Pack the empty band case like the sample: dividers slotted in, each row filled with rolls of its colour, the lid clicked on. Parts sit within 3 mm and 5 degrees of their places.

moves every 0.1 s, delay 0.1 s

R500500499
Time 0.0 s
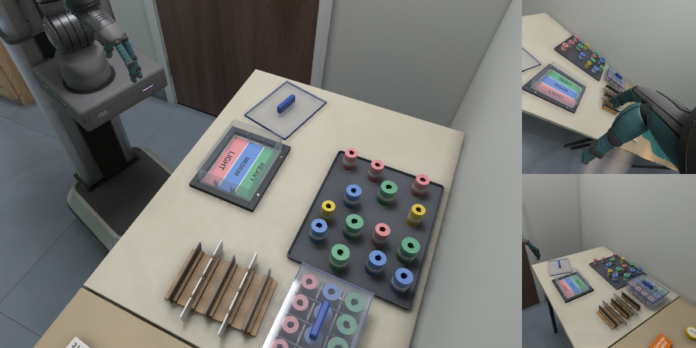C552 R430630421500600500573499432080t513490603i518589604m503590605e363590500

R500502499
R500508499e500508500
R500517499e500517500
R500527499e500525500
R500533499e500528500
R500533499e500528500
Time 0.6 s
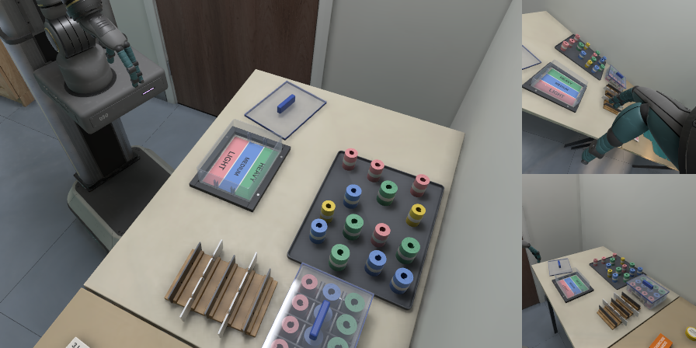C552 R430634421500600499573499432080t513490603i518589604m503590605e363594500

R500530499e500528500
R500528499e500528500
R500527499e500528500
R501527499e500528500
R501525500e500528500
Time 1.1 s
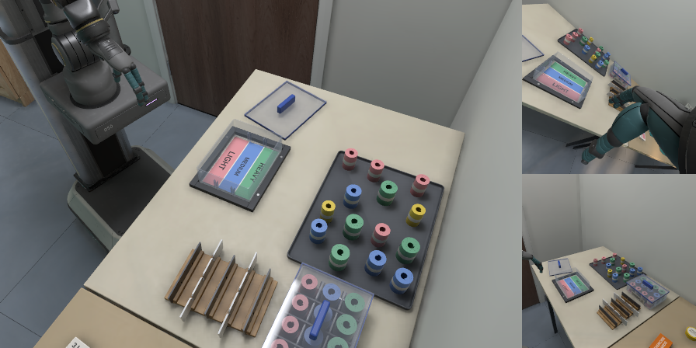C552 R430646421500600499573499432080t513490603i518589604m503590605e363605500

R501519500e500525500
hold
hold
R500501499
hold
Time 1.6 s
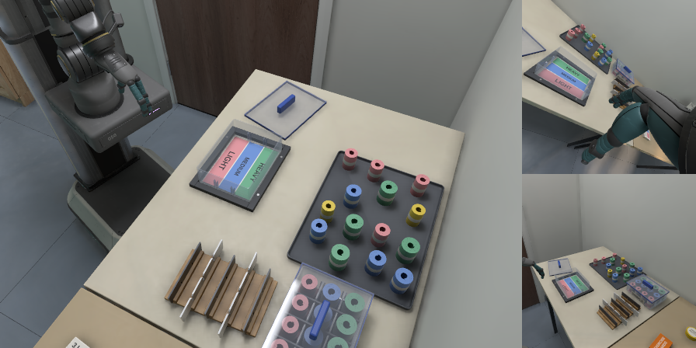C552 R431654421500600499573499432080t513490603i518589604m503590605e363614500

hold
B502499500
B508495500
B519489500
B530482500
B541476500
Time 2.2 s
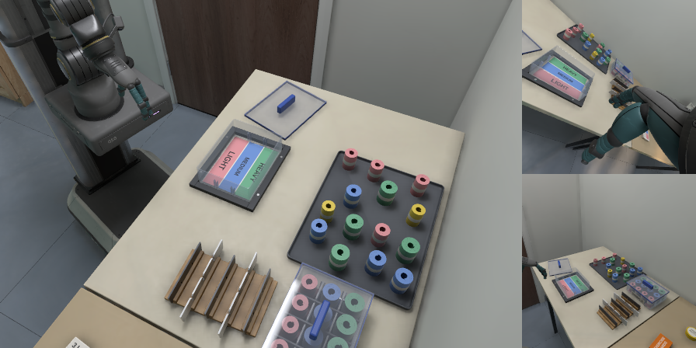C552 R431653418500600499573499432080t513490603i518589604m503590605e364614496

B549470500
B555467500
B558465500
B559465500
B557466500
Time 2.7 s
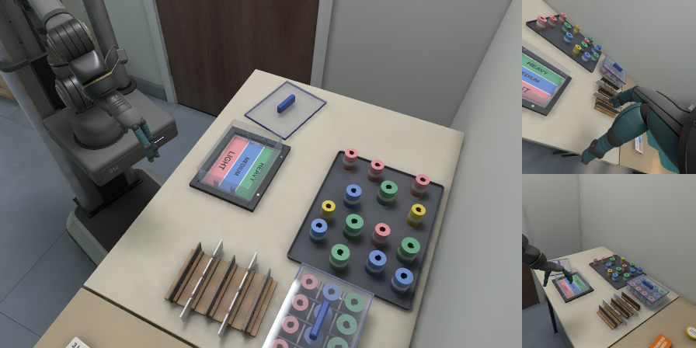C552 R440654386500600499573499432080t513490603i518589604m503590605e372614468

B552468499
B546472499
B538478500
B528484500
B515491500
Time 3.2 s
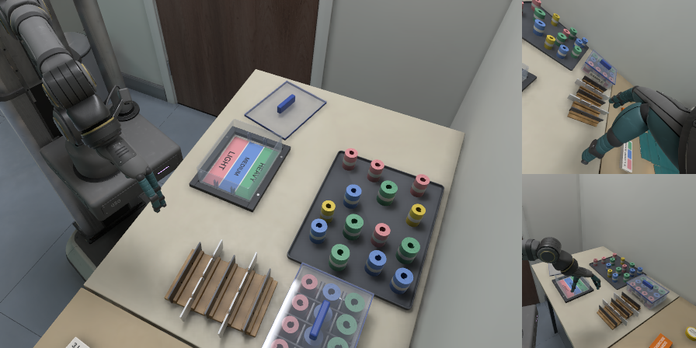C552 R448654359500600500573500432080t513490603i518589604m503590605e380614440

R499499501
hold
hold
hold
hold
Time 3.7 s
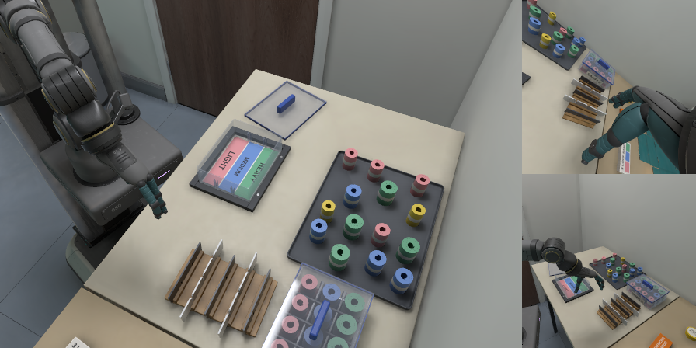C552 R449654357500600499573499432080t513490603i518589604m503590605e382614436

hold
hold
hold
Ri501500500m501500500
Ri502500500
Rm502500500
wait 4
R506504495500499499500t500502501i500495501m500498500
R513510489501497499500t500507501i500490501m500492500
R526521479502495497500t500512501i500486501m500488500
R537531470503492495500t500512501i500488500m500488500
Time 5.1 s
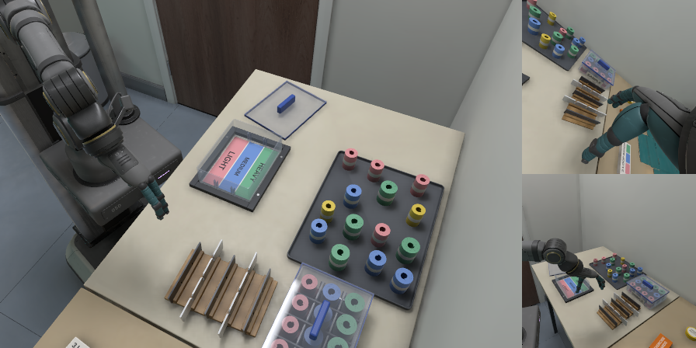C552 R449654357501600499573499432080t513490604i520586605m505588605e383614435

R547539462504488493500i500489500m500488500
R553544458504485491500t500506499i500489500m500488500
R555546455505483490500t500503498i500489500m500488500
R556547454504483489500t500507499i500488500m500488500
R554546455504484490500t500510500i500489500m500488500
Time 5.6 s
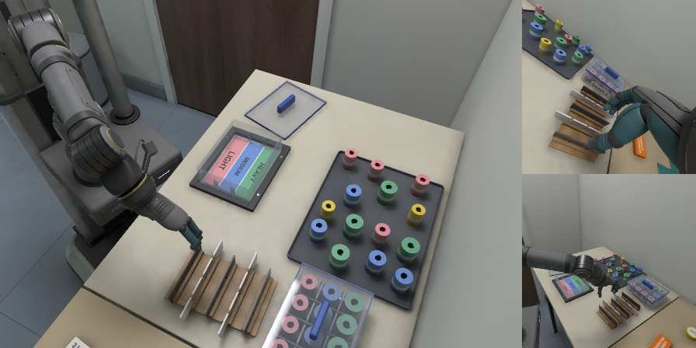C552 R466667345507600505582497443050t513505605i520567606m505569605e398614417

R551543459503487491500t500511500i500494500m500492500
R541537468503490493500t500511500i500496500m500495500
R529529476502494495500t500511500m500496500
R517521487t500504499i500496499m500496499
R508515493t501515496i499491497m500491497
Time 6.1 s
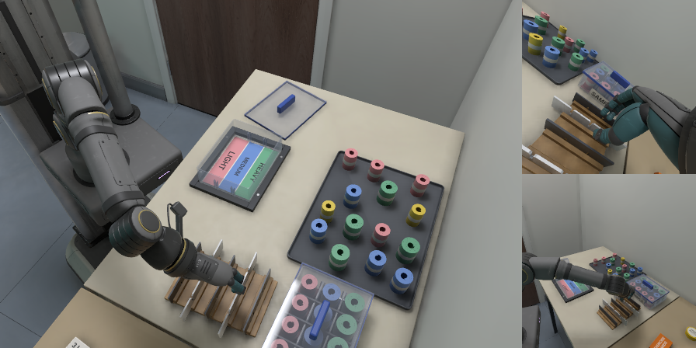C552 R487685329516598514591490460022t513520605i520554606m505555605e415626396

R503509498t500503500i501500500m500499500
Rt501509498i500497499m500497499
Rt499496501i501505501m500504501
Rt499497501m500503501
hold
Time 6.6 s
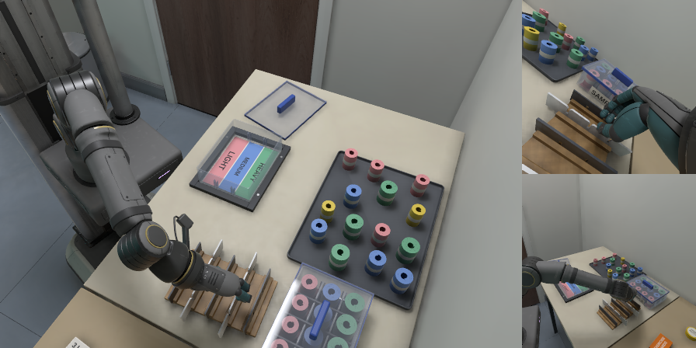C552 R489689327518597514591489461008t513529603i520550604m505550604e417628393

Rt500498501
R499503500500499500500
R498508500
R498514500
R499518499
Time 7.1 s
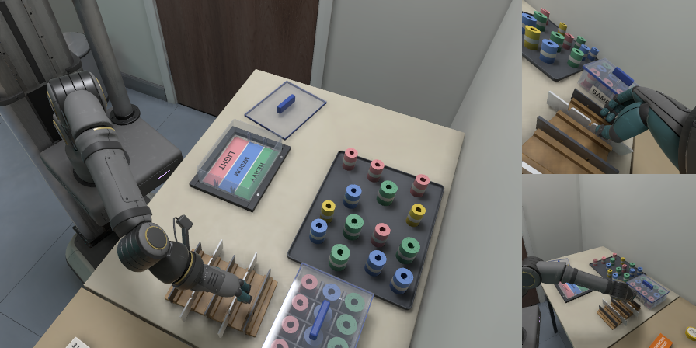C552 R489690327518597514592489461016t513525605i520554605m505553605e417628393

R499517499
R500513500
R500508500
R500505500
hold
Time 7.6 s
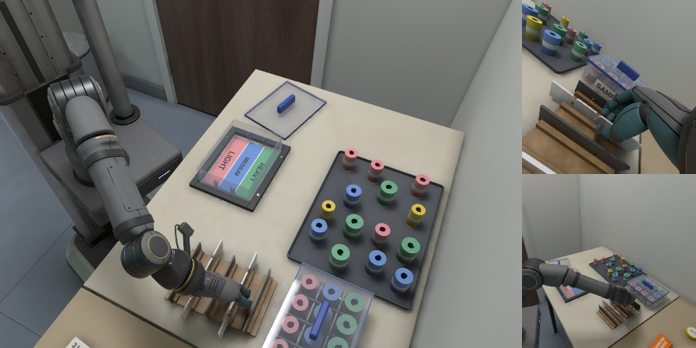C552 R489696327518597514592489461016t513525605i520554605m505553605e417630391

hold
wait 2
Rt500506500i500496500m500495500
hold
Ri500496500m500495500
Rt500505500i500496500m500495500
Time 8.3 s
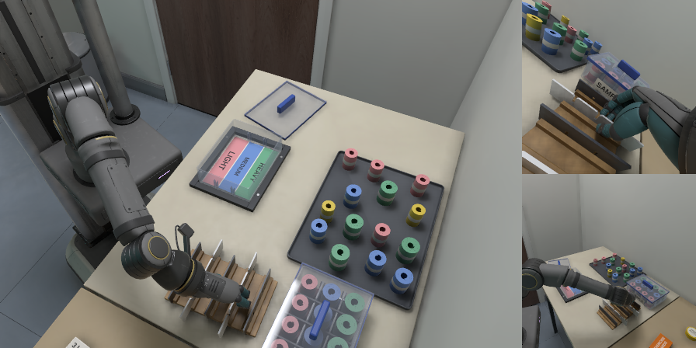C552 R489697327518597514592489461009t513528605i520551605m505550605e417630391

Rt500505500i500496500m500495500
Rt500505500i500495500m500494500
Rt500501500i500495500m500499500
Rt500500499i499495500
Rt501516494i498495498m499492496
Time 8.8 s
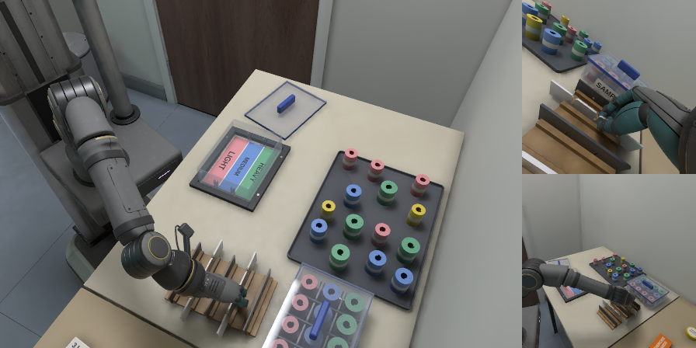C552 R489696327518597514592489461000t513533605i521546605m506545606e417630391

Rt503530485i496489494m498485491
Rt506538477i496484491m498481488
Ri496483491
R500495500t506535478i497483491
R499488500
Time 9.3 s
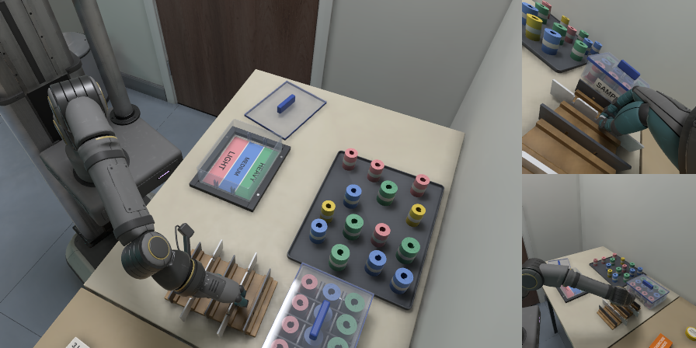C552 R489697327518597514592489461000t512536604i518545605m506545606e417630391

R500475500
R500460500
R500453506
R500456515
R501468531500501500500
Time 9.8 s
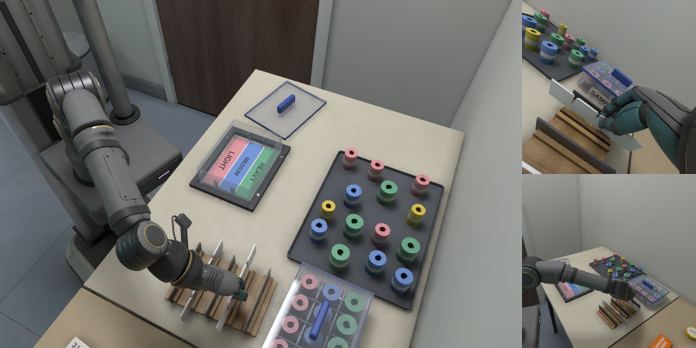C552 R489686327518597514592489461000t513535604i521544605m505545606e416628393

R502482549
R503492564501502500500
R503497574501503500500
R503499578502503500500
R503500580502504500500
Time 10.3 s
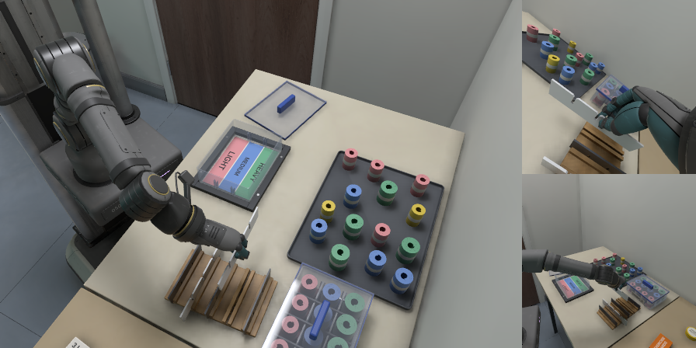C552 R489678343518597514591489460000t513535604i521544605m505545606e409618407

R503500581502504500500
R503500581502504500500
R503500581502504500500
R503500580502503500500
R503500578502503500500
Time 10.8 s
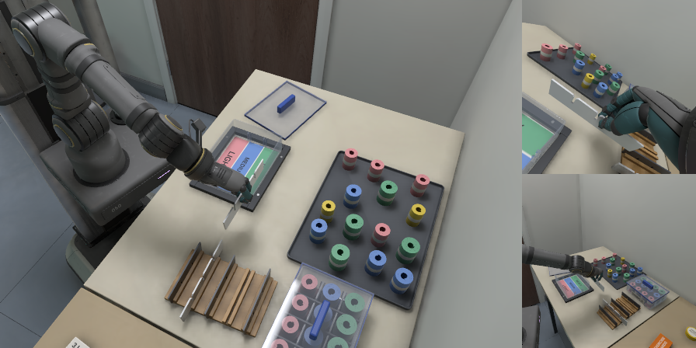C552 R490678379520597515588489454000t513535604i521544605m505545606e396613424

R503499574502502500500
R503500563502502500500
R502502548
R502505530501501500500
R501508515
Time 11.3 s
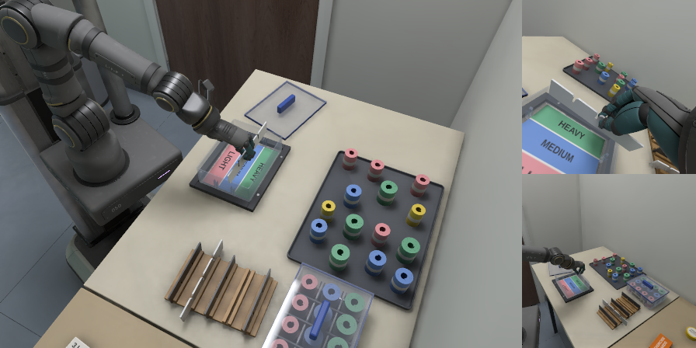C552 R491679407520597516587490451000t513535604i521544605m505545606e387613433

R501508505
R500506501
hold
hold
hold
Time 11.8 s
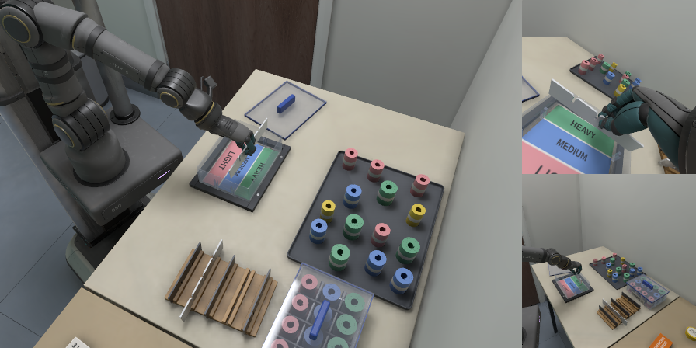C552 R491681411520596517587490451000t513535604i521544605m505545606e387613433

hold
hold
hold
R500499498
hold
hold
hold
Rt506534479
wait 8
R500501500499499500500
R500503500498498501500
R499506501497497501500
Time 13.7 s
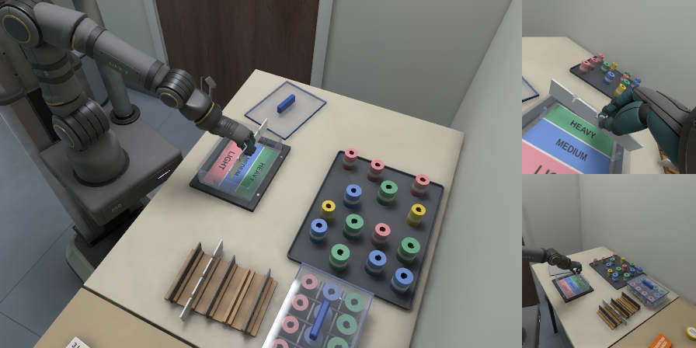C552 R491681411520597517587490451000t513535604i521544605m505545606e387613433

R499509501496496501500
R499517500
R500524500
R500528499
R500528499
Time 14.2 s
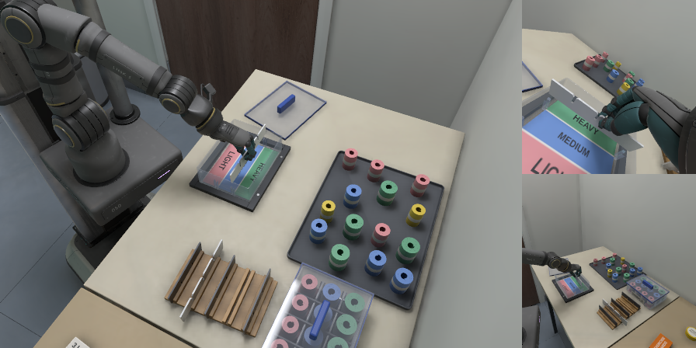C552 R491687411519597513589489455000t513535604i521544605m505545606e388613432

R500525499
R500521499
R500516500
R500512500
hold
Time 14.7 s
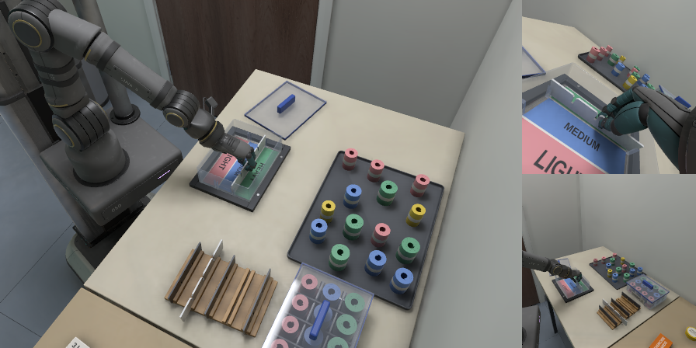C552 R491696411519597513589489455000t513535604i521544605m505545606e393613430

hold
hold
hold
Rt505527486i496487494m499486492
Rt502510496i499496498m500495497
Rt500499500i500501500m500501500
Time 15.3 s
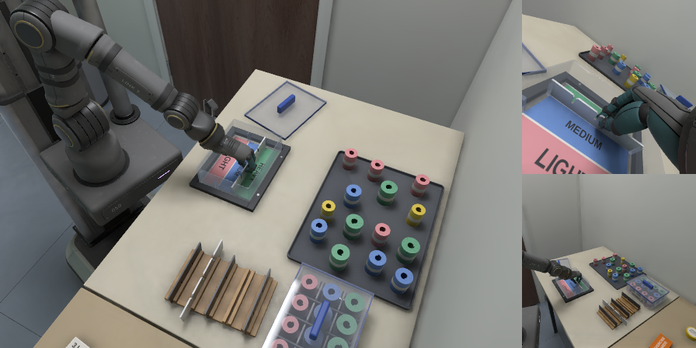C552 R491697411519597513589489455000t513535604i520545605m505545606e394613429

Rt500499500i501501500
Rt500498500i500501500m500501500
Rt500498500i500502500m500502500
Rt500495499i500506499m500506499
Rt500493500i500507500m500507500
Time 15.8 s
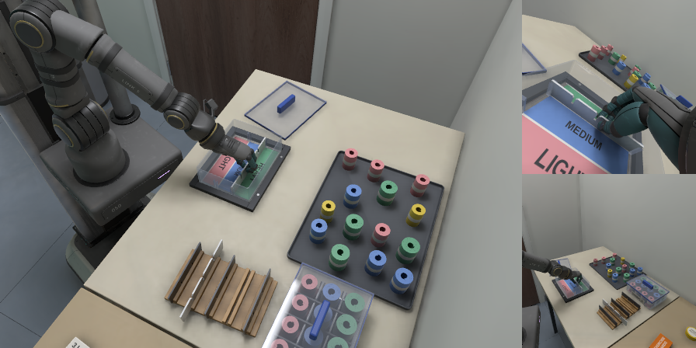C552 R491697411519597513589489455002t513532605i521547605m505547606e394613429

Ri500505500m500505500
Rm500502500
R500499499t500499500
R500492499
R500483499
R499469498
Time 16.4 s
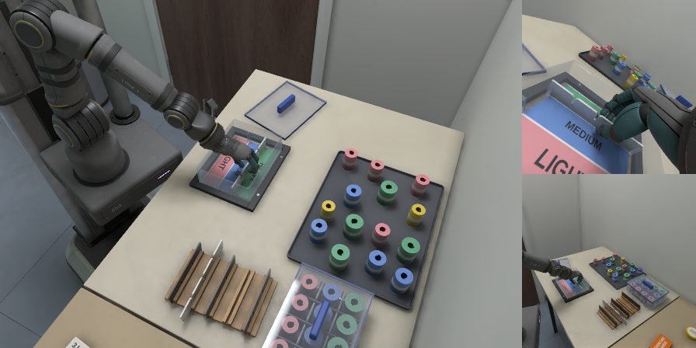C552 R491697411519597513589489455015t513526604i521553605m505553605e394613429

R498460494
R495463483499499501500
R492473469498499501500
R487485450497498502500
R483494435496498502500
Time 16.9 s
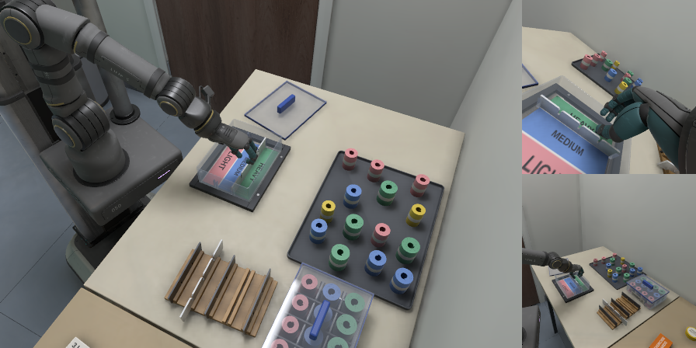C552 R490685408518597513589489455015t513526604i521553605m505553605e388613432

R480498425494498502500
R478500421493498503500
R478500419492497503500
R478500419492497504500
R478500419492497503500
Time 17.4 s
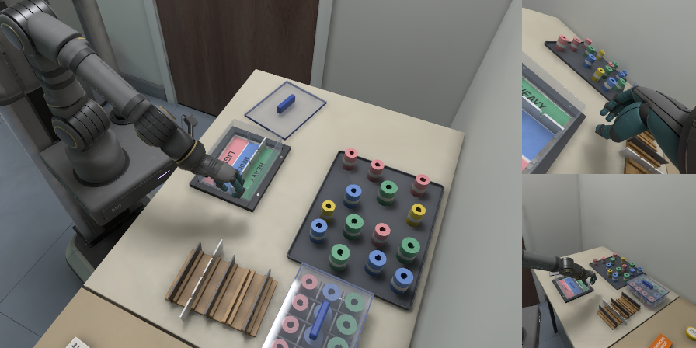C552 R483683379515599506590489459015t513526604i521553605m505553605e391613426

R478500420493498503500
R480501428494498502500
R483503439495499502500
R488509458
R493514475
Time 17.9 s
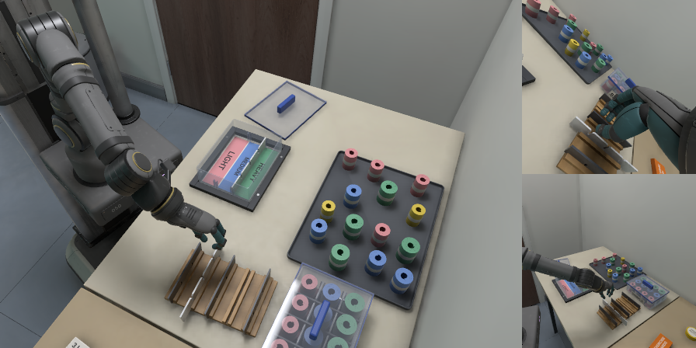C552 R476683351511599498592489463015t513526604i521553605m505553605e401614416

R497517489499500500500
R499515496
R500510499
hold
hold
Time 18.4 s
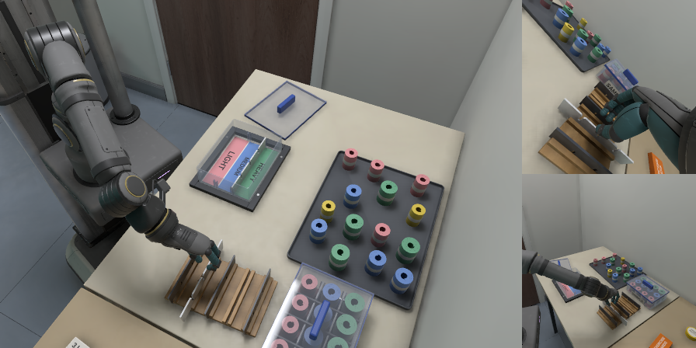C552 R473688342510599496592489463015t513526604i521553605m505553605e405616412

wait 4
R500500500
hold
hold
R500506500
R499511500
R499517500
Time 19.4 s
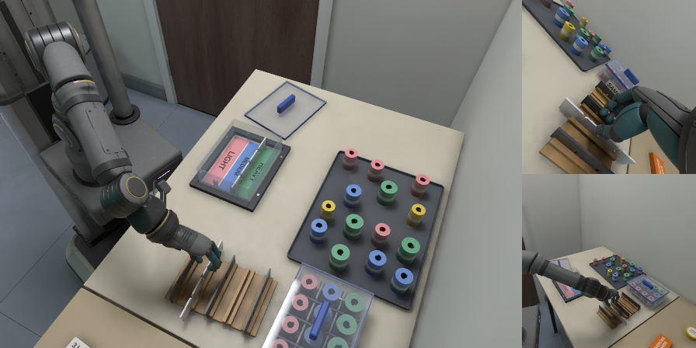C552 R474690342511599496592489463015t513526604i521553605m505553605e405616412

R499518499
R499516499
R500512500
R500507500
hold
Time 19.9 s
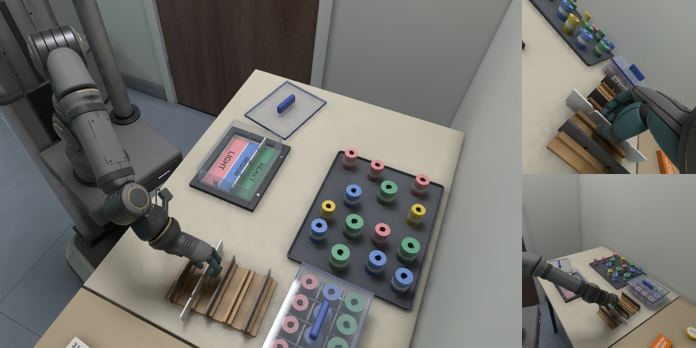C552 R473696342510599496592489463015t513526604i521553605m505553605e407617411

hold
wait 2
Rt500505500i499495500m500495500
hold
Ri500495500m500494500
Rt500504500i500495500m500494500
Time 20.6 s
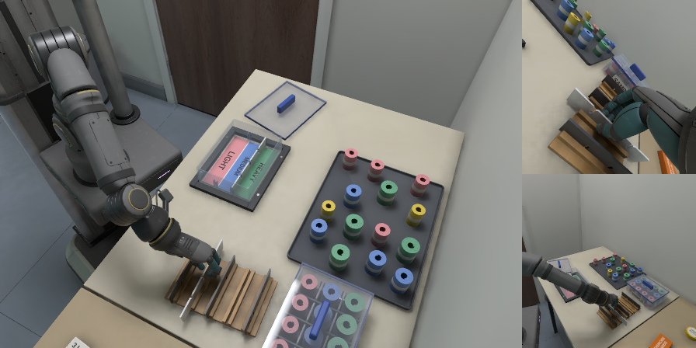C552 R473697343510599496592489463008t513529604i520550605m505550606e407617410

Rt500504500i500495500m500494500
Rt500504500i500495500m500495500
R500495500t500506498i499497499m500496498
R500487500t502520491i498491496m499490494
R500474500t504532482i496486492m498485489
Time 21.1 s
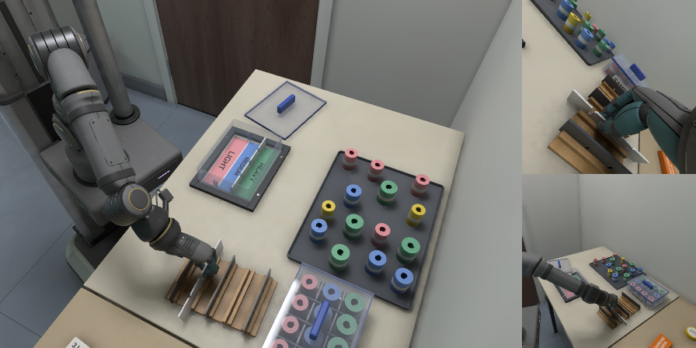C552 R473696342510599496592489463000t513532605i520545606m506545606e407617410

R500459501t505534478i496484491m498483488
R501455508t505534479i495483491m497482488
R502461520
R506474539501501500500
R509487558501502500500i496482491
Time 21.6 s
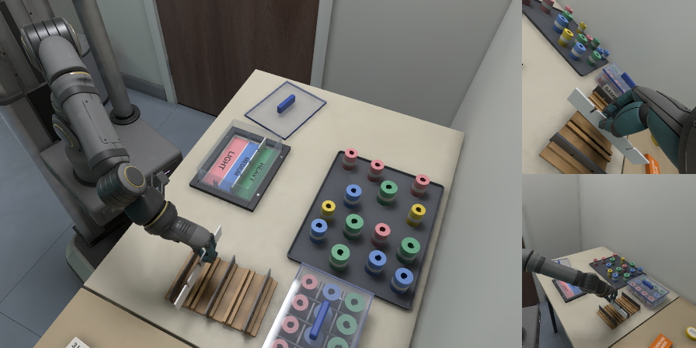C552 R474684344511599496592489463000t513535604i519544605m506544605e402615415

R511494572501503500500
R511498580501503500500
R512499583502504499500
R512500584502504499500
R512500583502505499500
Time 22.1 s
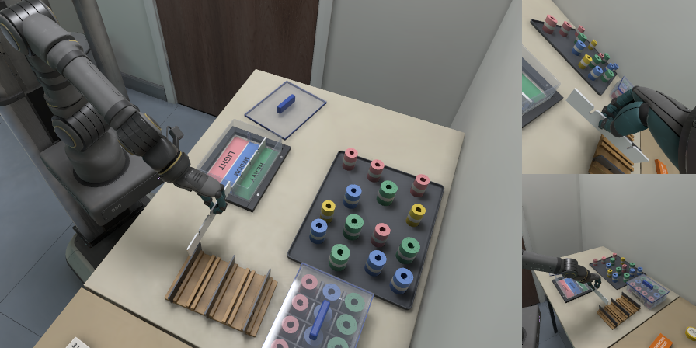C552 R477679372511599496591489460000t513535604i520544605m506544605e388613427

R512500583502505499500
R512499582502504499500
R512500582502504499500
R512500575
R510501564502502500500e497507526
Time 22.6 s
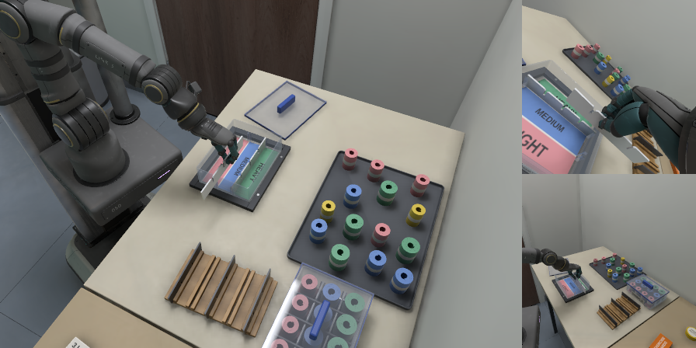C552 R481679402512599497588488455000t513535604i520544605m506544605e380615440

R507502546e500505518
R504504527
R502505512
hold
hold
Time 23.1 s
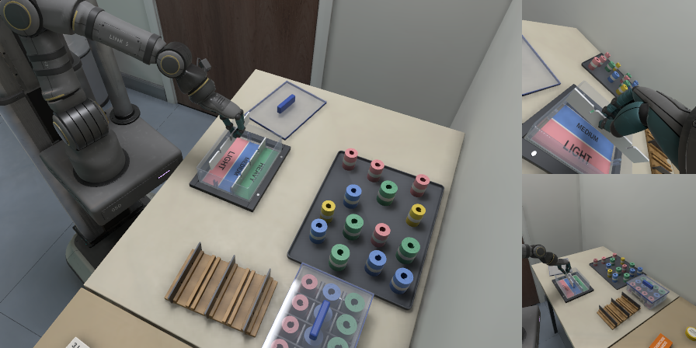C552 R484680424512599499587489453000t513535604i520544605m506544605e379617447

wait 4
R500500498
hold
hold
Rt507533480m497481488
hold
hold
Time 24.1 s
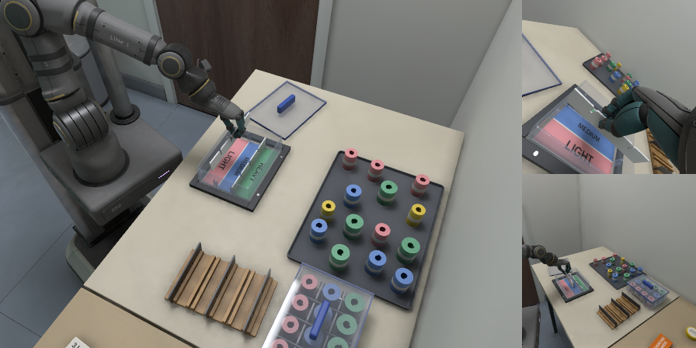C552 R484681424512599499587489453000t513535604i520544605m506544605e380617447

hold
Rm498482488
hold
hold
hold
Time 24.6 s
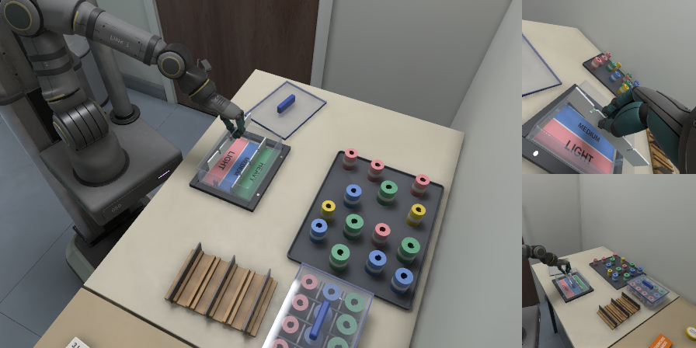C552 R484681424512599499587489453000t514535604i520544605m505543605e380617447

hold
R500501499498498500500
R500503499497495500500
R501506499496493500500
R501510499496492500500
R501517499497494499500
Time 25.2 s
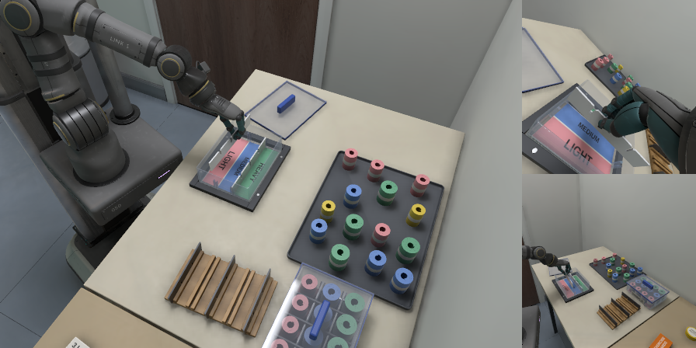C552 R484682424513599496590487457000t514535604i520544605m505543605e380616446

R500524499498496499500
R499529499
R500528500
R500525499
R500522499
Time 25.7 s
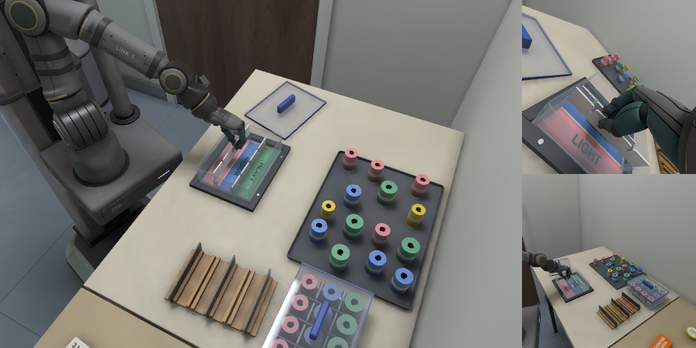C552 R484692424514599494591485462000t514535604i520544605m505543605e383616446

R500517499
R500512499
R500507499
hold
hold
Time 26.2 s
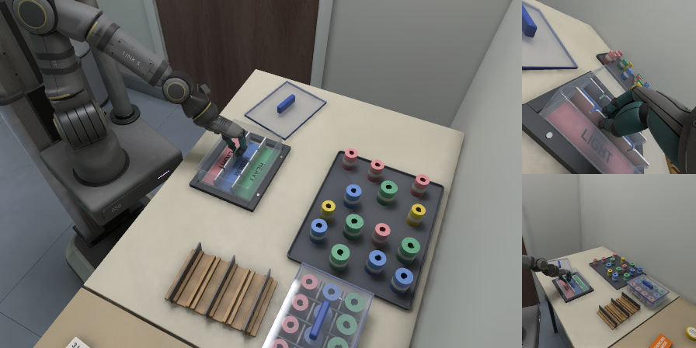C552 R484697424514599495591485462000t514535604i520544605m505543605e386616447

hold
Rt505526487i496486494m499486492
Rt502509496i499495498m500495497
Rt500499500i499500500m500501500
Rt500499500i499501500
Rt500499500i500502500m500502500
Rt500499500i500502500m500502500
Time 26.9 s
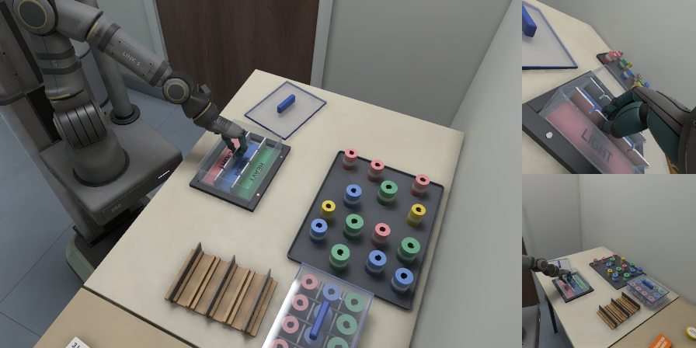C552 R484698424514599495591485462001t514532604i520546606m505545606e387616447

Rt500495500i500506500m500507500
Rt499493500i499507500m500507500
Rt499495500
Ri500503500
R500498499
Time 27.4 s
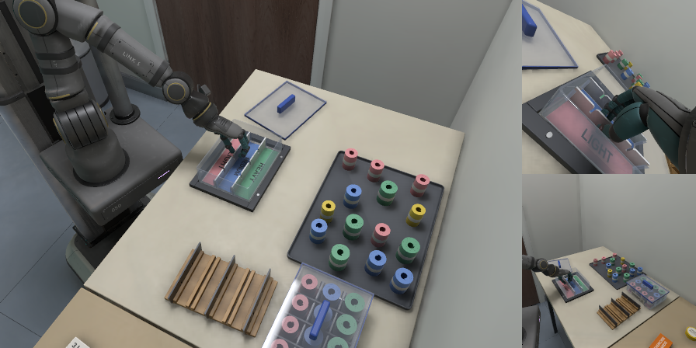C552 R484698424514599495591485462014t513526604i520553606m505553606e387616447

R500492499
R500482499
R500469498
R500460495
R502464482499500501500
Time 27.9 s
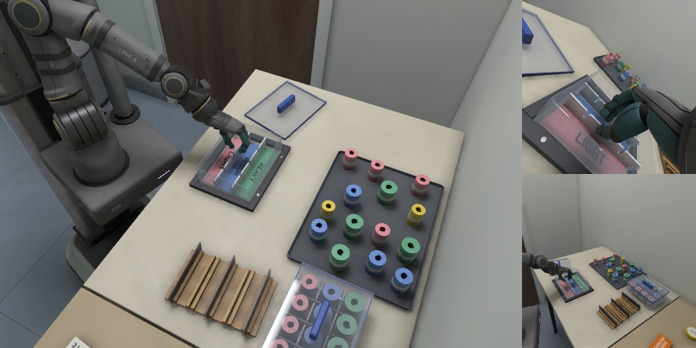C552 R484692423514599495591485462015t513526604i520553606m505553606e384616446

R504474467
R507487447498500502500
R510494432498500502500
R511499421497500502500
R511500417496500502500
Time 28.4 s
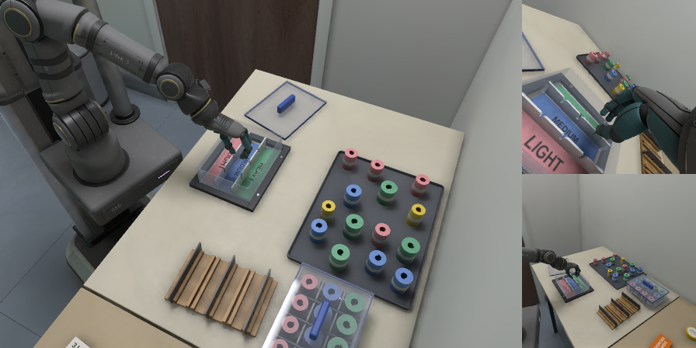C552 R487683410512599493592486462015t513526604i520553606m505553606e385614439

R511501415495500503500
R510500416494500503500
R511500416493500503500
R510500416493500503500
R511501416494500503500
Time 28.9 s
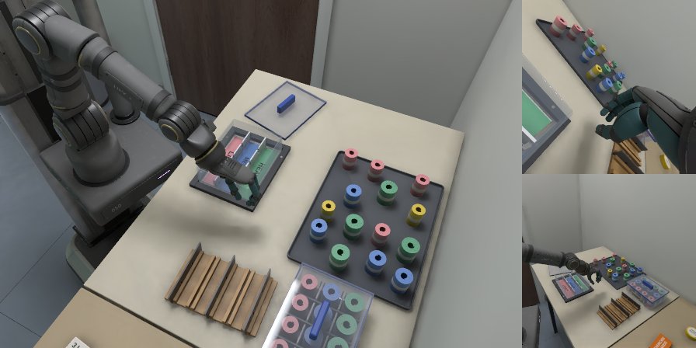C552 R492683374508599486592488463015t513526604i520553606m505553606e397613424

R511501416494500503500
R511500416495500502500
R510500418496500502500
R509501425497500501500
R508503437497500501500
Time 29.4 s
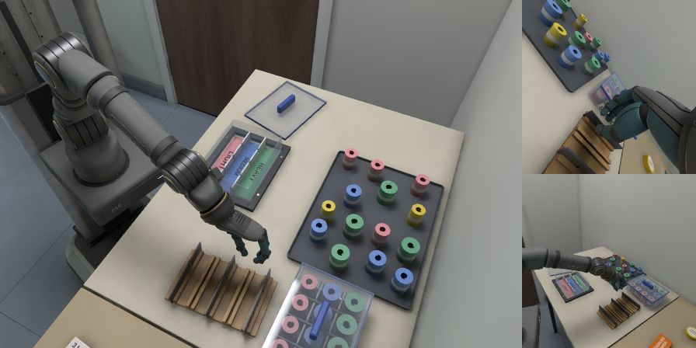C552 R497683341504598480593489464015t513526604i520553606m505553606e410619407

R506508456
R504514474
R501516488
R500515496
R500509499
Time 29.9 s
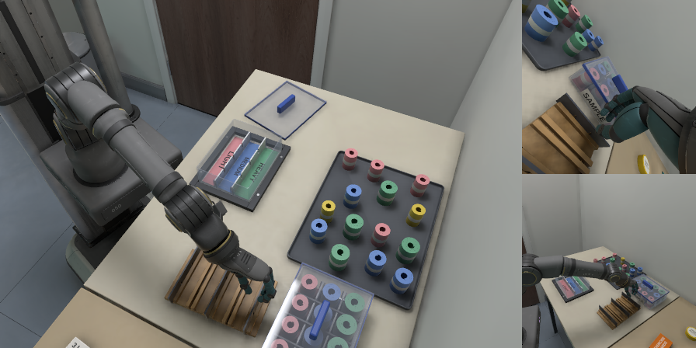C552 R499688326503597478593489464015t513526604i520553606m505553606e416627395

R500505500
hold
hold
R500500500
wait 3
R500500501
hold
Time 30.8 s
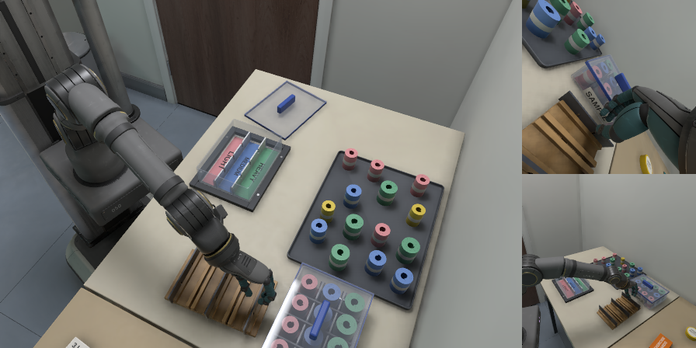C552 R499690326503597478593489464015t513526604i520553606m505553606e416627394

hold
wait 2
R500505500500499500500
R500510501
R500515501
R500516500
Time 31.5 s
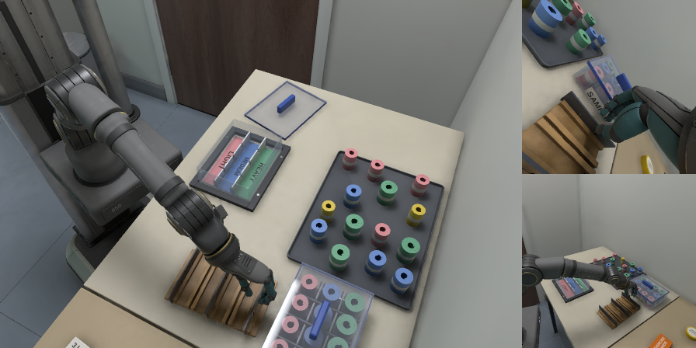C552 R499690327503597477593489465015t513526604i520553606m505553606e416627394

R500514500
R500511499
hold
hold
R500501500
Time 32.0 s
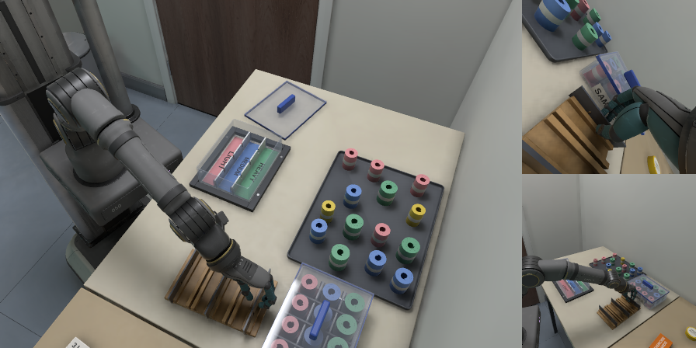C552 R499696327503597478593489465015t513526604i520553606m505553606e417628393

hold
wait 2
Rt500504501i500494500m500494500
hold
Rt500505500i500493500m500494500
Rt500507499i500493499m500494499
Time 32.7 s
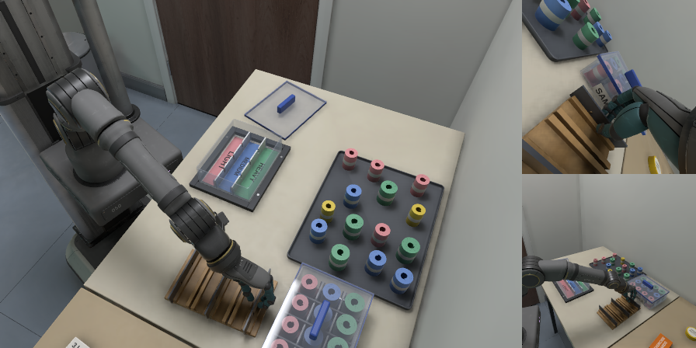C552 R500696327503597478593489465009t513528605i520550606m505549606e417628393

Rt500506499i500494499m500494499
Rt500505500
R499495500t501513495i498493497m499494497
R499488500t504526486i496487494m499489493
R499474500t506536477i494482491m498484489
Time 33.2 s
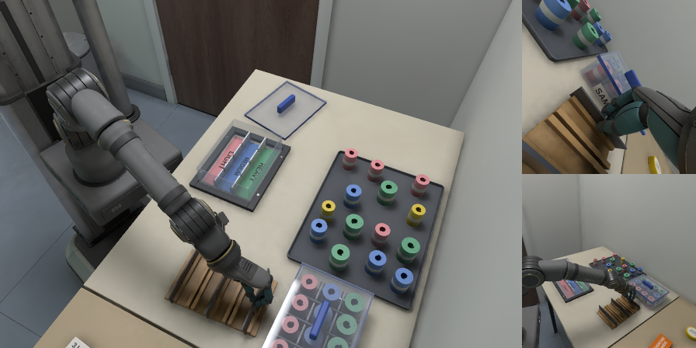C552 R500696327503597478593489465000t513532605i521544605m505544606e417628393

R500459500t505534478i494483491
R499453506500498500500t505534479i492482491m497483490
R499457516500494500500m497483489
R498469533501487500500i495481490
R497483552501479500500
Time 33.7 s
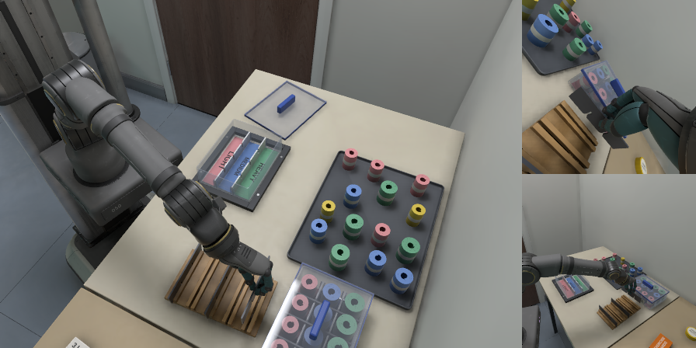C552 R499684328504597477593489466000t513535604i520544605m506544605e415625396

R496492567501473500500
R495497577501468500500
R495499581502465500500
R495500582502464500500
R495500582502463500500
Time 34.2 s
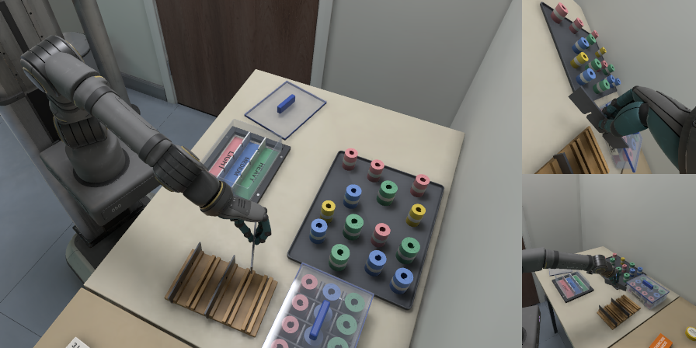C552 R498678353511598481599489501000t512534604i520543605m506544605e405618405

R495500582502463500500
R495500583502463501500
R495500583502463501500
R495500583502463501500
R495500582502463500500
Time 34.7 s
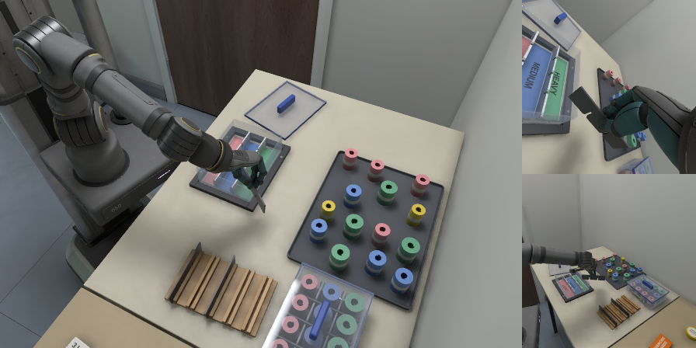C552 R496678386517598489587490548000t512534604i520543605m506544605e401615414

R495500580502465500500
R495500577502467500500
R496500568502472501500
R497502553502479501500
R498504534502487500500
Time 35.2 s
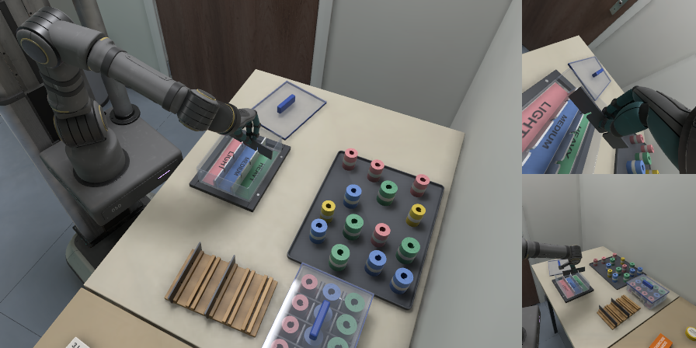C552 R493678418520598500556489582000t512534604i520543605m506544605e401614419

R499507517501493500500
R499507507
hold
hold
hold
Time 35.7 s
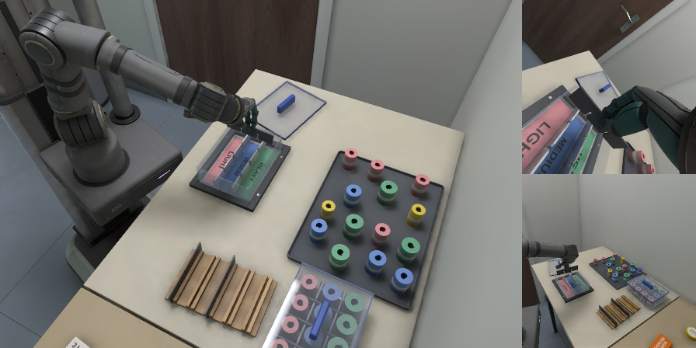C552 R493680427519598503546488588000t512534604i520543605m506544605e402614418

hold
Rt507533480m497482488
hold
R500500499
hold
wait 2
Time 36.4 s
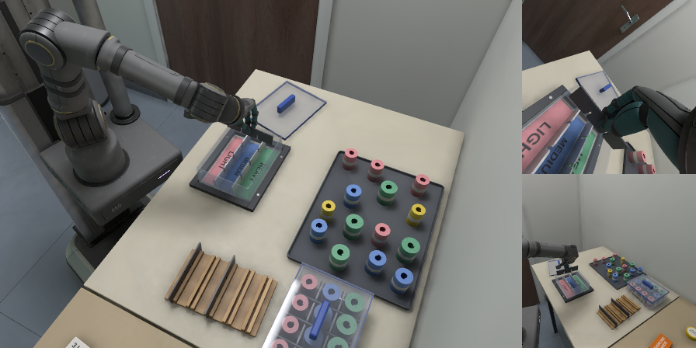C552 R493681427519598503546488588000t513534604i520543605m506543605e402614418

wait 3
R499501498500499500500
R499503498500497500500
R499506498501495499500
R499509498501495499500
R499517498501496499500
R499525498
R499529499500499500500
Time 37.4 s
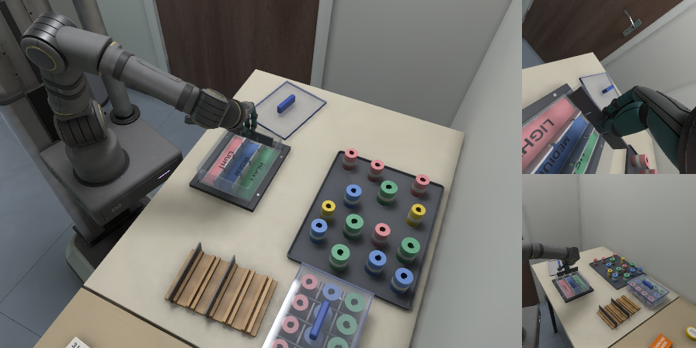C552 R493683427519598505542487590000t513534604i520543605m506543605e403615415

R500529499
R500525500
R500522500
R499516500
R499512499
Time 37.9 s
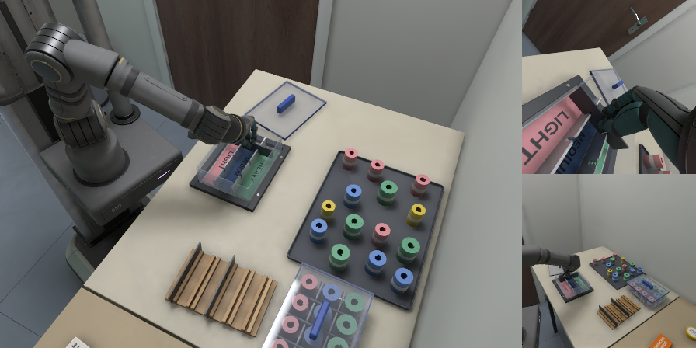C552 R492694427519598505540487591000t513534604i520543605m506543605e406617410

hold
R500503499
hold
hold
hold
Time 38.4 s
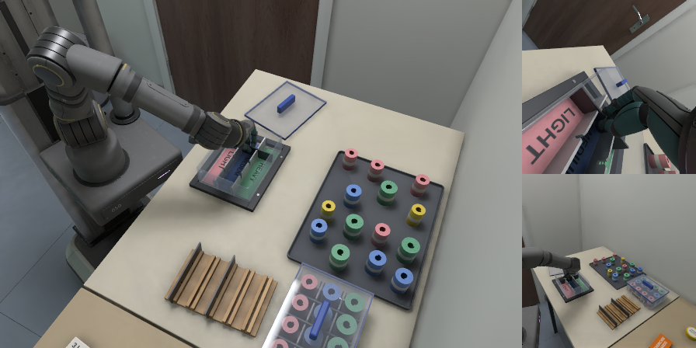C552 R492698427519598505540487591000t513534604i520543605m506543605e407617408

Rt505526487i496486493m498486492
Rt502509497i499495498m499495498
Rt500499500i499501500m500501500
Ri499501500m500501500
Rt500499500i499502500m500502500
Rt500499500i500502500m500502500
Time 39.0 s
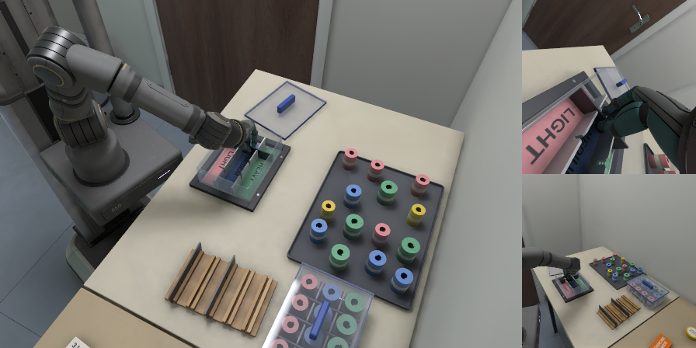C552 R492698427520598505540487591000t513532604i520545606m506545606e407617408

Rt500495500i500507500m500506500
Rt500492500i500507500m500507500
Rt500495500
hold
R500498499
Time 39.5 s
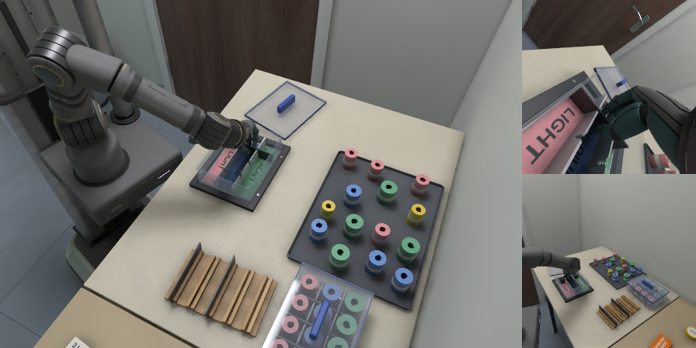C552 R492698427519598505540487591014t513526604i520552606m506552606e407617408

R500491499
R500481499
R499468498
R497459494500503500500
R492464481501509501500
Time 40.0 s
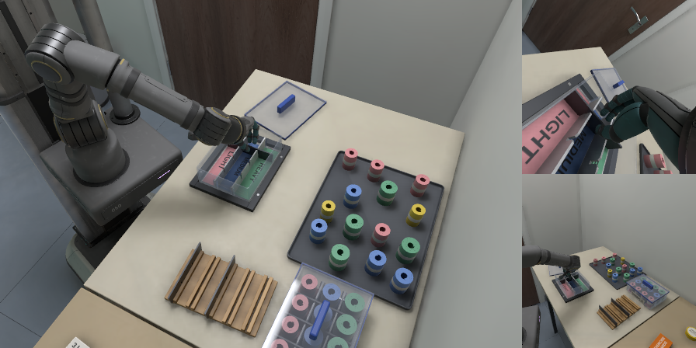C552 R492693426520598505540487591015t513525604i520553606m506553606e406616411

R487475465502517501500
R480488446503527502500
R475495432504535502500
R472498423504540502500
R470499419504542502500
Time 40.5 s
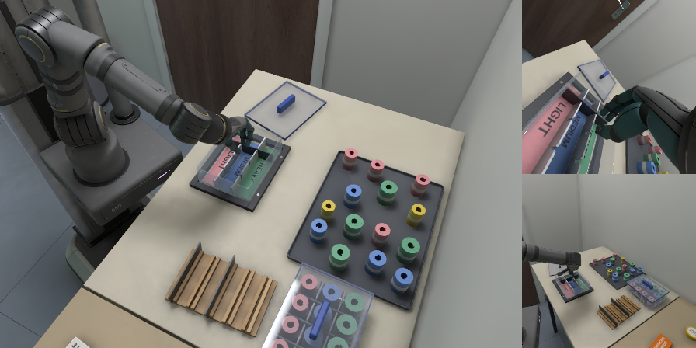C552 R488684415519598503558486581015t513525604i520553606m506553606e399613421

R470500418504542502500
R470500418504542502500
R470500418504542502500
R470500418504543503500
R470500418504543503500
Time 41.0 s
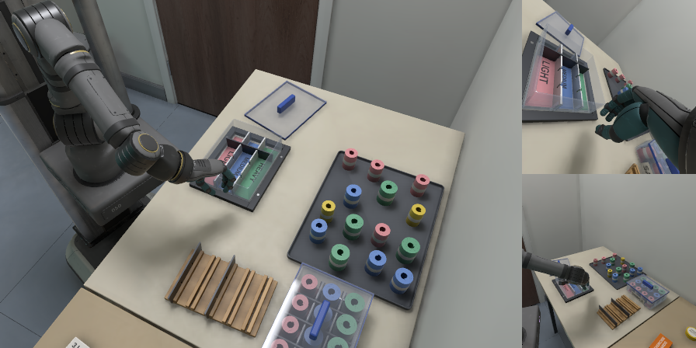C552 R477683383517599499592485536015t513525604i520553606m506553606e396613424

R470500419504542503500
R473500426503538502500
R477502435503533502500
R484508454502524501500
R490514471501515501500
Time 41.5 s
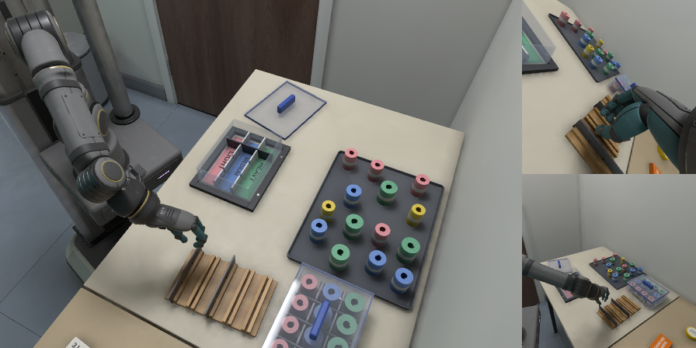C552 R465684349512599497596488475015t513525604i520553606m506553606e395613417

R495517486
R498516494
hold
hold
hold
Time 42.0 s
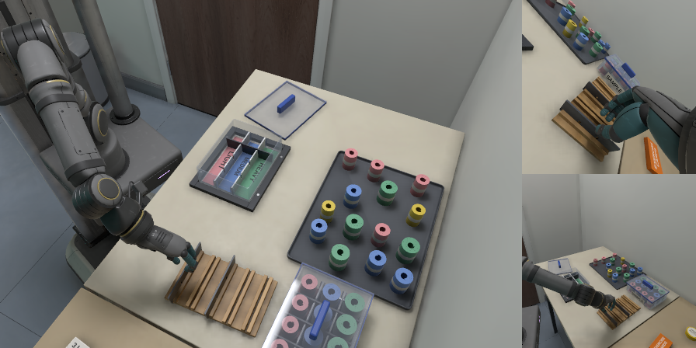C552 R462689341510599496592489463015t513525604i520553606m506553606e396614412

hold
R499506501500499500500
R498511501499498499500
R498517501
R499518500500498499500
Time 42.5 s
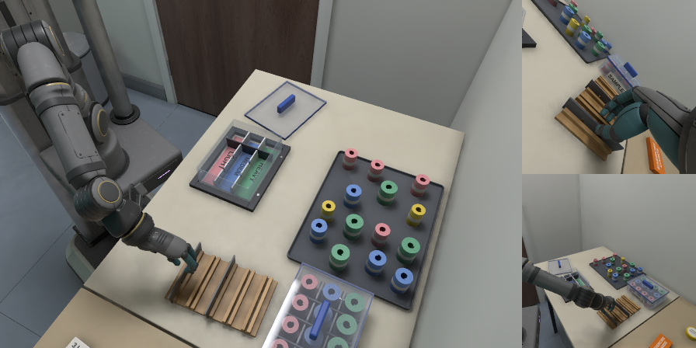C552 R462691342511599496593488464015t513525604i520553606m506553606e396615411

R500516500500499500500
R500512500
hold
R500503500
hold
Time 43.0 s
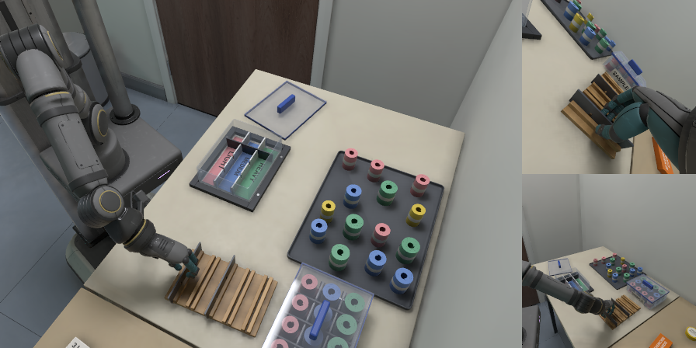C552 R462696342511599495593488465015t513525604i520553606m506553606e395615408

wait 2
Rt500505500i500494500m500494500
hold
Rt500505500i500493499m500494499
Rt500505500i500493499m500494499
Rt500504500i500494500m500494500
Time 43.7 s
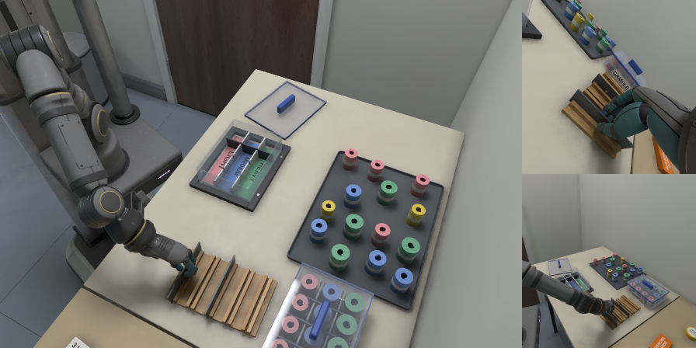C552 R462697342511599495593488465005t513530604i520548606m506548606e395615408

Rt500504500i499500500
R500496500t500506498i498496498m499497498
R500489500t502520491i497489495m499491494
R500475500t504531482i496483492m498485490
R500459501500499500500t505534479i495482491m498483489
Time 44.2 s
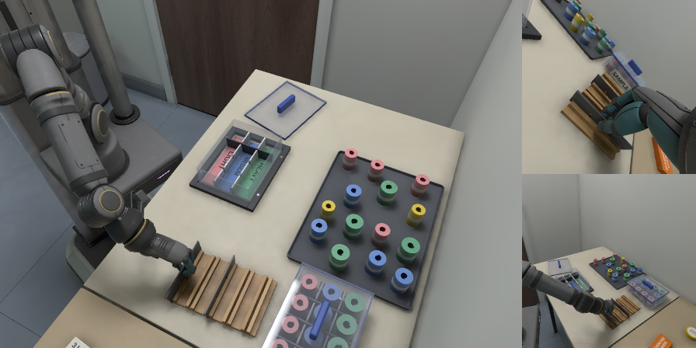C552 R462696342511599495593488465000t513533604i520544605m506544605e395615409

R502454507500496500500i494481490
R506460517501490500500m498482488
R512474534501481500500
R519486551501471501500
R523494564501463501500
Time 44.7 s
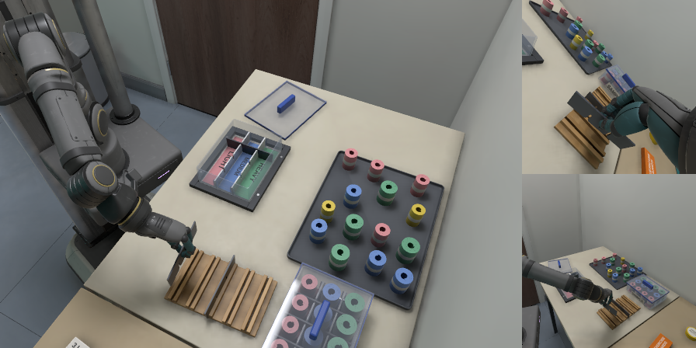C552 R464681346511599497596488473000t512535604i521543605m505544605e395614416

R526498572502459501500
R527499576502457500500
R528500577502456500500
R528500578502456500500
R528500577502456501500
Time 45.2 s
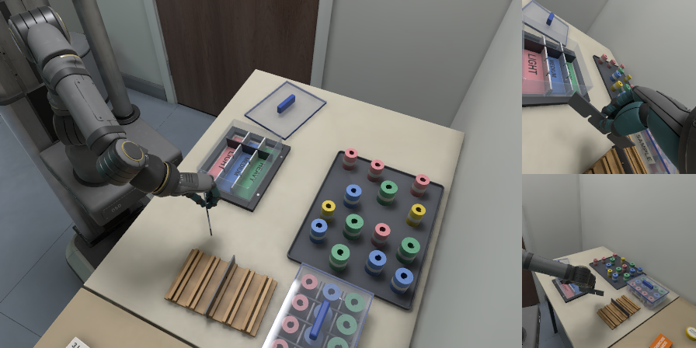C552 R472680371510599503597489520000t512535604i521543605m505544605e396613420

R528500577502457501500
R527500576502457501500e512506477
R524500569502461500500
R520499556502468500500
R514500539502477500500
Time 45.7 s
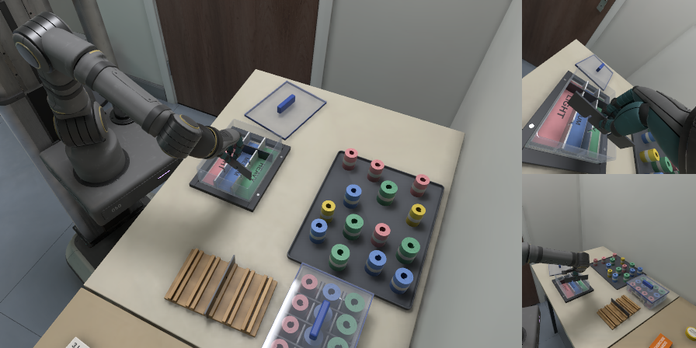C552 R483680405504599510565490575000t512535604i521543605m505544605e401615414

R509503523501487500500
R504505510
hold
hold
hold
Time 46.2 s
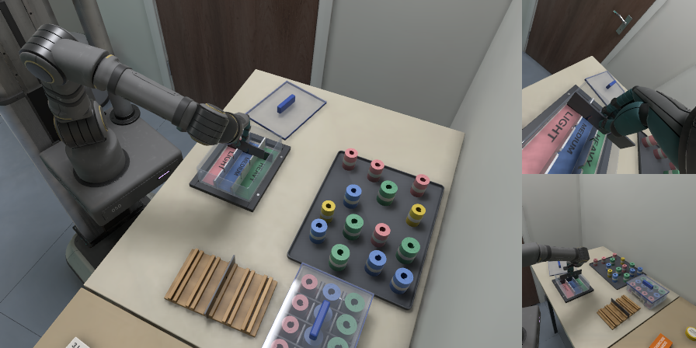C552 R487681416502599512549489587000t512535604i521543605m505544605e404617409

hold
hold
Rt507532480
hold
hold
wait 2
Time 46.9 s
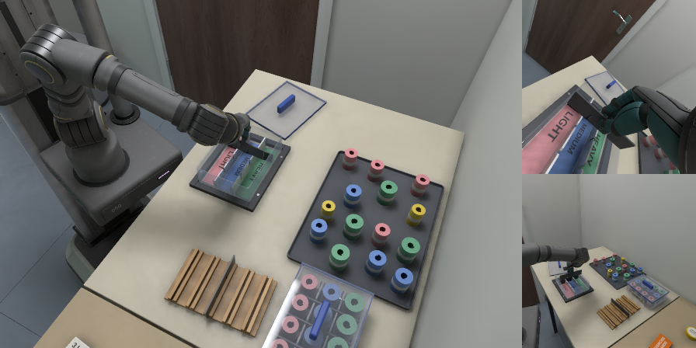C552 R487681416502599512549489587000t513535604i521543605m505544605e404617409

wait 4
R500501500500498501500
R501503500499495502500
R501506500498494504500
R502509499498494504500
R501516500499495503500
R500523500
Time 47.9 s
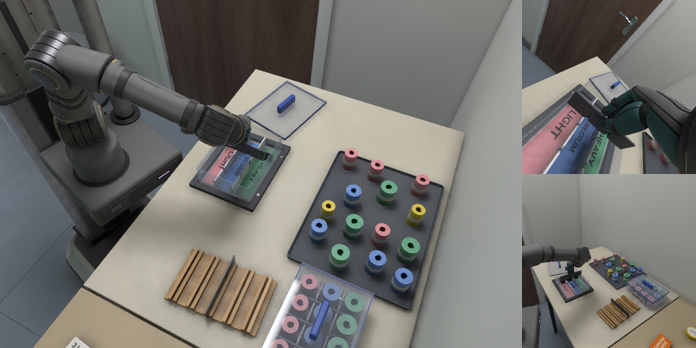C552 R487683416497599510544492590000t513535604i521543605m505544605e407618407

R500527500
R500527499
R500524499
R499521499499500500500
R500516500
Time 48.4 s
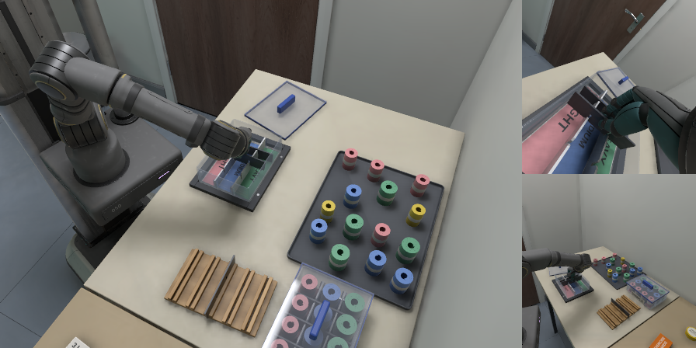C552 R487693416496599510542493590000t513535604i521544605m505544605e410620402

R500511500
R500507499
hold
hold
hold
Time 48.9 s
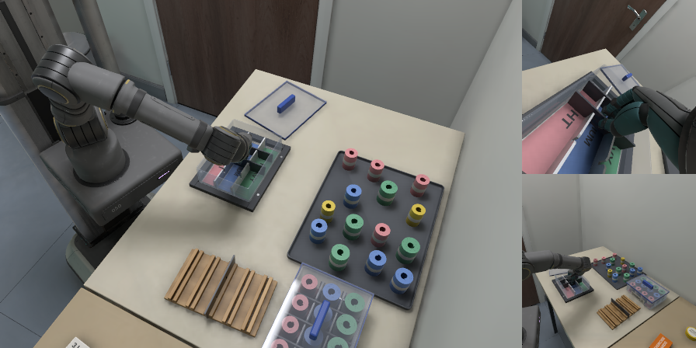C552 R487697416496600509542493591000t513535604i521544605m505544605e411621401

hold
hold
hold
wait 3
Rt505524488i495486494m499487492
Rt501507497i499496498m500496498
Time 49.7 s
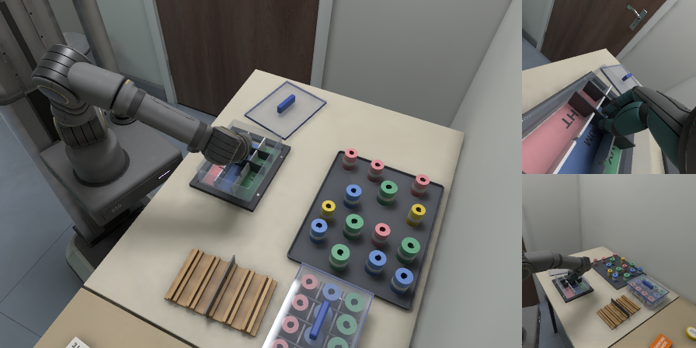C552 R487697416496600509542493591000t513535604i521544605m505544605e411621401

Rt500499500i499501500m500501500
Rt499499500i498502500
R499500500t499499500i499502500m500502500
Rt500499500i500502500m500502500
Rt500495500i501507500m500507500
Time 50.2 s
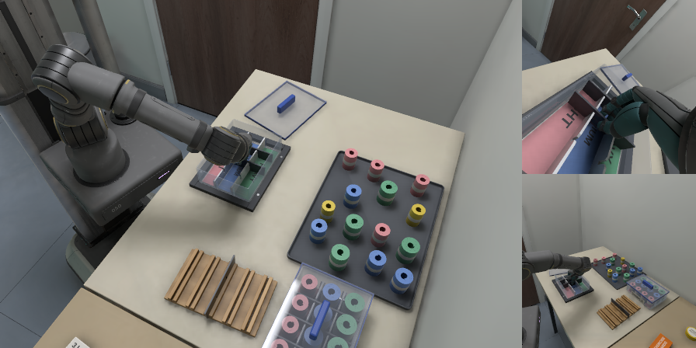C552 R487697416496600509542493590002t513532604i521546606m505546605e411621401

Rt500493500i499507500
Rt500495500
hold
R500498499
R500491499
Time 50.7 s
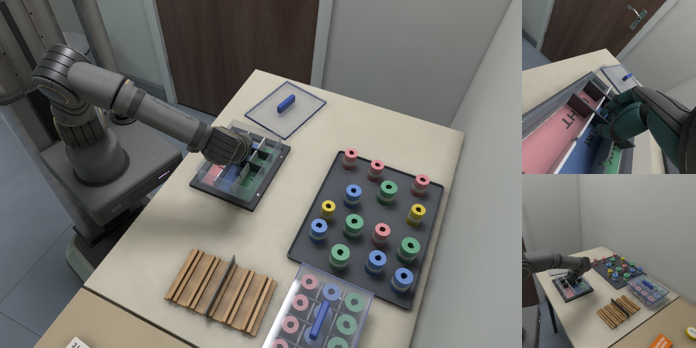C552 R487697416496600509542493591014t513526604i520553606m505553605e411621401

R500481499
R500468498500501500500
R499460494500503500500
R497466482500509500500
R496476466500517499500
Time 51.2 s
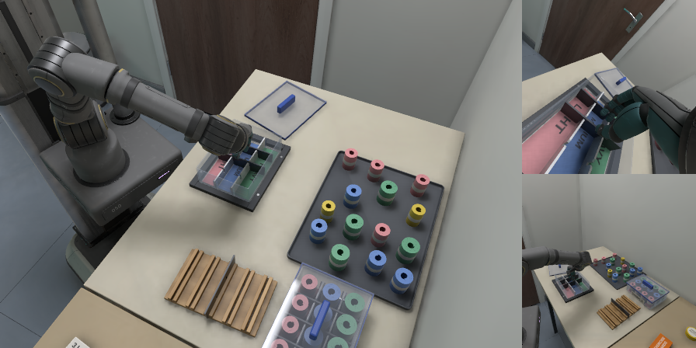C552 R487689416497600509543493590015t513526604i520553606m505553605e409620404

R494488447500527499500
R493495433499535498500
R491499424499540498500
R491500420498542498500
R490500418498543498500
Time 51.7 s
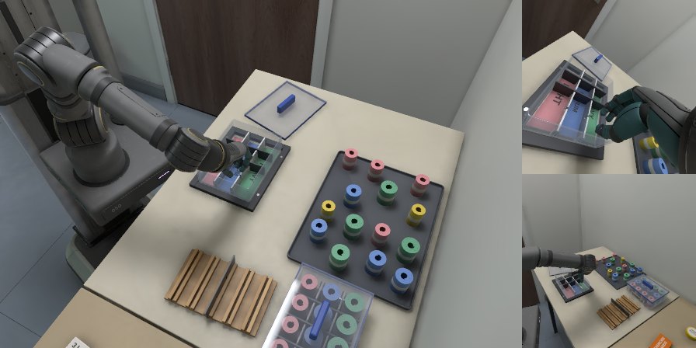C552 R486683396502600509572493570015t513526604i520553606m505553605e403617407

R491500418498543498500
R491500418498543498500
R491500419498543498500
R491500419498543498500
R491500421498542498500
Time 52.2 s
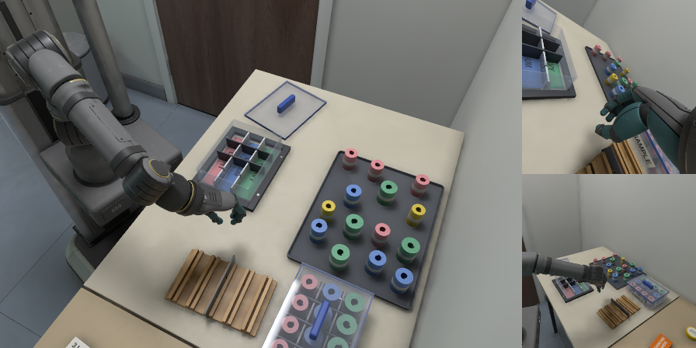C552 R483683360508600503599491512015t513526604i520553606m505553605e400617405

R493501429498538498500
R495503442498532499500
R497509460498522499500
R499514477498513500500
R499517489
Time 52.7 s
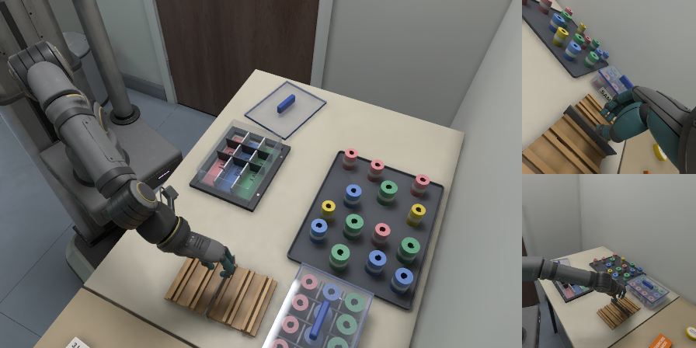C552 R481685336511599497594489468015t513526604i520553606m505553605e401619400

R500515496
hold
hold
hold
hold
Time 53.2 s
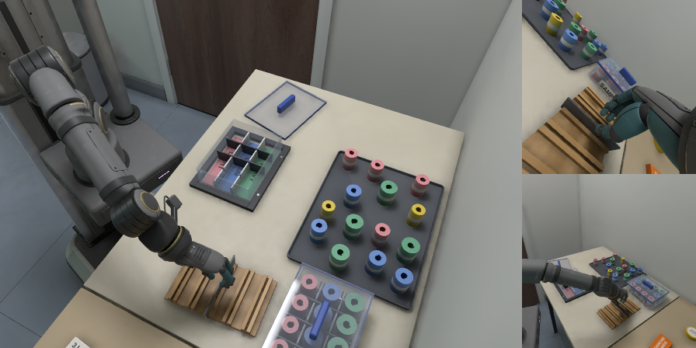C552 R480689334510599496593489465015t513526604i520553606m505553605e402620398

R500506501
R500511502500499499500
R500517502
R500518501
R500516500
R500512500
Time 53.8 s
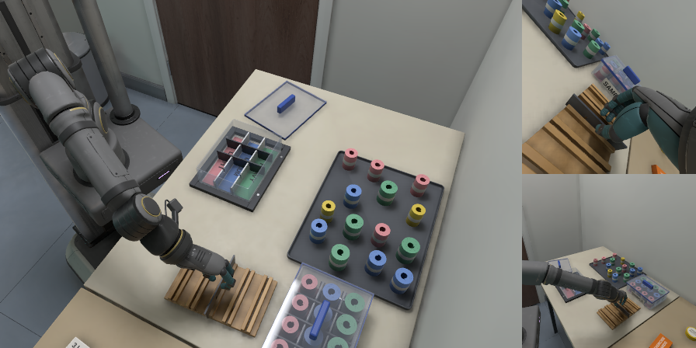C552 R480693335511599496593488466015t513526604i520553606m505553605e402621397

hold
hold
hold
hold
Rt500504500i500494500m500495500
hold
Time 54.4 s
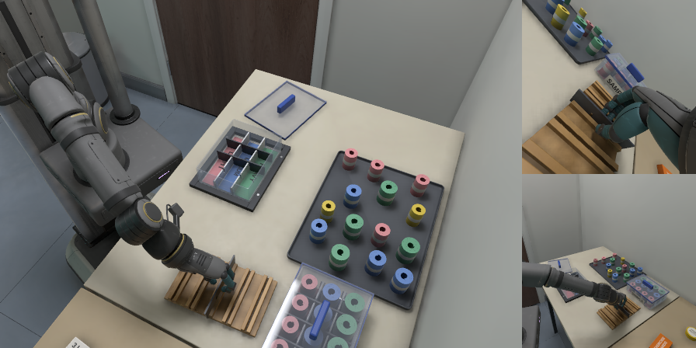C552 R481697335511599496593488466015t513526604i520553606m505553605e402622396

Ri500493500m500494500
Rt499504500i499493499m500494499
Ri499494499m500494499
Rt500504500i500498499
R500496499t500501500i500499500m501500500
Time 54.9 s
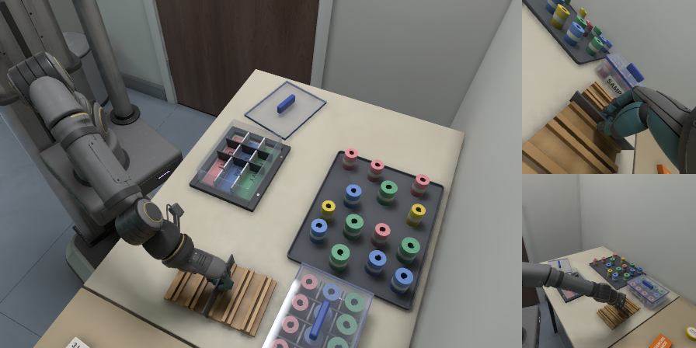C552 R481697335511599496593488466001t513531604i520545606m505545605e402622396

R500488499t502514495i498493497m499495497
R500474500t503526487i496486494m499488493
R500459501t505534479i495481490m498483489
R500454506501496500500
R500461516501490500500i496480489
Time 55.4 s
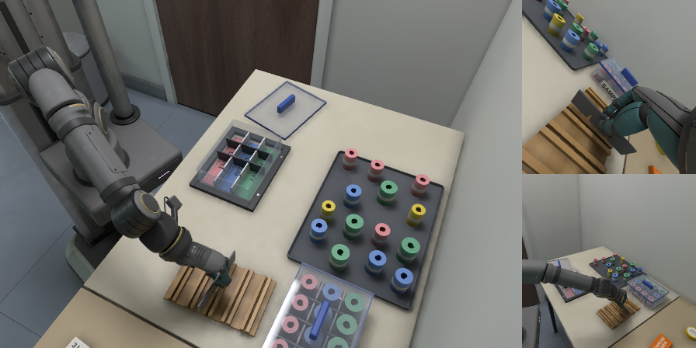C552 R481688335511599496593488466000t513535603i519544605m503543604e402620398

R501474531501480500500t505531481
R501486548501471500500t504531481
R502493562501463500500
R502498570502459501500
R503499574502457501500
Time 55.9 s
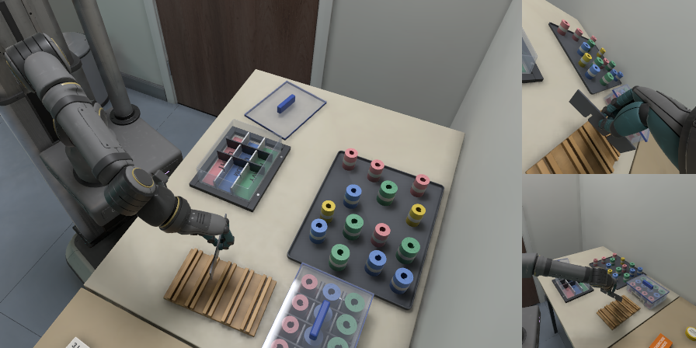C552 R481680348511599500599489492000t513534603i520544605m505543604e399617404

R503500575502456501500
R503500577502456500500
R503500577502456500500
R503500576502456501500
R503500574502456501500
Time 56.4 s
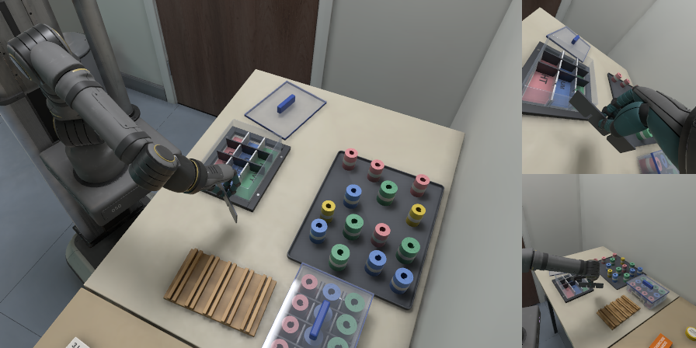C552 R481680378508599507587490548000t513534603i520544605m505543604e399616409

R502500566502460501500
R501500554502467501500
R501501537502477500500
R501504521501486500500
R500505510
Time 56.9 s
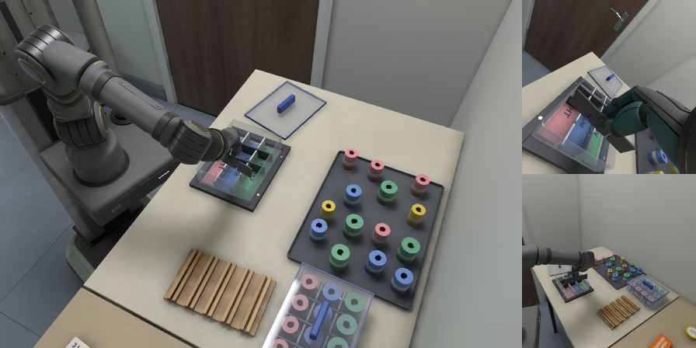C552 R482680404502599512551489585000t513534603i520544605m505543604e403616408

hold
hold
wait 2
Rt505530482
Rt505530481
hold
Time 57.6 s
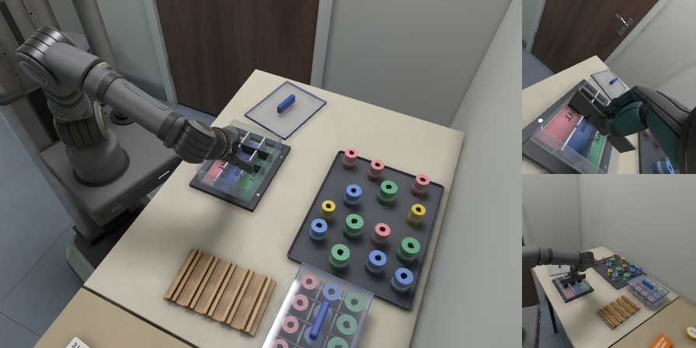C552 R482681405501599512548489587000t513534603i520544605m505543604e403617408

Rt504531481
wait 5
R500501499502497499500
R500503499503494498500
R500506499504491497500
R500510500504490497500
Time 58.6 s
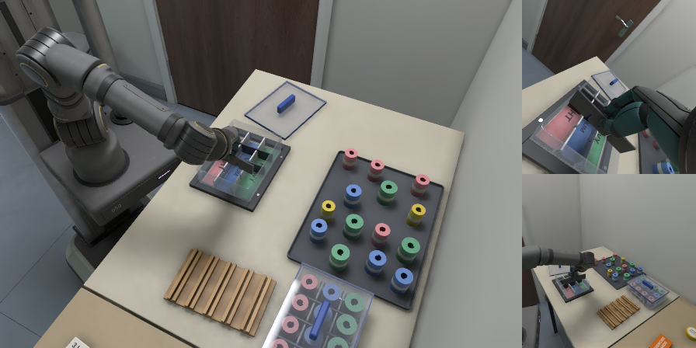C552 R482681405502599513545487588000t514534603i520544605m505543604e404617406

R500517500504492497500
R500525500
R500529500
R500529500
R500526499
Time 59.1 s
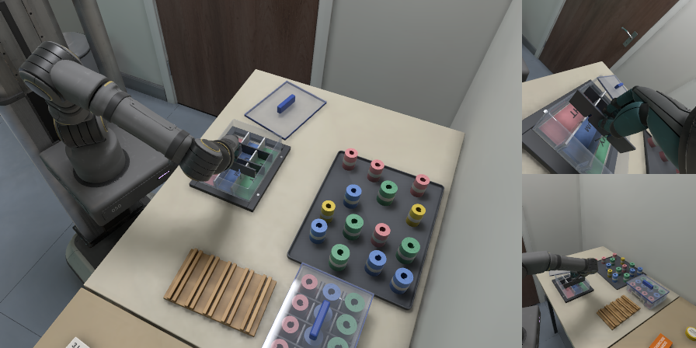C552 R482689406504598518536482591000t514534603i520544605m505543604e406620400

R500522499e502506488
R499517499
R500512500
hold
R500503500
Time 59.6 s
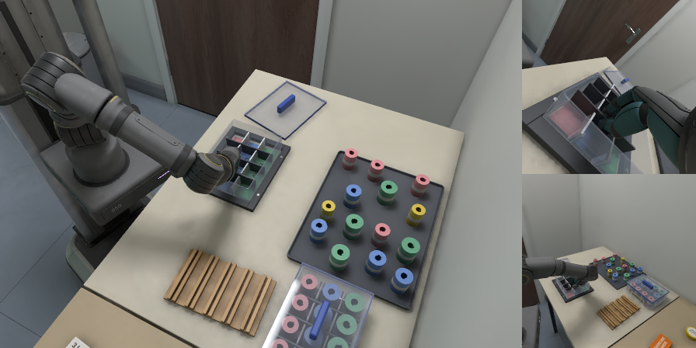C552 R482697406504598518536482591000t514534603i520544605m505543604e407623396

hold
hold
Rt504524487i496485492m499488492
Rt501509497i499495498m500496498
Rt500499500i500501500m500501500
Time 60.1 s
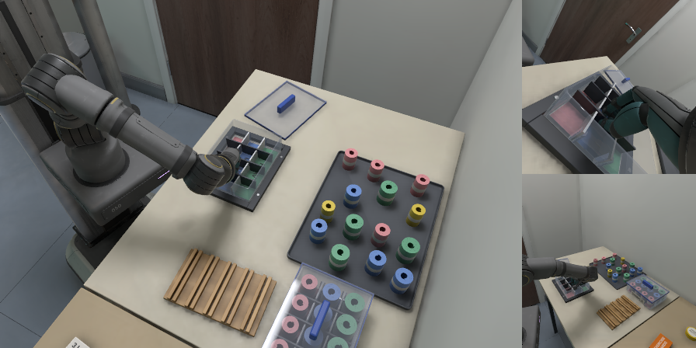C552 R482698406504598518536482591000t514534603i519544605m505543604e408623396

Rt500499500i501501500m500501500
Rt500499500i500502500m500502500
Rt500498500i500502500m500502500
Rt500494500i500506500m500506500
Rt500492500i500507500m500507500
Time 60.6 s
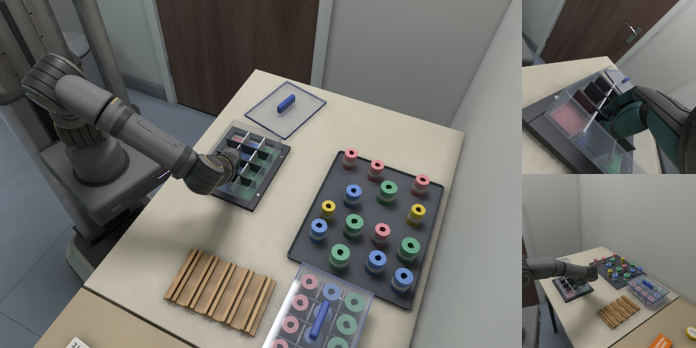C552 R482698406504598518536482591003t513531604i520547606m505546605e408623396

Rt499494500
Rt499495501i500502500
R499498498t499496501
R499491498
R499481498
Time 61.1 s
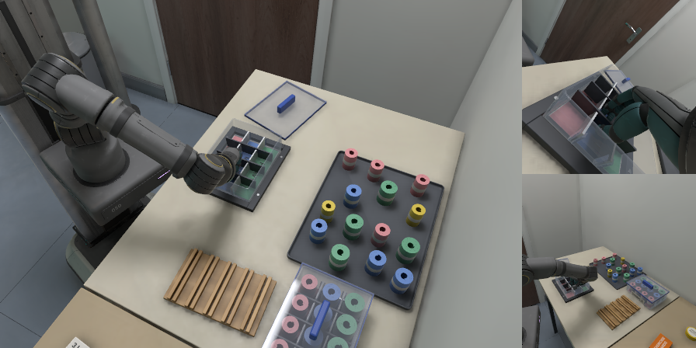C552 R482698406504598518536482591015t513525604i520553606m505553605e408623396

R500465498
R500453499t500501500
R500452499t500502500
R500461499
R500476500
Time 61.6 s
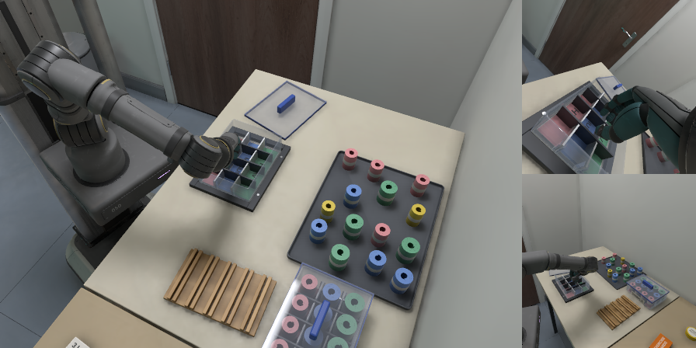C552 R482684406504598518536482591016t512524605i520553605m505553605e405620401

hold
hold
hold
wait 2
Rt500496501i499506501m500497498
Rt500486502i498517502m499488488
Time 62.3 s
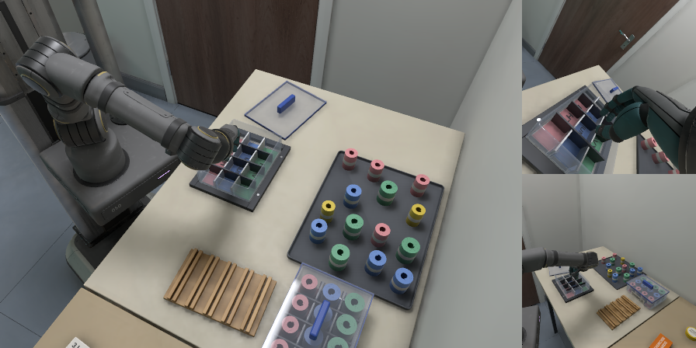C552 R482679406504598518536482591015t513525605i520553605m505553605e405619403

Rt500474501i497528501m499485474
Rt500470498i495529498m500488465
Rt500477497i495520496m501495471
Ri495509497m501500485
Rm500500494
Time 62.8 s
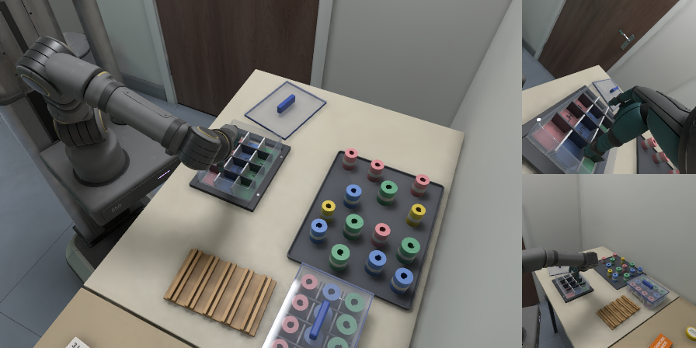C552 R482679406504598518536482591053t512495605i515585605m505536569e405619403

hold
Rt501506501i500497501
R505500501501504502500t500512501i500492501m500500499
R511500503503509503500t500515501i500489501
R524501507506518507500t500512500i500488500
R536502510508526510500t500505500i500489500
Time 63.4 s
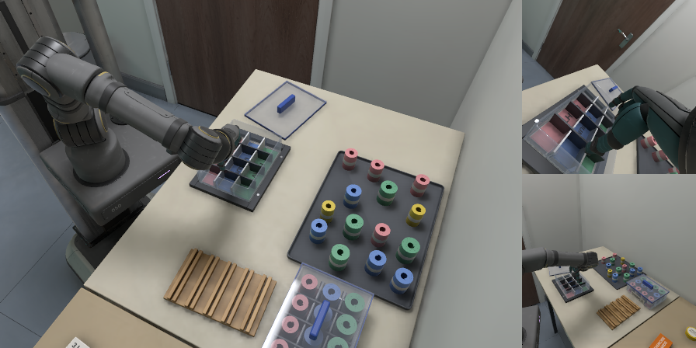C552 R483679406503598519540482590045t513501605i513580605m505537563e405619402

R549503514510534512500t500509500i500489501m500500499
R557504517511538514500t500503500i500498500m501500500
R562504519512540514500t500505500i500495500
R564504520513541514500t501517497i502482497m500500498
R565504520513541514500t500504500i500495500m499500500
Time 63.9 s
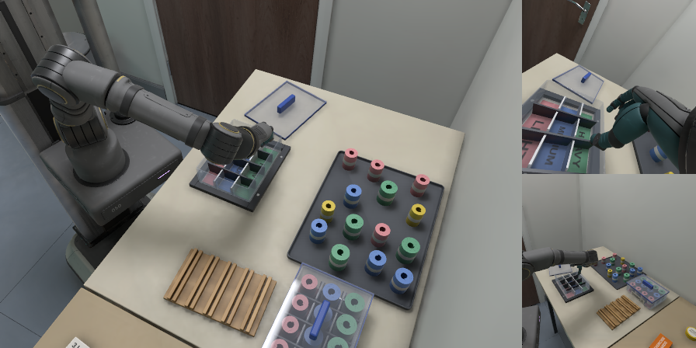C552 R501681412497595531576482562030t513510605i513569606m506537562e412622400

R564504520512541514500t500495500i500506500
R560504518512540514500i499511501m500500501
R553503517511538512500
R540504513509531510500
R528505509506523507500
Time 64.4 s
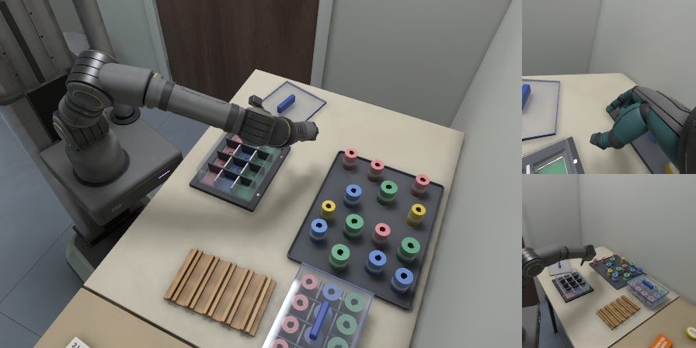C552 R523682420499589546598492516028t513511605i513568606m505537562e424626404

R516507504
R508509501501507501500
hold
R500505500500501500500
R499501500
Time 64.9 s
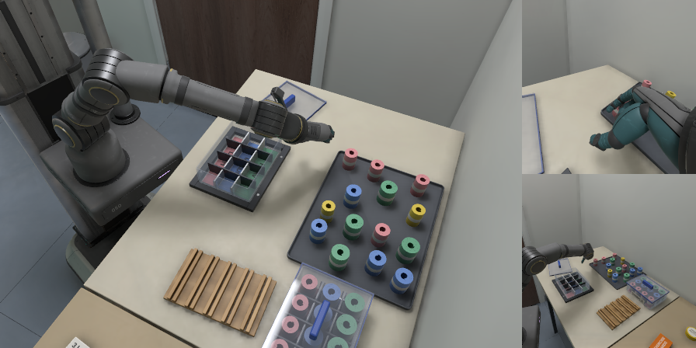C552 R533685424505585552600500490030t513509604i513569606m505537562e429628407

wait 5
R499499499
hold
hold
B502501496
B508503484
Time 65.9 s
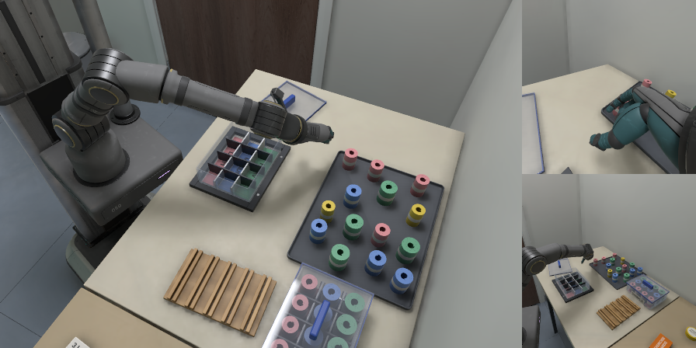C552 R533685424505585552600500490030t513509604i513569606m505537562e428628407

B517506467
B526508451
B533509439
B537510430
R500500498 B538511427
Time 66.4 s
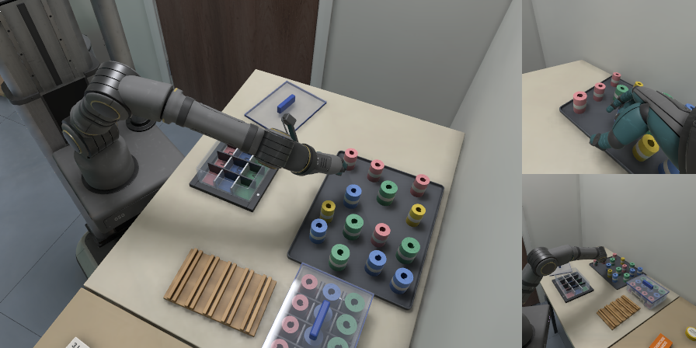C552 R539685396513585550597500475030t513509604i513569606m505537562e433628397

B537511429
B533510437
B527508449
B518506464
B509503482
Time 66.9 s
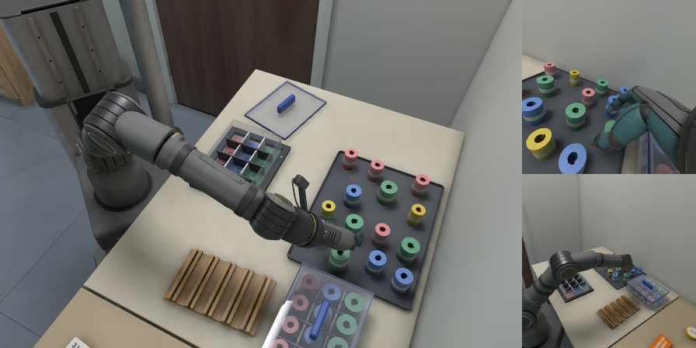C552 R542686353523585547589500455030t513509604i513569606m505537562e438628377

hold
hold
hold
hold
hold
R499507499
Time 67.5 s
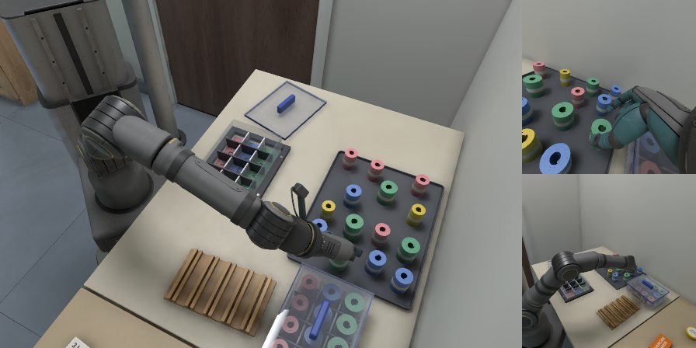C552 R541685350524585546588500453030t513509604i513569606m505537562e438628374

R499513499
R500518499501500500500
R500517499
R499512500
hold
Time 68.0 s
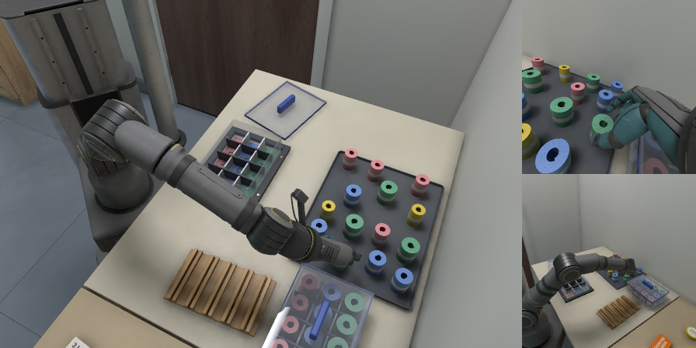C552 R541689350524585546588500453030t513509604i513569606m505537562e439629373

R499502500
hold
hold
hold
Rt500506500i500495500
hold
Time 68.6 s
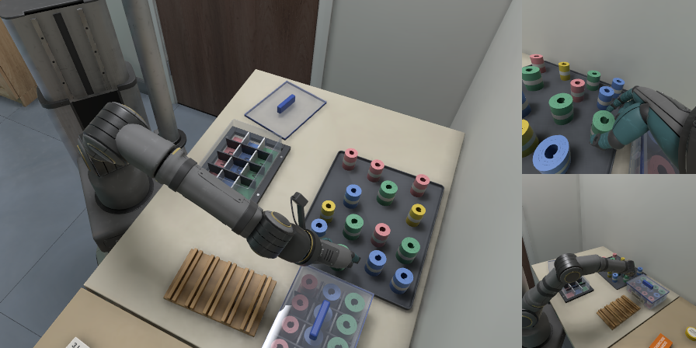C552 R541692350524585547588501453030t513510604i513569606m505537562e439630372

Ri500495500
Rt500504499i500496499
Rt501514497i502485497m500500498
Rt502523495i503477494m500500497
Rt502522495e502499503
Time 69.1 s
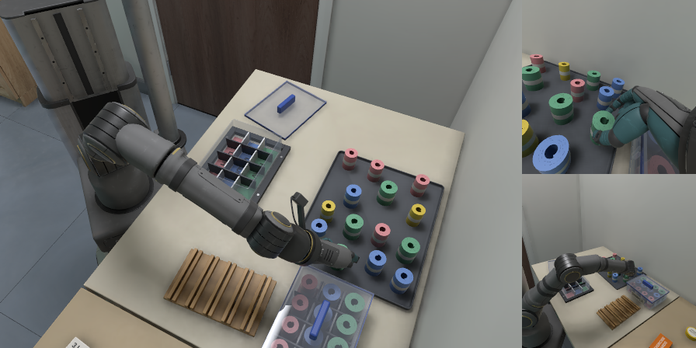C552 R541692350524585547588501453021t513516604i513562605m505537562e439630372

Rt501519496i501481495m500500497e506497509
Rt501514497i501487497e510496515
Rt501509498i500491498m500500497e513496519
Rt501506499i501494499e514496521
Rt501504499i500496499m500500497e515497521
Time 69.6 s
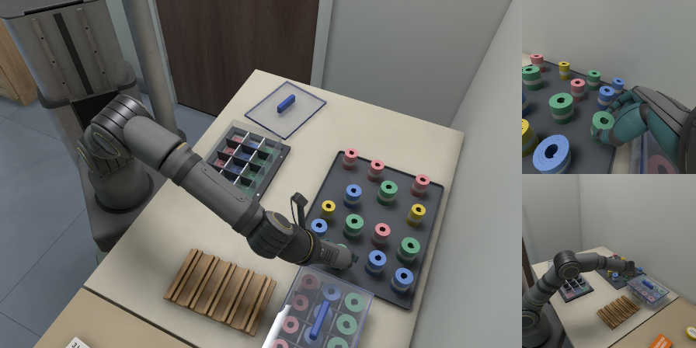C552 R541692350524585547588501453017t513518604i513560605m505537557e442629376

Rt500503500i500498500e515498521
Rt500502500i500499500m500501500e516500521
Rt500501500m500500502e516502521
Ri500499500m500500503e517503522
R500498500t500501500m500500503e516504521
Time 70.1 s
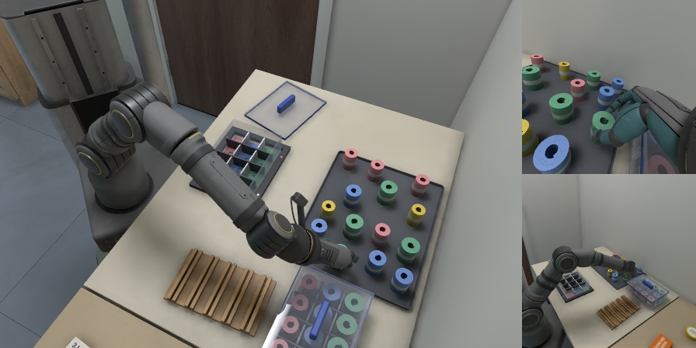C552 R541692350524585547588501453020t513516605i513562605m505537556e448628384

R500491499t500501500i500499500m500500503e511502517
R499481499e504499512
R499465500t500501500i500499500m500500502
R497452502
R493452513500503499500
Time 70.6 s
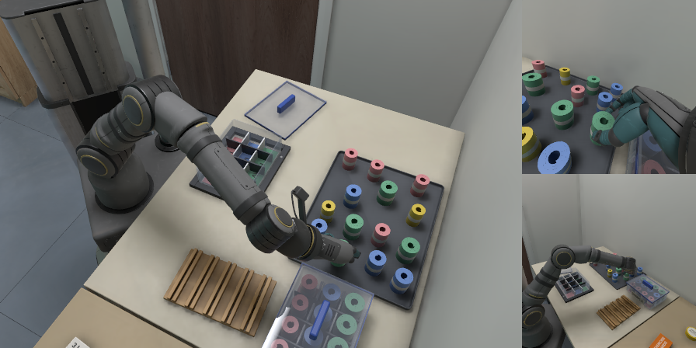C552 R541686350524585547588501453021t513516605i513562606m505537560e451629390

R485462526500506499500m500500501
R476477545501510499500
R468489560501514499500
R465497566502517499500
R464500565502518499500t500501500
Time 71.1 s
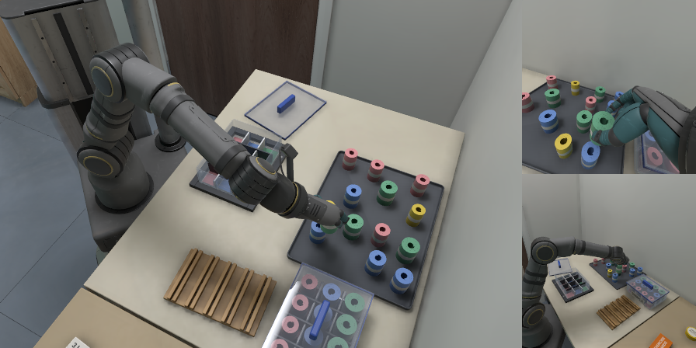C552 R536674361529584545584500445022t513515605i513563606m505537561e438619399

R466502561502518499500
R469500557502518499500
R472499555502518498500
R472497556501518497500
R469497562501521497500e459504535
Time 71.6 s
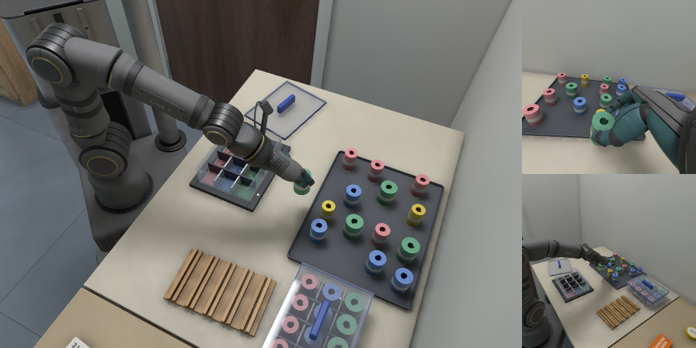C552 R521674388542582538566501425022t513515605i513563606m505537561e411613404

R465498568501523497500e460508543
R463499573501523498500e462511543
R463500573501520498500
R467500565501516499500
R473501552501512499500
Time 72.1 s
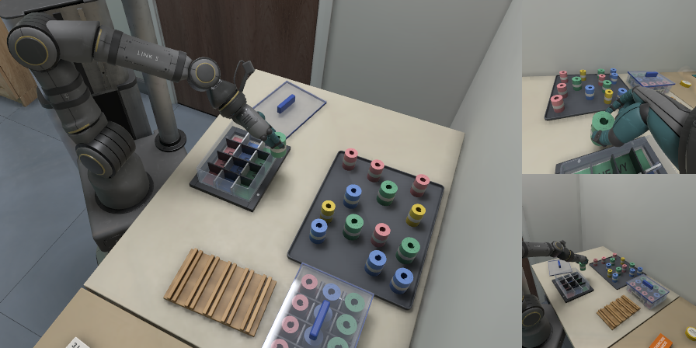C552 R509673412554580526544500410022t513515605i513563606m505537561e395616418

R482503534
R491505518e499500499
R496505507
R499503502
R500501500501500500500
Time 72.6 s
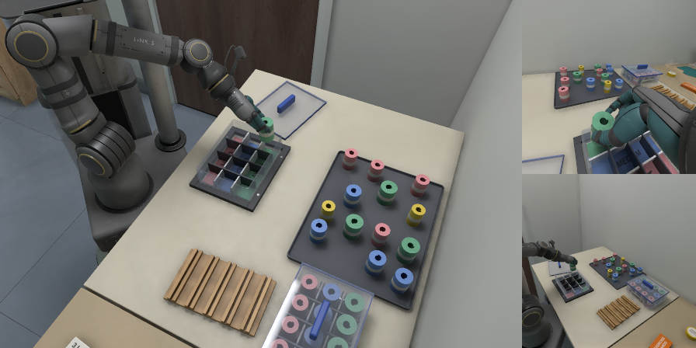C552 R502675426557580520534500406022t513515605i513563606m505537561e391617421

hold
R500499499
hold
hold
hold
R500499498
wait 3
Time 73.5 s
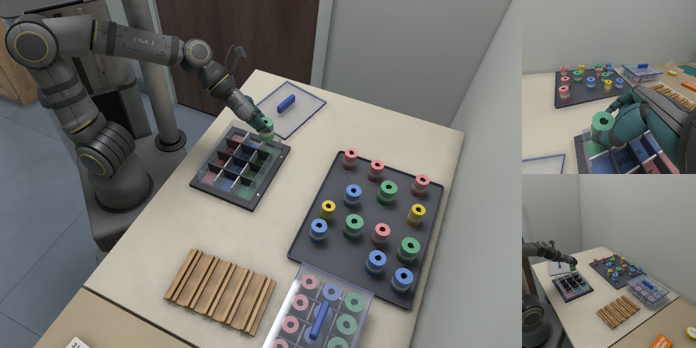C552 R502675426557580521534500406022t513515605i513563606m505537561e391617421

hold
Re502498495
Re504497490
R500500499e505496488
R500502500500501499500e505497492
R501504500500502498500
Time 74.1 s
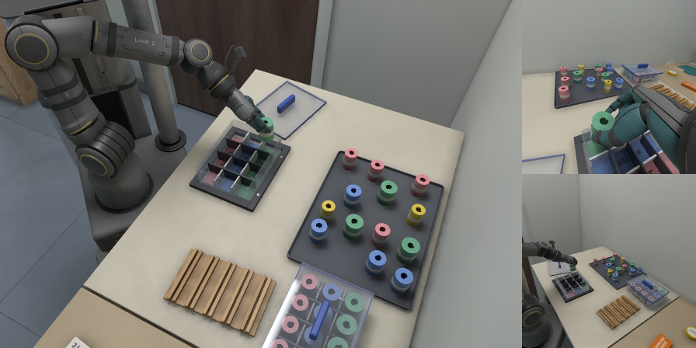C552 R502675426557580521534500406022t513515605i513563606m505537561e392617419

R501506501500502497500
R502510501500502497500
R503516501
R504523501500501498500
R503526500
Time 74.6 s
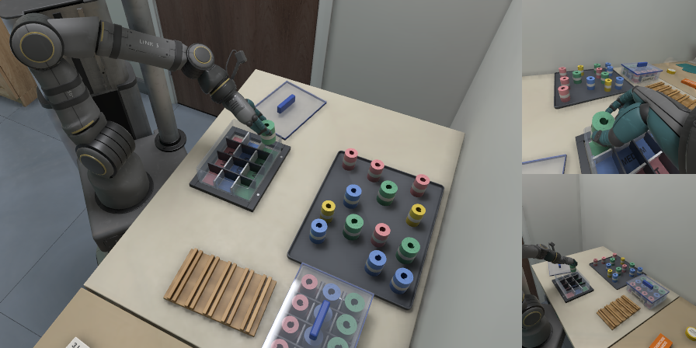C552 R503679427560578519532499405022t513515605i513563606m505537561e394616419

R501527499
R499526499
R499524499
R499520499
R499515500
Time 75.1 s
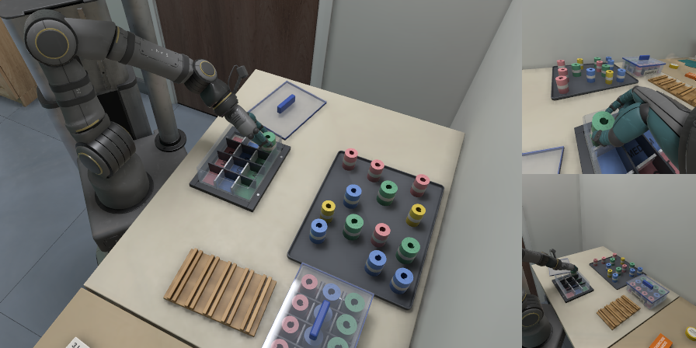C552 R503689427561577519531499405022t513515605i513563606m505537561e400615420

R499509499
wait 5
Ri500499500
Rt500501500i500499500
Rt500499500i500501500
Rt500498500i500502500
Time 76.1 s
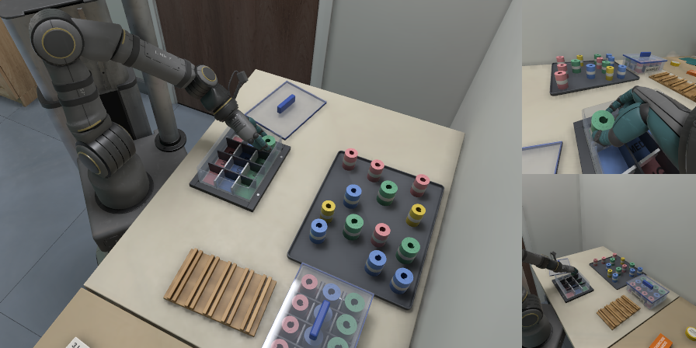C552 R503692427561577519531499405022t513515605i513563606m505537561e403614420

Rt500497500i500502500
Ri500502500
hold
Rt500497500
R499498499
R497491498
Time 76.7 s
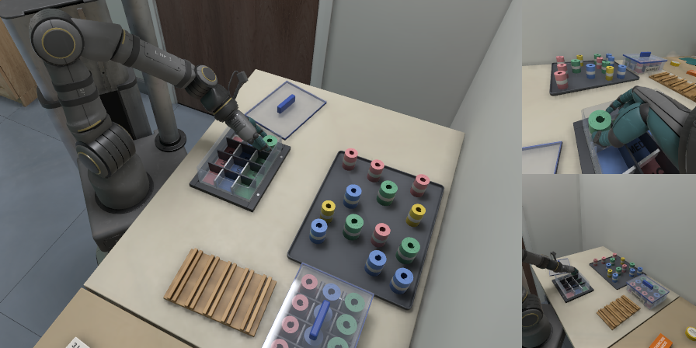C552 R503692427561577519531499405025t513514605i513566606m505537561e403614420

R494482497t500497500
R493472494
R495467490t500501500
R508473480500499501500t500502500m500500501
R523483469
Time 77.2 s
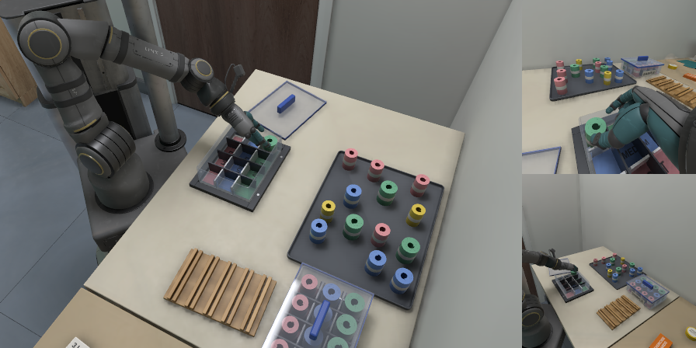C552 R501685425561577519531499405028t513511605i513566606m505537561e396616421

R541494457499498501500m500500501
R553499448498498501500t500501500
R559501443497497501500
R561501440497496502500i500499500
R561501439497495502500
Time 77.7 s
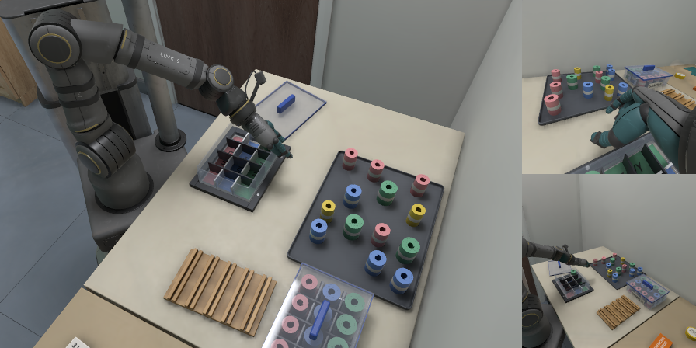C552 R516682410558579519534498406026t513513605i513566606m505537562e408613416

R562501439497494502500
R562501439496494502500
R562502439496494502500e553521453
R562502440496495502500
R562502440496495502500
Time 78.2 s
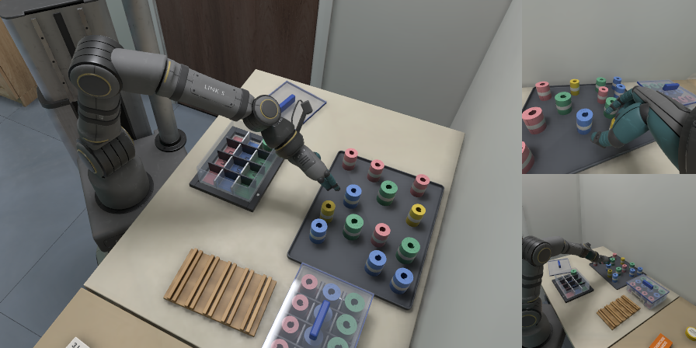C552 R541682388554582520541495409025t513513605i513565606m505537562e431616397

R562501441497495502500
R561501441497496502500
R558501443498497501500
R552503449498498500500
R539506461
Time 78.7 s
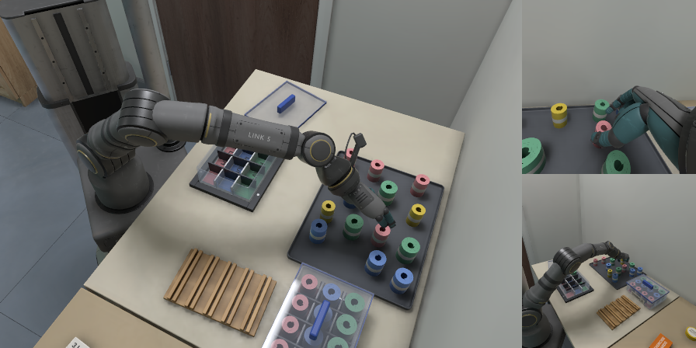C552 R566683365549585520547493412025t513513605i513565606m505537562e451633381

R526509473499499500500
R513510486
R506510493
R502507498500500499500
R500504499
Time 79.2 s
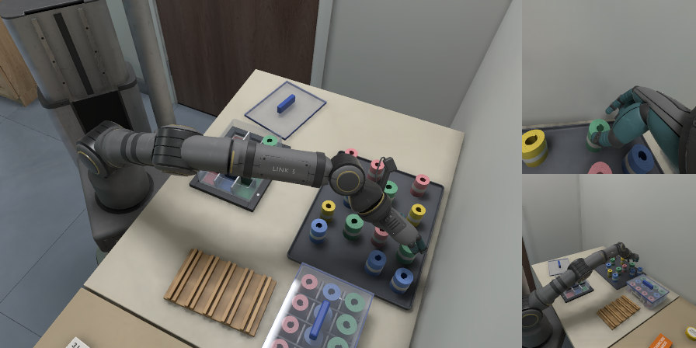C552 R577686354548585519549492413025t513513605i513565606m505537562e462648378

hold
hold
R499500500
R499505501t500496500i500504500
R499511502501500499500
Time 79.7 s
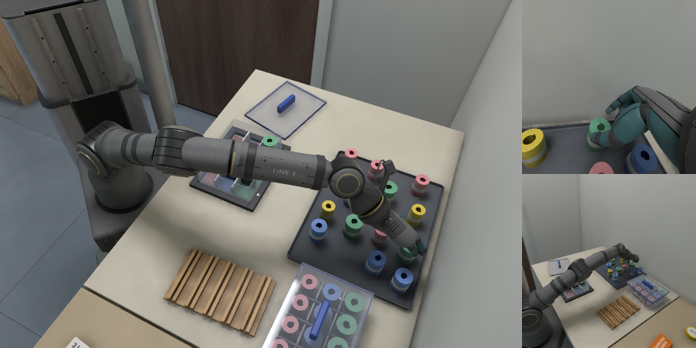C552 R578687354549585519549492413025t513513605i513565606m505537562e462648378

R499514501t500497500
R499514501
R499509500
hold
hold
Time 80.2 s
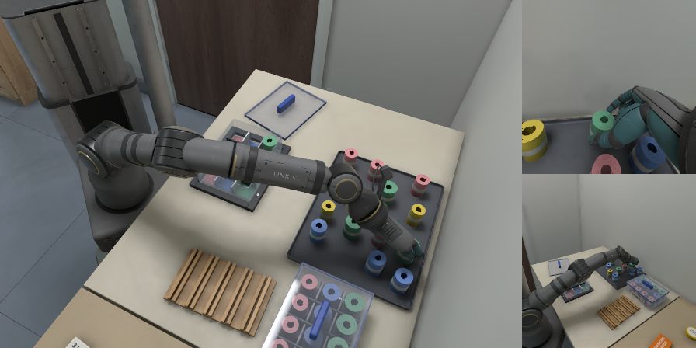C552 R578692355550585520549492413030t513510605i513569606m505537562e462648378

hold
hold
Rt500506500i500495500
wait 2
Rt500505499i500495499
Rt501514497i502486497m500500498
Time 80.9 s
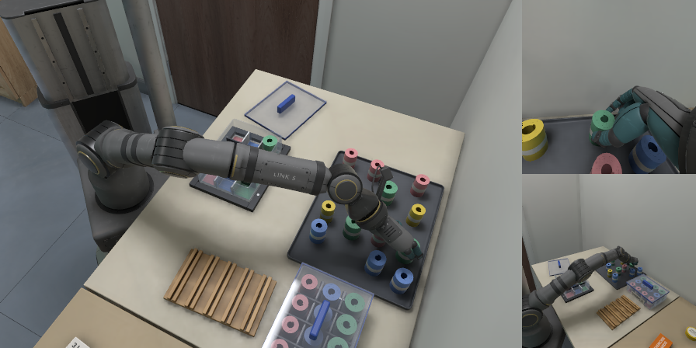C552 R578692355550585520549492413023t513515605i513565606m505537562e462648378

Rt501520495i502479495m500500497
R499494500t501518496i502482496
R499486500t501515497i501485497m500500497
R499472500t501511498i501490498
R499456500t501507499i501494499m500500497
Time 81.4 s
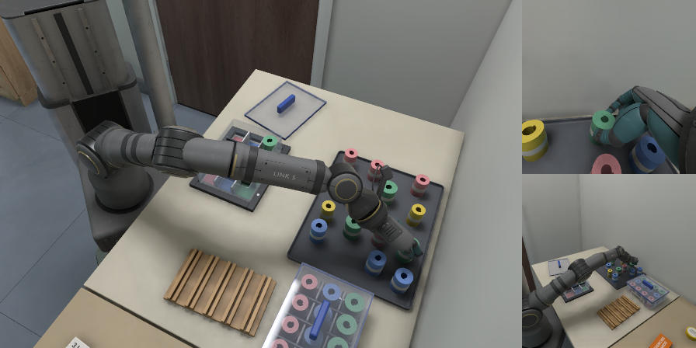C552 R578691355550585520549492413018t513518604i513560605m505537559e462648378

R492451504500504500500t501505499i501496499e494486505
R480457511500511499500t500503500i500498500m500500497
R463471521500521499500t500502500i500498500m500500499
R446484531499531499500t500502500i500498500m500500501
R432493537499538498500t500501500i500499500m500500503
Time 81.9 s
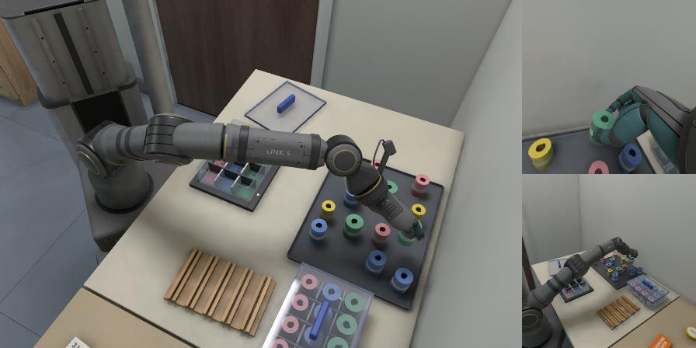C552 R575677357551584517543492410019t513517604i513562605m505537555e458640381

R423497539498543498500m500500503
R420498540498545497500m500500503
R420499541498546498500t500501500i500499500
R421499542498546498500m500500502
R422499544498546499500
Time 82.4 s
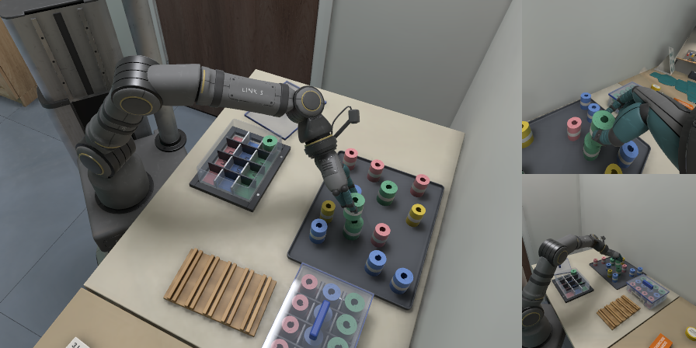C552 R548674370555583488492491401021t513516605i513563606m505537559e444622397

R431499539498540499500
R446499531499532500500m500500501
R461499521499523500500e501500504
R470500516500518500500
R473501514500516500500i500499500
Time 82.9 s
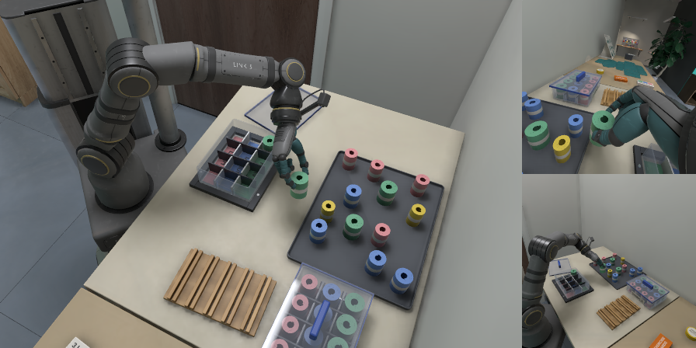C552 R519674385542580458440490421021t513516605i512563606m505537561e441620404

R474501514500515501500e498499517
R475501514500515501500e494498531
R475500514500515500500e490497542
R474499514500515499500e488499545
R474498513500515499500e487501543
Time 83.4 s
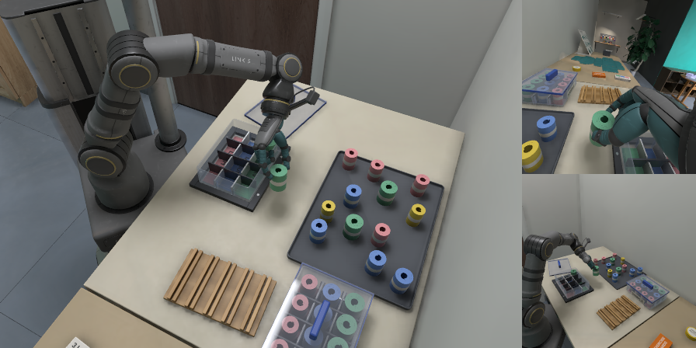C552 R509675390531580450425489435022t513516605i512563606m505537561e440619411

R474497513500515499500e488504541
R475497513499515499500m500500501e489505539
R479497511499513498500e490505531
R486497507e494504520
hold
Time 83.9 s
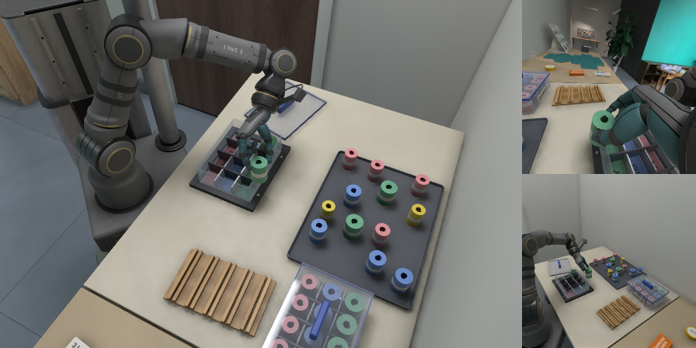C552 R498674395522580444413490452022t513516605i512563606m505537561e435620427

hold
Rt500501500
hold
hold
hold
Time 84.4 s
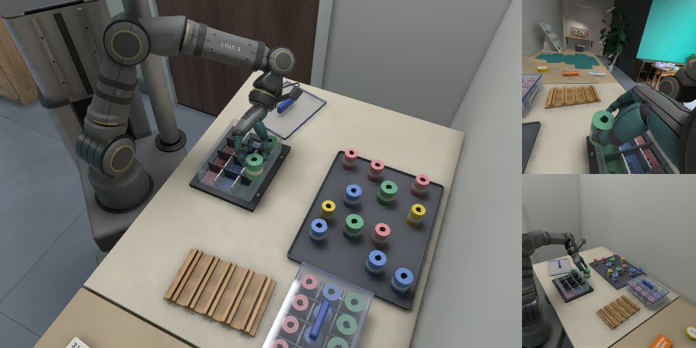C552 R497674396520580443411491455022t513515605i512563606m505537561e434621429

R499500498
R498500496500501500500 B499501502
R498500494 B499501504
R497499492 B498502505
R496499490501502500500 B498503506
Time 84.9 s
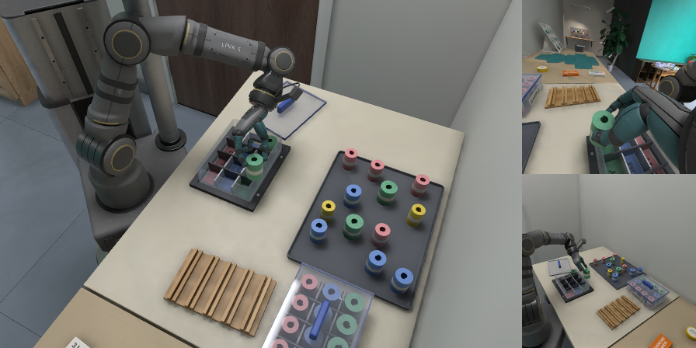C552 R497674396520579443411490455022t513515605i512563606m505537561e434621429

R496499489 B497503507
R495499487500502500500 B497504509
R494499485500502500500 B496504511
R494500483500503500500 B496505512
R493500481500504500500 B495505513
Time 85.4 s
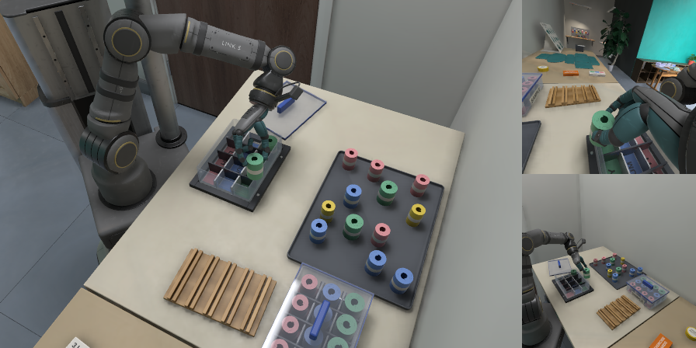C552 R497674397521580443411491454022t513515605i512563606m505537561e434620430

R492499479500504500500 B495506514
R492499478500504500500 B494506515
R491499476500504500500 B494506516
R491500475500504500500 B493507518
R490499473500505500500 B493507519
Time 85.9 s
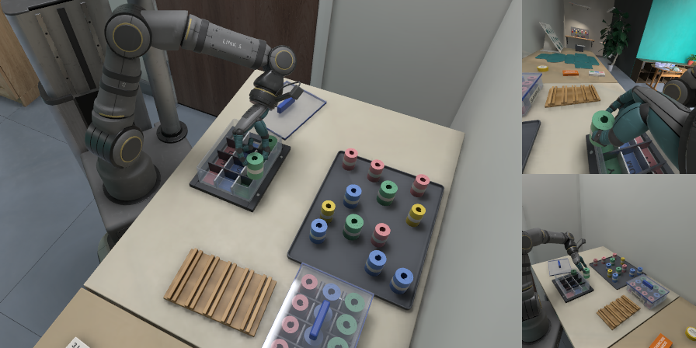C552 R497674397520580443411490455022t513515605i512563606m505537561e435619432

R490500472500505500500 B493508520
R489499470500505500500 B492508520
R488500468500505500500 B492509522
R488499468500505500500 B492509522
R487500467500506500500 B492509523
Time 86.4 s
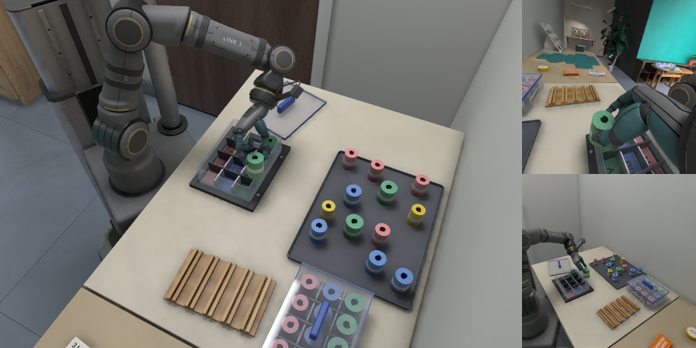C552 R497674398521580443412490454022t513515605i512563606m505537561e435617435

R488499465500506500500 B491509524
R487499465500506500500 B491510525
R486499464500506500500 B490510525
R486500463500506500500 B490510525
R486500463500507500500 B490510526
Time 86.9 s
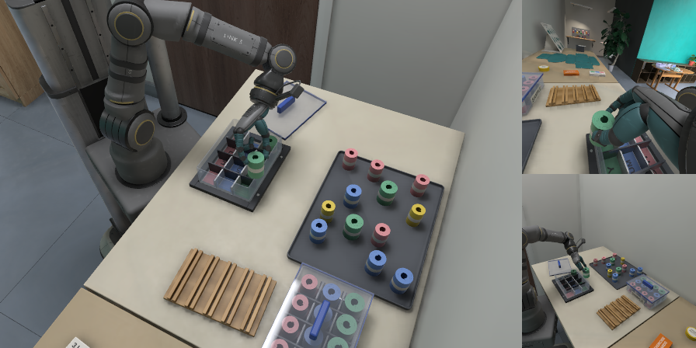C552 R497674398521580443412490454022t513515605i512563606m505537561e435616439

R486500462500507500500 B491510526
R487500462500507500500 B491510526
R486500462500507500500 B490510527
R485499461500507500500 B490511527
R485499462500506500500 B490511527
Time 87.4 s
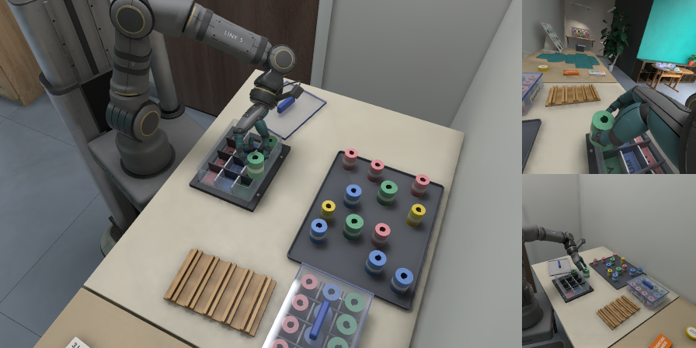C552 R497674398521580444412490454022t513515605i512563606m505537561e436615444

R486499461500506499500 B490511526
R486500461500507500500e502500497 B490510527
R486500462500507500500e504501499 B490510526
R486500462500507500500e505501500 B490510526
R487499463500506500500 B490510526
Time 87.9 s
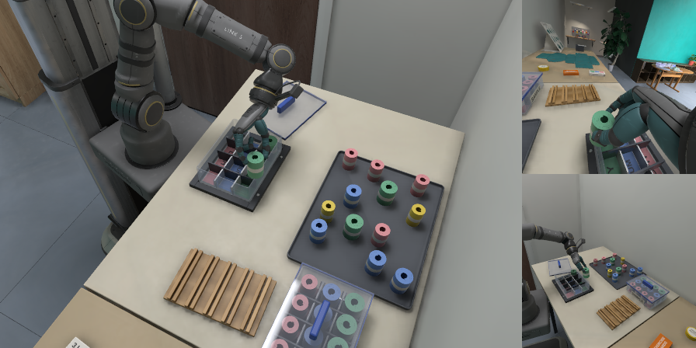C552 R497674398521580444412491454022t513515605i512563606m505537561e437615451

R486499463499506500500 B491510526
R487500464499506500500 B491510525
R487500465500506500500 B491510524
R488500466500506500500 B491509523
R488499467500506500500 B492509523
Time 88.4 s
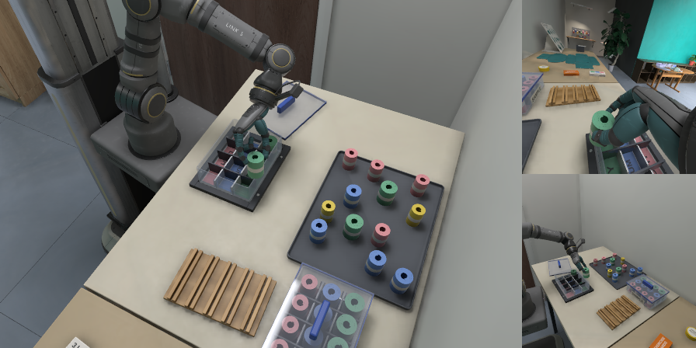C552 R497674398521580443412490454022t513515605i512563606m505537561e439615460

R489500467500506500500 B492509522
R489500469500505500500 B492509521
R490500470500505500500 B492508520
R490499471500505500500 B493507520
R491499473500505500500 B493507519
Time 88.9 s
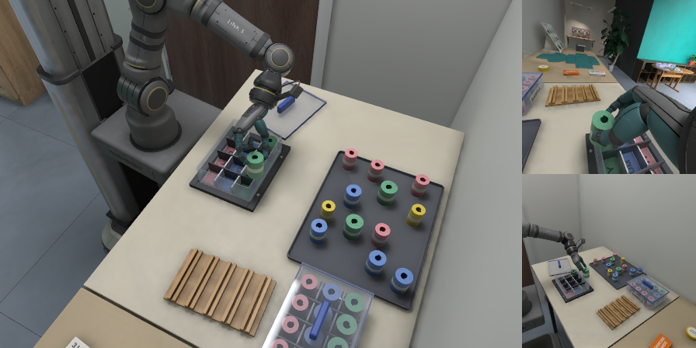C552 R497674398521580444412490454022t513515605i512563606m505537561e442616468

R491500474500504500500 B494507517
R491500476500504500500 B494507516
R492500477500504500500 B494506515
R493500479 B495505514
R493499481500503500500 B496505512
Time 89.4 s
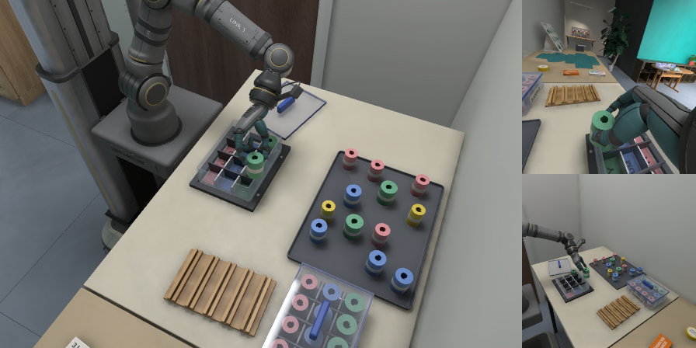C552 R497674397520580444412490454022t513515605i512563606m505537561e444617475

R495500483500503499500 B496504511
R495500485 B496504510
R495500487500502500500 B497503509
R496500488500502500500 B497503507
R497500490 B498502506
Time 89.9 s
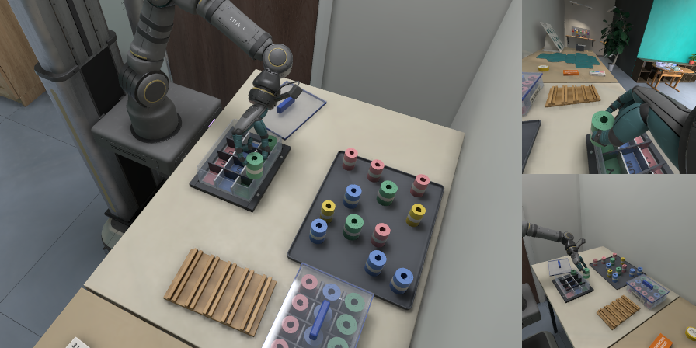C552 R497674397521580444412491454022t513515605i512563606m505537561e446618478

R498499492 B498502505
R498500494500501500500
R499500496
hold
hold
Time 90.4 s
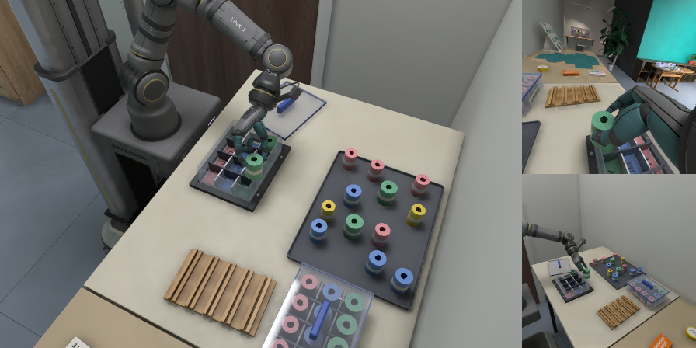C552 R497674396521580443411491455022t513515605i512563606m505537561e447619479

hold
R495500501498503499500
R490500504497507498500
R484501507495511496500
R482502508495513496500
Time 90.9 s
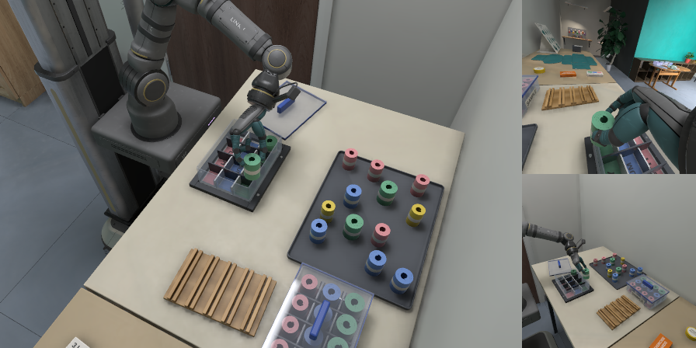C552 R495674397519578441410491458022t513515605i512563606m505537561e447619479

R486504506495511496500
R491506503
hold
R499503500500501500500
hold
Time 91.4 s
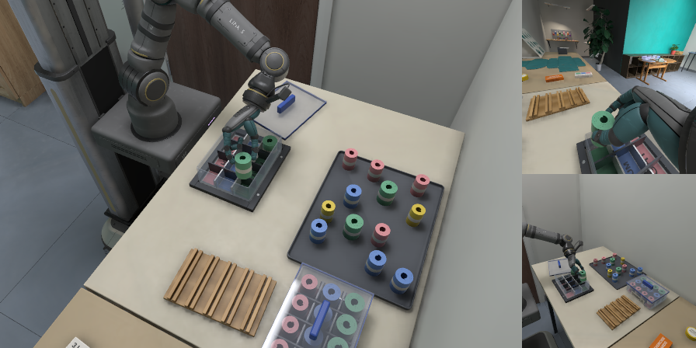C552 R490675399516575435405493469022t513515605i512563606m505537561e446619481

hold
R500500499
hold
hold
hold
R500501500
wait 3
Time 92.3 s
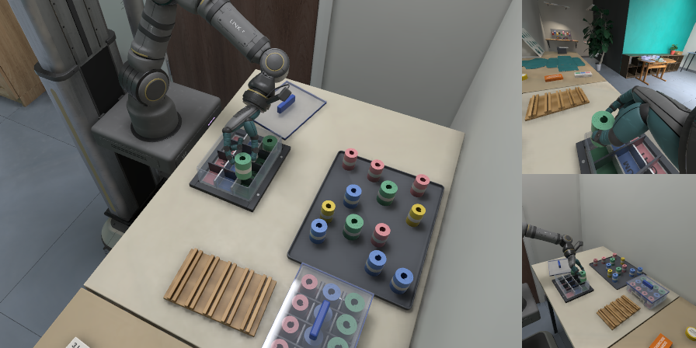C552 R490676399515575435405493469022t513515605i512563606m505537561e447619481

hold
R499504499499500499500
R499510498
R500518497499500498500
R500523495
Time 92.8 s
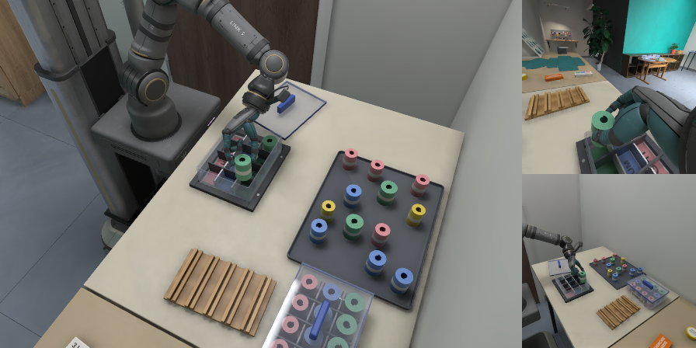C552 R490678399516574435405494469022t513515605i512563606m505537561e447619482

R501526496
R500527497500500500500e517511508
R500527500e518514513
R500525501e518516516
R500521501e516515514
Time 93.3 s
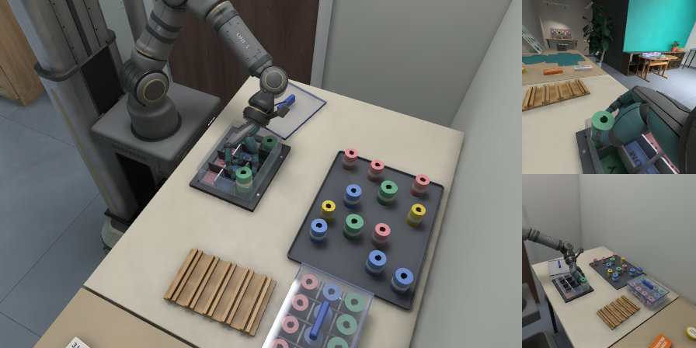C552 R490688398516574434405494469022t513515605i512563606m505537561e453623484

R500515500e512512511
R500509499
hold
hold
hold
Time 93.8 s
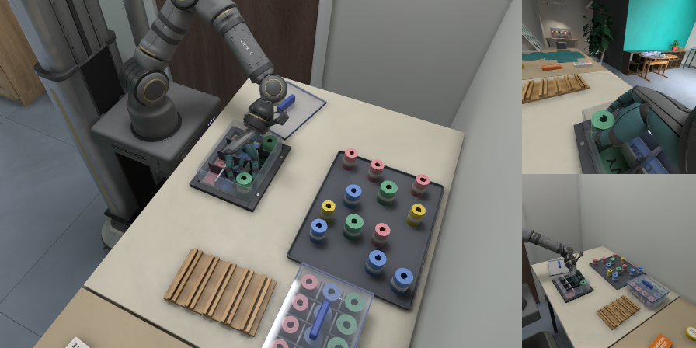C552 R490693398517574434405494469022t513515605i512563606m505537561e457627489

hold
Ri500499500
Rt499500500i500499500
Rt500499500i500501500
Rt500498500i500502500
Rt500497500i500503500
hold
Rt500497500
Rt500496500
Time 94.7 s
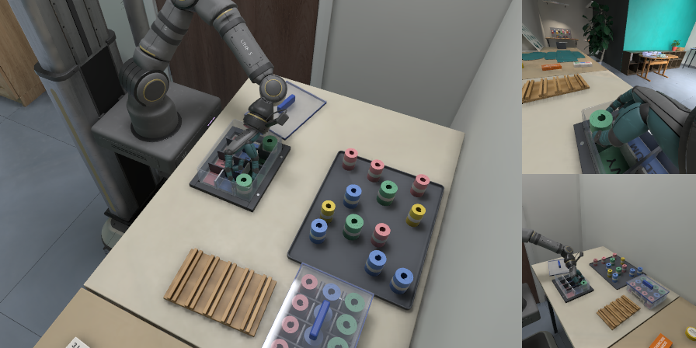C552 R490693398517574435405494469024t513514605i512566606m505537562e457628489

R500496501
R499488504t501496500e495500508
R500477508500499500500t501496500e490500515
R501468513500498501500e485499520
R510467516500492503500e482497517
R524475516501483505500t500502500
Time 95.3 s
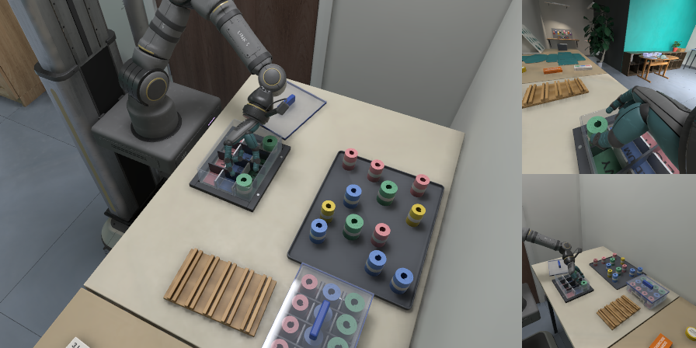C552 R490687400517574435405494468028t513511605i512566606m505537562e455627492

R542484517503473508500i500499500
R557491518504465510500m500500501
R567493520504460512500t499502500
R572493522504457512500
R575493523504456512500t500501500
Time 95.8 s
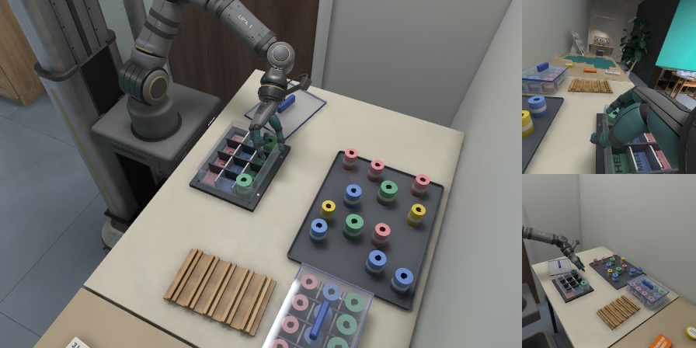C552 R509680409532579448427485433026t513513605i513566606m505537562e450625494

R575493522504456512500
R576494522504456512500
R576494522504456512500
R577494522504456512500
R577493522505455512500
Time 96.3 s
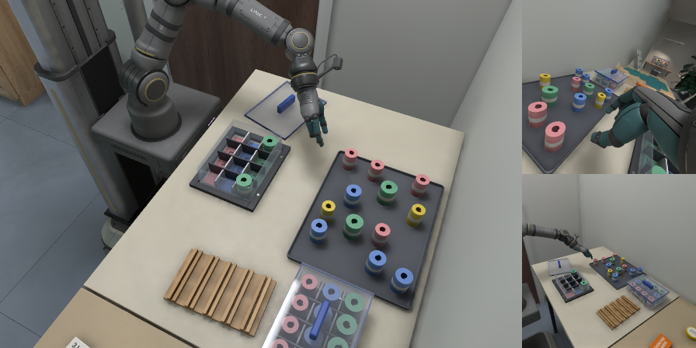C552 R539678420540588475480481404025t513513605i513566606m505537562e452624488

R576493521505456512500
R573493520505457511500
R563495516504462510500
R548497512504470507500
R531502507503480504500
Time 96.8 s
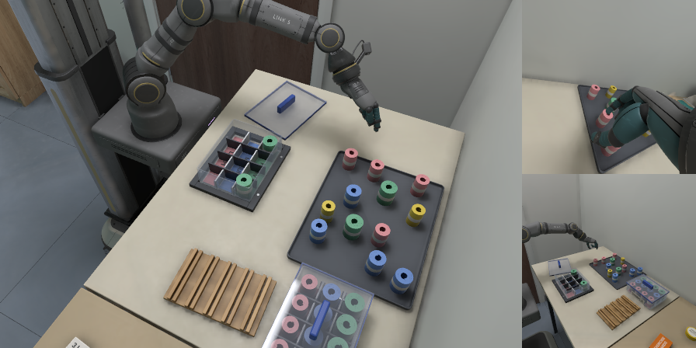C552 R567676430531595500538488408025t513513605i513566606m505537562e464629475

R516507503502489502500
R507508501
hold
R500503499
hold
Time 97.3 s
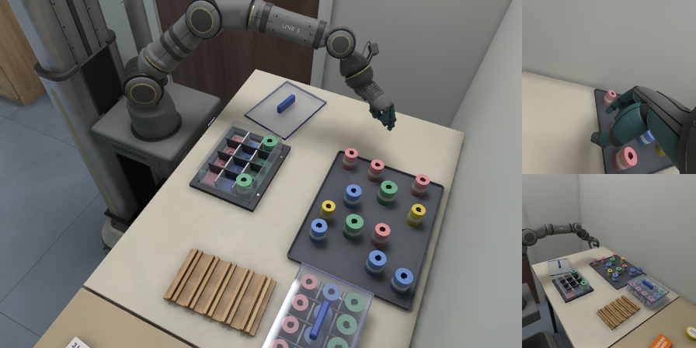C552 R573678432528596506550490414025t513513605i513566606m505537562e469633470

hold
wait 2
R500504499e500504500
R500512499e500512500
R500520500e500520500
R500522500e499522500
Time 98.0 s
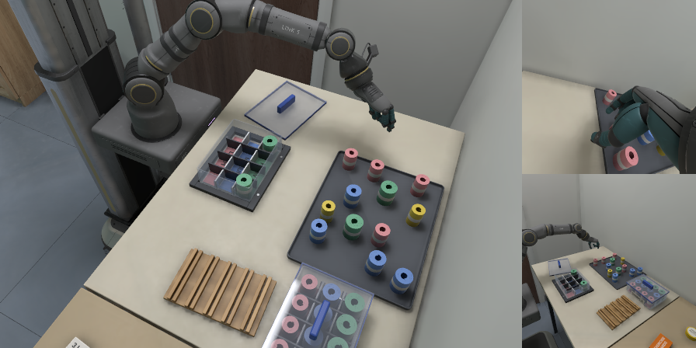C552 R573679431528596506550491414025t513513605i513566606m505537562e469634470

R499516500e499517500
hold
R499502499
hold
hold
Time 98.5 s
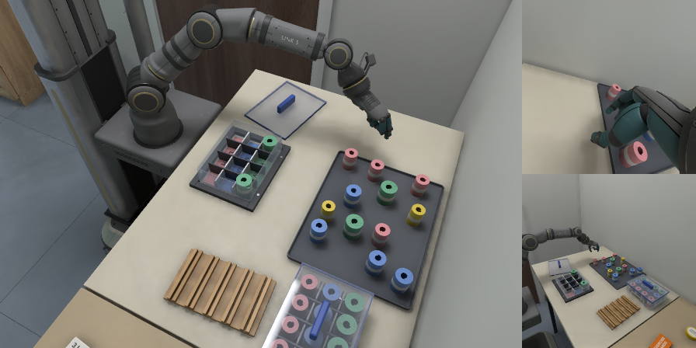C552 R573685432528596506550491414025t513513605i513566606m505537562e468640470

R500500499 B501499500
B504492500
B511479500
B518464500
B524453501
B526447501
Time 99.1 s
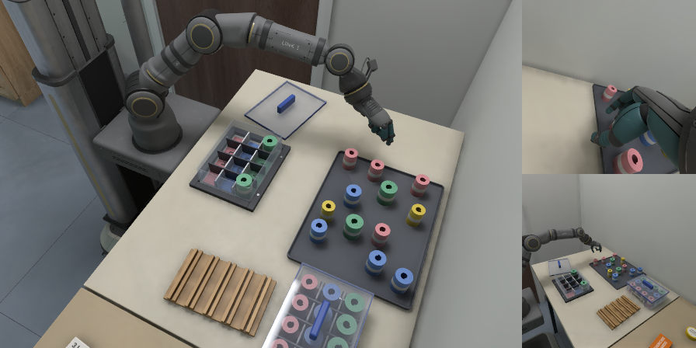C552 R573685423528596506550490414025t513513605i513566606m505537562e469640461

B526447500
B524452500
B520461500
B514473500
hold
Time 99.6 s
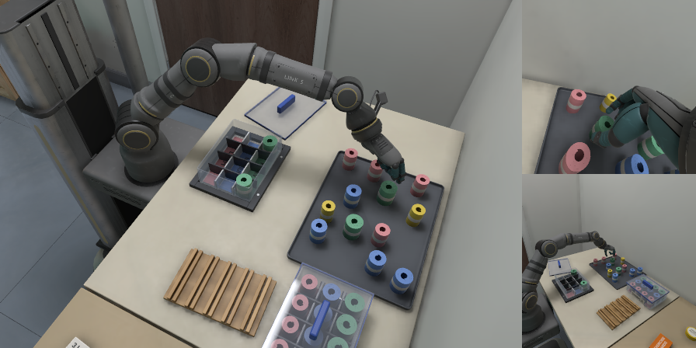C552 R574685397528596506550491414025t513513605i513566606m505537562e470640434

hold
hold
hold
hold
hold
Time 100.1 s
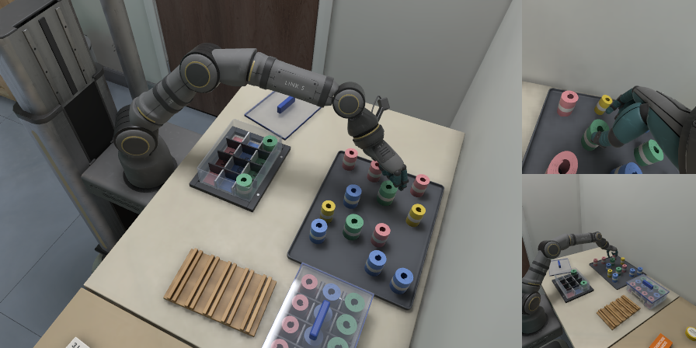C552 R574685393528596506550491414025t513513605i513566606m505537562e470640431

hold
R499502499t500496500i500504500
R498505499
R497510499
R497513499501500499500
R497516499
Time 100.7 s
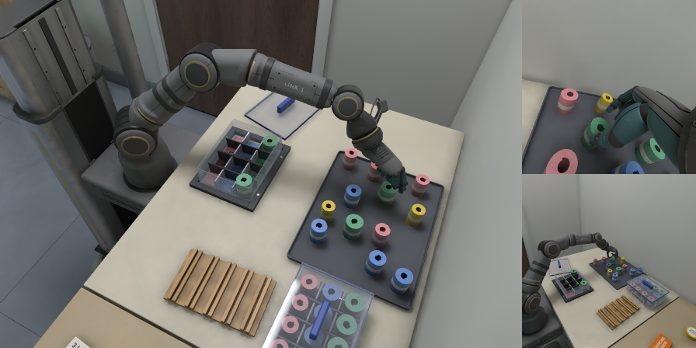C552 R574687392528596506550491414030t513510605i513569606m505537562e470640431

R498516499
R499512499
hold
hold
hold
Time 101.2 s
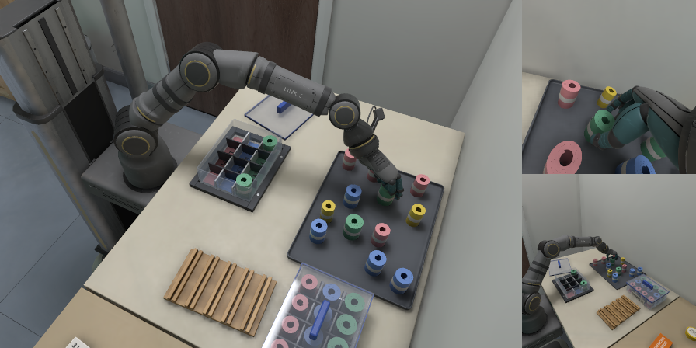C552 R573692392529595507550491414031t513509605i513569606m505537562e470640432

hold
Rt500506500i500496500
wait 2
Rt500501499
Rt500509498i501489498m500500499
Rt500501500i500496500m499500500
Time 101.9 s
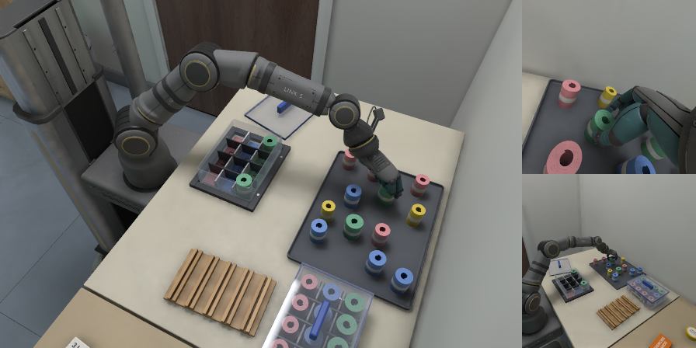C552 R573692392529595507550491414023t513515604i513565606m505537562e470640432

Rt501507499i501492498m500500499
Rt501515497i501486497m500500497
R500496500t502517496i502484496
R500488500t501515497i501486497m500500497
R500474500t500511498i501489498m500500497
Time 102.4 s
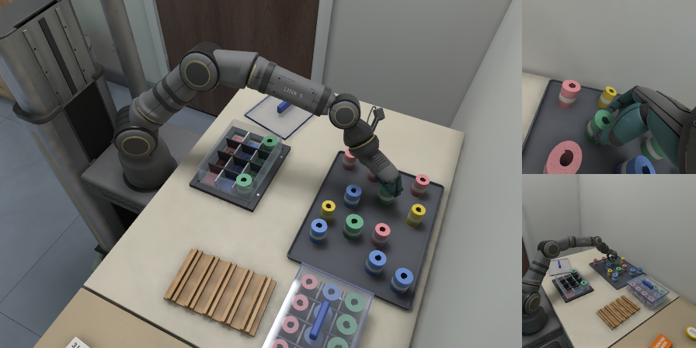C552 R573692392529595507550491414018t513518604i513561605m505537559e470640432

R499458499t500508499i501493499
R493452501500501500500t500505499i501495499m500500497
R482457505500502500500t501503500i501497500
R466470511500503500500t501502500i500498500
R449483518500505500500t501502500i500498500m500500501
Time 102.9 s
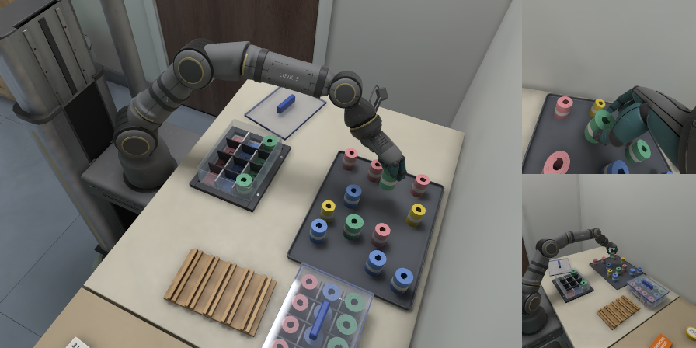C552 R571677393529595506549491413019t513517604i513561605m505537555e467637431

R434492523500508500500t500501500i500499500m500500502
R425498526500510501500m500500503
R421500527500512501500t500501500i500499500m500500503
R421501527500514501500
R420501528500515501500m500500502
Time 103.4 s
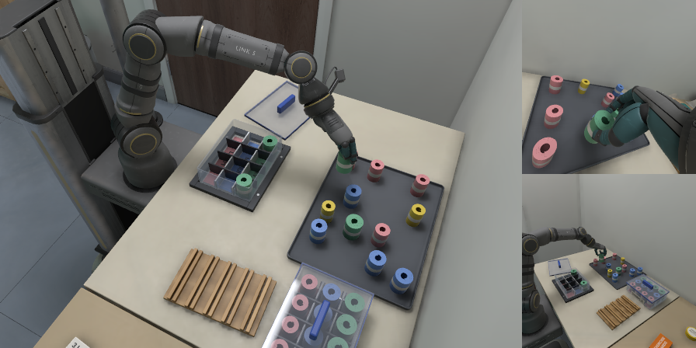C552 R548674401530595503541491409021t513516605i513562606m505537558e443623434

R421501528500515501500t500501500i500499500
R421500528499513501500
R422499527499511501500m500500501
R429499524499509501500
R441499519500507501500
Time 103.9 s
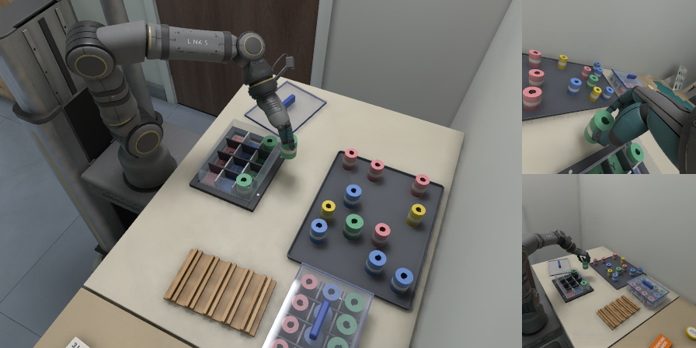C552 R513674413530595498522491403021t513516605i513563606m505536560e418621418

R458501513500505501500
R476504508
R489505504
R497505501500501501500
R499502500500501501500m500500501
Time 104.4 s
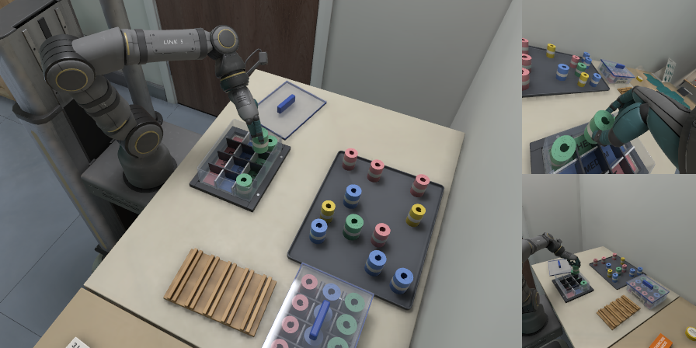C552 R499675417529596496517491402021t513516605i513563606m505536561e408623412

hold
hold
hold
R502501499
R503503499501501500500
R504506499
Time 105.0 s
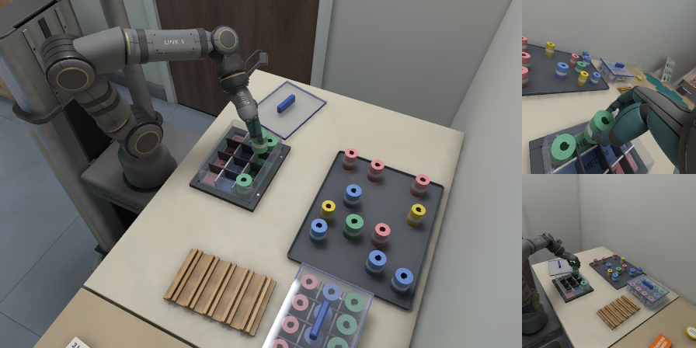C552 R499676418529596496516491402021t513516605i513563606m505536561e408623412

R504509499502502500500
R504515499
R504520498
R502525498e508498502
R501526498
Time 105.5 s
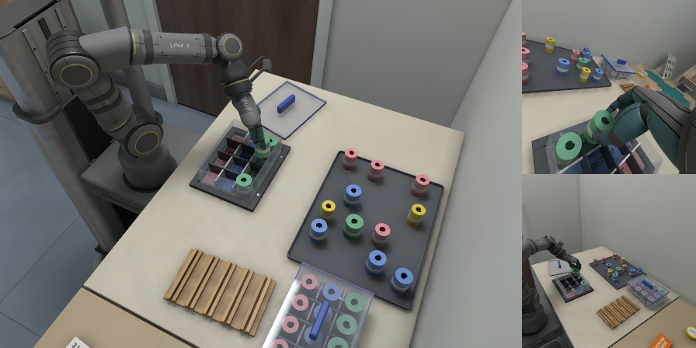C552 R501681417528596497515492401021t513516605i513563606m505536561e410622414

R500526499
R500525499
R499521500
R500515500
R500509500
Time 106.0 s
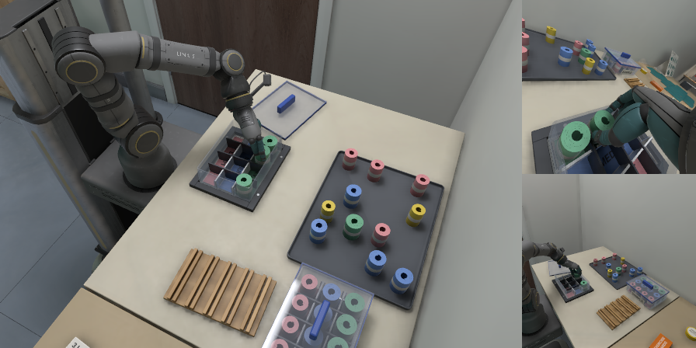C552 R501690417528596497514492401021t513516605i513563606m505536561e413622415

hold
R500501499
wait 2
Rt500501500i500499500
Rt499500500i500501500
Rt500499500
Rt500498500i500502500
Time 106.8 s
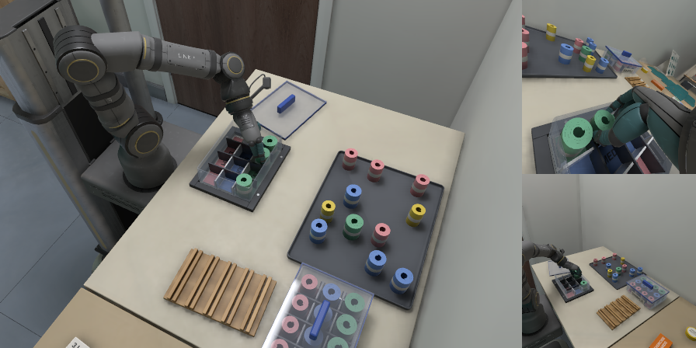C552 R500693417528596497515492401022t513515605i513564606m505536561e414621416

Rt500497500i500502500
Rt500498500
Rt500499500
hold
R500495499
R500487499
R502477498
R505468496500500501500m500500501
R513470487500499502500i500499500
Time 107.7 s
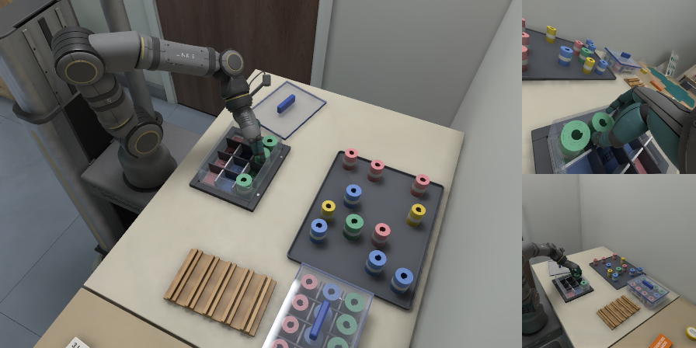C552 R500689417529596497515492401025t513513605i513566606m505536561e413622415

R526479475499499503500
R540491461498498505500
R552498450498497507500
R559501443497496509500
R562502439497495510500
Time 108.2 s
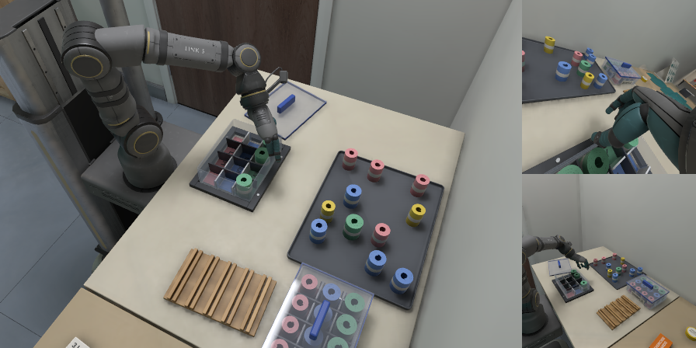C552 R511682408523597496517492402025t513513605i513565606m505536562e419620420

R564502437496494511500
R565502437496494511500
R564502439496494510500
R561503441497495508500
R552506450498496506500
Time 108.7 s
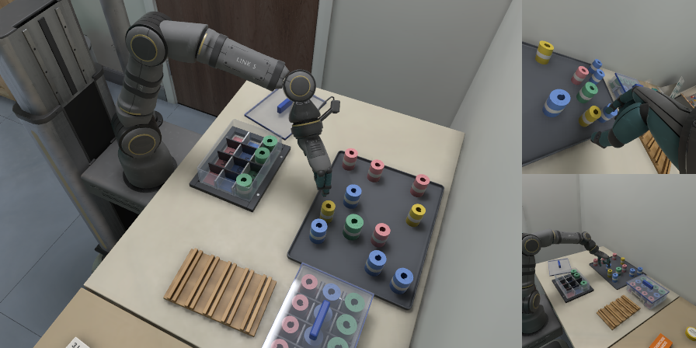C552 R536682384508599493525491403025t513513605i513565606m505536562e448625433

R539508461499497504500
R524511476499498502500
R513512487
R505511494
hold
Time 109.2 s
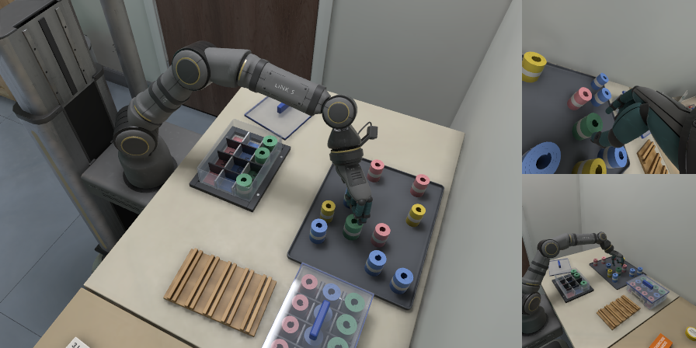C552 R551685370502600491529490405025t513513605i513565606m505536562e467637429

hold
hold
hold
hold
R499506499t500497500i500504500
R499511499501500499500
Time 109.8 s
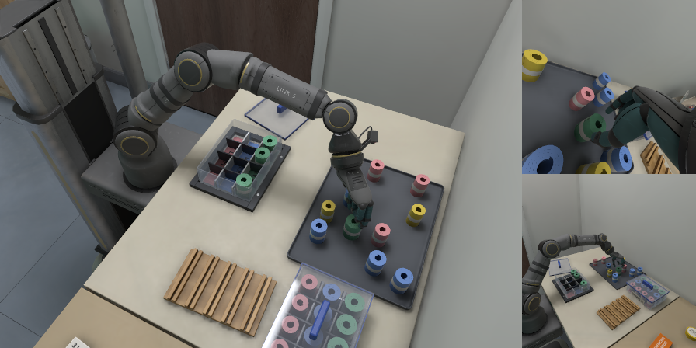C552 R551687369503600490529490405025t513513605i513565606m505536562e468638429

R500515499t500497500
R500514499
R500510500
hold
hold
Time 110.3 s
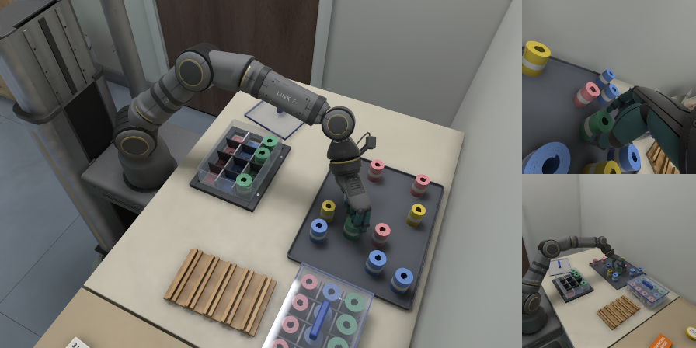C552 R551691369503600491529491405030t513510605i513569606m505536562e468638429

R500500499
R500500499
hold
Rt500505500i500496500
hold
Rt500505500i500495500
Rt500504499i500496499
Rt501515497i501484497m500500498
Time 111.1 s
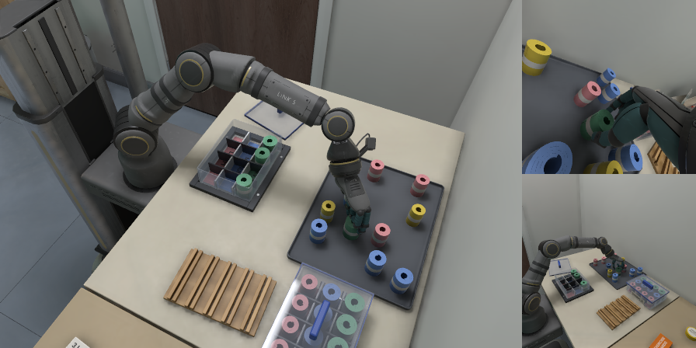C552 R551692369503600491529491405024t513514605i513565606m505536562e468638429

Rt500503499i500496499m500501500
Rt500510498i501489498m500500498
Rt501516497i502483496m500500497
R499495499t501515497i502485497
R500487500m500500497
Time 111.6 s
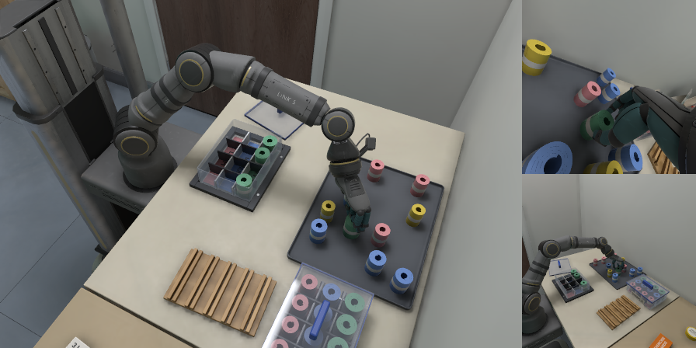C552 R551692369503600491529491405019t512517604i513561605m505537560e468638429

R499473500t501509498i501491498m500500497
R499458500t501506499i501494499
R493452504t500504500i500496500m500500497
R483458510500501500500t500503500i500498500m500501498
R469470521500502500500t500502500i500498500m500501500
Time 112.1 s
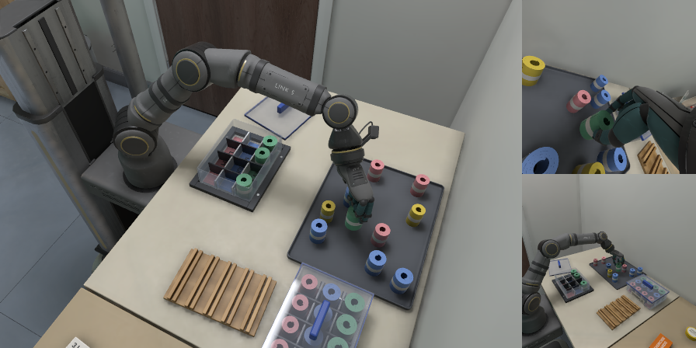C552 R551682370504600491529491405019t513517604i513560605m505537556e467636428

R453484533500503500500i500499500m500500502
R440493541500504500500t500501500m500499503
R433498546500505500500m500499503
R430500548499506500500i500499500m500500503
R429501549499507500500
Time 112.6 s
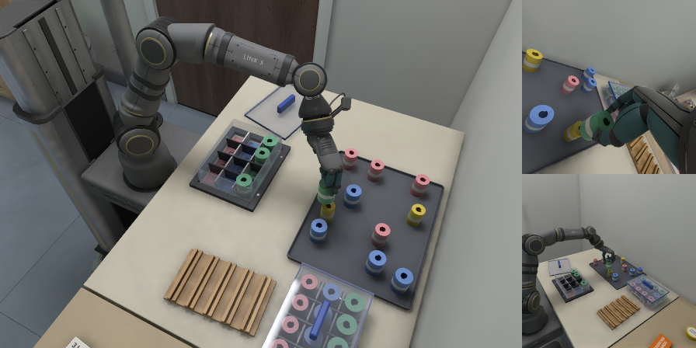C552 R533674382504599491525490404021t512516605i513562606m505536558e447624432

R429501549499507500500t501501500m500500502
R430500548500506500500e437499461
R436500543500505501500e449504464
R446500536500504501500t500501500m500500501e461507470
R462501526499503501500
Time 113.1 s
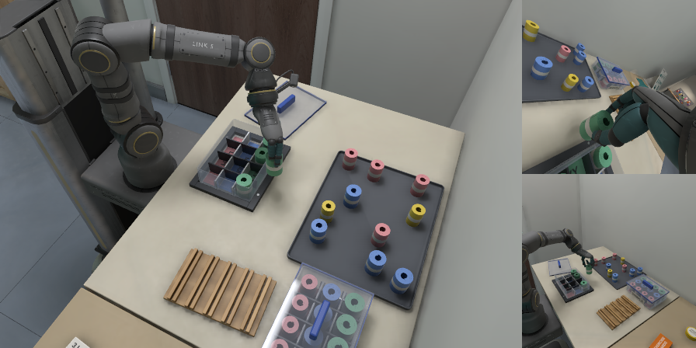C552 R505674401504599490517489402021t513515605i513562606m505536560e419620420

R478504516
R490505507
hold
R499502500
hold
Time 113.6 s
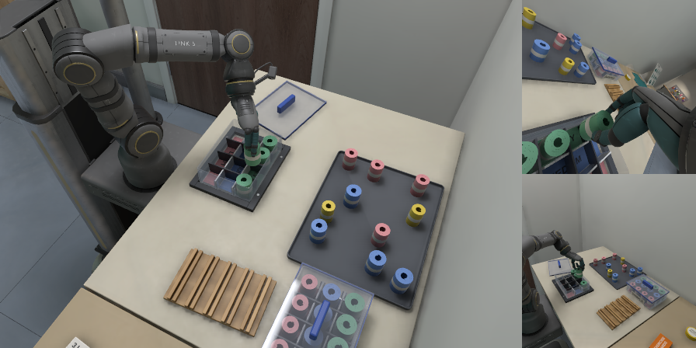C552 R495675407504599489515488402022t513515605i513562606m505536561e413622415

hold
R501501499501502501500
R501503499501503501500
R502506498501504501500
R502509498501504501500
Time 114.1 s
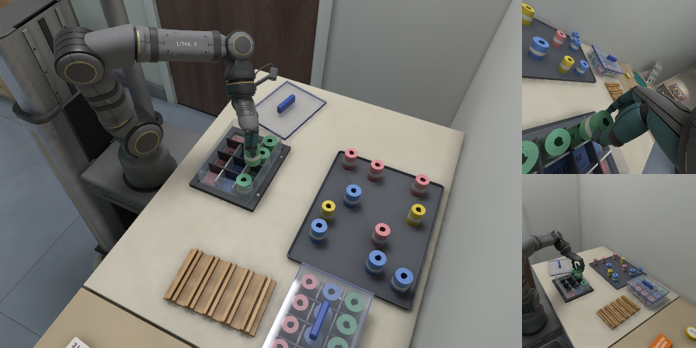C552 R495676408503599489513489401022t513515605i513562606m505536561e413622415

R503515498501504501500
R503521498
R502525498
R501526499
R500525499
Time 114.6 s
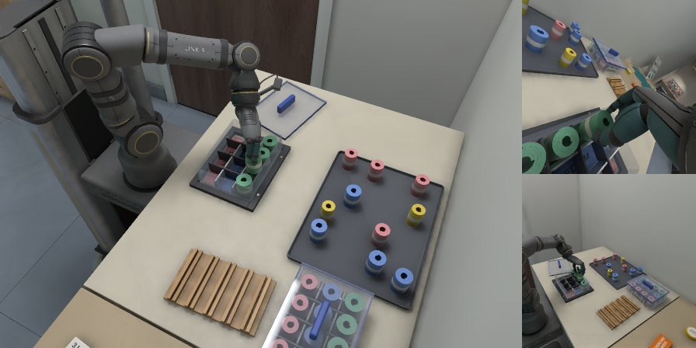C552 R496682407501600490509490401022t513515605i513562606m505536561e417621418

R499524499
R499521499
R500516499
hold
R500504499
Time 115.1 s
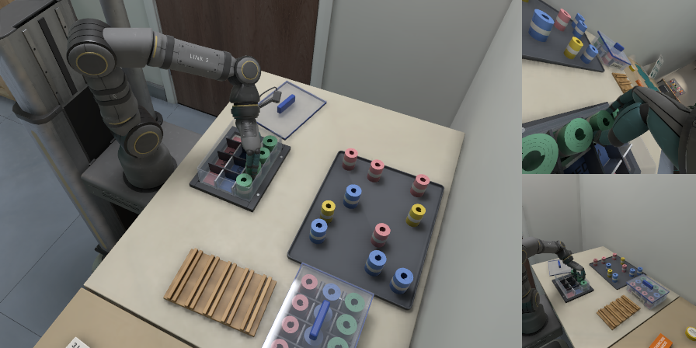C552 R496692407501600490509490401022t513515605i513562606m505536561e419620420

hold
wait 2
Rt500501500i500499500
Rt499500500i500499500
Rt500499500i500501500
Rt500498500i500502500
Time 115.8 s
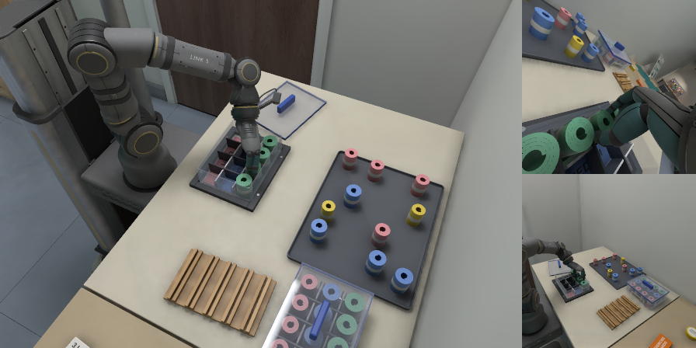C552 R496692407501600490509490401022t513515605i513562606m505536561e419620420

Rt500497500i500503500
hold
Rt500499500i500502500
Rt500501500m500500501
R501496500
R501488500i500499500m500500501
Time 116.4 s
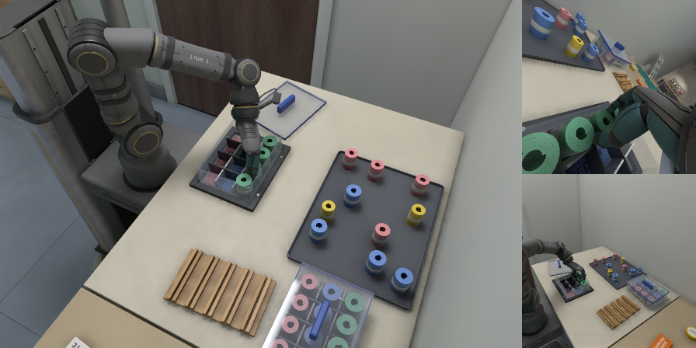C552 R496692407501600490509490401026t513512605i513566606m505536561e419620420

R502478499
R504468497500500499500
R513469490501499498500
R527478481502498496500
R542490471503497493500
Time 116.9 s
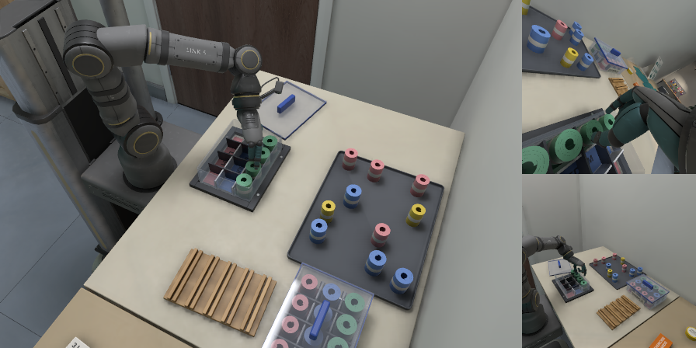C552 R498683406502600491509491401025t513513605i513565606m505536562e417621419

R556498462504495489500
R564502456505494486500
R568503452505493483500
R570503451506492481500
R570503451507491479500e551510518
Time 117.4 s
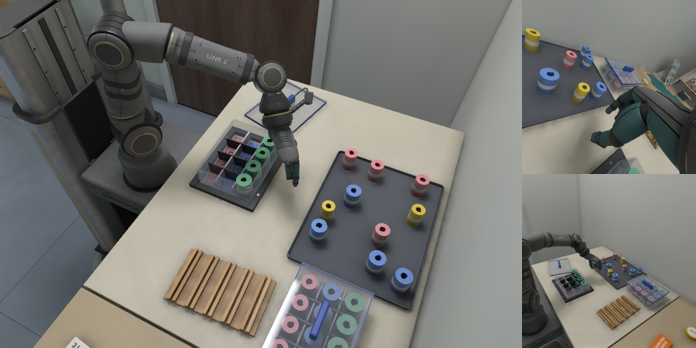C552 R518682393515599497514495401025t513513605i513565606m505536562e429620426

R570502450507491478500
R571502450506491479500
R569502450505493481500
R567503453504494484500
R557505459504495487500
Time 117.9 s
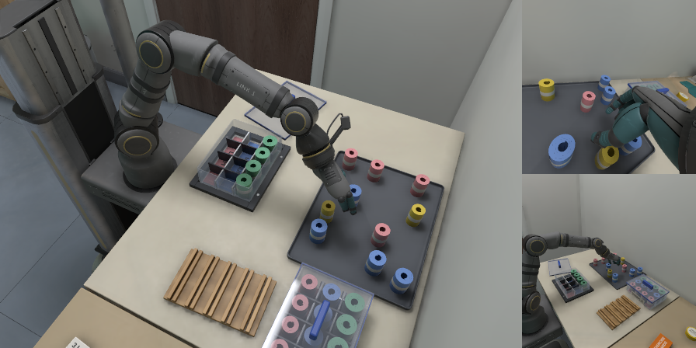C552 R547683376539591510525500403025t513513605i513565606m505536562e451626430

R543507469
R527509480502498494500
R514511490
R506510496
hold
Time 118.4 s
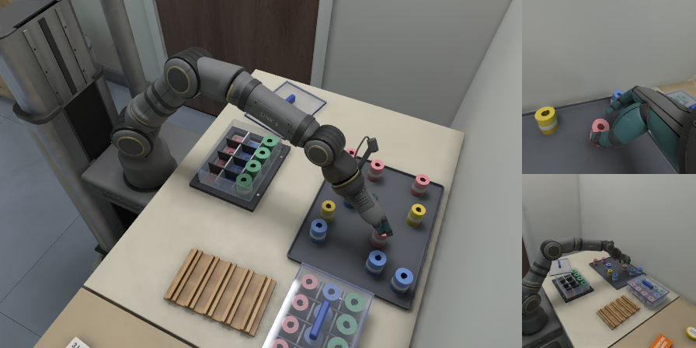C552 R564686364549586515529500404025t513513605i513565606m505536562e464635421

hold
hold
hold
R500505499
R500510499500500499500
R500514499
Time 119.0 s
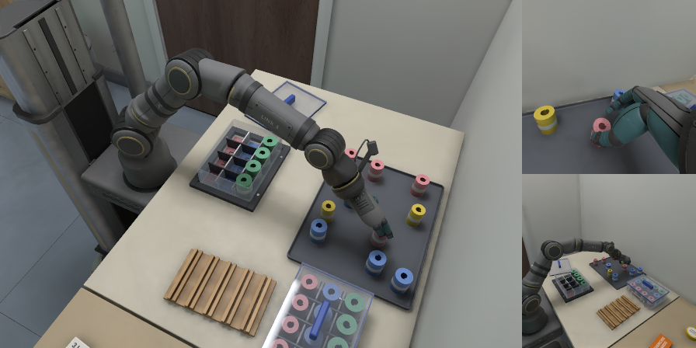C552 R565687364550585515529500404025t513513605i513565606m505536562e465636421

R500514499
R499510499
hold
hold
hold
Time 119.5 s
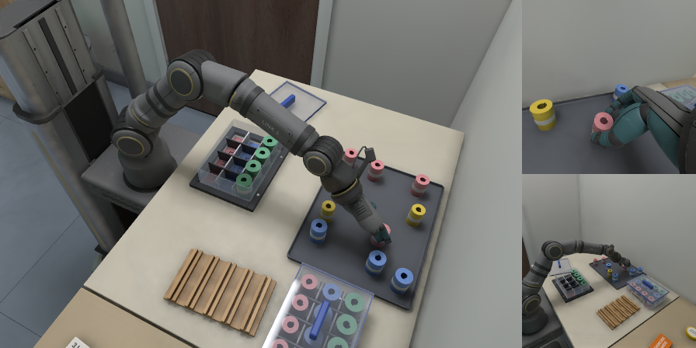C552 R565692364550585515529500404025t513513605i513565606m505536562e466636420

hold
Rt500506500i500494500
hold
hold
Rt500507498i501491498
R500495500t500502499i500498499
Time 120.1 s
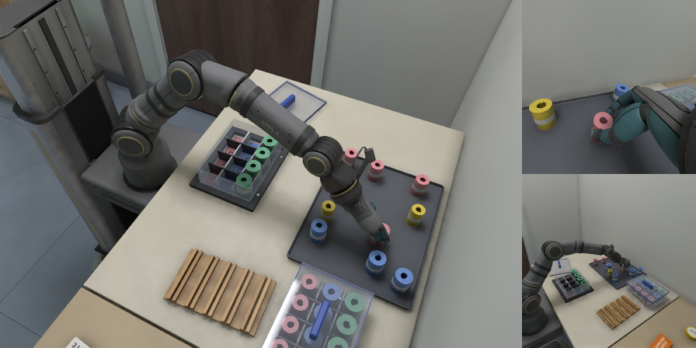C552 R565692364550585515529500404018t513518605i513560606m505536562e466636420

R500487500
R500473500t500502500
R500458500t500503499i500495499
R495452504501497500500t500509499i501490498m500500498
R486457512501492500500t501515497i502484496m500500497
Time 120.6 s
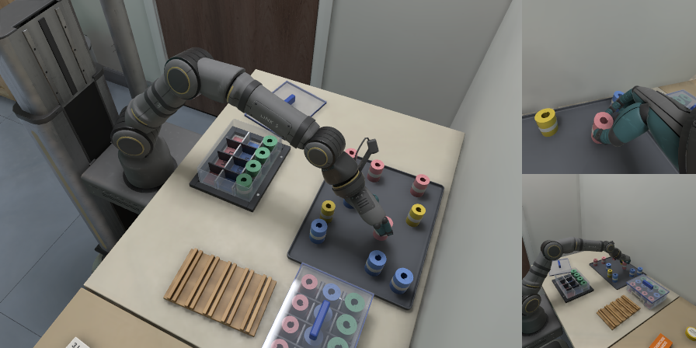C552 R565683364550585515529500404016t513519604i513559605m505536562e464635421

R473470524501485500500
R459484536501476500500t501513497i502487497m500500497
R448493546501469499500t501509498i501491498
R442498553501464499500t501506499i501494499m500500497
R440499556501462499500t500504499i500496499
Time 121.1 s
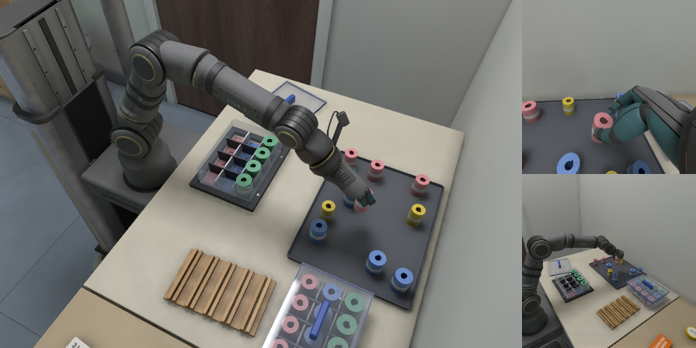C552 R554674374546585527549501413014t513520604i513557605m505536558e449626420

R439499557501461499500t500503499i500497499
R440499557501461499500t500502500i500498500
R440499557502461499500t500502500i500498500m500500501
R440499557502461499500t500502500i500498500m500500502
R440499557502460500500t500502500i500498500m500500503
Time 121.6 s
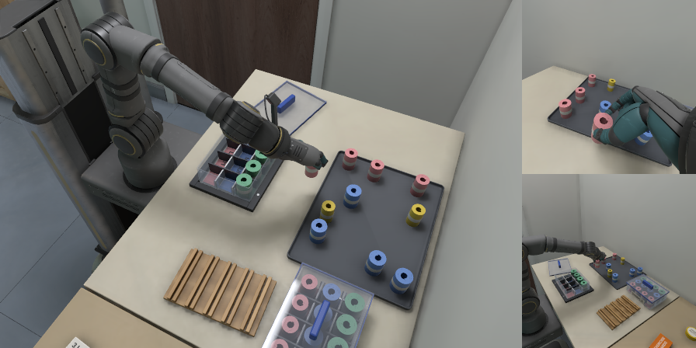C552 R526674399526584548588500452016t513519605i512558605m505536556e426620425

R440499557502460500500t500501500m500500503
R440499557502460500500
R440499557502461500500i500498500m500500502
R441499557502462500500e466507506
R446500552502466500500
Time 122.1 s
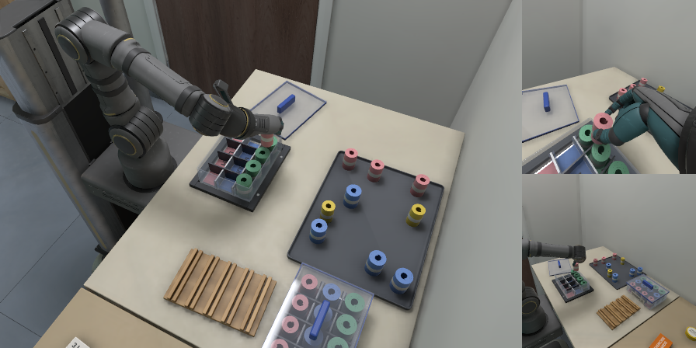C552 R501674421498583555600500503017t512518605i512559606m505536560e412621431

R454500543501472500500i501498499
R467502530501480501500
R481504518
R491505508501494501500i500499500m500500501
hold
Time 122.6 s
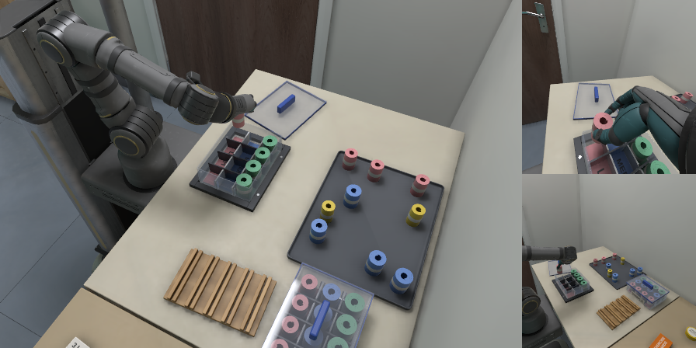C552 R486674436481583553594500534017t512518605i513559605m505536560e401623432

hold
hold
hold
R500505499500502501500
R500511498500503501500
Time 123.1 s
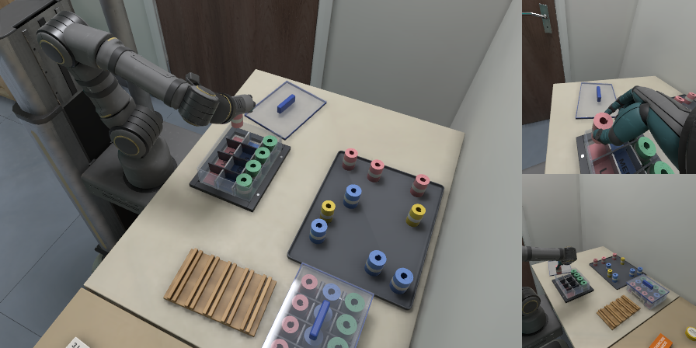C552 R485675436481583553594499535017t512518605i513559606m505536561e401623432

R500523498
R500533498500502500500
R500538499
R500537500500501500500
R500530500
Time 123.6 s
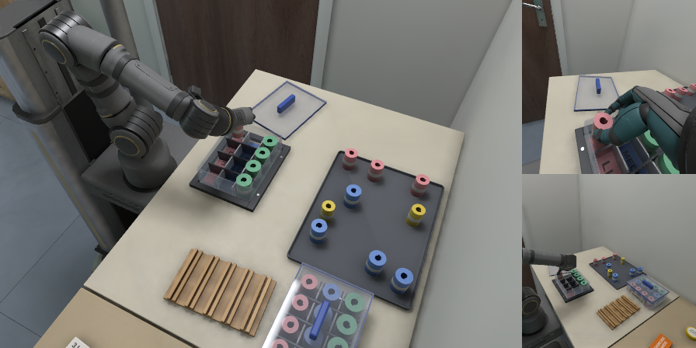C552 R485684436481582553595500533017t512518605i513559606m505536561e403623432

R500522499
R500512499
R500506499
hold
hold
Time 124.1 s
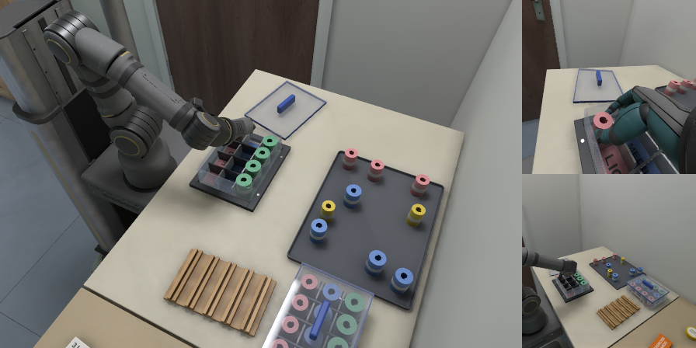C552 R485693436482582554595500532017t512518605i513559606m505536561e406622430

hold
Rt500501500
Rt500501500i500499500
Rt500499500i500501500
Rt500498500i500502500
Rt500497500i500502500
Rt500497500i500502500
Rt500497500
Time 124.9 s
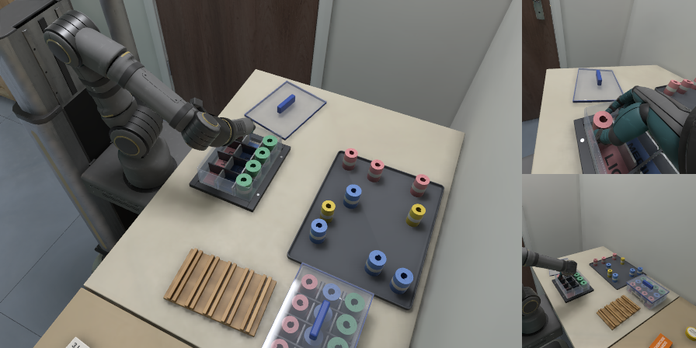C552 R485693436482583553595500532018t512518605i513562606m505536561e406622430

Rt500496500
R500498499
R501491497t500496500
R502482494t501496500
R506472490499500499500
R513467487497500499500t501499500
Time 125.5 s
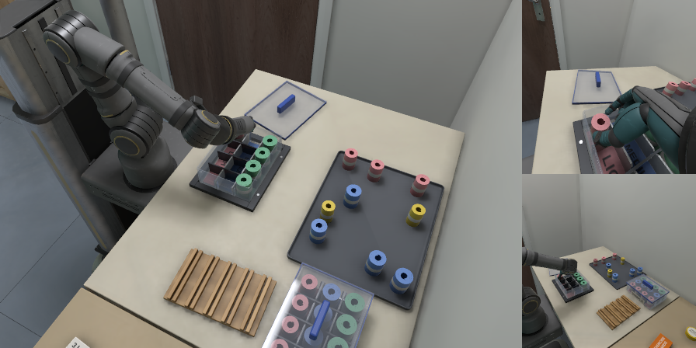C552 R485690435482583553595500532023t512514604i513563606m505536561e406622430

R529473485492500498500t500502500
R545484484486501496500m500500501
R563494482478501494500
R574499481472501491500t500502500
R582500480468500490500t500501500
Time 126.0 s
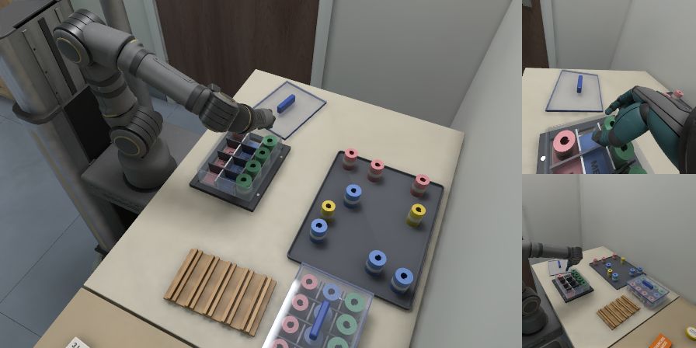C552 R500682428486591539595501531021t513515604i513563606m505536562e412621429

R584501480466500489500
R585501480465501488500
R586502480465501488500
R586502480465501488500
R586503480465501488500
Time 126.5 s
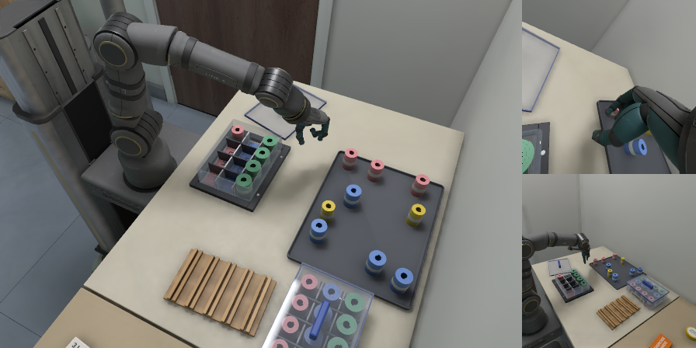C552 R534683419500600494595502530021t513516604i513563606m505536562e432620426

R584503480467500488500
R579503481470500489500
R564504485476500491500
R547506489482500494500
R527509493489500496500
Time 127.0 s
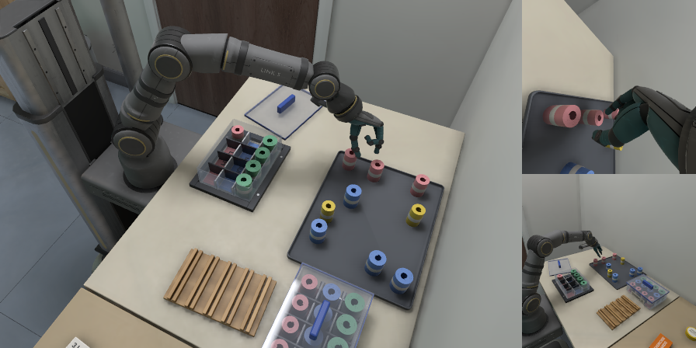C552 R565684411512589456596501529021t513516604i513563606m505536562e455629427

R513510496
R504508498
hold
hold
hold
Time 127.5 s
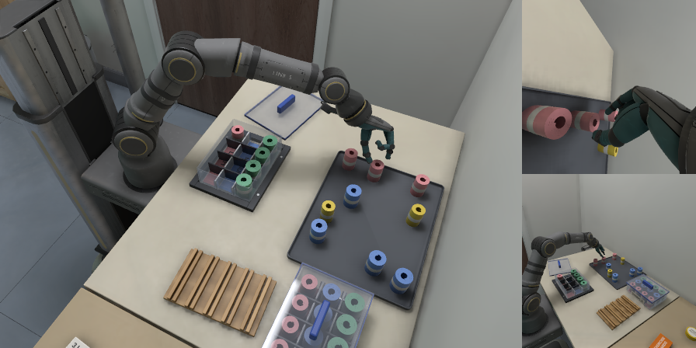C552 R570687410515585450596501529021t513516604i513563606m505536562e461632429

hold
R499506498t500496500i500503499
R498511497
R498515497501501500500t500497500i500503500
R499514498
R499510499
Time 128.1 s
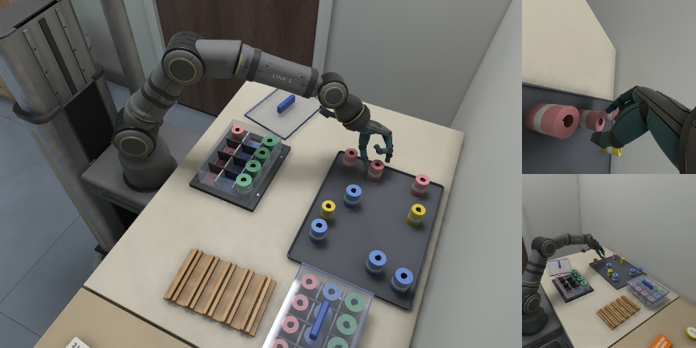C552 R569690410515585450596500529025t513513604i513566605m505536562e461632429

hold
hold
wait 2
Rt500506500i500495500
hold
Ri500494500
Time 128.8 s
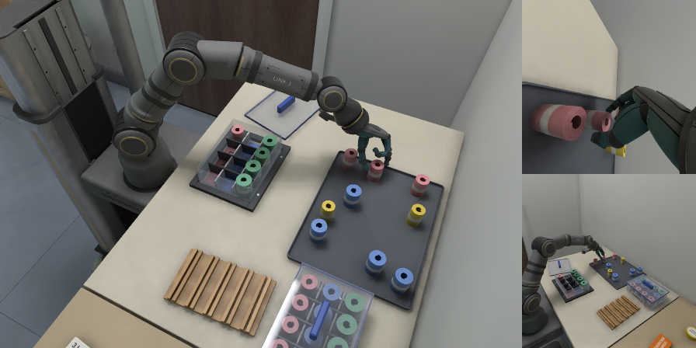C552 R569692410514586450596500528024t513514604i513565606m505536562e462633429

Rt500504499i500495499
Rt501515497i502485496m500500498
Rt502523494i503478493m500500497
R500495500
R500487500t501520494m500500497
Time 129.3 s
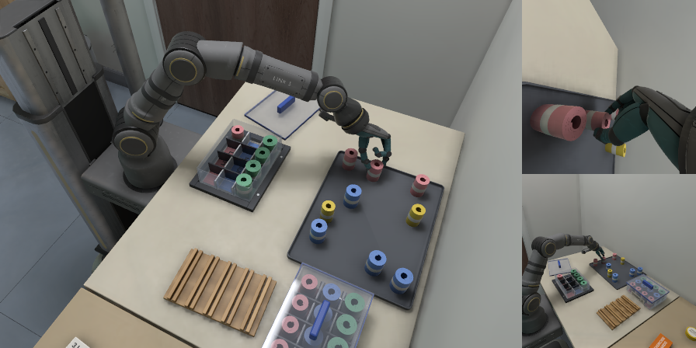C552 R569692410514586450596500528015t513520604i513559605m505536561e462633429

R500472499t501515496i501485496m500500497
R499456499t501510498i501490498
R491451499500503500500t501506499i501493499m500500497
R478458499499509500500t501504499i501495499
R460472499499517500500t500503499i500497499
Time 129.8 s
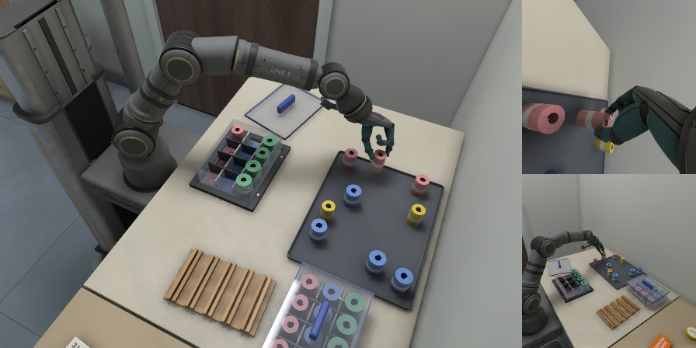C552 R569681410514586450596500528013t513522604i513558605m505536556e460631429

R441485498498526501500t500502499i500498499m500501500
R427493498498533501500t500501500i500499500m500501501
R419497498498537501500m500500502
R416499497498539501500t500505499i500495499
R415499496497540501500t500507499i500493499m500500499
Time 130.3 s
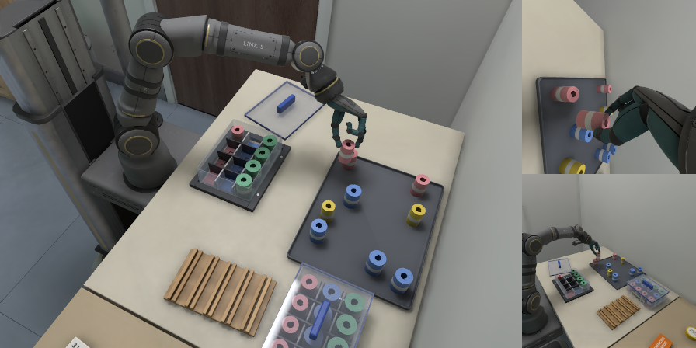C552 R549674409499585447600501501016t513520604i513559605m505537556e444623432

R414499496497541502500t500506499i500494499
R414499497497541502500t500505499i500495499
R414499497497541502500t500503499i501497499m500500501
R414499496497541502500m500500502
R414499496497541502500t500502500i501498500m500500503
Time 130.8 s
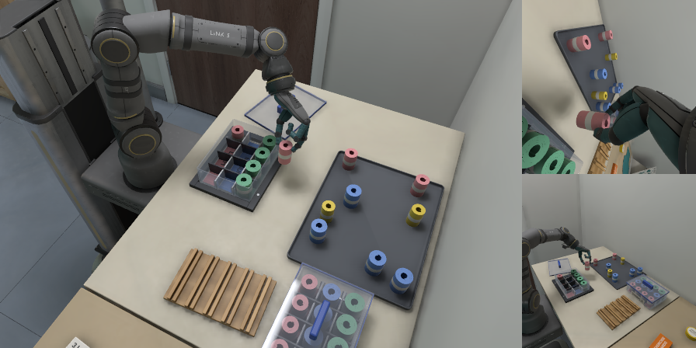C552 R515674408471583453586502449015t513520604i512559605m505537555e427620428

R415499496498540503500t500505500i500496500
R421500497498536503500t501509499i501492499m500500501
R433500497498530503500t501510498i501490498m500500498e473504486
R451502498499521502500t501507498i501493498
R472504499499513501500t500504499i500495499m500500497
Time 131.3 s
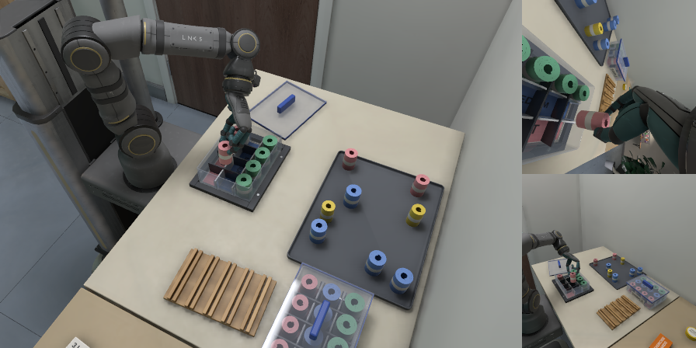C552 R479674407448582474545500411015t513521605i513559605m506537558e414621422

R487505499t500503499i500497499m500500499
R496504499500503501500t500502500i500498500m500500501
R499502499m500500502
Rt500502500m500500503
Ri501498500
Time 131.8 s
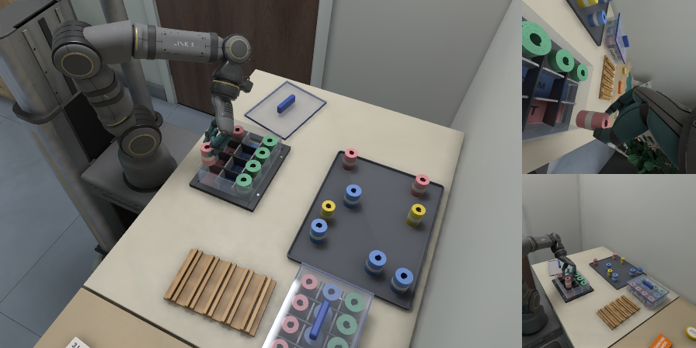C552 R471675406445581480535500406016t513520605i512559605m506537556e411621420

Rt500501500m500500502
Rm500500502
R502504500499498501500i500498500
R503511501m500500502
R503523501499497501500
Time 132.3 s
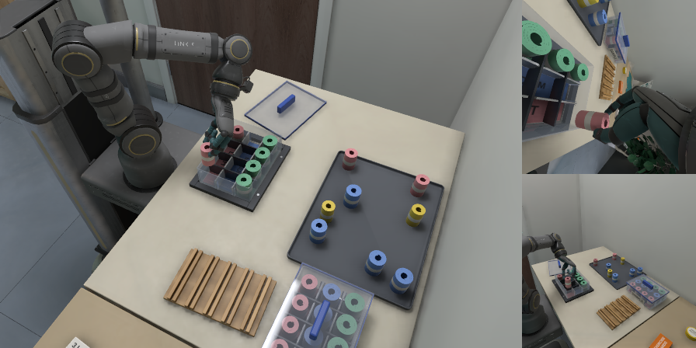C552 R471675406445581480535500406017t513519605i513560606m506537560e411621420

R502533500i500499499
R501538499
R500537499
R500530499
R500521500t500504499i500496500
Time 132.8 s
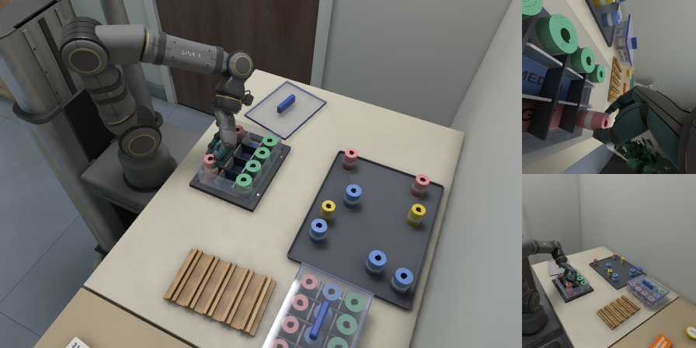C552 R472687407444580477537500407017t513519605i513560605m506537561e415620422

R500512500t500506498i500494499m500500498
Rm500500497
Rt500504499
Rt501505499m500500498
Rt501507499i501493499m500500498
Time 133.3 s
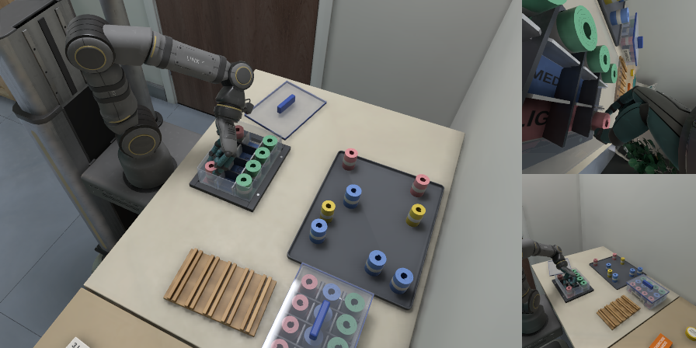C552 R472693407444580477537500407015t512520604i512559605m506537558e417620423

Rt501508499i501492499m500500497
Rt501504499i501496499m500500499
Rt500499500i500500499m500500501
Rt500498500i500501500m500500502
Rt500498500i500502500
R502496499
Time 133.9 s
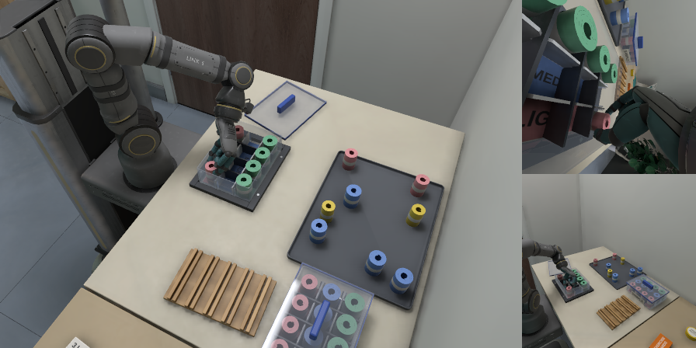C552 R472693407445580477537500407017t512519604i512560605m506537557e417620423

R504489500
R509478501
R513469503
R524469502501499498500t500499500m500500502
R536477499503498495500i500501500m500500503
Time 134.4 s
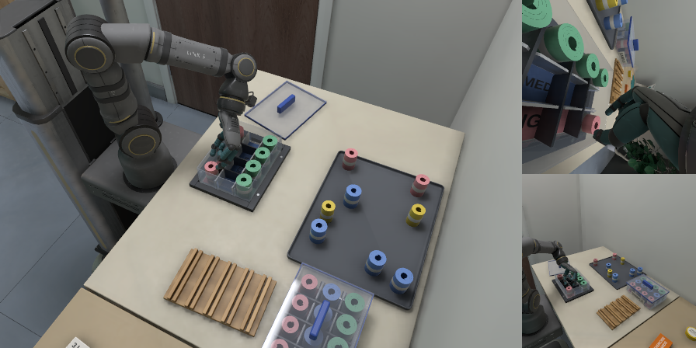C552 R475686408445580478537500407018t512518604i512561605m506537558e417620423

R551488495505496490500m500500504
R564496492508495486500
R574499490510493482500
R579500489511492479500
R581501489512491476500
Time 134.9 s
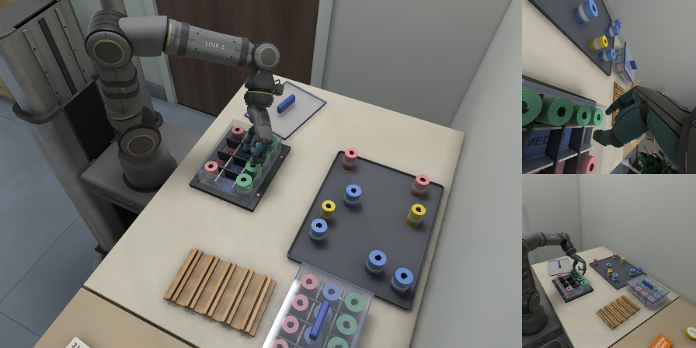C552 R497682406459589483543502410020t512517604i512562605m506537562e426620427

R582501488513491475500
R582501489513491474500
R582501488513491474500
R581501488513491474500
R581502488513491474500
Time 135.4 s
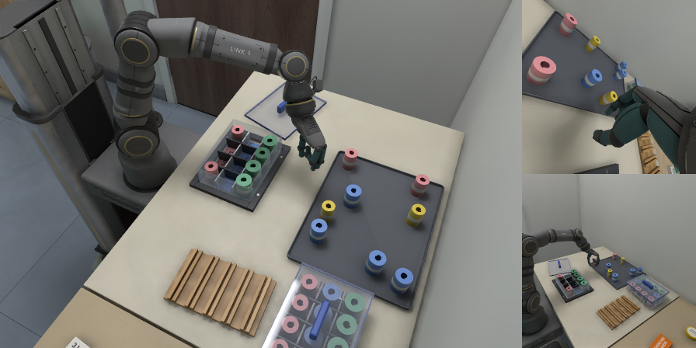C552 R530683403491600497554502416020t512517604i512562605m506537562e440622430

R582502488513491474500
R582502488513491474500
R582503488513491475500
R582503488513491475500
R580503488512492477500
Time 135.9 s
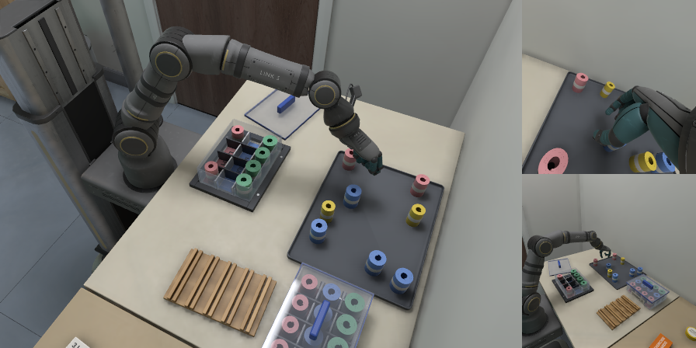C552 R564683400522596516564498423020t512517604i512562605m506537562e457629428

R576503489511493480500
R563504490509494484500
R546507493506496489500
R528509495504498492500
R514511498
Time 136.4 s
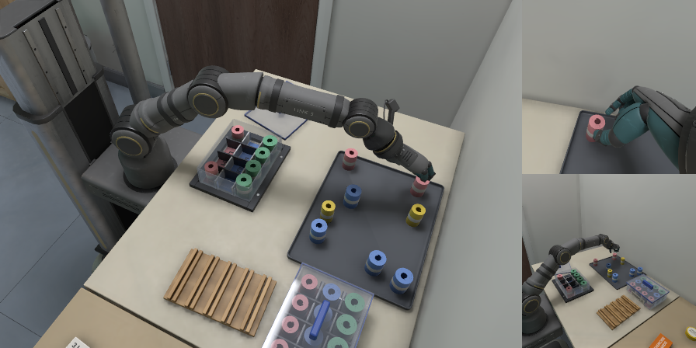C552 R589684398539587529569493428020t512517604i512562605m506537562e474646419

R506510499
hold
hold
hold
hold
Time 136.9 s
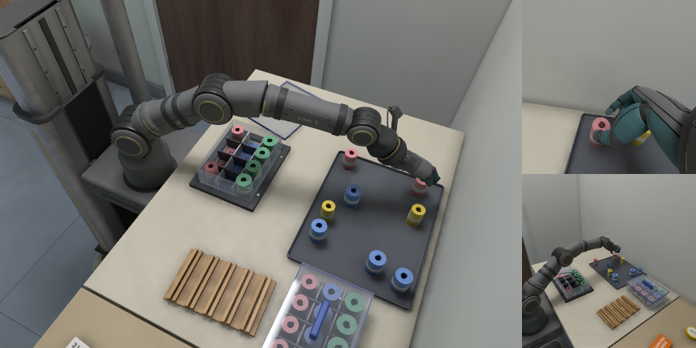C552 R593688397543585531569492428020t512517604i512562605m506537562e477650417

R500505499t500496500i500503500
R501510499i500504500
R501514499
R501514499
Rt501499500
R500505500
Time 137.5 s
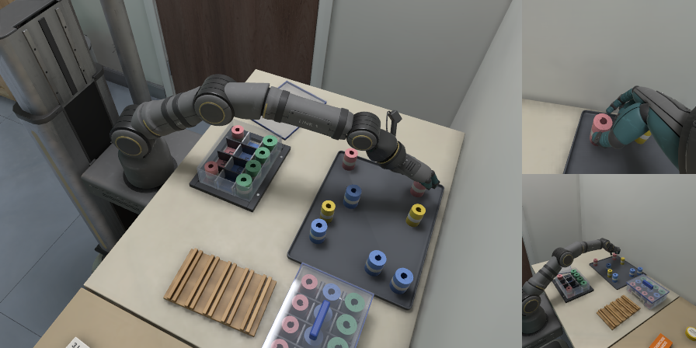C552 R593691397543585531569492428025t512514604i512566605m506537562e477651417

hold
hold
hold
R500499499
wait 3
Rt500505500i500495500
hold
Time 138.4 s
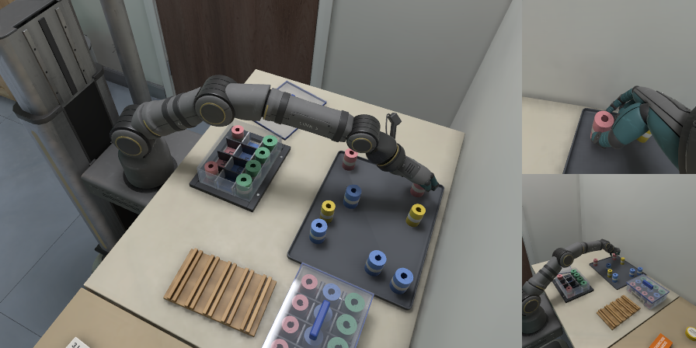C552 R594693397543585531569492428025t513513604i512566605m506537562e477651417

hold
Rt500500501i501500500
Rt500509499i501491499m500500499
Rt500501500i500499500m499500500
Rt500508498i500493499
Rt502520494i503481494m500500498
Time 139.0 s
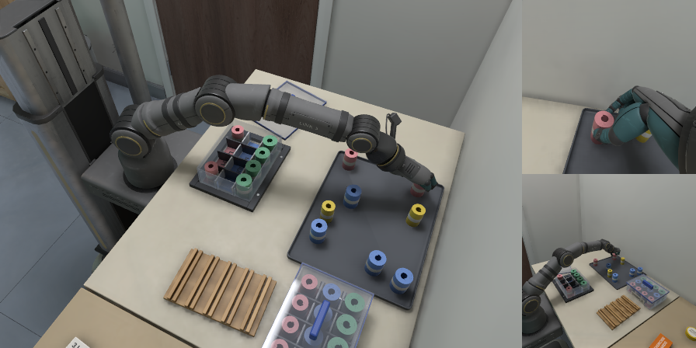C552 R594693397543585531569492428017t513519604i513560605m505537562e477651417

R499495499t503529490i504473490
R499488499t502524492i503477492m500500497
R499474499t502521493i502479493m500500497
R499458500t502516495i501484495
R494452501500498500500t502511497i501489497m500500497
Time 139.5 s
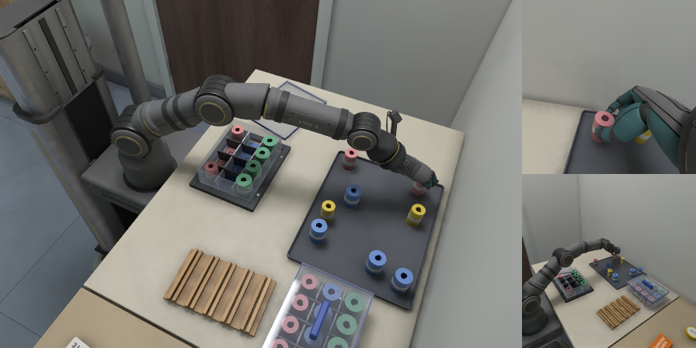C552 R593690397543585531569492428012t513522604i514557605m505537559e477651417

R483456504500495500500t501507499i500493499
R467469507500491500500t501505499i500496499m500500497
R449483512501485500500t501503500i500497500
R434492516501480500500t501502500i500498500
R425497520500474500500t500501500i500499500m500500501
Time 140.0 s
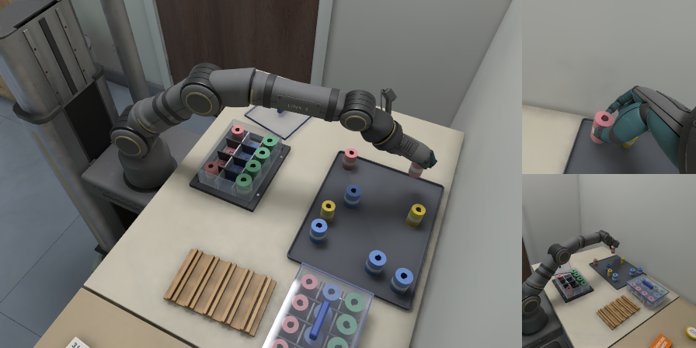C552 R585675399540585534574492434014t513521604i513559605m505537555e469641416

R421499522500471500500m500500503
R420499523500469500500t500501500i500499500e440470501
R420499522500469500500i500499500m500500503
R420499522500468500500t500501500m500500503
R421499521501468500500t500501500i500499500
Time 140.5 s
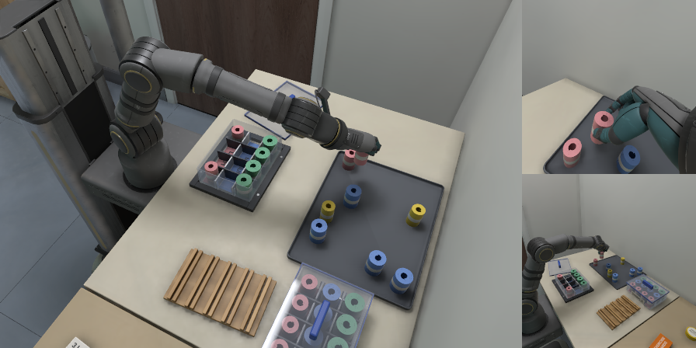C552 R554675407525585546593491465016t513519605i513560606m505537557e444625414

R421499521501468500500m500500502
R421499521501469500500
R421499522501469500500i500499500m500500501
R421498522501469501500m500500501
R421498522501468501500t500501499
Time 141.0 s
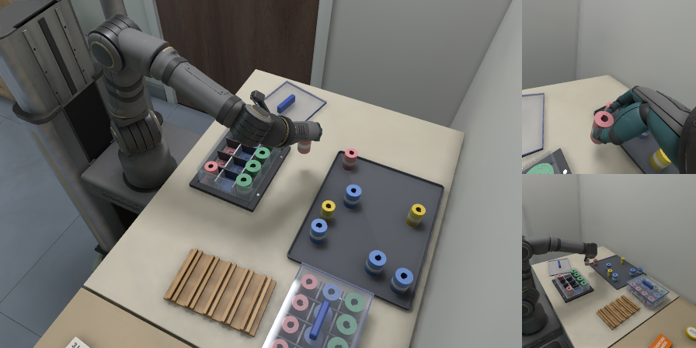C552 R522675415505585552599491506017t513519605i513561606m505536560e429620425

R422498521501469501500
R423499521501472501500
R430499519501476501500i500498499
R442499515501481501500t500505500i501494499m500500499
R460501510501487501500t500508499i501492498m500500497
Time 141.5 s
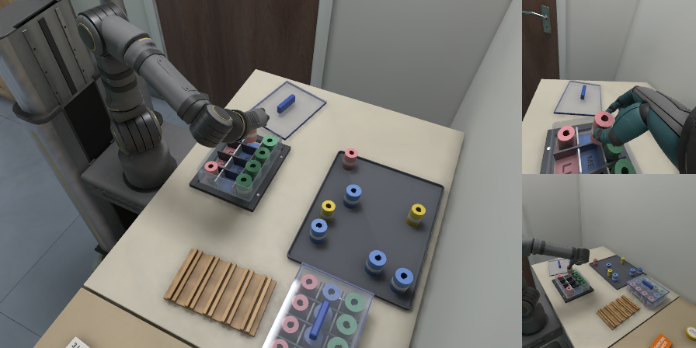C552 R494675423486585550591491540017t513519604i513561606m505536561e420620437

R477504505t500512497i501489497
R489505502i501489497m500500497
Rt501509498i501492498m500500497
Rt501508499i501493499
Rm500500497
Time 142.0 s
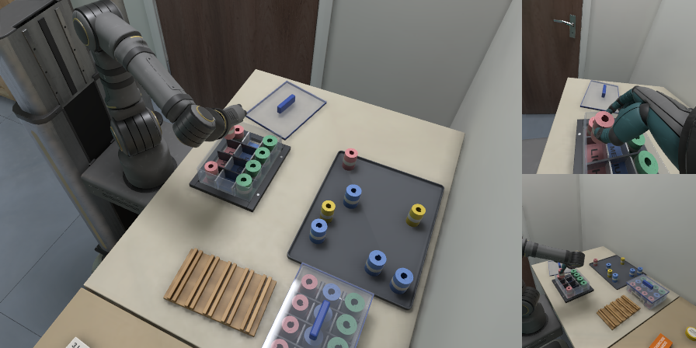C552 R480676426478585548585492553014t513521604i513558605m505536557e417621441

R501500499
Rt501505499i501495499m500501498
R501501499t500502499i500497499m500501500
R500504498499500500500t500501500i500498500m500500502
R499510498t500501500i500499500m500500503
R499521498498500501500t500503500i500497500m500500503
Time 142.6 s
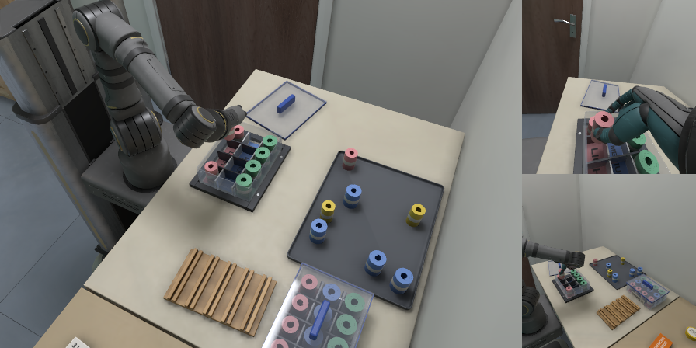C552 R480677426478585548584492553016t513520604i513559605m505537554e417621441

R500531498i500497499
R500536499
R500536499m500500502
R500529499t500503500i500498500
R500522499
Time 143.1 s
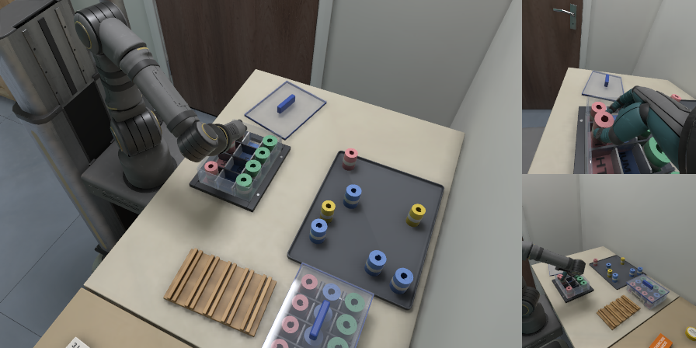C552 R480688426477585547584494553016t513519605i513559605m505537557e419621438

Rt500504499i500497500
Rt500503499
Rt500502499i500497499m500500501
hold
Ri500498500
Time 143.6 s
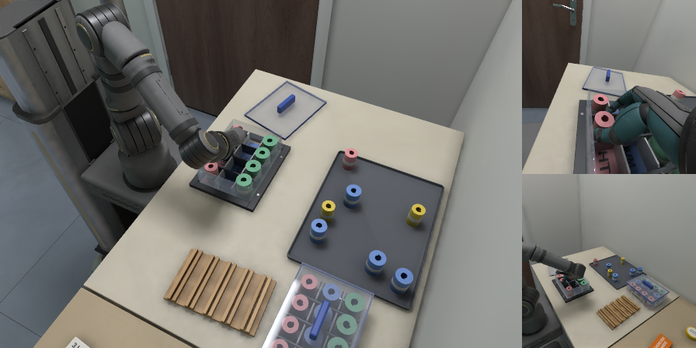C552 R480693426477585547584494553016t513520604i512560605m505537559e420620436

Rt501504500i501496500m500500501
Rt500502500i500498500
Rt500499500i500500499m500500499
Ri500501500m500500499
Rt500498500i500502500
hold
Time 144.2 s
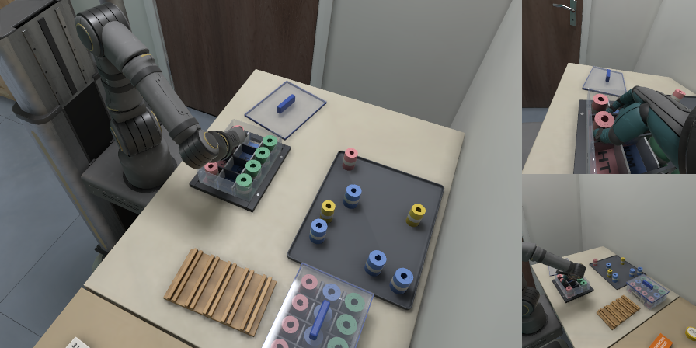C552 R480693426477585547584494553018t513518605i512561605m505537559e420620436

hold
R501496499t500499500m500500501
R501489499m500500502
R502479499m500500503
R504469499500500499500e495502513
R513469498497500498500
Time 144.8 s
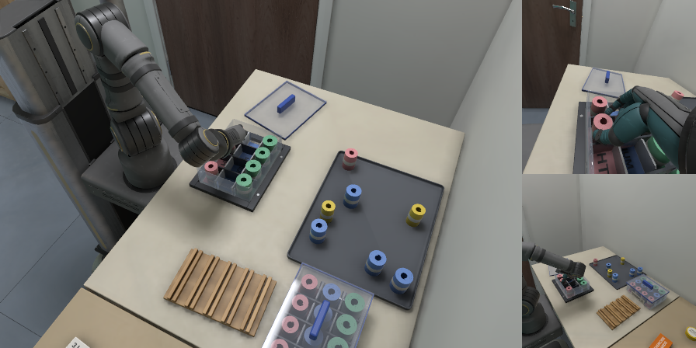C552 R480691426477585547585494553020t512517605i512562605m505537560e419620437

R527477497494500497500
R544488496489500495500
R561496494485500492500
R572499494481501490500
R578501493477501488500
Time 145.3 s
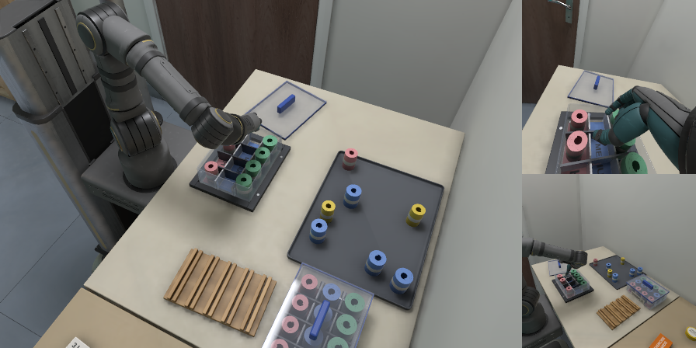C552 R491682424481591538584495554020t512517605i512562605m505537562e421620436

R580501494475502487500
R580501494474502486500
R581501494474502485500
R581501494474501485500
R579501494476501486500
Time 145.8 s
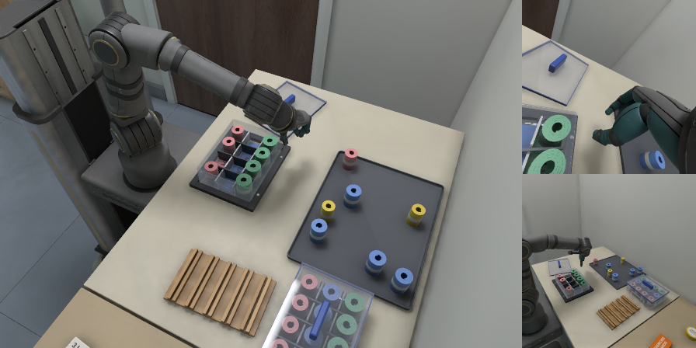C552 R520683422495599510584499554020t512517605i512562605m505537562e431620425

R576501493479501488500
R565503495483501490500
R549505495488501493500
R531508497492500495500
R515509498
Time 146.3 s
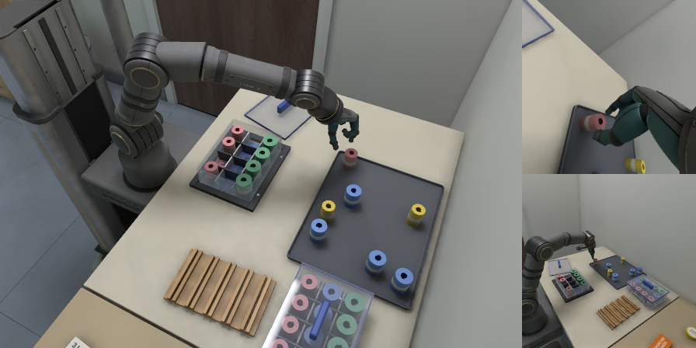C552 R549684419511598482585501553020t512517605i512562605m505537562e448626416

R506509498
hold
hold
hold
hold
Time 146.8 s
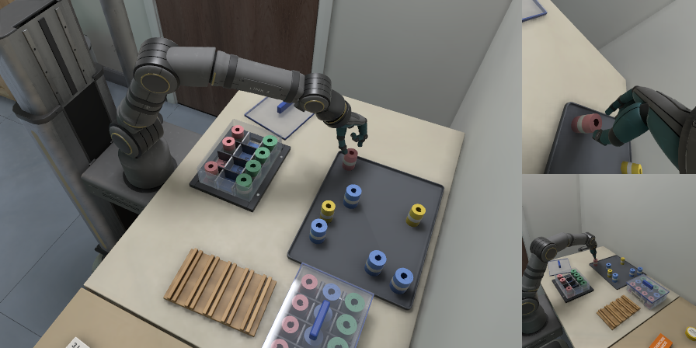C552 R555687418514596477585500553020t512517605i512562605m505537562e451627416

R499505499500501500500t500497500i500502500
R499511499t500495500i500504500
R499515499
R499515499
R500510499500500499500
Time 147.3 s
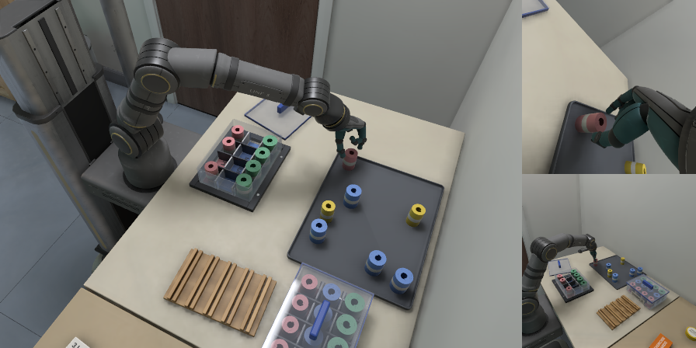C552 R555690418514596476585500553026t512513605i512566605m505537562e451628415

hold
R500502500
hold
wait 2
Rt500507500i500495500
hold
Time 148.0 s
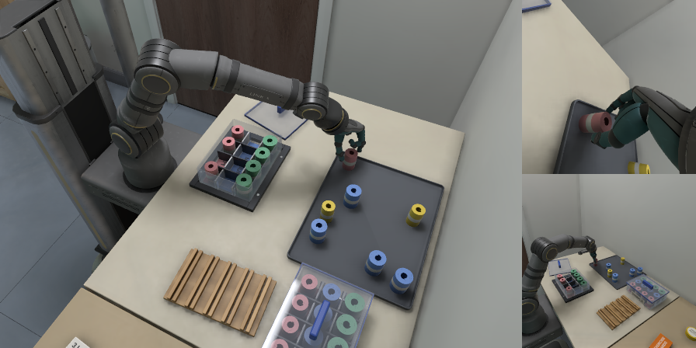C552 R555692418515596476585500553026t512512605i512566605m505537562e451628415

Ri500495500
Rt501504499i501496499
Rt501514497i502486497m500500498
Rt502523493i503478493m500500497
R500495499t502525492i503477492
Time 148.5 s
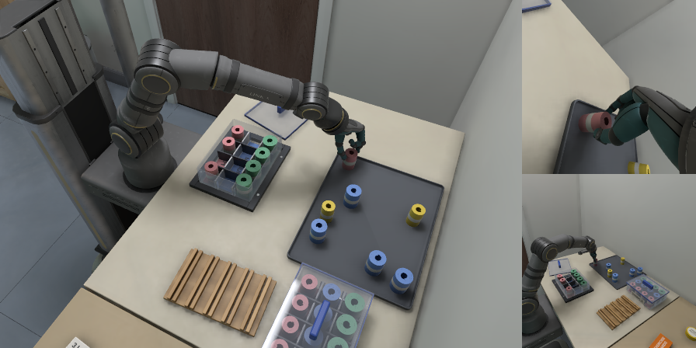C552 R555692418515596476585500553017t513519604i513560605m505537562e451628415

R500487499t502522493i502479493m500500497
R500472499t502518495i502482495
R499457499500501500500t502513497i502487497m500500497
R495451500500505500500t501509498i502491499
R487458500500511500500t501506499i501494499m500500497
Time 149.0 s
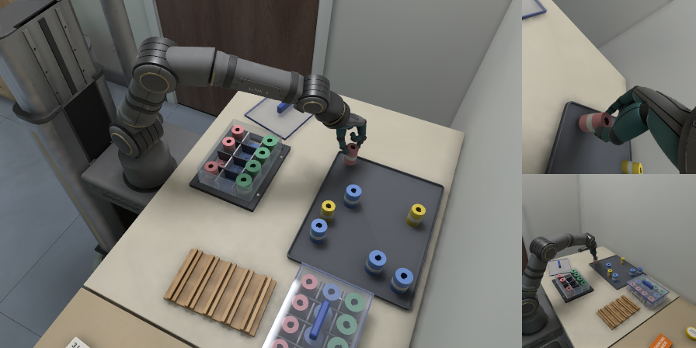C552 R555685418515596476585500552012t513522604i513557605m505537557e450627416

R476471500500520500500t501504499i500496499
R462485499500530500500t501502499i500497499
R451493499500538500500t500502499i500498499m500500501
R442498499500543500500t500501500i500499500m500500502
R437499499500544500500t500503500i500497500m500500503
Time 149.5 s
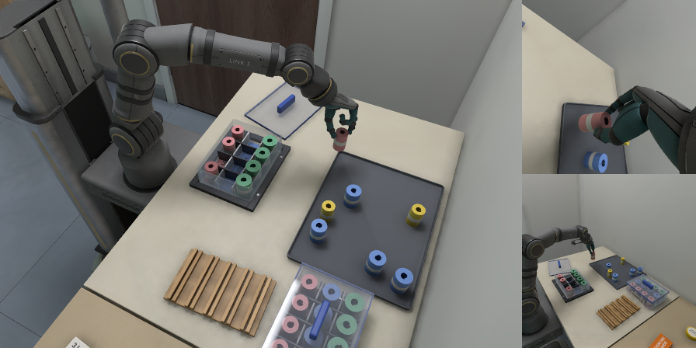C552 R545674418508596473596500527015t513520604i513559605m505537554e439622424

R435500499500545500500t501507499i501493499
R435499498499545501500t501510498i501491498m500500499
R435499498499546501500t500507499i500493499m500500498
R434499497499546501500t500506499i500495499e465505524
R434500498499546501500t500504499i500496499e468507525
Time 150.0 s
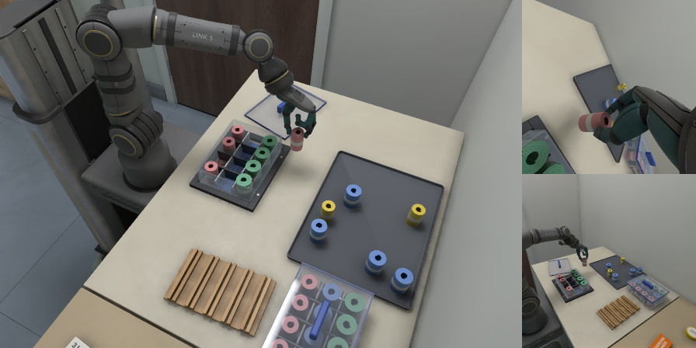C552 R519674418491596474594500467014t513521604i513559605m505537556e419620434

R434500498500545501500t500503499i501497499m500500501
R434500498500545501500t500502500i501497500m500500502
R435500498500545501500i501498500m500500503
R437500498500545502500t500504499i500496499
R445500498500541502500t500504499
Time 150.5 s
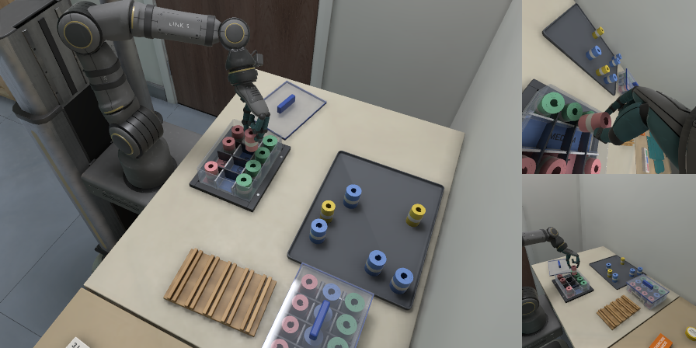C552 R492674417478596484558499418016t513520605i513560605m505537557e407624443

R456500499500535502500t500503499i500497499
R470502499500525501500
R483504499500515501500t500507499i501494499
R493505499500507501500t500510498i501491498m500500498
Rt501512498i502489498
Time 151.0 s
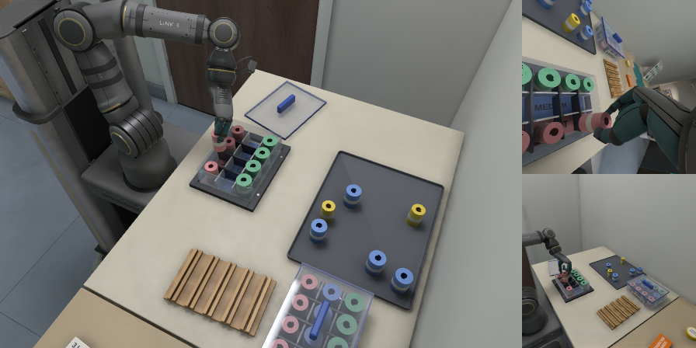C552 R475674416473596495517499401015t513520604i513559605m506537558e403626448

Rt501510498m500500497
Rt501508498i501491498
Rt501506499i500494499m500500498
Rt501504499i500496499
Rt500503500i500497500m500500501
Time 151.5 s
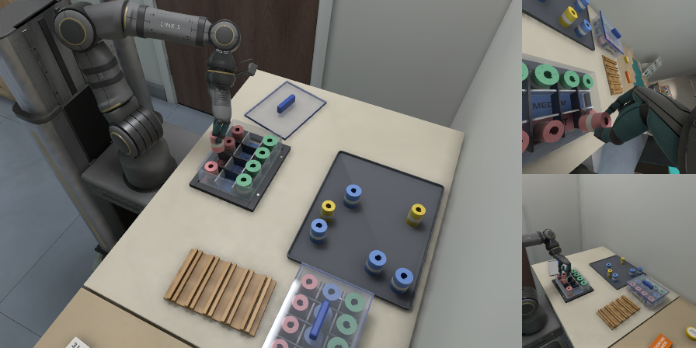C552 R475675416472596495515499401014t513521604i513558605m506537555e403626448

R501502499501500501500t500502500i500498500m500500502
R502503499501499501500i500498500m500500503
R503506500t500502500m500500503
R503509500500498501500i500498500m500500503
R502520500m500500503
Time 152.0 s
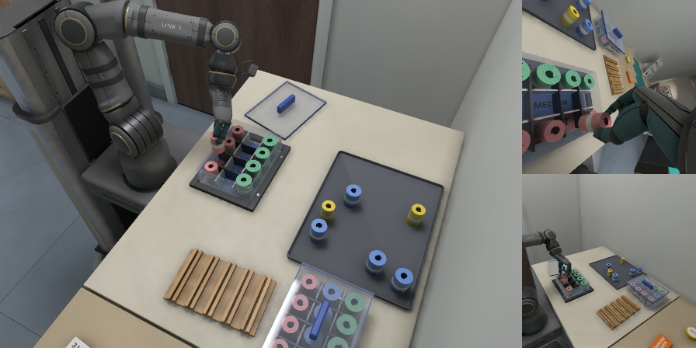C552 R475676416471596496515500401016t513520605i513560605m506537557e404626448

R501530499500499501500t500502499
R501536499i500498499
R501535499m500500501
R501528499
R500521499t500503500i501497500
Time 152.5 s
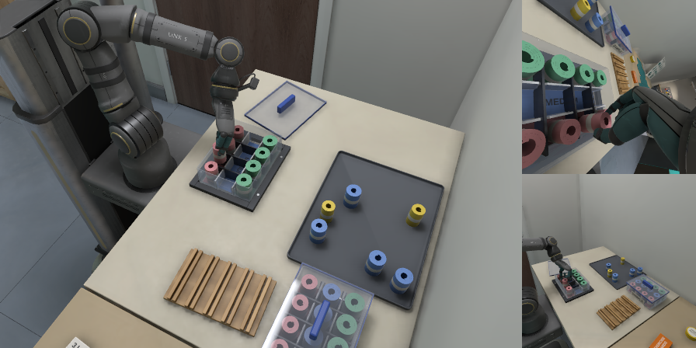C552 R475687417470595495517500401016t513520604i512560605m506537560e406625447

R500512499t500507499i501493499m500500499
Rt501511498i502489498m500500497
Rt501509498i501491498
Rt500506499i500494499m500500497
Rt500504499i500496499
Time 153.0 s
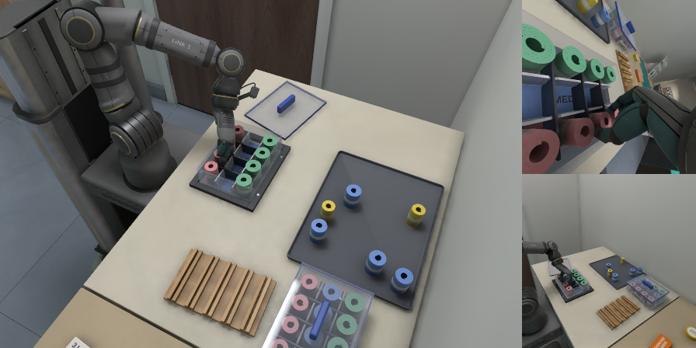C552 R475692417470595495517500401014t513521604i513559605m506537558e407624446

Rt500503499i500497499
Rt500502500i500498500
Rt500501500i501500500m500500501
Rt500499500i500501500
Rt500499500i500501500
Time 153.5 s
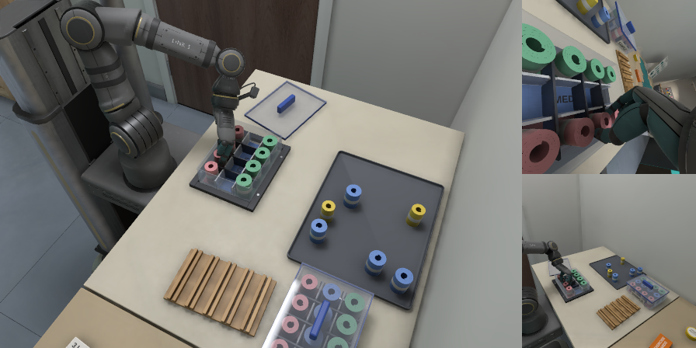C552 R475692417471595495517500401016t512520605i513560605m506537557e407624446

Rt500498500i500502500
hold
hold
Rt500499500
R500496499m500500502
R500489499m500500504
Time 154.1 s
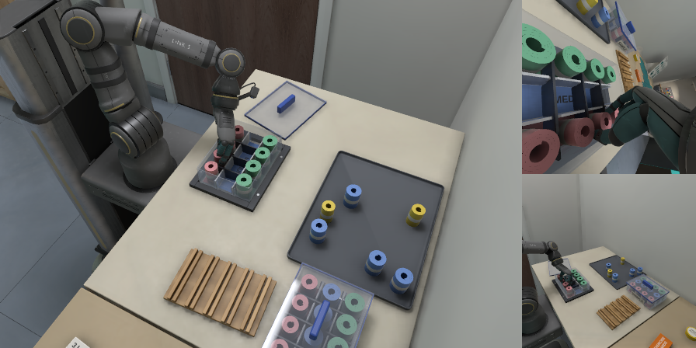C552 R475692417471595495517500401019t512518605i513562605m506537557e407624446

R501479498
R503469497t501499500m500500503
R510469490501498499500
R520478481501497498500
R533489468502495497500
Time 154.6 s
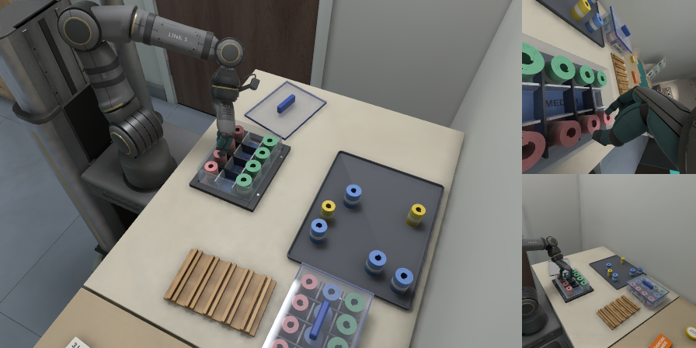C552 R476684416471596495517500401020t513517605i513562605m506536562e406625447

R545497457502493495500
R553501448502490493500
R557502444503488490500
R558503443503486489500
R559503442504484487500
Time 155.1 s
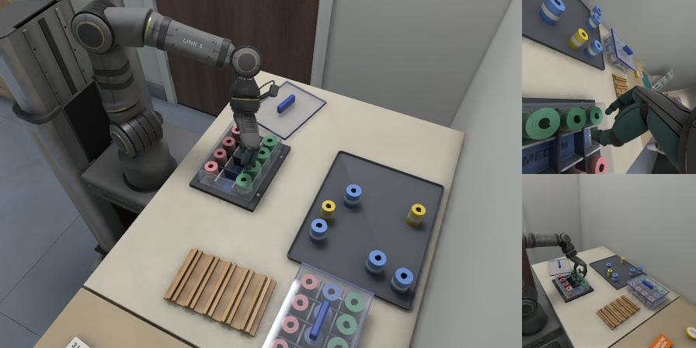C552 R493682401477597496527502404020t513516605i513562605m506536562e418621439

R559503442503484488500
R559503442503485488500
R557503444503487490500
R554503447502489491500
R546503454501492493500
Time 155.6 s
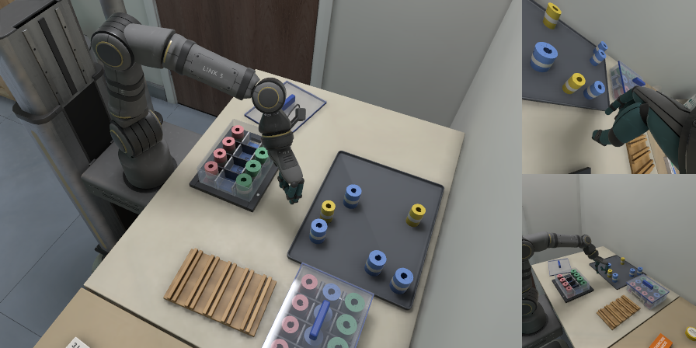C552 R517683379492600499546502411020t513516605i513562605m506536562e433621424

R535505466501495494500
R522507478500497496500
R512509489
R505508495500499499500
R502506499
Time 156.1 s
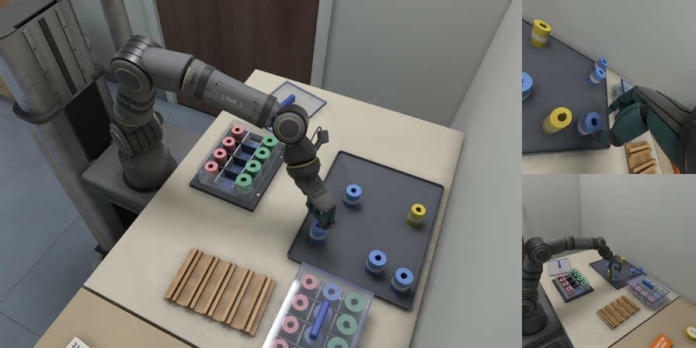C552 R531685366499600500552501415020t513516605i513562605m506536562e442625413

hold
hold
hold
hold
R501506500500500499500t500495500i500505500
R502512501
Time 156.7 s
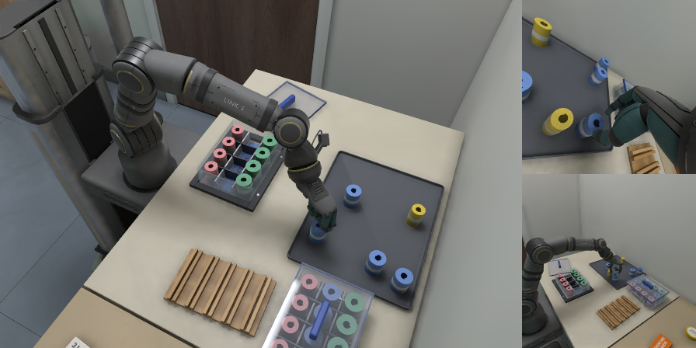C552 R532687366499600500553500415020t513516605i513562605m506536562e443625412

R502515501
R501514501i500502500
R500510500
R500506500
hold
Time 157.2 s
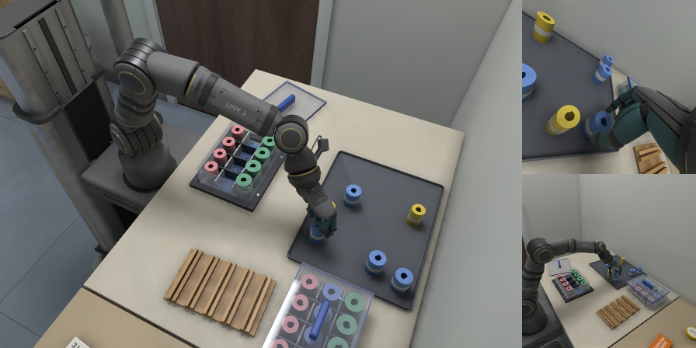C552 R532691366500600500553500415027t513512605i513567605m506536562e444625412

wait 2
Rt500503500i500497500
Rt500506500i500495500
Ri500495500
Rt500501500i500499500
Rt501510498i501490498m500500499
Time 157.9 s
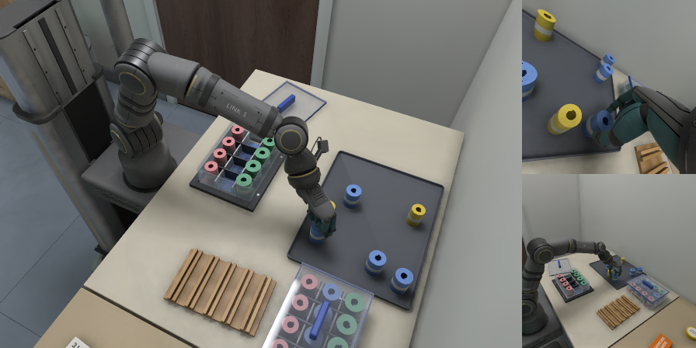C552 R532692366500600500553500415021t513516605i513563605m506536562e444626412

Rt501521495i502479495m500500497
Rt503529490i504472490
Rt502525492i503476492m500500497
Rt501520494i501481494m500500497e502499505
Rt502514497i499485496
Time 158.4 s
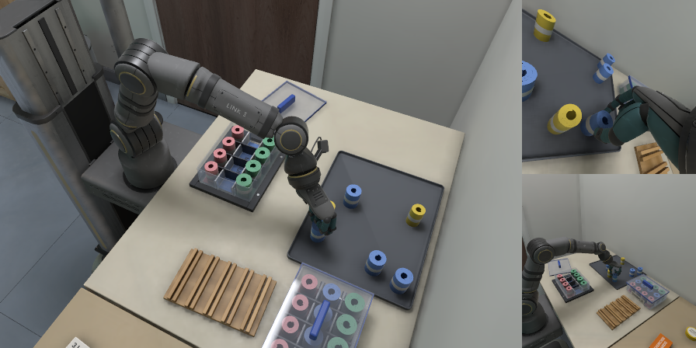C552 R532692366500600500553500415014t513521604i516559605m506537559e444626412

Rt501508498i500491498m500500497e504498511
R500493499t501505499i501495499
R500485500t500503500i500496500m500500497
R500469500t500503500i500497500m500501499
R500456500t500502500i500498500m500501500
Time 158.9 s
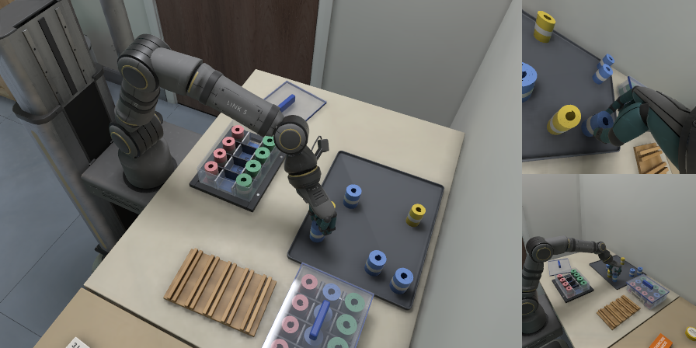C552 R532691366500600500553500415016t513519604i513560605m506537555e445625415

R496453507t500502500i500498500m500500502
R490460517t500501500i500499500m500500503
R481473534500499500500m500499503
R473486549m500500503
R466494561501498500500
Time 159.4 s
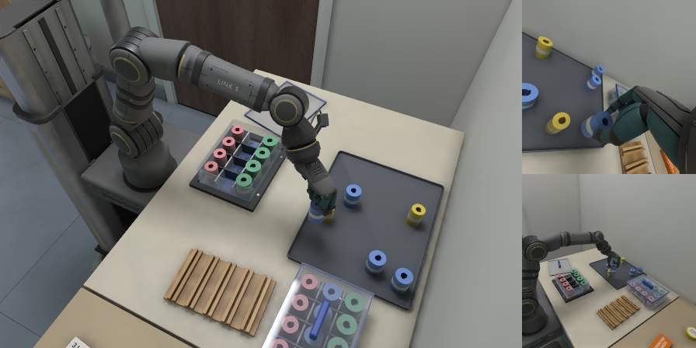C552 R530675371501600500553500415019t513518605i512561606m506537557e440623419

R463498568501498500500t500501500i501499500m500500502
R461500571501498500500
R461500572501498501500m500500502
R460501572501498501500
R460500571501498501500
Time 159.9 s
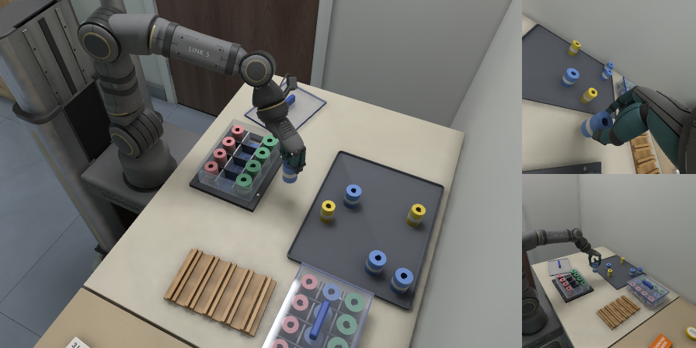C552 R517674394501600500555500416019t513517605i513561606m506537560e421620432

R461500571501498501500
R462500569
R467500560
R473501548501499501500
R482503531
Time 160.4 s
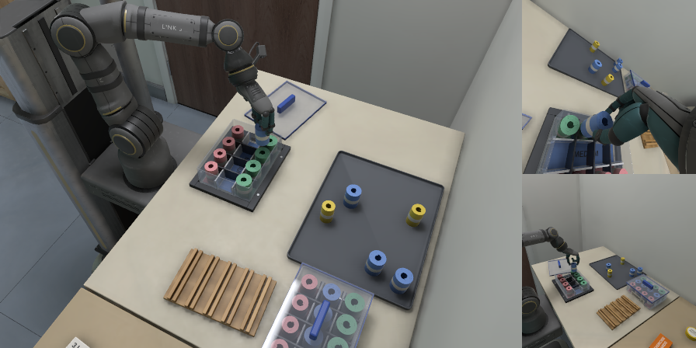C552 R499674424501600501557500418019t513517605i513561606m506537561e403624440

R491505517
R497505507
hold
hold
hold
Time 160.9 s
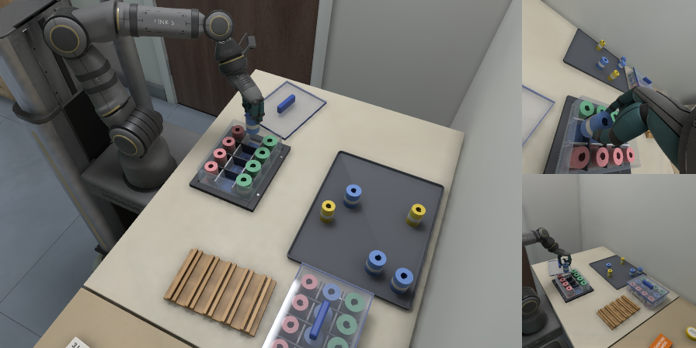C552 R495675432500600501558501418019t513517605i513561606m506537561e399625441

hold
R501504498500501500500
R501510497500502500500
R501522497
R501532498
R500537499
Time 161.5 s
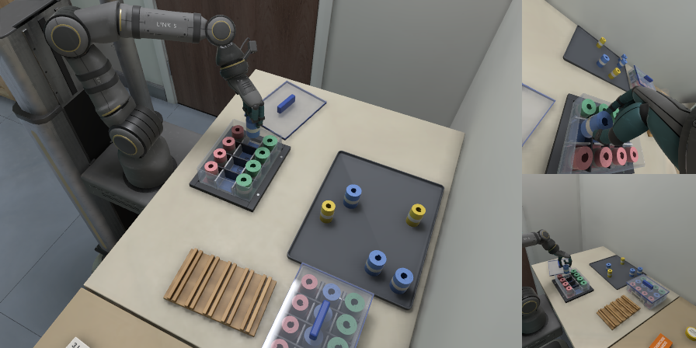C552 R495679432500600501556501417019t513517605i513561606m506537561e400625441

R500536499
R500529499
R500521499
R500512499
hold
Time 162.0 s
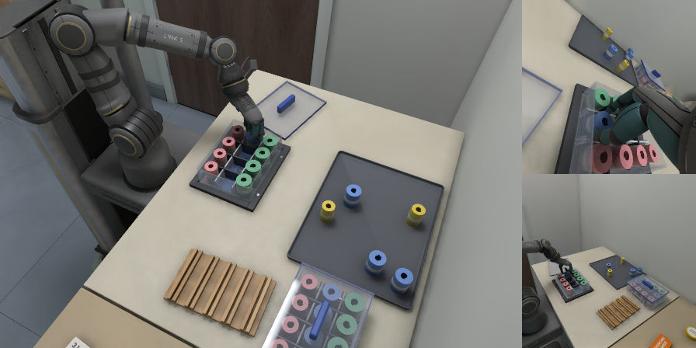C552 R495691432500600501556501417019t513517605i513561606m506537561e402624442

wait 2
Rt500501500
Ri500499500
Rt500499500i500501500
Rt500499500i500502500
Rt500498500i500503500
Rt500497500i500503500
Rt500498500i500502500
hold
R501499500
R501492499
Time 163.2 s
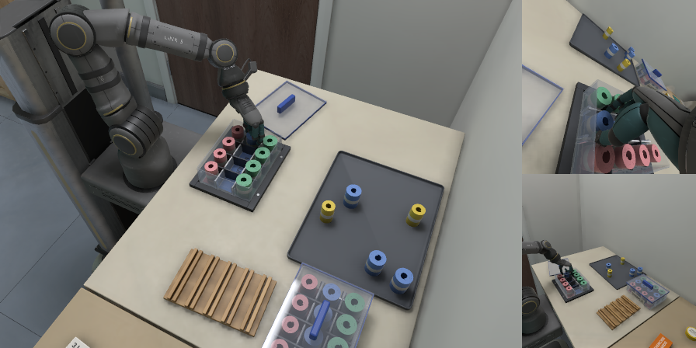C552 R495692432500600502556501417024t513514605i513565606m506537561e403624442

R501483499
R502472496i500499500m500500501
R505467492
R514473480499497500500t500501500
R525484467498495501500
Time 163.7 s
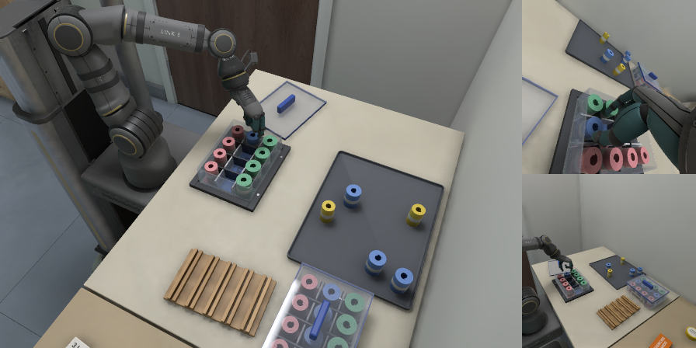C552 R496684431500600502556501417024t513514605i513564606m506537562e401625441

R537494452496491501500
R545500442495488501500
R549502435494485501500
R550503432493482502500
R551503431492480502500
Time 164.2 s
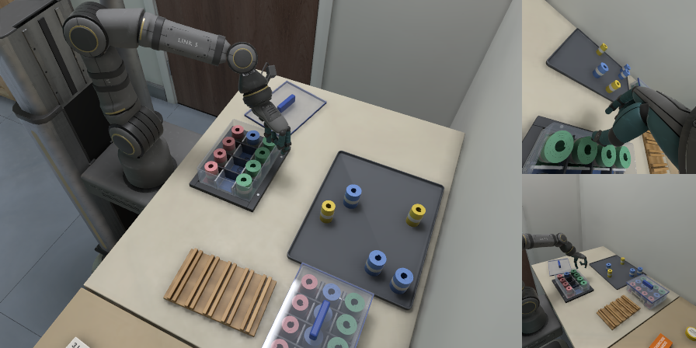C552 R509682414499600497566498425023t513515605i513564606m506537562e413621437

R551503432491479502500
R551502431491478501500
R551502432491478501500
R551502431491478501500
R552503432490479501500
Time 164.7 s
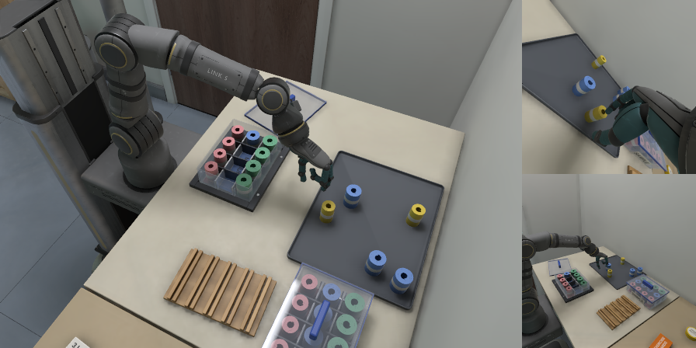C552 R532682385498599485586494449023t513515605i513564606m506537562e433620425

R551503431491480501500
R551503432492481501500
R549502435494484501500
R545502440495487500500
R534505454496491500500
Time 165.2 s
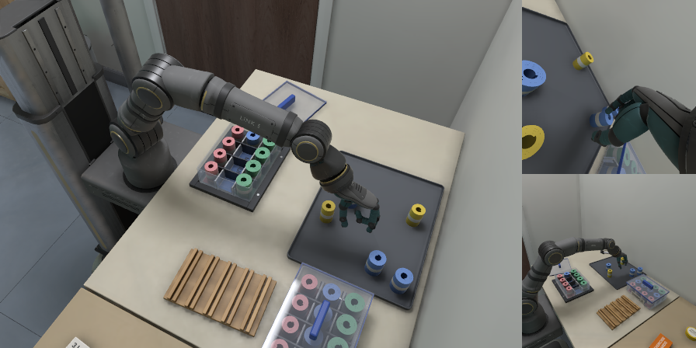C552 R552683359501597474596492473023t513515605i513564606m506537562e452630407

R523507468497494499500
R513510482
R506510492
R503508497
hold
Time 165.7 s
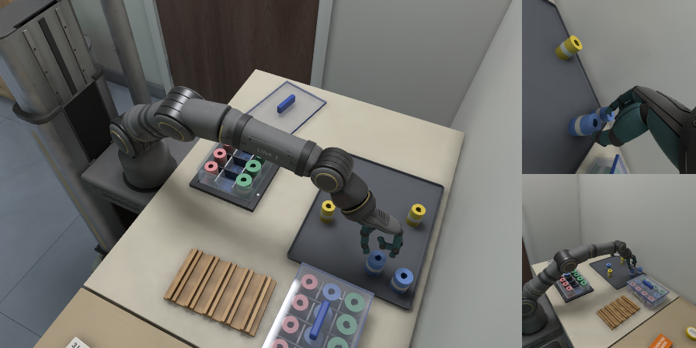C552 R560686348503596471598491480023t513515605i513564606m506537562e462642398

R500502500
hold
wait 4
R500499501
hold
hold
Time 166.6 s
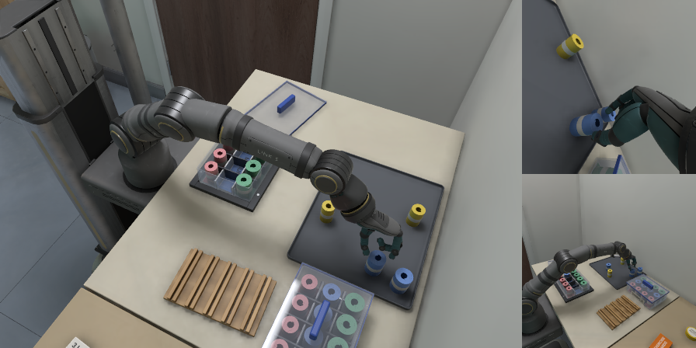C552 R560687348503596471598491480023t513515605i513564606m506537562e462642398

hold
R499505499t500498499i500501499
R499511498501500500500t500496499i500503499
R498515498
R499515499
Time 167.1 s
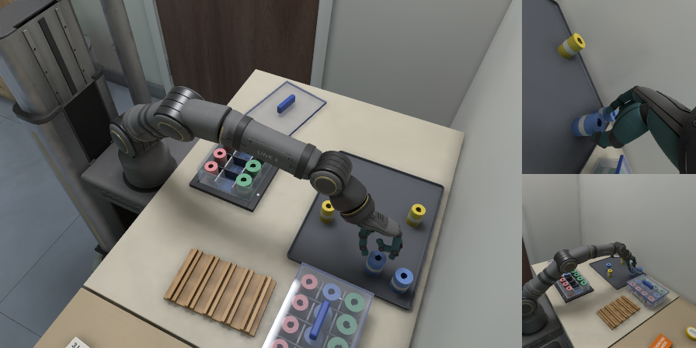C552 R560689348503596471598491480026t513513604i513566605m506537562e462642398

R499510500t500499500
hold
hold
R500500499
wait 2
Rt500505500i499496500
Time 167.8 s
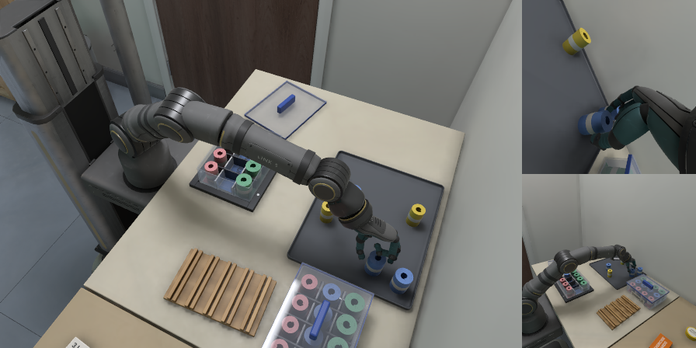C552 R560692348503596472598491480028t512511604i513567605m506537562e462643397

hold
Rt500505500i500495500
Rt500500501i501500500
Rt501509499i502491499m500500499
Rt500501500i500499500m500500501
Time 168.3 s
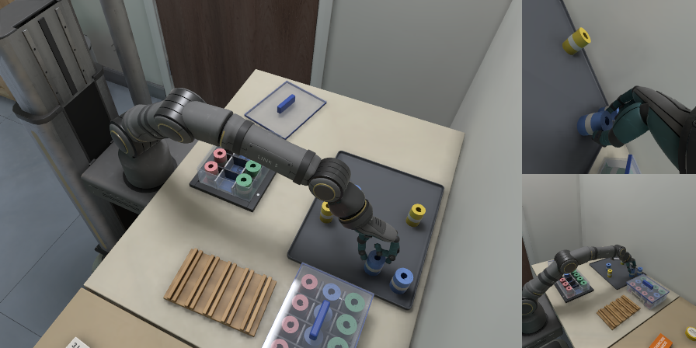C552 R560692348503596472598491480022t513515605i513563605m506537562e462643397

Rt500508498i500493499m499500500
Rt502520495i502481495m500500498
Rt503530490i504472490
Rt502525492i503476492m500500497
Rt502521494i500480494m500500497e502499505
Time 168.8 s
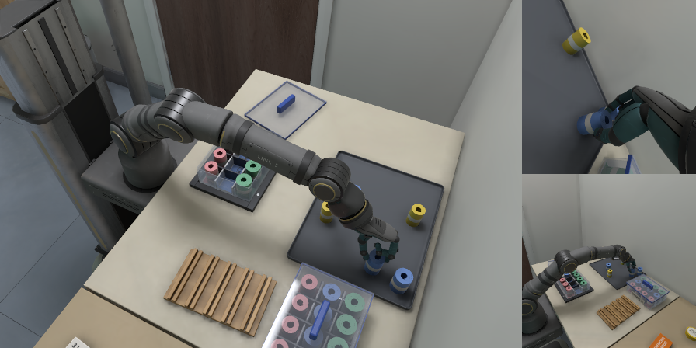C552 R560692348503596472598491480014t513521604i518559605m505537560e462643397

R500495500t503515496i497484495
R500486500t503510498i499489498m500500497
R499471500t502507499i500493499
R499455500t501505499i500495499m500500497
R493451505500502500500t500503499i500496499
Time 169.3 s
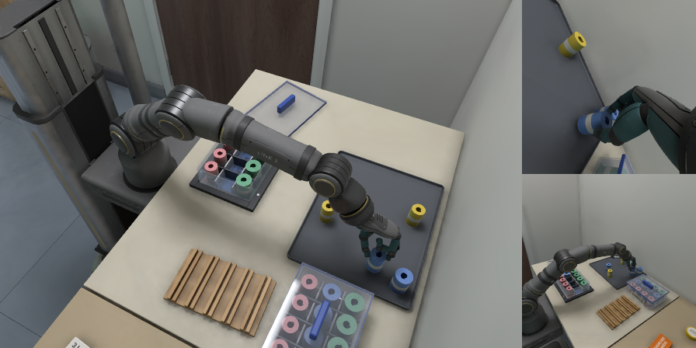C552 R560687348503596472598491480016t514520604i513559605m505537556e462642398

R482458513500504500500t500502499i501497499m500500499
R467472524500508500500i500498500m500500501
R451485535499512500500t499502500i500499500m500500503
R439494543499517500500i500498500
R432498547499521500500t500503500i501496499
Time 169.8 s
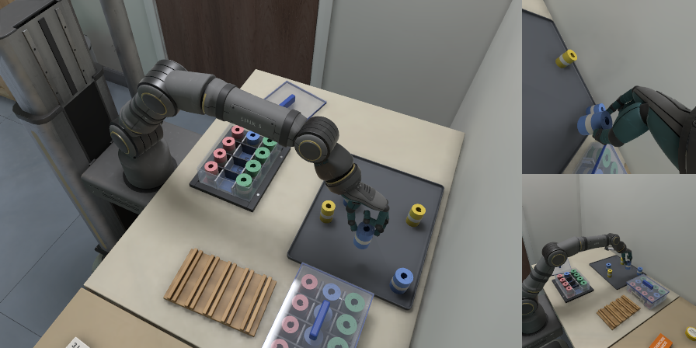C552 R550674356501596471595490472018t513518604i512561605m505537556e455633406

R429500549500524501500t500503500i501497500m500500501
R429500549500526501500t500502500i500498500m500500501
R429500549500526501500i500499500m500500502
R430499548500527501500
R430499549500527501500t500501500
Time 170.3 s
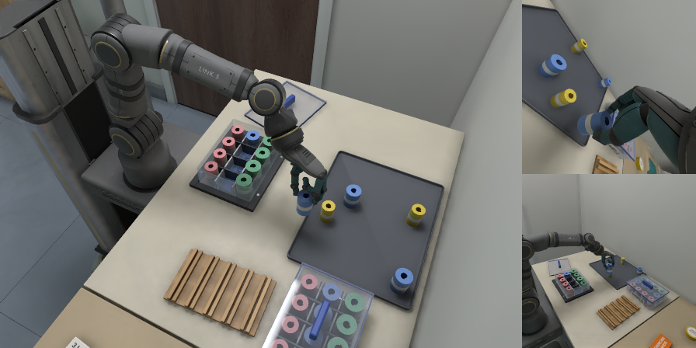C552 R521674375492596472581490443019t513517605i513561606m505537559e431620425

R430499549499527501500m500500501
R431499549499525501500i500499500m500500501
R431499548499522501500
R438500543500518501500m500500501
R448500536500514502500
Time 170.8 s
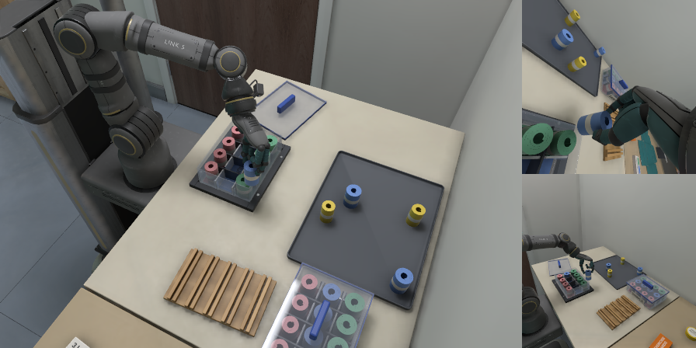C552 R493674394483595475558489419019t513517605i513561606m505537560e409622436

R464502525501510502500m500500501
R479504515e485506500
R491505507e494502496
Re498500495
hold
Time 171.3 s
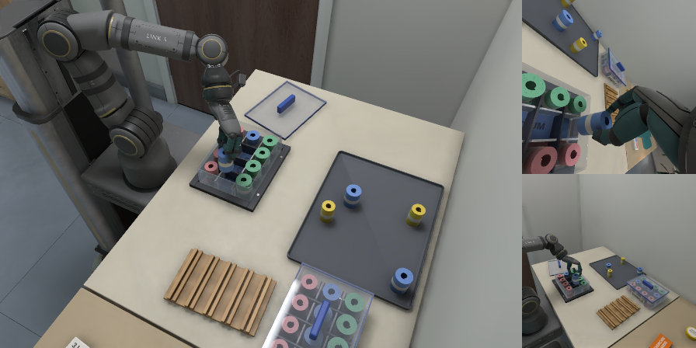C552 R481675402480595477549490414019t513517605i513561606m505537561e397626440

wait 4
R501500499
R501500498
hold
hold
hold
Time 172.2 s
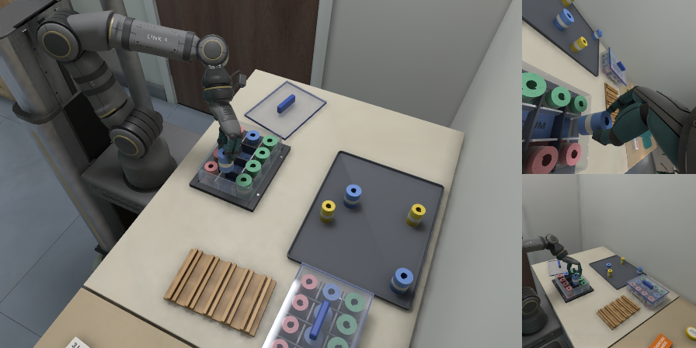C552 R481676402479595478549490413019t513517605i513562606m505537561e397626439

R501502499500499500500
R501503499500497499500e497500495
R501506498501496499500e496500492
R501509498501496499500e495500491
R501519498e499500493
R500529498
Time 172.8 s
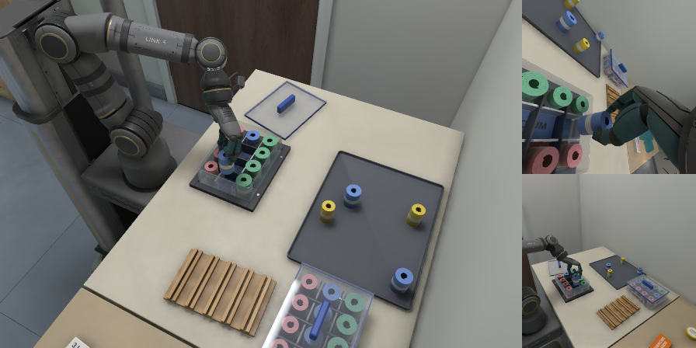C552 R481677402481596477552490415019t513517605i513562606m505537561e396626437

R500535499500499500500
R500536499
R500530499
R500522499
hold
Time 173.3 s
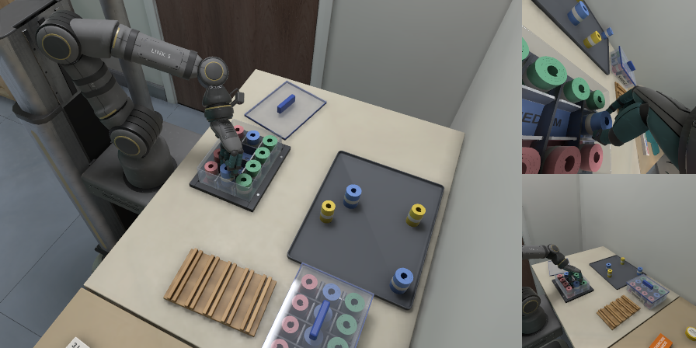C552 R481689402481595477553490416019t513517605i513562606m505537561e398625436

R501506500
hold
hold
R500500499
hold
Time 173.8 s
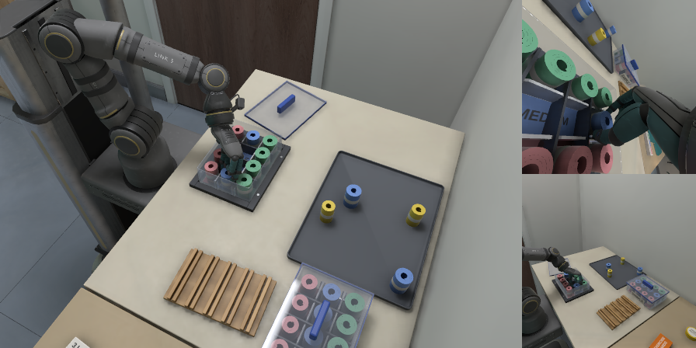C552 R481693402481596477553490416019t512517605i513562606m505537561e399625436

R500500499t500501500i500499500
Rt500499500i500499500
Ri500501500
Rt500498500i500502500
Rt500497500i500503500
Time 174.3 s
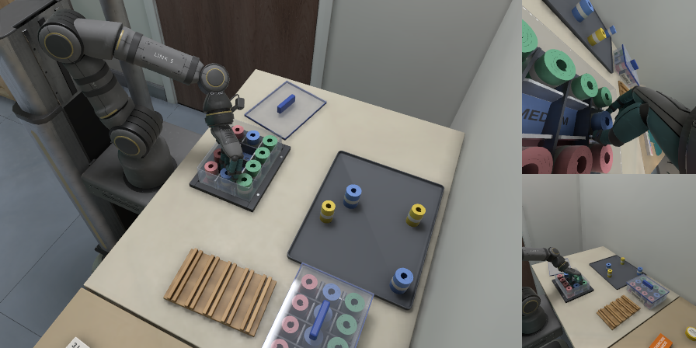C552 R481693402481596477553490416021t512516605i513562606m505537561e399625437

Rt500498500
Ri500501500
Rm500500501
R501495499t500501500i500499500
R501487499m500500501
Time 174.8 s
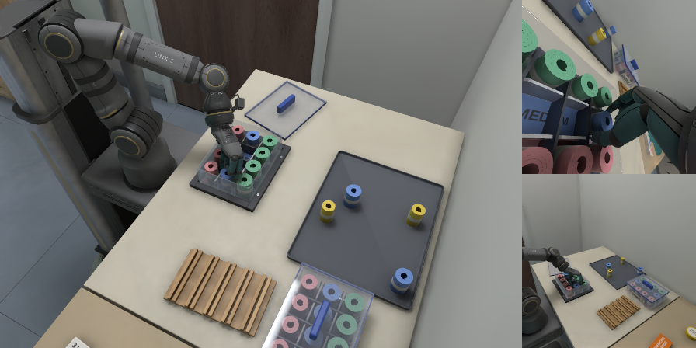C552 R481693402481596477553490416024t512514605i513565606m505537561e399625437

R502477498
R504469496501500499500
R514470489502501498500
R528478479502501496500
R543489467503503493500
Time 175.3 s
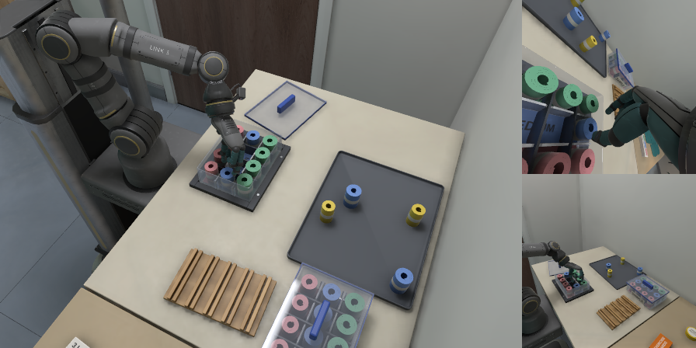C552 R483683400482596479553491416022t512515605i513564606m505537562e398625437

R556497457504503489500
R563501450506504485500
R567502447507505482500
R568503446508506480500
R568503446508506479500
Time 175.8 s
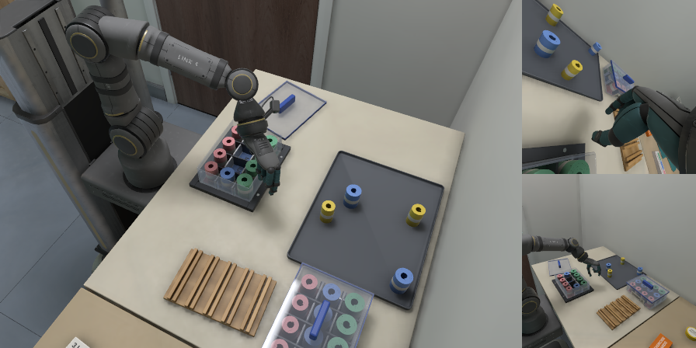C552 R506682384497599487547490412022t512515605i513564606m505537562e417620432

R568503445508506478500
R567503445508506478500
R568503446508506477500
R568503446508507477500
R568503447508506478500
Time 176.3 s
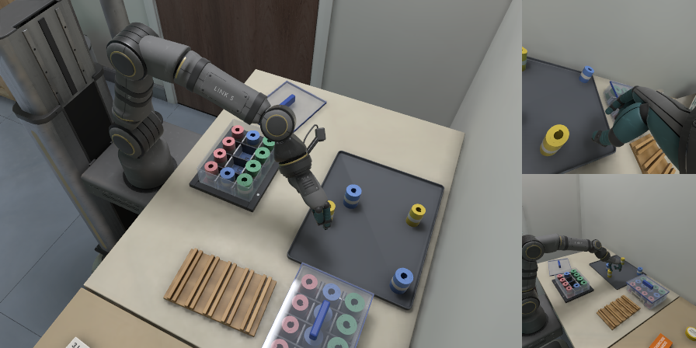C552 R534683364524597498536489407022t512515605i513564606m505537562e439622420

R568503447507506479500
R567503448507505482500
R565503451506504484500
R555504458504503488500
R540507469503502491500
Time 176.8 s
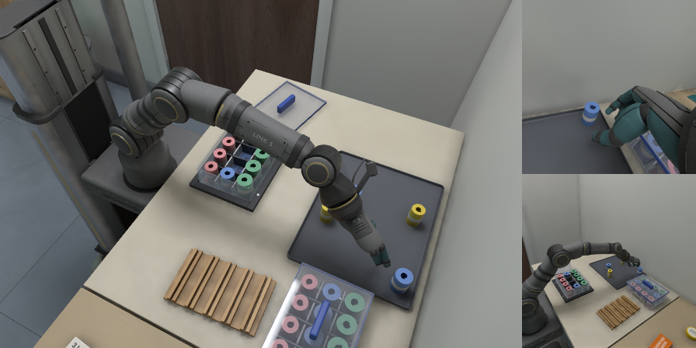C552 R562683344547588505526491404022t512515605i513564606m505537562e460637405

R525509481
R512511491
R505510496
hold
hold
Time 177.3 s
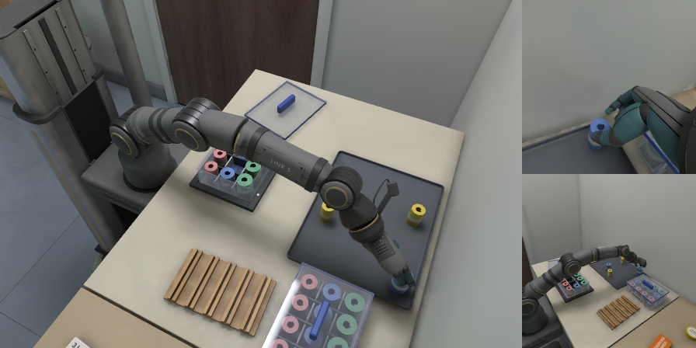C552 R571687338552585506524492403022t512515605i513564606m505537562e469650398

R500501500
R500500500
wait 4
R499499500
hold
hold
hold
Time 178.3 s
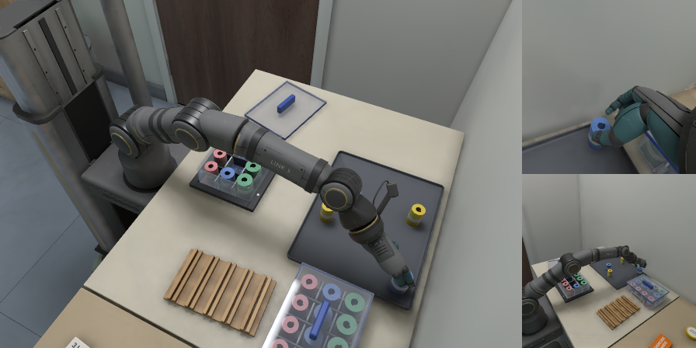C552 R571687338552585506524492403022t512515605i513564606m505537562e469650398

R501506500500501499500t500498500i500501500
R502511500t500496500i500504500
R502515500
R501515499
hold
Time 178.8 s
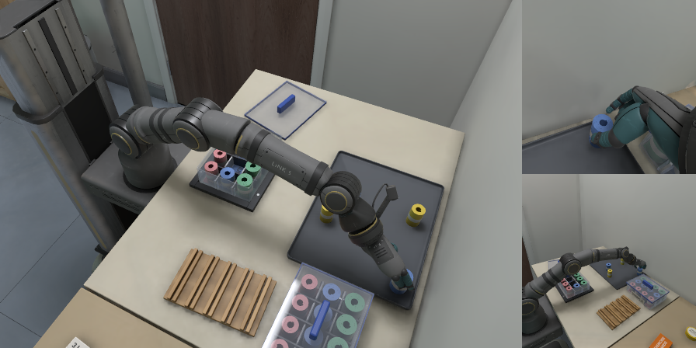C552 R571691338553585505524492403027t512512605i513567606m505537562e470650399

hold
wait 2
Rt500504500i500497500
Rt500506500i500495500
Ri500495500
Rt501504499i501495499
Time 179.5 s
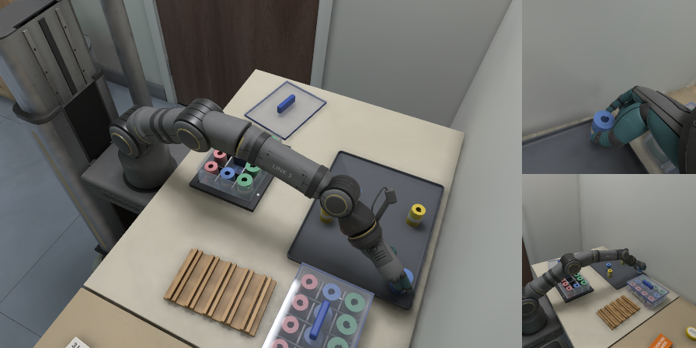C552 R571693338553585506524492403024t512514605i513565606m505537562e470651399

Rt502515497i502485497m500500499
Rt500502499i500496499m500500501
Rt500507499i500492499m500500499
Rt501513497i501486497m500500497
R499499500t501515497i502485497m500500497
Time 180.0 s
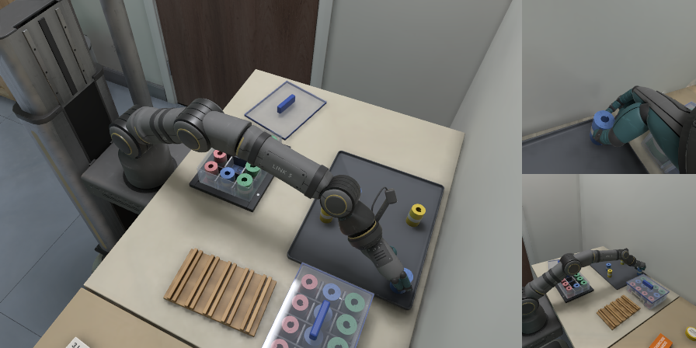C552 R571693338553585506524492403018t513518604i513561605m505537562e470651399

R499492500t501513497i501488497m500500497
R500482500t501509498i501492498m500500497
R500466500t500506499i500495499
R498454501500499500500t500504500i500496500m500500497
R492454507500495500500t500503500i500497500
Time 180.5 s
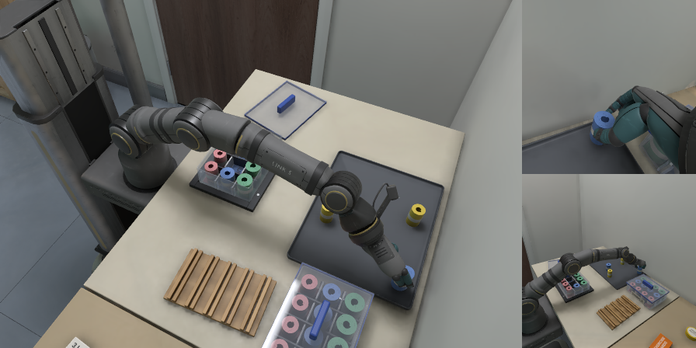C552 R571688338553585506524492403016t513519604i513559605m505537557e470650399

R483462516500490500500t500502500i500498500m500501500
R470477530500482500500m500500502
R458488542501475500500t500502500i500499500m500500503
R450495552501469500500t500501500
R446498558500465500500m500500502
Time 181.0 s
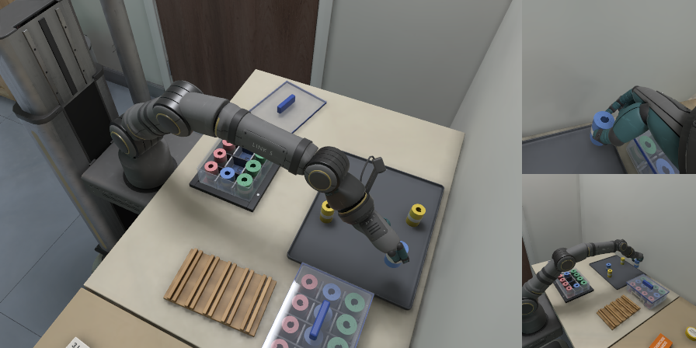C552 R564675345551585514538492408018t512518605i512560606m505537557e459638400

R445499560500463500500m500500502e431472501
R444499561500462500500m500500502
R444498560500462500500
R445498560500461500500m500500501
R445498560501461500500m500500501e454495506
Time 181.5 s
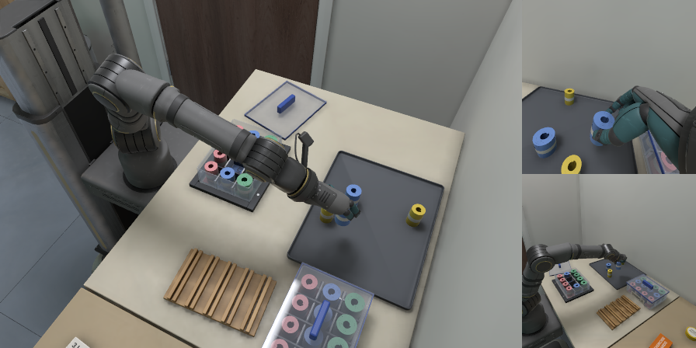C552 R543675366541585533573492432019t512517605i512561606m506537560e432626402

R445498560501461500500e456499502
R445497560501461499500e457503498
R445496560501461499500
R445497560501461500500i501499499
R444497560501462500500
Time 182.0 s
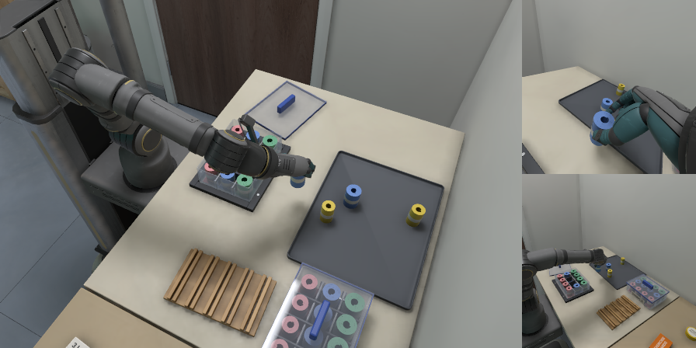C552 R519675393516585550598491482019t512517605i512561606m506536561e415625403

R445497560501463500500
R447497557501465500500
R455498548501470500500t500505499i500496500
R464499537501477501500t500507498i500493499m500500498e483509495
R478501523501486501500m500500497
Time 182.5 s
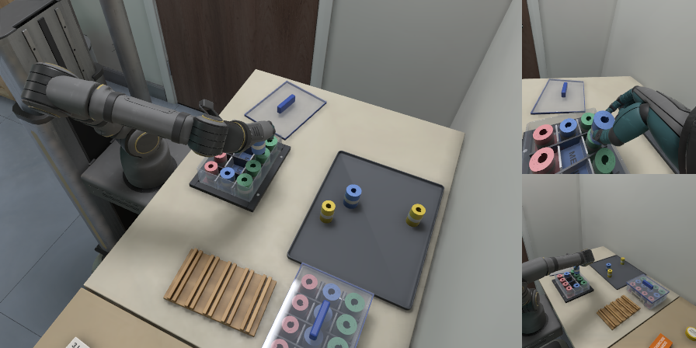C552 R496675416491585552595492530019t512517605i513561605m506537561e401630399

R488503512t501505499i501494499
R496504505t501504500i501495500m500500498
Ri501495499
R500501500500499500500m500500499
Rt500504499i500497499
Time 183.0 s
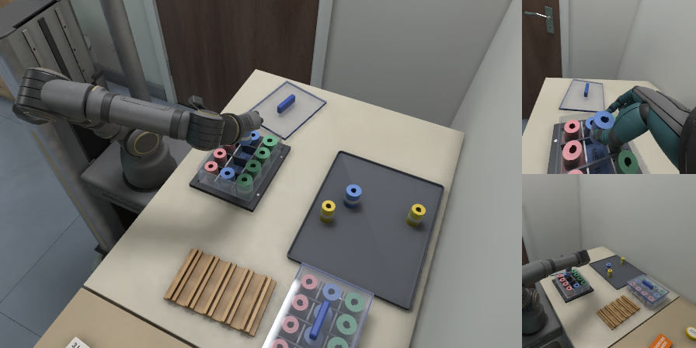C552 R490676422484585551591492541018t513518604i513560605m506537557e399632399

Rt500503500i500498500
Rm500500501
R501502499t500502500i500498500m500500502
R500506498i500498500
R500516497500500501500t500501500m500500502
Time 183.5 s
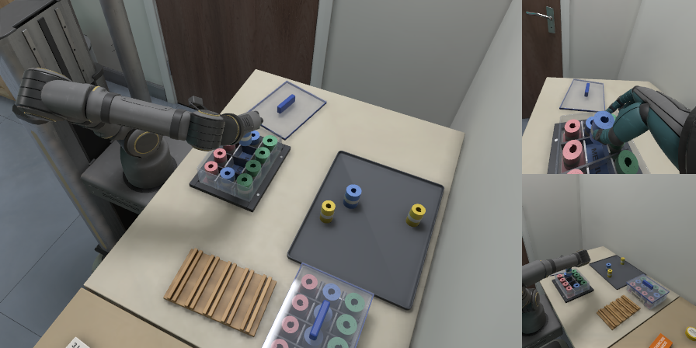C552 R490676422484585550590492542018t513517605i513560605m506537558e399632399

R499527497i500498500
R500534498m500500502
R500536499e506501495
R500532500
R500526500
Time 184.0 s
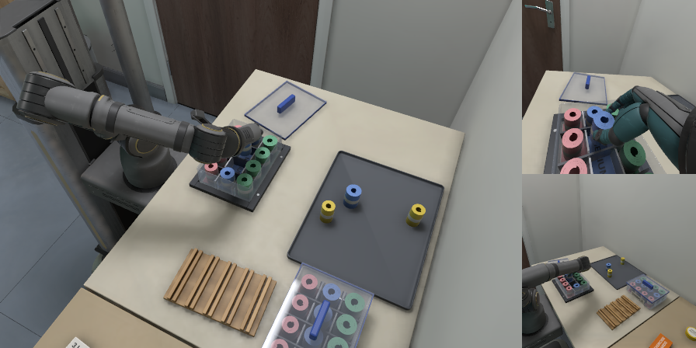C552 R490684421483585551590493542019t512517605i513561606m506536560e400632397

R501517500i500499499
R501509499
hold
R500501500
Rt500503499i500498500
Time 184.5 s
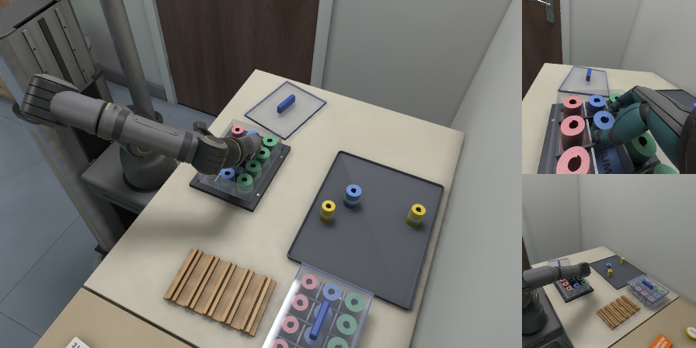C552 R490693421483585550590493542019t512517605i512561605m506537561e402632395

Rt500504499i501496500
Rt500503499i501497500m500500499
Rt500501500i500499500m500500499
Rt500499501i500501500m500500501
Rt500498501i499502500m500500501
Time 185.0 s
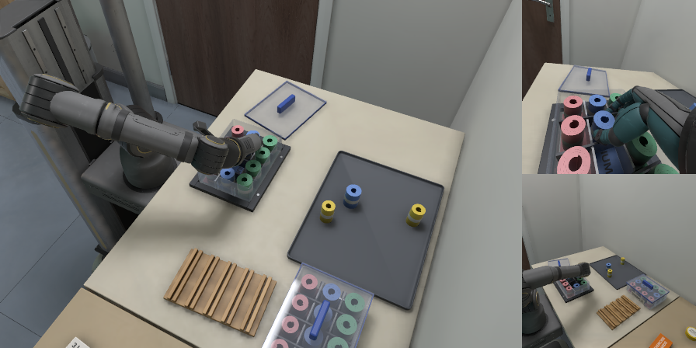C552 R490693421483585550590493542019t512517604i513561605m506537560e402632395

Rt500497500i500502500
hold
hold
Rm500500501
R500498499t500501500
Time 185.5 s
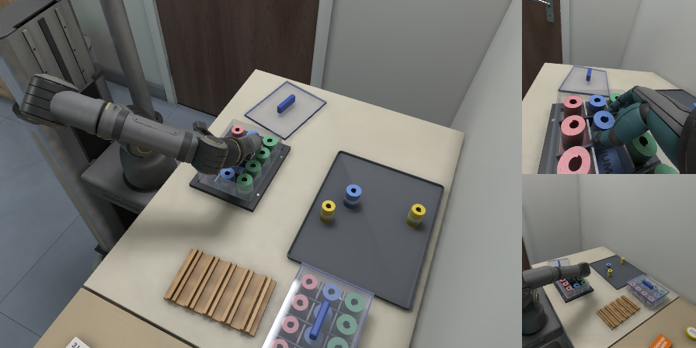C552 R490693421483585550590493542023t512514605i513563605m506537561e402632395

R500491499
R501482499
R504472498499502500500
R509467496497504500500
R523473489491510501500
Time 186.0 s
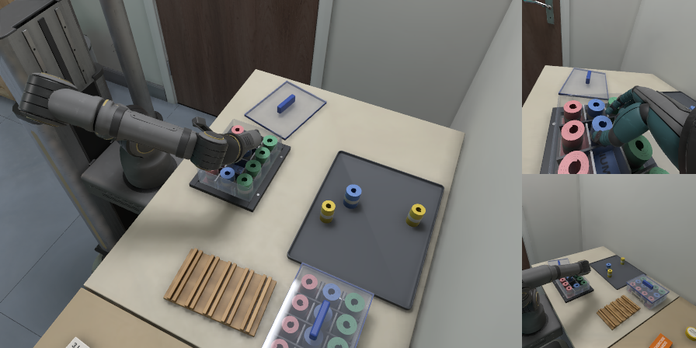C552 R490690421483585550590493542022t512515605i513563605m506537562e401632396

R539484481485516502500e525479526
R556494473478523503500e541472536
R568499468473528504500e555471547
R574501466470530504500e566475556
R578501464469532503500
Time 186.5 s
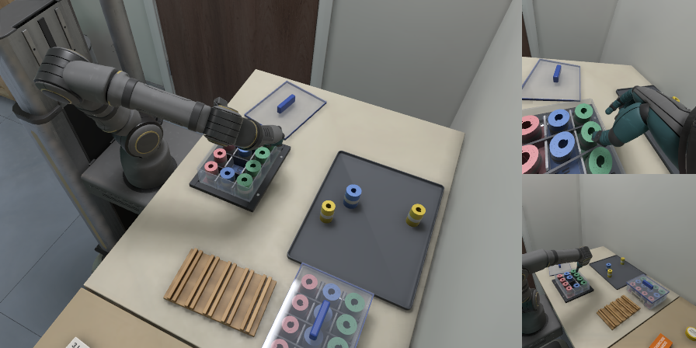C552 R506682413490593534598503521022t512515605i513563605m506537562e411624407

R579501464469532503500
R579501463469532503500e592513576
R578502464469531503500e594531569
R573503466471529503500
R560506473476524502500
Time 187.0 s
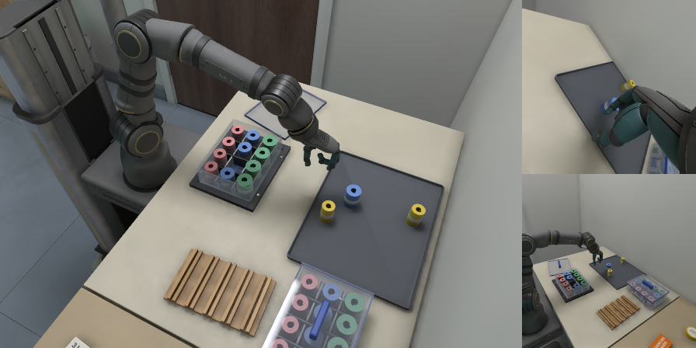C552 R533682400492600501598508480022t512515605i513563605m506537562e444623435

R543508480482517501500
R525510488489510500500
R511511493
R504508497
hold
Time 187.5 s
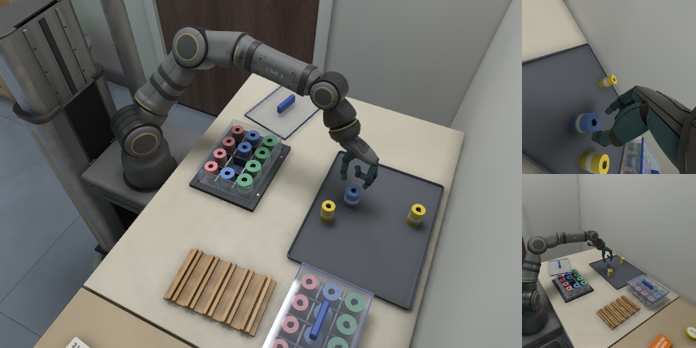C552 R553685390486596476588501453022t512515605i513563605m506537562e465638446

hold
hold
hold
R499506499t500496500i500504500
R498512499
R498517499
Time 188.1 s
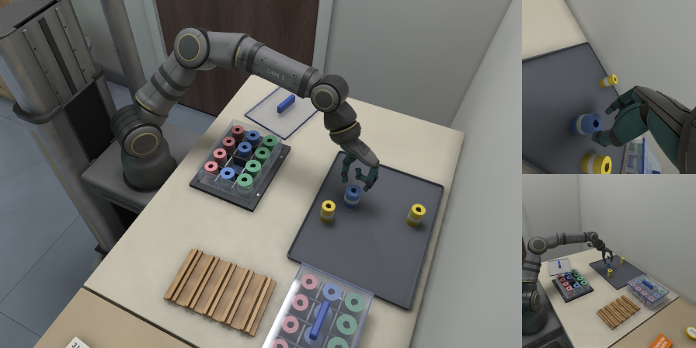C552 R554687390487596475588500453023t512514605i513564605m506537562e465638446

R499516499
R499511499
hold
hold
hold
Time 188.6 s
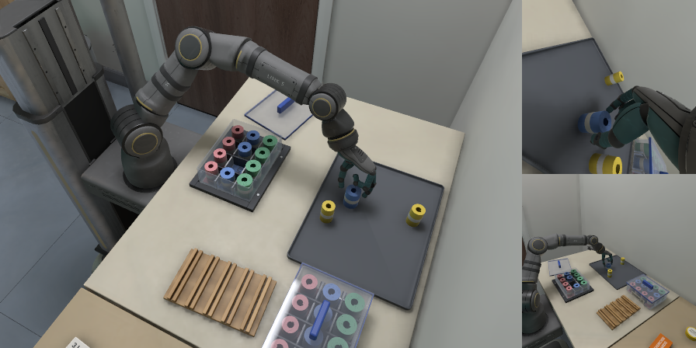C552 R553692390487596475588500453028t512511605i513567605m506537562e465639447

hold
Rt501506500i500495500
hold
Rt500506500i500495500
Rt500505499i500495499
Rt501514497i502486497m500500498
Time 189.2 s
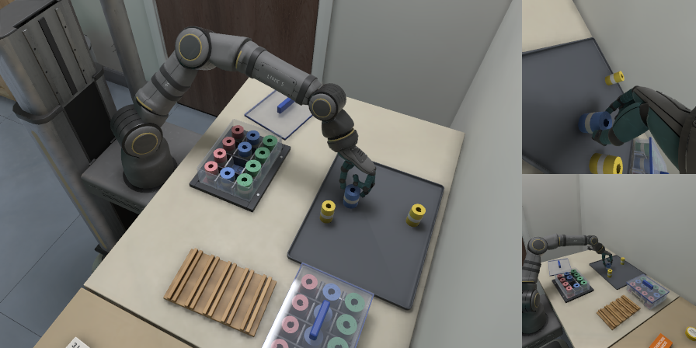C552 R553692390487596475588500453020t513517605i513563605m506537562e465639447

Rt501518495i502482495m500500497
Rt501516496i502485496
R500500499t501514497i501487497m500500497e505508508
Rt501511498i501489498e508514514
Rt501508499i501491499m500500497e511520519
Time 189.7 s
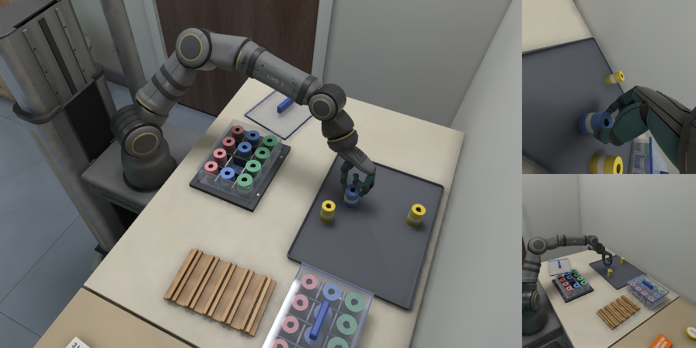C552 R553692390487596476588500453015t513520604i513560605m506537558e466639447

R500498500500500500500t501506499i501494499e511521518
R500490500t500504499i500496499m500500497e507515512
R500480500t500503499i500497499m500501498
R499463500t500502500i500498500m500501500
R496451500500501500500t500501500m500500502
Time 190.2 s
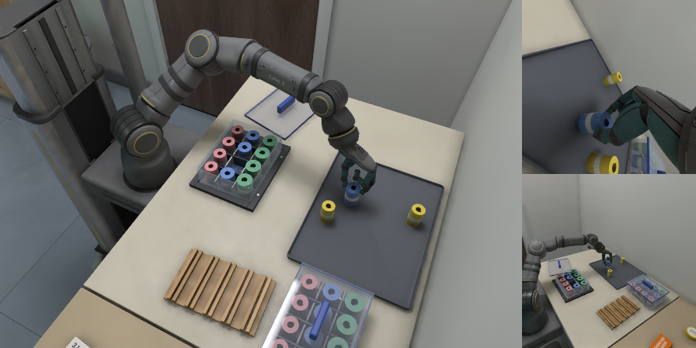C552 R553689390487596476588500453017t513519604i512560605m506537555e469646453

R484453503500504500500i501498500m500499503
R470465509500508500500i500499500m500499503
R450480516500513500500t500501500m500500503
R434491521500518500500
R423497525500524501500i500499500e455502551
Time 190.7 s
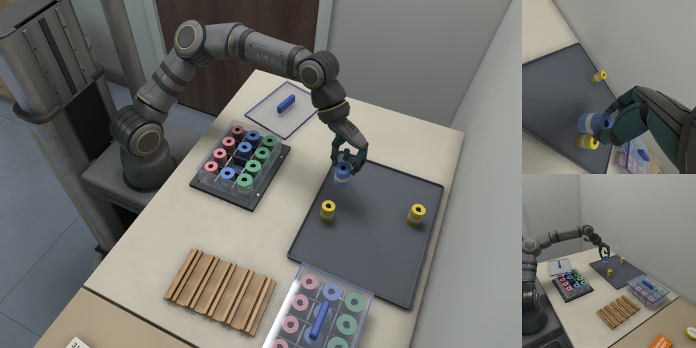C552 R543674393485596477584500445018t513518605i512561605m506537559e463642456

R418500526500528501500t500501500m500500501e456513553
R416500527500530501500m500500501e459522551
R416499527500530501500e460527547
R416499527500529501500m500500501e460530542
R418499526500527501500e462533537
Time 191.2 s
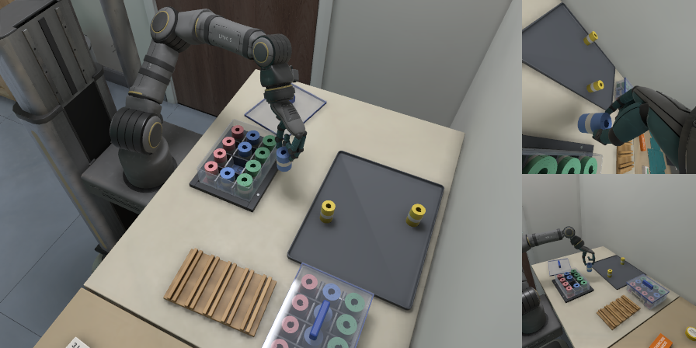C552 R511674404478596484558500419019t513518605i512561606m506537560e445646475

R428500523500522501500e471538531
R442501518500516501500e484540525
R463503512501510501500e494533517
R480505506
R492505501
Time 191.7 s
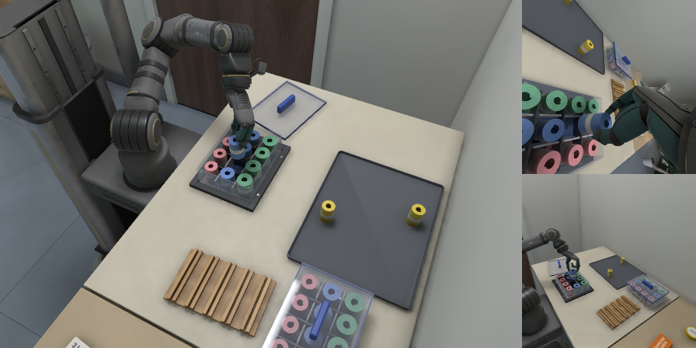C552 R486674412474596490537500407019t513518605i512562606m506537561e434660488

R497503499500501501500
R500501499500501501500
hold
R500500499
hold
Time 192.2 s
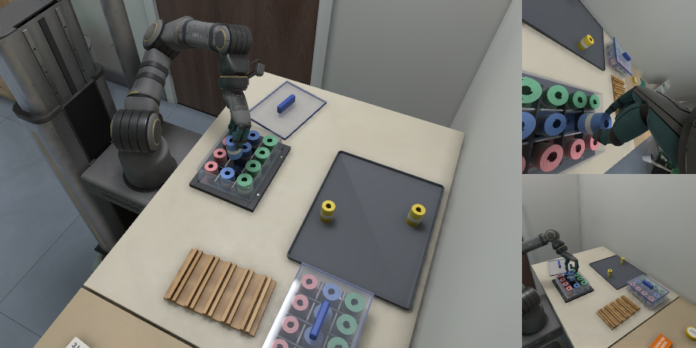C552 R485675412473596490535500406019t513518605i512562606m506537561e434662488

hold
hold
R500500498
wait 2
R502502498500501501500
R504504498500501503500e502494497
R506506497500502505500e502491496
R506509497500502505500e500489496
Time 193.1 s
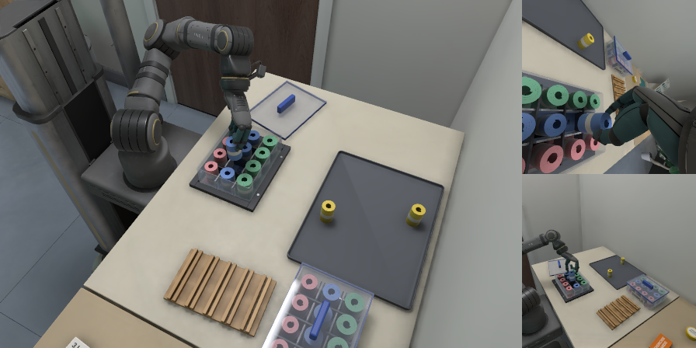C552 R485676412471595491534501406019t513518605i512562606m506537561e434662488

R504519498500502504500e499496499
R503529499e498506503
R501536499e497513506
R500536499e500519507
R500529499e500517506
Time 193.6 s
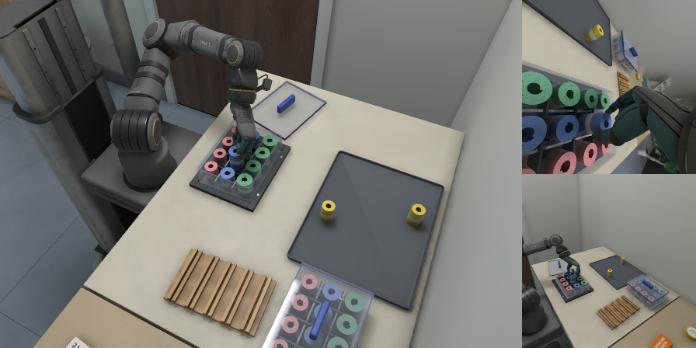C552 R487685411467594491532502405019t513518605i512562606m506537561e434661488

R500521499
R500512499
hold
hold
hold
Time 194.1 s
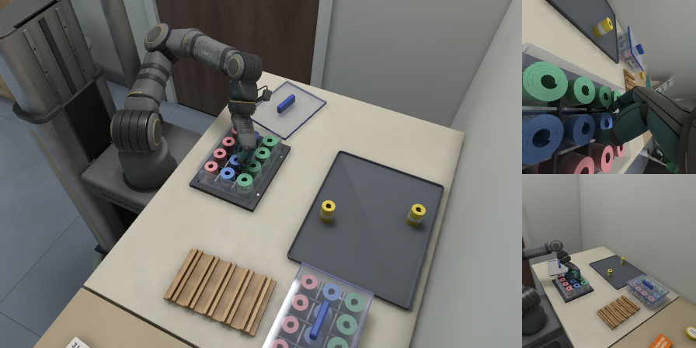C552 R487692412467594491532502405019t513517605i512562606m506537561e434666490

Rt500501500i500499500
Rt500501500i500499500
Rt500499500i500501500
Ri500502500
Rt500498500i500503500
Rt500497500
Rt500498500i500501500
Rm500500501
R500499498i500499500
R500492498m500500501
R500482499e500489496
R501465499e500481493
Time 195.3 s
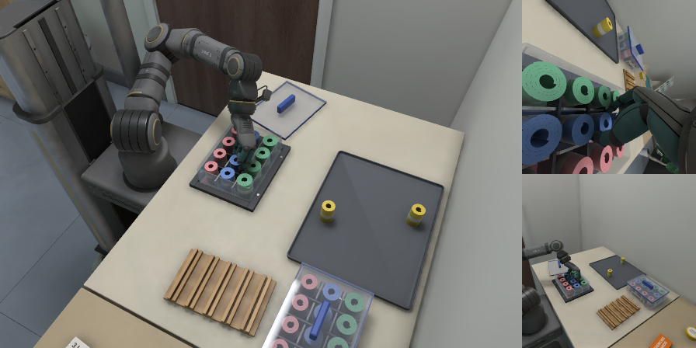C552 R486692411467594491532502405023t512515605i512564606m506537562e434665490

R501453499e499474490
R500452498
R500461498
R499476498
hold
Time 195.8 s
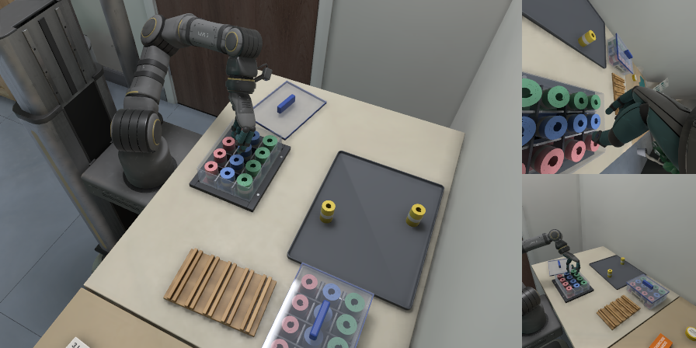C552 R487675411467594491532502405023t512515605i512564606m506537562e434657486

R500496499
hold
hold
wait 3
Rt500498500i501504500m499500504
Rt500490501i503512501m499504520
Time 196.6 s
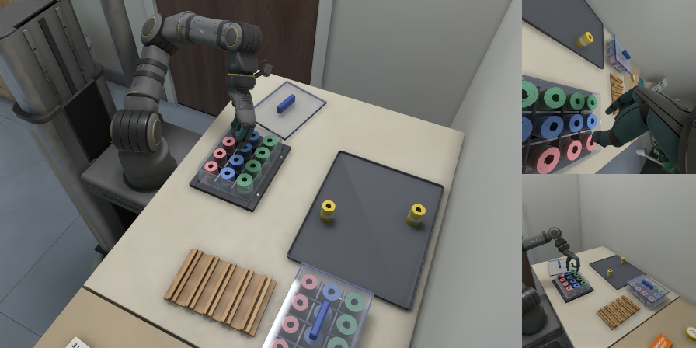C552 R487674411467594491532502405023t512515605i512564606m506537562e435656486

Rt500481500i504517500m499524537
Rt500478498i505520498m499544537
Ri505514498m500547523
Rm502530506
Ri502503499m502516500
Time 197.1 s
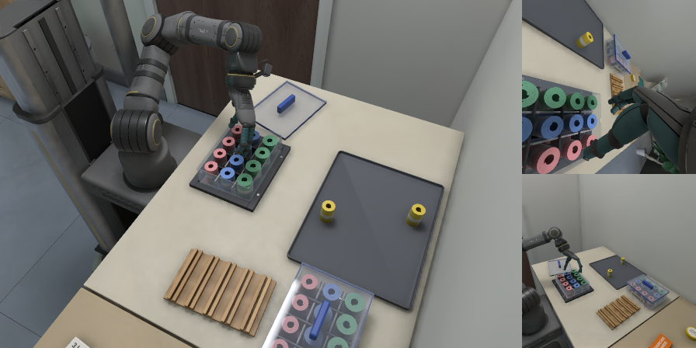C552 R487674411467594491532502405074t512493604i518586605m504574605e435656486

Ri501501500
hold
Rm500501500
hold
R501500498t500507501i500497501m500497500
R507501497501496498500t500513501i500492501m500491500
R516503495503491495500t500515501i500488501m500488500
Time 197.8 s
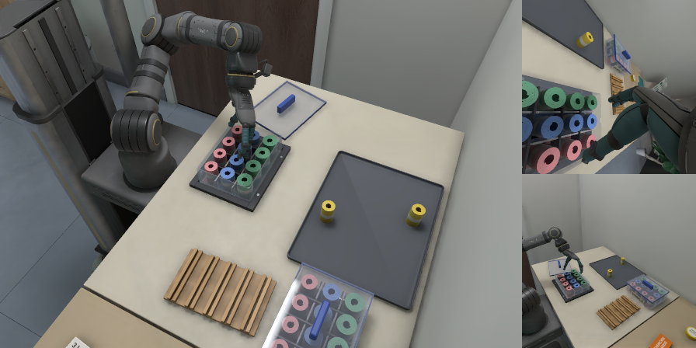C552 R487674411467594491532502405080t512491603i520589604m506589605e435656486

R533507491506482490500t500513500i500488500m500488500e501485492
R548511487509474485500t500513500i500489500m500488500e503477485
R560513483511468482500t500513500i500489500m500488500e505467477
R563514482511466481500t500508500i500488500m500488500e501455465
R554513485509471483500t500505500i500490500m500490500
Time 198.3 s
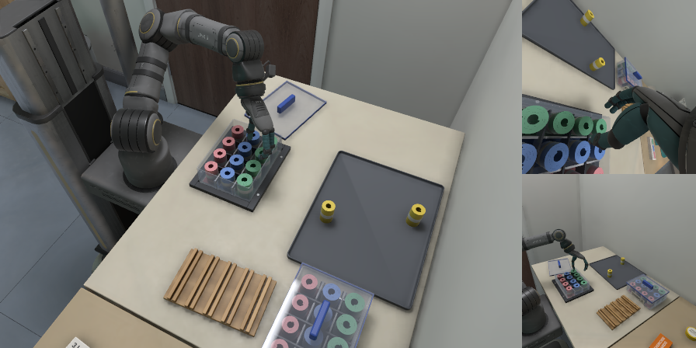C552 R500677409481598493555504416046t512512604i520571606m505571605e435649482

R541512488507478486500t501509498i500497499m500497499
R524512493504487491500t501500500i500498500m500499500
R512512496t501505499i500495499m500496499
R504509498t501515496i499489498m500490498
Rt499500500i500499500m500499500
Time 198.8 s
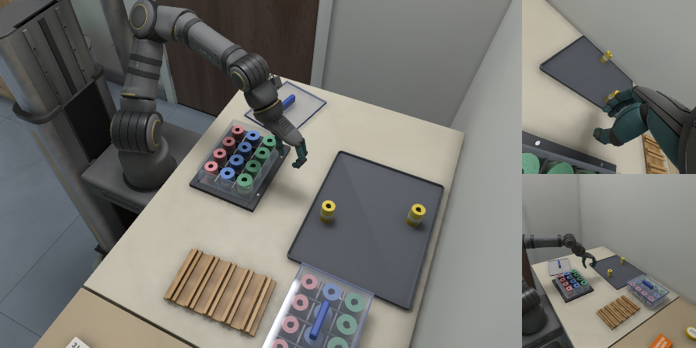C552 R516681405498600499576501435030t513520604i520562605m505563605e435637470

Rt499494501m500502501
hold
hold
hold
B499503500
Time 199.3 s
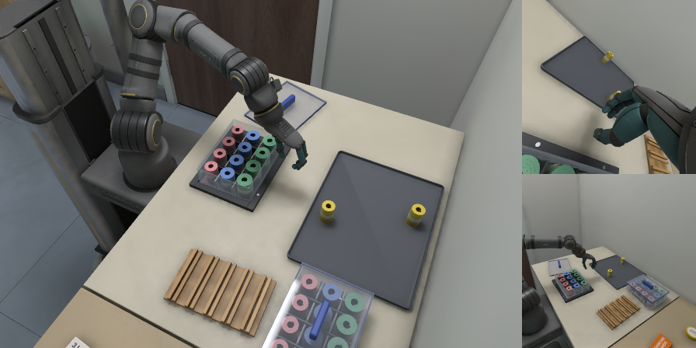C552 R517683405500600499577500436029t512519604i520560605m506560605e435636470

B495511500
B489523500
B484535500
B479545500
R501500501 B475553500
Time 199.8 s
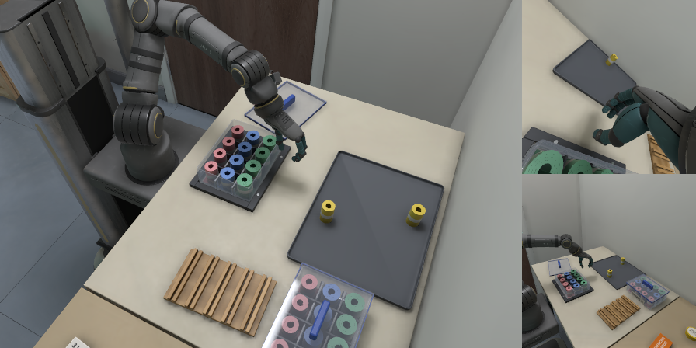C552 R517683413500600500577500436030t512518604i520560605m506561605e435636479

B472559500
B472562500
B472562500
B473559500
B474554500
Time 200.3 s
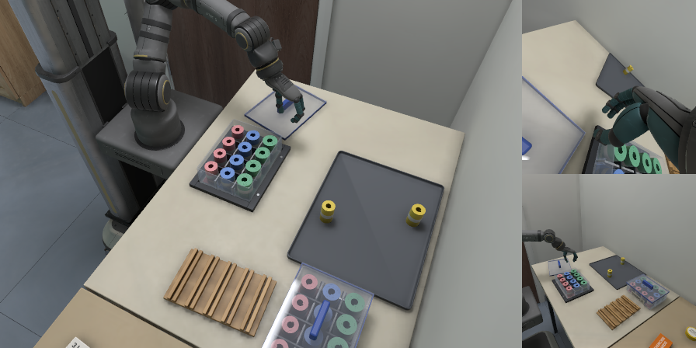C552 R517683446500600499577500436030t512518604i520560605m506561605e435636511

B478547500
B483537500
R500500498501500500500 B489525500
B494513500
hold
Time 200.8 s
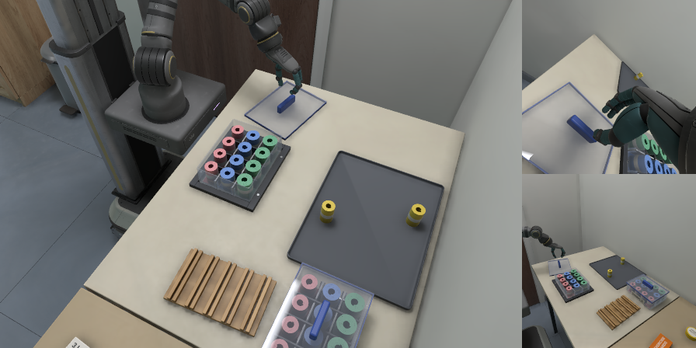C552 R517683470500600499577500436030t512518604i520560605m506561605e435636535

hold
hold
hold
R501512500
R501524499
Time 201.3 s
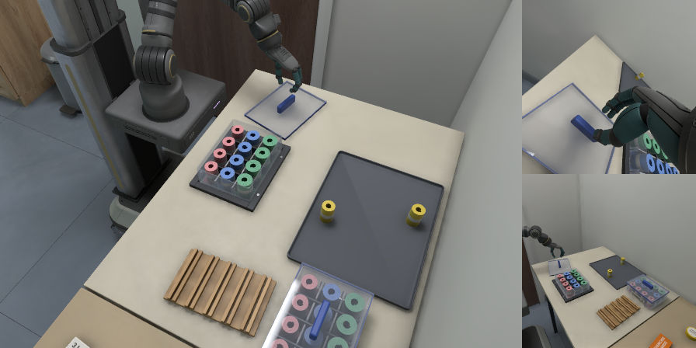C552 R517683471500600500577500436030t512518604i520560605m506561605e435636536

R501536499
R501539499
R500534499
R500525500
R500515500
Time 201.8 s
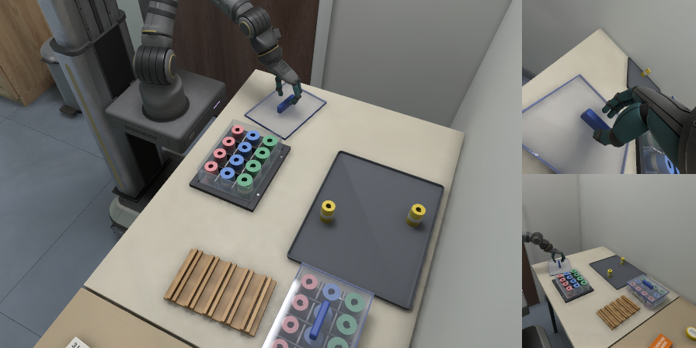C552 R517695471500600500577500436030t512518604i520560605m506561605e436636535

hold
hold
hold
hold
Rt500505500i500495500m500495500
Rt500511500i500490500m500489500
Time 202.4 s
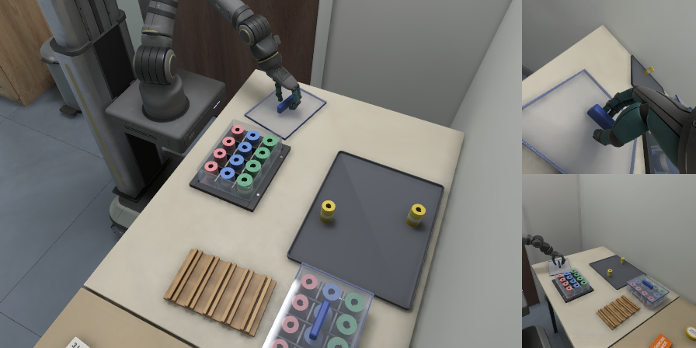C552 R517699471500600500577500436030t512518604i520560605m506561605e436635535

Rt500505500i500497500m500497500
Rt502514496i499494498m499494497
Rt500501500i500496500m500496500
Rt500501501i500497501m500496501
Rt500504499i500498499m500498499
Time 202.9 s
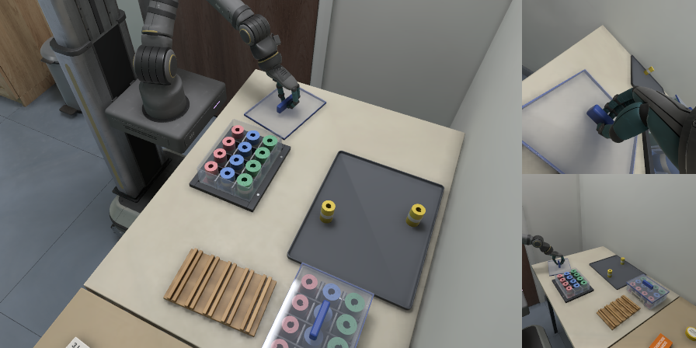C552 R517699471500600500577500436011t513529603i520552605m505552604e436635535

Rt502521491i498493496m499493495
Rt504532482i498487493m499488492
Rt504530484i498486494m499487493
Rt504529484i498483494m500485493
hold
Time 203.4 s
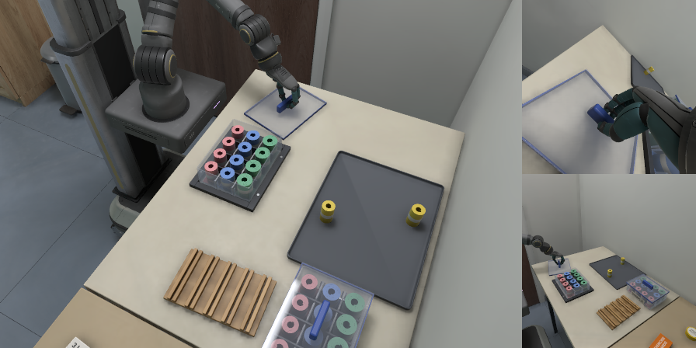C552 R517699471500600500577500436008t513531603i520552604m504551604e436635535

hold
Ri495485494
Rt504527486i495488495m496486494
Rt504525488i496489495m496487494
Rt506523488m496488494
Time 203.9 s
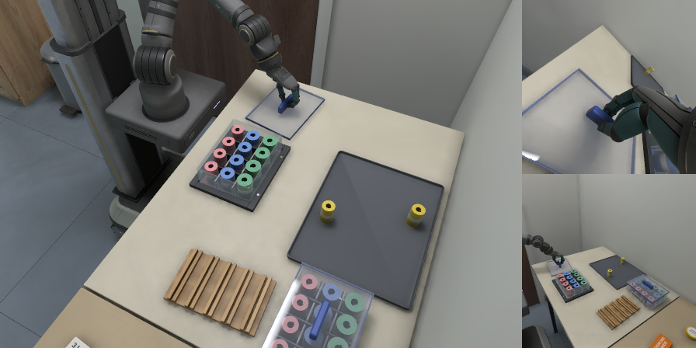C552 R517699471500600500577500436008t512530603i519550605m507551604e436635535

Rm498488494
Rt506523489
Rt504523489m500489495
Rt502523489
Rt500523489m499490496
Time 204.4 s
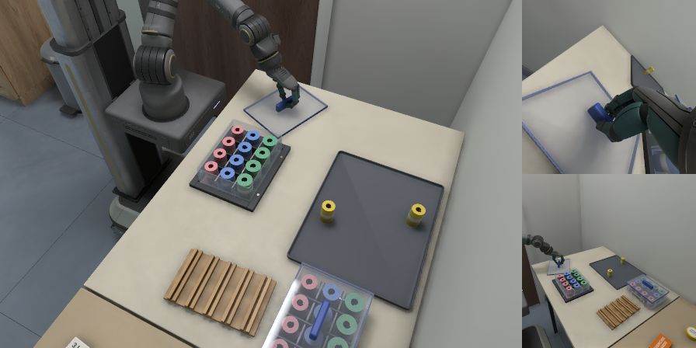C552 R517699471500600500577500436008t516530603i519552605m505550604e436635534

hold
hold
hold
hold
R500492499e500502503
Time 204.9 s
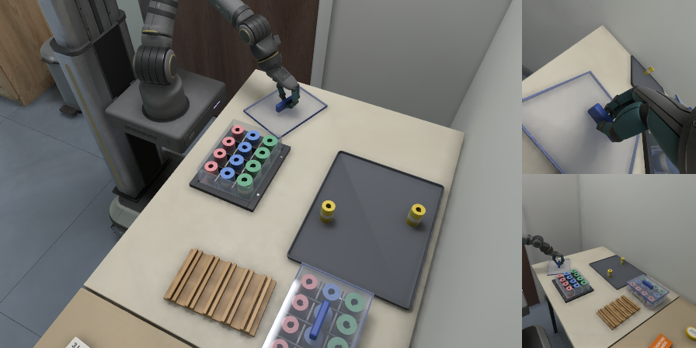C552 R517699471500600500577500436008t514530603i519552605m505550604e436635535

R500482499e498503504
R500465499e497503505
R499452497e496501502
R495450490500499500500e496496497
R489458480500498500500e496491490
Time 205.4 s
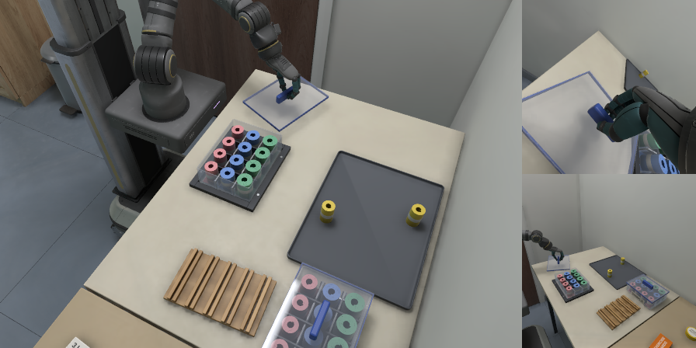C552 R517688471500600500577500436008t514530603i519552605m505550604e436636536

R479473463500496500500e495484480
R471486448500494500500e494478470
R464495436500491500500e493473459
R460499430500489500500e492472451
R458500428500488501500e491474445
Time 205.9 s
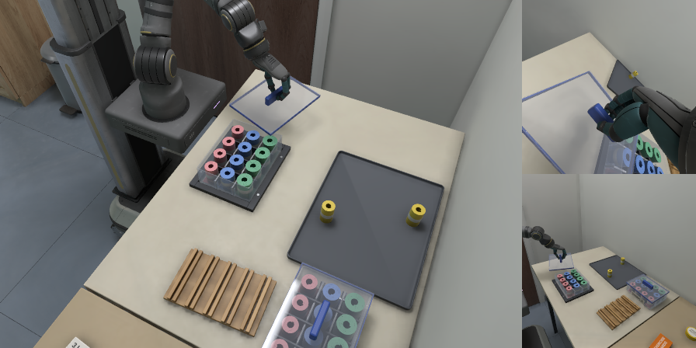C552 R509679457500600500581500441008t514530603i519552605m505550604e434630527

R458500427500488501500e491478442
R459500429499489501500
R461500433499491500500
R468501444499494500500
R476503458499496500500
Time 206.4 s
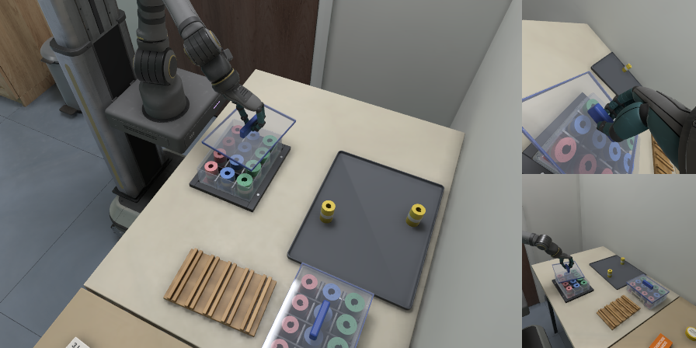C552 R493679429499600500589501454008t514530603i519552605m505550604e430621505

R486505475
R493507488
R498506496
hold
hold
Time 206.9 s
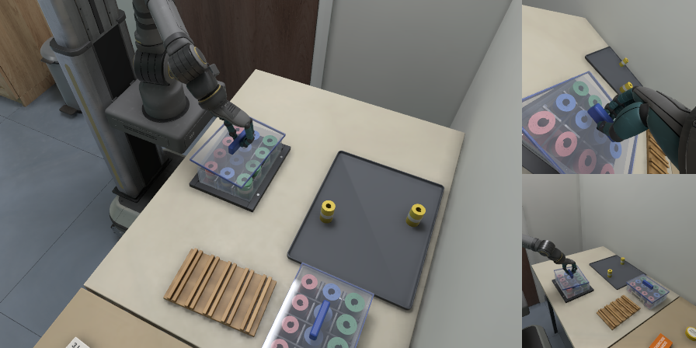C552 R487681418499600499590500457008t514530603i519552605m505550604e428620495

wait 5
R501499500
hold
hold
hold
R501501500500496500500
R501502499499493499500
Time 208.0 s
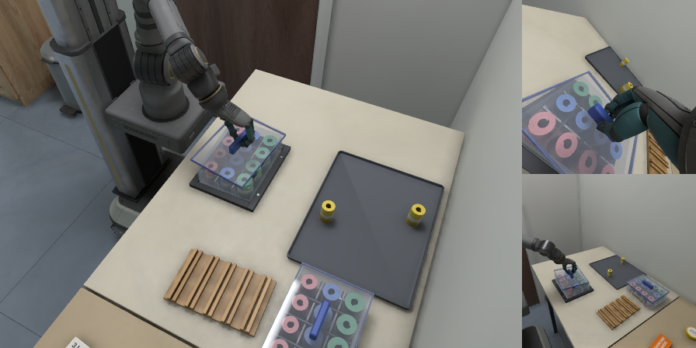C552 R487681418499600499590500457008t514530603i519552605m505550604e428620495

R501504499498490498500
R501505499498490497500
R501506500
R501506500499496499500
R501506500
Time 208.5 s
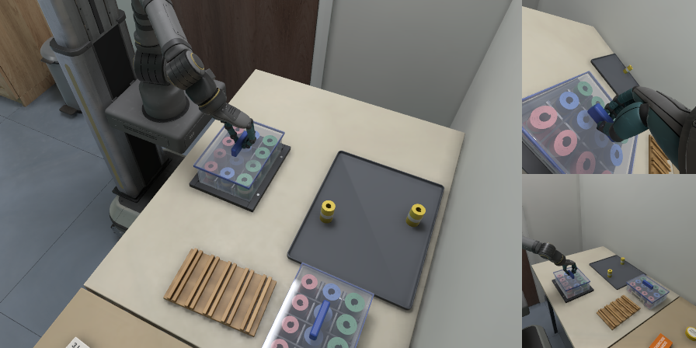C552 R488683418502600497595497467008t514530603i519552605m505550604e428620493

R500505499500499500500
R500504499
R500504499
hold
hold
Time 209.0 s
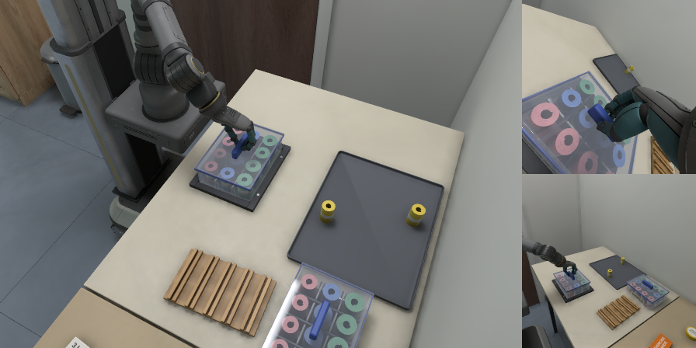C552 R488685418502600497595497469008t514530603i519552605m505550604e427620492

hold
R500504500
R500507500
R500510500
R500512500
R500514500
R500516500
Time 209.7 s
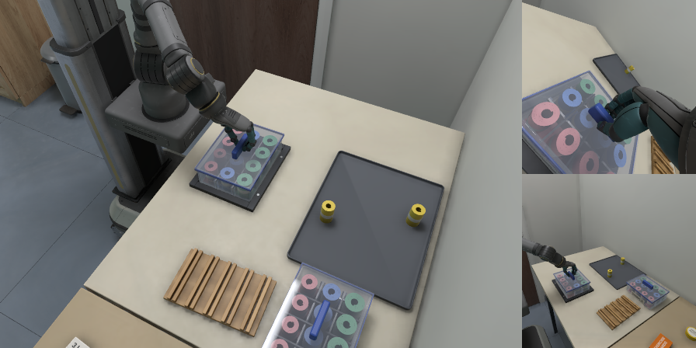C552 R488685418503600496595496469008t514531603i519552604m505550604e427620492

R501517500
R501517500t503522490
R501512500
R501507500
R500501500
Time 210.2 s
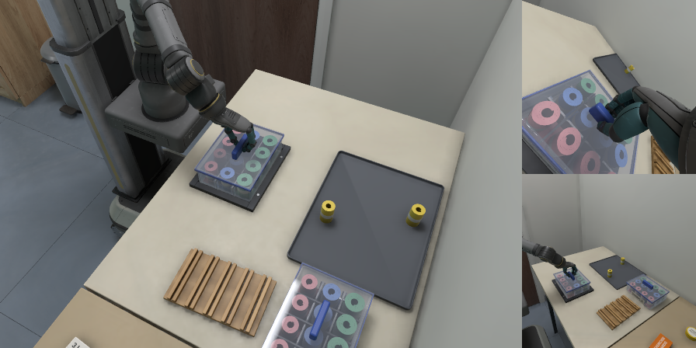C552 R488686418503600496595496469007t514531603i519551604m505550603e427620492

R500497500
R500496500
R500495500
R501495500
R501495500
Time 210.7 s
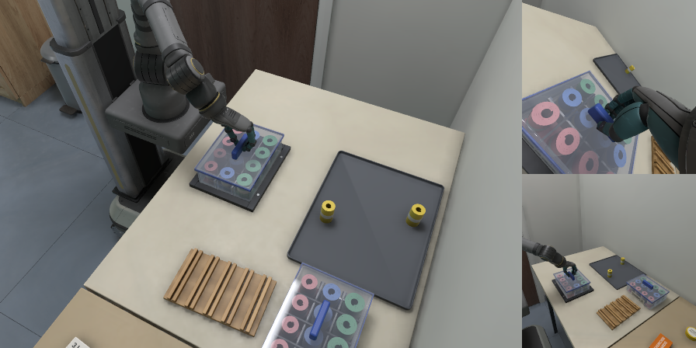C552 R488685418502600497595497469008t514530603i519552604m505550604e427620492

hold
hold
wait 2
R500500499
R500502499
R500503500
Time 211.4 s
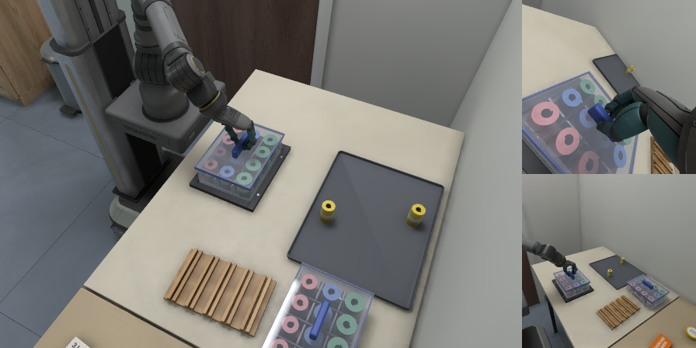C552 R488684418502600497595497469008t514530603i519552605m505550604e427620492

R500503500
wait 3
R500501500t501512496i499493498m500495498
R500502500t500499500i500499500m500499500
Ri500501500m500501500
Rt500499500i500502500m500502500
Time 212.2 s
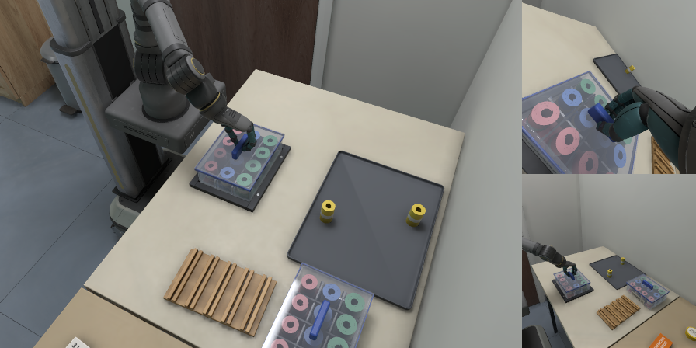C552 R488685418502600497595497469009t514529603i519552605m505551605e427620492

R500501500t500499500i500502500m500502500
R500498500t500498500i500503500m500503500
R500490500t500489500i500509500m500509500
R500478499t499484501i501514501m500514501
R501458499t499480501i501518501m501518501
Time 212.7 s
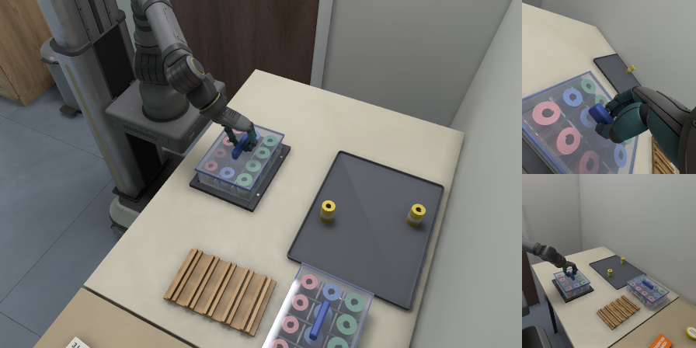C552 R488686418502600497595497469015t514527603i519556605m505554605e427620492

R501440499t499480501i501519500m501518500
R501426500t499480500i500519499m501518500
R500423500t500482499m500518500
R500435500i500507499m500512500
R499452500i500503499
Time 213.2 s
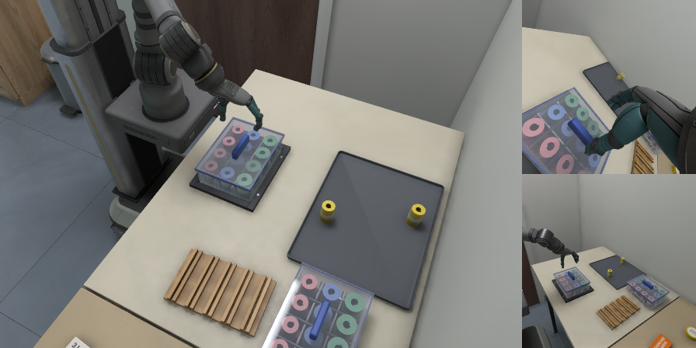C552 R488663418502600497595497469077t513495605i520586605m506583606e427620495

R500473500
hold
hold
hold
hold
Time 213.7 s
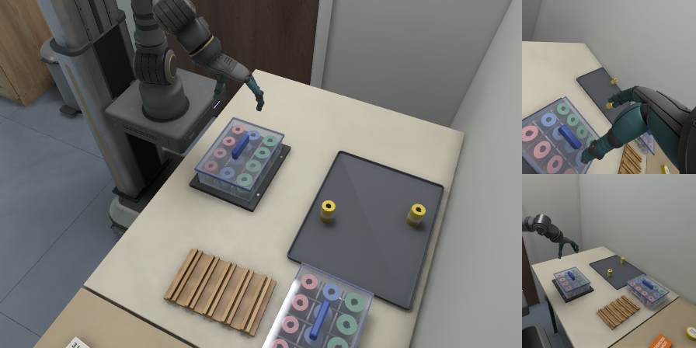C552 R488650418502600497595497469080t513490603i520589604m506589606e427620493

hold
hold
hold
hold
hold
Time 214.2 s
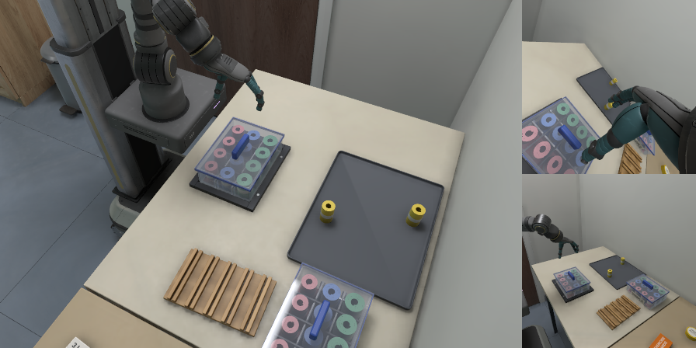C552 R488650418502600497595497469080t513490603i520589604m506589606e427620493

hold
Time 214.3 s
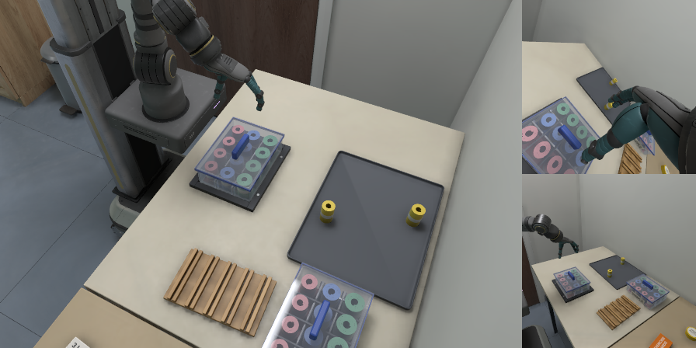C552 R488650418502600497595497469080t513490603i520589604m506589606e427620493

hold
hold
hold
hold
hold
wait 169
done
